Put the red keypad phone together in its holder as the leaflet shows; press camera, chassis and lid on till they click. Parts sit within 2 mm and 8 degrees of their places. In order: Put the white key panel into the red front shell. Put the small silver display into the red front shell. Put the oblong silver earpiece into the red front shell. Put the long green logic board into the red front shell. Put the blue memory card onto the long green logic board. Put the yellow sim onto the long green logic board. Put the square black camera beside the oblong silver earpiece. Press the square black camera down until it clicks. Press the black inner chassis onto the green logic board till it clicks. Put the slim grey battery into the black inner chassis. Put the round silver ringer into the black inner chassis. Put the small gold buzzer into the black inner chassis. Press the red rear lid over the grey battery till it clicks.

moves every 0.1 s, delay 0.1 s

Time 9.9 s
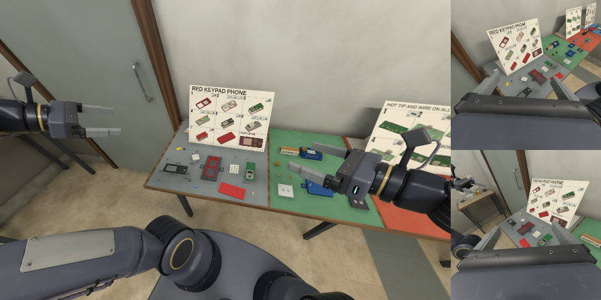C548 R551573307434531568575515565110e584548190 L423573340573546551557501418110e424548246

hold
B499503500
B497511500
L499500500 B493522500
B490533501
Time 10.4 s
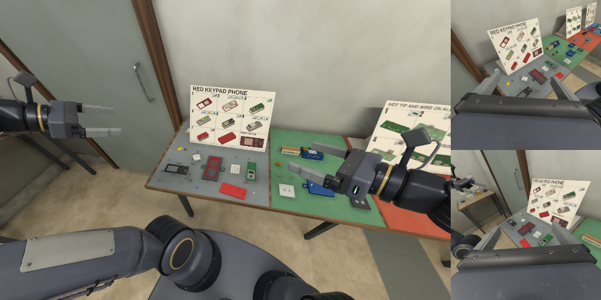C548 R550574307434531568575515565110e583548190 L422573340573546551557501418110e423548246

B487543501
R498499500 B485551501
L499500500 B483557500
B481563500
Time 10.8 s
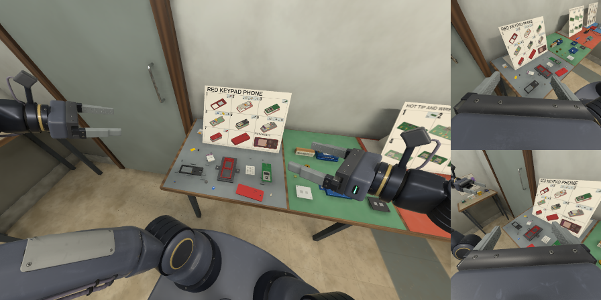C548 R550574307434531568575515565110e583548190 L422573340573546551557501418110e423548246

B480565501
B480566501
B480565501
B482561501
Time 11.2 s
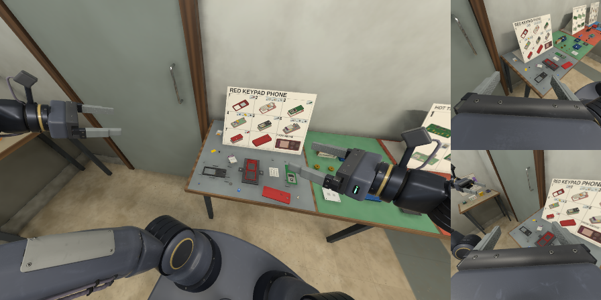C548 R551573307434531568575515565110e584548190 L423573340573546551557501418110e424548246

B484553501
B486546500
B488538500
B492528500
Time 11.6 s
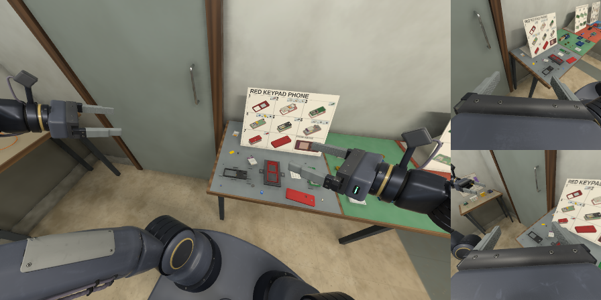C548 R551573307434532569575515565110e584548190 L423573340573545551557501418110e425548246

B495517501
hold
hold
hold
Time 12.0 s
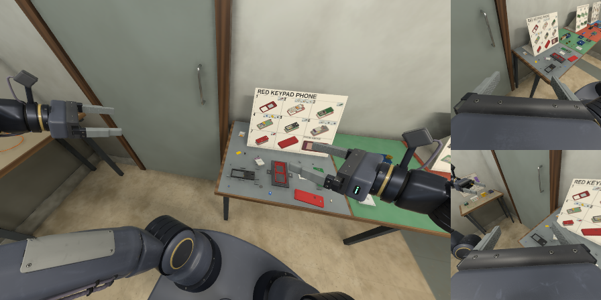C548 R551573307434531569575515565110e584548190 L423573340573546551557501418110e424548246

hold
hold
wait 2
R501499500 L501499500
R500494500e500494500 L500494500e500494500
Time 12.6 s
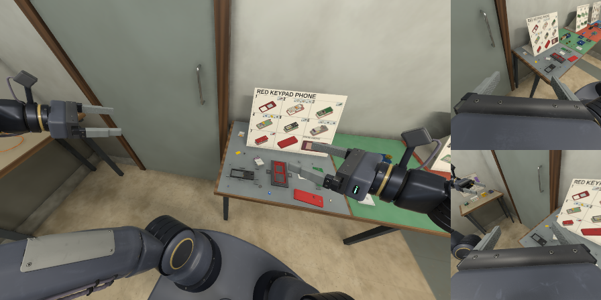C548 R551573307434531568575515565110e584548190 L423573340573546551557501418110e424548246

R500486500e500486500 L500485500e500486500
R501478500e500480500 L500477500e500479500
R501473499e499478499 L501473499e501478500
R501474499e499479499 L501475499e501478500
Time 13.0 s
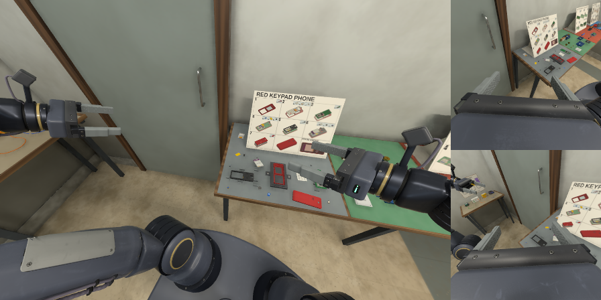C548 R551572308434531568575515565110e584547190 L422572340573546551557501418110e424547246

R500478500e500479500 L501478500e500479500
R500479500e501479500 L500478500e500479500
R500479500e500479500 L500479500e500479500
R501482500e500479500 L500482500e500480500
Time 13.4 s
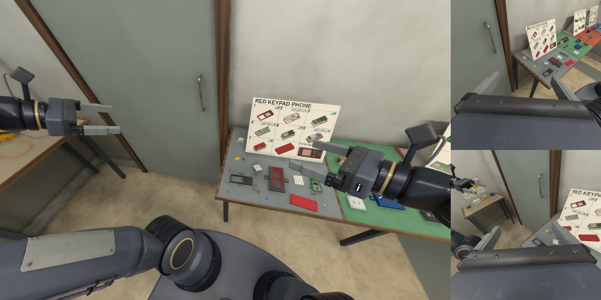C548 R550572307434531568575515565110e584548190 L422571340573546551557501418110e424548246

R501488500e501481501 L501488500e499482499
hold
hold
hold
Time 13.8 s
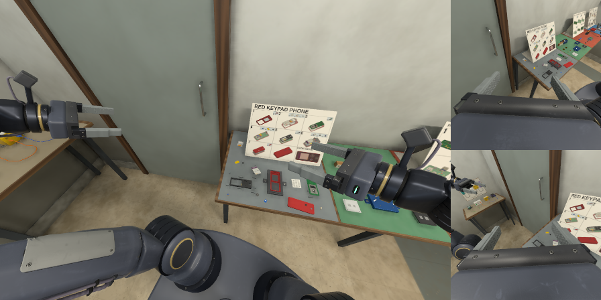C548 R551574307434531568575515565110e584548190 L423573340573546551557501418110e424548246

hold
hold
R500500500
R500503500500499498500
R500508500501498495500
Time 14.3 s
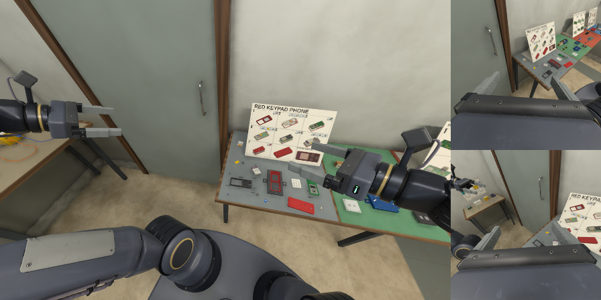C548 R550574308434532568575515565110e584548190 L423573340573546551557501418110e424548246

R500513500501497490500
R500519500501495486500
R500526501502492482500
R500532500503490478500
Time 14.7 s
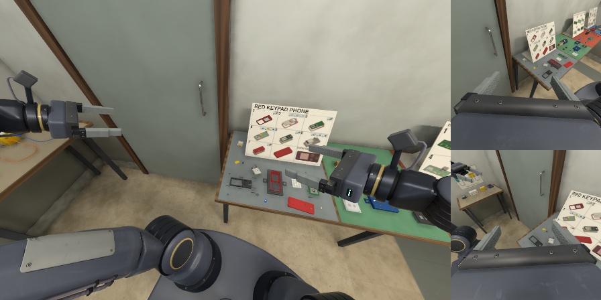C548 R550580308436541565572501570110e584546193 L423573340573546551557501418110e424548246

R502536499503488475500e497492514
R505540497503484472500e496491516
R507544495502480469500e498491520
R510546494502477467500e500492521
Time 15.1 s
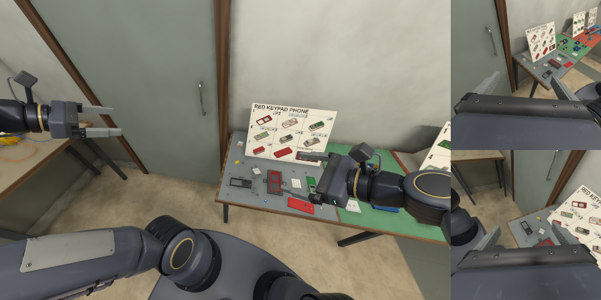C548 R551596307443562555551474582110e583543200 L423573340573546551557501418110e424548246

R514547492503473466500e501492523
R518547490502469466500e502492524
R521546489501464465500e502493527
R524543489500460465500
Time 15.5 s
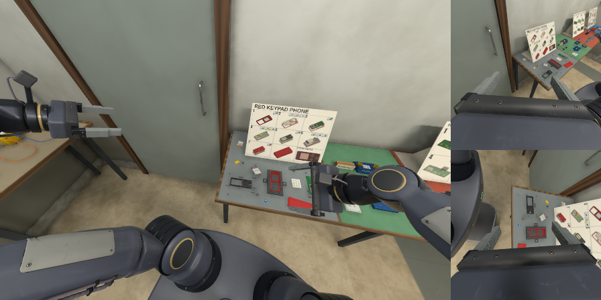C548 R559619303464587534486459590110e584540210 L423573340573546551557501418110e424548246

R527541489499456466500
R530539490498452467500
R531534493496450469500
R531530496495447471500e509500533
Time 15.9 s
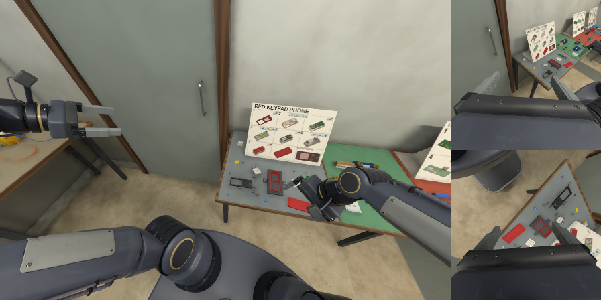C548 R570635299492598516419484556110e586538223 L423573340573546551557501418110e424548246

R531527499494444472500e511502533
R530524503492442474500e512505532
R526521508491441475500e512507532
R522518513491442477500e513509531
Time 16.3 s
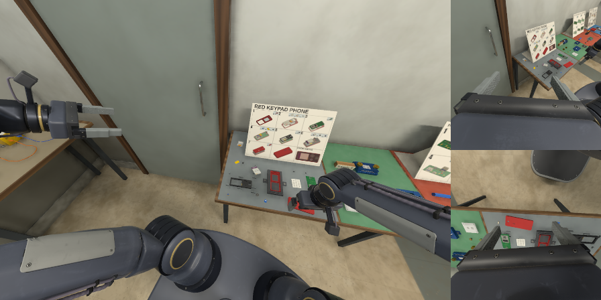C548 R581645300516598510403518486110e591540236 L423573340573546551557501418110e424548246

R517516517491442479500e514509530
R512514520491443480500e514511528
R506512524492444480500e514513527
R500511525493446481500e514515524
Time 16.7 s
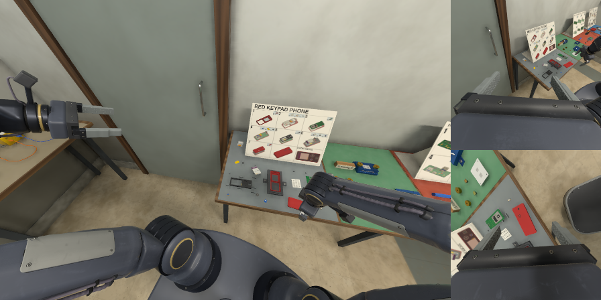C548 R588652307534592519455534418110e597545248 L423573340573546551557501418110e424548245

R496510526493448482500e515516523
R492508526495451483500e515516521
R488506526497454484500e514516519
R484505524498457484500e514517517
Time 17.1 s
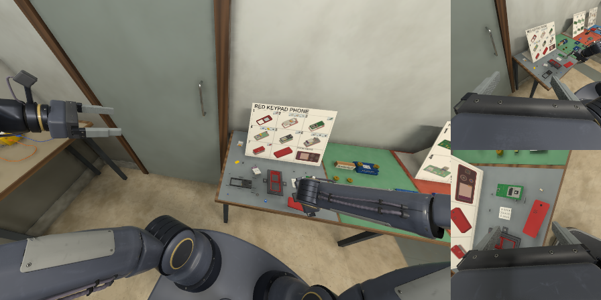C548 R585656319536585538531527409110e604552257 L423573340573546551557501418110e424548245

R482503522500461485500e513517515
R481501520501465487500e512515512
R482500518502469488500e511514510
R483499515503473489500e510514509
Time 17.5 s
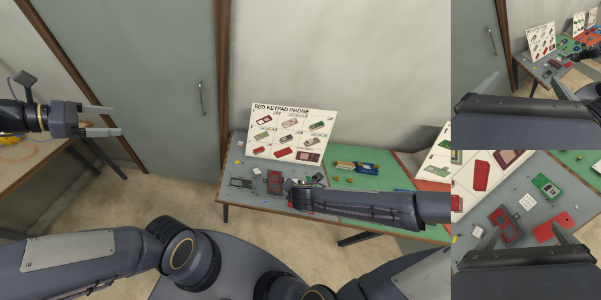C548 R577657328527579555579514441110e609558263 L423573340573546551557501418110e424548245

R484498512504477490500e509512508
R485497510504480492500e508511506
R487497508503484493500e506509505
R490498506502488495500e504507504
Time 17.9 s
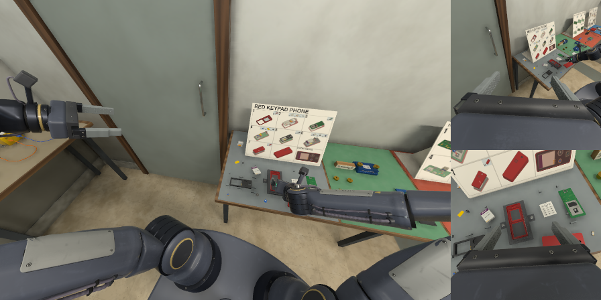C548 R571657334518573566595504470110e612563266 L423573340573546551557501418110e424548245

R493498503502492497500e503505502
R497498501501496498500e502503501
hold
hold
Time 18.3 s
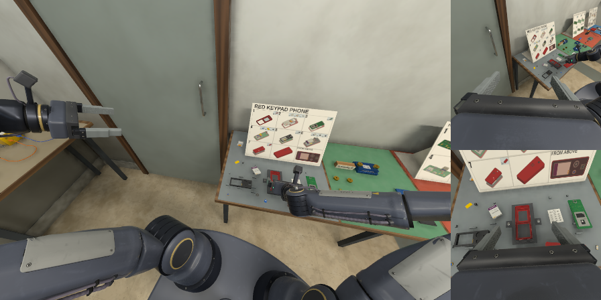C548 R568656335514571569598499480110e613564267 L423573340573546551557501418110e424548245

hold
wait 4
R510499502501499500460
R520499506501499500460
R533500511500498500460
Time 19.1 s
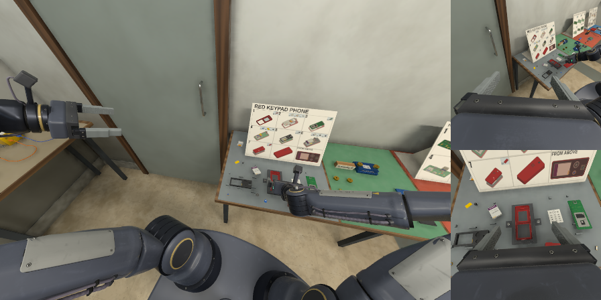C548 R571656336514571569598500481110e615564264 L423573340573546551557501418110e424548245

R540501515500497500500
R545505517500497500500
R544511516500497500460
R534524513500497500465
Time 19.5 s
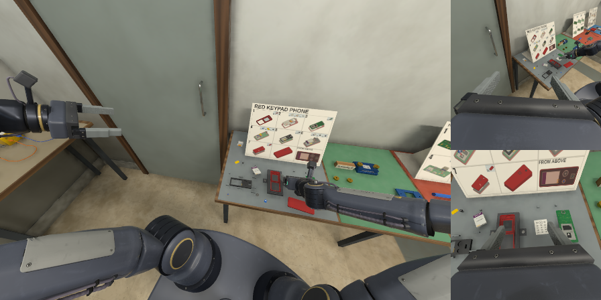C548 R588658343511571570599500484076e619565256 L423573340573546551557501418110e424548246

R522533508
R511530503
R504521500
R500510499
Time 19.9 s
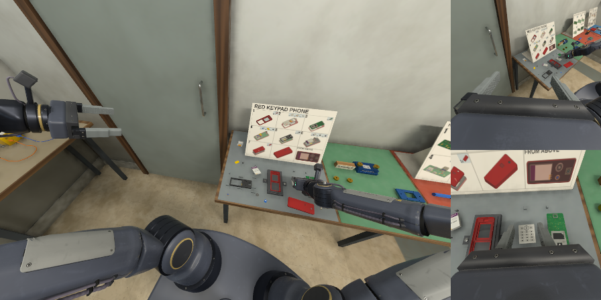C548 R596670346510571570599500486048e626576259 L423573340573546551557501418110e424548245

R499504499
hold
hold
hold
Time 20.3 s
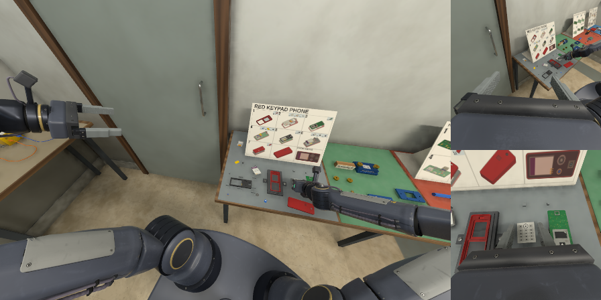C548 R596672346510571570599500486048e627578260 L423573340573546551557501418110e424548245

hold
R500503500
R500508500
R500509500
R500507499
R500504499
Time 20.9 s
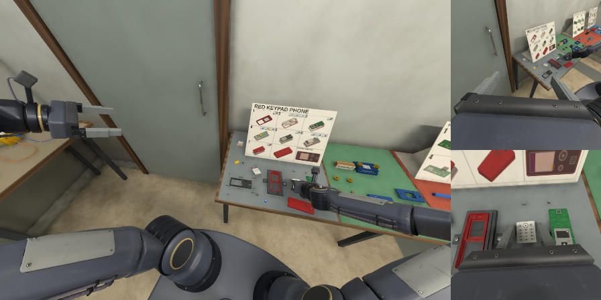C548 R596674346510571570599500486048e628581261 L423573340573546551557501418110e424548245

hold
hold
R500501499500500500491
hold
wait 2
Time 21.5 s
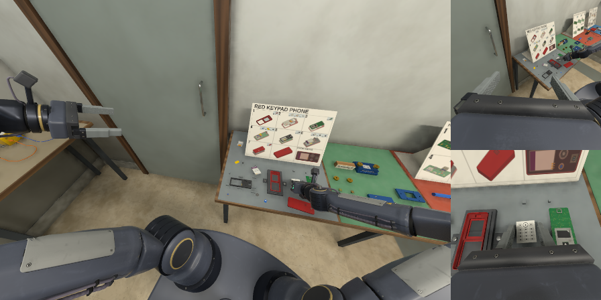C548 R596675346510570570599500486042e628581261 L423573340573546551557501418110e424548246

hold
hold
hold
hold
R501492499
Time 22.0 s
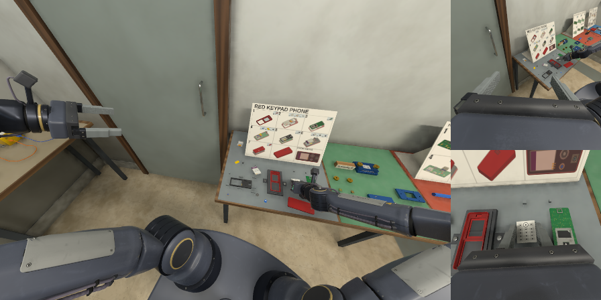C548 R595675346510570570599500486042e628582261 L423573340573546551557501418110e424548246

R497483498e494485494
R484478496500501500500e490483499
R470480494
R459486492500502500500
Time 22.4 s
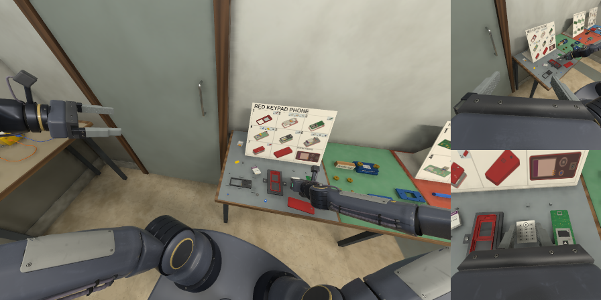C548 R587667344511571570599500485042e625575261 L423573340573546551557501418110e424548246

R455495491500503500500
R455499490500503500500
R460500491501502500500
R472504494
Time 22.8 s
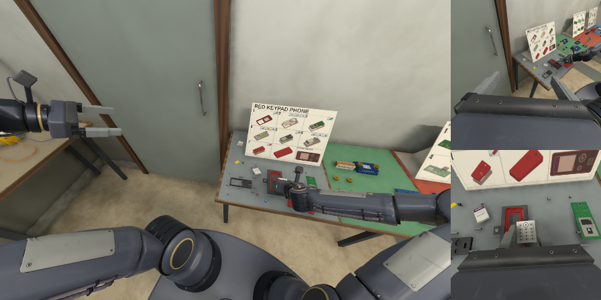C548 R571666341513570570598500482042e618576273 L423573340573546551557501418110e424548245

R485508497500501500500
R494506498
hold
R500500499
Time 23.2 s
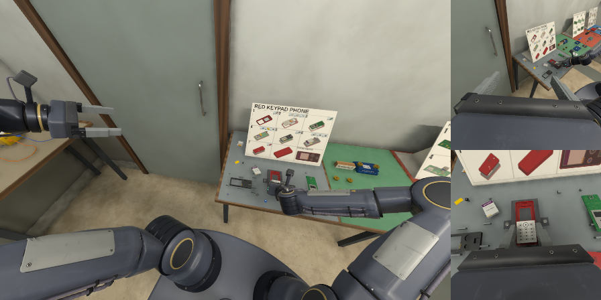C548 R567669340514570570598500481042e617579278 L423573340573546551557501418110e424548245

hold
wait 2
R501502499
R501505499500500500504e503508503
hold
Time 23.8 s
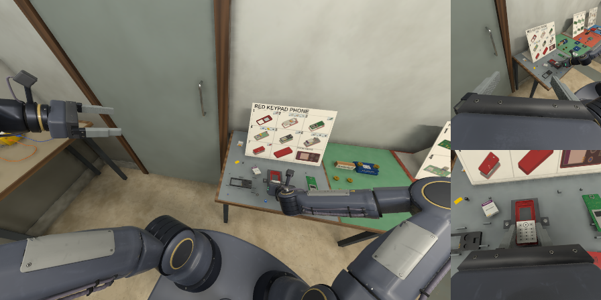C548 R567670340514571569598500481042e617581278 L423573340573546551557501418110e424548245

hold
hold
hold
hold
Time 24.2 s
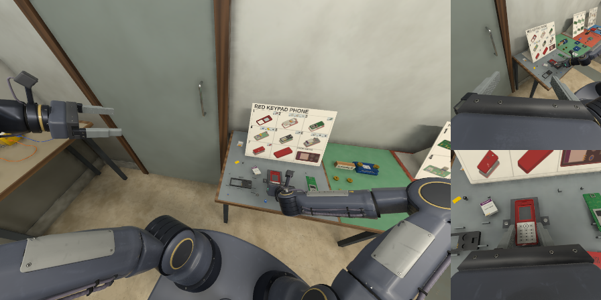C548 R567670340514571570598500481046e618582279 L423573340573546551557501418110e424548245

R496492503501501500500
R490486509501502500500
R479489520502503499500
R469496530502504499496
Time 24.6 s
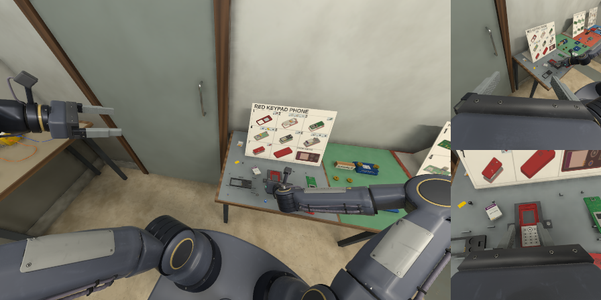C548 R563667345516569570598500478046e613580283 L423573340573546551557501418110e424548246

R462499537503505499500e465517540
R461499538503505499500e462520538
R460499537503505499500e460518534
R460499538503505499500e456516531
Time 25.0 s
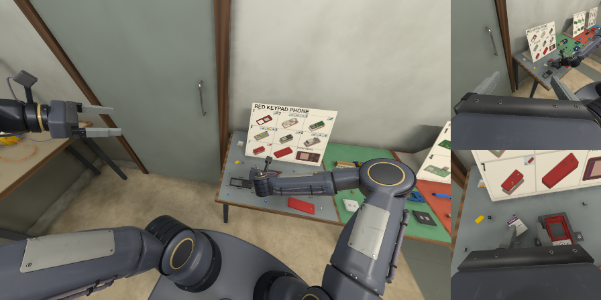C548 R547666361522567571596499471042e597587298 L423573340573546551557501418110e424548245

R460499538504505499500e455517527
R461499538504504500500e455517523
R461499537503504500500e455517519
R463499538503505499500e453518516
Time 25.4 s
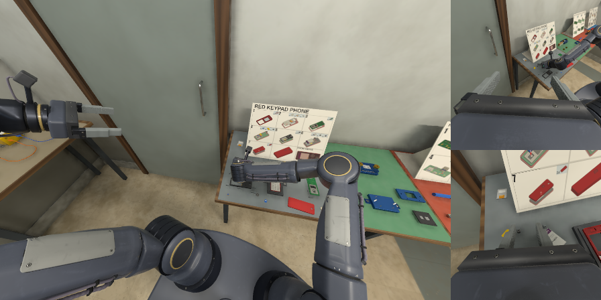C548 R528667379529563572593499463042e578594308 L423573340573546551557501418110e424548245

R469500540503504499500e455521513
R479501542503503500500e463521509
R494503542503502500500e475520506
R505505540502501500500e484519504
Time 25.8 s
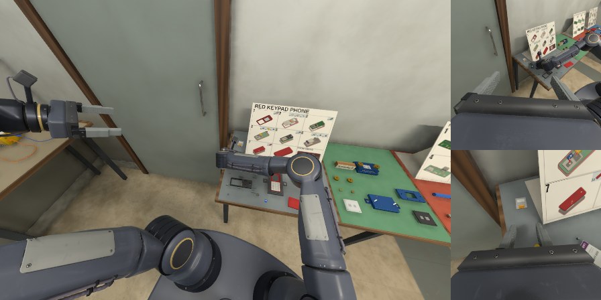C548 R521668397533561572591499459042e562603313 L423573340573546551557501418110e424548245

R514506538e491518503
R516505535e494518502
R515503528
R512503520
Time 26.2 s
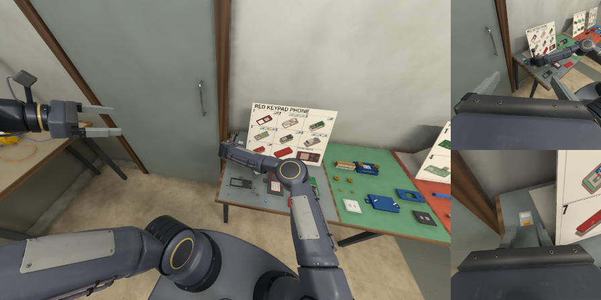C548 R526671410533561572591500459042e559610314 L423573340573546551557501418110e424548245

R508501511
R503500504
hold
hold
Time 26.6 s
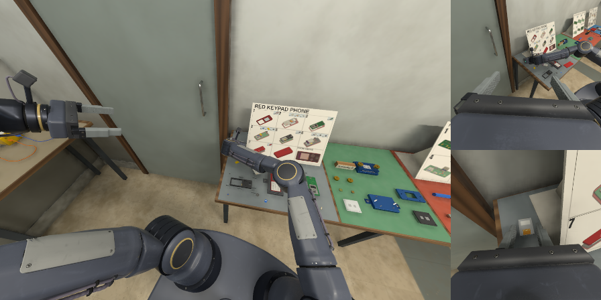C548 R527671412533560573591500459042e558611314 L423573340573546551557501418110e424548245

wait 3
R502498499
hold
R501498499
hold
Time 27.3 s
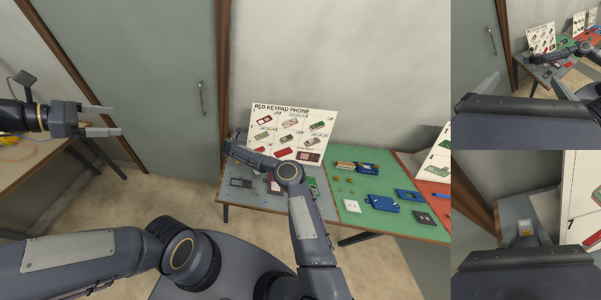C548 R528671413533560573591500459042e558611314 L423573340573546551557501418110e424548245

hold
R501503501
R502507503500499500500
R502509502500498500500
R502507501
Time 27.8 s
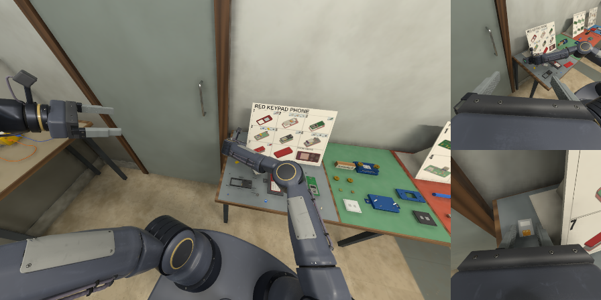C548 R528673414532560573592500460042e558613314 L423573340573546551557501418110e424548245

R501504500
hold
hold
R500499499500500500491
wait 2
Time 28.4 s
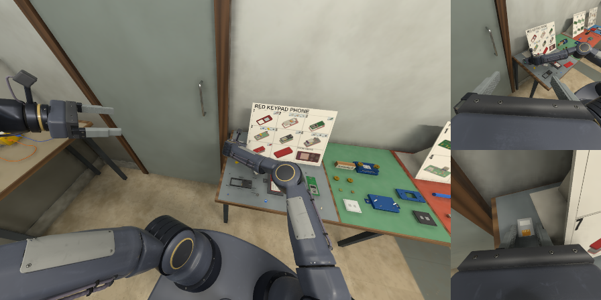C548 R528675414532560573592500460041e557614314 L423573340573546551557501418110e424548245

hold
hold
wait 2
R501499498501500500497
hold
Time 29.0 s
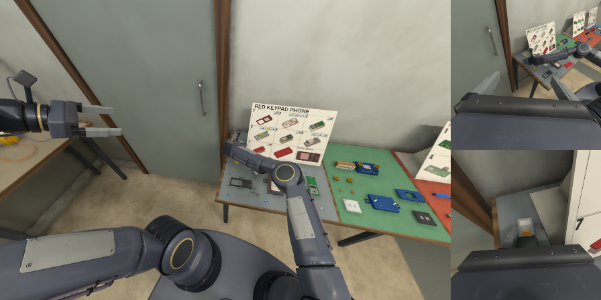C548 R528675414532560574592500461035e558614314 L423573340573546551557501418110e424548245

R501499499500500500500
hold
R500499499
R498496496
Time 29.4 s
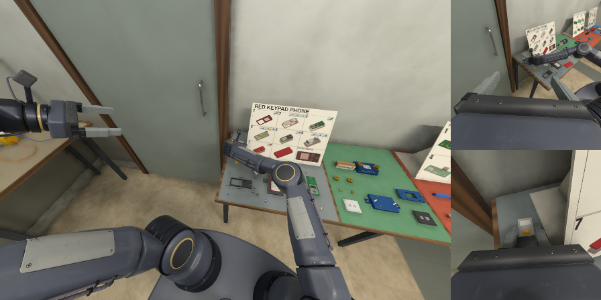C548 R528675414532560573592500461035e558614314 L423573340573546551557501418110e424548245

R495490490
R489486479
R483488464e510482498
R480490454e509482498
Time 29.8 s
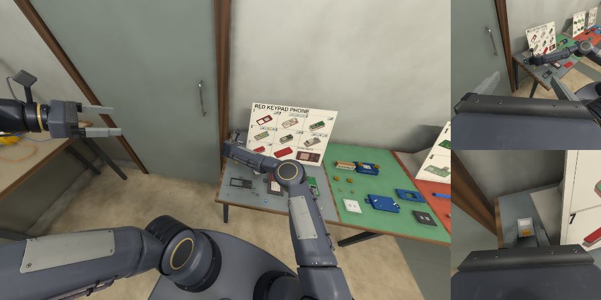C548 R524671405531560574592500461035e560608313 L423573340573546551557501418110e424548245

R479490451e505481497
R486490450500500500500e508480496
R499492450500499500500
R518494455500497500500
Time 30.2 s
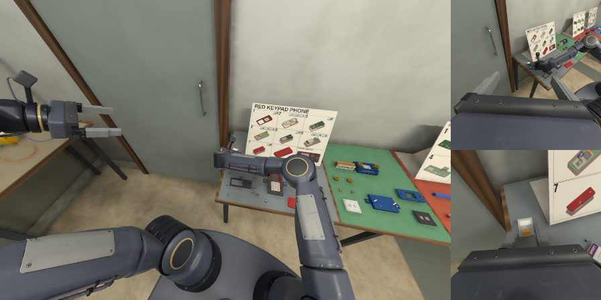C548 R518667385530560574592500462035e565599312 L423573340573546551557501418110e424548245

R534497461499496500500e541481490
R544499469499496500500e547485487
R548500471500496500500e549486483
R547500471500495500500e547486479
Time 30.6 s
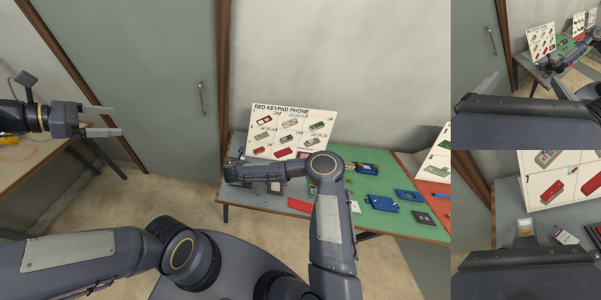C548 R534666371526560576595500468035e583592306 L423573340573546551557501418110e424548245

R546499471500495500500e545486476
R547499471500495500500e545486472
R546500472500495500500e541488470
R547500472500496500500e541487466
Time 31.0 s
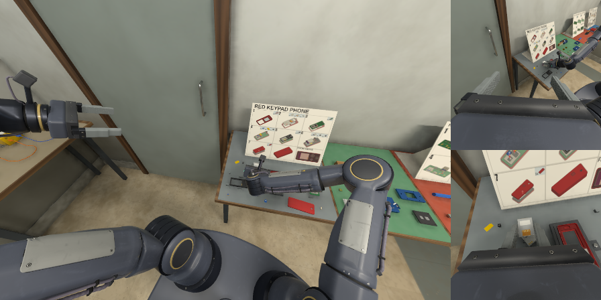C548 R553666359520560578597500475035e602586295 L423573340573546551557501418110e424548245

R544499473500496500500e538487463
R537502476500496500500e531491467
R524506484e520498480
R511507493500499500500e509504493
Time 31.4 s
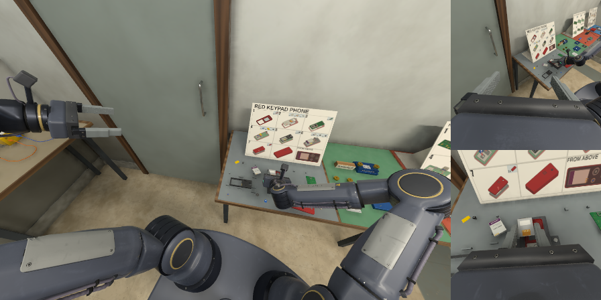C548 R567667351516559579598501480035e615582282 L423573340573546551557501418110e424548246

R505504497e504504498
R502501499
hold
hold
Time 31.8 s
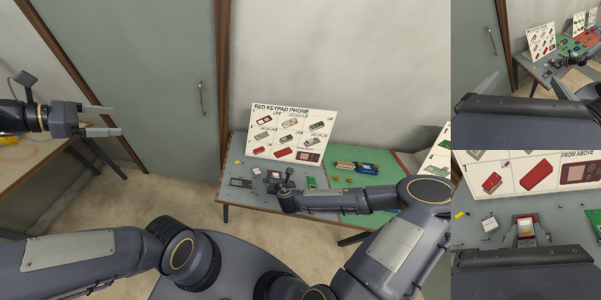C548 R569669350515560579598501481035e616583282 L423573340573546551557501418110e424548245

hold
R500499499
hold
R499499499
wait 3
R501501499500502500500
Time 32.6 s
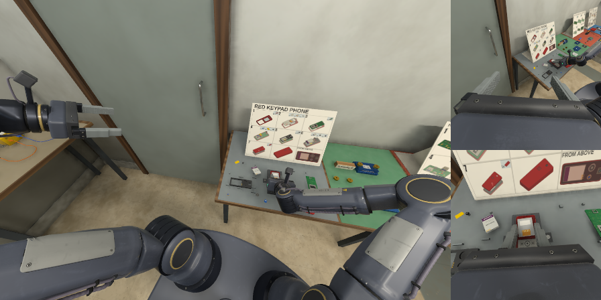C548 R569668350515560579598501481035e616583282 L423573340573546551557501418110e424548245

R501502499500504500500
R500503499500505500500
R500503499500504500504
R500502499
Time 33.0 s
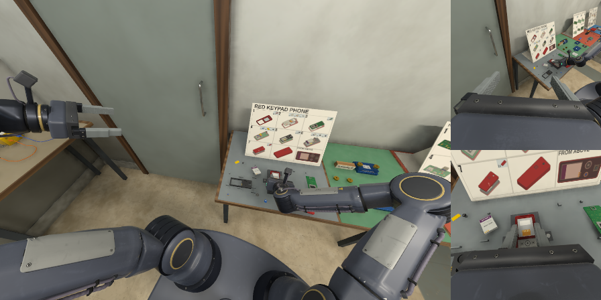C548 R569670350520560578597501475035e614585284 L423573340573546551557501418110e424548245

hold
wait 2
R500500499
hold
hold
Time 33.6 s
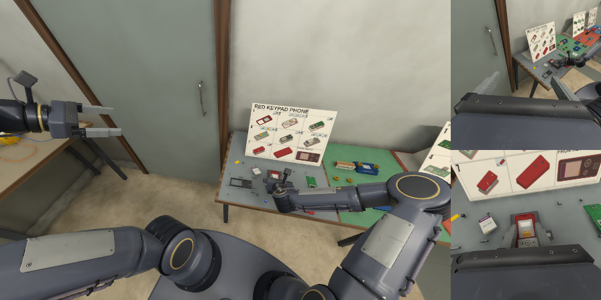C548 R569670350520560578597501475039e614585285 L423573340573546551557501418110e424548245

hold
R503491497500498499500
R506485495500496499500
R513488490499490500500
R518496486498485500479
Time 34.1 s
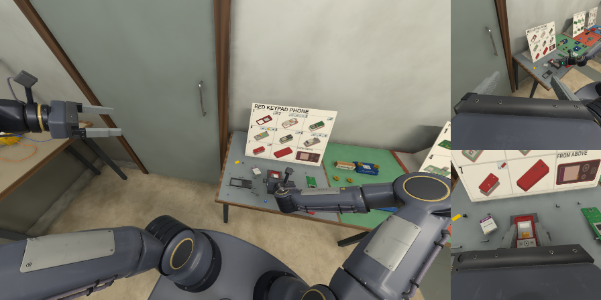C548 R571666348515560578598500481039e617580278 L423573340573546551557501418110e424548245

R522499482498482499500
R522500481498481499500e527495448
R522500481498480499500e531506443
R523500481498480499500e529510441
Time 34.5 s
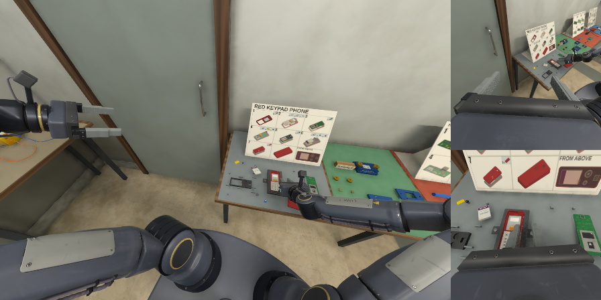C548 R579666342497562578600498505018e628577257 L423573340573546551557501418110e424548245

R523499481498481499500e519505447
R522500481498481500500e509499456
R522499481498481500500e502493465
R521500481498481500500e497489476
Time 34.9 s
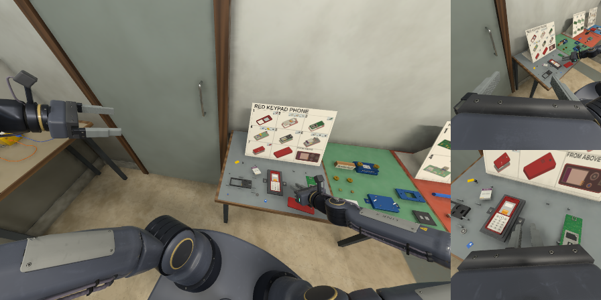C548 R590666333475565571593497536018e632577238 L423573340573546551557501418110e424548246

R521500481498481499500e493485486
R521499481498481499500e490483496
R523500479497480499500e489483502
R522500480498481500500e490486508
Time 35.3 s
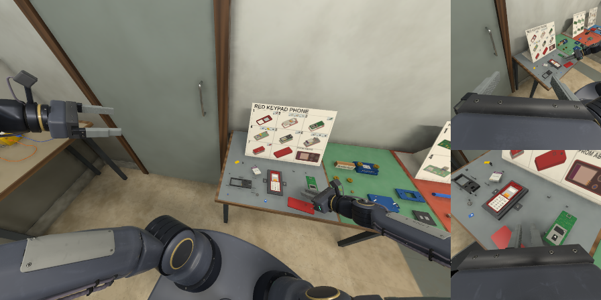C548 R599666325457568560580498560018e629571235 L423573340573546551557501418110e424548246

R523500480498481499500e491489512
R522500480498481499500e493493514
R522502480497481499500e497499515
R520505481497483499500e500503516
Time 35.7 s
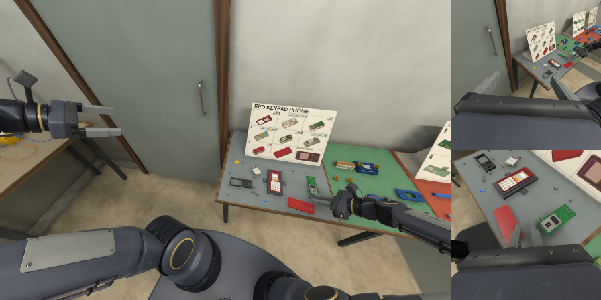C548 R609667317444570544561499579018e626568240 L423573340573546551557501418110e424548246

R513511488498489500500e502506515
R506515494499494500500e503508515
R501512498500498500500e501505511
Re498500507
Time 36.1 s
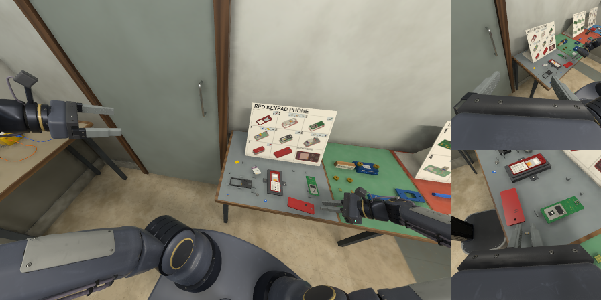C548 R612672313439571536552500586018e627571246 L423573340573546551557501418110e424548245

L499500499
R500499499
hold
hold
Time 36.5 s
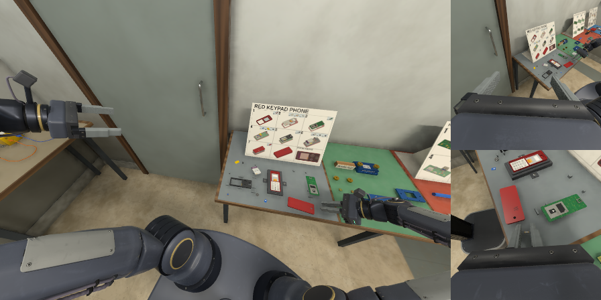C548 R613672313440571537552500586018e626570247 L422573340573546551557501418110e424548246

R499505500
R499510500500500500497e502505508
R500508500
R500502500
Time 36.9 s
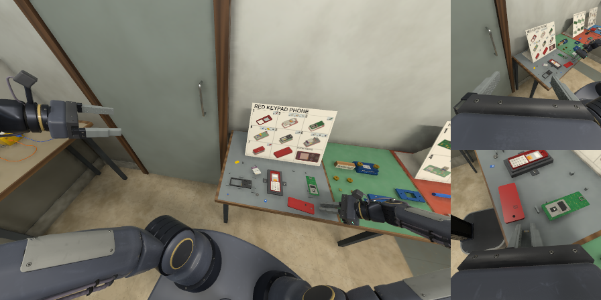C548 R612675313439571537552500586015e627572249 L422573340573546551557501418110e424548246

R500499499500500500497
hold
R500500500500500500497
hold
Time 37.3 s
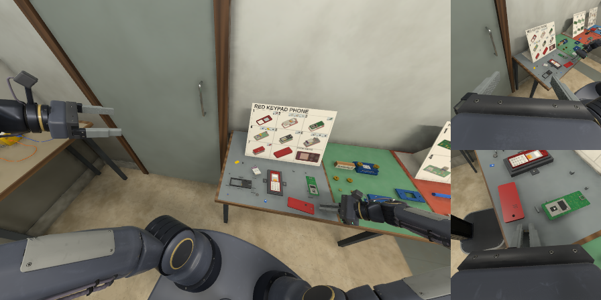C548 R612675314439571537552500586011e627572249 L422573340573546551557501418110e424548246

hold
R499499499
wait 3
R500489500e493491501
R498480502500502500500e486482503
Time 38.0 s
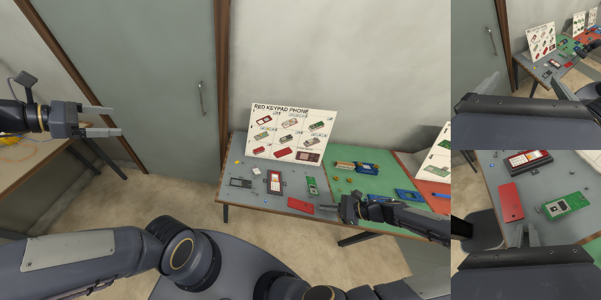C548 R612673313439571537552500586011e626570249 L422573340573546551557501418110e424548246

R490478510500507500500e481477505
R482483518500513500500e482480505
R478490524500517500500
R478496525500518500500
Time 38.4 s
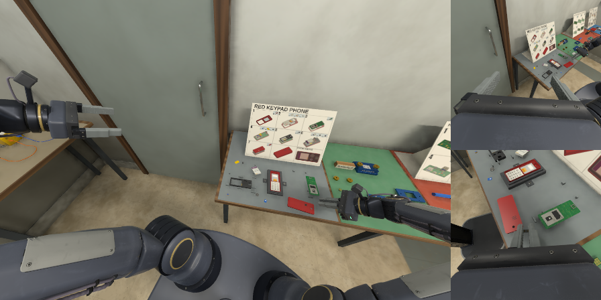C548 R608667319445571544562500578011e619562251 L422573340573546551557501418110e424548246

R478499525501519500500
R478500524501519500500
R478499524500518500500
R478499523500518500500
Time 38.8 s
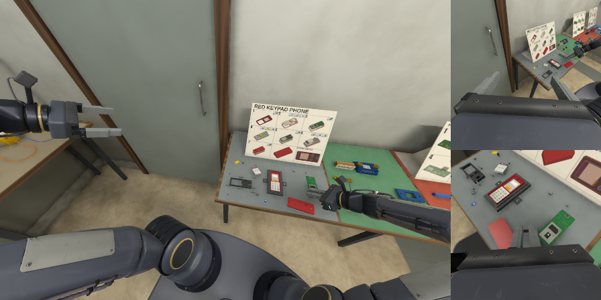C548 R597667331460571559583500556011e617561252 L422573340573546551557501418110e424548246

R480500521500517500500e513513497
R483501518500514500500e524525491
R483500518500514500500e536543488
R482499520500516499500e539558493
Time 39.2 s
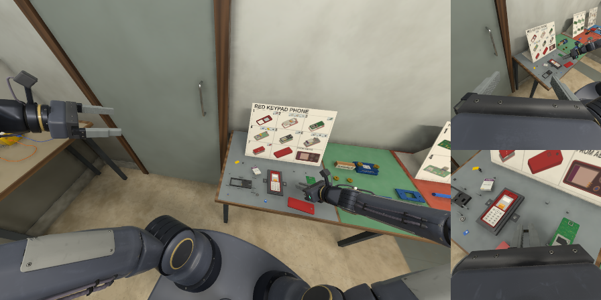C548 R590667339473571565592501538011e626571250 L422573340573546551557501418110e424548246

R481498522500518499500e531560507
R481497524501519500500
R479497524502519500500
R478498523501519500500
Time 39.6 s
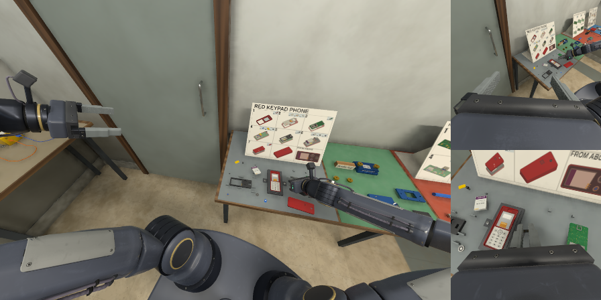C548 R580666350493571570600501510011e634592258 L422573340573546551557501418110e424548246

R479499522500518499500
R479500522500518499500
R482502518501515500500e480515540
R488507511501510500500e485516528
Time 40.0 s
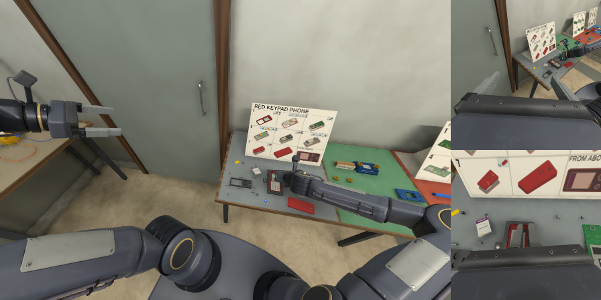C548 R573666358509571570599500487011e627599276 L422573340573546551557501418110e424548245

R495510504500505500500e492513515
R499507501
R500502499
hold
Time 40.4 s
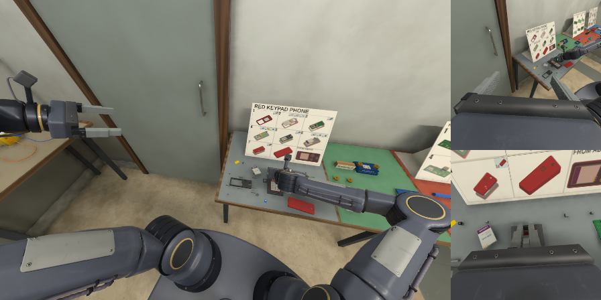C548 R571670360513571569598500481011e625602280 L422573340573546551557501418110e424548245

hold
hold
R501502499
R501505498500499500505
hold
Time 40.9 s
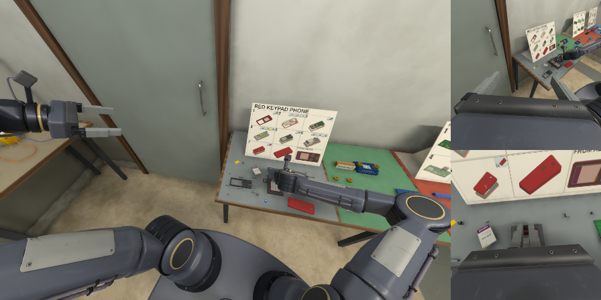C548 R571671360513571569598500481011e625603280 L422573340573546551557501418110e424548245

hold
hold
hold
hold
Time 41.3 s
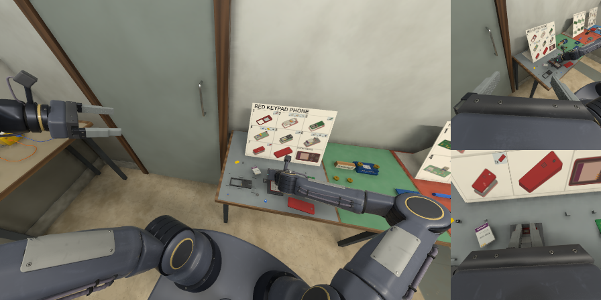C548 R571671360513571569598500482016e625603280 L422573340573546551557501418110e424548245

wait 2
R504490499
R510483498
R526486495e512486477
R542494493499500500503e518490467
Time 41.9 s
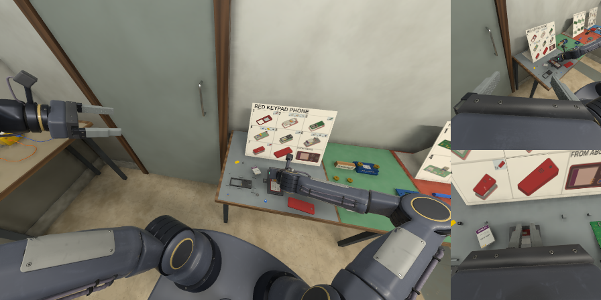C548 R576667359513571569598500482016e628598275 L423573340573546551557501418110e424548245

R551498492e519491462
R553499493499500500500e516491463
R554499493499501500500e512489465
R554500492499501500500e509489467
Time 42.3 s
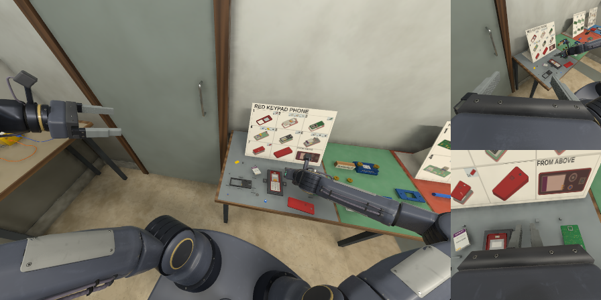C548 R595667357513572568598500481019e634595259 L422573340573546551557501418110e424548246

R551501492499501500500e507490471
R547504493e505493477
R531509495e504501487
R515513497e504509495
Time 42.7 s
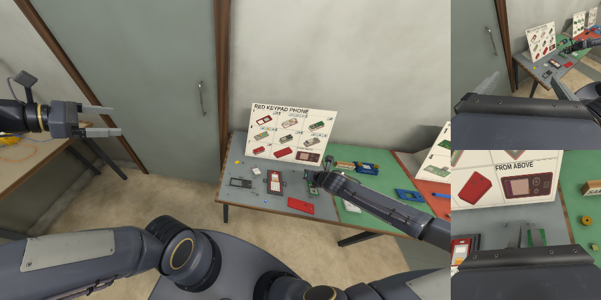C548 R615668354514573567598500480019e637592250 L422573340573546551557501418110e424548246

R504510499e503509500
Re501504501
hold
hold
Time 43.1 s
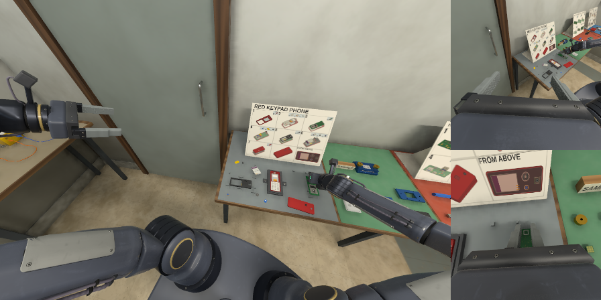C548 R617671354514573567598500480019e637594250 L422573340573546551557501418110e424548246

hold
R499505500
R499510500499500500481
R499509499
hold
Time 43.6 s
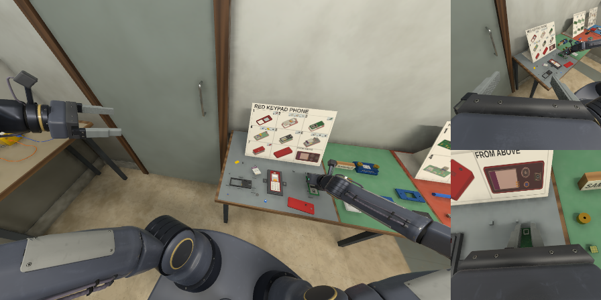C548 R617674354514573566598500480012e638596251 L422573340573546551557501418110e424548245

hold
hold
hold
R498489499
R493480500501500500500
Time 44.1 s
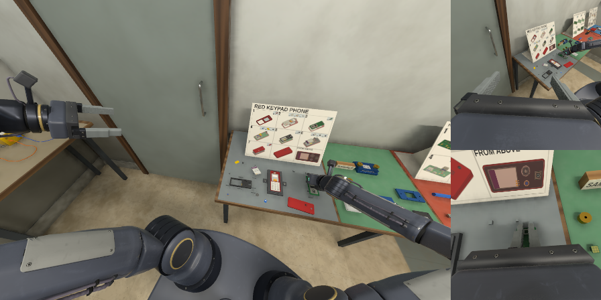C548 R616672354514573567598500480010e637595251 L422573340573546551557501418110e424548245

R477478502e496491504
R461485504502500500500e496501514
R451491505502500500500e495507523
R447496505503500499500e493511530
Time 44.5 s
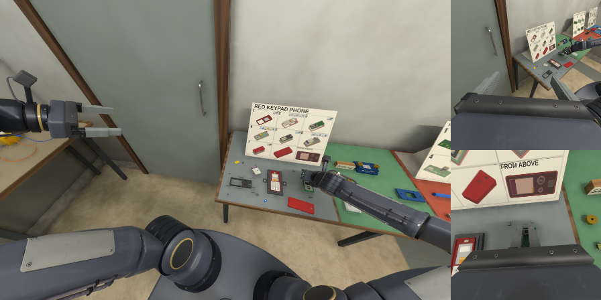C548 R603666355514572568598500480010e635594256 L422573340573546551557501418110e424548246

R445499505e490513535
R447499505502500499500e487514537
R448499505502500500500e484513538
R453500504503500500500e483512535
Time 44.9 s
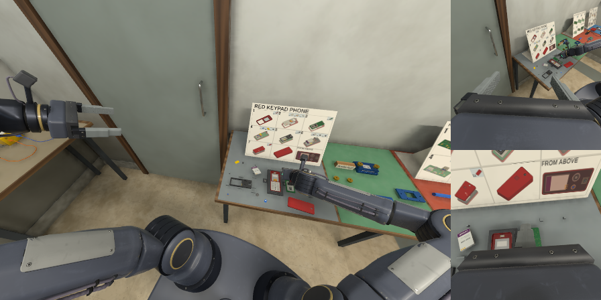C548 R580666358514569570598500480000e630600271 L422573340573546551557501418110e424548245

R473500502
hold
R501499498
hold
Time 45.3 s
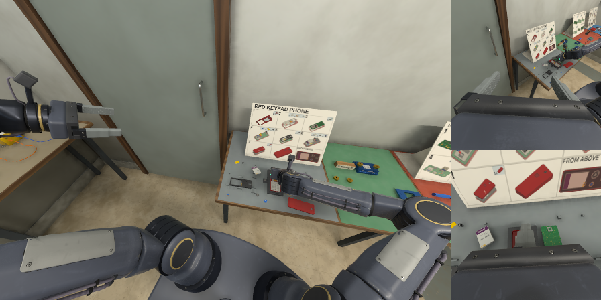C548 R573667359515568572598500480000e627601277 L422573340573546551557501418110e424548245

hold
R509499498500500500518
R519499497499500500500
R532500496e513493476
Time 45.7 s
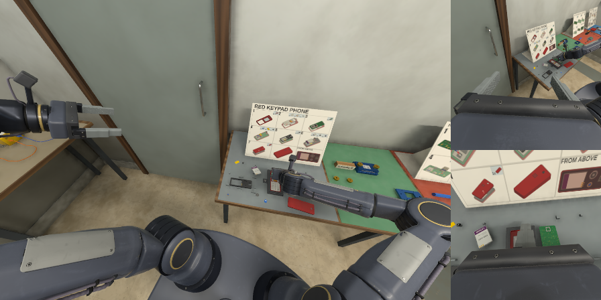C548 R577667358515569571598500480000e629600274 L422573340573546551557501418110e424548245

R541500495498500501500e515491469
R548499494498500501500e515490465
R548498494498500500500e512489467
R547499494498500500500e509487469
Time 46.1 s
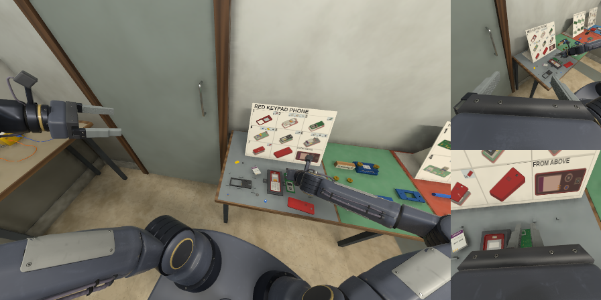C548 R595667356514571569598500480018e634596260 L422573340573546551557501418110e424548246

R548500494498500501500e506487472
R544502495498500501500e505490476
R539505495
R525510496499500500500
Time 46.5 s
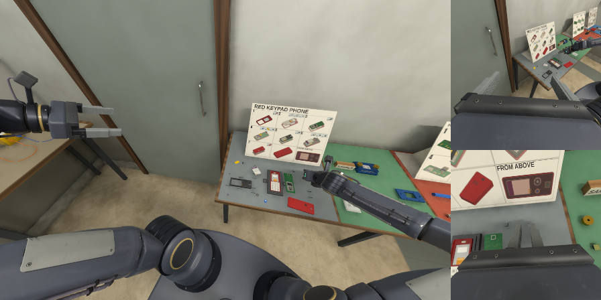C548 R616668354514573567598500480018e636592251 L422573340573546551557501418110e424548246

R511512498
R502509499
hold
R500500499
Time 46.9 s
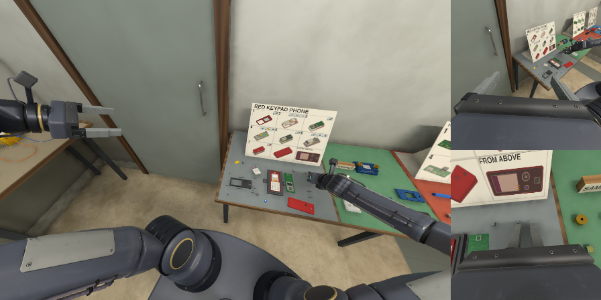C548 R617671354513573567598500480018e637594250 L422573340573546551557501418110e424548246

hold
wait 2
R497491498
R493483496
R479485489e498492496
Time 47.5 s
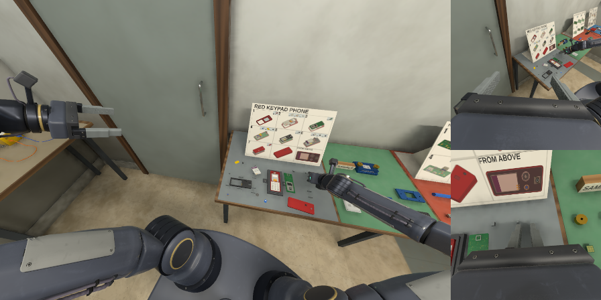C548 R616669353513573567598500480018e636591249 L422573340573546551557501418110e424548245

R465493482501500500500
R457498478502500499500
R457499478
R457499478501500500500e501510510
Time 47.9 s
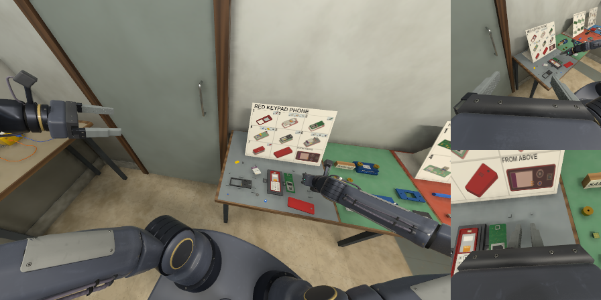C548 R602666346514572568598500480018e636592250 L422573340573546551557501418110e424548246

R461500480501500500500
R470500484
R481500490501500500500
R490500495
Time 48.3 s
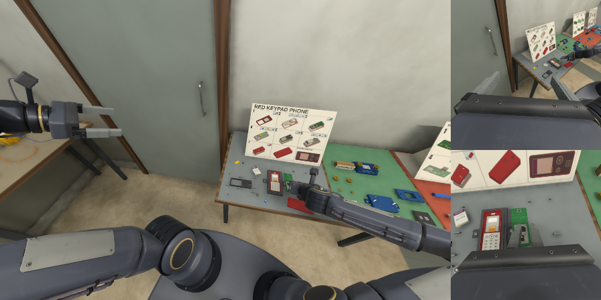C548 R587667339514571569598500480018e636596255 L422573340573546551557501418110e424548246

R496500497
hold
hold
hold
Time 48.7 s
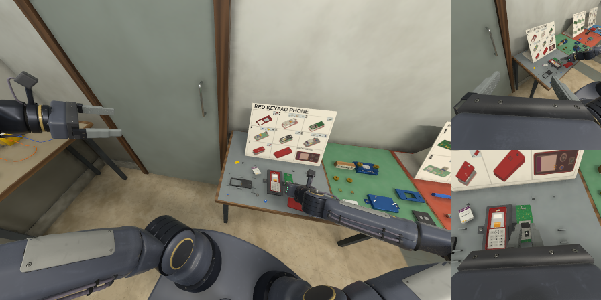C548 R586667338514571569598500480018e636596255 L422573340573546551557501418110e424548246

R501498507500499501500
R502497515500499503500
R504498527501498506500e500504503
R506499535501497507500e500510506
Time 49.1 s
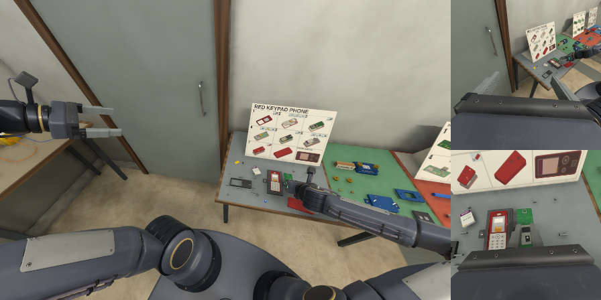C548 R587666345510571570598504482018e636596256 L422573340573546551557501418110e424548246

R506503536501497507500e500512509
R505507533502497507500e499511510
R503511520e500513508
R501511508501499502500
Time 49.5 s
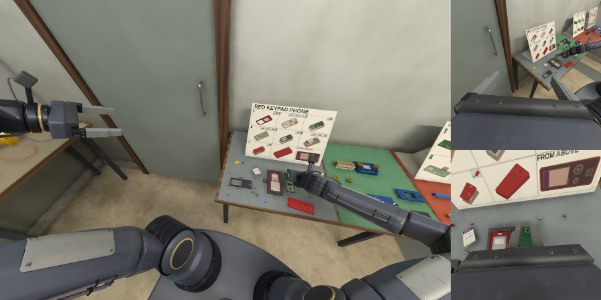C548 R589669358501570571598513486018e636601260 L422573340573546551557501418110e424548245

R500507500
R501503499
hold
hold
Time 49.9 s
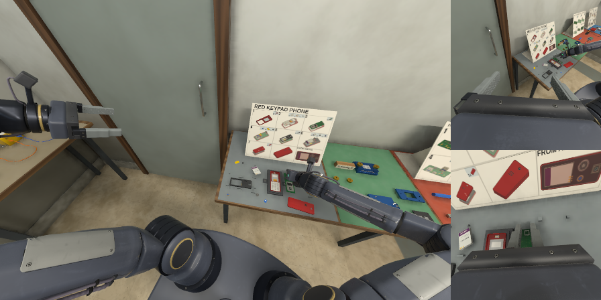C548 R589671358500570571598514486018e636603260 L422573340573546551557501418110e424548245

hold
R499505499
R499510499500500500482
R500508499
hold
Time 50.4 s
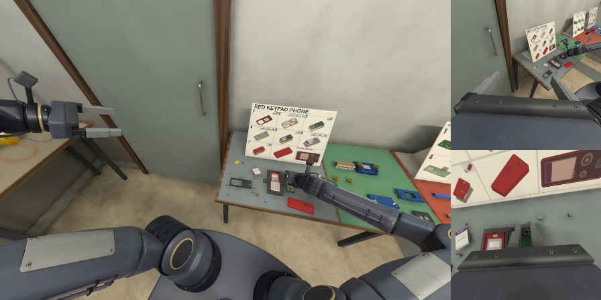C548 R589674358500570571598514486018e636605261 L422573340573546551557501418110e424548245

hold
hold
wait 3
R499490499
R496482499500500499500
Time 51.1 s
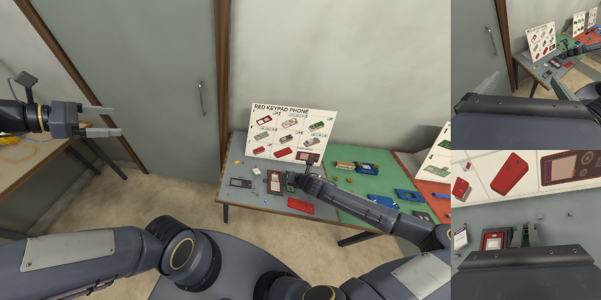C548 R589674358500570571598514486010e636604261 L422573340573546551557501418110e424548245

R483480500499501496500e492487513
R470483500499503493500
R461491501499503492500
R461498501499503492500
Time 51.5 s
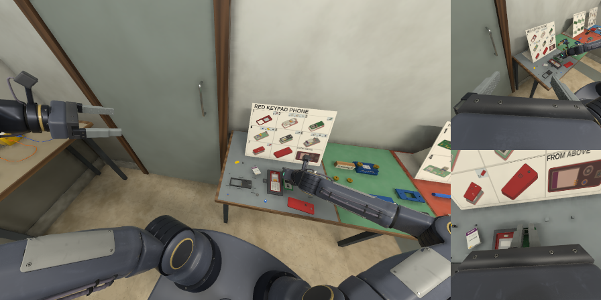C548 R578666359508571570598506483010e630600271 L422573340573546551557501418110e424548245

R474506500499502494500
R487509499
R496507499
R499503499500501500500e499506503
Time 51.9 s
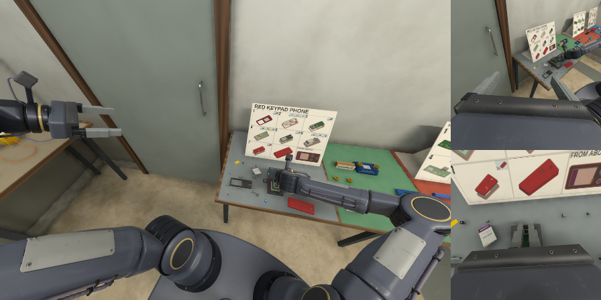C548 R571669359513571569598500481010e625601279 L422573340573546551557501418110e424548245

Re499504502
R500499499500500500500
hold
hold
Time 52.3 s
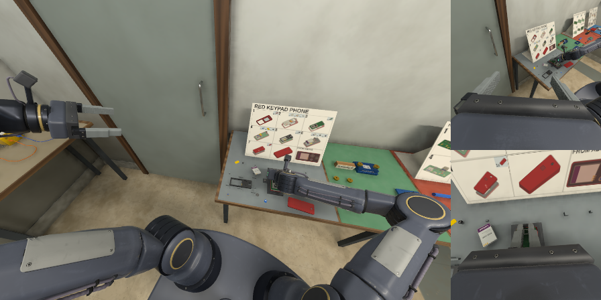C548 R570669359514571569598500481010e625602280 L422573340573546551557501418110e424548245

R500501499498500500500
R500502499496500501500
R500503499
R500503499
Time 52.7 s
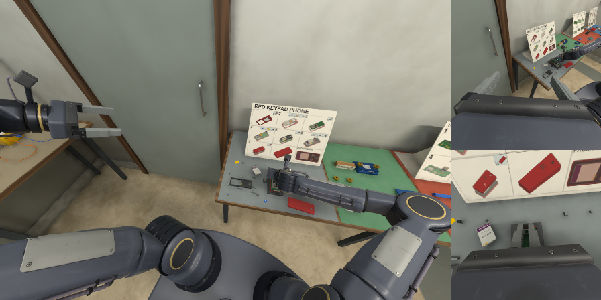C548 R570670359513573567598500481010e625601280 L422573340573546551557501418110e424548245

R501503499501500500500
R501500499502500499500
R500500499503500499500
R500500499502500500510
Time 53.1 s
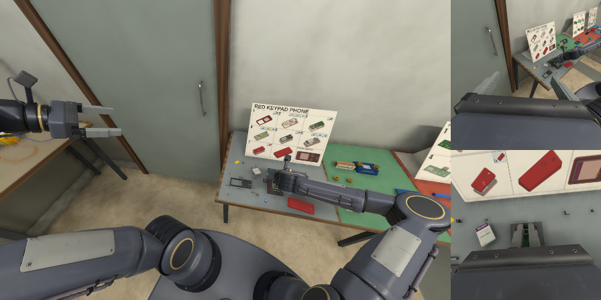C548 R571671359514572568598500481010e625603280 L422573340573546551557501418110e424548245

R500500499501500500506
hold
hold
hold
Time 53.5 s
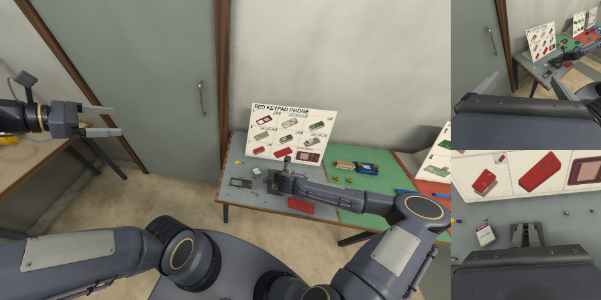C548 R570671359514571569598500481017e625603280 L422573340573546551557501418110e424548245

hold
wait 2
R499490496499500500500
R497483492497501501500e499487497
R493487484492504503500e498488499
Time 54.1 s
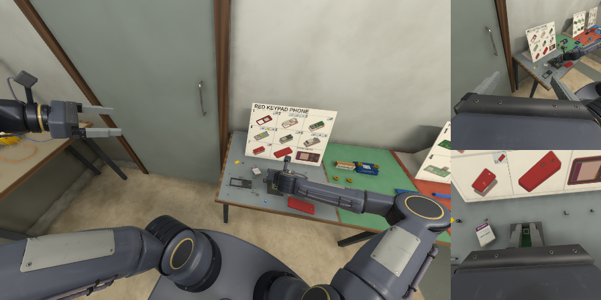C548 R570668358514572568598500480016e625600279 L422573340573546551557501418110e424548245

R490497475487506504500
R486501470484506505500
R485501468484507506500
R485501467483507506500e495494504
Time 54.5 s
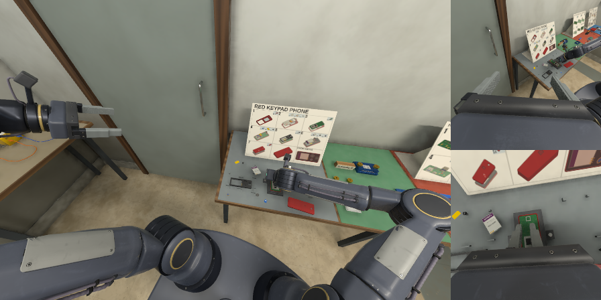C548 R565667346513585550596502471016e622595281 L423573340573546551557501418110e424548245

R486501467483507505500e496499505
R485501468484506505500e495500506
R485501469484506506500e495500505
R486504469484507506500e495503506
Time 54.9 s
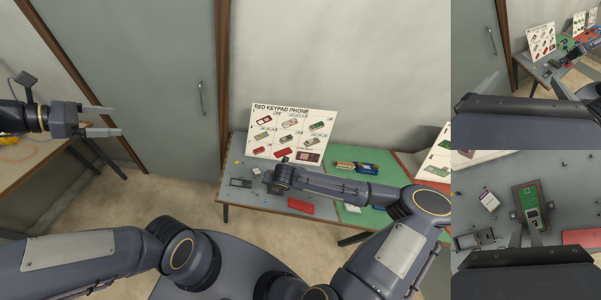C548 R559668335510595530593502463016e621595283 L423573340573546551557501418110e424548245

R487507472485506505500e496507507
R491512481490504503500e497509507
R497515491e499511505
R500511497
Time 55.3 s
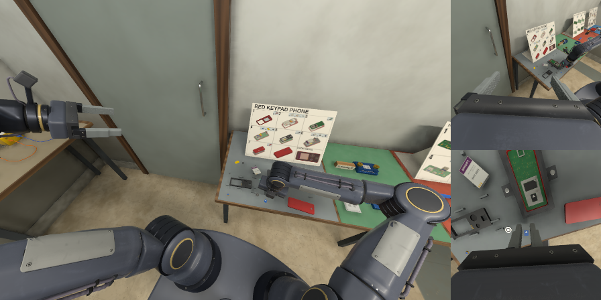C548 R554672325506599513590500456016e620598285 L422573340573546551557501418110e424548245

R500504499
R500501499
hold
hold
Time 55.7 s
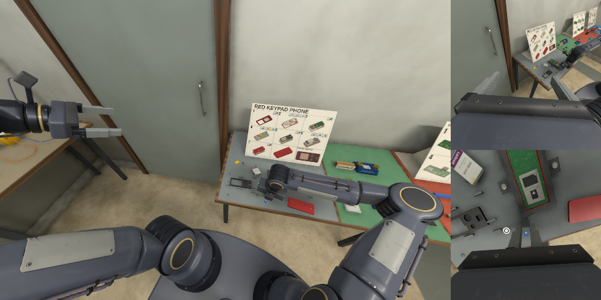C548 R554674325506599513590500456016e620599285 L423573340573546551557501418110e424548245

hold
R500499499500500500491
hold
hold
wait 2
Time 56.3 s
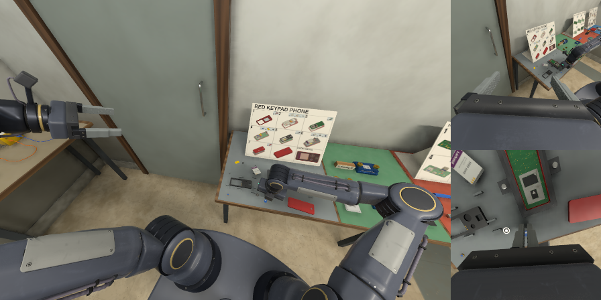C548 R554674325506599513590500456005e620599285 L422573340573546551557501418110e424548245

hold
R500501500
R500504500
R500505500
R500506499
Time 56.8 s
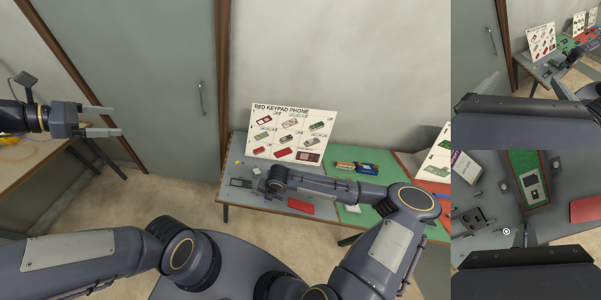C548 R554676326506599513590500456005e619600286 L422573340573546551557501418110e424548245

R499504498
R499502496
R499501496
R499501496499499500500
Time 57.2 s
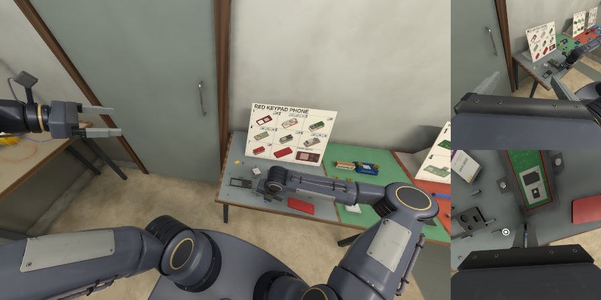C548 R554677325506599513590500456005e619600286 L422573340573546551557501418110e424548245

R499501496499498501500
R499501496500497501500
R499500496500498500500
R499501496499498500500
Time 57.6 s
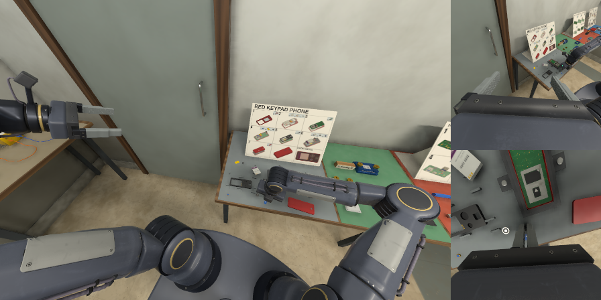C548 R553677324506599513591500459005e619600286 L422573340573546551557501418110e424548245

R499501497499498500500
R499501497500498500500
R499501497500498500500
R499501497499497500500
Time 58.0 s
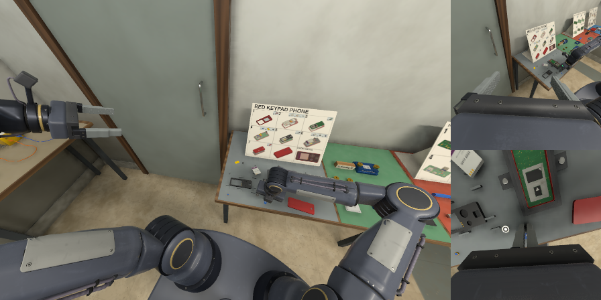C548 R553677324506599513592500461005e619600286 L422573340573546551557501418110e424548245

hold
R499501497500498501500
R499501496500498501500
R499500496500497500500
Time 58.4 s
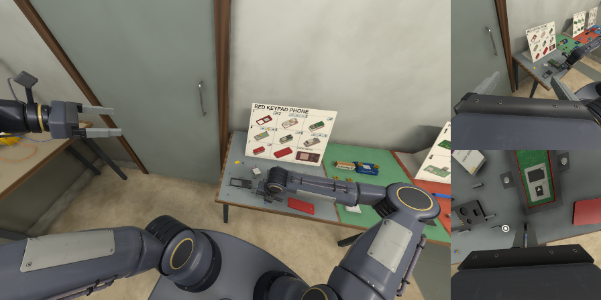C548 R553677324505599513593500464005e620600286 L422573340573546551557501418110e424548245

R499501496
R499501497499498500500
R499501497499498501500
R499500496500497500500
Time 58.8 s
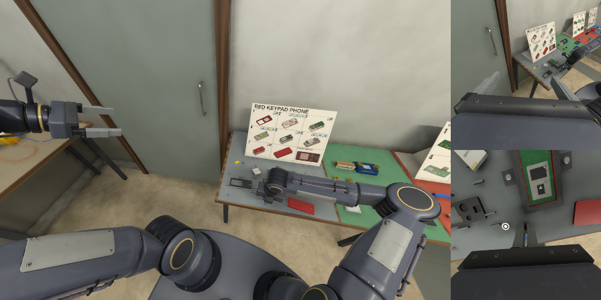C548 R552677323504599513594500467005e620600286 L422573340573546551557501418110e424548245

hold
R499500496500498500500
R499501496499498501500
R499501495499498500500e502504500
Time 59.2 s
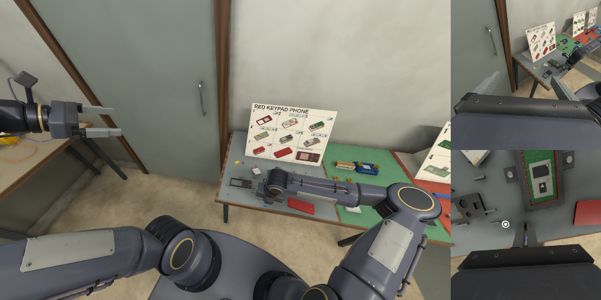C548 R552677322504599513595500470005e620599285 L422573340573546551557501418110e424548245

R499501495500498500500
R498500494500498500500
R498501494500498500500
R498501494500497500500
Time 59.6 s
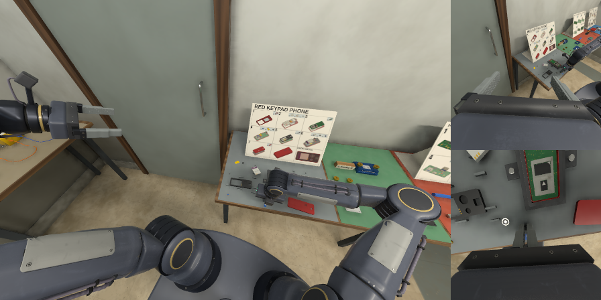C548 R552677321504599514596500473005e620600285 L422574340573546551557501418110e424548245

R499501494
R499501493499498500500
R499501494499498500500
R498501494499497500500
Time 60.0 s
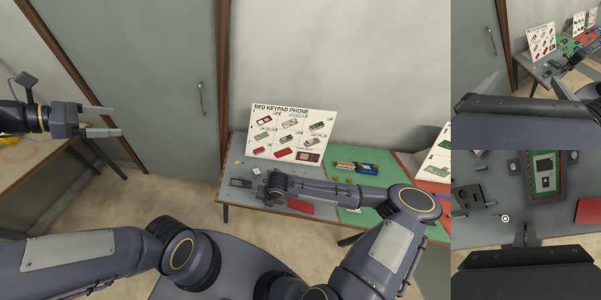C548 R551677320504599514597500476005e620600285 L422573340573546551557501418110e424548245

R498500494
R498500493500498501500
R499500495500498500500
R500500496500498500500
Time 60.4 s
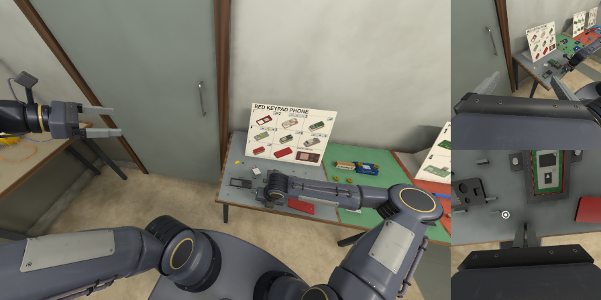C548 R551677318503599514598500478005e620600285 L422573340573546551557501418110e424548245

R499500496500498500500
R499500496
R499499497499499500500
R500497500
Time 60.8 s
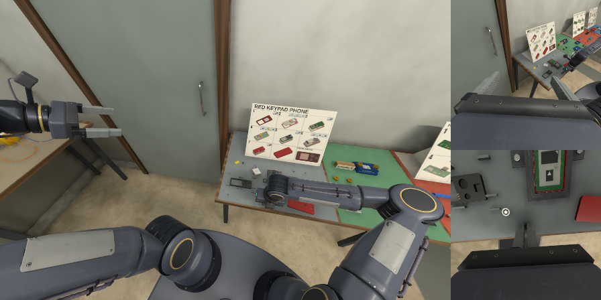C548 R550677317503599513598500480005e620599285 L422573340573546551557501418110e424548245

R500495499498500501512
R500496495496500501500
R499498489492500502500
R497498485489500502500e502508501
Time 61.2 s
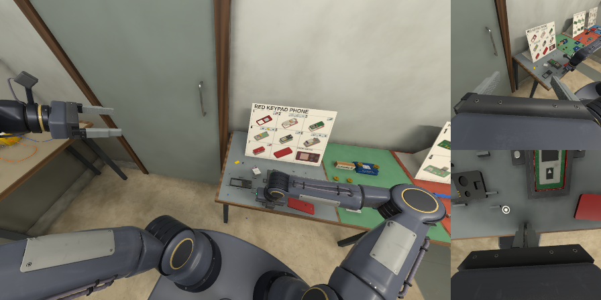C548 R550675315501600505598500480005e620599285 L423573340573546551557501418110e424548245

R497498484488500502500e501508502
R498498487491500502500
R499499492494500501500
hold
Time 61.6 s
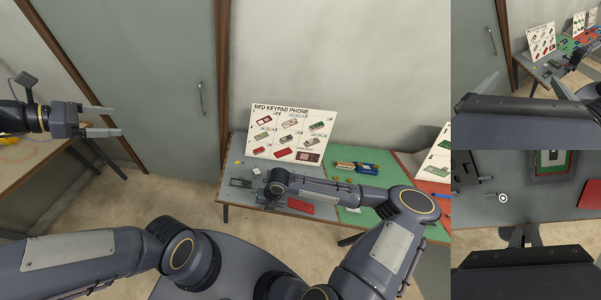C548 R549675311499600493598500480017e621602285 L422573340573546551557501418110e424548245

hold
R501499499
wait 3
R500500499
hold
hold
R500500499
hold
hold
R501500499
R501498499
R502490497
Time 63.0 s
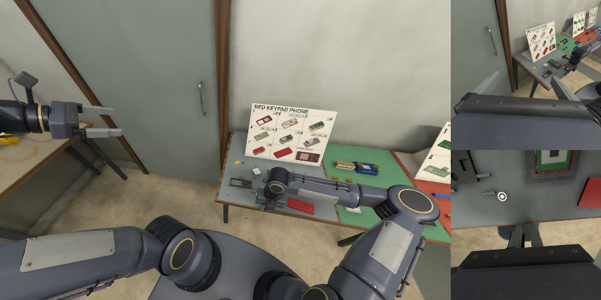C548 R549675311499600493598500480017e621601285 L422573340573546551557501418110e424548245

R506482494501502500500
R518481485501506500500
R531485475501510499500e524486461
R538490469502512499500e528488450
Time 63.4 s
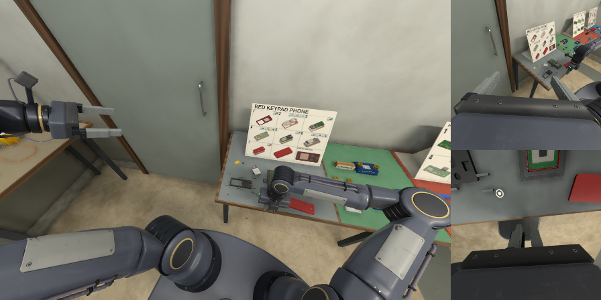C548 R554669306498600494597500475017e626595275 L423574340573546551557501418110e424548245

R541493467502512499500e527487442
R540494468502512499500e523485438
R540495468502513499500e518485433
R541495468502514499500e512487429
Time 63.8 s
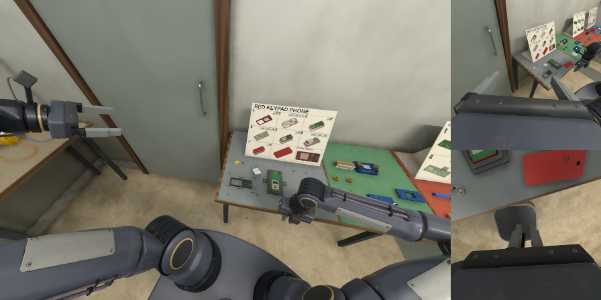C548 R571665293499600498591500458017e636589249 L422573340573546551557501418110e424548246

R541496469501514499500e506489428
R543496469501516499500e498490426
R542497471500517500500e492492429
R543498472500518500500e487495433
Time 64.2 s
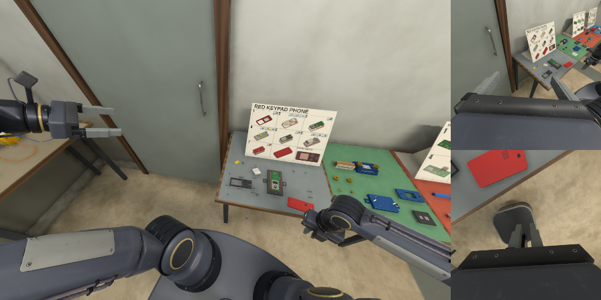C548 R591664279499600500577501436017e636585218 L422573340573546551557501418110e424548246

R541499474500517499500e484496443
R541499475500518499500e481497450
R542498475499518500500e480498455
R540498476499518500500e481501462
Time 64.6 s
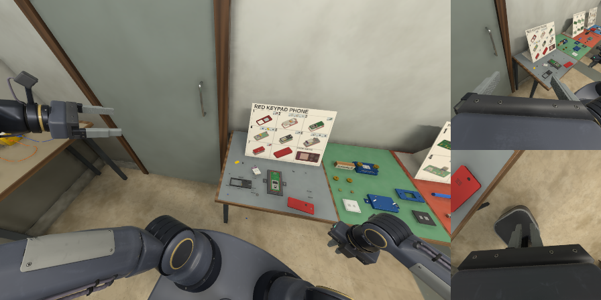C548 R608663268499600500558501419017e628584195 L422573340573546551557501418110e424548246

R538499477500517499500e481500468
R529500483500512499500e486500478
R519499489500508500500
R509499495500504500500
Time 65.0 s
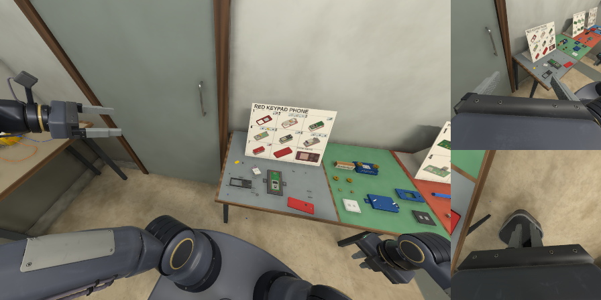C548 R620663261499600500542501409017e622585185 L422573340573546551557501418110e424548246

hold
hold
hold
hold
hold
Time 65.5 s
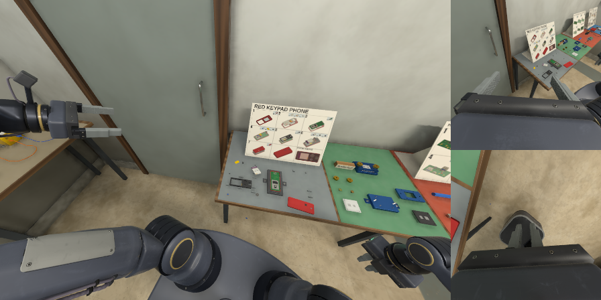C548 R621662260500600500541500409017e621585185 L422573340573546551557501418110e424548246

R500500501
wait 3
R499500500 L500501500
R499502500 L500503500
R500506500e501506501 L500506500e500506500
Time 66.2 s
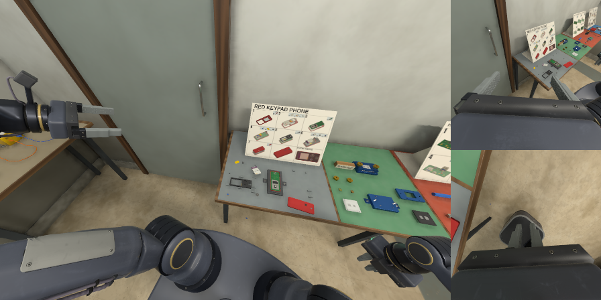C548 R621663261500600500541500409017e622585185 L423574340573546551557501418110e424548246

R500510500e500511501 L500509500e500511500
R500513500e500514501 L500512500e500515500
R500515500e500516501 L499515500e500517500
R500519500e500520501 L499519500e500520500
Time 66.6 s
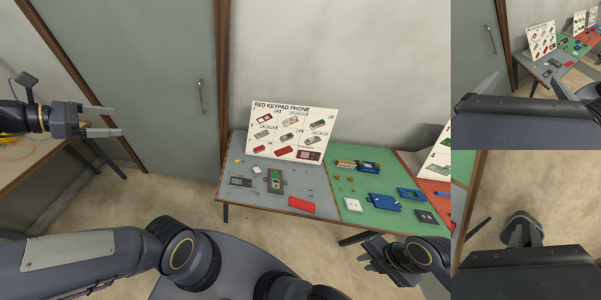C548 R621663261500600500541500409017e622586185 L423573340573546551557501418110e424549246

R500522500e501522501 L500522500e500521500
R500525500e502523501 L500526500e500521500
R500525500e502522501 L500525500e500521500
R499523500e501522501 L500523500e500521500
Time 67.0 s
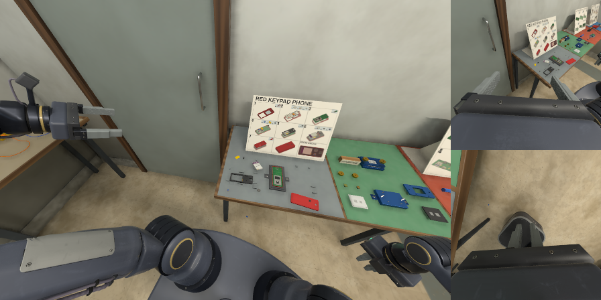C548 R621664261500600500541500409017e622585185 L422575340573546551557501418110e424548246

R500521500e500521501 L500521500e500521500
R500519500e500520500 L500520500e500520500
R500520500e500520500 L500520500e500520500
R500519500e500520500 L500519500e500520500
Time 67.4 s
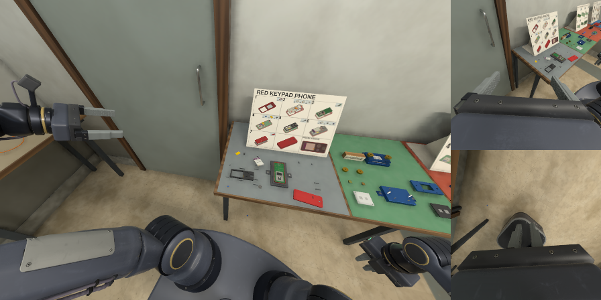C548 R621664261500600500541500409017e622586185 L423575340573546551557501418110e424549246

R500520500e500520501 L500520500e500521500
R500519500e500520500 L500520500e500521500
R500519500e500520500 L499519500e500520500
R500519500e500520500 L499519499e500520500
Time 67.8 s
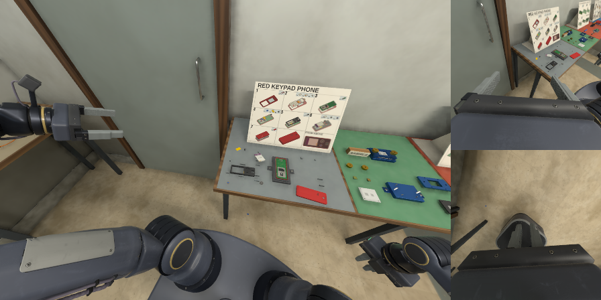C548 R621664261500600500541500409017e622585185 L422575340573546551557501418110e423548246

R500519500e500520500 L500519499e501520500
R500521500e500521501 L500521500e500521500
R500521499e500521501 L500522500e500521500
R500521500e500521501 L500521500e500521500
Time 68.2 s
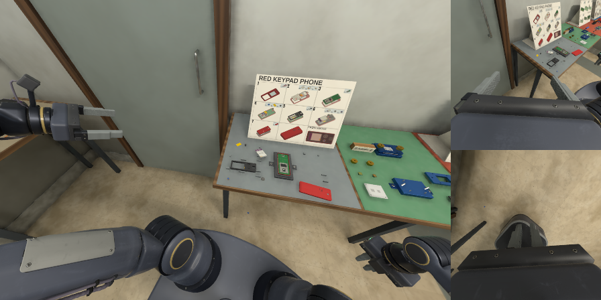C548 R621664261500600500541500409017e622586185 L422575340573546551557501418110e423549246

R500520500e500521500 L500520500e500521500
R500520500e500521501 L500520500e500521500
R500520500e500520500 L500520500e500520500
R500520500e500520501 L500520500e500520500
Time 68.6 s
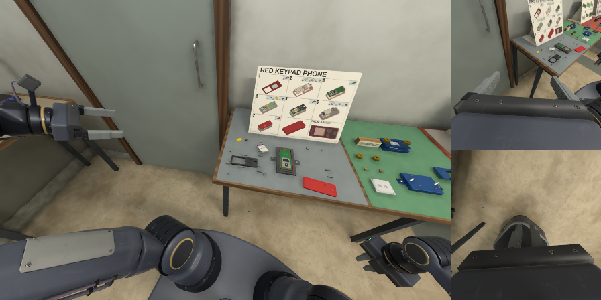C548 R621664261500600500541500409017e622585185 L423575340573546551557501418110e424548246

R500520500e500520501 L500520500e500520500
R500520500e500521501 L500520500e500521500
R500519500e500520500 L500519500e500521500
R500521500e500521500 L499521500e500521500
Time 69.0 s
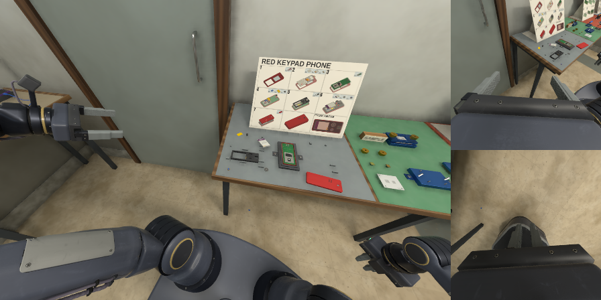C548 R621664261500600500541500409017e622585185 L423575340573546551557501418110e424548246

R500521499e500521500 L499522500e500521500
R499520500e500521501 L500521500e500521500
R499521500e501521501 L500521500e501521500
R500521500e500521501 L500520500e501521500
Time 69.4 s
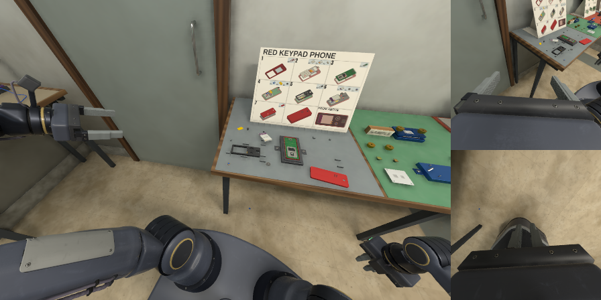C548 R621664261500600500541500409017e622586185 L422575340573546551557501418110e424549246

R500521500e500521500 L500521500e500521500
R500520500e500521501 L500521500e500521500
R500521500e501522501 L500521500e500521500
R500520500e500521500 L500519500e500520500
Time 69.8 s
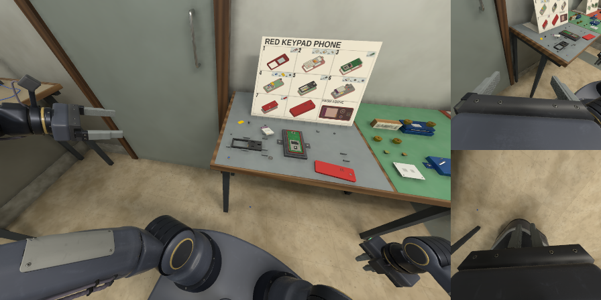C548 R621664261500600500541500409017e622585185 L422575340573546551557501418110e424548246

R500519500e500520500 L500519500e500520500
R500519500e500519501 L500520500e500520500
R500520500e500520501 L500521500e500521500
R500520500e500521500 L500520500e500521500
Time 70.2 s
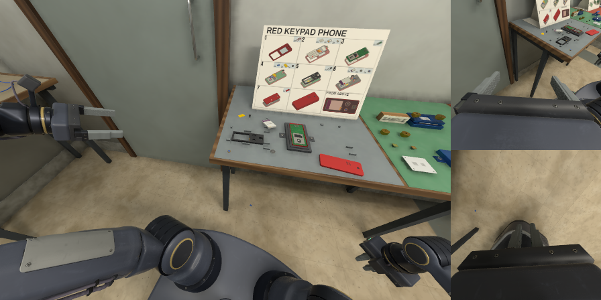C548 R621664261500600500541500409017e622586185 L423575340573546551557501418110e424549246

R500521500e500522500 L500520500e500521500
R500520500e500521500 L500520500e500520500
R500520500e500520501 L499520500e500520500
R500518500e499519500 L499518500e500520500
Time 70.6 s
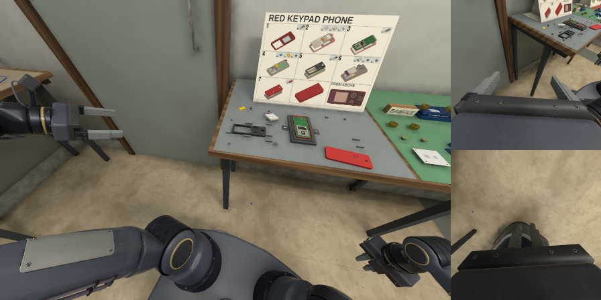C548 R621664261500600500541500409017e622586185 L423575340573546551557501418110e423549246

R500515500e498518500 L500515500e501520500
R500511499e498515500 L500512500e501517500
R500508499e499510500 L500508500e501511500
R500505500e500505501 L500504500e500505500
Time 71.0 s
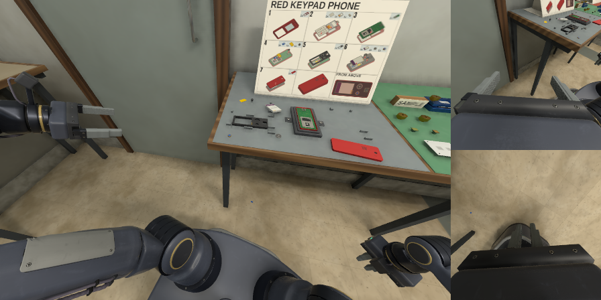C548 R621662261500600500541500409017e622585185 L422573340573546551557501418110e424548246

Re501502501
hold
hold
hold
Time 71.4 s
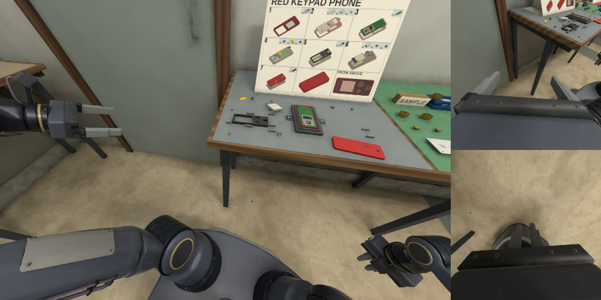C548 R621663261500600500541500409017e622585185 L422573340573546551557501418110e424548246

hold
R500501500 L500502500
R500506500e500507501 L500507500e501507500
R500514500e500515501 L500515500e501516500
R500522500e501522501 L500522500e500522500
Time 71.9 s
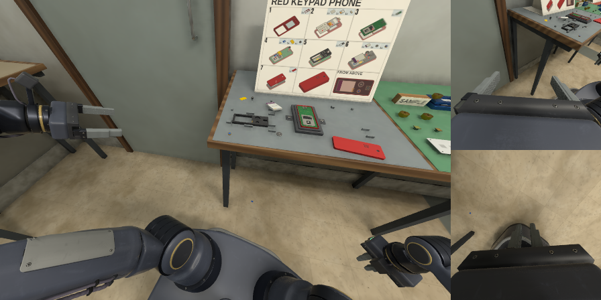C548 R621663261500600500541500409017e622585185 L422573340573546551557501418110e424548246

R500527500e502524501 L500526500e499522499
R500525500e502522501 L500525500e500521499
R500522499e501521501 L500522500e500521500
R500520500e500521500 L500521500e500521500
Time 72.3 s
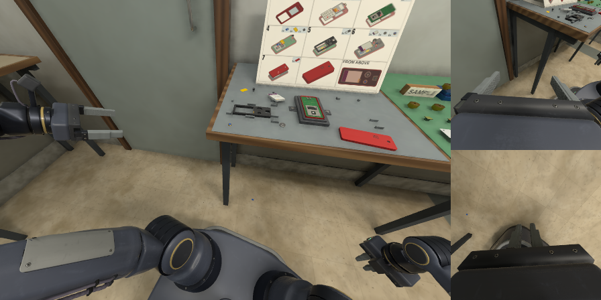C548 R621664261500600500541500409017e622586185 L423575340573546551557501418110e423549246

R500520500e500521500 L500520500e500521500
R500516500e499519500 L500516500e501521500
R500508500e498512500 L499508500e501515501
Re499506500
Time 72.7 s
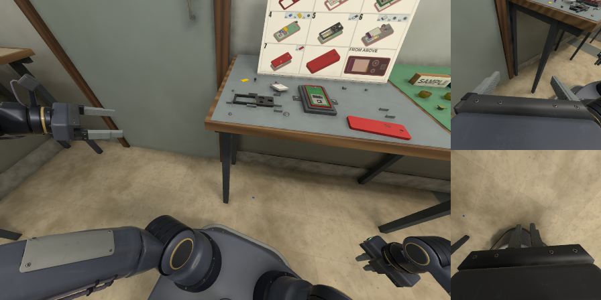C548 R621663261500600500541500409017e622585185 L423574340573546551557501418110e424549246

hold
hold
hold
R499508508500502500500
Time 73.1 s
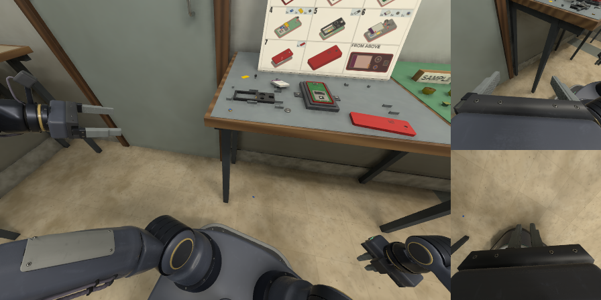C548 R621663261500600500541500409017e622585185 L422573340573546551557501418110e424548246

R497516517500505500500
R496525528499508500500
R496532536500510500500e530520544
R495536540500511500500e531530548
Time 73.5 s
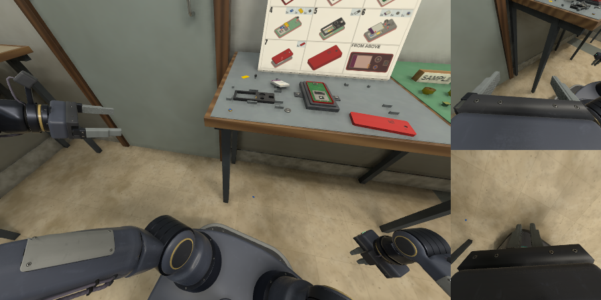C548 R620671270500600499533500405017e632590199 L422573340573546551557501418110e424548246

R494536540500511499500e527533547
R494537541500512499500
R494537540500512500500 L500500499
R493536540501511500500e511535545
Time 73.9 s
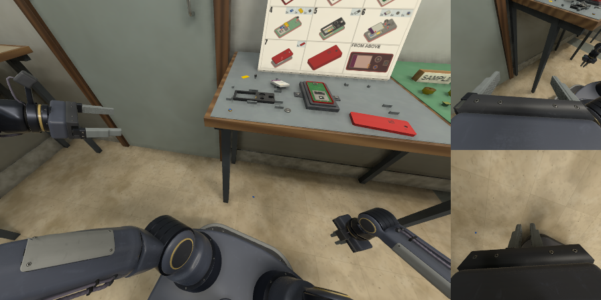C548 R618686287500600499516499401017e641604219 L422573340573546551557501418110e424548246

R490535540501511499500e507536544
R487533540501511499500e502534546 L500500500
R483532540500511500500e498532546 Le500501500
R479531539500510500500e494531546
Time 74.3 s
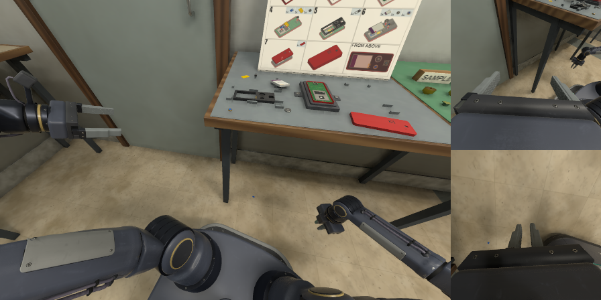C548 R612703306500600499498499400017e643618239 L422573340573546551557501418110e424548246

R475530538501510500500e490531545
R472528537501510499500e487529543
R469526535501509500500e483527543
R466524535501509500500e480525542
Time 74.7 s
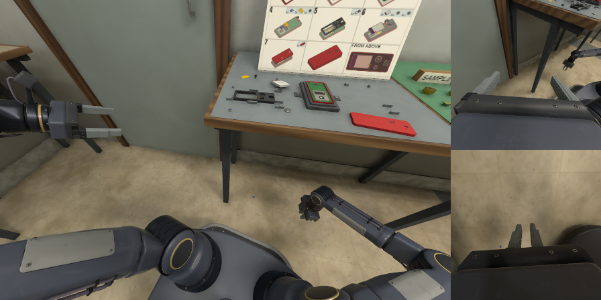C548 R601716321500600499484499401017e637631258 L422573340573546551557501418110e424548246

R464524534501509500500e477524541
R464523533500509500500e473523541
R464522534500508500500e470522539
R463522534501508500500e467521537
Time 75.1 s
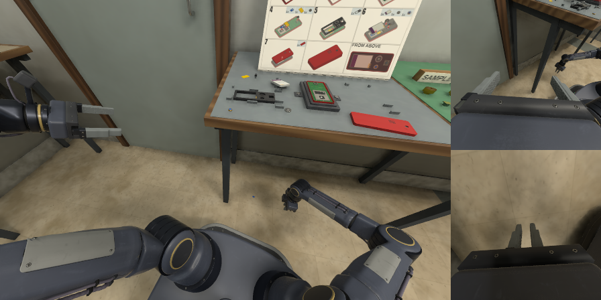C548 R587724334500600499472499404017e626641275 L422573340573546551557501418110e424548246

R462523534501509500500e464521534
R464522533501509500500e462519532
R464523533501508500500
R464524532501508500500e455509533
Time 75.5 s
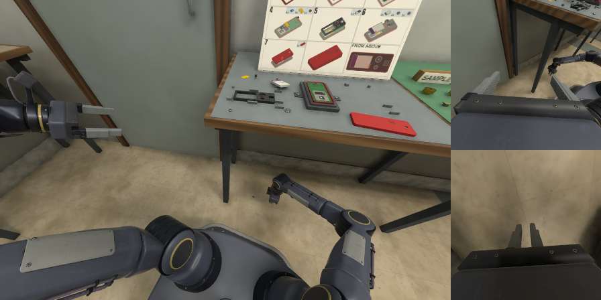C548 R570736350500600499459499409017e610649290 L422573340573546551557501418110e424548245

R465525531501508500500e451504533
R473528525501506500500e453503527
R480531518501504500500e457507519
R489527511e468510510
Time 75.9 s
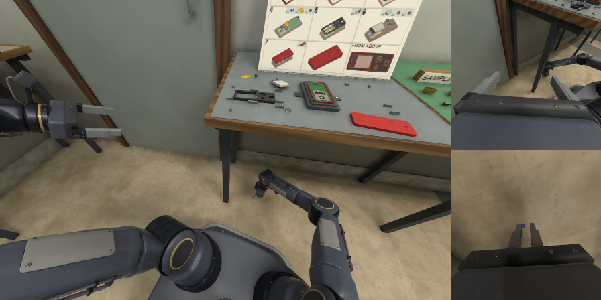C548 R558748361500600499451499413017e590651301 L422573340573546551557501418110e424548245

R495520506e478508505
R498511503e488503503
R499503501e496499502
R500500500
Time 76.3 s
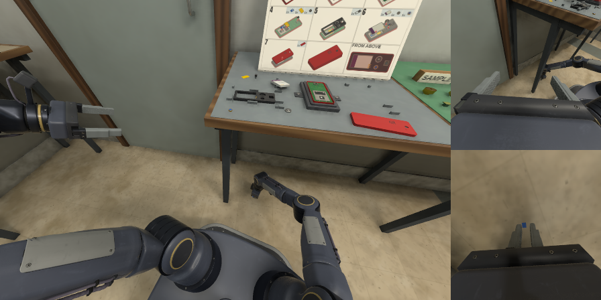C548 R557754362500600500450499413017e584653303 L423573340573546551557501418110e424548245

hold
hold
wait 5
R500502501
R499504501
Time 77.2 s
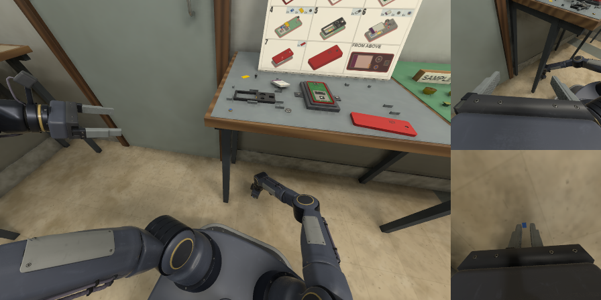C548 R557754362500600500451500413017e583653303 L423573340573546551557501418110e424548245

R498504501
R499503502
R499504502
R499505501
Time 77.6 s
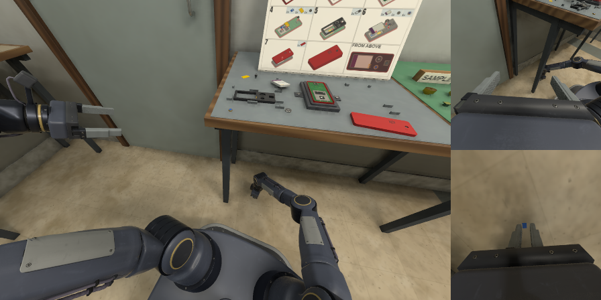C548 R556756363500600500451500413017e581655303 L423573340573546551557501418110e424548245

R499504501
R499504502
R499504502e490500503
R499505501e489497505
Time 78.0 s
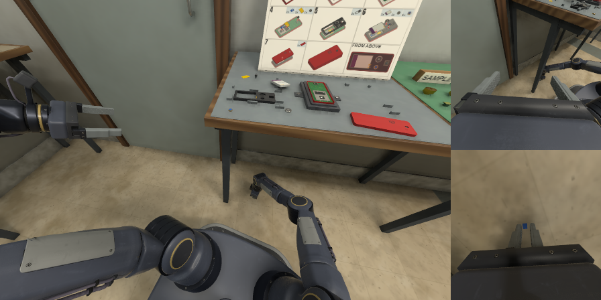C548 R556758363500600500451499413017e577656303 L423573340573546551557501418110e424548245

R499504502e488496505
R499504501e487496506
R499504501e484494507
R500502502e486495506
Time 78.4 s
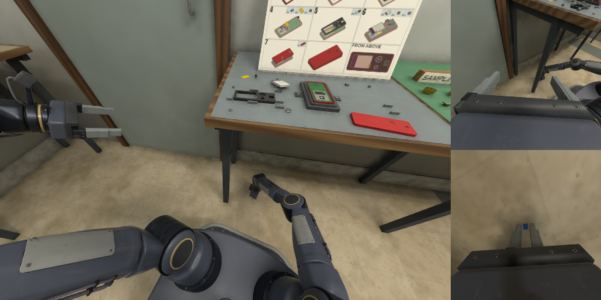C548 R555761364500600500451500413017e572654305 L423573340573546551557501418110e424548245

R500500502e490497504
R500500501e494498502
Re495499501
hold
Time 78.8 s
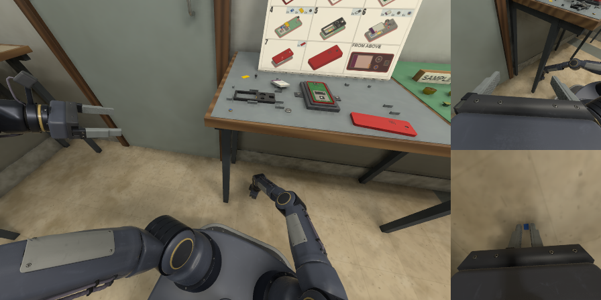C548 R555761365500600500451500413017e569653306 L423573340573546551557501418110e424548245

R500501499e494498502
Re493497503
R500500500
R500500500e491498502
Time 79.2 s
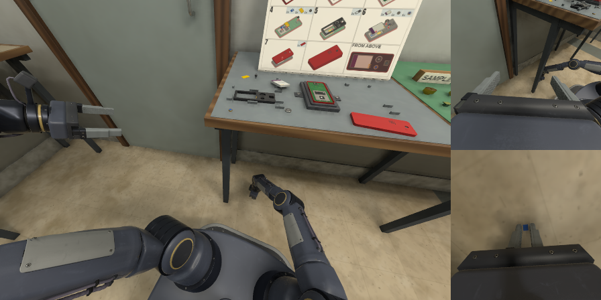C548 R555762364500600500451500413017e567652307 L423573340573546551557501418110e424548245

Re488497503
hold
R500500500
hold
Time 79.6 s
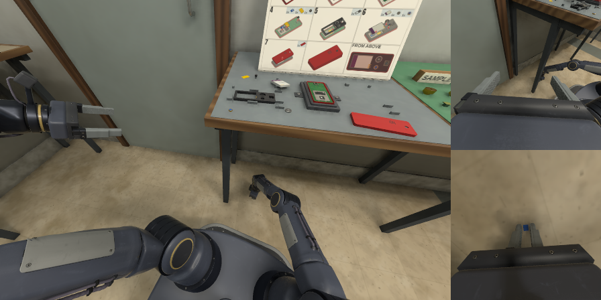C548 R555762364500600500451500413017e564651307 L423573340573546551557501418110e424548245

R500500499
R500500499
hold
R500501499
hold
R500499500
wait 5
R500494500
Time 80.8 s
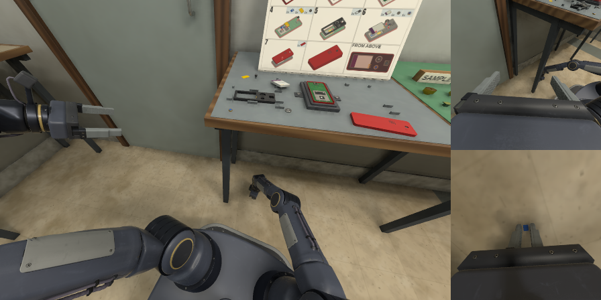C548 R555762364500600500451500413017e564651307 L423573340573546551557501418110e424548245

R500489500
R500490500
R500495500
hold
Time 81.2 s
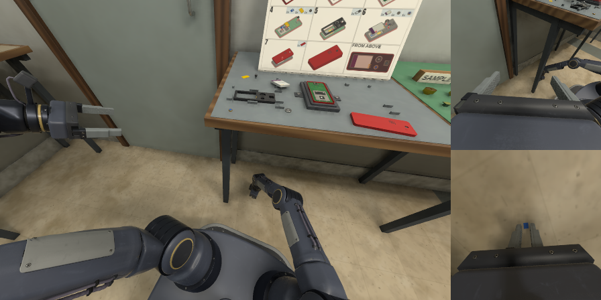C548 R555760364500600500451500413017e565646309 L423573340573546551557501418110e424548245

R500499500
hold
R501499499 B500501500
R503499498 B501503500
R504499496 B502504500
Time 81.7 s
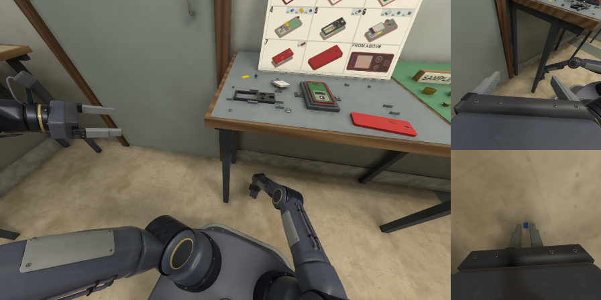C548 R555759364500600500451500413017e565646310 L423573340573546551557501418110e424548246

R505500495 B503506500
R506499493 B504508500
R508499492 B505510500
R509499491 B505511500
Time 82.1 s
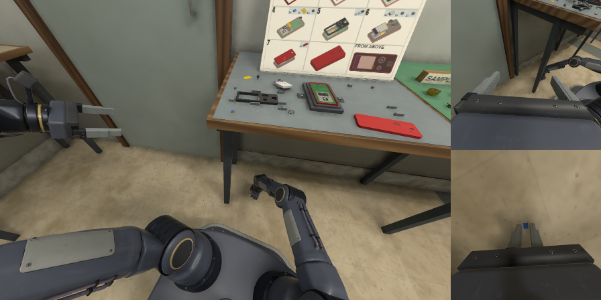C548 R558759361500600500451500413017e568642310 L423573340573546551557501418110e424548245

R509499491 B506512500
R510499489 B506513500
R511499489 B506514500
R511499488 B507515500
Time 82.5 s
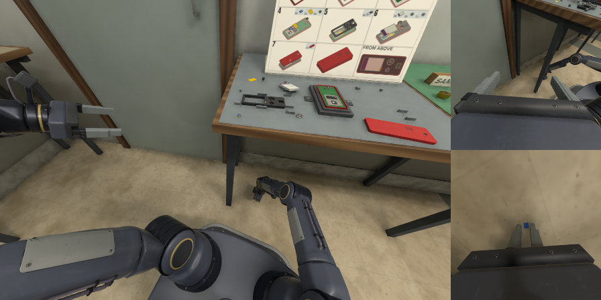C548 R562759357500600500451500413017e572638311 L423573340573546551557501418110e423548246

R511499488 B507515500
R511500487 B507515500
R512499488 B507515500
R511499488 B507515500
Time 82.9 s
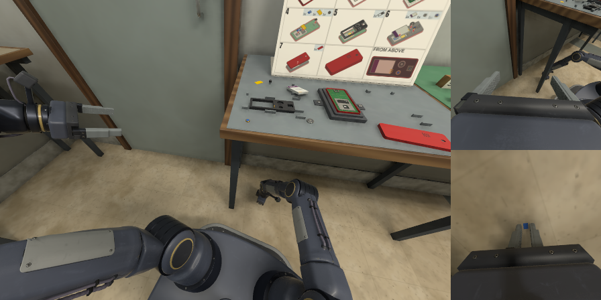C548 R566759352500600500451500413017e576635312 L423573340573546551557501418110e423548246

R510499489 B506514500
R510499490 B506513500
R509500491 B506511500
R508500492 B505510499
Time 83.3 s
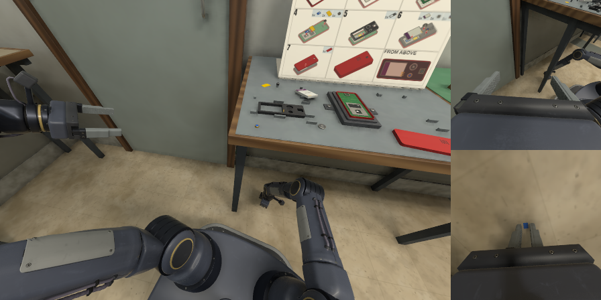C548 R571759347500600500451500413017e580632310 L423573340573546551557501418110e424548245

R507500492 B504509499
R506499494 B503508500
R504499496 B503506500
R502499498 B502504500
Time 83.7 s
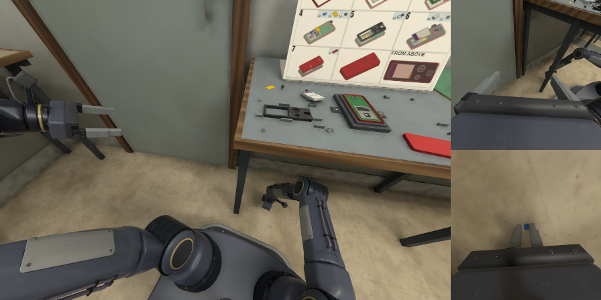C548 R573759345500600500451500413017e582631310 L423573340573546551557501418110e424548246

R501499498
hold
hold
hold
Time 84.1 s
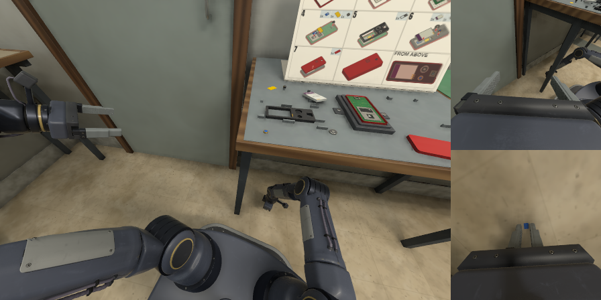C548 R574759344500600500451500413017e582631310 L423573340573546551557501418110e424548245

R499504500
R498508501
R498508500
R499505501
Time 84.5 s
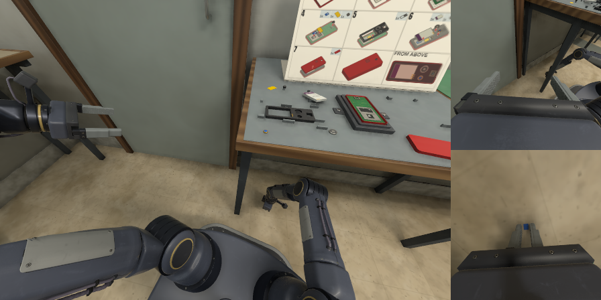C548 R573762344500600499451499413017e581634310 L422573340573546551557501418110e424548245

R500503500
R500502500
R500502500
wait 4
R500501500
R500500500500500500497
hold
hold
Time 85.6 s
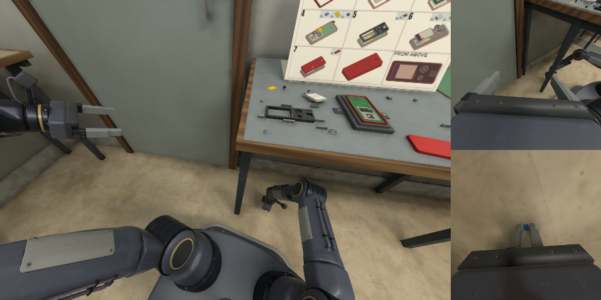C548 R573762345500600500451500413017e581634310 L423573340573546551557501418110e424548245

hold
R500500500500500500497
hold
R500500500501500500497
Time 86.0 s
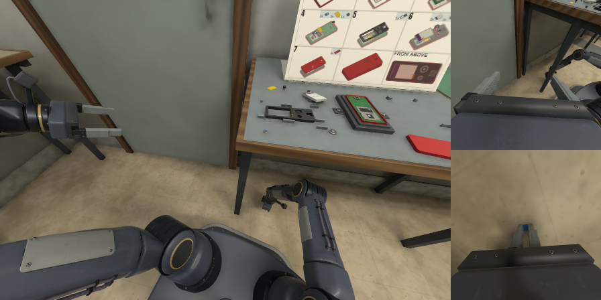C548 R573762345500600500451500413011e581634310 L423573340573546551557501418110e424548245

hold
R500500500500500500500
hold
hold
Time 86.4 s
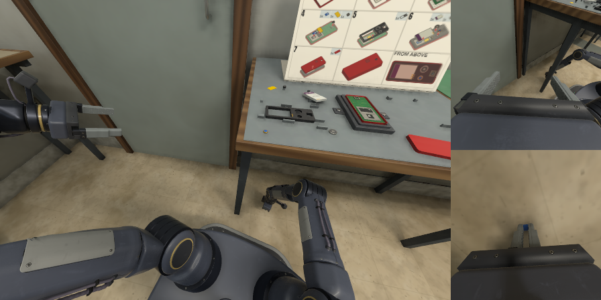C548 R573762345500600500451500413010e581634310 L423573340573546551557501418110e424548245

R500497500
R500494500
R500492500
R500492500500500500497
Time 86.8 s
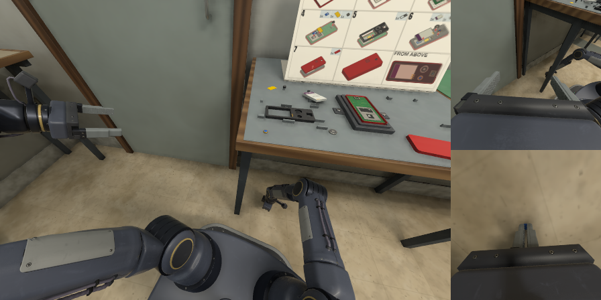C548 R573761345500600500451500413005e581632310 L423573340573546551557501418110e424548245

R500495500
hold
hold
R500499500500500500512
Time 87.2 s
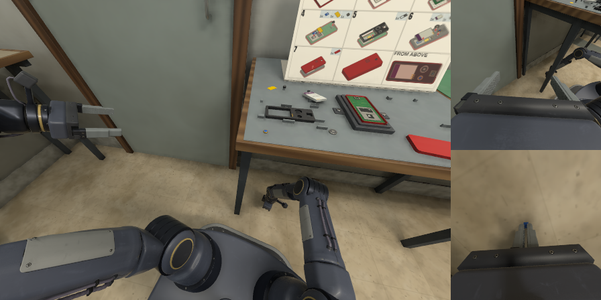C548 R573760345500600500451500413000e581631310 L422573340573546551557501418110e424548245

hold
hold
hold
hold
hold
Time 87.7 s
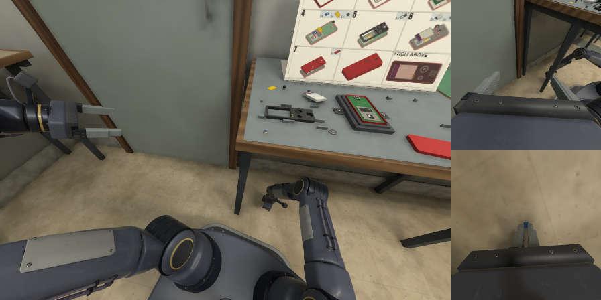C548 R573759345500600500451500413017e581631310 L422573340573546551557501418110e424548245

R500501500
R500506500
R500508499
R500507499
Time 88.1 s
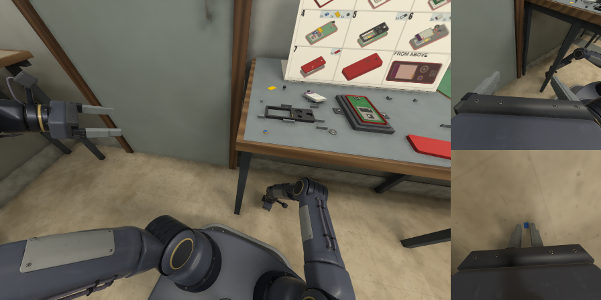C548 R573761345500600500451500413017e581633310 L422573340573546551557501418110e424548245

hold
R500501500
R500500500501500500493
hold
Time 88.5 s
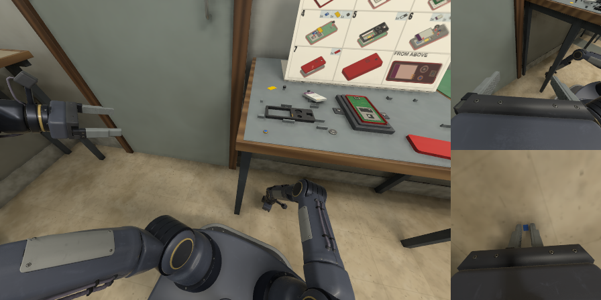C548 R573762344500600500451500413017e581634310 L422573340573546551557501418110e424548245

hold
hold
hold
hold
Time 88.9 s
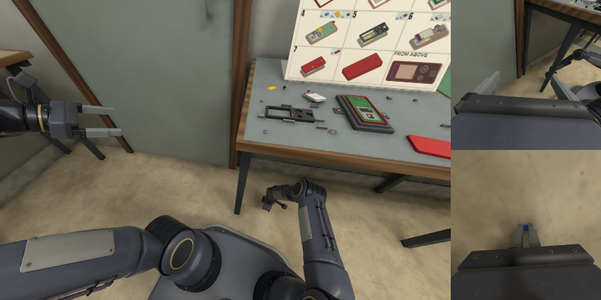C548 R573762344500600500451500413011e581634310 L423573340573546551557501418110e424548245

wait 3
R500499500
hold
R500498500
R500496500
R500494500
R500494501
R500495501
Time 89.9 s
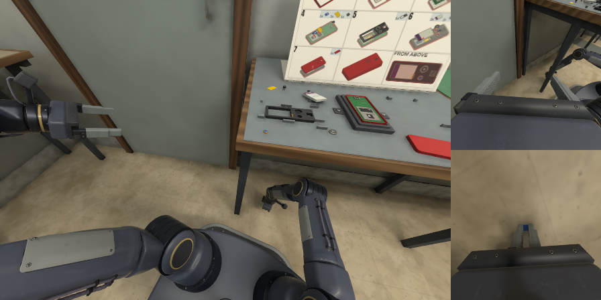C548 R573761344500600500451500413011e581632310 L422573340573546551557501418110e424548245

R500497500
hold
hold
R500492500
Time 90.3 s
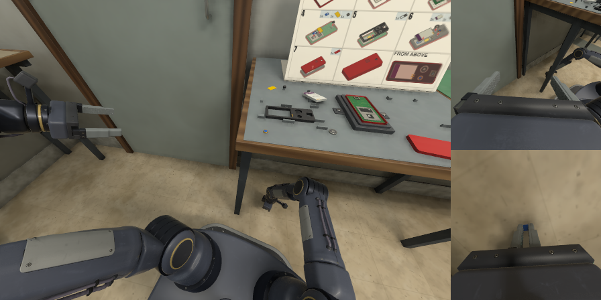C548 R573760344500600500451500413011e581631310 L422573340573546551557501418110e424548245

R500484500
R500479501
R500479499
R500481499
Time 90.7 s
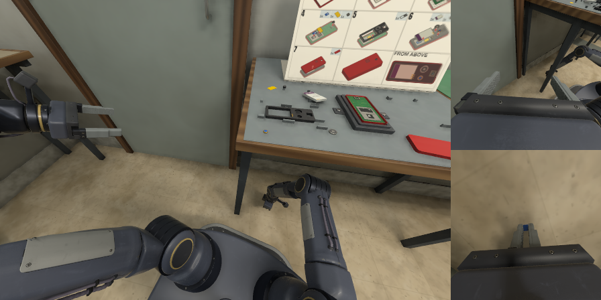C548 R573753344500600500451500413011e582624311 L422573340573546551557501418110e424548245

R500485500
R500491500
hold
hold
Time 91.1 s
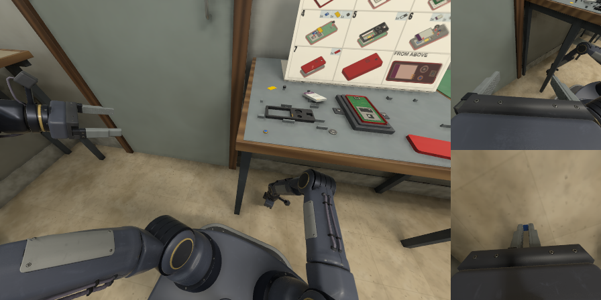C548 R573749344500600500451500413011e582619311 L423573340573546551557501418110e424548245

hold
B496498500
B485493500
B471486500
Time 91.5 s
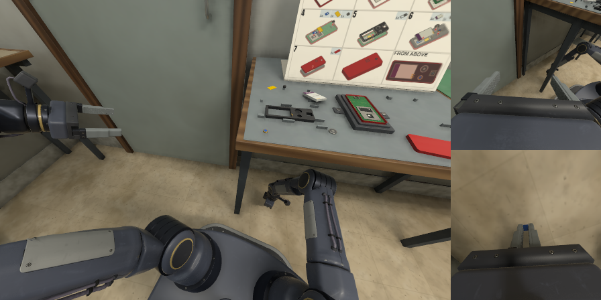C548 R573749344500600500451500413011e582620310 L423574340573546551557501418110e424548245

B463483500
B465484500
B475489500
hold
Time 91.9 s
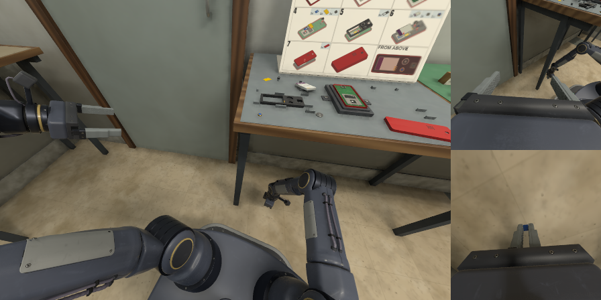C548 R573748345500600500451500413011e582620312 L422573340573545551557501418110e424548246

hold
hold
hold
hold
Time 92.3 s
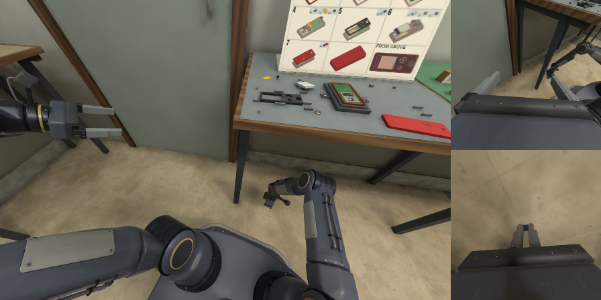C548 R573749344500600500451500413011e582620311 L423573340573546551557501418110e424548245

hold
R508498492500499500500
R516498483500498500500
R526497474500496500500
R531496469500495500500
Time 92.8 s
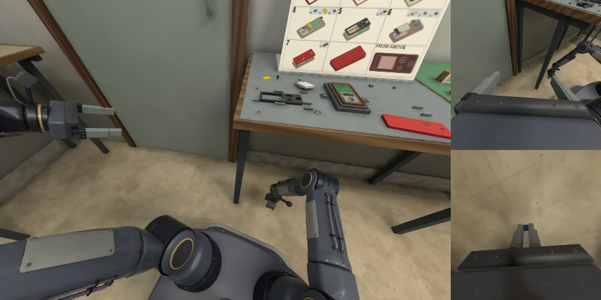C548 R578748340500600500452500412011e587617310 L422573340573546551557501418110e424548245

R535496466500495500500
R535496464500494500500
R535496464500494500500
R536496464500495500500
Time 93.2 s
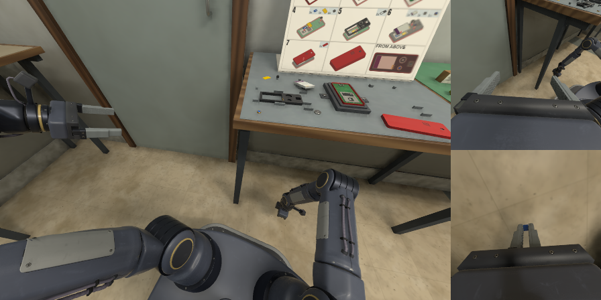C548 R592747325500600500460500408011e598612305 L422573340573546551557501418110e424548245

R535496465500495500500
R534496465500495500500
R534496465500495500500
R536496464500495500500
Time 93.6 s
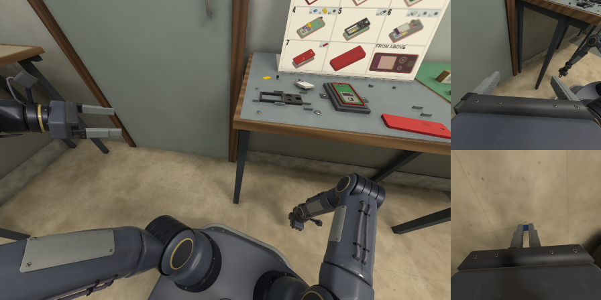C548 R607745311500600501467501406011e610609296 L422573340573546551557501418110e424548246

R536494464500494500500
R534492464500494500500
R532486464500494500500
R529481464499494500500
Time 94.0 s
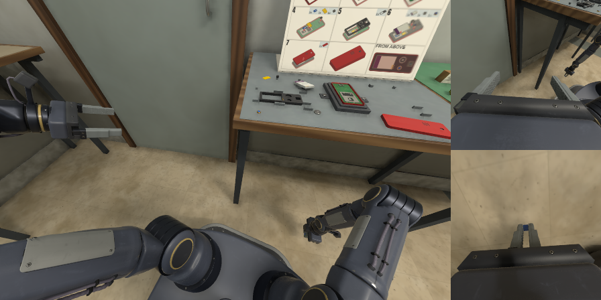C548 R623742294500600501476501403011e623605283 L422573340573546551557501418110e424548246

R524474465499494500500
R519469468500495500500
R515462470500495500500
R509460474500495500500
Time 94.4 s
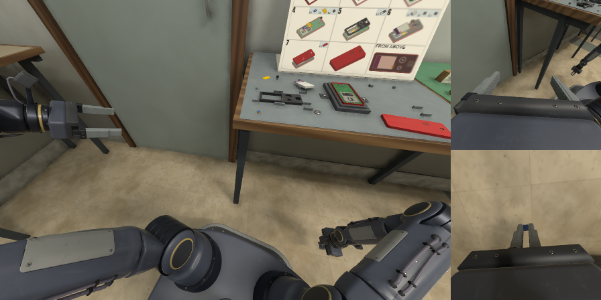C548 R631731281500600500483500401011e631593267 L422573340573546551557501418110e424548246

R505456477500495500500
R501455479500495500500
R499454481500496500500
R498455482500496501500
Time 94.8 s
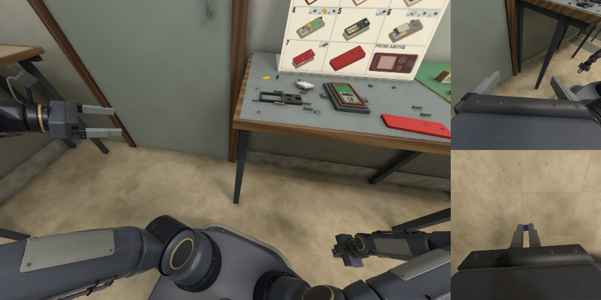C548 R632712272501600500490500400011e629576251 L422573340573546551557501418110e424548246

R499453481500496501500
R499453481500496500500
R498454482500496500500
R498454482500496501500
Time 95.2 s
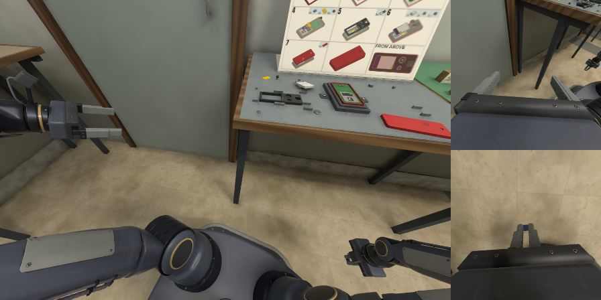C548 R632690263501600500497501400011e620560233 L422573340573546551557501418110e424548246

R499455481500496501500
R499455482500496500500
R498456483500496500500
R498457483500496501500
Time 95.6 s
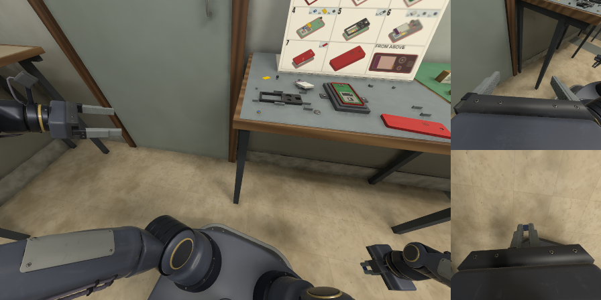C548 R631673256501600501502501400011e604547221 L422573340573546551557501418110e424548246

R499466486500497501500
R500477491500498500500
R500488495
hold
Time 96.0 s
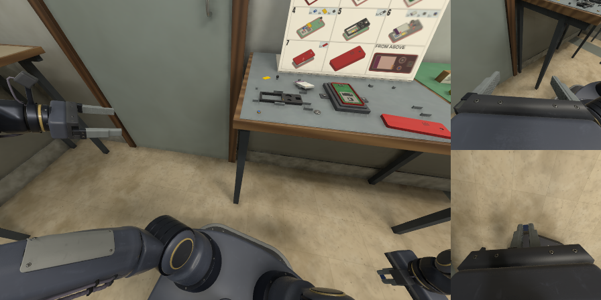C548 R631660251500600501506501400011e592541219 L422573340573546551557501418110e424548246

hold
hold
hold
hold
R501501500
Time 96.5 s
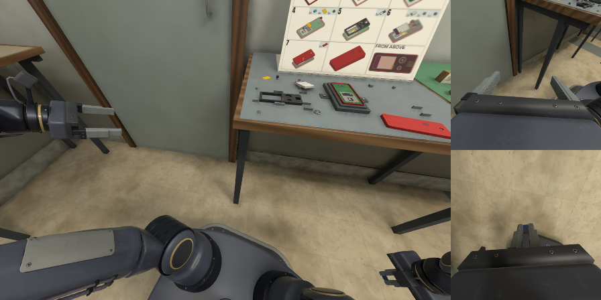C548 R631660251500600501506501400011e592541219 L422573340573546551557501418110e424548246

hold
hold
hold
R500499500 L500499500
R500496500 L500497500
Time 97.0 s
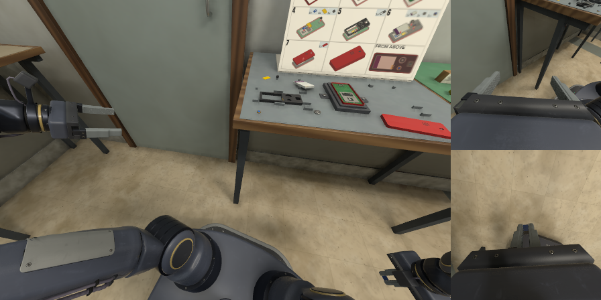C548 R631660251500600501506501400011e593541219 L422573340573546551557501418110e424548246

R500493500e501493500 L500493500e500493500
R500490500e503489500 L500490500e500488500
R500487500e503486501 L500487500e500485500
R500484500e501484501 L500484499e500484500
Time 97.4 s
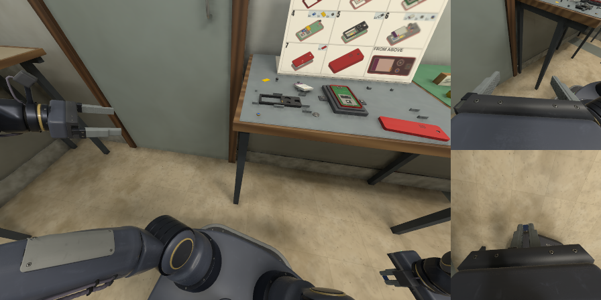C548 R631660251500600501506501400011e593540219 L422573340573546551557501418110e424547246

R500480500e500481500 L500480499e500481500
R500478499e499479500 L500478500e500479500
R500474499e497477500 L500474500e500478500
R500473500e497476500 L500473500e501477501
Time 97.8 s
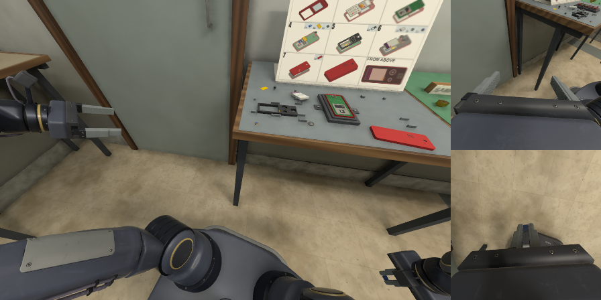C548 R631660251500600501506501400011e592540219 L422573340573546551557501418110e424547246

R500474500e498477500 L500474500e501477501
R500477500e500478500 L500477500e500478500
R500478500e500479500 L500477500e500479500
R500479500e501479501 L500479500e500479500
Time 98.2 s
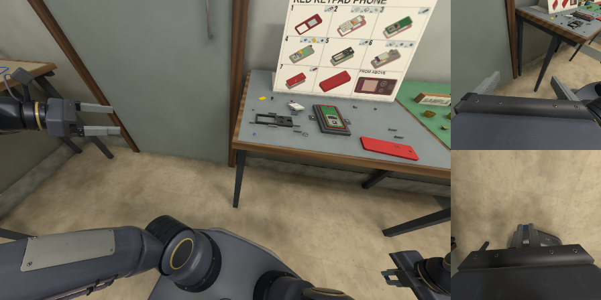C548 R631658251500600501506501400011e591541219 L422571340573546551557501418110e424548246

R500479500e501479501 L500479500e500479500
R500478500e501479500 L500478500e500478500
R500478500e500479500 L500477500e500478500
R500479500e501479500 L500479500e500479500
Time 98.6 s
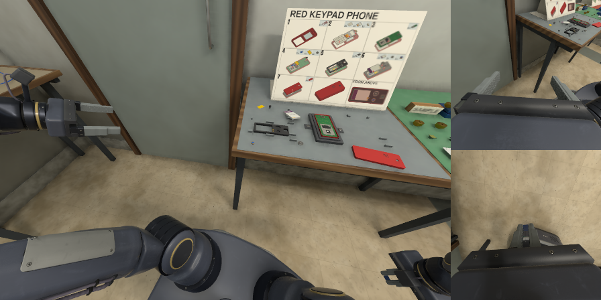C548 R631658251500600501506501400011e591539219 L422571340573546551557501418110e424547246

R500478500e501479500 L500479499e500479500
R500479499e501479500 L500479499e500478499
R500478500e500478501 L501477500e500478500
R500479500e501479501 L500478500e500478500
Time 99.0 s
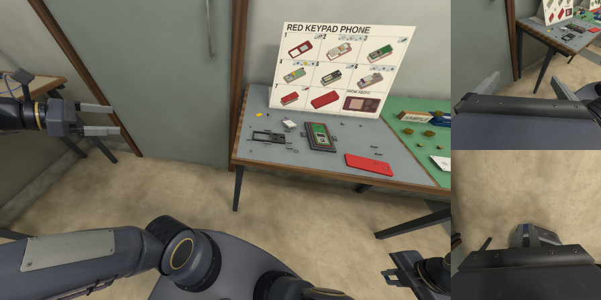C548 R631659251500600501506501400011e591539219 L422572340573546551557501418110e424547246

R500476500e500478500 L500477500e500478500
R500478500e501479500 L500478500e500478500
R500478500e501478500 L500478500e500478500
R500478500e501479500 L500478500e500478500
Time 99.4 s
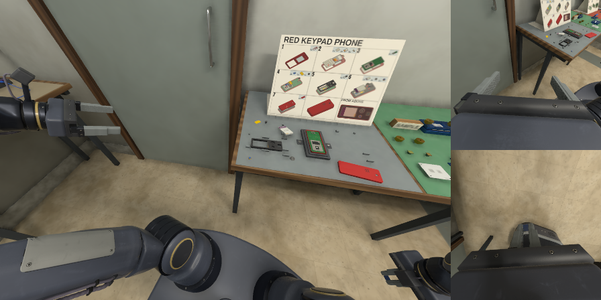C548 R631659251500600501506501400011e591541219 L422572340573546551557501418110e424548246

R500478499e501479500 L500478499e500478500
R500478500e500478501 L500477499e500478500
R500478500e501478501 L500478500e500478500
R500478500e500478500 L500478500e500478500
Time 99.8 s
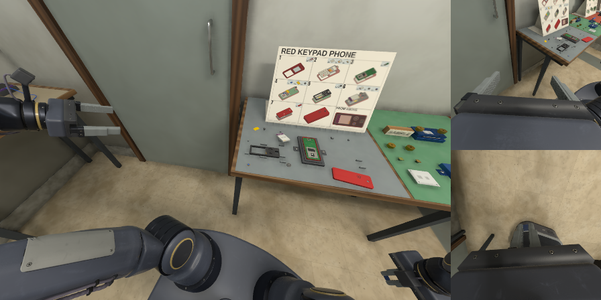C548 R631659251500600501506501400011e591539219 L422572340573546551557501418110e424547246

R500477499e500479500 L500477500e500478500
R500478500e501478500 L500477500e500478500
R500479500e501479500 L500479500e500479500
R500478500e500479500 L501478500e500478500
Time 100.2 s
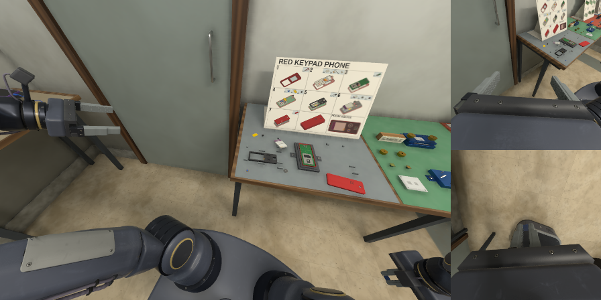C548 R631659251500600501506501400011e591541219 L422572340573546551557501418110e424548246

R500477500e500478500 L500477499e501478500
R500479500e501479501 L500479499e500478500
R500478500e501478501 L500478500e500478500
R500477500e500478500 L500477500e500478500
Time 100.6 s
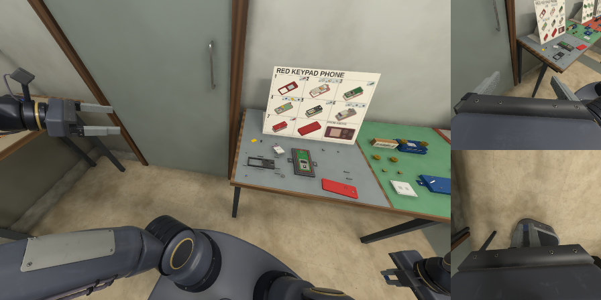C548 R631659251500600501506501400011e591539219 L422572340573546551557501418110e424547246

R501478499e500479500 L500478500e500479500
R501479499e501479500 L500479500e500479500
R500478500e500479500 L500478500e500478500
R500478500e501478500 L500478499e500478500
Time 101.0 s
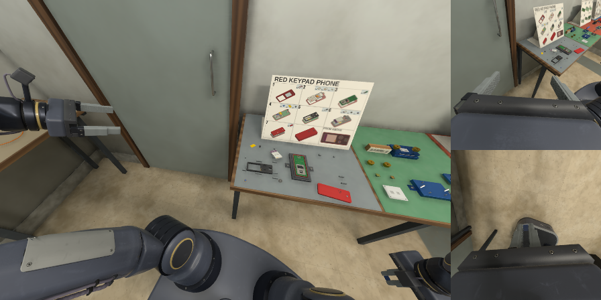C548 R631659251500600501506501400011e591539219 L422572340573546551557501418110e424547246

R500478500e501478500 L500478499e500478500
R500480500e503479500 L500479500e500478500
R500483500e504480501 L500482500e499479500
R500486500e505483501 L501486500e499482499
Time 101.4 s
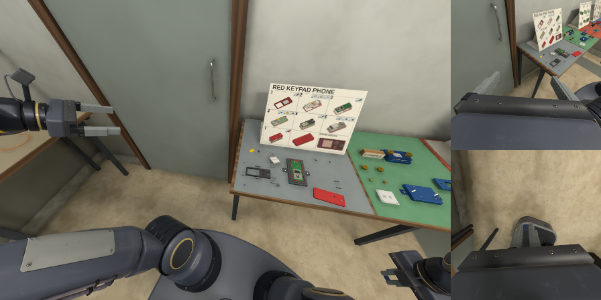C548 R631660251500600501506501400011e592541219 L422573340573546551557501418110e424548246

R500488500e503487500 L501489500e500487499
R500492499e500492500 L500492499e500492500
hold
hold
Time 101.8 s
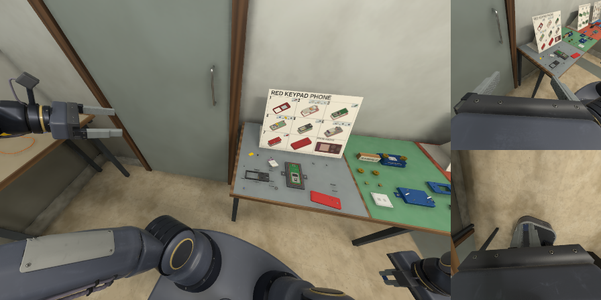C548 R631661251500600501506501400011e593541219 L422574340573546551557501418110e424548246

hold
hold
R500498500 L500498500
R500494500e500494500 L500493500e500494500
R500486500e501487500 L500486500e500486500
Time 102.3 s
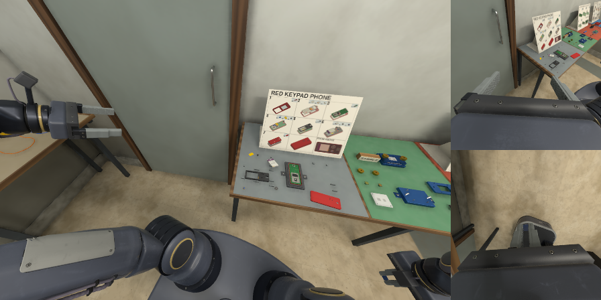C548 R631660251500600501506501400011e592541219 L422573340573546551557501418110e424548246

R500478499e500480500 L500479500e500480500
R500473499e496476500 L500473500e501477501
R500473500e496477500 L500473499e501477501
R500476500e499478500 L501476499e501478500
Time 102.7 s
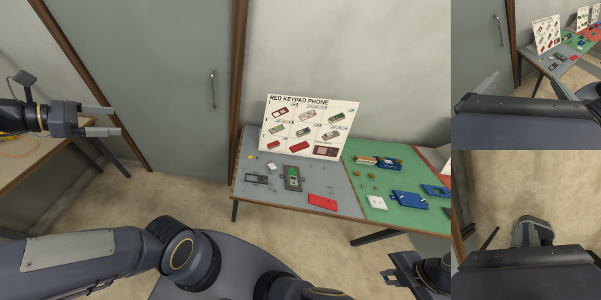C548 R631659251500600501506501400011e591539219 L422572340573546551557501418110e424547246

R500478500e500479500 L500478500e500479500
R500479500e501479500 L500478500e500479500
R500483500e505481500 L500483500e499480500
R500491500e507487501 L500490500e499485499
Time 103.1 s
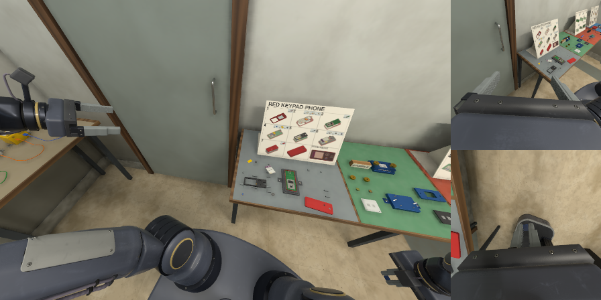C548 R631659251500600501506501400011e592541219 L423572340573546551557501418110e424548246

hold
hold
hold
hold
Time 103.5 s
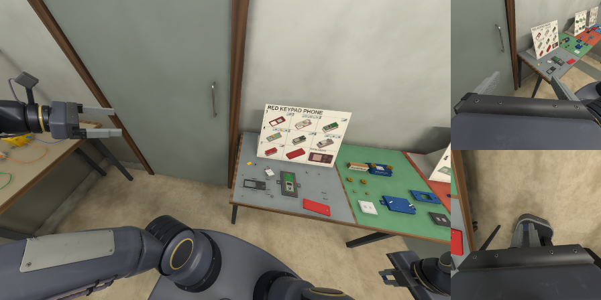C548 R631661251500600501506501400011e593541219 L422573340573546551557501418110e424548246

R499499507501497498500
R498499516502493497500
R497499525503489494500
R496499532504486492500
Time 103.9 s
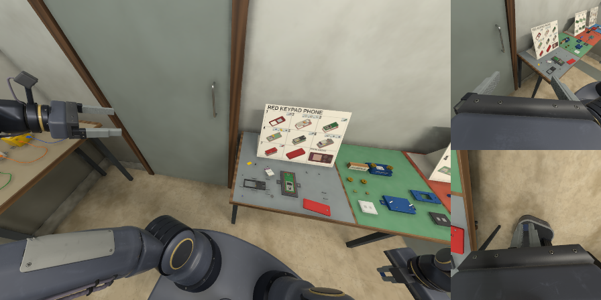C548 R631660256503600502513502401011e593541220 L422573340573546551557501418110e424548246

R495499537505485492500
R495499538505484492500
R496499537505484491500
R496499538505484491500
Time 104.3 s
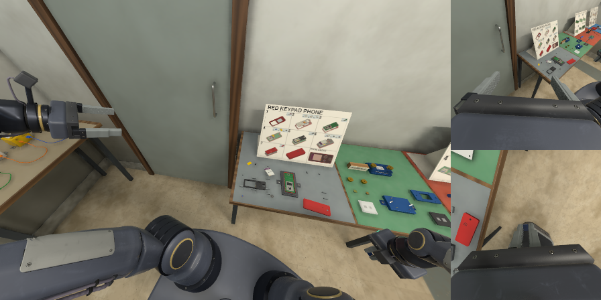C548 R629660271514598511535505407011e596542222 L422573340573546551557501418110e424548246

R495499538505484492500
R494499538505484492500
R494499537505485491500
R494500539506484491500
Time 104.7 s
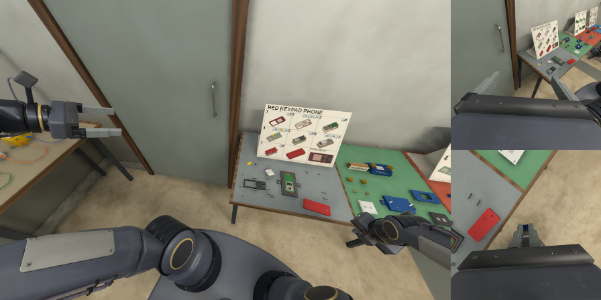C548 R627660287523595522557505418011e601545226 L422573340573546551557501418110e424548246

R495501540507485492500
R495501541507485492500
R494502542507485492500e517513519
R493504544509485492500e521516520
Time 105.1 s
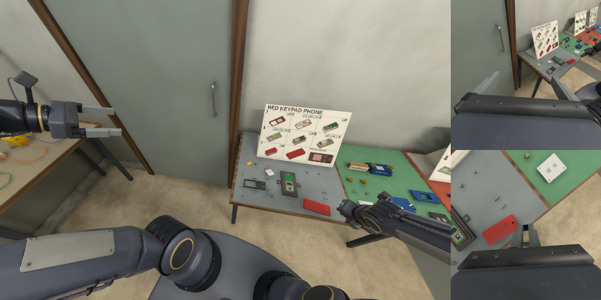C548 R624660304527589536574504433011e607549234 L422573340573546551557501418110e424548246

R492506544510485492500e524520520
R492506546510485492500e526525520
R493507546511486493500
R492509547512486494500
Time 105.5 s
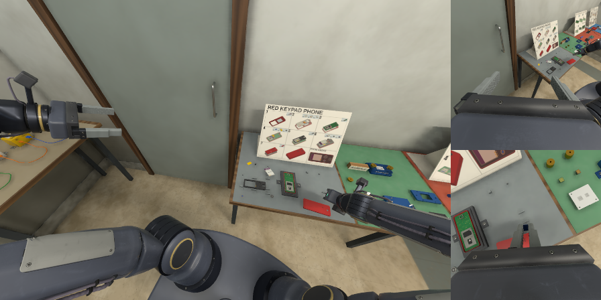C548 R621663323527580553587503451011e618559243 L422573340573546551557501418110e424548246

R491510548512487494500
R492510548513487494500
R492510546513487494500 L500500499
R492510542512488495500e525552512
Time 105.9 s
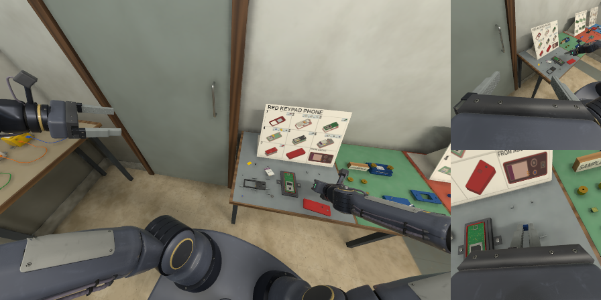C548 R616668346520566572596502471011e630577251 L422573340573546551557501418110e424548246

R494508532509491496500e521547505
R497505521506494497500e516539500
R500502510503497498500e509524498
R500500503e505513497
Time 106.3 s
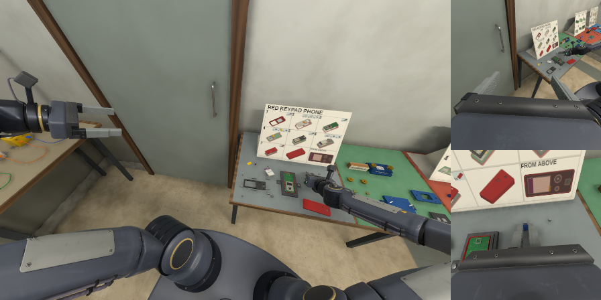C548 R614671356516559580598500481011e636593253 L422573340573546551557501418110e423548245

R500499500501500500500e502506498
R500499499e501502498
hold
hold
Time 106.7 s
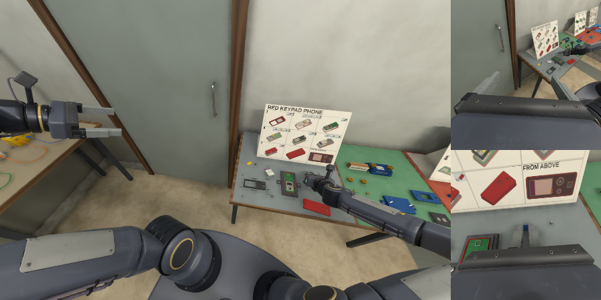C548 R615671357515558580598500481011e637594252 L422573340573546551557501418110e424548245

hold
hold
R500499499
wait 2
R500502501
R500505504
R501507506
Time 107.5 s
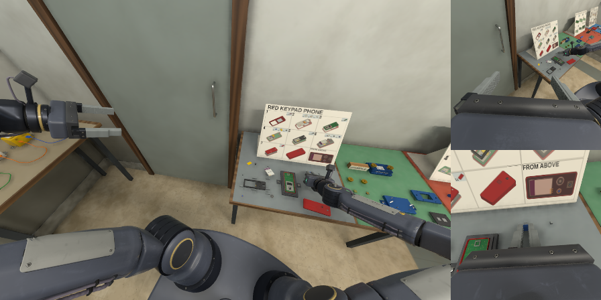C548 R615672357515558580598500481011e637595253 L422573340573546551557501418110e424548246

R501506506
R500506504
R500504502
hold
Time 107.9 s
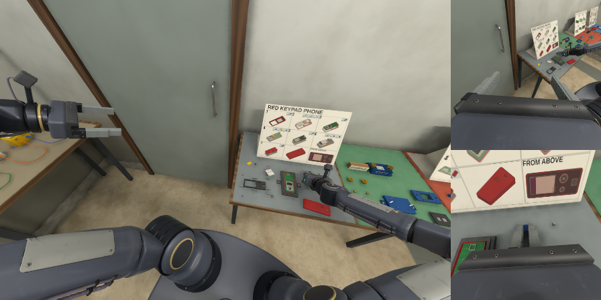C548 R615675360515558580598500481011e637598255 L422573340573546551557501418110e424548245

R500500499500500500506
R500499499
hold
hold
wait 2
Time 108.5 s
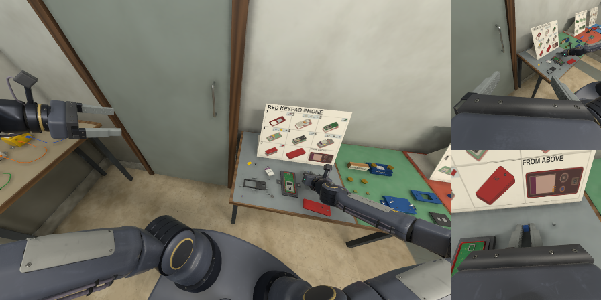C548 R615675360515558580598500481017e637598255 L422573340573546551557501418110e424548245

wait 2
R500492499499500500500
R500486500497500500500
R500490500492500501500
R499499501487500503500
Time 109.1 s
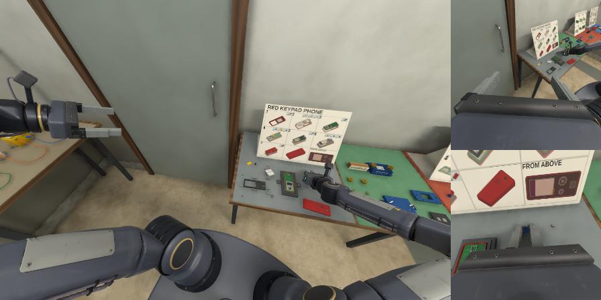C548 R615672360515561578598500481017e633589257 L422573340573546551557501418110e424548246

R500502501485500503500
R500502500484500503500
R501500499487500502500
R501497501490500502500
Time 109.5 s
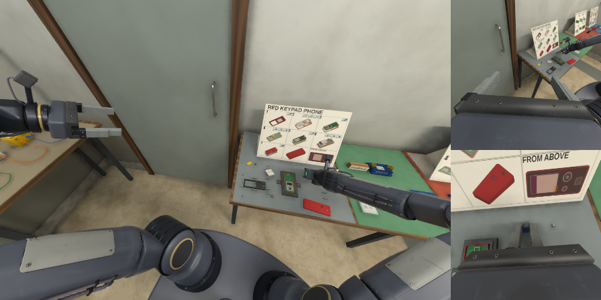C548 R615673360512578562598500482017e617571270 L422573340573546551557501418110e424548245

R502498501492501501500
R502498501493501501500e497500505
R500501499492501502500
R499502499488500502500
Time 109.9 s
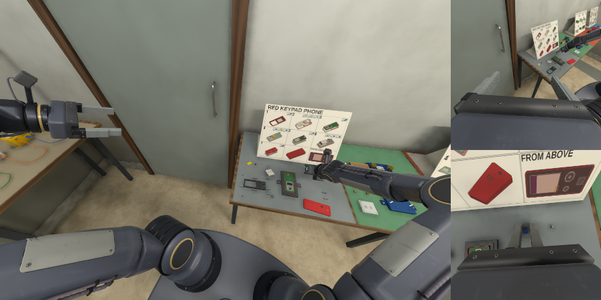C548 R616672361511584553598500481017e613570273 L422573340573546551557501418110e424548245

R500502499484500503500
R500501500483500504500
R500501500483500504500
R499501500482500503500
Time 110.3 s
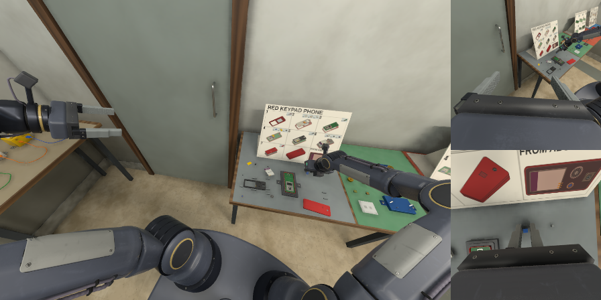C548 R616673361507594534598500481017e617578276 L422573340573546551557501418110e424548245

R499500499483500503500
R500499499483500503500
R501499499484500503500
R500499500488500502500
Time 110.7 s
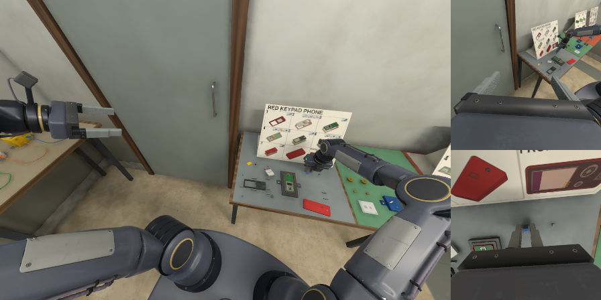C548 R616673362502600507598500481017e614585284 L422573340573546551557501418110e424548245

R500500499492500501500
hold
R500499499499500500500
hold
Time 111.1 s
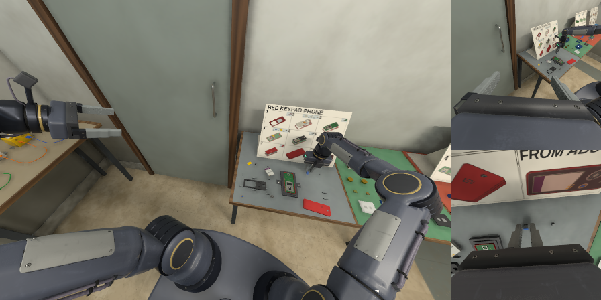C548 R616673361500600500598500481017e613588288 L422573340573546551557501418110e424548245

hold
hold
R500502499
R500504499
R500504499
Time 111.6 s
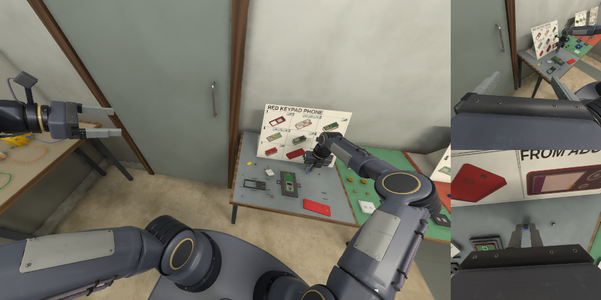C548 R615674362500600500598500481017e613589288 L422573340573546551557501418110e424548245

R500503499
R500502499
hold
hold
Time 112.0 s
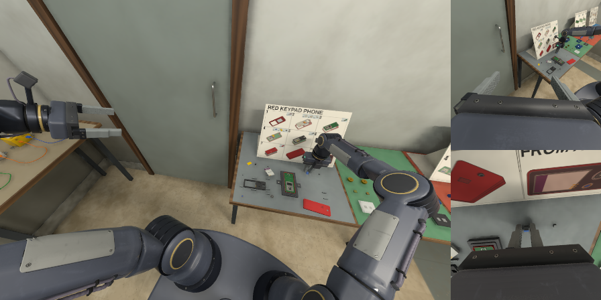C548 R615675362500600500598500481017e613589288 L422573340573546551557501418110e424548245

R501499499500500501493
hold
R500499499
hold
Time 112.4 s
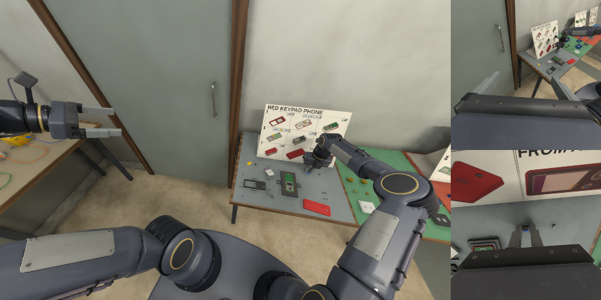C548 R616675362500600500598500481017e613589288 L422573340573546551557501418110e424548245

hold
hold
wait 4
R500495497502500500500
R500492495504500500500
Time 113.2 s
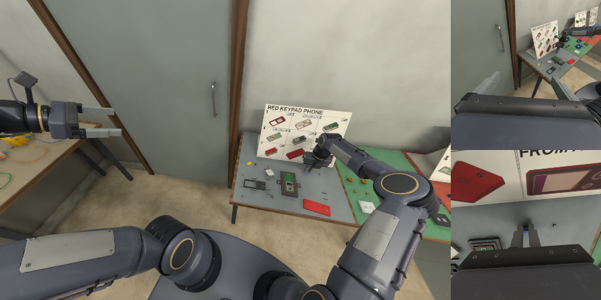C548 R615675361500600501598501481011e613589287 L422573340573546551557501418110e424548245

R500493494509498499500
R499498494514496499500
R500500494517496500500
R500499494519496500500
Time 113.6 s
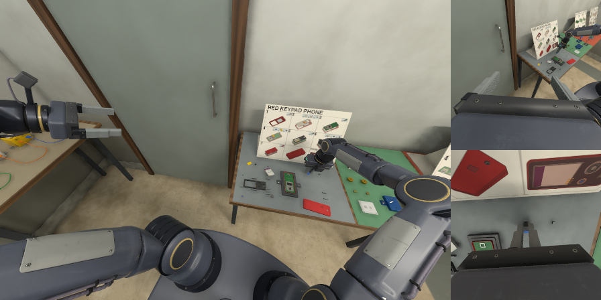C548 R615674359500598518599502485011e618582278 L422573340573546551557501418110e424548245

R499499494519495499500
R499499494519495499500
R499499494519495500500
R500498494519495500500e510495477
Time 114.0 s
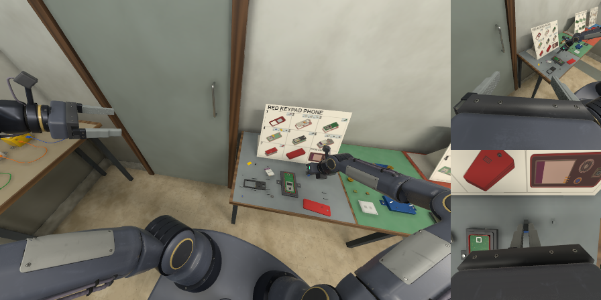C548 R615673357499589545600504493011e622576267 L422573340573546551557501418110e424548245

R499498495519495499500e507495482
R498498494519495499500e493485494
R496498494517495500500e476476511
R497497494516496501500e470478519
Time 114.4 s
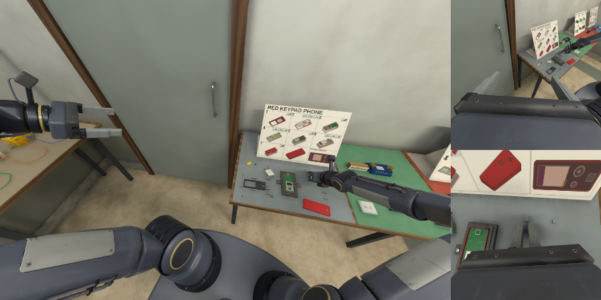C548 R614673355495573568600504502011e619570265 L422573340573546551557501418110e424548246

R499496495517496500500e477488519
R500496494518496499500e486498517
R500497493518496499500e494505515
R499497493518496499500e499510513
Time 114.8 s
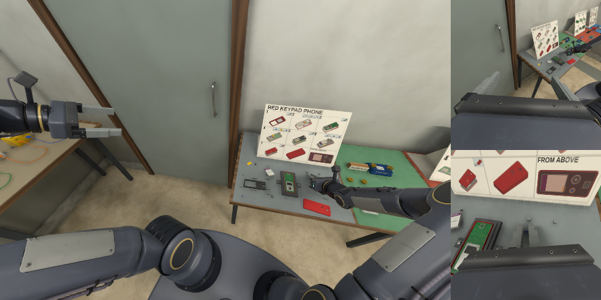C548 R614672352492556582600502508011e612568272 L422573340573546551557501418110e424548245

R499498495514497500500e502512511
R499501497509498500500e501510510
R500502498
hold
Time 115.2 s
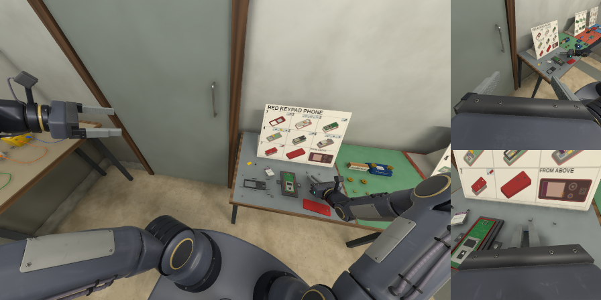C548 R614672351490544589599500512011e612572276 L422573340573546551557501418110e424548245

R500500499501500500500
hold
hold
R500499499500500500506
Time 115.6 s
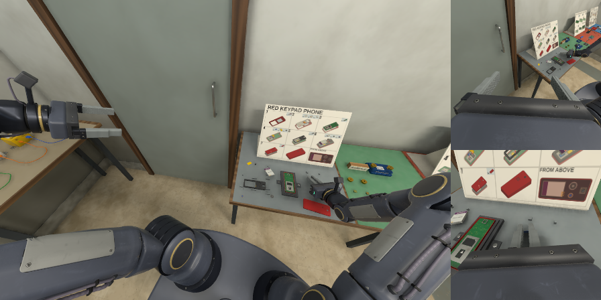C548 R614672351490544589599500511011e613572276 L422573340573546551557501418110e424548245

hold
hold
hold
hold
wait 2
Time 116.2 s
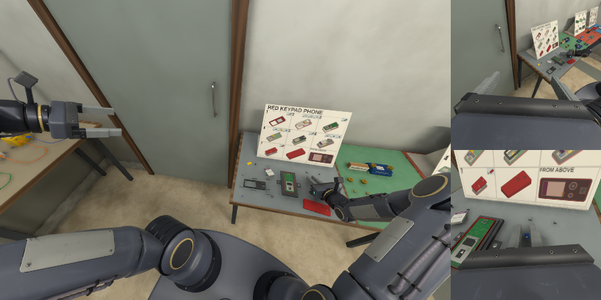C548 R614672351490544589599500511017e613572276 L422573340573546551557501418110e424548245

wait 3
R500489500500501500500
R500480500499503501500
R501482500497508502500e482480498
R502491500495514504500e475483508
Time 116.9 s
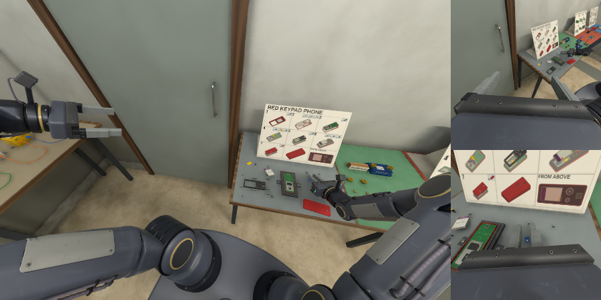C548 R614667351496546589600502503017e609566274 L422573340573546551557501418110e424548246

R502497501495517504500e471487514
R502500501495518504500e469489516
R502501500494518504500e467490516
R503500500494518504500e463490515
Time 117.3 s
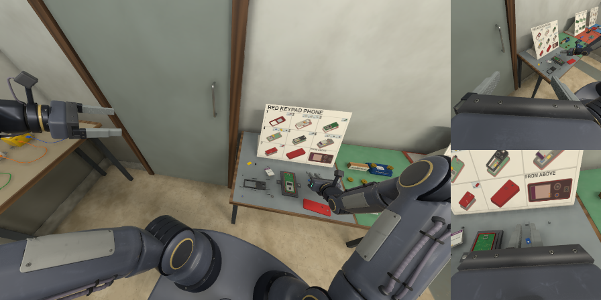C548 R615667352513553584598507481017e597562280 L422573340573546551557501418110e424548245

R503500500494518504500e461491515
R502500500494518504500e459493514
R502499499495518504500e458495514
R502500499495518504500e456498513
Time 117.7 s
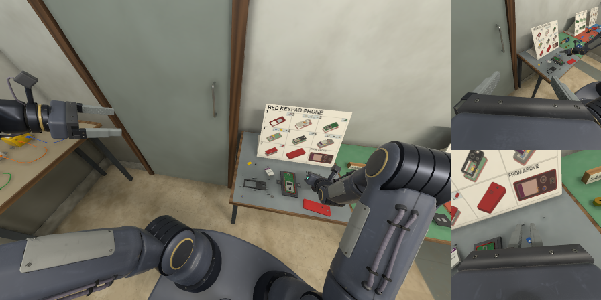C548 R616667352530561574589511456017e580559286 L422573340573546551557501418110e424548245

R502500499494518505500e454500512
R501500499494518505500
R501499499494518504500e453506511
R501500498494518504500
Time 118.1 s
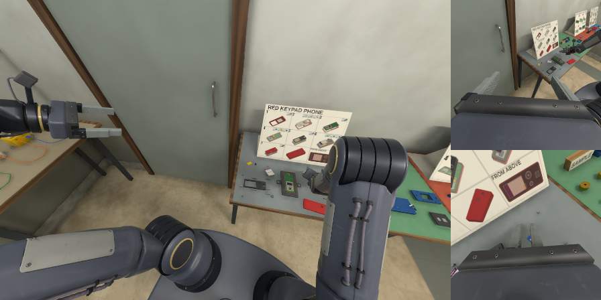C548 R616667352544570557571511431017e562559291 L422573340573546551557501418110e424548245

R502500498495518504500
R502500498495518504500
R501500498494517504500
R500499498494518504500
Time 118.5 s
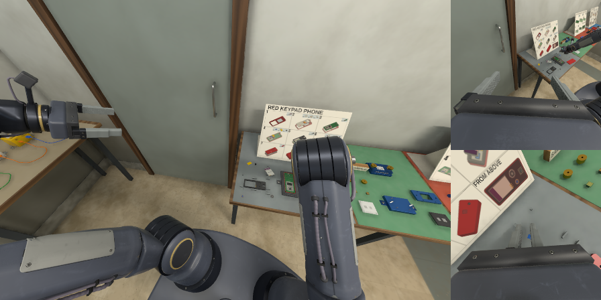C548 R617667351551576541553510416017e547564294 L422573340573546551557501418110e424548245

R500499498494518504500
R500500498494517504500
R500500497494517504500
R500500497495518504500
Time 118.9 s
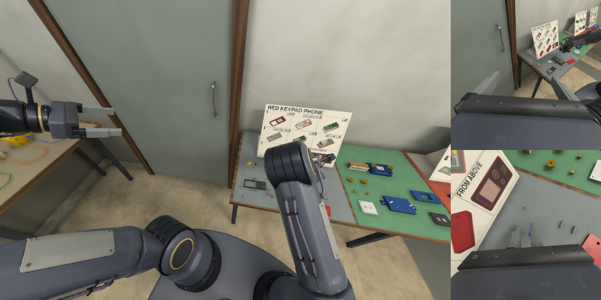C548 R616667351554582518526504404017e538572298 L423573340573546551557501418110e424548245

R499499497496518505500
R499500497498518505500
R500500497501517505500
R501501497503517506500
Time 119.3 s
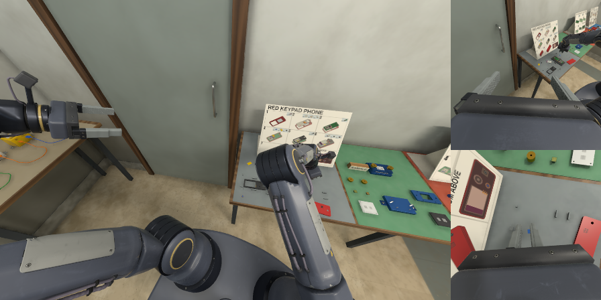C548 R616667350550586503500503400017e537578301 L423573340573546551557501418110e424548245

R501500497504517506500
R500500497505516505500e504505504
R500500497505516505500
R500500497504517506500
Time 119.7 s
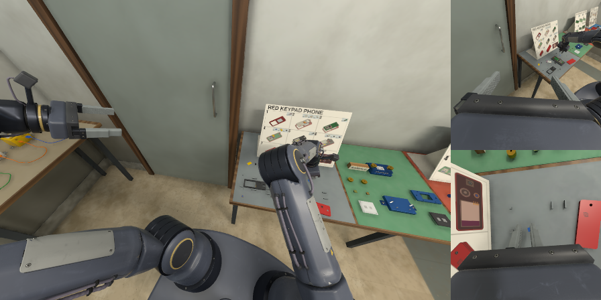C548 R616668349543590497475509404017e539579302 L423573340573546551557501418110e424548245

R500500497504517506500
R500500497504516506500
R500500498505517505500
R500500498505517505500
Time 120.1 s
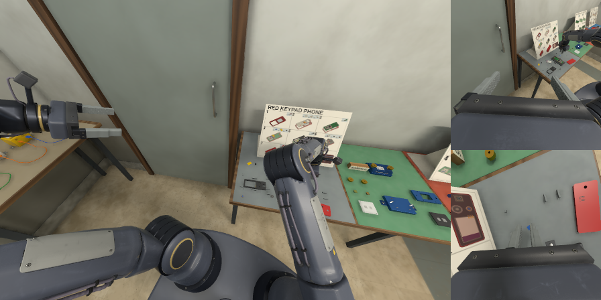C548 R615668349536593494454512412017e543580304 L423573340573546551557501418110e424548245

R500501498504516506500e507504503
R500500498504515506500
R500500498503510503500
hold
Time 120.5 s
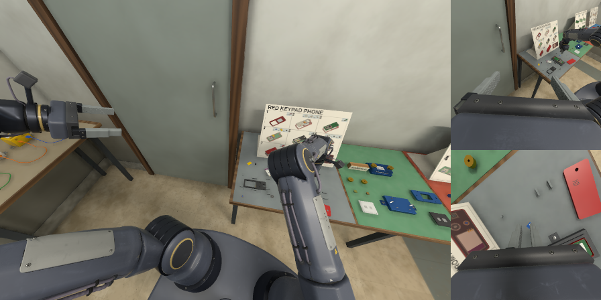C548 R615668348528596492436513424017e546581304 L422573340573546551557501418110e424548245

hold
hold
R500500499501507503500
R500500499503513505500
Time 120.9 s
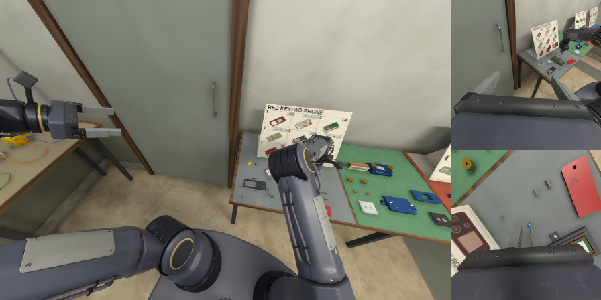C548 R615668348525596492431512429017e547581305 L422573340573546551557501418110e424548245

R500500498504517506500
R499500498504517505500
R499500498504516505500
R499500499505516505500
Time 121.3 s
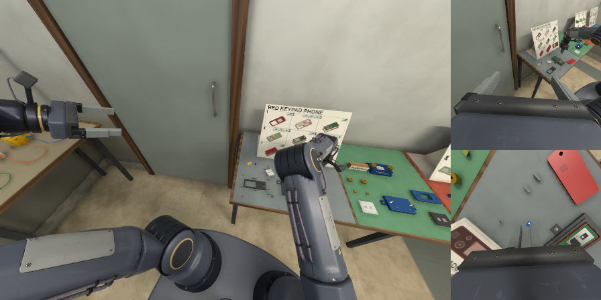C548 R615668348516598493415510448017e551580305 L422573340573546551557501418110e424548245

R500499499505516505500e507500501
R500500498505517506500
R500500499504516506500
R500500499504516506500
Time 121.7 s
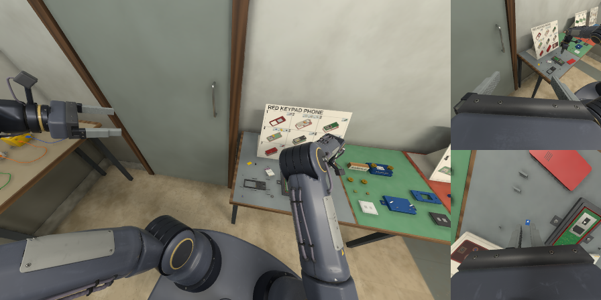C548 R614668348508600496406506468017e554580305 L422573340573546551557501418110e424548245

R500503499504516505500
R500507498503514505500
R500512499502509503500
R500516499501504502500e502510505
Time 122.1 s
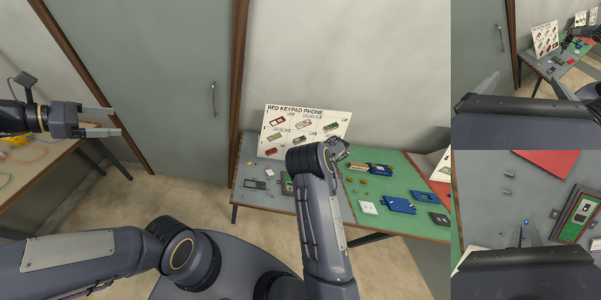C548 R614672348500600499401500487017e557580305 L422573340573546551557501418110e424548245

R500512499501501501500
R500504499
R500500499
R500500499500500500500
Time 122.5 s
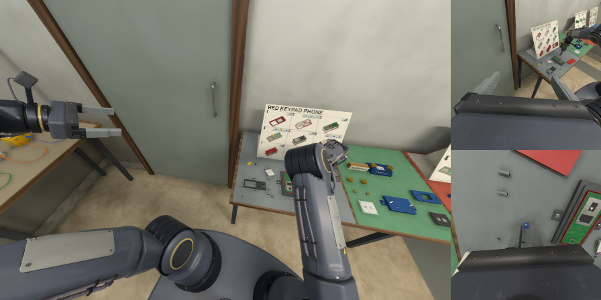C548 R614675348500600500401500488017e557582306 L422573340573546551557501418110e424548245

hold
hold
R500503499
R500506499
R500506499
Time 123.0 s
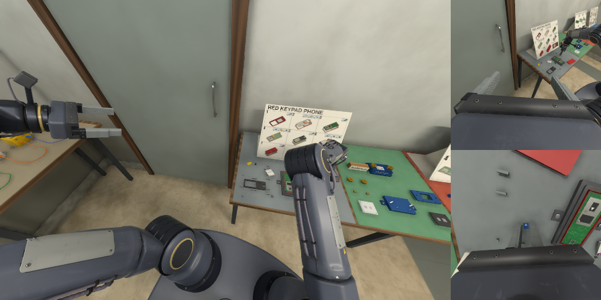C548 R614677348500600500401500488017e557583307 L422573340573546551557501418110e424548245

R501504499
hold
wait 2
R501500499500500500493
hold
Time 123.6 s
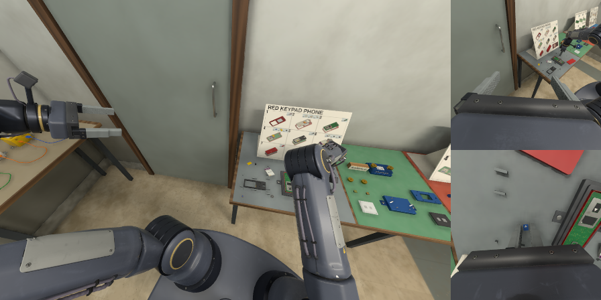C548 R614677348500600500401500488017e558583307 L422573340573546551557501418110e424548245

hold
hold
hold
hold
hold
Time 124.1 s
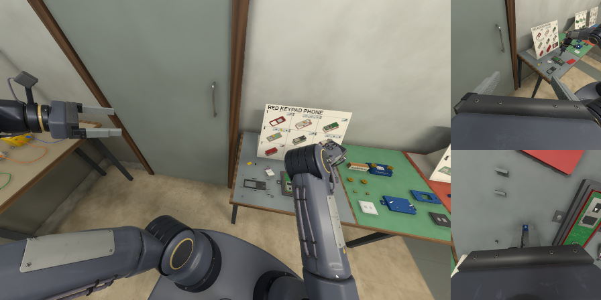C548 R614677348500600500401500488010e558583307 L422573340573546551557501418110e424548245

hold
hold
hold
R500500499500500500504
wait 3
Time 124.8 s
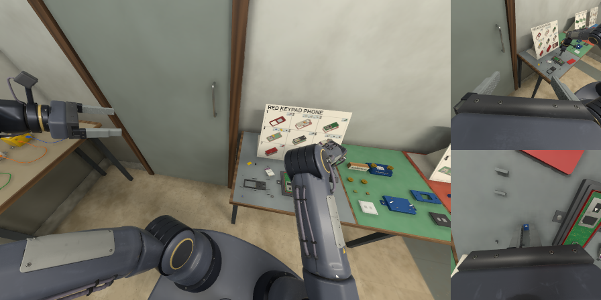C548 R614677348500600500401500488014e558583307 L422573340573546551557501418110e424548245

hold
hold
R500500499500500500497
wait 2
R501500499501500500496
hold
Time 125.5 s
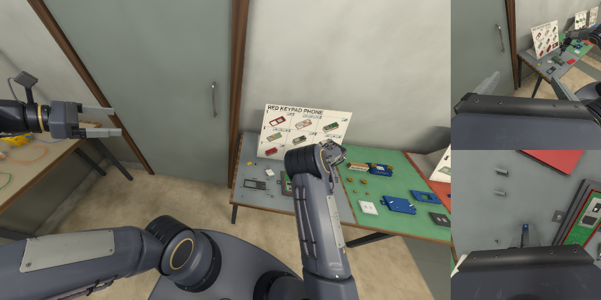C548 R614677348500600500401500488011e558583307 L422573340573546551557501418110e424548245

hold
hold
R500498499500500500496
R500493499500500500509
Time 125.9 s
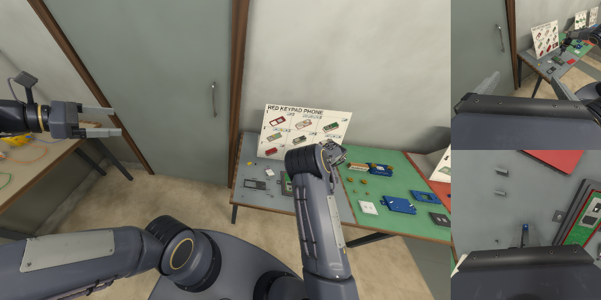C548 R614677348500600500401500488010e558583307 L422573340573546551557501418110e424548245

R500486499500499500490
R499481498500496500500
R498485499500495500500
hold
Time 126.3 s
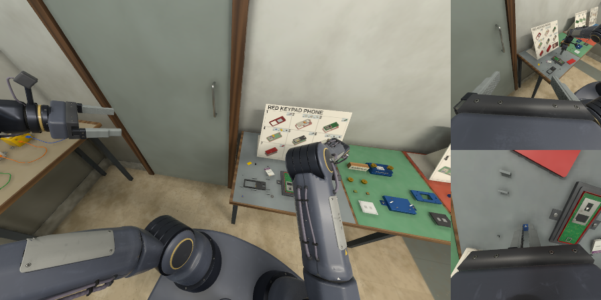C548 R613671348500600500401500483010e557579305 L422573340573546551557501418110e424548245

hold
hold
hold
R499494498500497500500
R498491498500493500500
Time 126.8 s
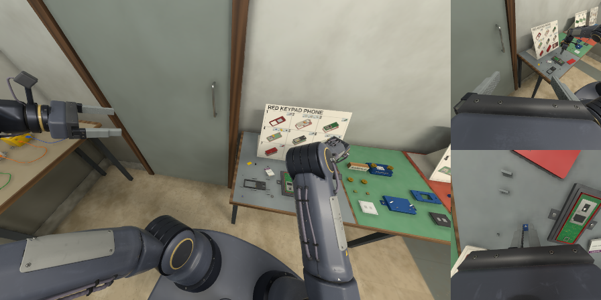C548 R613671348500600500401500483010e557579305 L422573340573546551557501418110e424548245

R497492497500488500500
R495497496500484499500
R494499496500481499500
R494499496499480499500
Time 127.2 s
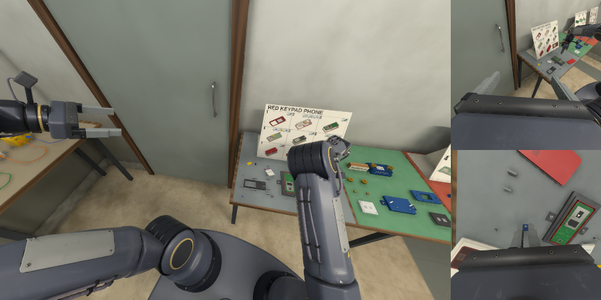C548 R611669347501600500407501465010e556575303 L422573340573546551557501418110e424548245

R495499495499481500500e497496497
R495500495499481500500
R494500496500481500500
R494499496500481499500
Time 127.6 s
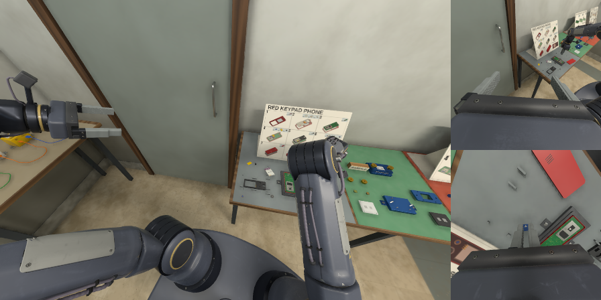C548 R609668346502600499421501439010e555573301 L422573340573546551557501418110e424548245

R495499495500481499500
R494499496499481499500
R495500496499481499500e497495497
R495500496500481500500e497495497
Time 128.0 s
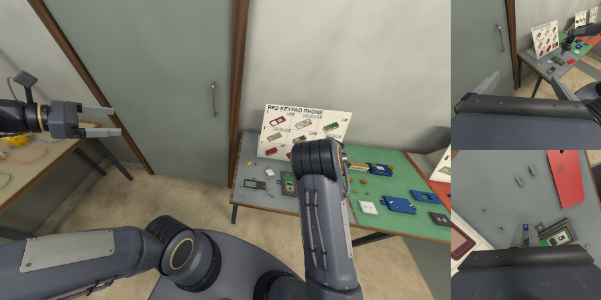C548 R606668345503600499441501420010e555570299 L422573340573546551557501418110e424548245

R494499496500481500500
R494499496500480499500
R494499496499481499500
R495499495499481500500
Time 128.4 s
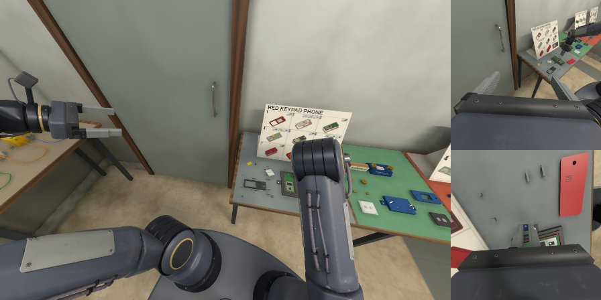C548 R604669343505600500466501406010e554567297 L422574340573546551557501418110e424548245

R495500495499481500500
R495500496500481500500
R494499496500481499500e499494494
R493499495500480499500e498493494
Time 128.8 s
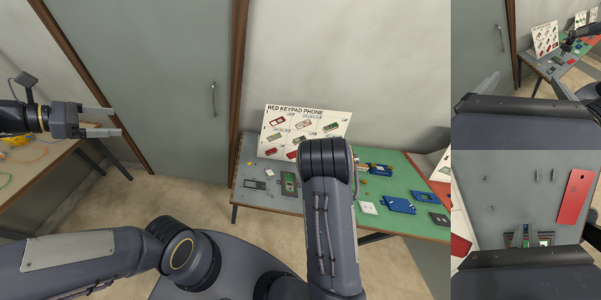C548 R601669342505600500493500400010e555564295 L422573340573546551557501418110e424548245

R493499496501481499500e499492494
R493499496501481500500e502492493
R492499496500481500500
R493499496500481499500
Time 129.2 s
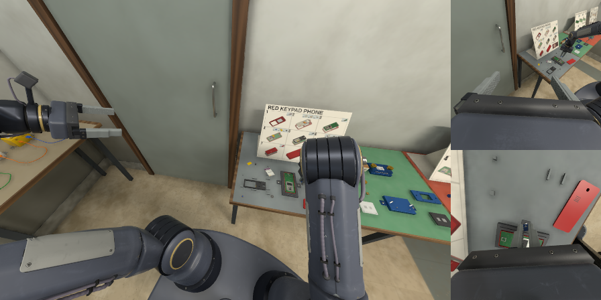C548 R598668341506600502525501403010e556561292 L422573340573546551557501418110e424548245

R493499496501481499500
R492500495501480500500
R492500495501481500500
R493500495500481500500e512491491
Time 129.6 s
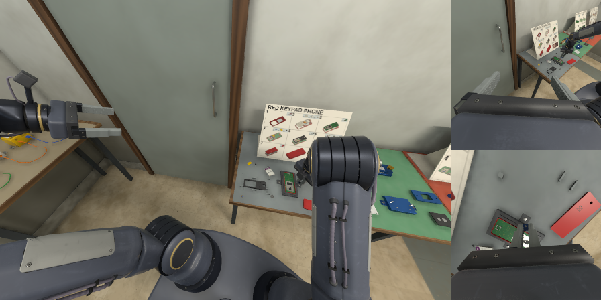C548 R594668339506600505551501414010e558557289 L422573340573546551557501418110e424548245

R493499496500481499500e519490489
R493499496501481499500e522490489
R492499496501481500500e522491489
R492499496501481500500e523493489
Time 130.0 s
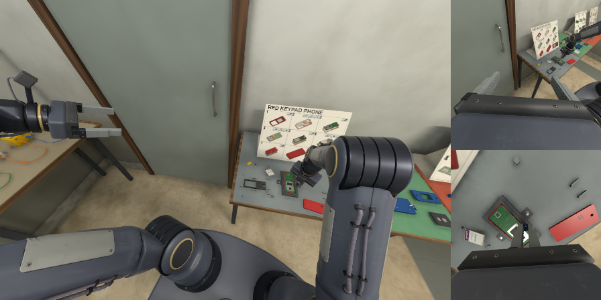C548 R591669338505600507571501429010e566554284 L422573340573546551557501418110e424548245

R492499496501481500500e523495489
R493499496501481500500e522497490
R493500496500481500500e522498491
R492500496500480499500e522499491
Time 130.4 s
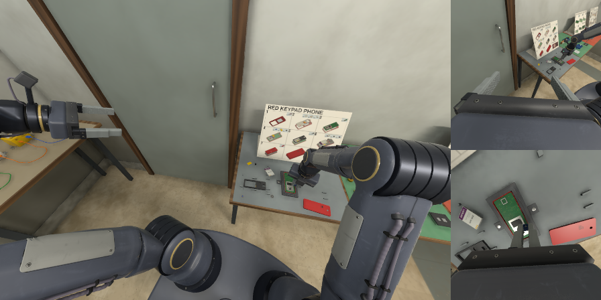C548 R588668337503600509589501455010e575552280 L422573340573546551557501418110e424548245

R492499496501481499500e519499492
R493500496501483500500e516500493
R495505497500488500500e512503499
R497510497500492500500e509506503
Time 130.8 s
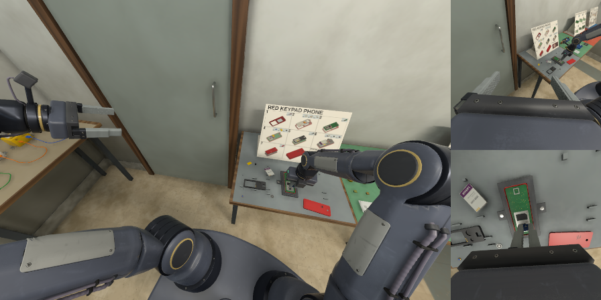C548 R585669336502599510598500478010e582552278 L422573340573546551557501418110e424548245

R499508498e507504503
Re506503501
hold
hold
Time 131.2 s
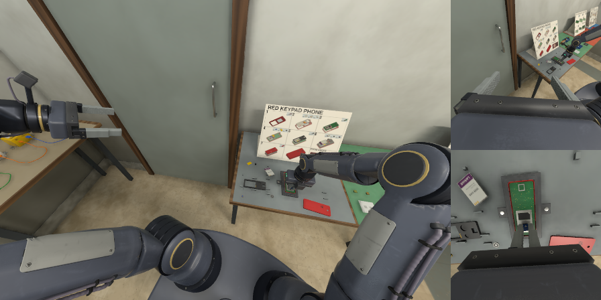C548 R584671335502599510598500481010e584554278 L422573340573546551557501418110e424548245

hold
R500500499499500500500
Re505503501
R500501499498500500500
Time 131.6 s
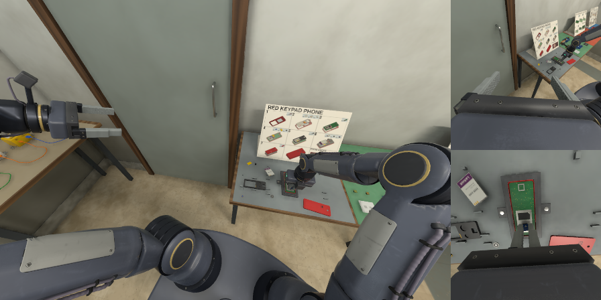C548 R584672336502600509598500481010e585554279 L422573340573546551557501418110e424548245

R500501499498500500500
R500501499498500501500e507504502
R500500499498500501500e509504501
R500500498498500501500e508504501
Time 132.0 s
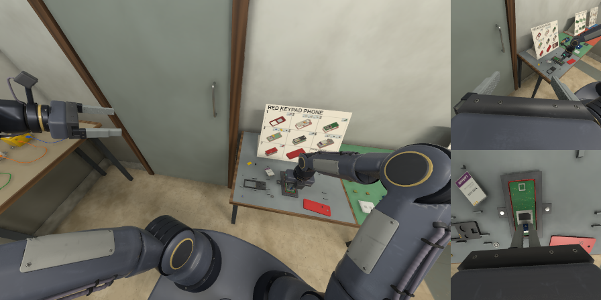C548 R584672336501600506598500481010e588556279 L422574340573546551557501418110e424548245

R499501499498500500500e506504501
R500501499498500500500e506505501
R500501499498500500500e505504501
hold
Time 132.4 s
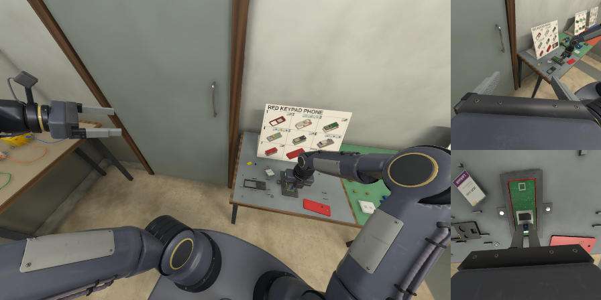C548 R584672335501600503598500481010e590557280 L422573340573546551557501418110e424548245

hold
hold
hold
R501500499500500500510
R501500499500500500505
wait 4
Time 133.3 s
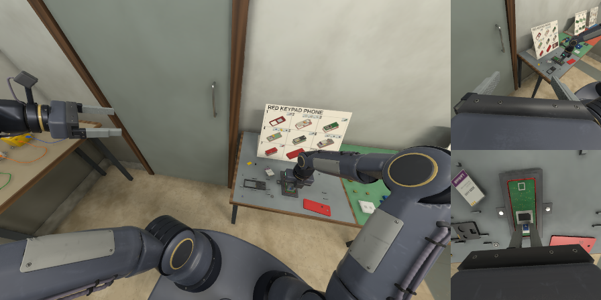C548 R584673335501600502598500481015e590558280 L422573340573546551557501418110e424548245

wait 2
R499499499
hold
R498499499
hold
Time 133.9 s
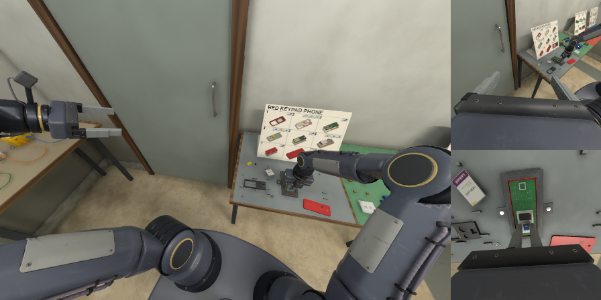C548 R583673335501600502598500481015e590557280 L422573340573546551557501418110e424548245

hold
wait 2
R502500499
R503500499
R502500499
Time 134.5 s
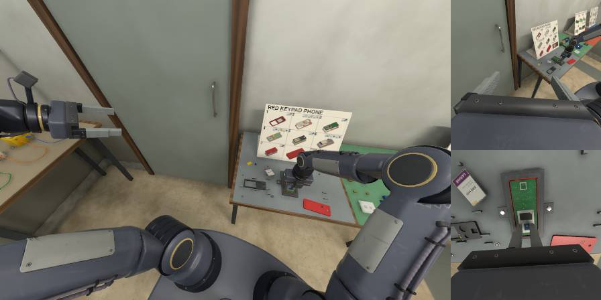C548 R584673335501600502598500481015e590558280 L422573340573546551557501418110e424548245

R500500499
R499500499
R499500499
R499500499
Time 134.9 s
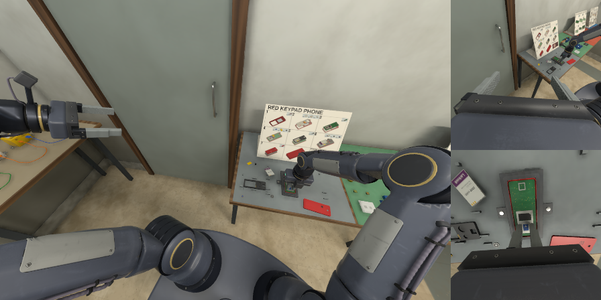C548 R584673336501600502598500481015e590558280 L422573340573546551557501418110e424548245

R498500499
hold
hold
hold
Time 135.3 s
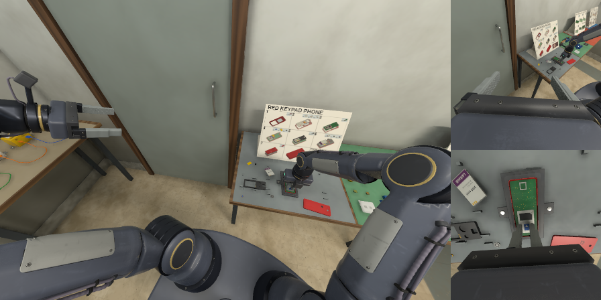C548 R583673336501600502598499481015e590558280 L422573340573546551557501418110e424548245

R498491501500502501500
R493484505500504501500
R483486515500509500500
R473494524500515500505
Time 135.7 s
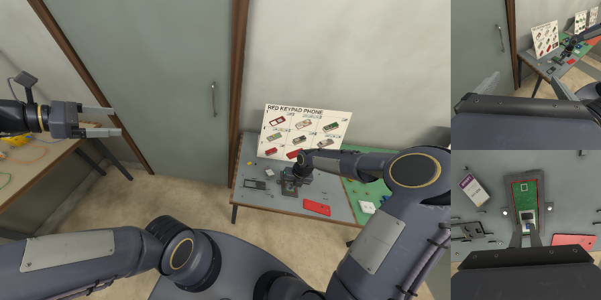C548 R581669337500600502597500477015e588557281 L422573340573546551557501418110e424548245

R468499530500518500500
R467500530500519500500
R466500530500519500500
R467499529500518501500
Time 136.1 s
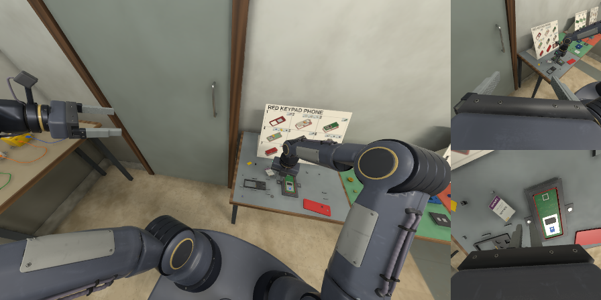C548 R566668351501600501586500449020e577561290 L422573340573546551557501418110e424548245

R467499530500518501500
R467499530500518500500e469518520
R467500530500518500500e468520519
R467500529500518501500
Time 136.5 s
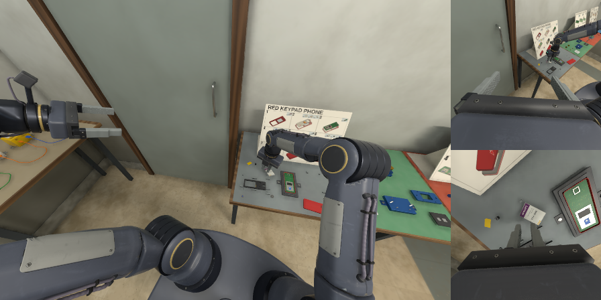C548 R552668365501600500570500429020e565569298 L422573340573546551557501418110e424548245

R468502528500518501500
R471505526500516500500
R481511517500510500500
R492514507501505500500
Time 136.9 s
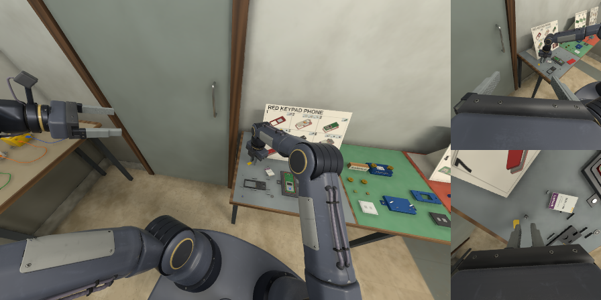C548 R540671375501600499553499415020e555581305 L423573340573546551557501418110e424548245

R499510501
R500504499
hold
hold
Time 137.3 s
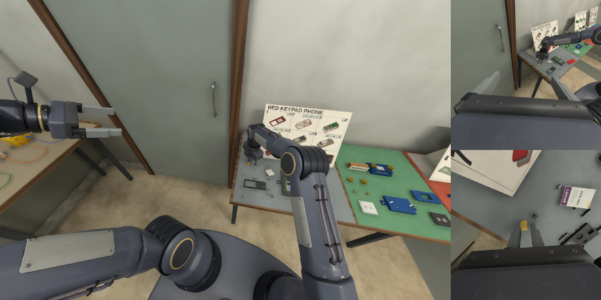C548 R540674376500600500551500414020e555582306 L423573340573546551557501418110e424548245

R501499499
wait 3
R499502501500501500500
R498506502
R498507501
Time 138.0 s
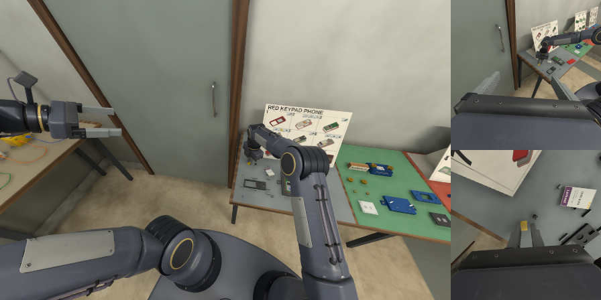C548 R539675376500600500551500414020e554584307 L423573340573546551557501418110e424548245

R500504501
R500503499
R500502499
R500501499
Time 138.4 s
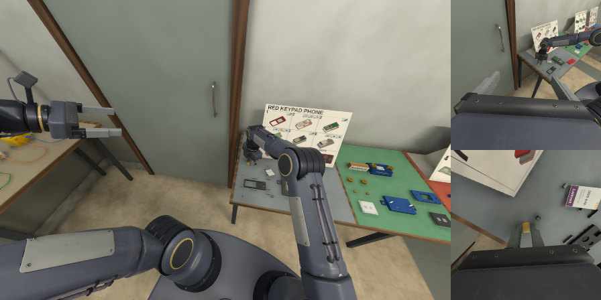C548 R539677377500600500551500414020e554585307 L423573340573546551557501418110e424548245

hold
hold
R501501499500500501495
hold
hold
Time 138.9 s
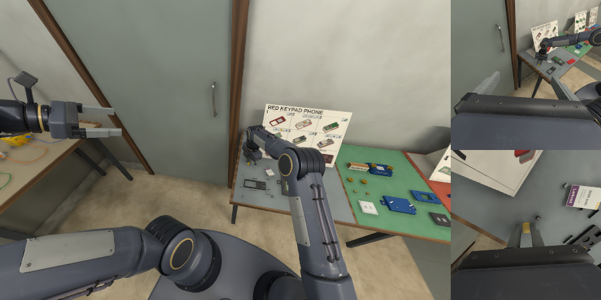C548 R539677377500600500551500414020e555585307 L423573340573546551557501418110e424548245

hold
R500501499500500500497
hold
R500500499500500500493
R500500499501500500493
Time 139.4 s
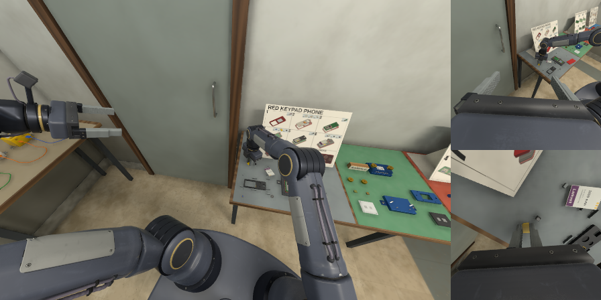C548 R539677377500600500551500414014e554585308 L423573340573546551557501418110e424548245

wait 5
R500499499
hold
hold
hold
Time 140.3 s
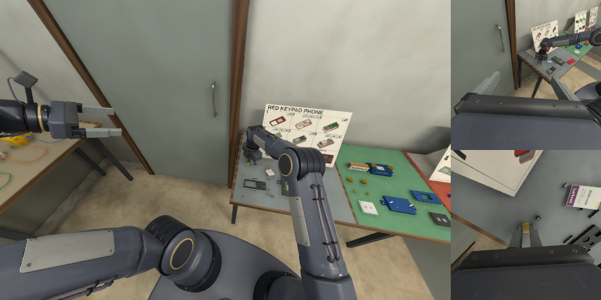C548 R539677377500600500551500414014e554585307 L423573340573546551557501418110e424548245

R501499499
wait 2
R501500499500500500507
hold
R500500499500500500510
hold
R501500498
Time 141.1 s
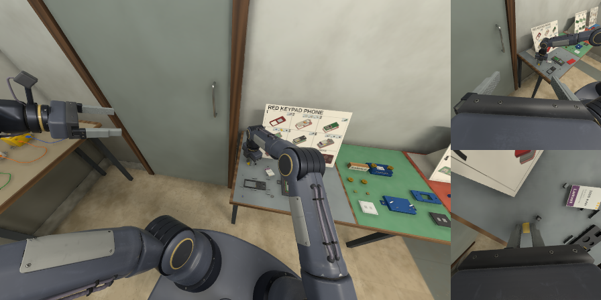C548 R539677377500600500551500414024e554585307 L423573340573546551557501418110e424548245

hold
hold
R501500498500500500491
hold
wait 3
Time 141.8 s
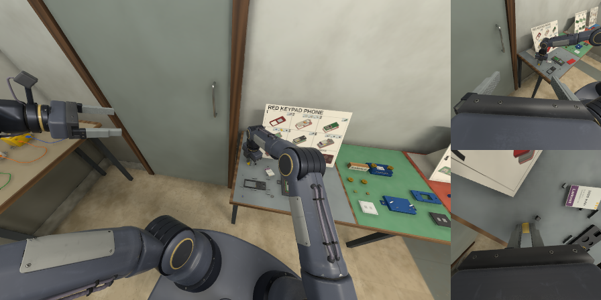C548 R539677377500600500551500414015e555585307 L423573340573546551557501418110e424548245

hold
hold
hold
R500500499500500500503
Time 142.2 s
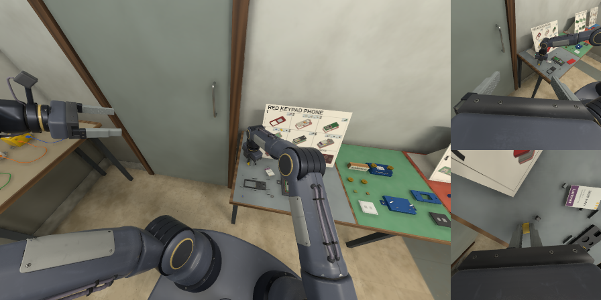C548 R539677377500600500551500414015e555585307 L423573340573546551557501418110e424548245

hold
hold
R500500499501500500493
R500500500501500500497
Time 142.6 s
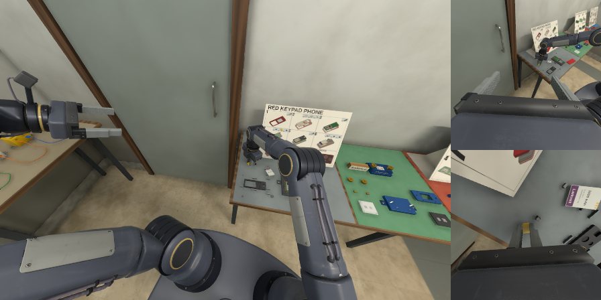C548 R539677377500600500551500414017e554585307 L423573340573546551557501418110e424548245

hold
hold
hold
hold
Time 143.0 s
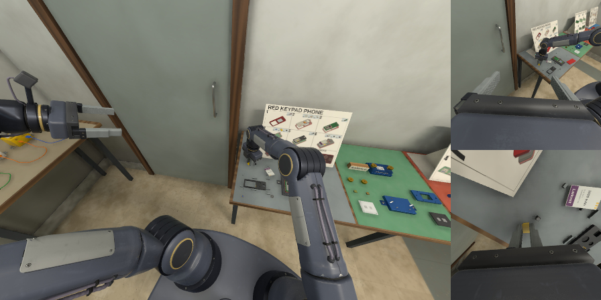C548 R539677377500600500551500414015e554585307 L423573340573546551557501418110e424548245

hold
R500499499
R500498499
R500496499
R501494499
R501491499
R500490499
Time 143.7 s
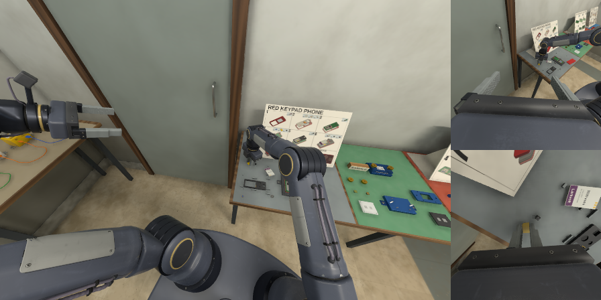C548 R539676377500600500551500414015e555584307 L423573340573546551557501418110e424548245

R500493499
hold
R501499499
hold
hold
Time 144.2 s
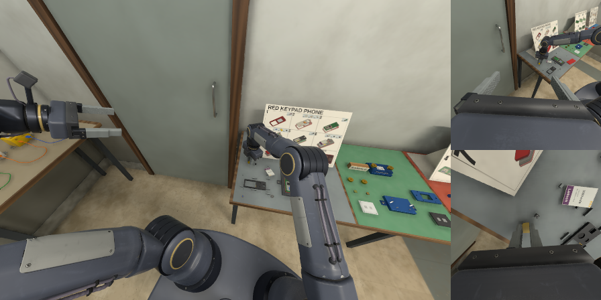C548 R539674377500600500551500414015e555583306 L423573340573546551557501418110e424548245

hold
R503490497500501500500
R508482493500504500500
R521484483500509500500
R534493473500515500500
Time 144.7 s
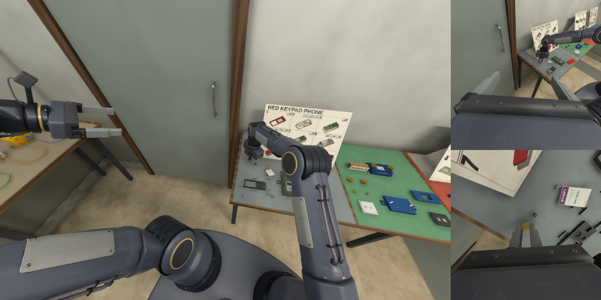C548 R541669375500600500547500412015e557577303 L423573340573546551557501418110e424548245

R541498468500518500500
R542499467500519500500
R542499467500518500500
R543499467500519500500
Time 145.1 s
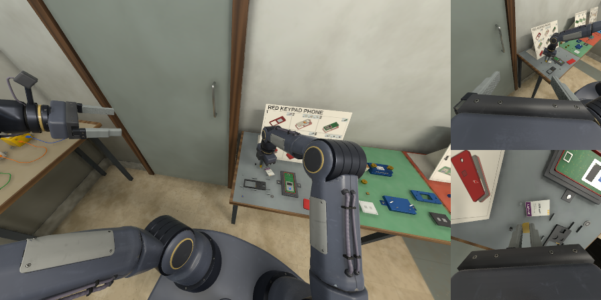C548 R558669362501600501523501403015e566565296 L423573340573546551557501418110e424548245

R543499467499519500500e516482482
R541500468499518500500e514485483
R541500468500518500500e516486483
R537501471500516500500e515489485
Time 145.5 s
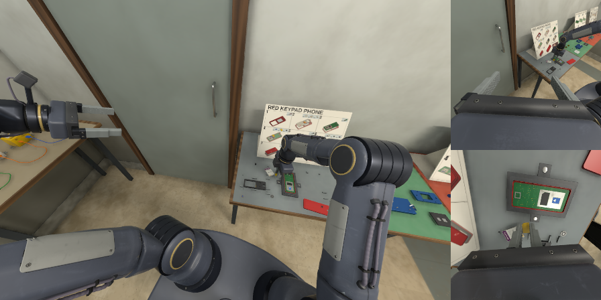C548 R575669349500600500496500400015e573558288 L422573340573546551557501418110e424548245

R526505479500511500500
R513510489500506500500
R506508495
hold
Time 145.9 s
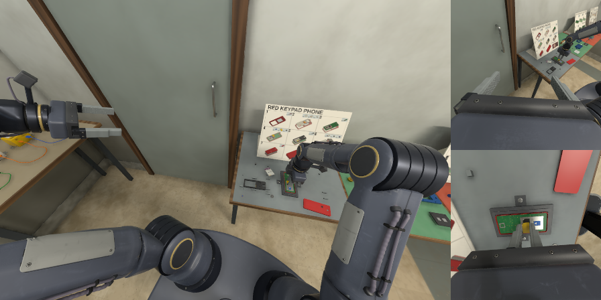C548 R585671342500600500481500402015e577558286 L422573340573546551557501418110e424548245

hold
hold
R500500499
hold
hold
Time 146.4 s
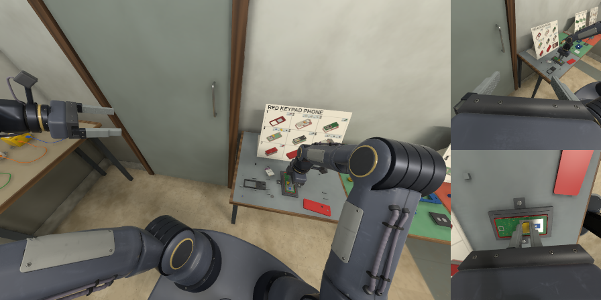C548 R585672341500600500482500402015e577558286 L422573340573546551557501418110e424548245

hold
R501501499
R501502499500501501500
hold
R501500499500500500500
hold
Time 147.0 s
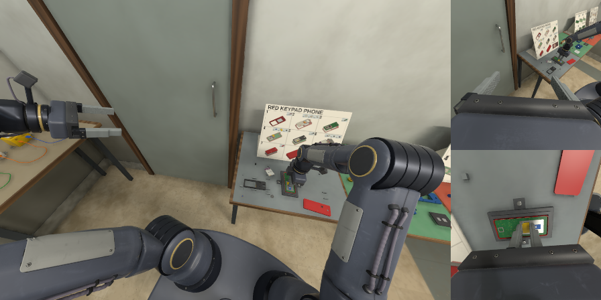C548 R585673342500600500481500402015e577558287 L422573340573546551557501418110e424548245

hold
R500499499500500500504
hold
hold
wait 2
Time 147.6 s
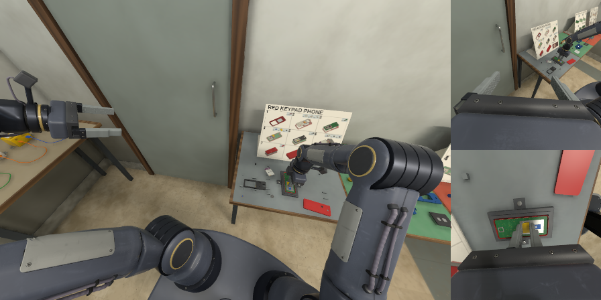C548 R585673342500600500481500402019e577558287 L422573340573546551557501418110e424548245

hold
hold
R501492498
R501483498
R500471499
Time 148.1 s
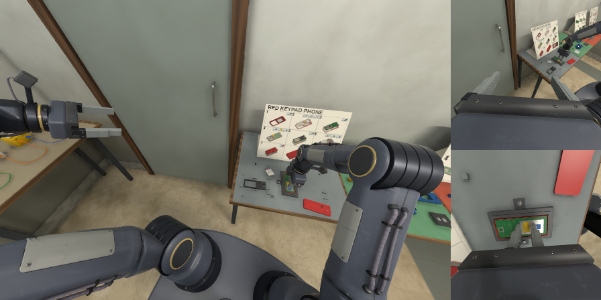C548 R585671341500600500481500402019e577557285 L422573340573546551557501418110e424548245

R500464499
R500461499
R501463499
R500472499
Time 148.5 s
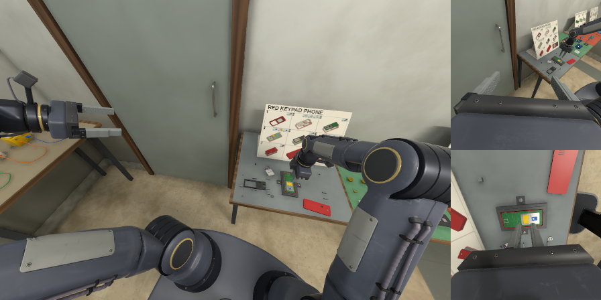C548 R585656341500600500481500402019e577550278 L422573340573546551557501418110e424548245

R501483499
R501491499
hold
R500499499
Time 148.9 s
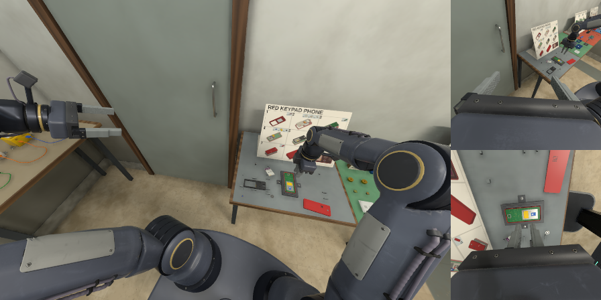C548 R585649341500600500481500402019e577549276 L422573340573546551557501418110e424548245

hold
hold
R501501498500499500500
R502503496499498499500
R503506494498496497500
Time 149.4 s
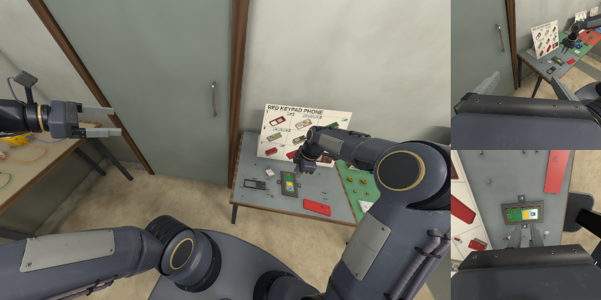C548 R585650341501600499483499402019e577549276 L422573340573546551557501418110e424548245

R504509492498493495500e503501501
R505511490498490494500e508502501
R507512489497487493500e511503501
R507513490497484492500e511505502
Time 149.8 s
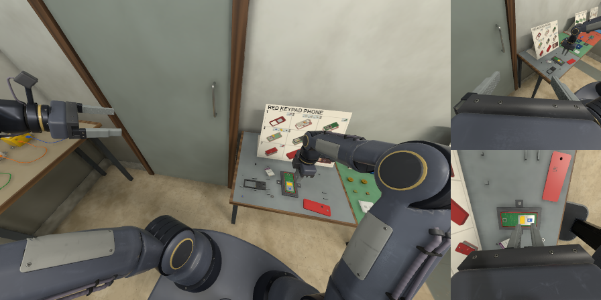C548 R588655337511599496499496400019e579550277 L422573340573546551557501418110e424548245

R506514491497482491500e513506502
R505513493498479490500e514506501
R504512497500477490500e515506501
R501510501502475491500e516507501
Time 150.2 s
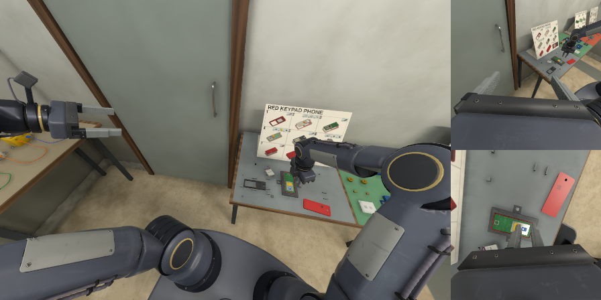C548 R590661335526597500529492405019e585553277 L422573340573546551557501418110e424548245

R497508506503474491500e516507500
R493506510505472492500e517508500
R488503514506470492500e518509499
R484499515508471493500e517508498
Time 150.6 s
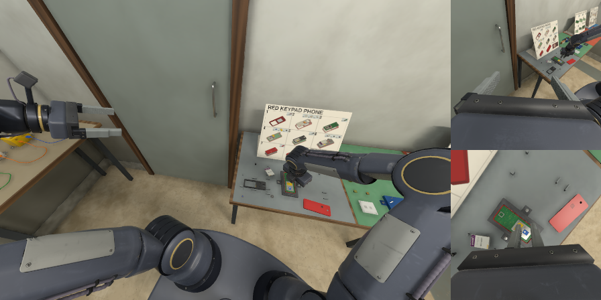C548 R586663340533592519564492424019e592556277 L422573340573546551557501418110e424548245

R479495518510471494500e517508498
R476491519511472495500e517507497
R473488518512473496500e516508496
R471485516513475497500e516508496
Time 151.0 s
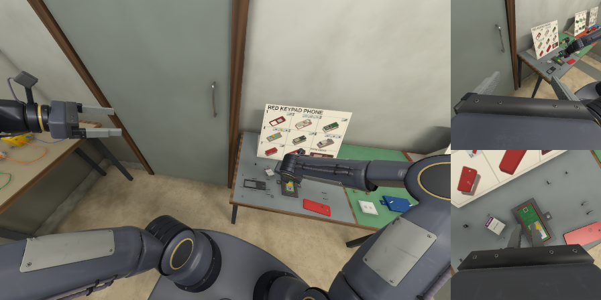C548 R577660348528586542587496450019e599560276 L422573340573546551557501418110e424548245

R471483514513477498500e514507496
R473483512512480498500e512506497
R475483509511483499500e510506497
R479484506509486499500e509505497
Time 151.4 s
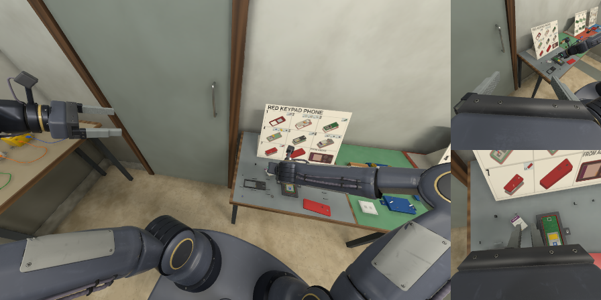C548 R565653353515576563597500477019e604562275 L422573340573546551557501418110e424548245

R483486504507489499500e507504497
R488490503505493500500e504503499
R493495501503496500500e502502499
hold
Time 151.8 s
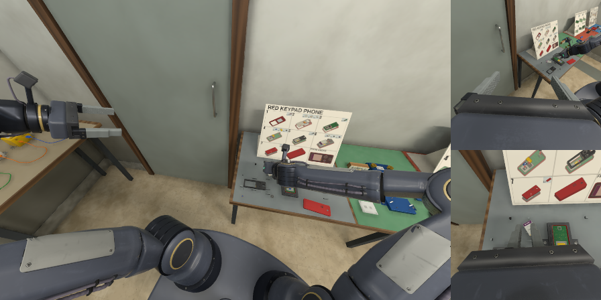C548 R559649355508571570599500489019e606563274 L422573340573546551557501418110e424548245

R500499499
hold
hold
R496500507501501500497
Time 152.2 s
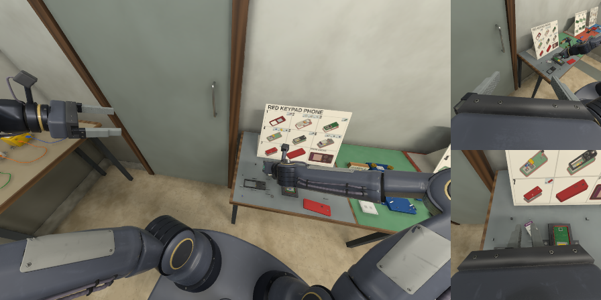C548 R559649355508571570599500489019e606563274 L422573340573546551557501418110e424548245

R491500516501502500500
R484502527502504500500
R480505534502505500500
R480515535502505499500
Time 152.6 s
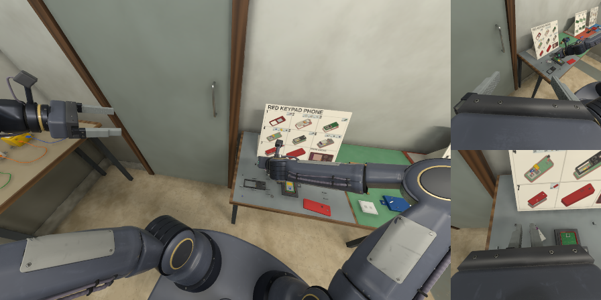C548 R553650366511570571599500484016e600568284 L422573340573546551557501418110e424548245

R483524531503505499500
R488533521e486532531
R493538512501502500500e492533525
R497532504
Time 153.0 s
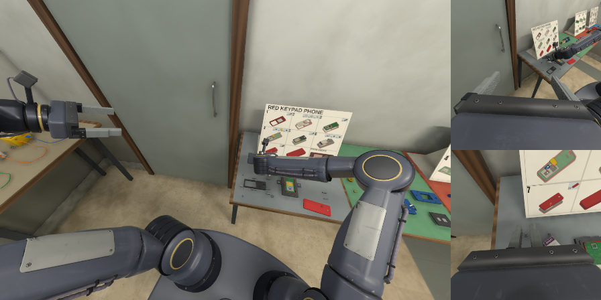C548 R547665376516568571598500479016e594581297 L423573340573546551557501418110e424548245

R499520500
R500509499
R501503499
hold
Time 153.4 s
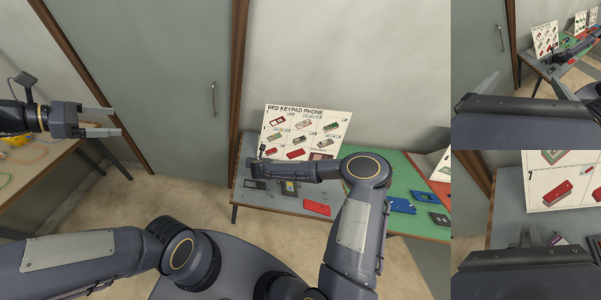C548 R547669376516568572598500479016e593585300 L422573340573546551557501418110e424548245

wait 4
R501499498
hold
hold
hold
R501503498501499500500
R501507498
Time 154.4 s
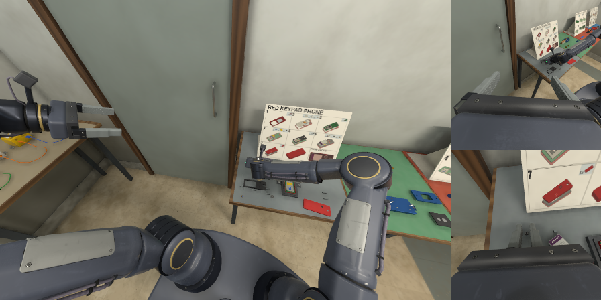C548 R547670376515568572598500480016e593585300 L422573340573546551557501418110e424548245

R501509498
R500507499
hold
hold
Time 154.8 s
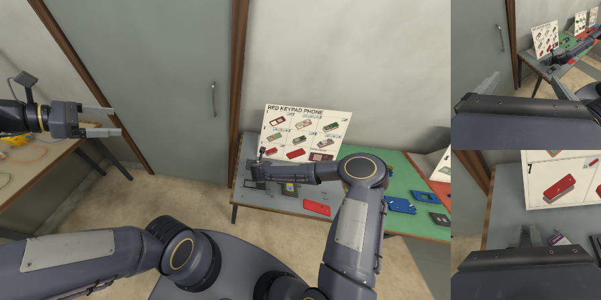C548 R547673376515567572598500480016e593587301 L422573340573546551557501418110e424548245

R501499499500500500497
R501499499500500500496
hold
hold
R500499498500500501497
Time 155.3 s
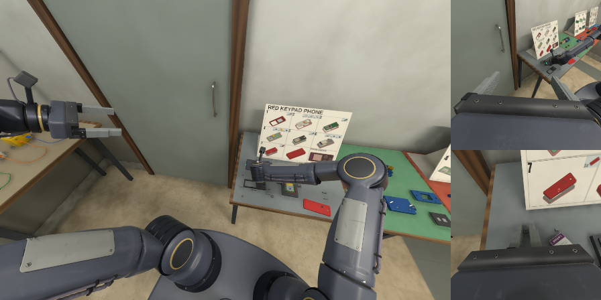C548 R548673376515568572598500480012e593587301 L422573340573546551557501418110e424548245

hold
R501499499500500500497
hold
hold
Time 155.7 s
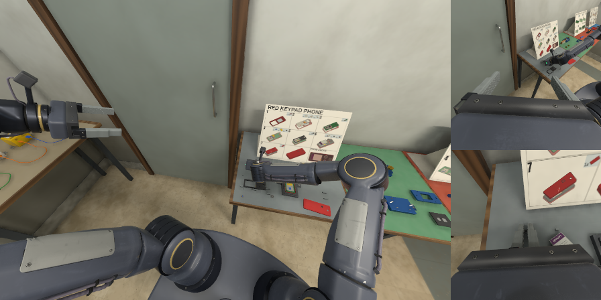C548 R548673376515568572598500480007e593587301 L422573340573546551557501418110e424548245

hold
R502490498
R506482496
R520482489e518485483
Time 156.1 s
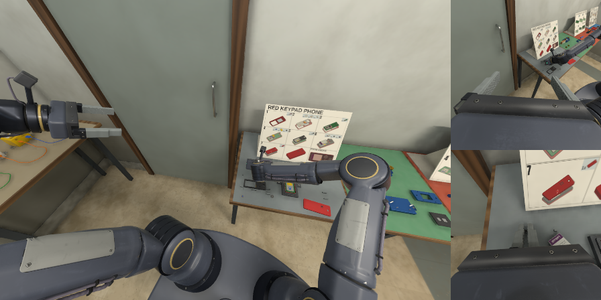C548 R549669375515568572598500480007e594584299 L423573340573546551557501418110e424548245

R536490482e529487477
R545496479e532488473
R547498478e531489471
R547500478e530491469
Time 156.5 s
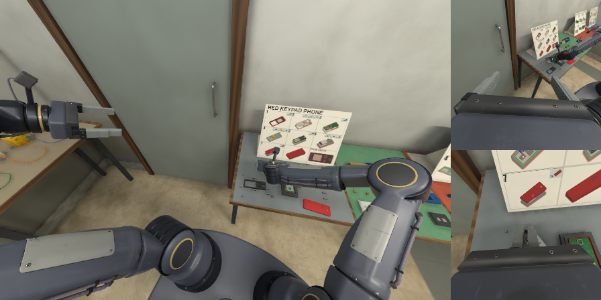C548 R565667368515568572598500480007e606579288 L422573340573546551557501418110e424548245

R547500478
R545500478
R543500479
R529503486
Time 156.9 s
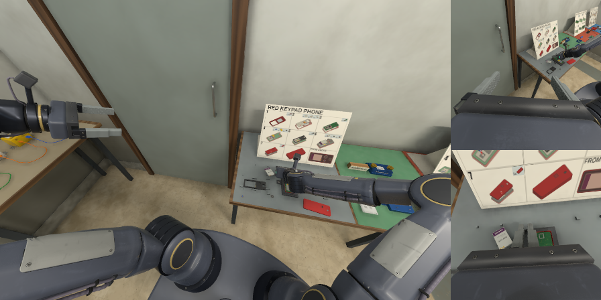C548 R586667358515568572598500480007e616575275 L422573340573546551557501418110e424548246

R515507493
R506506497
R503503498500500500500
hold
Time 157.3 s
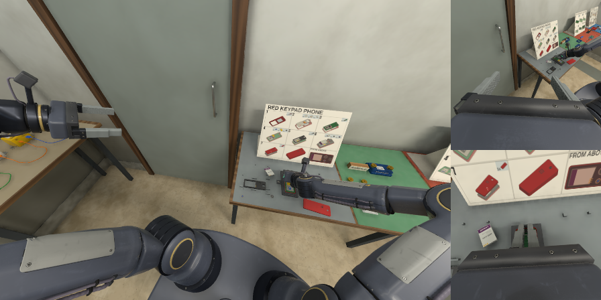C548 R588669357514568572598500480007e619576272 L422573340573546551557501418110e424548245

hold
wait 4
R500499500
hold
hold
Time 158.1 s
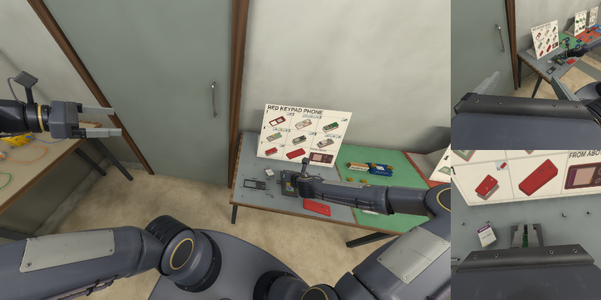C548 R588669357515568572598500480007e619576272 L422573340573546551557501418110e424548245

hold
R499502498
R499505498500500500508
hold
R500501499
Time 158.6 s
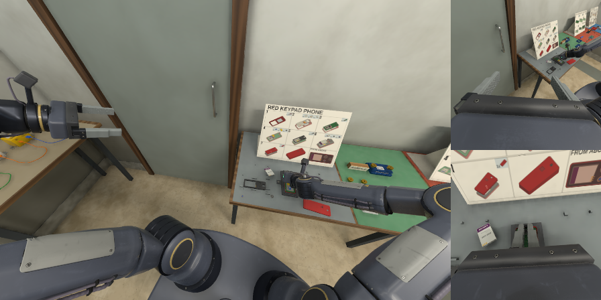C548 R588671357515568572598500480007e619578273 L422573340573546551557501418110e424548245

hold
hold
hold
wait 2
R501496499498500500500
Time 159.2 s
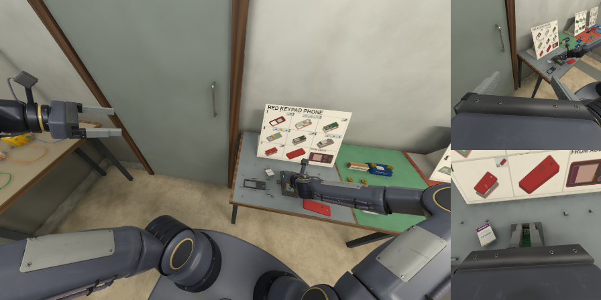C548 R588671357515568572598500480015e619578273 L422573340573546551557501418110e424548245

R501492499495500501500
R500494499490500502500
R500499498486500502485e478477504
R500501499484500503500
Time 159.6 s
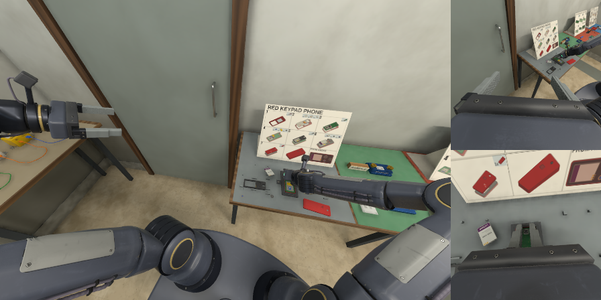C548 R588669357513577562598499480015e613570274 L422573340573546551557501418110e424548245

R501501499483500503500e484489506
R500500499483500504500
R499501497483500504500
R500501497482500504500
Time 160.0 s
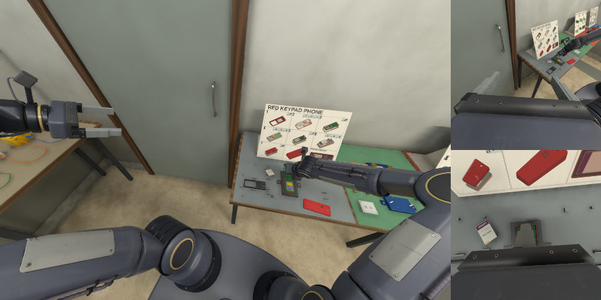C548 R588669357509590542598500480000e609568276 L422573340573546551557501418110e424548245

R499502497482500504500
R499501497482500504500e506520513
R499500496483500503500
R500500496484500503500
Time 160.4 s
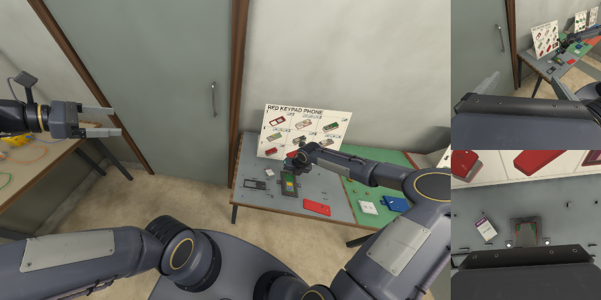C548 R588670356503599515598500480000e611576281 L422573340573546551557501418110e424548245

R499500497485500503500
R500501498489500502500
R500502498494500501500
R500505498
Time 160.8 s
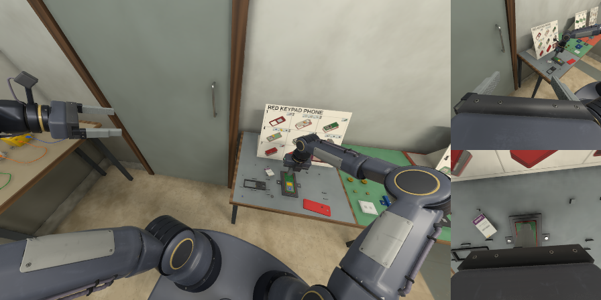C548 R588671355500600501598500481000e610581286 L422573340573546551557501418110e424548245

R500506499499500500500
R501507499
R501509499
R501509499
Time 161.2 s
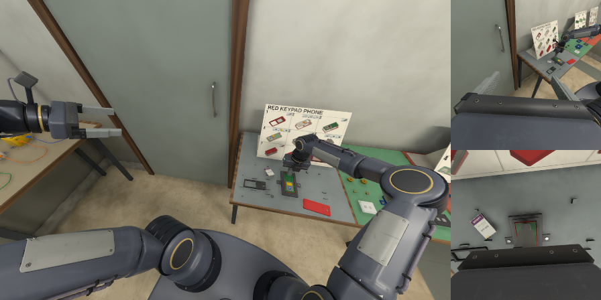C548 R588672356500600500598500481000e610582287 L422573340573546551557501418110e424548246

R501508499
R501504499
R501499499
R501496499
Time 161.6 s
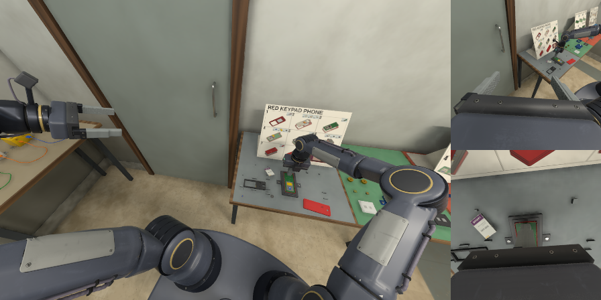C548 R588672355500600500598500481000e610582287 L422573340573546551557501418110e424548245

R501493499
R500493499
hold
hold
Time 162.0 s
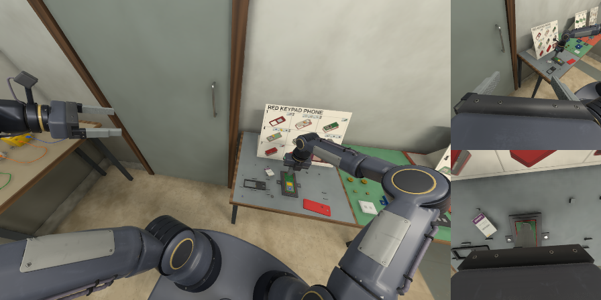C548 R588670355500600500598500481000e609581286 L422573340573546551557501418110e424548245

hold
R497497498502502499500
R492495497503506497540
R485495496505511495540
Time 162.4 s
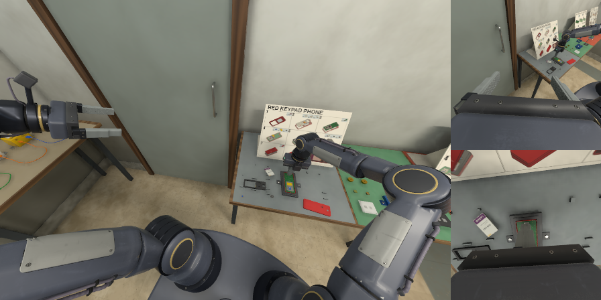C548 R586669355502600502597498477000e608579286 L422573340573546551557501418110e424548245

R481498496506514493540
R479499495507515492540
R478499495507516492540e479486505
R478498495507517492540
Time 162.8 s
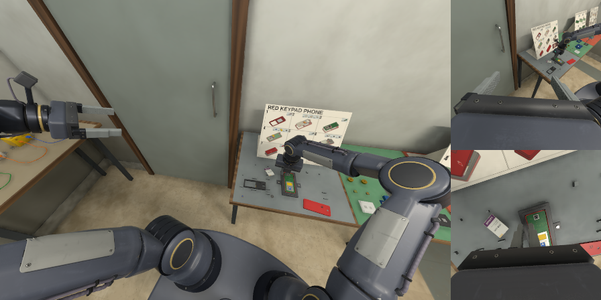C548 R577669353514598510589491456025e600572287 L422573340573546551557501418110e424548245

R479499495507516492526
R479499494507516492500
R479499494507516492500
R479498494507516492500
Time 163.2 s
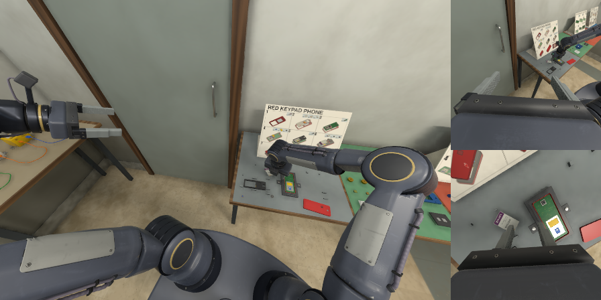C548 R569668352529595514575487435051e589568291 L422573340573546551557501418110e424548245

R478498493508517491500
R479499493508517492500
R479499493507516492500
R479498493507516492500
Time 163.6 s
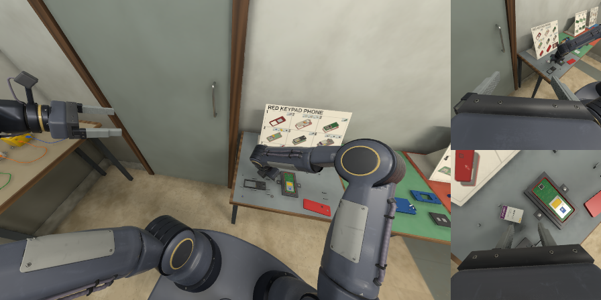C548 R559668349543589516556487418051e574566295 L422573340573546551557501418110e424548245

R478498493507516492500
R479498493507516492500
R479498493507516492500
R478498492507516492500
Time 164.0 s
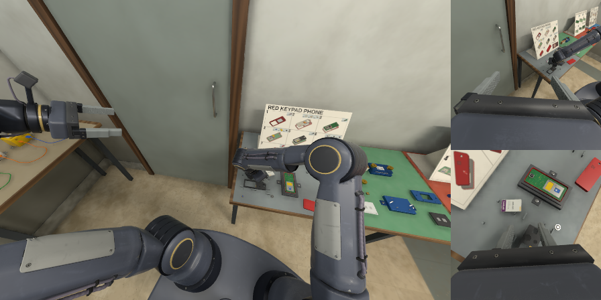C548 R550667347557581512534491406051e560568298 L423573340573546551557501418110e424548245

R478498492507516492500
R479498492507516492500
R480500492507515492500
R486505494505510494500
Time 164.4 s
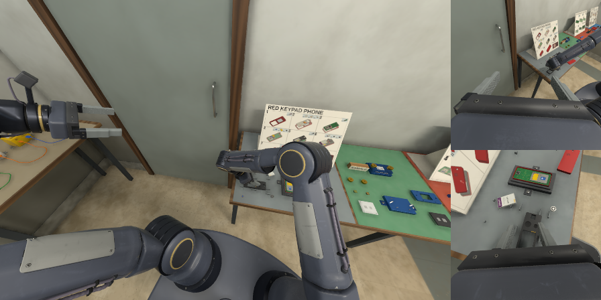C548 R540667344569572505509499400051e545574300 L423573340573546551557501418110e424548245

R493510497502506497500
R498508498501503499500
R500504499
hold
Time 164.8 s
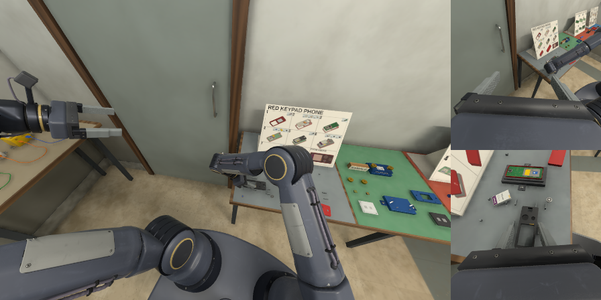C548 R539670343571570503505500400051e541577302 L423573340573546551557501418110e424548245

hold
R500499499
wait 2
R504500498500502501500e506502502
R508501497500506502500
R513502497500510502500
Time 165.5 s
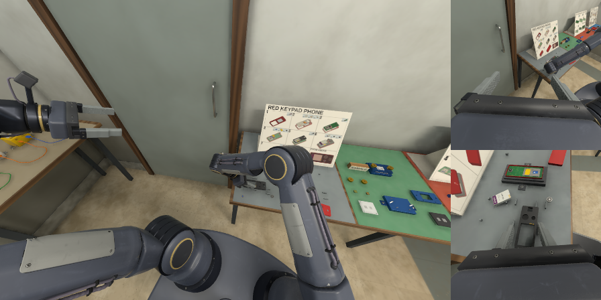C548 R540670343570572501501500400051e544577302 L423573340573546551557501418110e424548245

R516501497500512503500
R516503496500512503500
R514504496501510502500
R508506497500506501500
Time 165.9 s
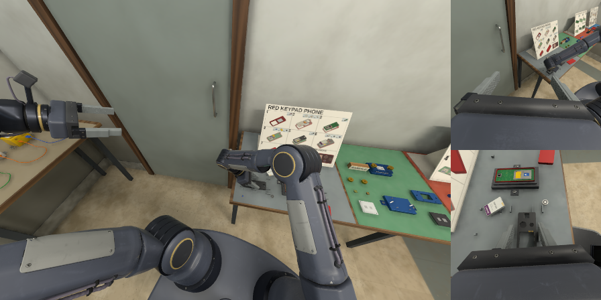C548 R546672342567574490485500401051e549578304 L423573340573546551557501418110e424548245

R504508498500503501500
R501506499
hold
hold
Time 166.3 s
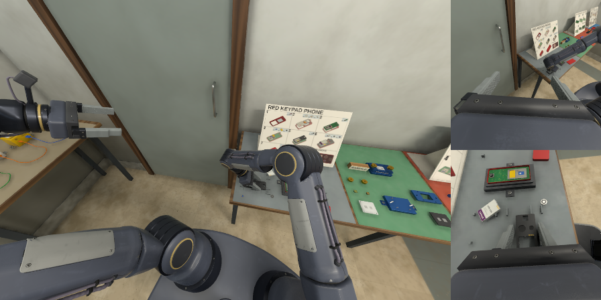C548 R547674342566574488482500402051e549580304 L423573340573546551557501418110e424548245

R500499498500499500486
hold
hold
hold
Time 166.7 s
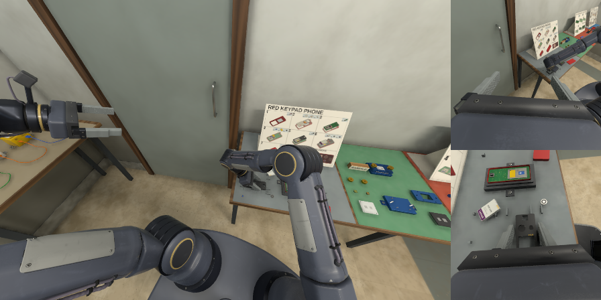C548 R547674341566574488483500401051e549580304 L423573340573546551557501418110e424548245

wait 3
R501500499500500500492
hold
hold
R502489499
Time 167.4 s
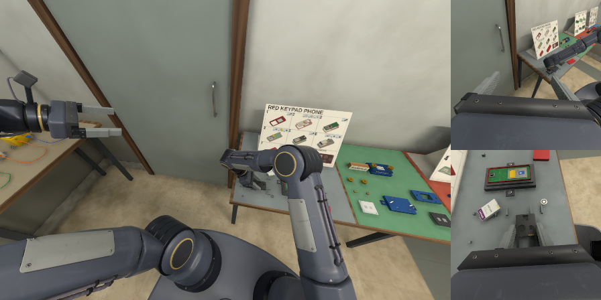C548 R547674341566574488483499401044e549580304 L423573340573546551557501418110e424548245

R503479500501498500500
R509478501501492500500
R515487501500485500500
R519494503500482500500
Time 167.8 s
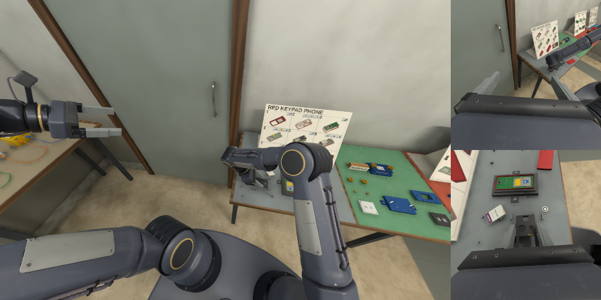C548 R550667342566575496494500400044e553573301 L423573340573546551557501418110e424548245

R519498504500481500500
R518499503500482500500
R518499503500481499500
R518499503500481500500
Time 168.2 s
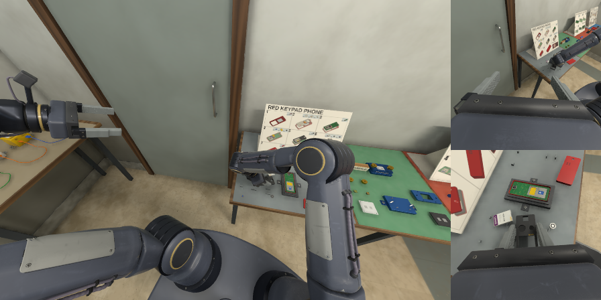C548 R558667344565574514521500402044e558567297 L423573340573546551557501418110e424548245

R518499503500481500500e519488491
R517499502500482500500
R517500502500481500500
R517499503500481500500
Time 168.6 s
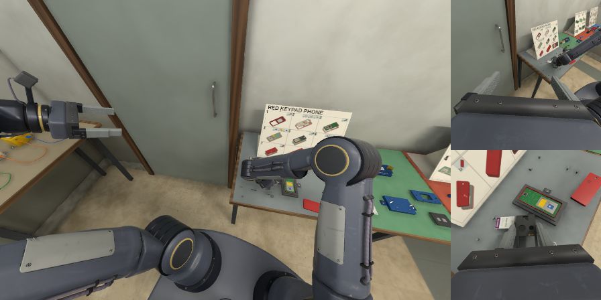C548 R565667346559574531547500412044e566562293 L423573340573546551557501418110e424548245

R517499503501481500500
R517499502500481500500
R517500502500481500500
R517499502500482500500
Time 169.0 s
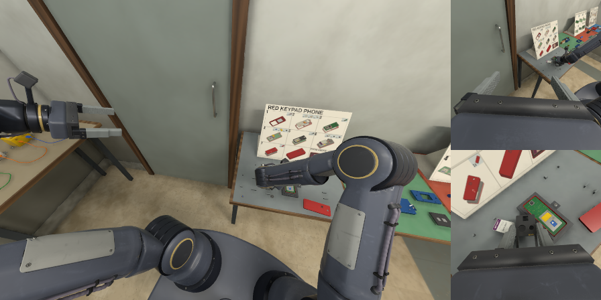C548 R572667347549574546569499428044e573558288 L423573340573546551557501418110e424548245

R517499502500481501500
R516499502500481501500
R516499501500481500500
R516499501501482500500
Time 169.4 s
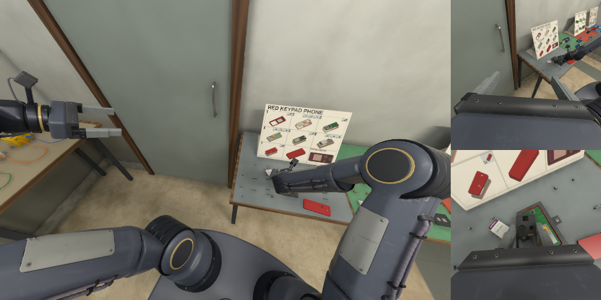C548 R579667348534575558586500450044e583556282 L422573340573546551557501418110e424548245

R516500501501481500500
R515500501500482500500
R514500500500483500500
R510502500500488500500
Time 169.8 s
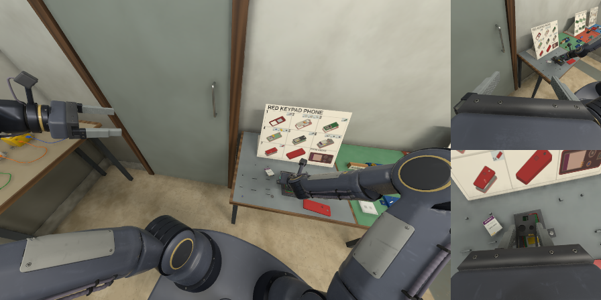C548 R585667349518574564597500474044e593556276 L422573340573546551557501418110e424548245

R507506499500492500500
R503505500
hold
hold
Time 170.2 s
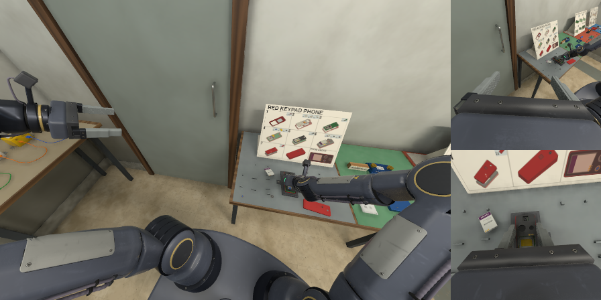C548 R587669349513574565598500481044e598558275 L422573340573546551557501418110e424548245

hold
R500500499502500500500
R500500499504500499500
R500500498505500499500
R500499498505499499500
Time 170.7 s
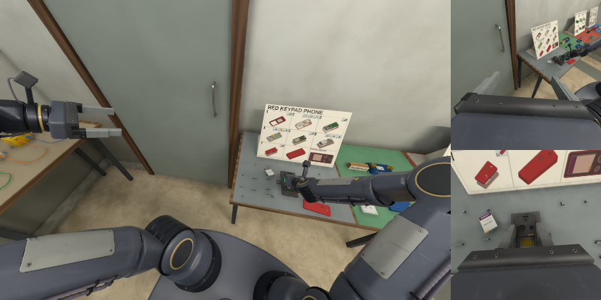C548 R587669349514572568598499481044e600560275 L422573340573546551557501418110e424548245

R500499499504499499500
R500499499503500500500
R500499499502500500500
hold
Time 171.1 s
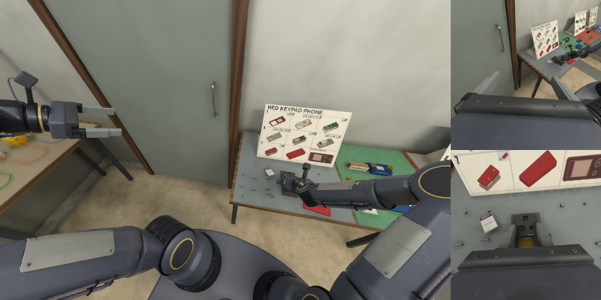C548 R587669349514568572598500481044e603562275 L422573340573546551557501418110e424548245

hold
R500503499
R500506499500501500500
R500506499
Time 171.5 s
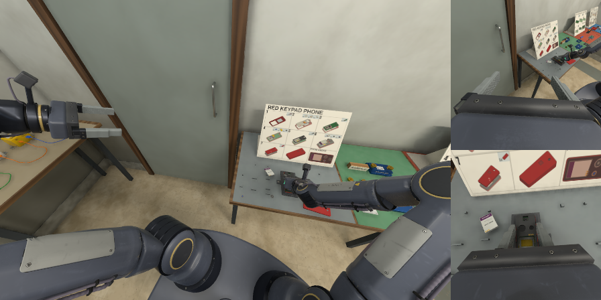C548 R587670349514568572598499481044e603563276 L422573340573546551557501418110e424548245

R500507499
R500509499
R500511499
hold
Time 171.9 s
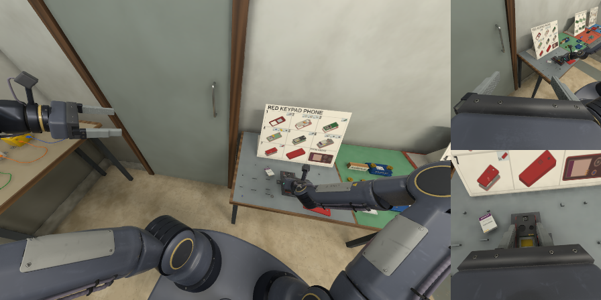C548 R587671350515566573598499481045e604564277 L423573340573546551557501418110e424548246

R500509499
R500504499
R500500499498500500510
R500499499498500500505
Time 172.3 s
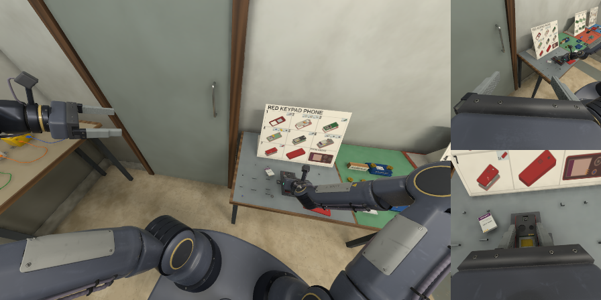C548 R587670349515567573598499481044e604564277 L422573340573546551557501418110e424548245

hold
hold
hold
hold
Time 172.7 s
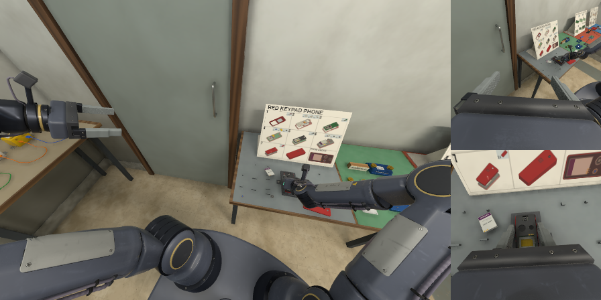C548 R587670349515568572598499481049e603563277 L422573340573546551557501418110e424548245

hold
hold
R501499499
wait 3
R500491499500501500500
R498483500500503500500
R494485503499508500500
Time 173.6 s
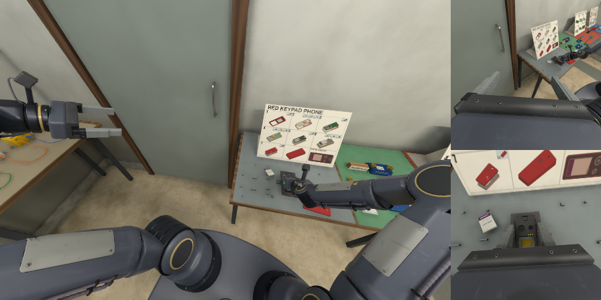C548 R586667349516568571598499479049e601560275 L422573340573546551557501418110e424548245

R491494506498513500510
R489499508497517500500
R489499508497518499500
R488500507497517499500
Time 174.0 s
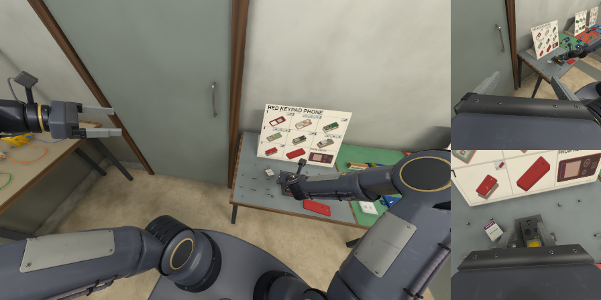C548 R582666353531571564591498458059e588558282 L422573340573546551557501418110e424548245

R488500506497518499500
R489500506497518500500
R488499506498518500500
R488499506498517499500
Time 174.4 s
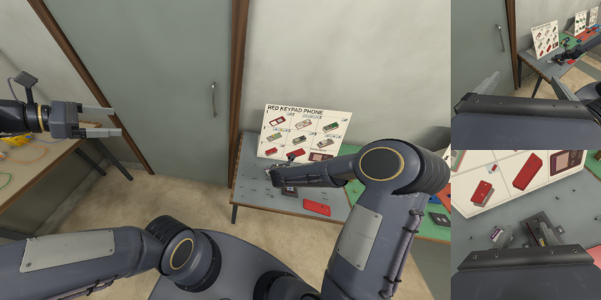C548 R577666356547573550577495436059e577560289 L422573340573546551557501418110e424548245

R488500506497517499500
R487500506497518500500
R487499505497517500500
R487499505497517500500
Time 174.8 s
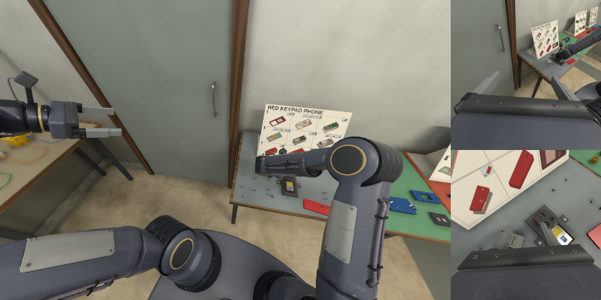C548 R572666359558574534558491419059e569565295 L423573340573546551557501418110e424548245

R487500506497517500500
R488501505498517499500
R489502504498515499500
R492507503499510500500
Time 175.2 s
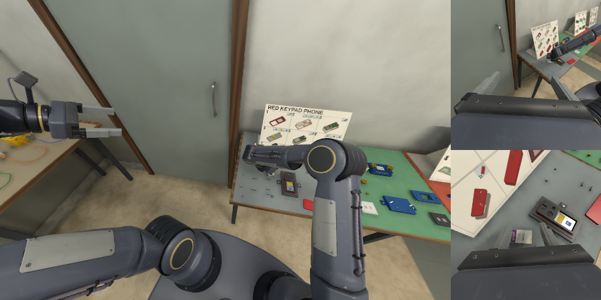C548 R566666361565575516537487408059e562573301 L423573340573546551557501418110e424548245

R496512501499505500500
R500509499500502500500
R500504499
hold
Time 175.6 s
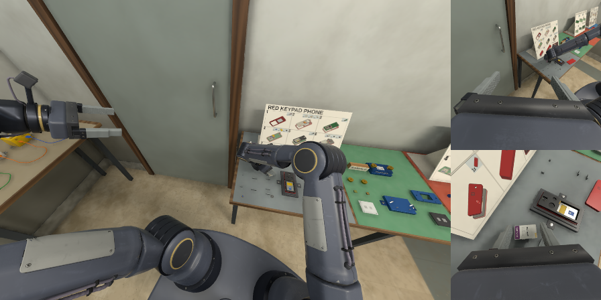C548 R565670362565575512532487406059e560577303 L423573340573546551557501418110e424548245

hold
hold
R501503499499500501500
R500507499499500502500
R500508499
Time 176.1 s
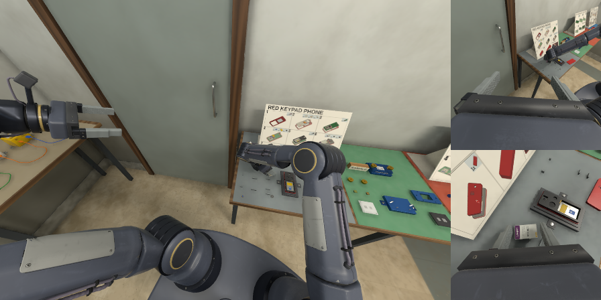C548 R565671362565575511533486407059e561578304 L423573340573546551557501418110e424548245

R500506499
R501503499
hold
hold
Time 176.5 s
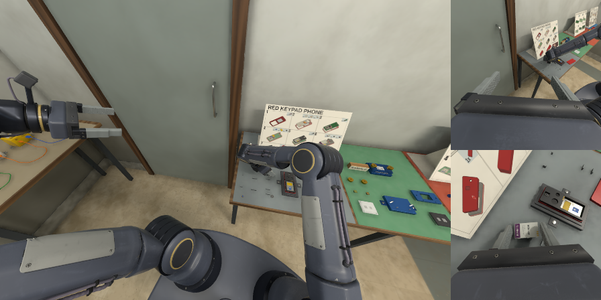C548 R565673362564576511533486407059e560579304 L423573340573546551557501418110e424548245

R500500498500500500491
hold
hold
R501499499
hold
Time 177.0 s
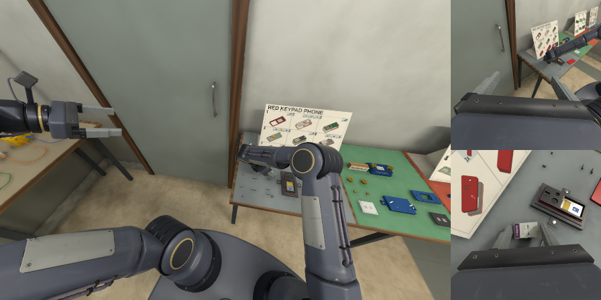C548 R565674362564576511533486407053e560579305 L423573340573546551557501418110e424548245

hold
hold
hold
R501487499500499500500
R501477498500497500500e508487492
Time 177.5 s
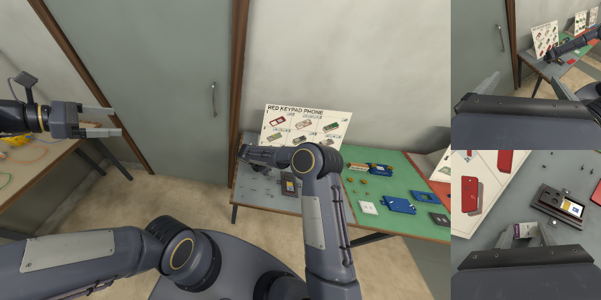C548 R565670362564576512534486407053e561577304 L423573340573546551557501418110e424548245

R503479497501491501500e512482489
R506488495501485501500
R507494495501481500500
R506498495501481500500
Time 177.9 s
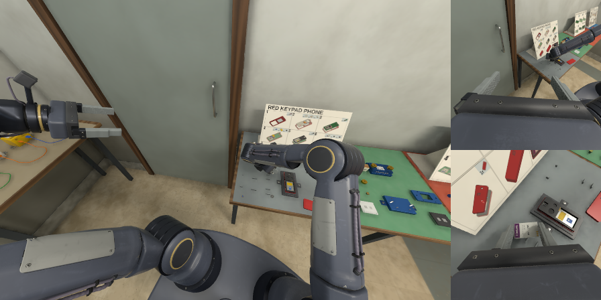C548 R567666360560576524550488415053e566569299 L423573340573546551557501418110e424548245

R506499495501481501500
R506499494501481501500
R505499494501480501500
R505499494501481501500
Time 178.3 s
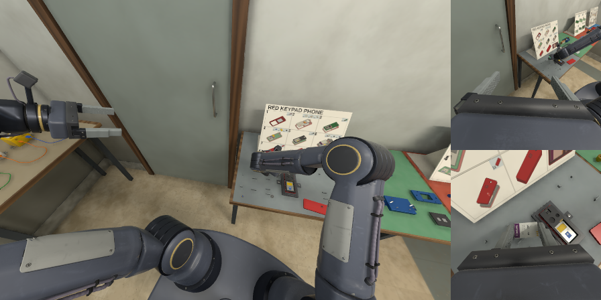C548 R569666359550576541572489432053e572563293 L423573340573546551557501418110e424548245

R506499494502480501500
R505500494502481501500
R505500493501481500500
R504499493501481500500
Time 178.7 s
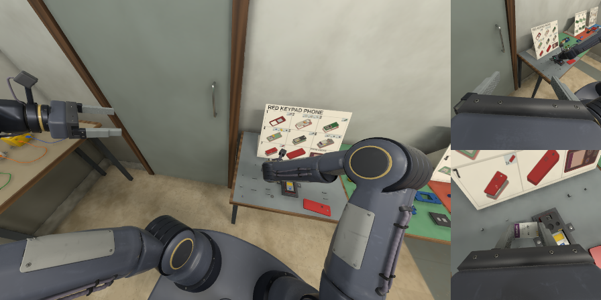C548 R571666356534575556590491458053e578559287 L422573340573546551557501418110e424548245

R505499493501480501500
R505499493501480501500
R505499492502480501500
R504499492502481501500
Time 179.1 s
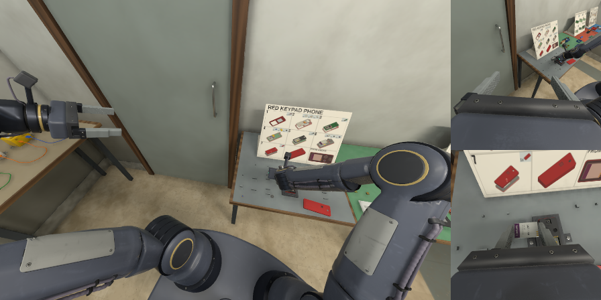C548 R573666353515575565599493486053e588557281 L422573340573546551557501418110e424548245

R505500492501481501500
R504499493501481501500
R505499493501480501500e538510481
R504499494501480501500e541514479
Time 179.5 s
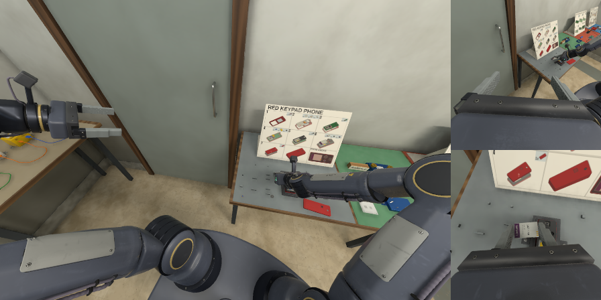C548 R574666351498574567599493510053e601559274 L422573340573546551557501418110e424548245

R505500494500480501500e537515479
R505500494500480502500e531514480
R505499494500480502500e525511482
R504499494500481502500
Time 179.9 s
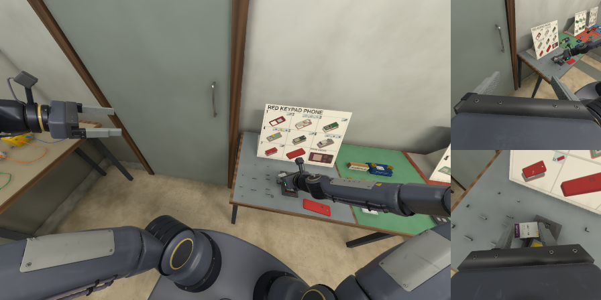C548 R576666349478574564592495538053e613564266 L422573340573546551557501418110e424548246

R504499494500481502500
R504499493500480502500e504502496
R505500492500480501500e498499501
R505499493500481501500e494498505
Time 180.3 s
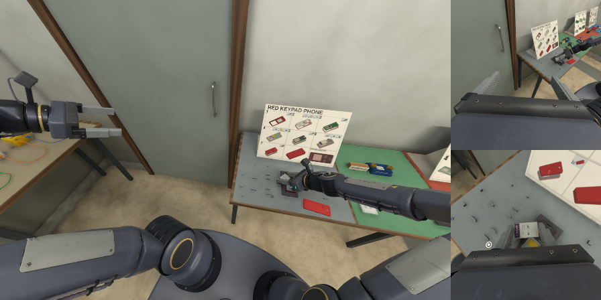C548 R578666346457573553576497565053e615565263 L422573340573546551557501418110e424548245

R505499493500481502500e493498509
R505499492500481502500e492499512
R505499492500481502500e491500514
R505500492500480501500e490502516
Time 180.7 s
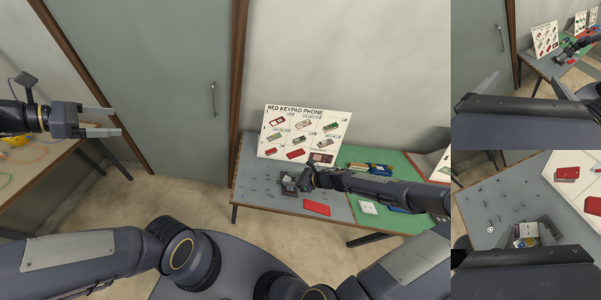C548 R580666344444572541558499581053e612565268 L422573340573546551557501418110e424548245

R506500492500480501500e489503518
R506499491499480501500e489505519
R506499491499481502500e491507518
R505500492500482501500e492508517
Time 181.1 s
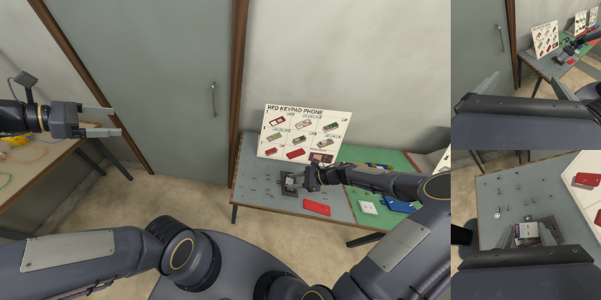C548 R582665340433571523532500595053e608566275 L422573340573546551557501418110e424548245

R504504494500487501500e494508515
R502508496500493501500e497508512
R501506498500497500500e497505508
R500503498e496502505
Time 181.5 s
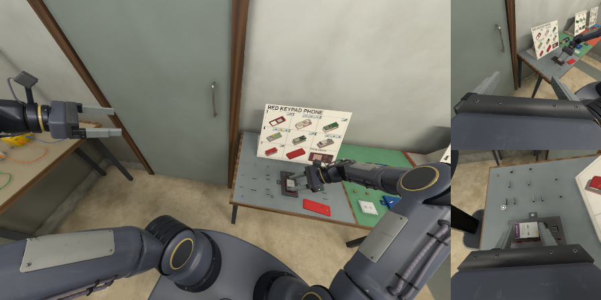C548 R583668339430570513519500598053e606570280 L422573340573546551557501418110e424548245

Re497500502
hold
hold
R501502499
R501505499500500500505
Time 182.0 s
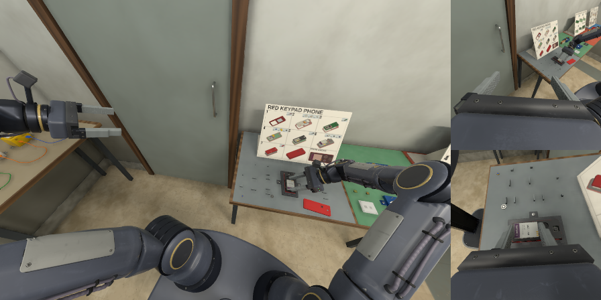C548 R583668339431571513519500598053e606569281 L422573340573546551557501418110e424548245

hold
hold
hold
hold
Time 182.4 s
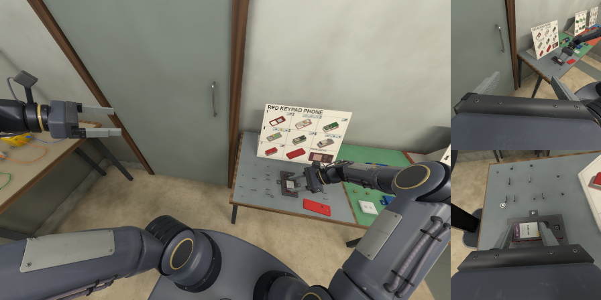C548 R584669339431571513519500598058e606570281 L422573340573546551557501418110e424548245

hold
R498494499501503500500
R495490498501506500500
R490491496500511500500
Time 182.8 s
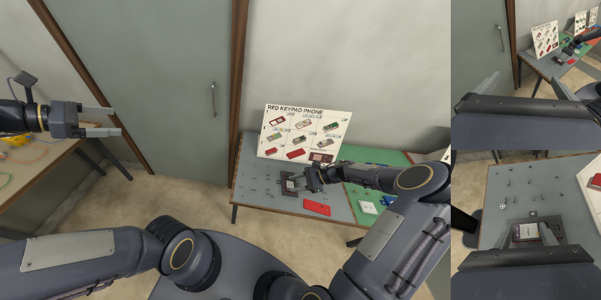C548 R582667338431571518525500597058e605568279 L422573340573546551557501418110e424548245

R486496494500516500464
R485499493500519500500
R485499493500520500500
R485499493500519500500
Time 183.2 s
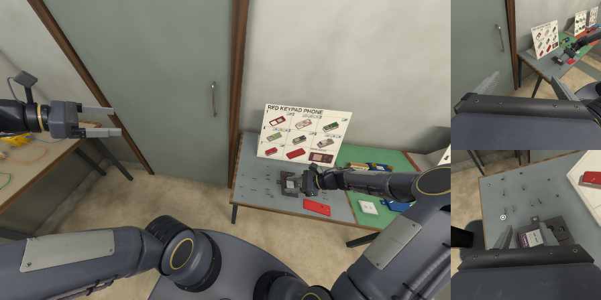C548 R576667336439571535550500587041e604561273 L422573340573546551557501418110e424548245

R485499493500519500500
R485499493500520500500
R486499493500519500500
R488499493501516500500
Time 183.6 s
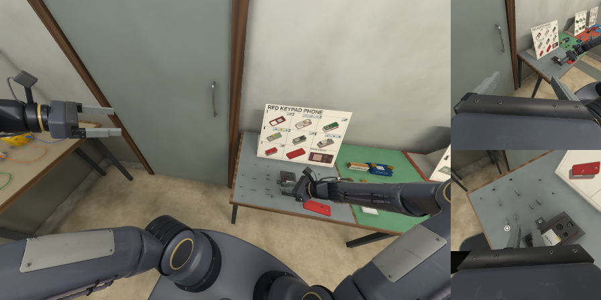C548 R570667334449571549570500571022e606557266 L422573340573546551557501418110e424548246

R491499494501513500500
R491499495500512500500e508501493
R490500494499511501500e488493505
R490501494499511501500e464483518
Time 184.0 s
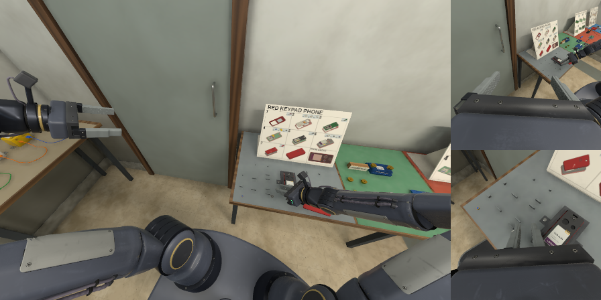C548 R565667331460571558583501556022e607557264 L422573340573546551557501418110e424548246

R492500496500511500500e448480523
R492499497501512500500e441482525
R491500495500514500500e435487524
R491502494500515499500e437492522
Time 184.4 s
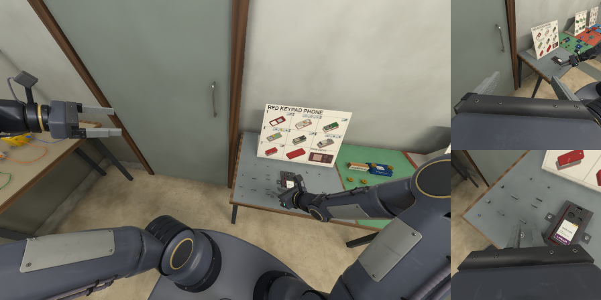C548 R562667330469571563590501543022e584550274 L422573340573546551557501418110e424548245

R494507496501511499500e449502523
R498514497501506499500e465511525
R500512499500503500500e478511519
R500506499e486506510
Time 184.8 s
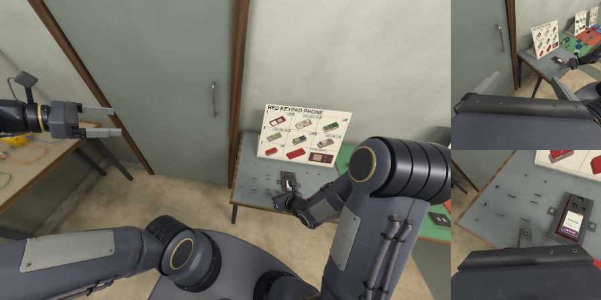C548 R561671329477571567595500532022e567552283 L422573340573546551557501418110e424548245

hold
hold
hold
R500506498
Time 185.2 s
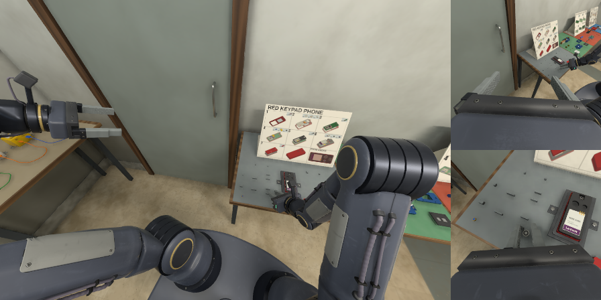C548 R561672329477571567595500532022e566553283 L422573340573546551557501418110e424548245

R500511498500500500497e491511514
R500508498e491509511
R500502499
hold
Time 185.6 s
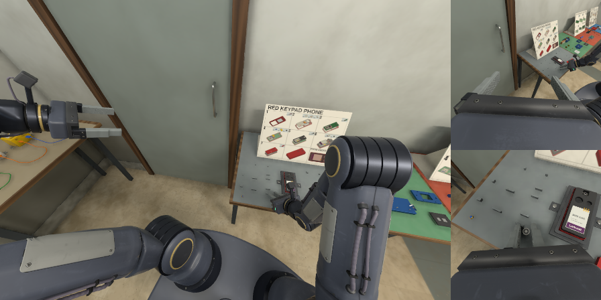C548 R560675328477571567595500532022e563556287 L422573340573546551557501418110e424548245

hold
R501500499500500500497
hold
R501499499500500500497
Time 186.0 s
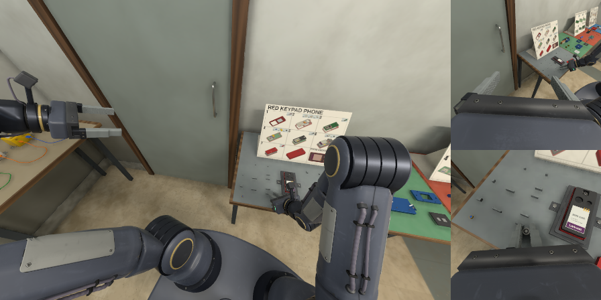C548 R560675328477571567595500532015e563556287 L422573340573546551557501418110e424548245

hold
hold
R500500499500500500496
R500500499501500500509
hold
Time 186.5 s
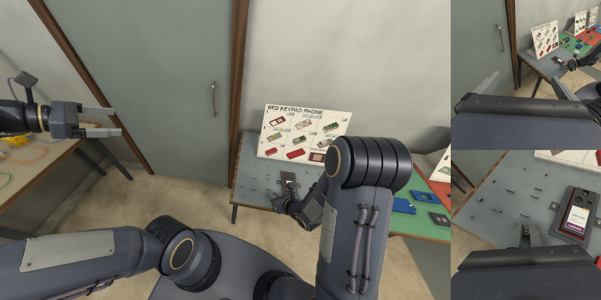C548 R560675328477571567595500532015e563556287 L422573340573546551557501418110e424548245

R501499499500500500500
hold
hold
hold
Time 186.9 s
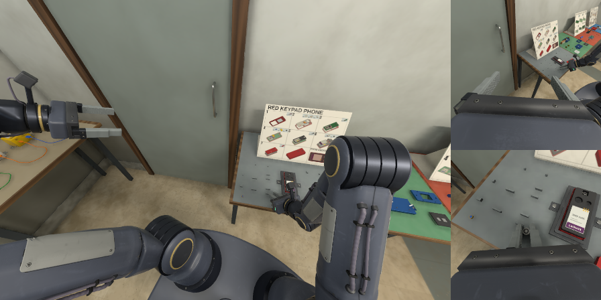C548 R560675328477571567595500532015e563556287 L422573340573546551557501418110e424548245

R501491500e495492492
R503482502500502500500e489485483
R511479509500507500500e482486483
R520483518500512500500e477492490
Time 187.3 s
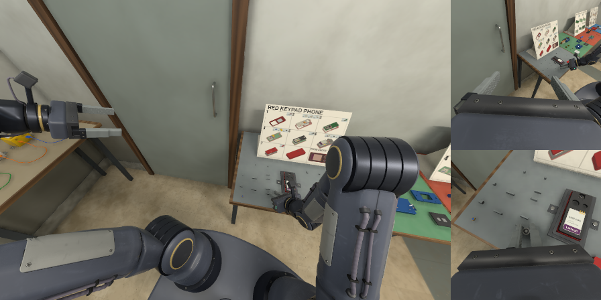C548 R561670329479571567595500530015e559551282 L422573340573546551557501418110e424548245

R526490524500515500500e478500499
R529496527500517500500e484505505
R529499526501518500500e491507507
R529499526501518500500e493507508
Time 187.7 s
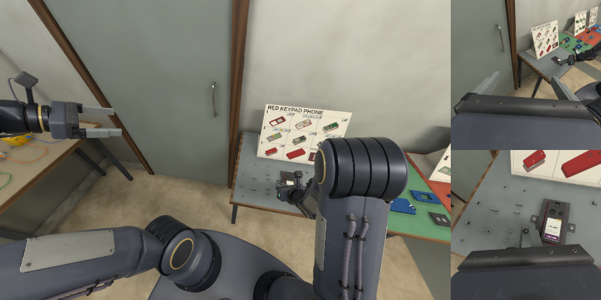C548 R572667340494571570600500508014e553552283 L422574340573546551557501418110e424548245

R528500524500517500497
R525500521500515500500
R515500512
hold
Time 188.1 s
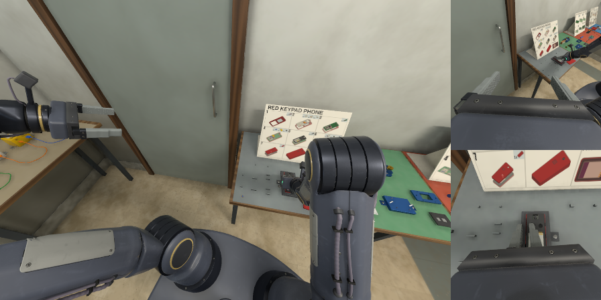C548 R583667350510571570599501485011e552555286 L422574340573546551557501418110e424548245

R501499499500500499497
hold
R500500499500500500497
hold
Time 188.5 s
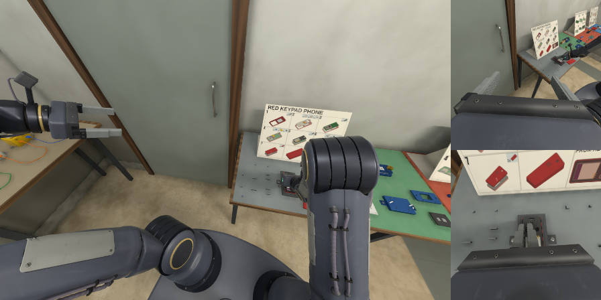C548 R583667350511571570599500485000e551555286 L422574340573546551557501418110e424548245

R501499499500500500522
R496499495500497500500
R490499489500494500500
R482500482500489500500
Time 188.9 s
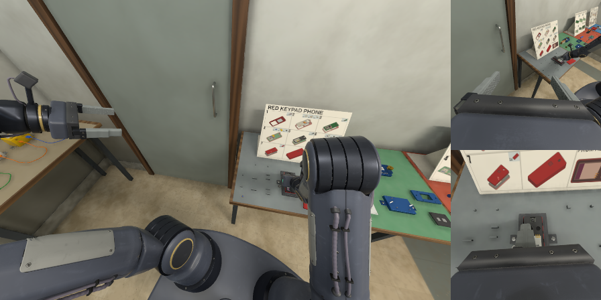C548 R581667348508571570599500489000e551554285 L422574340573546551557501418110e424548245

R476499476501485500500
R471499471501482501500
R469500469500481501500
R471501471500482500500
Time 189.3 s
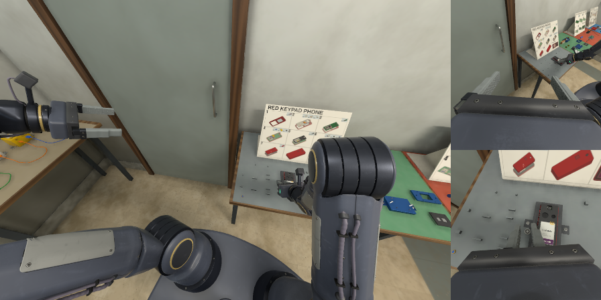C548 R570667337491571570599500513022e553552282 L422573340573546551557501418110e424548245

R471503471500482500500
R479508479500487501500
R489514488500493501500
R497513495e490515516
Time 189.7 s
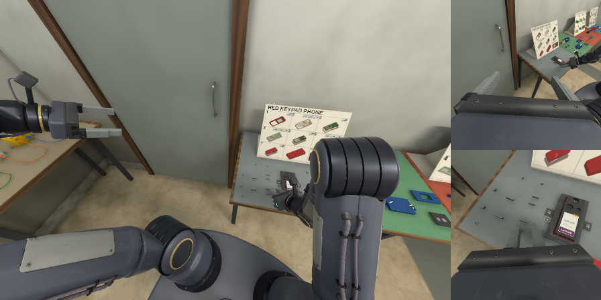C548 R561670329478570567595500531022e552554285 L422573340573546551557501418110e424548246

R500506498500499500500e487510509
Re491505503
hold
R501500499
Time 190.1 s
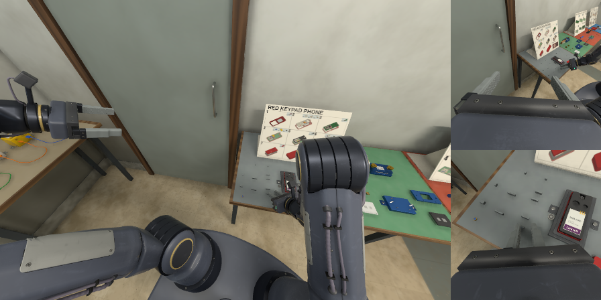C548 R560672328477570567595500532022e549556287 L422573340573546551557501418110e424548245

hold
hold
R501493500499501500500
R502484500499503501500
R503484501498507503500
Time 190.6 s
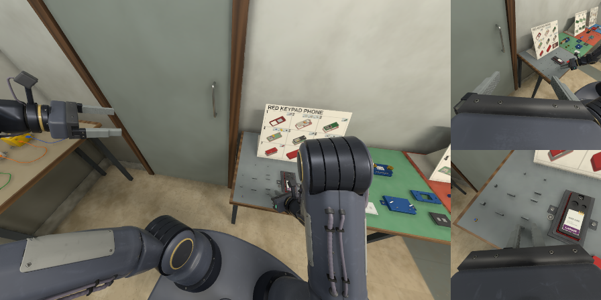C548 R561668329479571567596501529022e549553283 L422573340573546551557501418110e424548245

R504492502495513504503
R505498504494516505500
R505500504494517505500
R506501504494518505500
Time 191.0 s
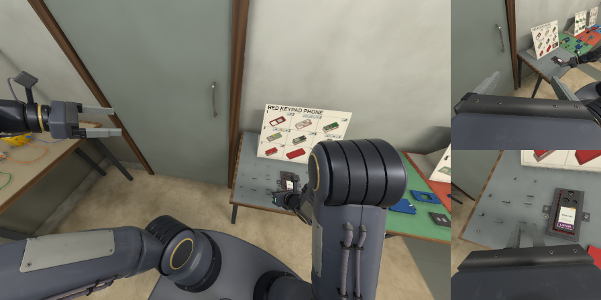C548 R562667330487575565599509509025e549549278 L422573340573546551557501418110e424548245

R506500504494518506500
R506500503494517506500
R506500503493518506500
R505501503493518505500
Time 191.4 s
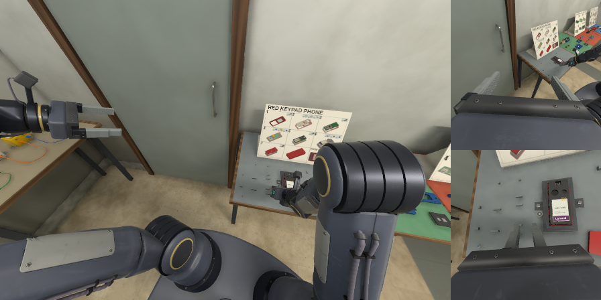C548 R564667332497580560597517482025e550547275 L422573340573546551557501418110e424548245

R505501503494518505500
R505500502494517505500
R505500502494517505500
R505500502494517506500
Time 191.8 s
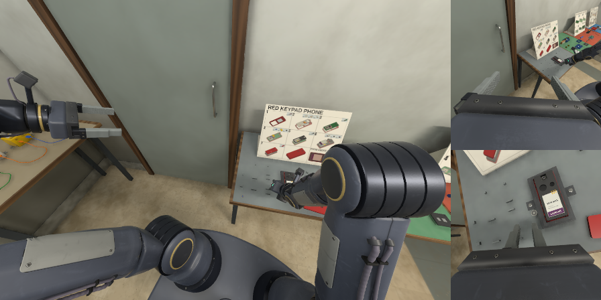C548 R566668333505585552588521457025e552546274 L422573340573546551557501418110e424548245

R505500503494518506500
R505500503493518506500
R504501502493517505500
R505500502494517505500
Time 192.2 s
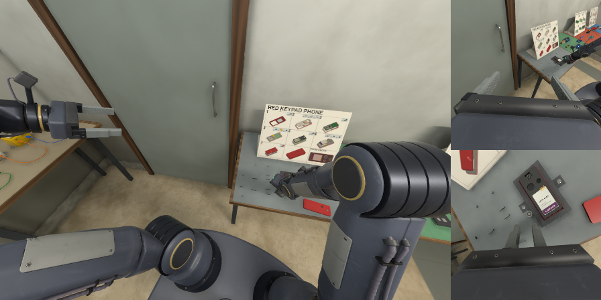C548 R568668335510591540569522431025e557546274 L422573340573546551557501418110e424548245

R504500502494517505500
R504500502494518506500
R504501502494518506500
R504500502494517506500
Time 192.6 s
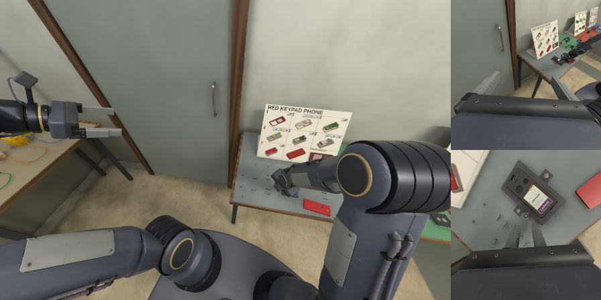C548 R569668336511595530550521416025e560547276 L422573340573546551557501418110e424548245

R504500502494517505500
R504500502493517505500
R503500502493517506500e501506509
R503500503494517506500
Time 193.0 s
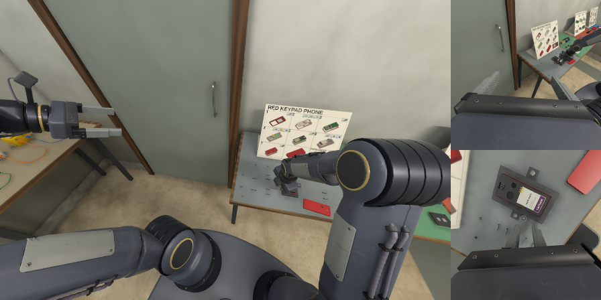C548 R571669337510598518526515404025e561549279 L422573340573546551557501418110e424548245

R503500502494517505500
R503500502494518505500
R503499502494518506500
R503501502494517506500
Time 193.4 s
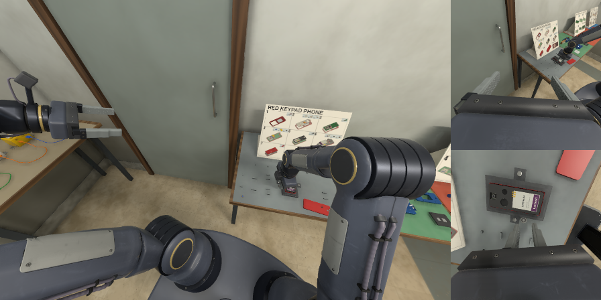C548 R572669339504600506496506400025e562552283 L422574340573546551557501418110e424548245

R502503502494516505500
R502509502496512504500
R501515500498507502500
R501514499
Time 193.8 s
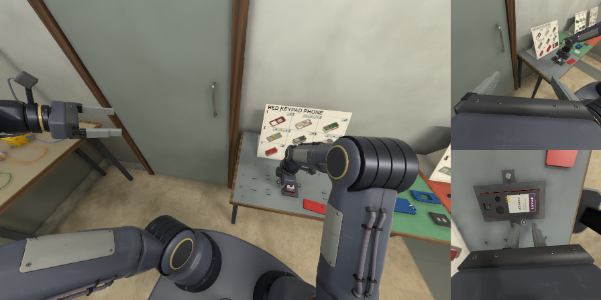C548 R572674339500600500481500402025e564556287 L422574340573546551557501418110e424548245

R501507499
hold
hold
R500502499
R500505499
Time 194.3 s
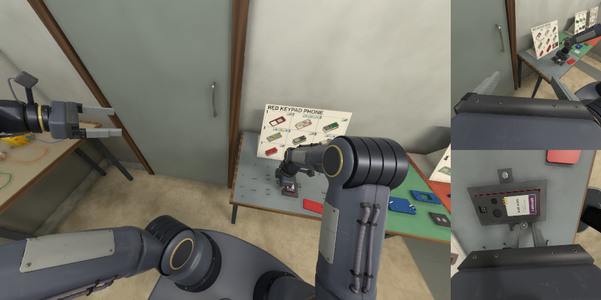C548 R572674340500600500481500402025e564557288 L422574340573546551557501418110e424548245

R500505498
R500503498
R500503496
R499503495
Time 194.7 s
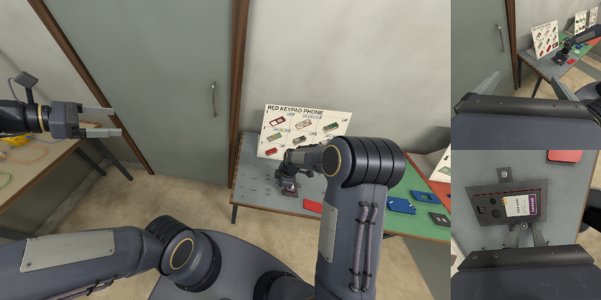C548 R572676340500600501481501402025e564558289 L422574340573546551557501418110e424548245

R499503493
R499503491
R498503490
R499500494
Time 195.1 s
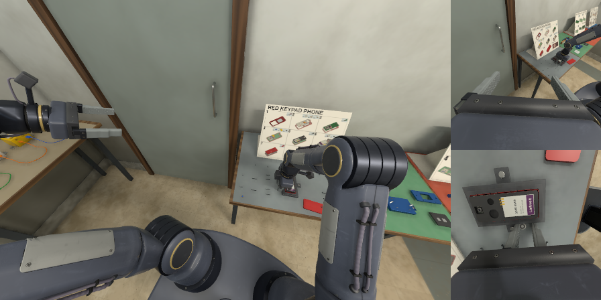C548 R572676338500600501481501402025e564557288 L422574340573546551557501418110e424548245

hold
R500500497
hold
hold
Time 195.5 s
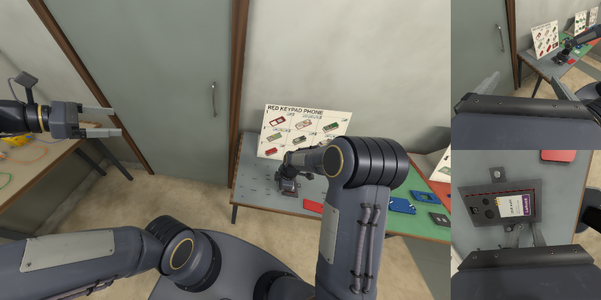C548 R571676337500600500481500402025e564557288 L422574340573546551557501418110e424548245

R501499499
R501497501
R502497504
R502498505
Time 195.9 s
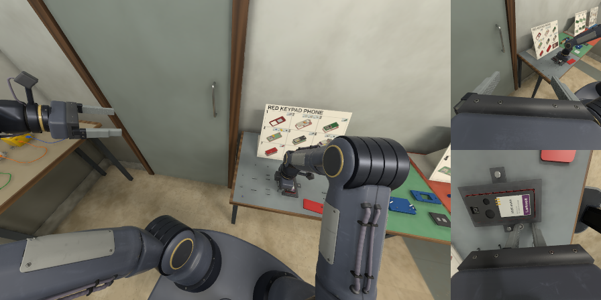C548 R572676338500600500481500402025e564557288 L422573340573546551557501418110e424548245

R501500504
R501501502
R501502500
R501502499
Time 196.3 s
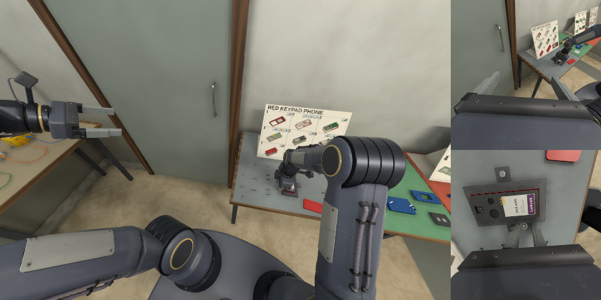C548 R572676339500600500481500402025e564558289 L422573340573546551557501418110e424548245

R500501499
R500501499
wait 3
R500502498
R500502497
R500502496
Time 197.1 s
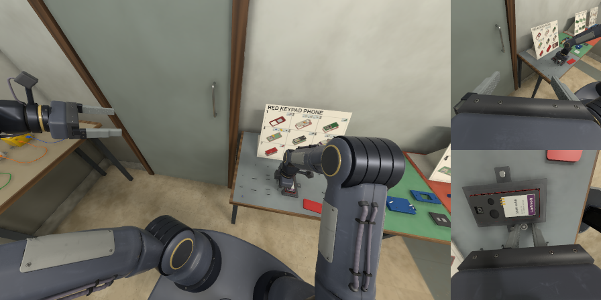C548 R572677339500600501481501402025e564558289 L422574340573546551557501418110e424548245

hold
hold
R500501496
R500500496
R499500495
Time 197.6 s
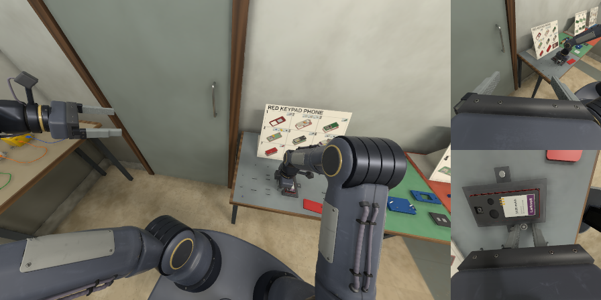C548 R572676339500600501481501402026e564557289 L422574340573546551557501418110e424548245

R499500494
R499500493
R500501494
R500500495
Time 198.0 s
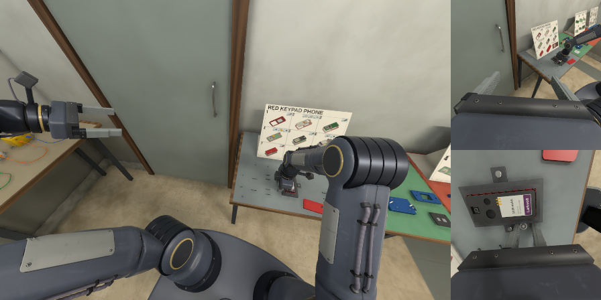C548 R571677337500600500481500402025e564557288 L422573340573546551557501418110e424548245

R500500496
R500500497
hold
hold
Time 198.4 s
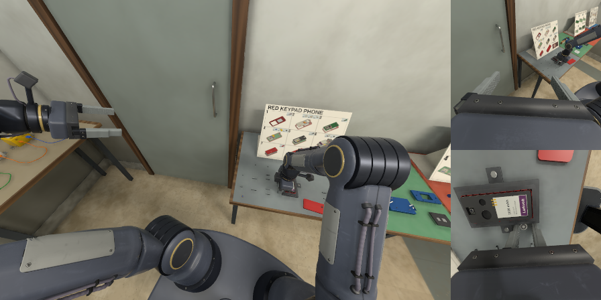C548 R571677336500600500481500402025e564557288 L422573340573546551557501418110e424548245

hold
R501499501
R501499503500500500497
R501499502
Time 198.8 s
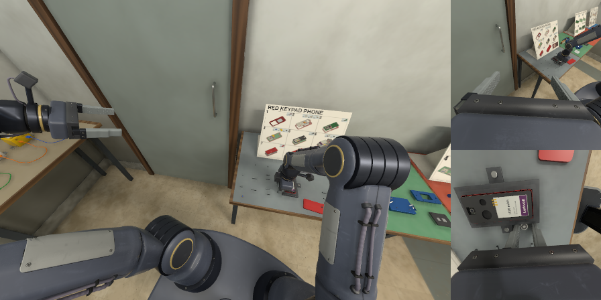C548 R571677337500600500481500402025e564557288 L422573340573546551557501418110e424548245

hold
hold
R501500499500500500497
hold
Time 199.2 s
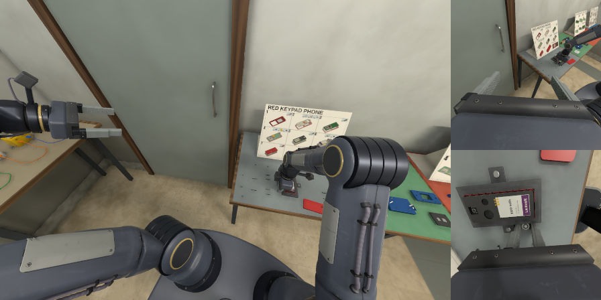C548 R571677337500600500481500402019e564557288 L422573340573546551557501418110e424548245

R500499499500500500497
R500499499
R501499499500500500497
hold
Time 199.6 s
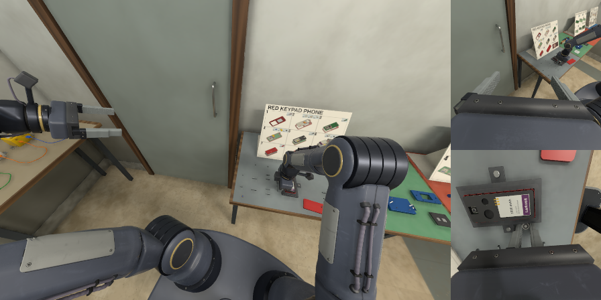C548 R571677337500600500481500402015e564557288 L422574340573546551557501418110e424548245

hold
hold
R499491499
R500483500
R508481508e501495494
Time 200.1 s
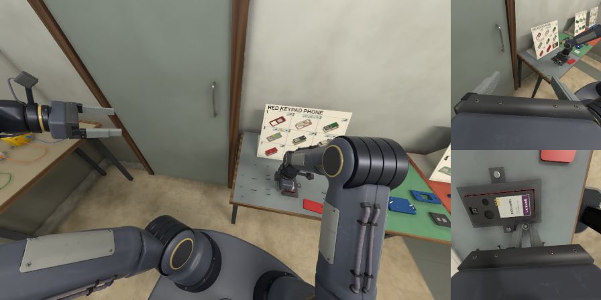C548 R571675337500600499481500402015e564555286 L422574340573546551557501418110e424548245

R518485517e506502502
R525491524e511510509
R527497526e513514513
R521501519e510513512
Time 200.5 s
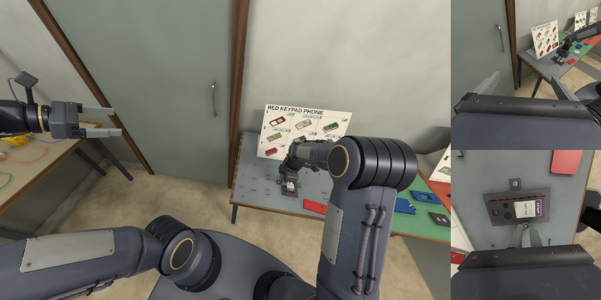C548 R579669345500600499481499402015e568559289 L422573340573546551557501418110e424548245

R513502511e506509508
R506502505
hold
hold
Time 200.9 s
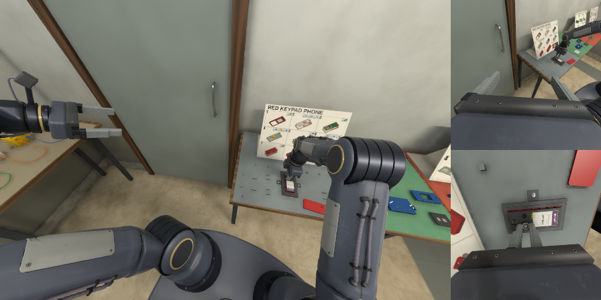C548 R583670350500600499481499402015e569561292 L422573340573546551557501418110e424548245

hold
hold
R501501499
R501503499500500500505
hold
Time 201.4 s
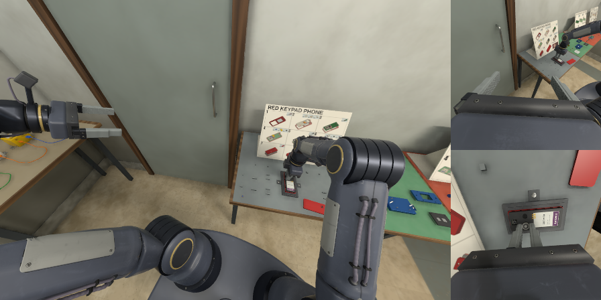C548 R584671350500600499481499402015e569562292 L422573340573546551557501418110e424548245

hold
hold
hold
hold
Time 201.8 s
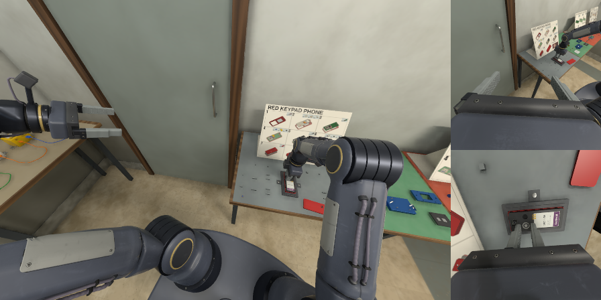C548 R584671350500600499481499402020e569562292 L422573340573546551557501418110e424548245

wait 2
R494495496500499500500
R485490493500498500500
R470491487501496500500
R457497482500495500496
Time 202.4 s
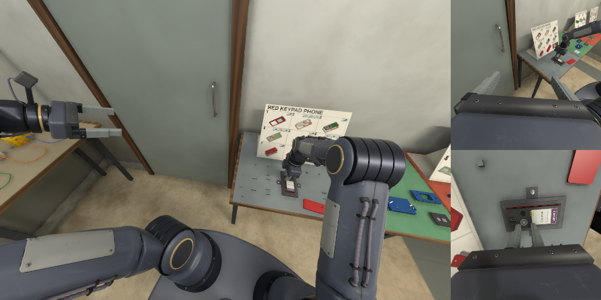C548 R577669347500600500484500401020e566558289 L422573340573546551557501418110e424548245

R450499479500494501500
R448499478500493501500
R450499478500493500500e472490488
R449499478500493500500e470492489
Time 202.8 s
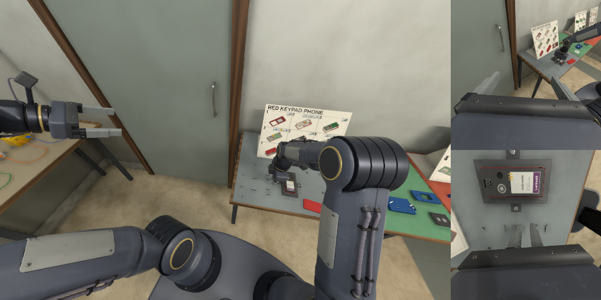C548 R558668340500600500492500400016e556553284 L422573340573546551557501418110e424548245

R449500479500493500500
R449500478500493501500
R451502479500494501500
R455504481500495500500
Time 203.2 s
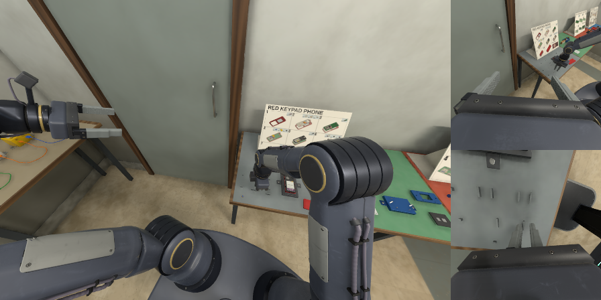C548 R534669330500600500503500400016e545551280 L423574340573546551557501418110e424548245

R471510487500496500500
R487515493
R497511498
hold
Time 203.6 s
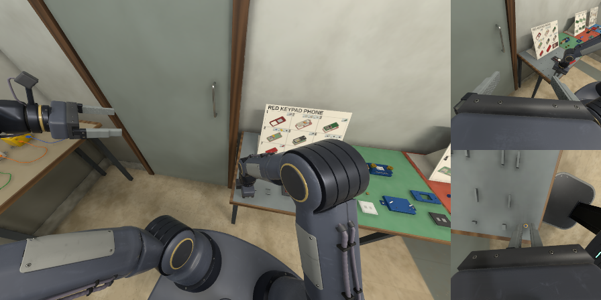C548 R526674327500600500507500400016e539553281 L423574340573546551557501418110e424548245

R500500500
hold
hold
hold
R500505500
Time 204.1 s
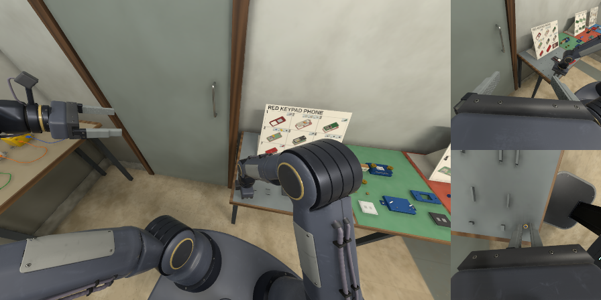C548 R526674327500600500507500400016e540553281 L423574340573546551557501418110e424548245

R499510500500500500497
R499508500
hold
hold
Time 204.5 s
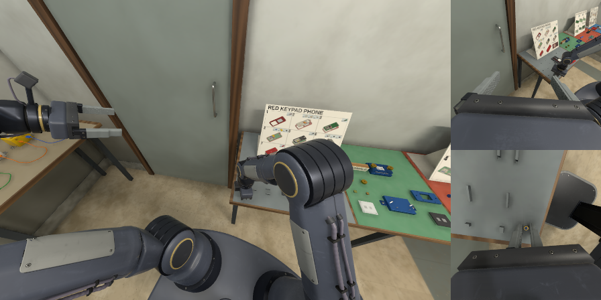C548 R525677327500600500507500400013e539555283 L423574340573546551557501418110e424548245

R501499499500500500497
hold
R501500499500500500497
hold
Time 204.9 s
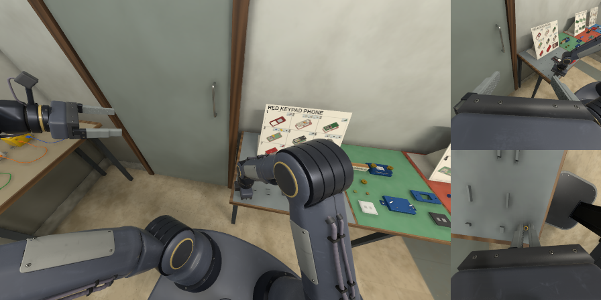C548 R525677327500600500507500400009e539555283 L423574340573546551557501418110e424548245

hold
hold
R502490499
R506480501e504490489
R520478506
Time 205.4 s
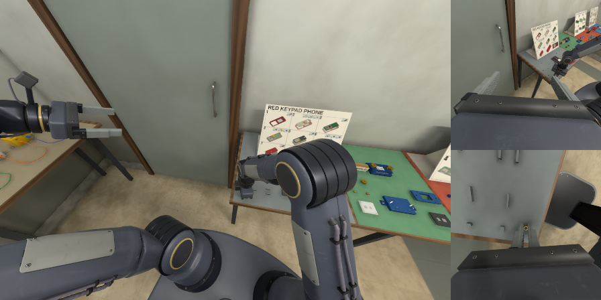C548 R527672328500600500507500400009e540553281 L423574340573546551557501418110e424548245

R535483511
R546490514
R549497515
R550500516
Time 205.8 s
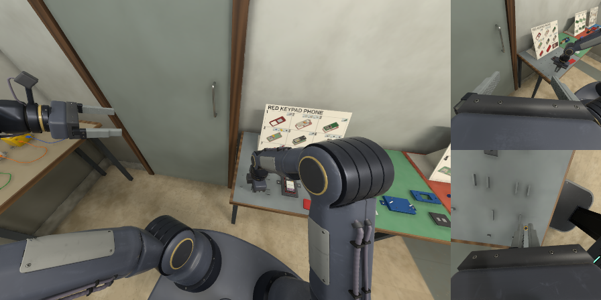C548 R546669334500600500507500400009e551552282 L423573340573546551557501418110e424548245

R550500516
R551499516e526506509
R551499516e525508508
R550500516e525509508
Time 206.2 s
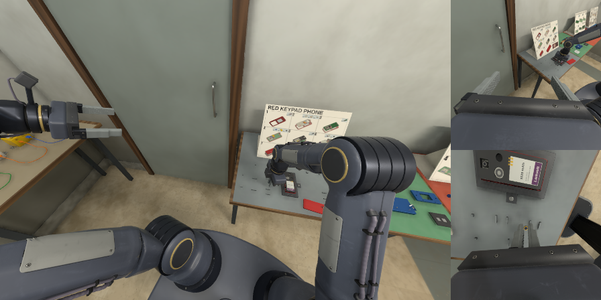C548 R564669340500600500507500400009e563554285 L423574340573546551557501418110e424548245

R550500515e525511508
R549499515e524511508
R546500514e523512508
R534503510e517511507
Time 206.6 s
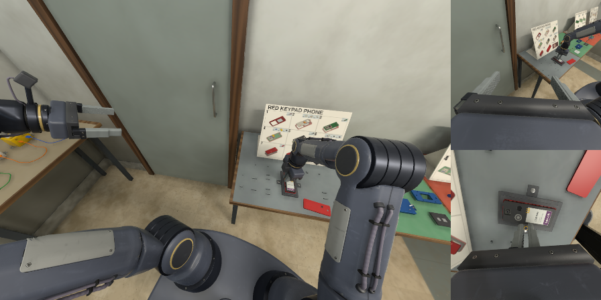C548 R586669348500600499507499400009e573559289 L422573340573546551557501418110e424548245

R520505505e510508506
R508503501
R503501500
hold
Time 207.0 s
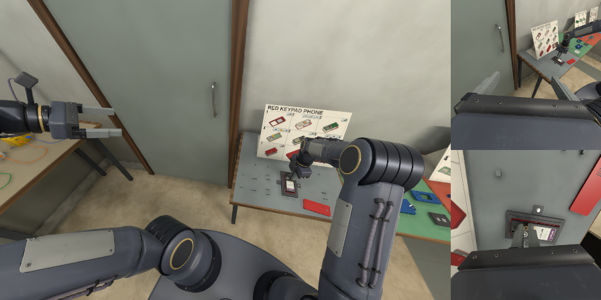C548 R590670349500600500507500400009e576561290 L422574340573546551557501418110e424548245

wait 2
R500501499
R500503499500500500506
R500503499
hold
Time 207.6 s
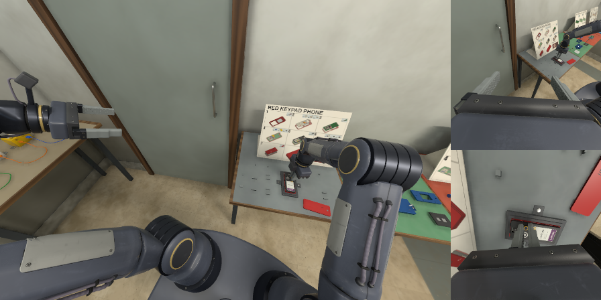C548 R590672349500600499507499400009e576562291 L422574340573546551557501418110e424548245

hold
hold
hold
hold
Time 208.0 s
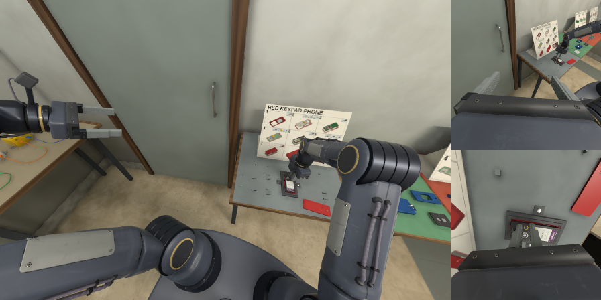C548 R590672349500600499507499400015e576562291 L422574340573546551557501418110e424548245

hold
R502494496500501498500
R505489492500502496500
R510491484499505491500
R514497477498507487540
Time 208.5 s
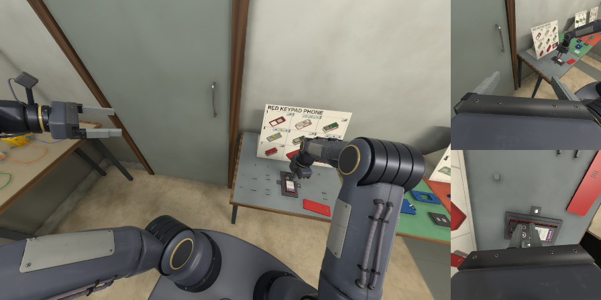C548 R592669344509600498502498400015e573559289 L422574340573546551557501418110e424548245

R516499474498508485500
R517498472498508484500
R517498472498509484500
R517498471498509484500
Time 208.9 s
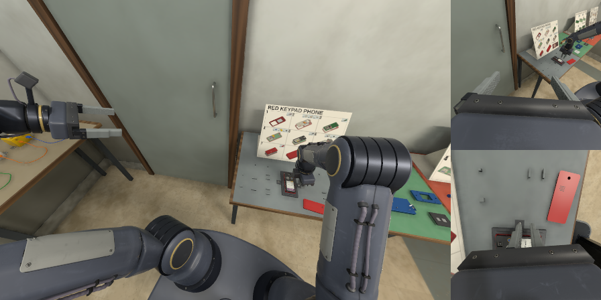C548 R599668333531595493488496401039e561556288 L422574340573546551557501418110e424548245

R517499472498508484500e464505503
R517498471497508484500
R516498472497509484500
R516498471498509483500
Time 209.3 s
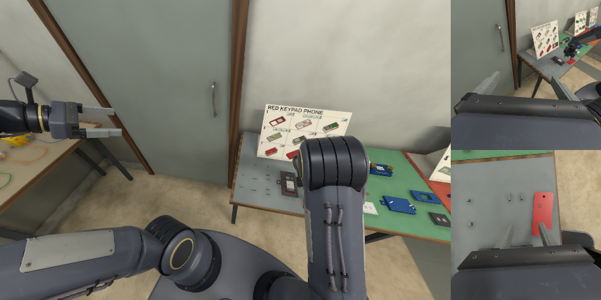C548 R606668322550585484475497403055e547559289 L422574340573546551557501418110e424548245

R516498473498508484500
R514500475498507486500
R510506482498505490500
R505511490499503495500
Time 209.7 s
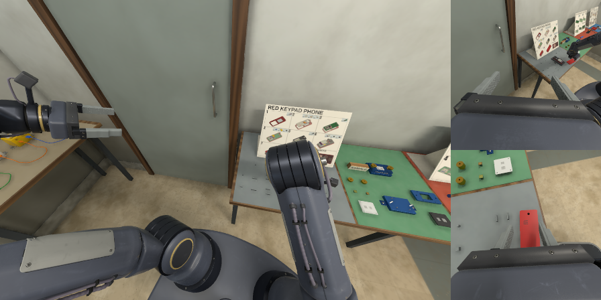C548 R611669313562575478467500406055e536566292 L423574340573546551557501418110e424548245

R502509496500501498500
R501505498
hold
hold
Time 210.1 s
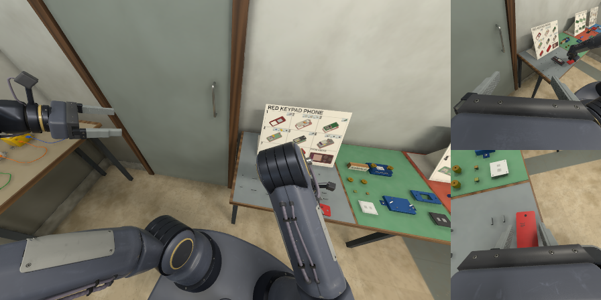C548 R611671313564574477466500406055e534569294 L423574340573546551557501418110e424548245

hold
R500504500
R499508500
R499509500
R499507500
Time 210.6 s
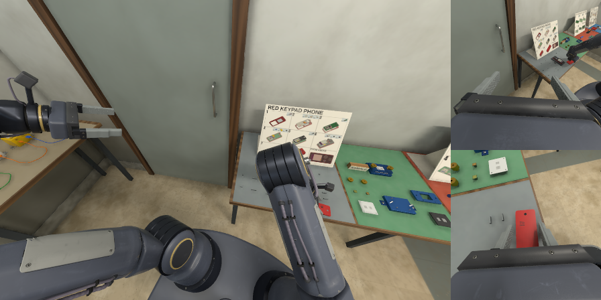C548 R611674313564574477466500406055e534571295 L423574340573546551557501418110e424548245

R500504499
hold
hold
R501499499500500500487
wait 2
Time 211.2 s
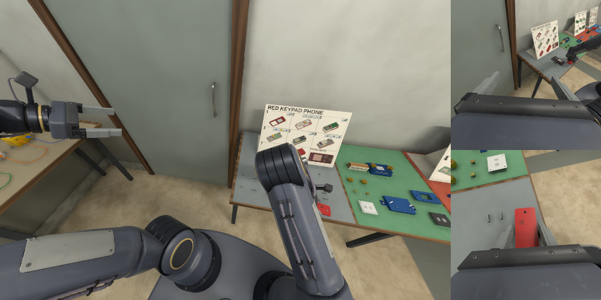C548 R611675313564574477466500406055e534571296 L423574340573546551557501418110e424548245

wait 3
R500500499500500500492
hold
hold
R500488500
R500478501500498500500
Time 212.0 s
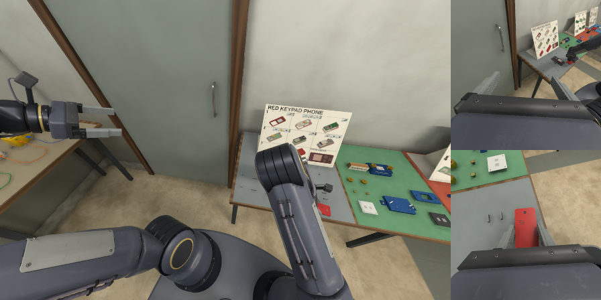C548 R611673313564574477466500406048e534570295 L423574340573546551557501418110e424548245

R497480505500491501500
R495487509500485500500
R493493512500482500500
R493497512500481500500e485498491
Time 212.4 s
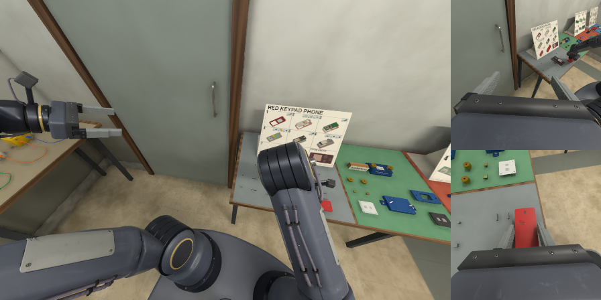C548 R609667316566574487481500402048e532564289 L423574340573546551557501418110e424548245

R493500512501481500500e485500492
R493500512501481500500
R492499513500480500500
R492499513500481500500
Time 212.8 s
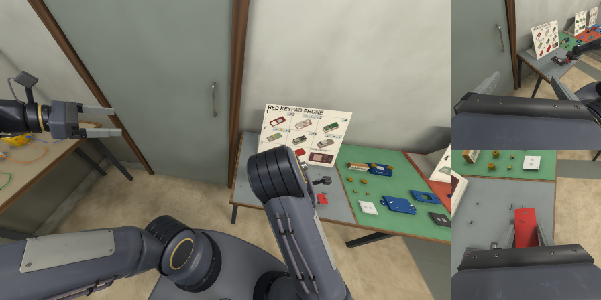C548 R606667322567574508512500401048e527564286 L423573340573546551557501418110e424548245

R491500513500481500500
R492500512500481500500
R491500512501481500500
R491499512501481500500
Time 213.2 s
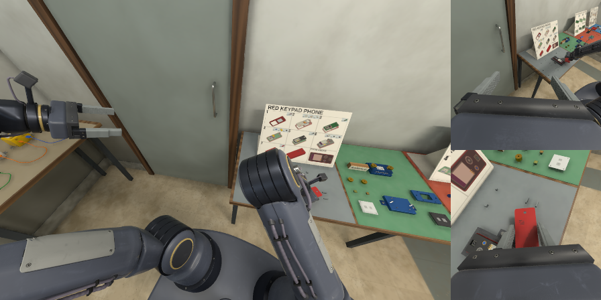C548 R602667328562574527539500408048e522565284 L423573340573546551557501418110e424548245

R491499512500481500500
R491500512500481500500
R491500511500481500500
R490499511500481500500
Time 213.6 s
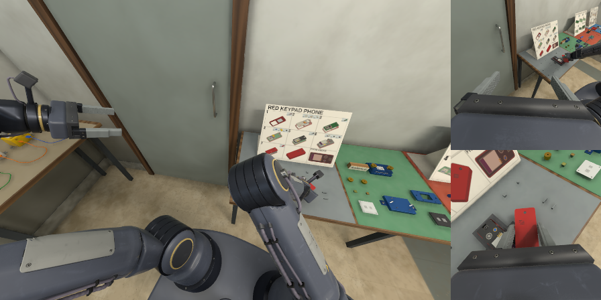C548 R598667333554574541560500420048e518568284 L423573340573546551557501418110e424548245

R490499512500481500500
R490500512501481500500
R490500511501481500500
R490500511500480501500e505503507
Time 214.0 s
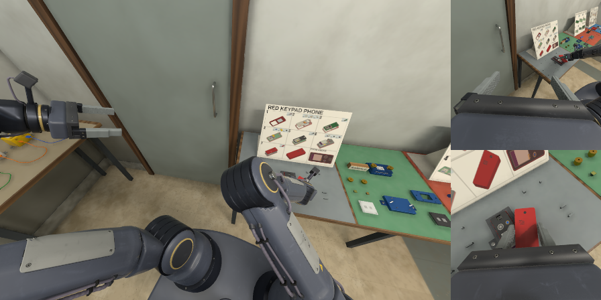C548 R594667338541573554580500440048e515572286 L423573340573546551557501418110e424548245

R490499511500481501500e510500508
R490499511500481500500e509501508
R490499510500481500500
R491500509501483500500
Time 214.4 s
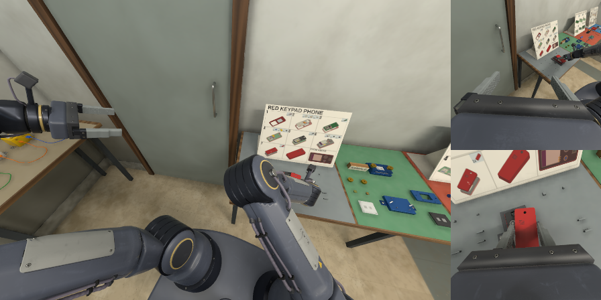C548 R589667343524574563594500465048e519573289 L423574340573546551557501418110e424548245

R493503506501487500500
R496506503500492500500
R498505502
hold
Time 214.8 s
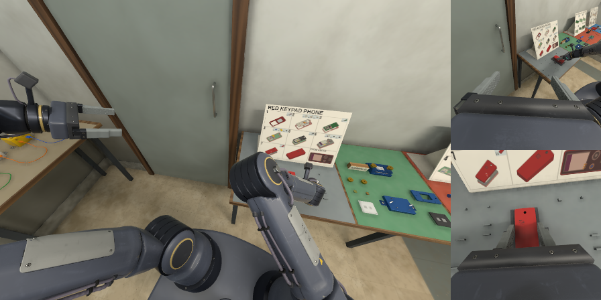C548 R586669346513574566598500481048e521575292 L423574340573546551557501418110e424548245

hold
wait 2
R501503498
R501507498
R501508498
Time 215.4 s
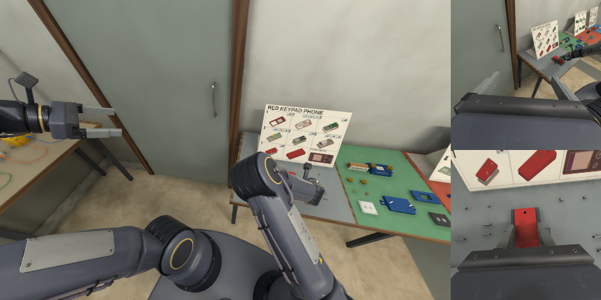C548 R586670346513574567598500481048e521576293 L423574340573546551557501418110e424548245

R500508498
hold
hold
R501504499
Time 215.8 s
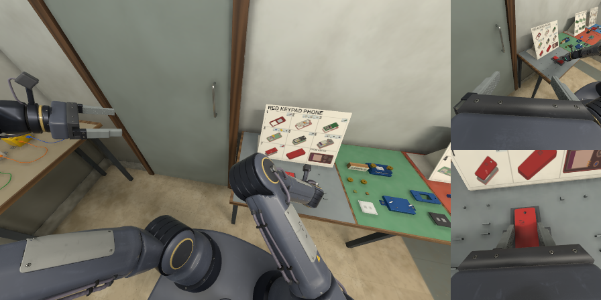C548 R587671346513572568598500481048e521578294 L423574340573546551557501418110e424548246

R501500499498499500510
R501500499499499500505
R501500499499500500500
hold
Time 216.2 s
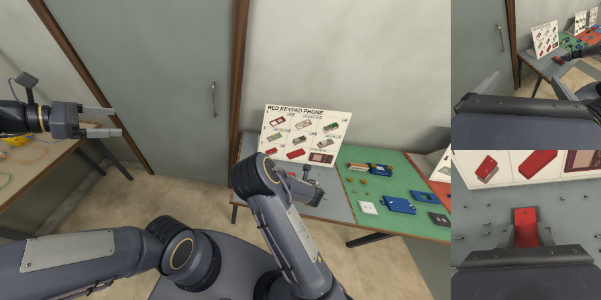C548 R586671346513573567598500481058e521577293 L423574340573546551557501418110e424548245

hold
R500499499
hold
hold
R501488498
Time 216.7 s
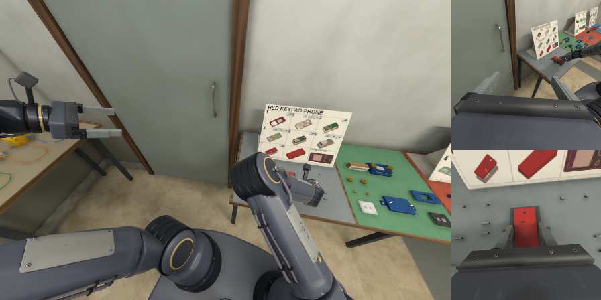C548 R586671346513574566598500481053e521577293 L423574340573546551557501418110e424548245

R502476495
R506465483e504469478
R510462471500500500527e507465473
R513462464e510463469
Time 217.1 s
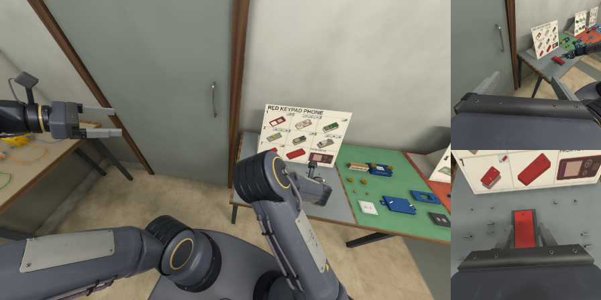C548 R589656338513574566598500481053e523565285 L423574340573546551557501418110e424548245

R513465463499500501500e511466469
R510474470e509474474
R507483480
R504492490
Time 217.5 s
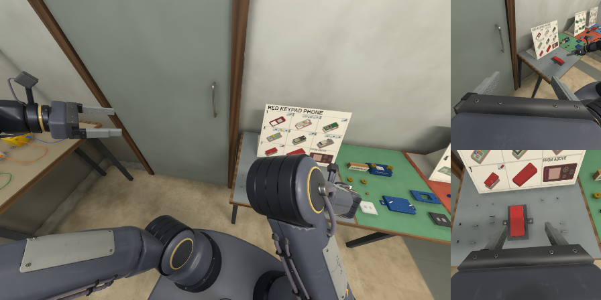C548 R593646327512574566598500481080e527553274 L422574340573546551557501418110e424548246

R502497496
hold
hold
hold
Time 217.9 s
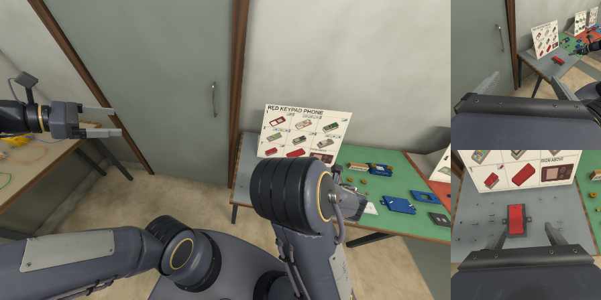C548 R593646326512574566598500481080e527552273 L422574340573546551557501418110e424548245

hold
hold
hold
hold
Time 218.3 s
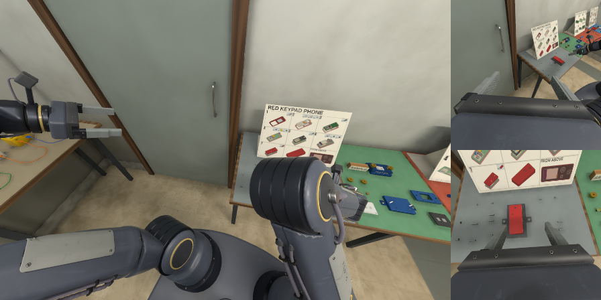C548 R593646326512574566598500481080e527552273 L422574340573546551557501418110e424548245

hold
hold
hold
hold
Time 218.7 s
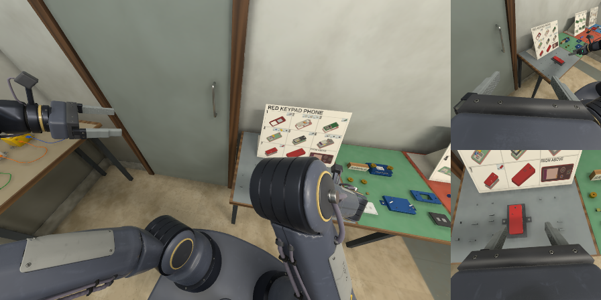C548 R593646326512574566598500481080e527552273 L422574340573546551557501418110e424548245

done
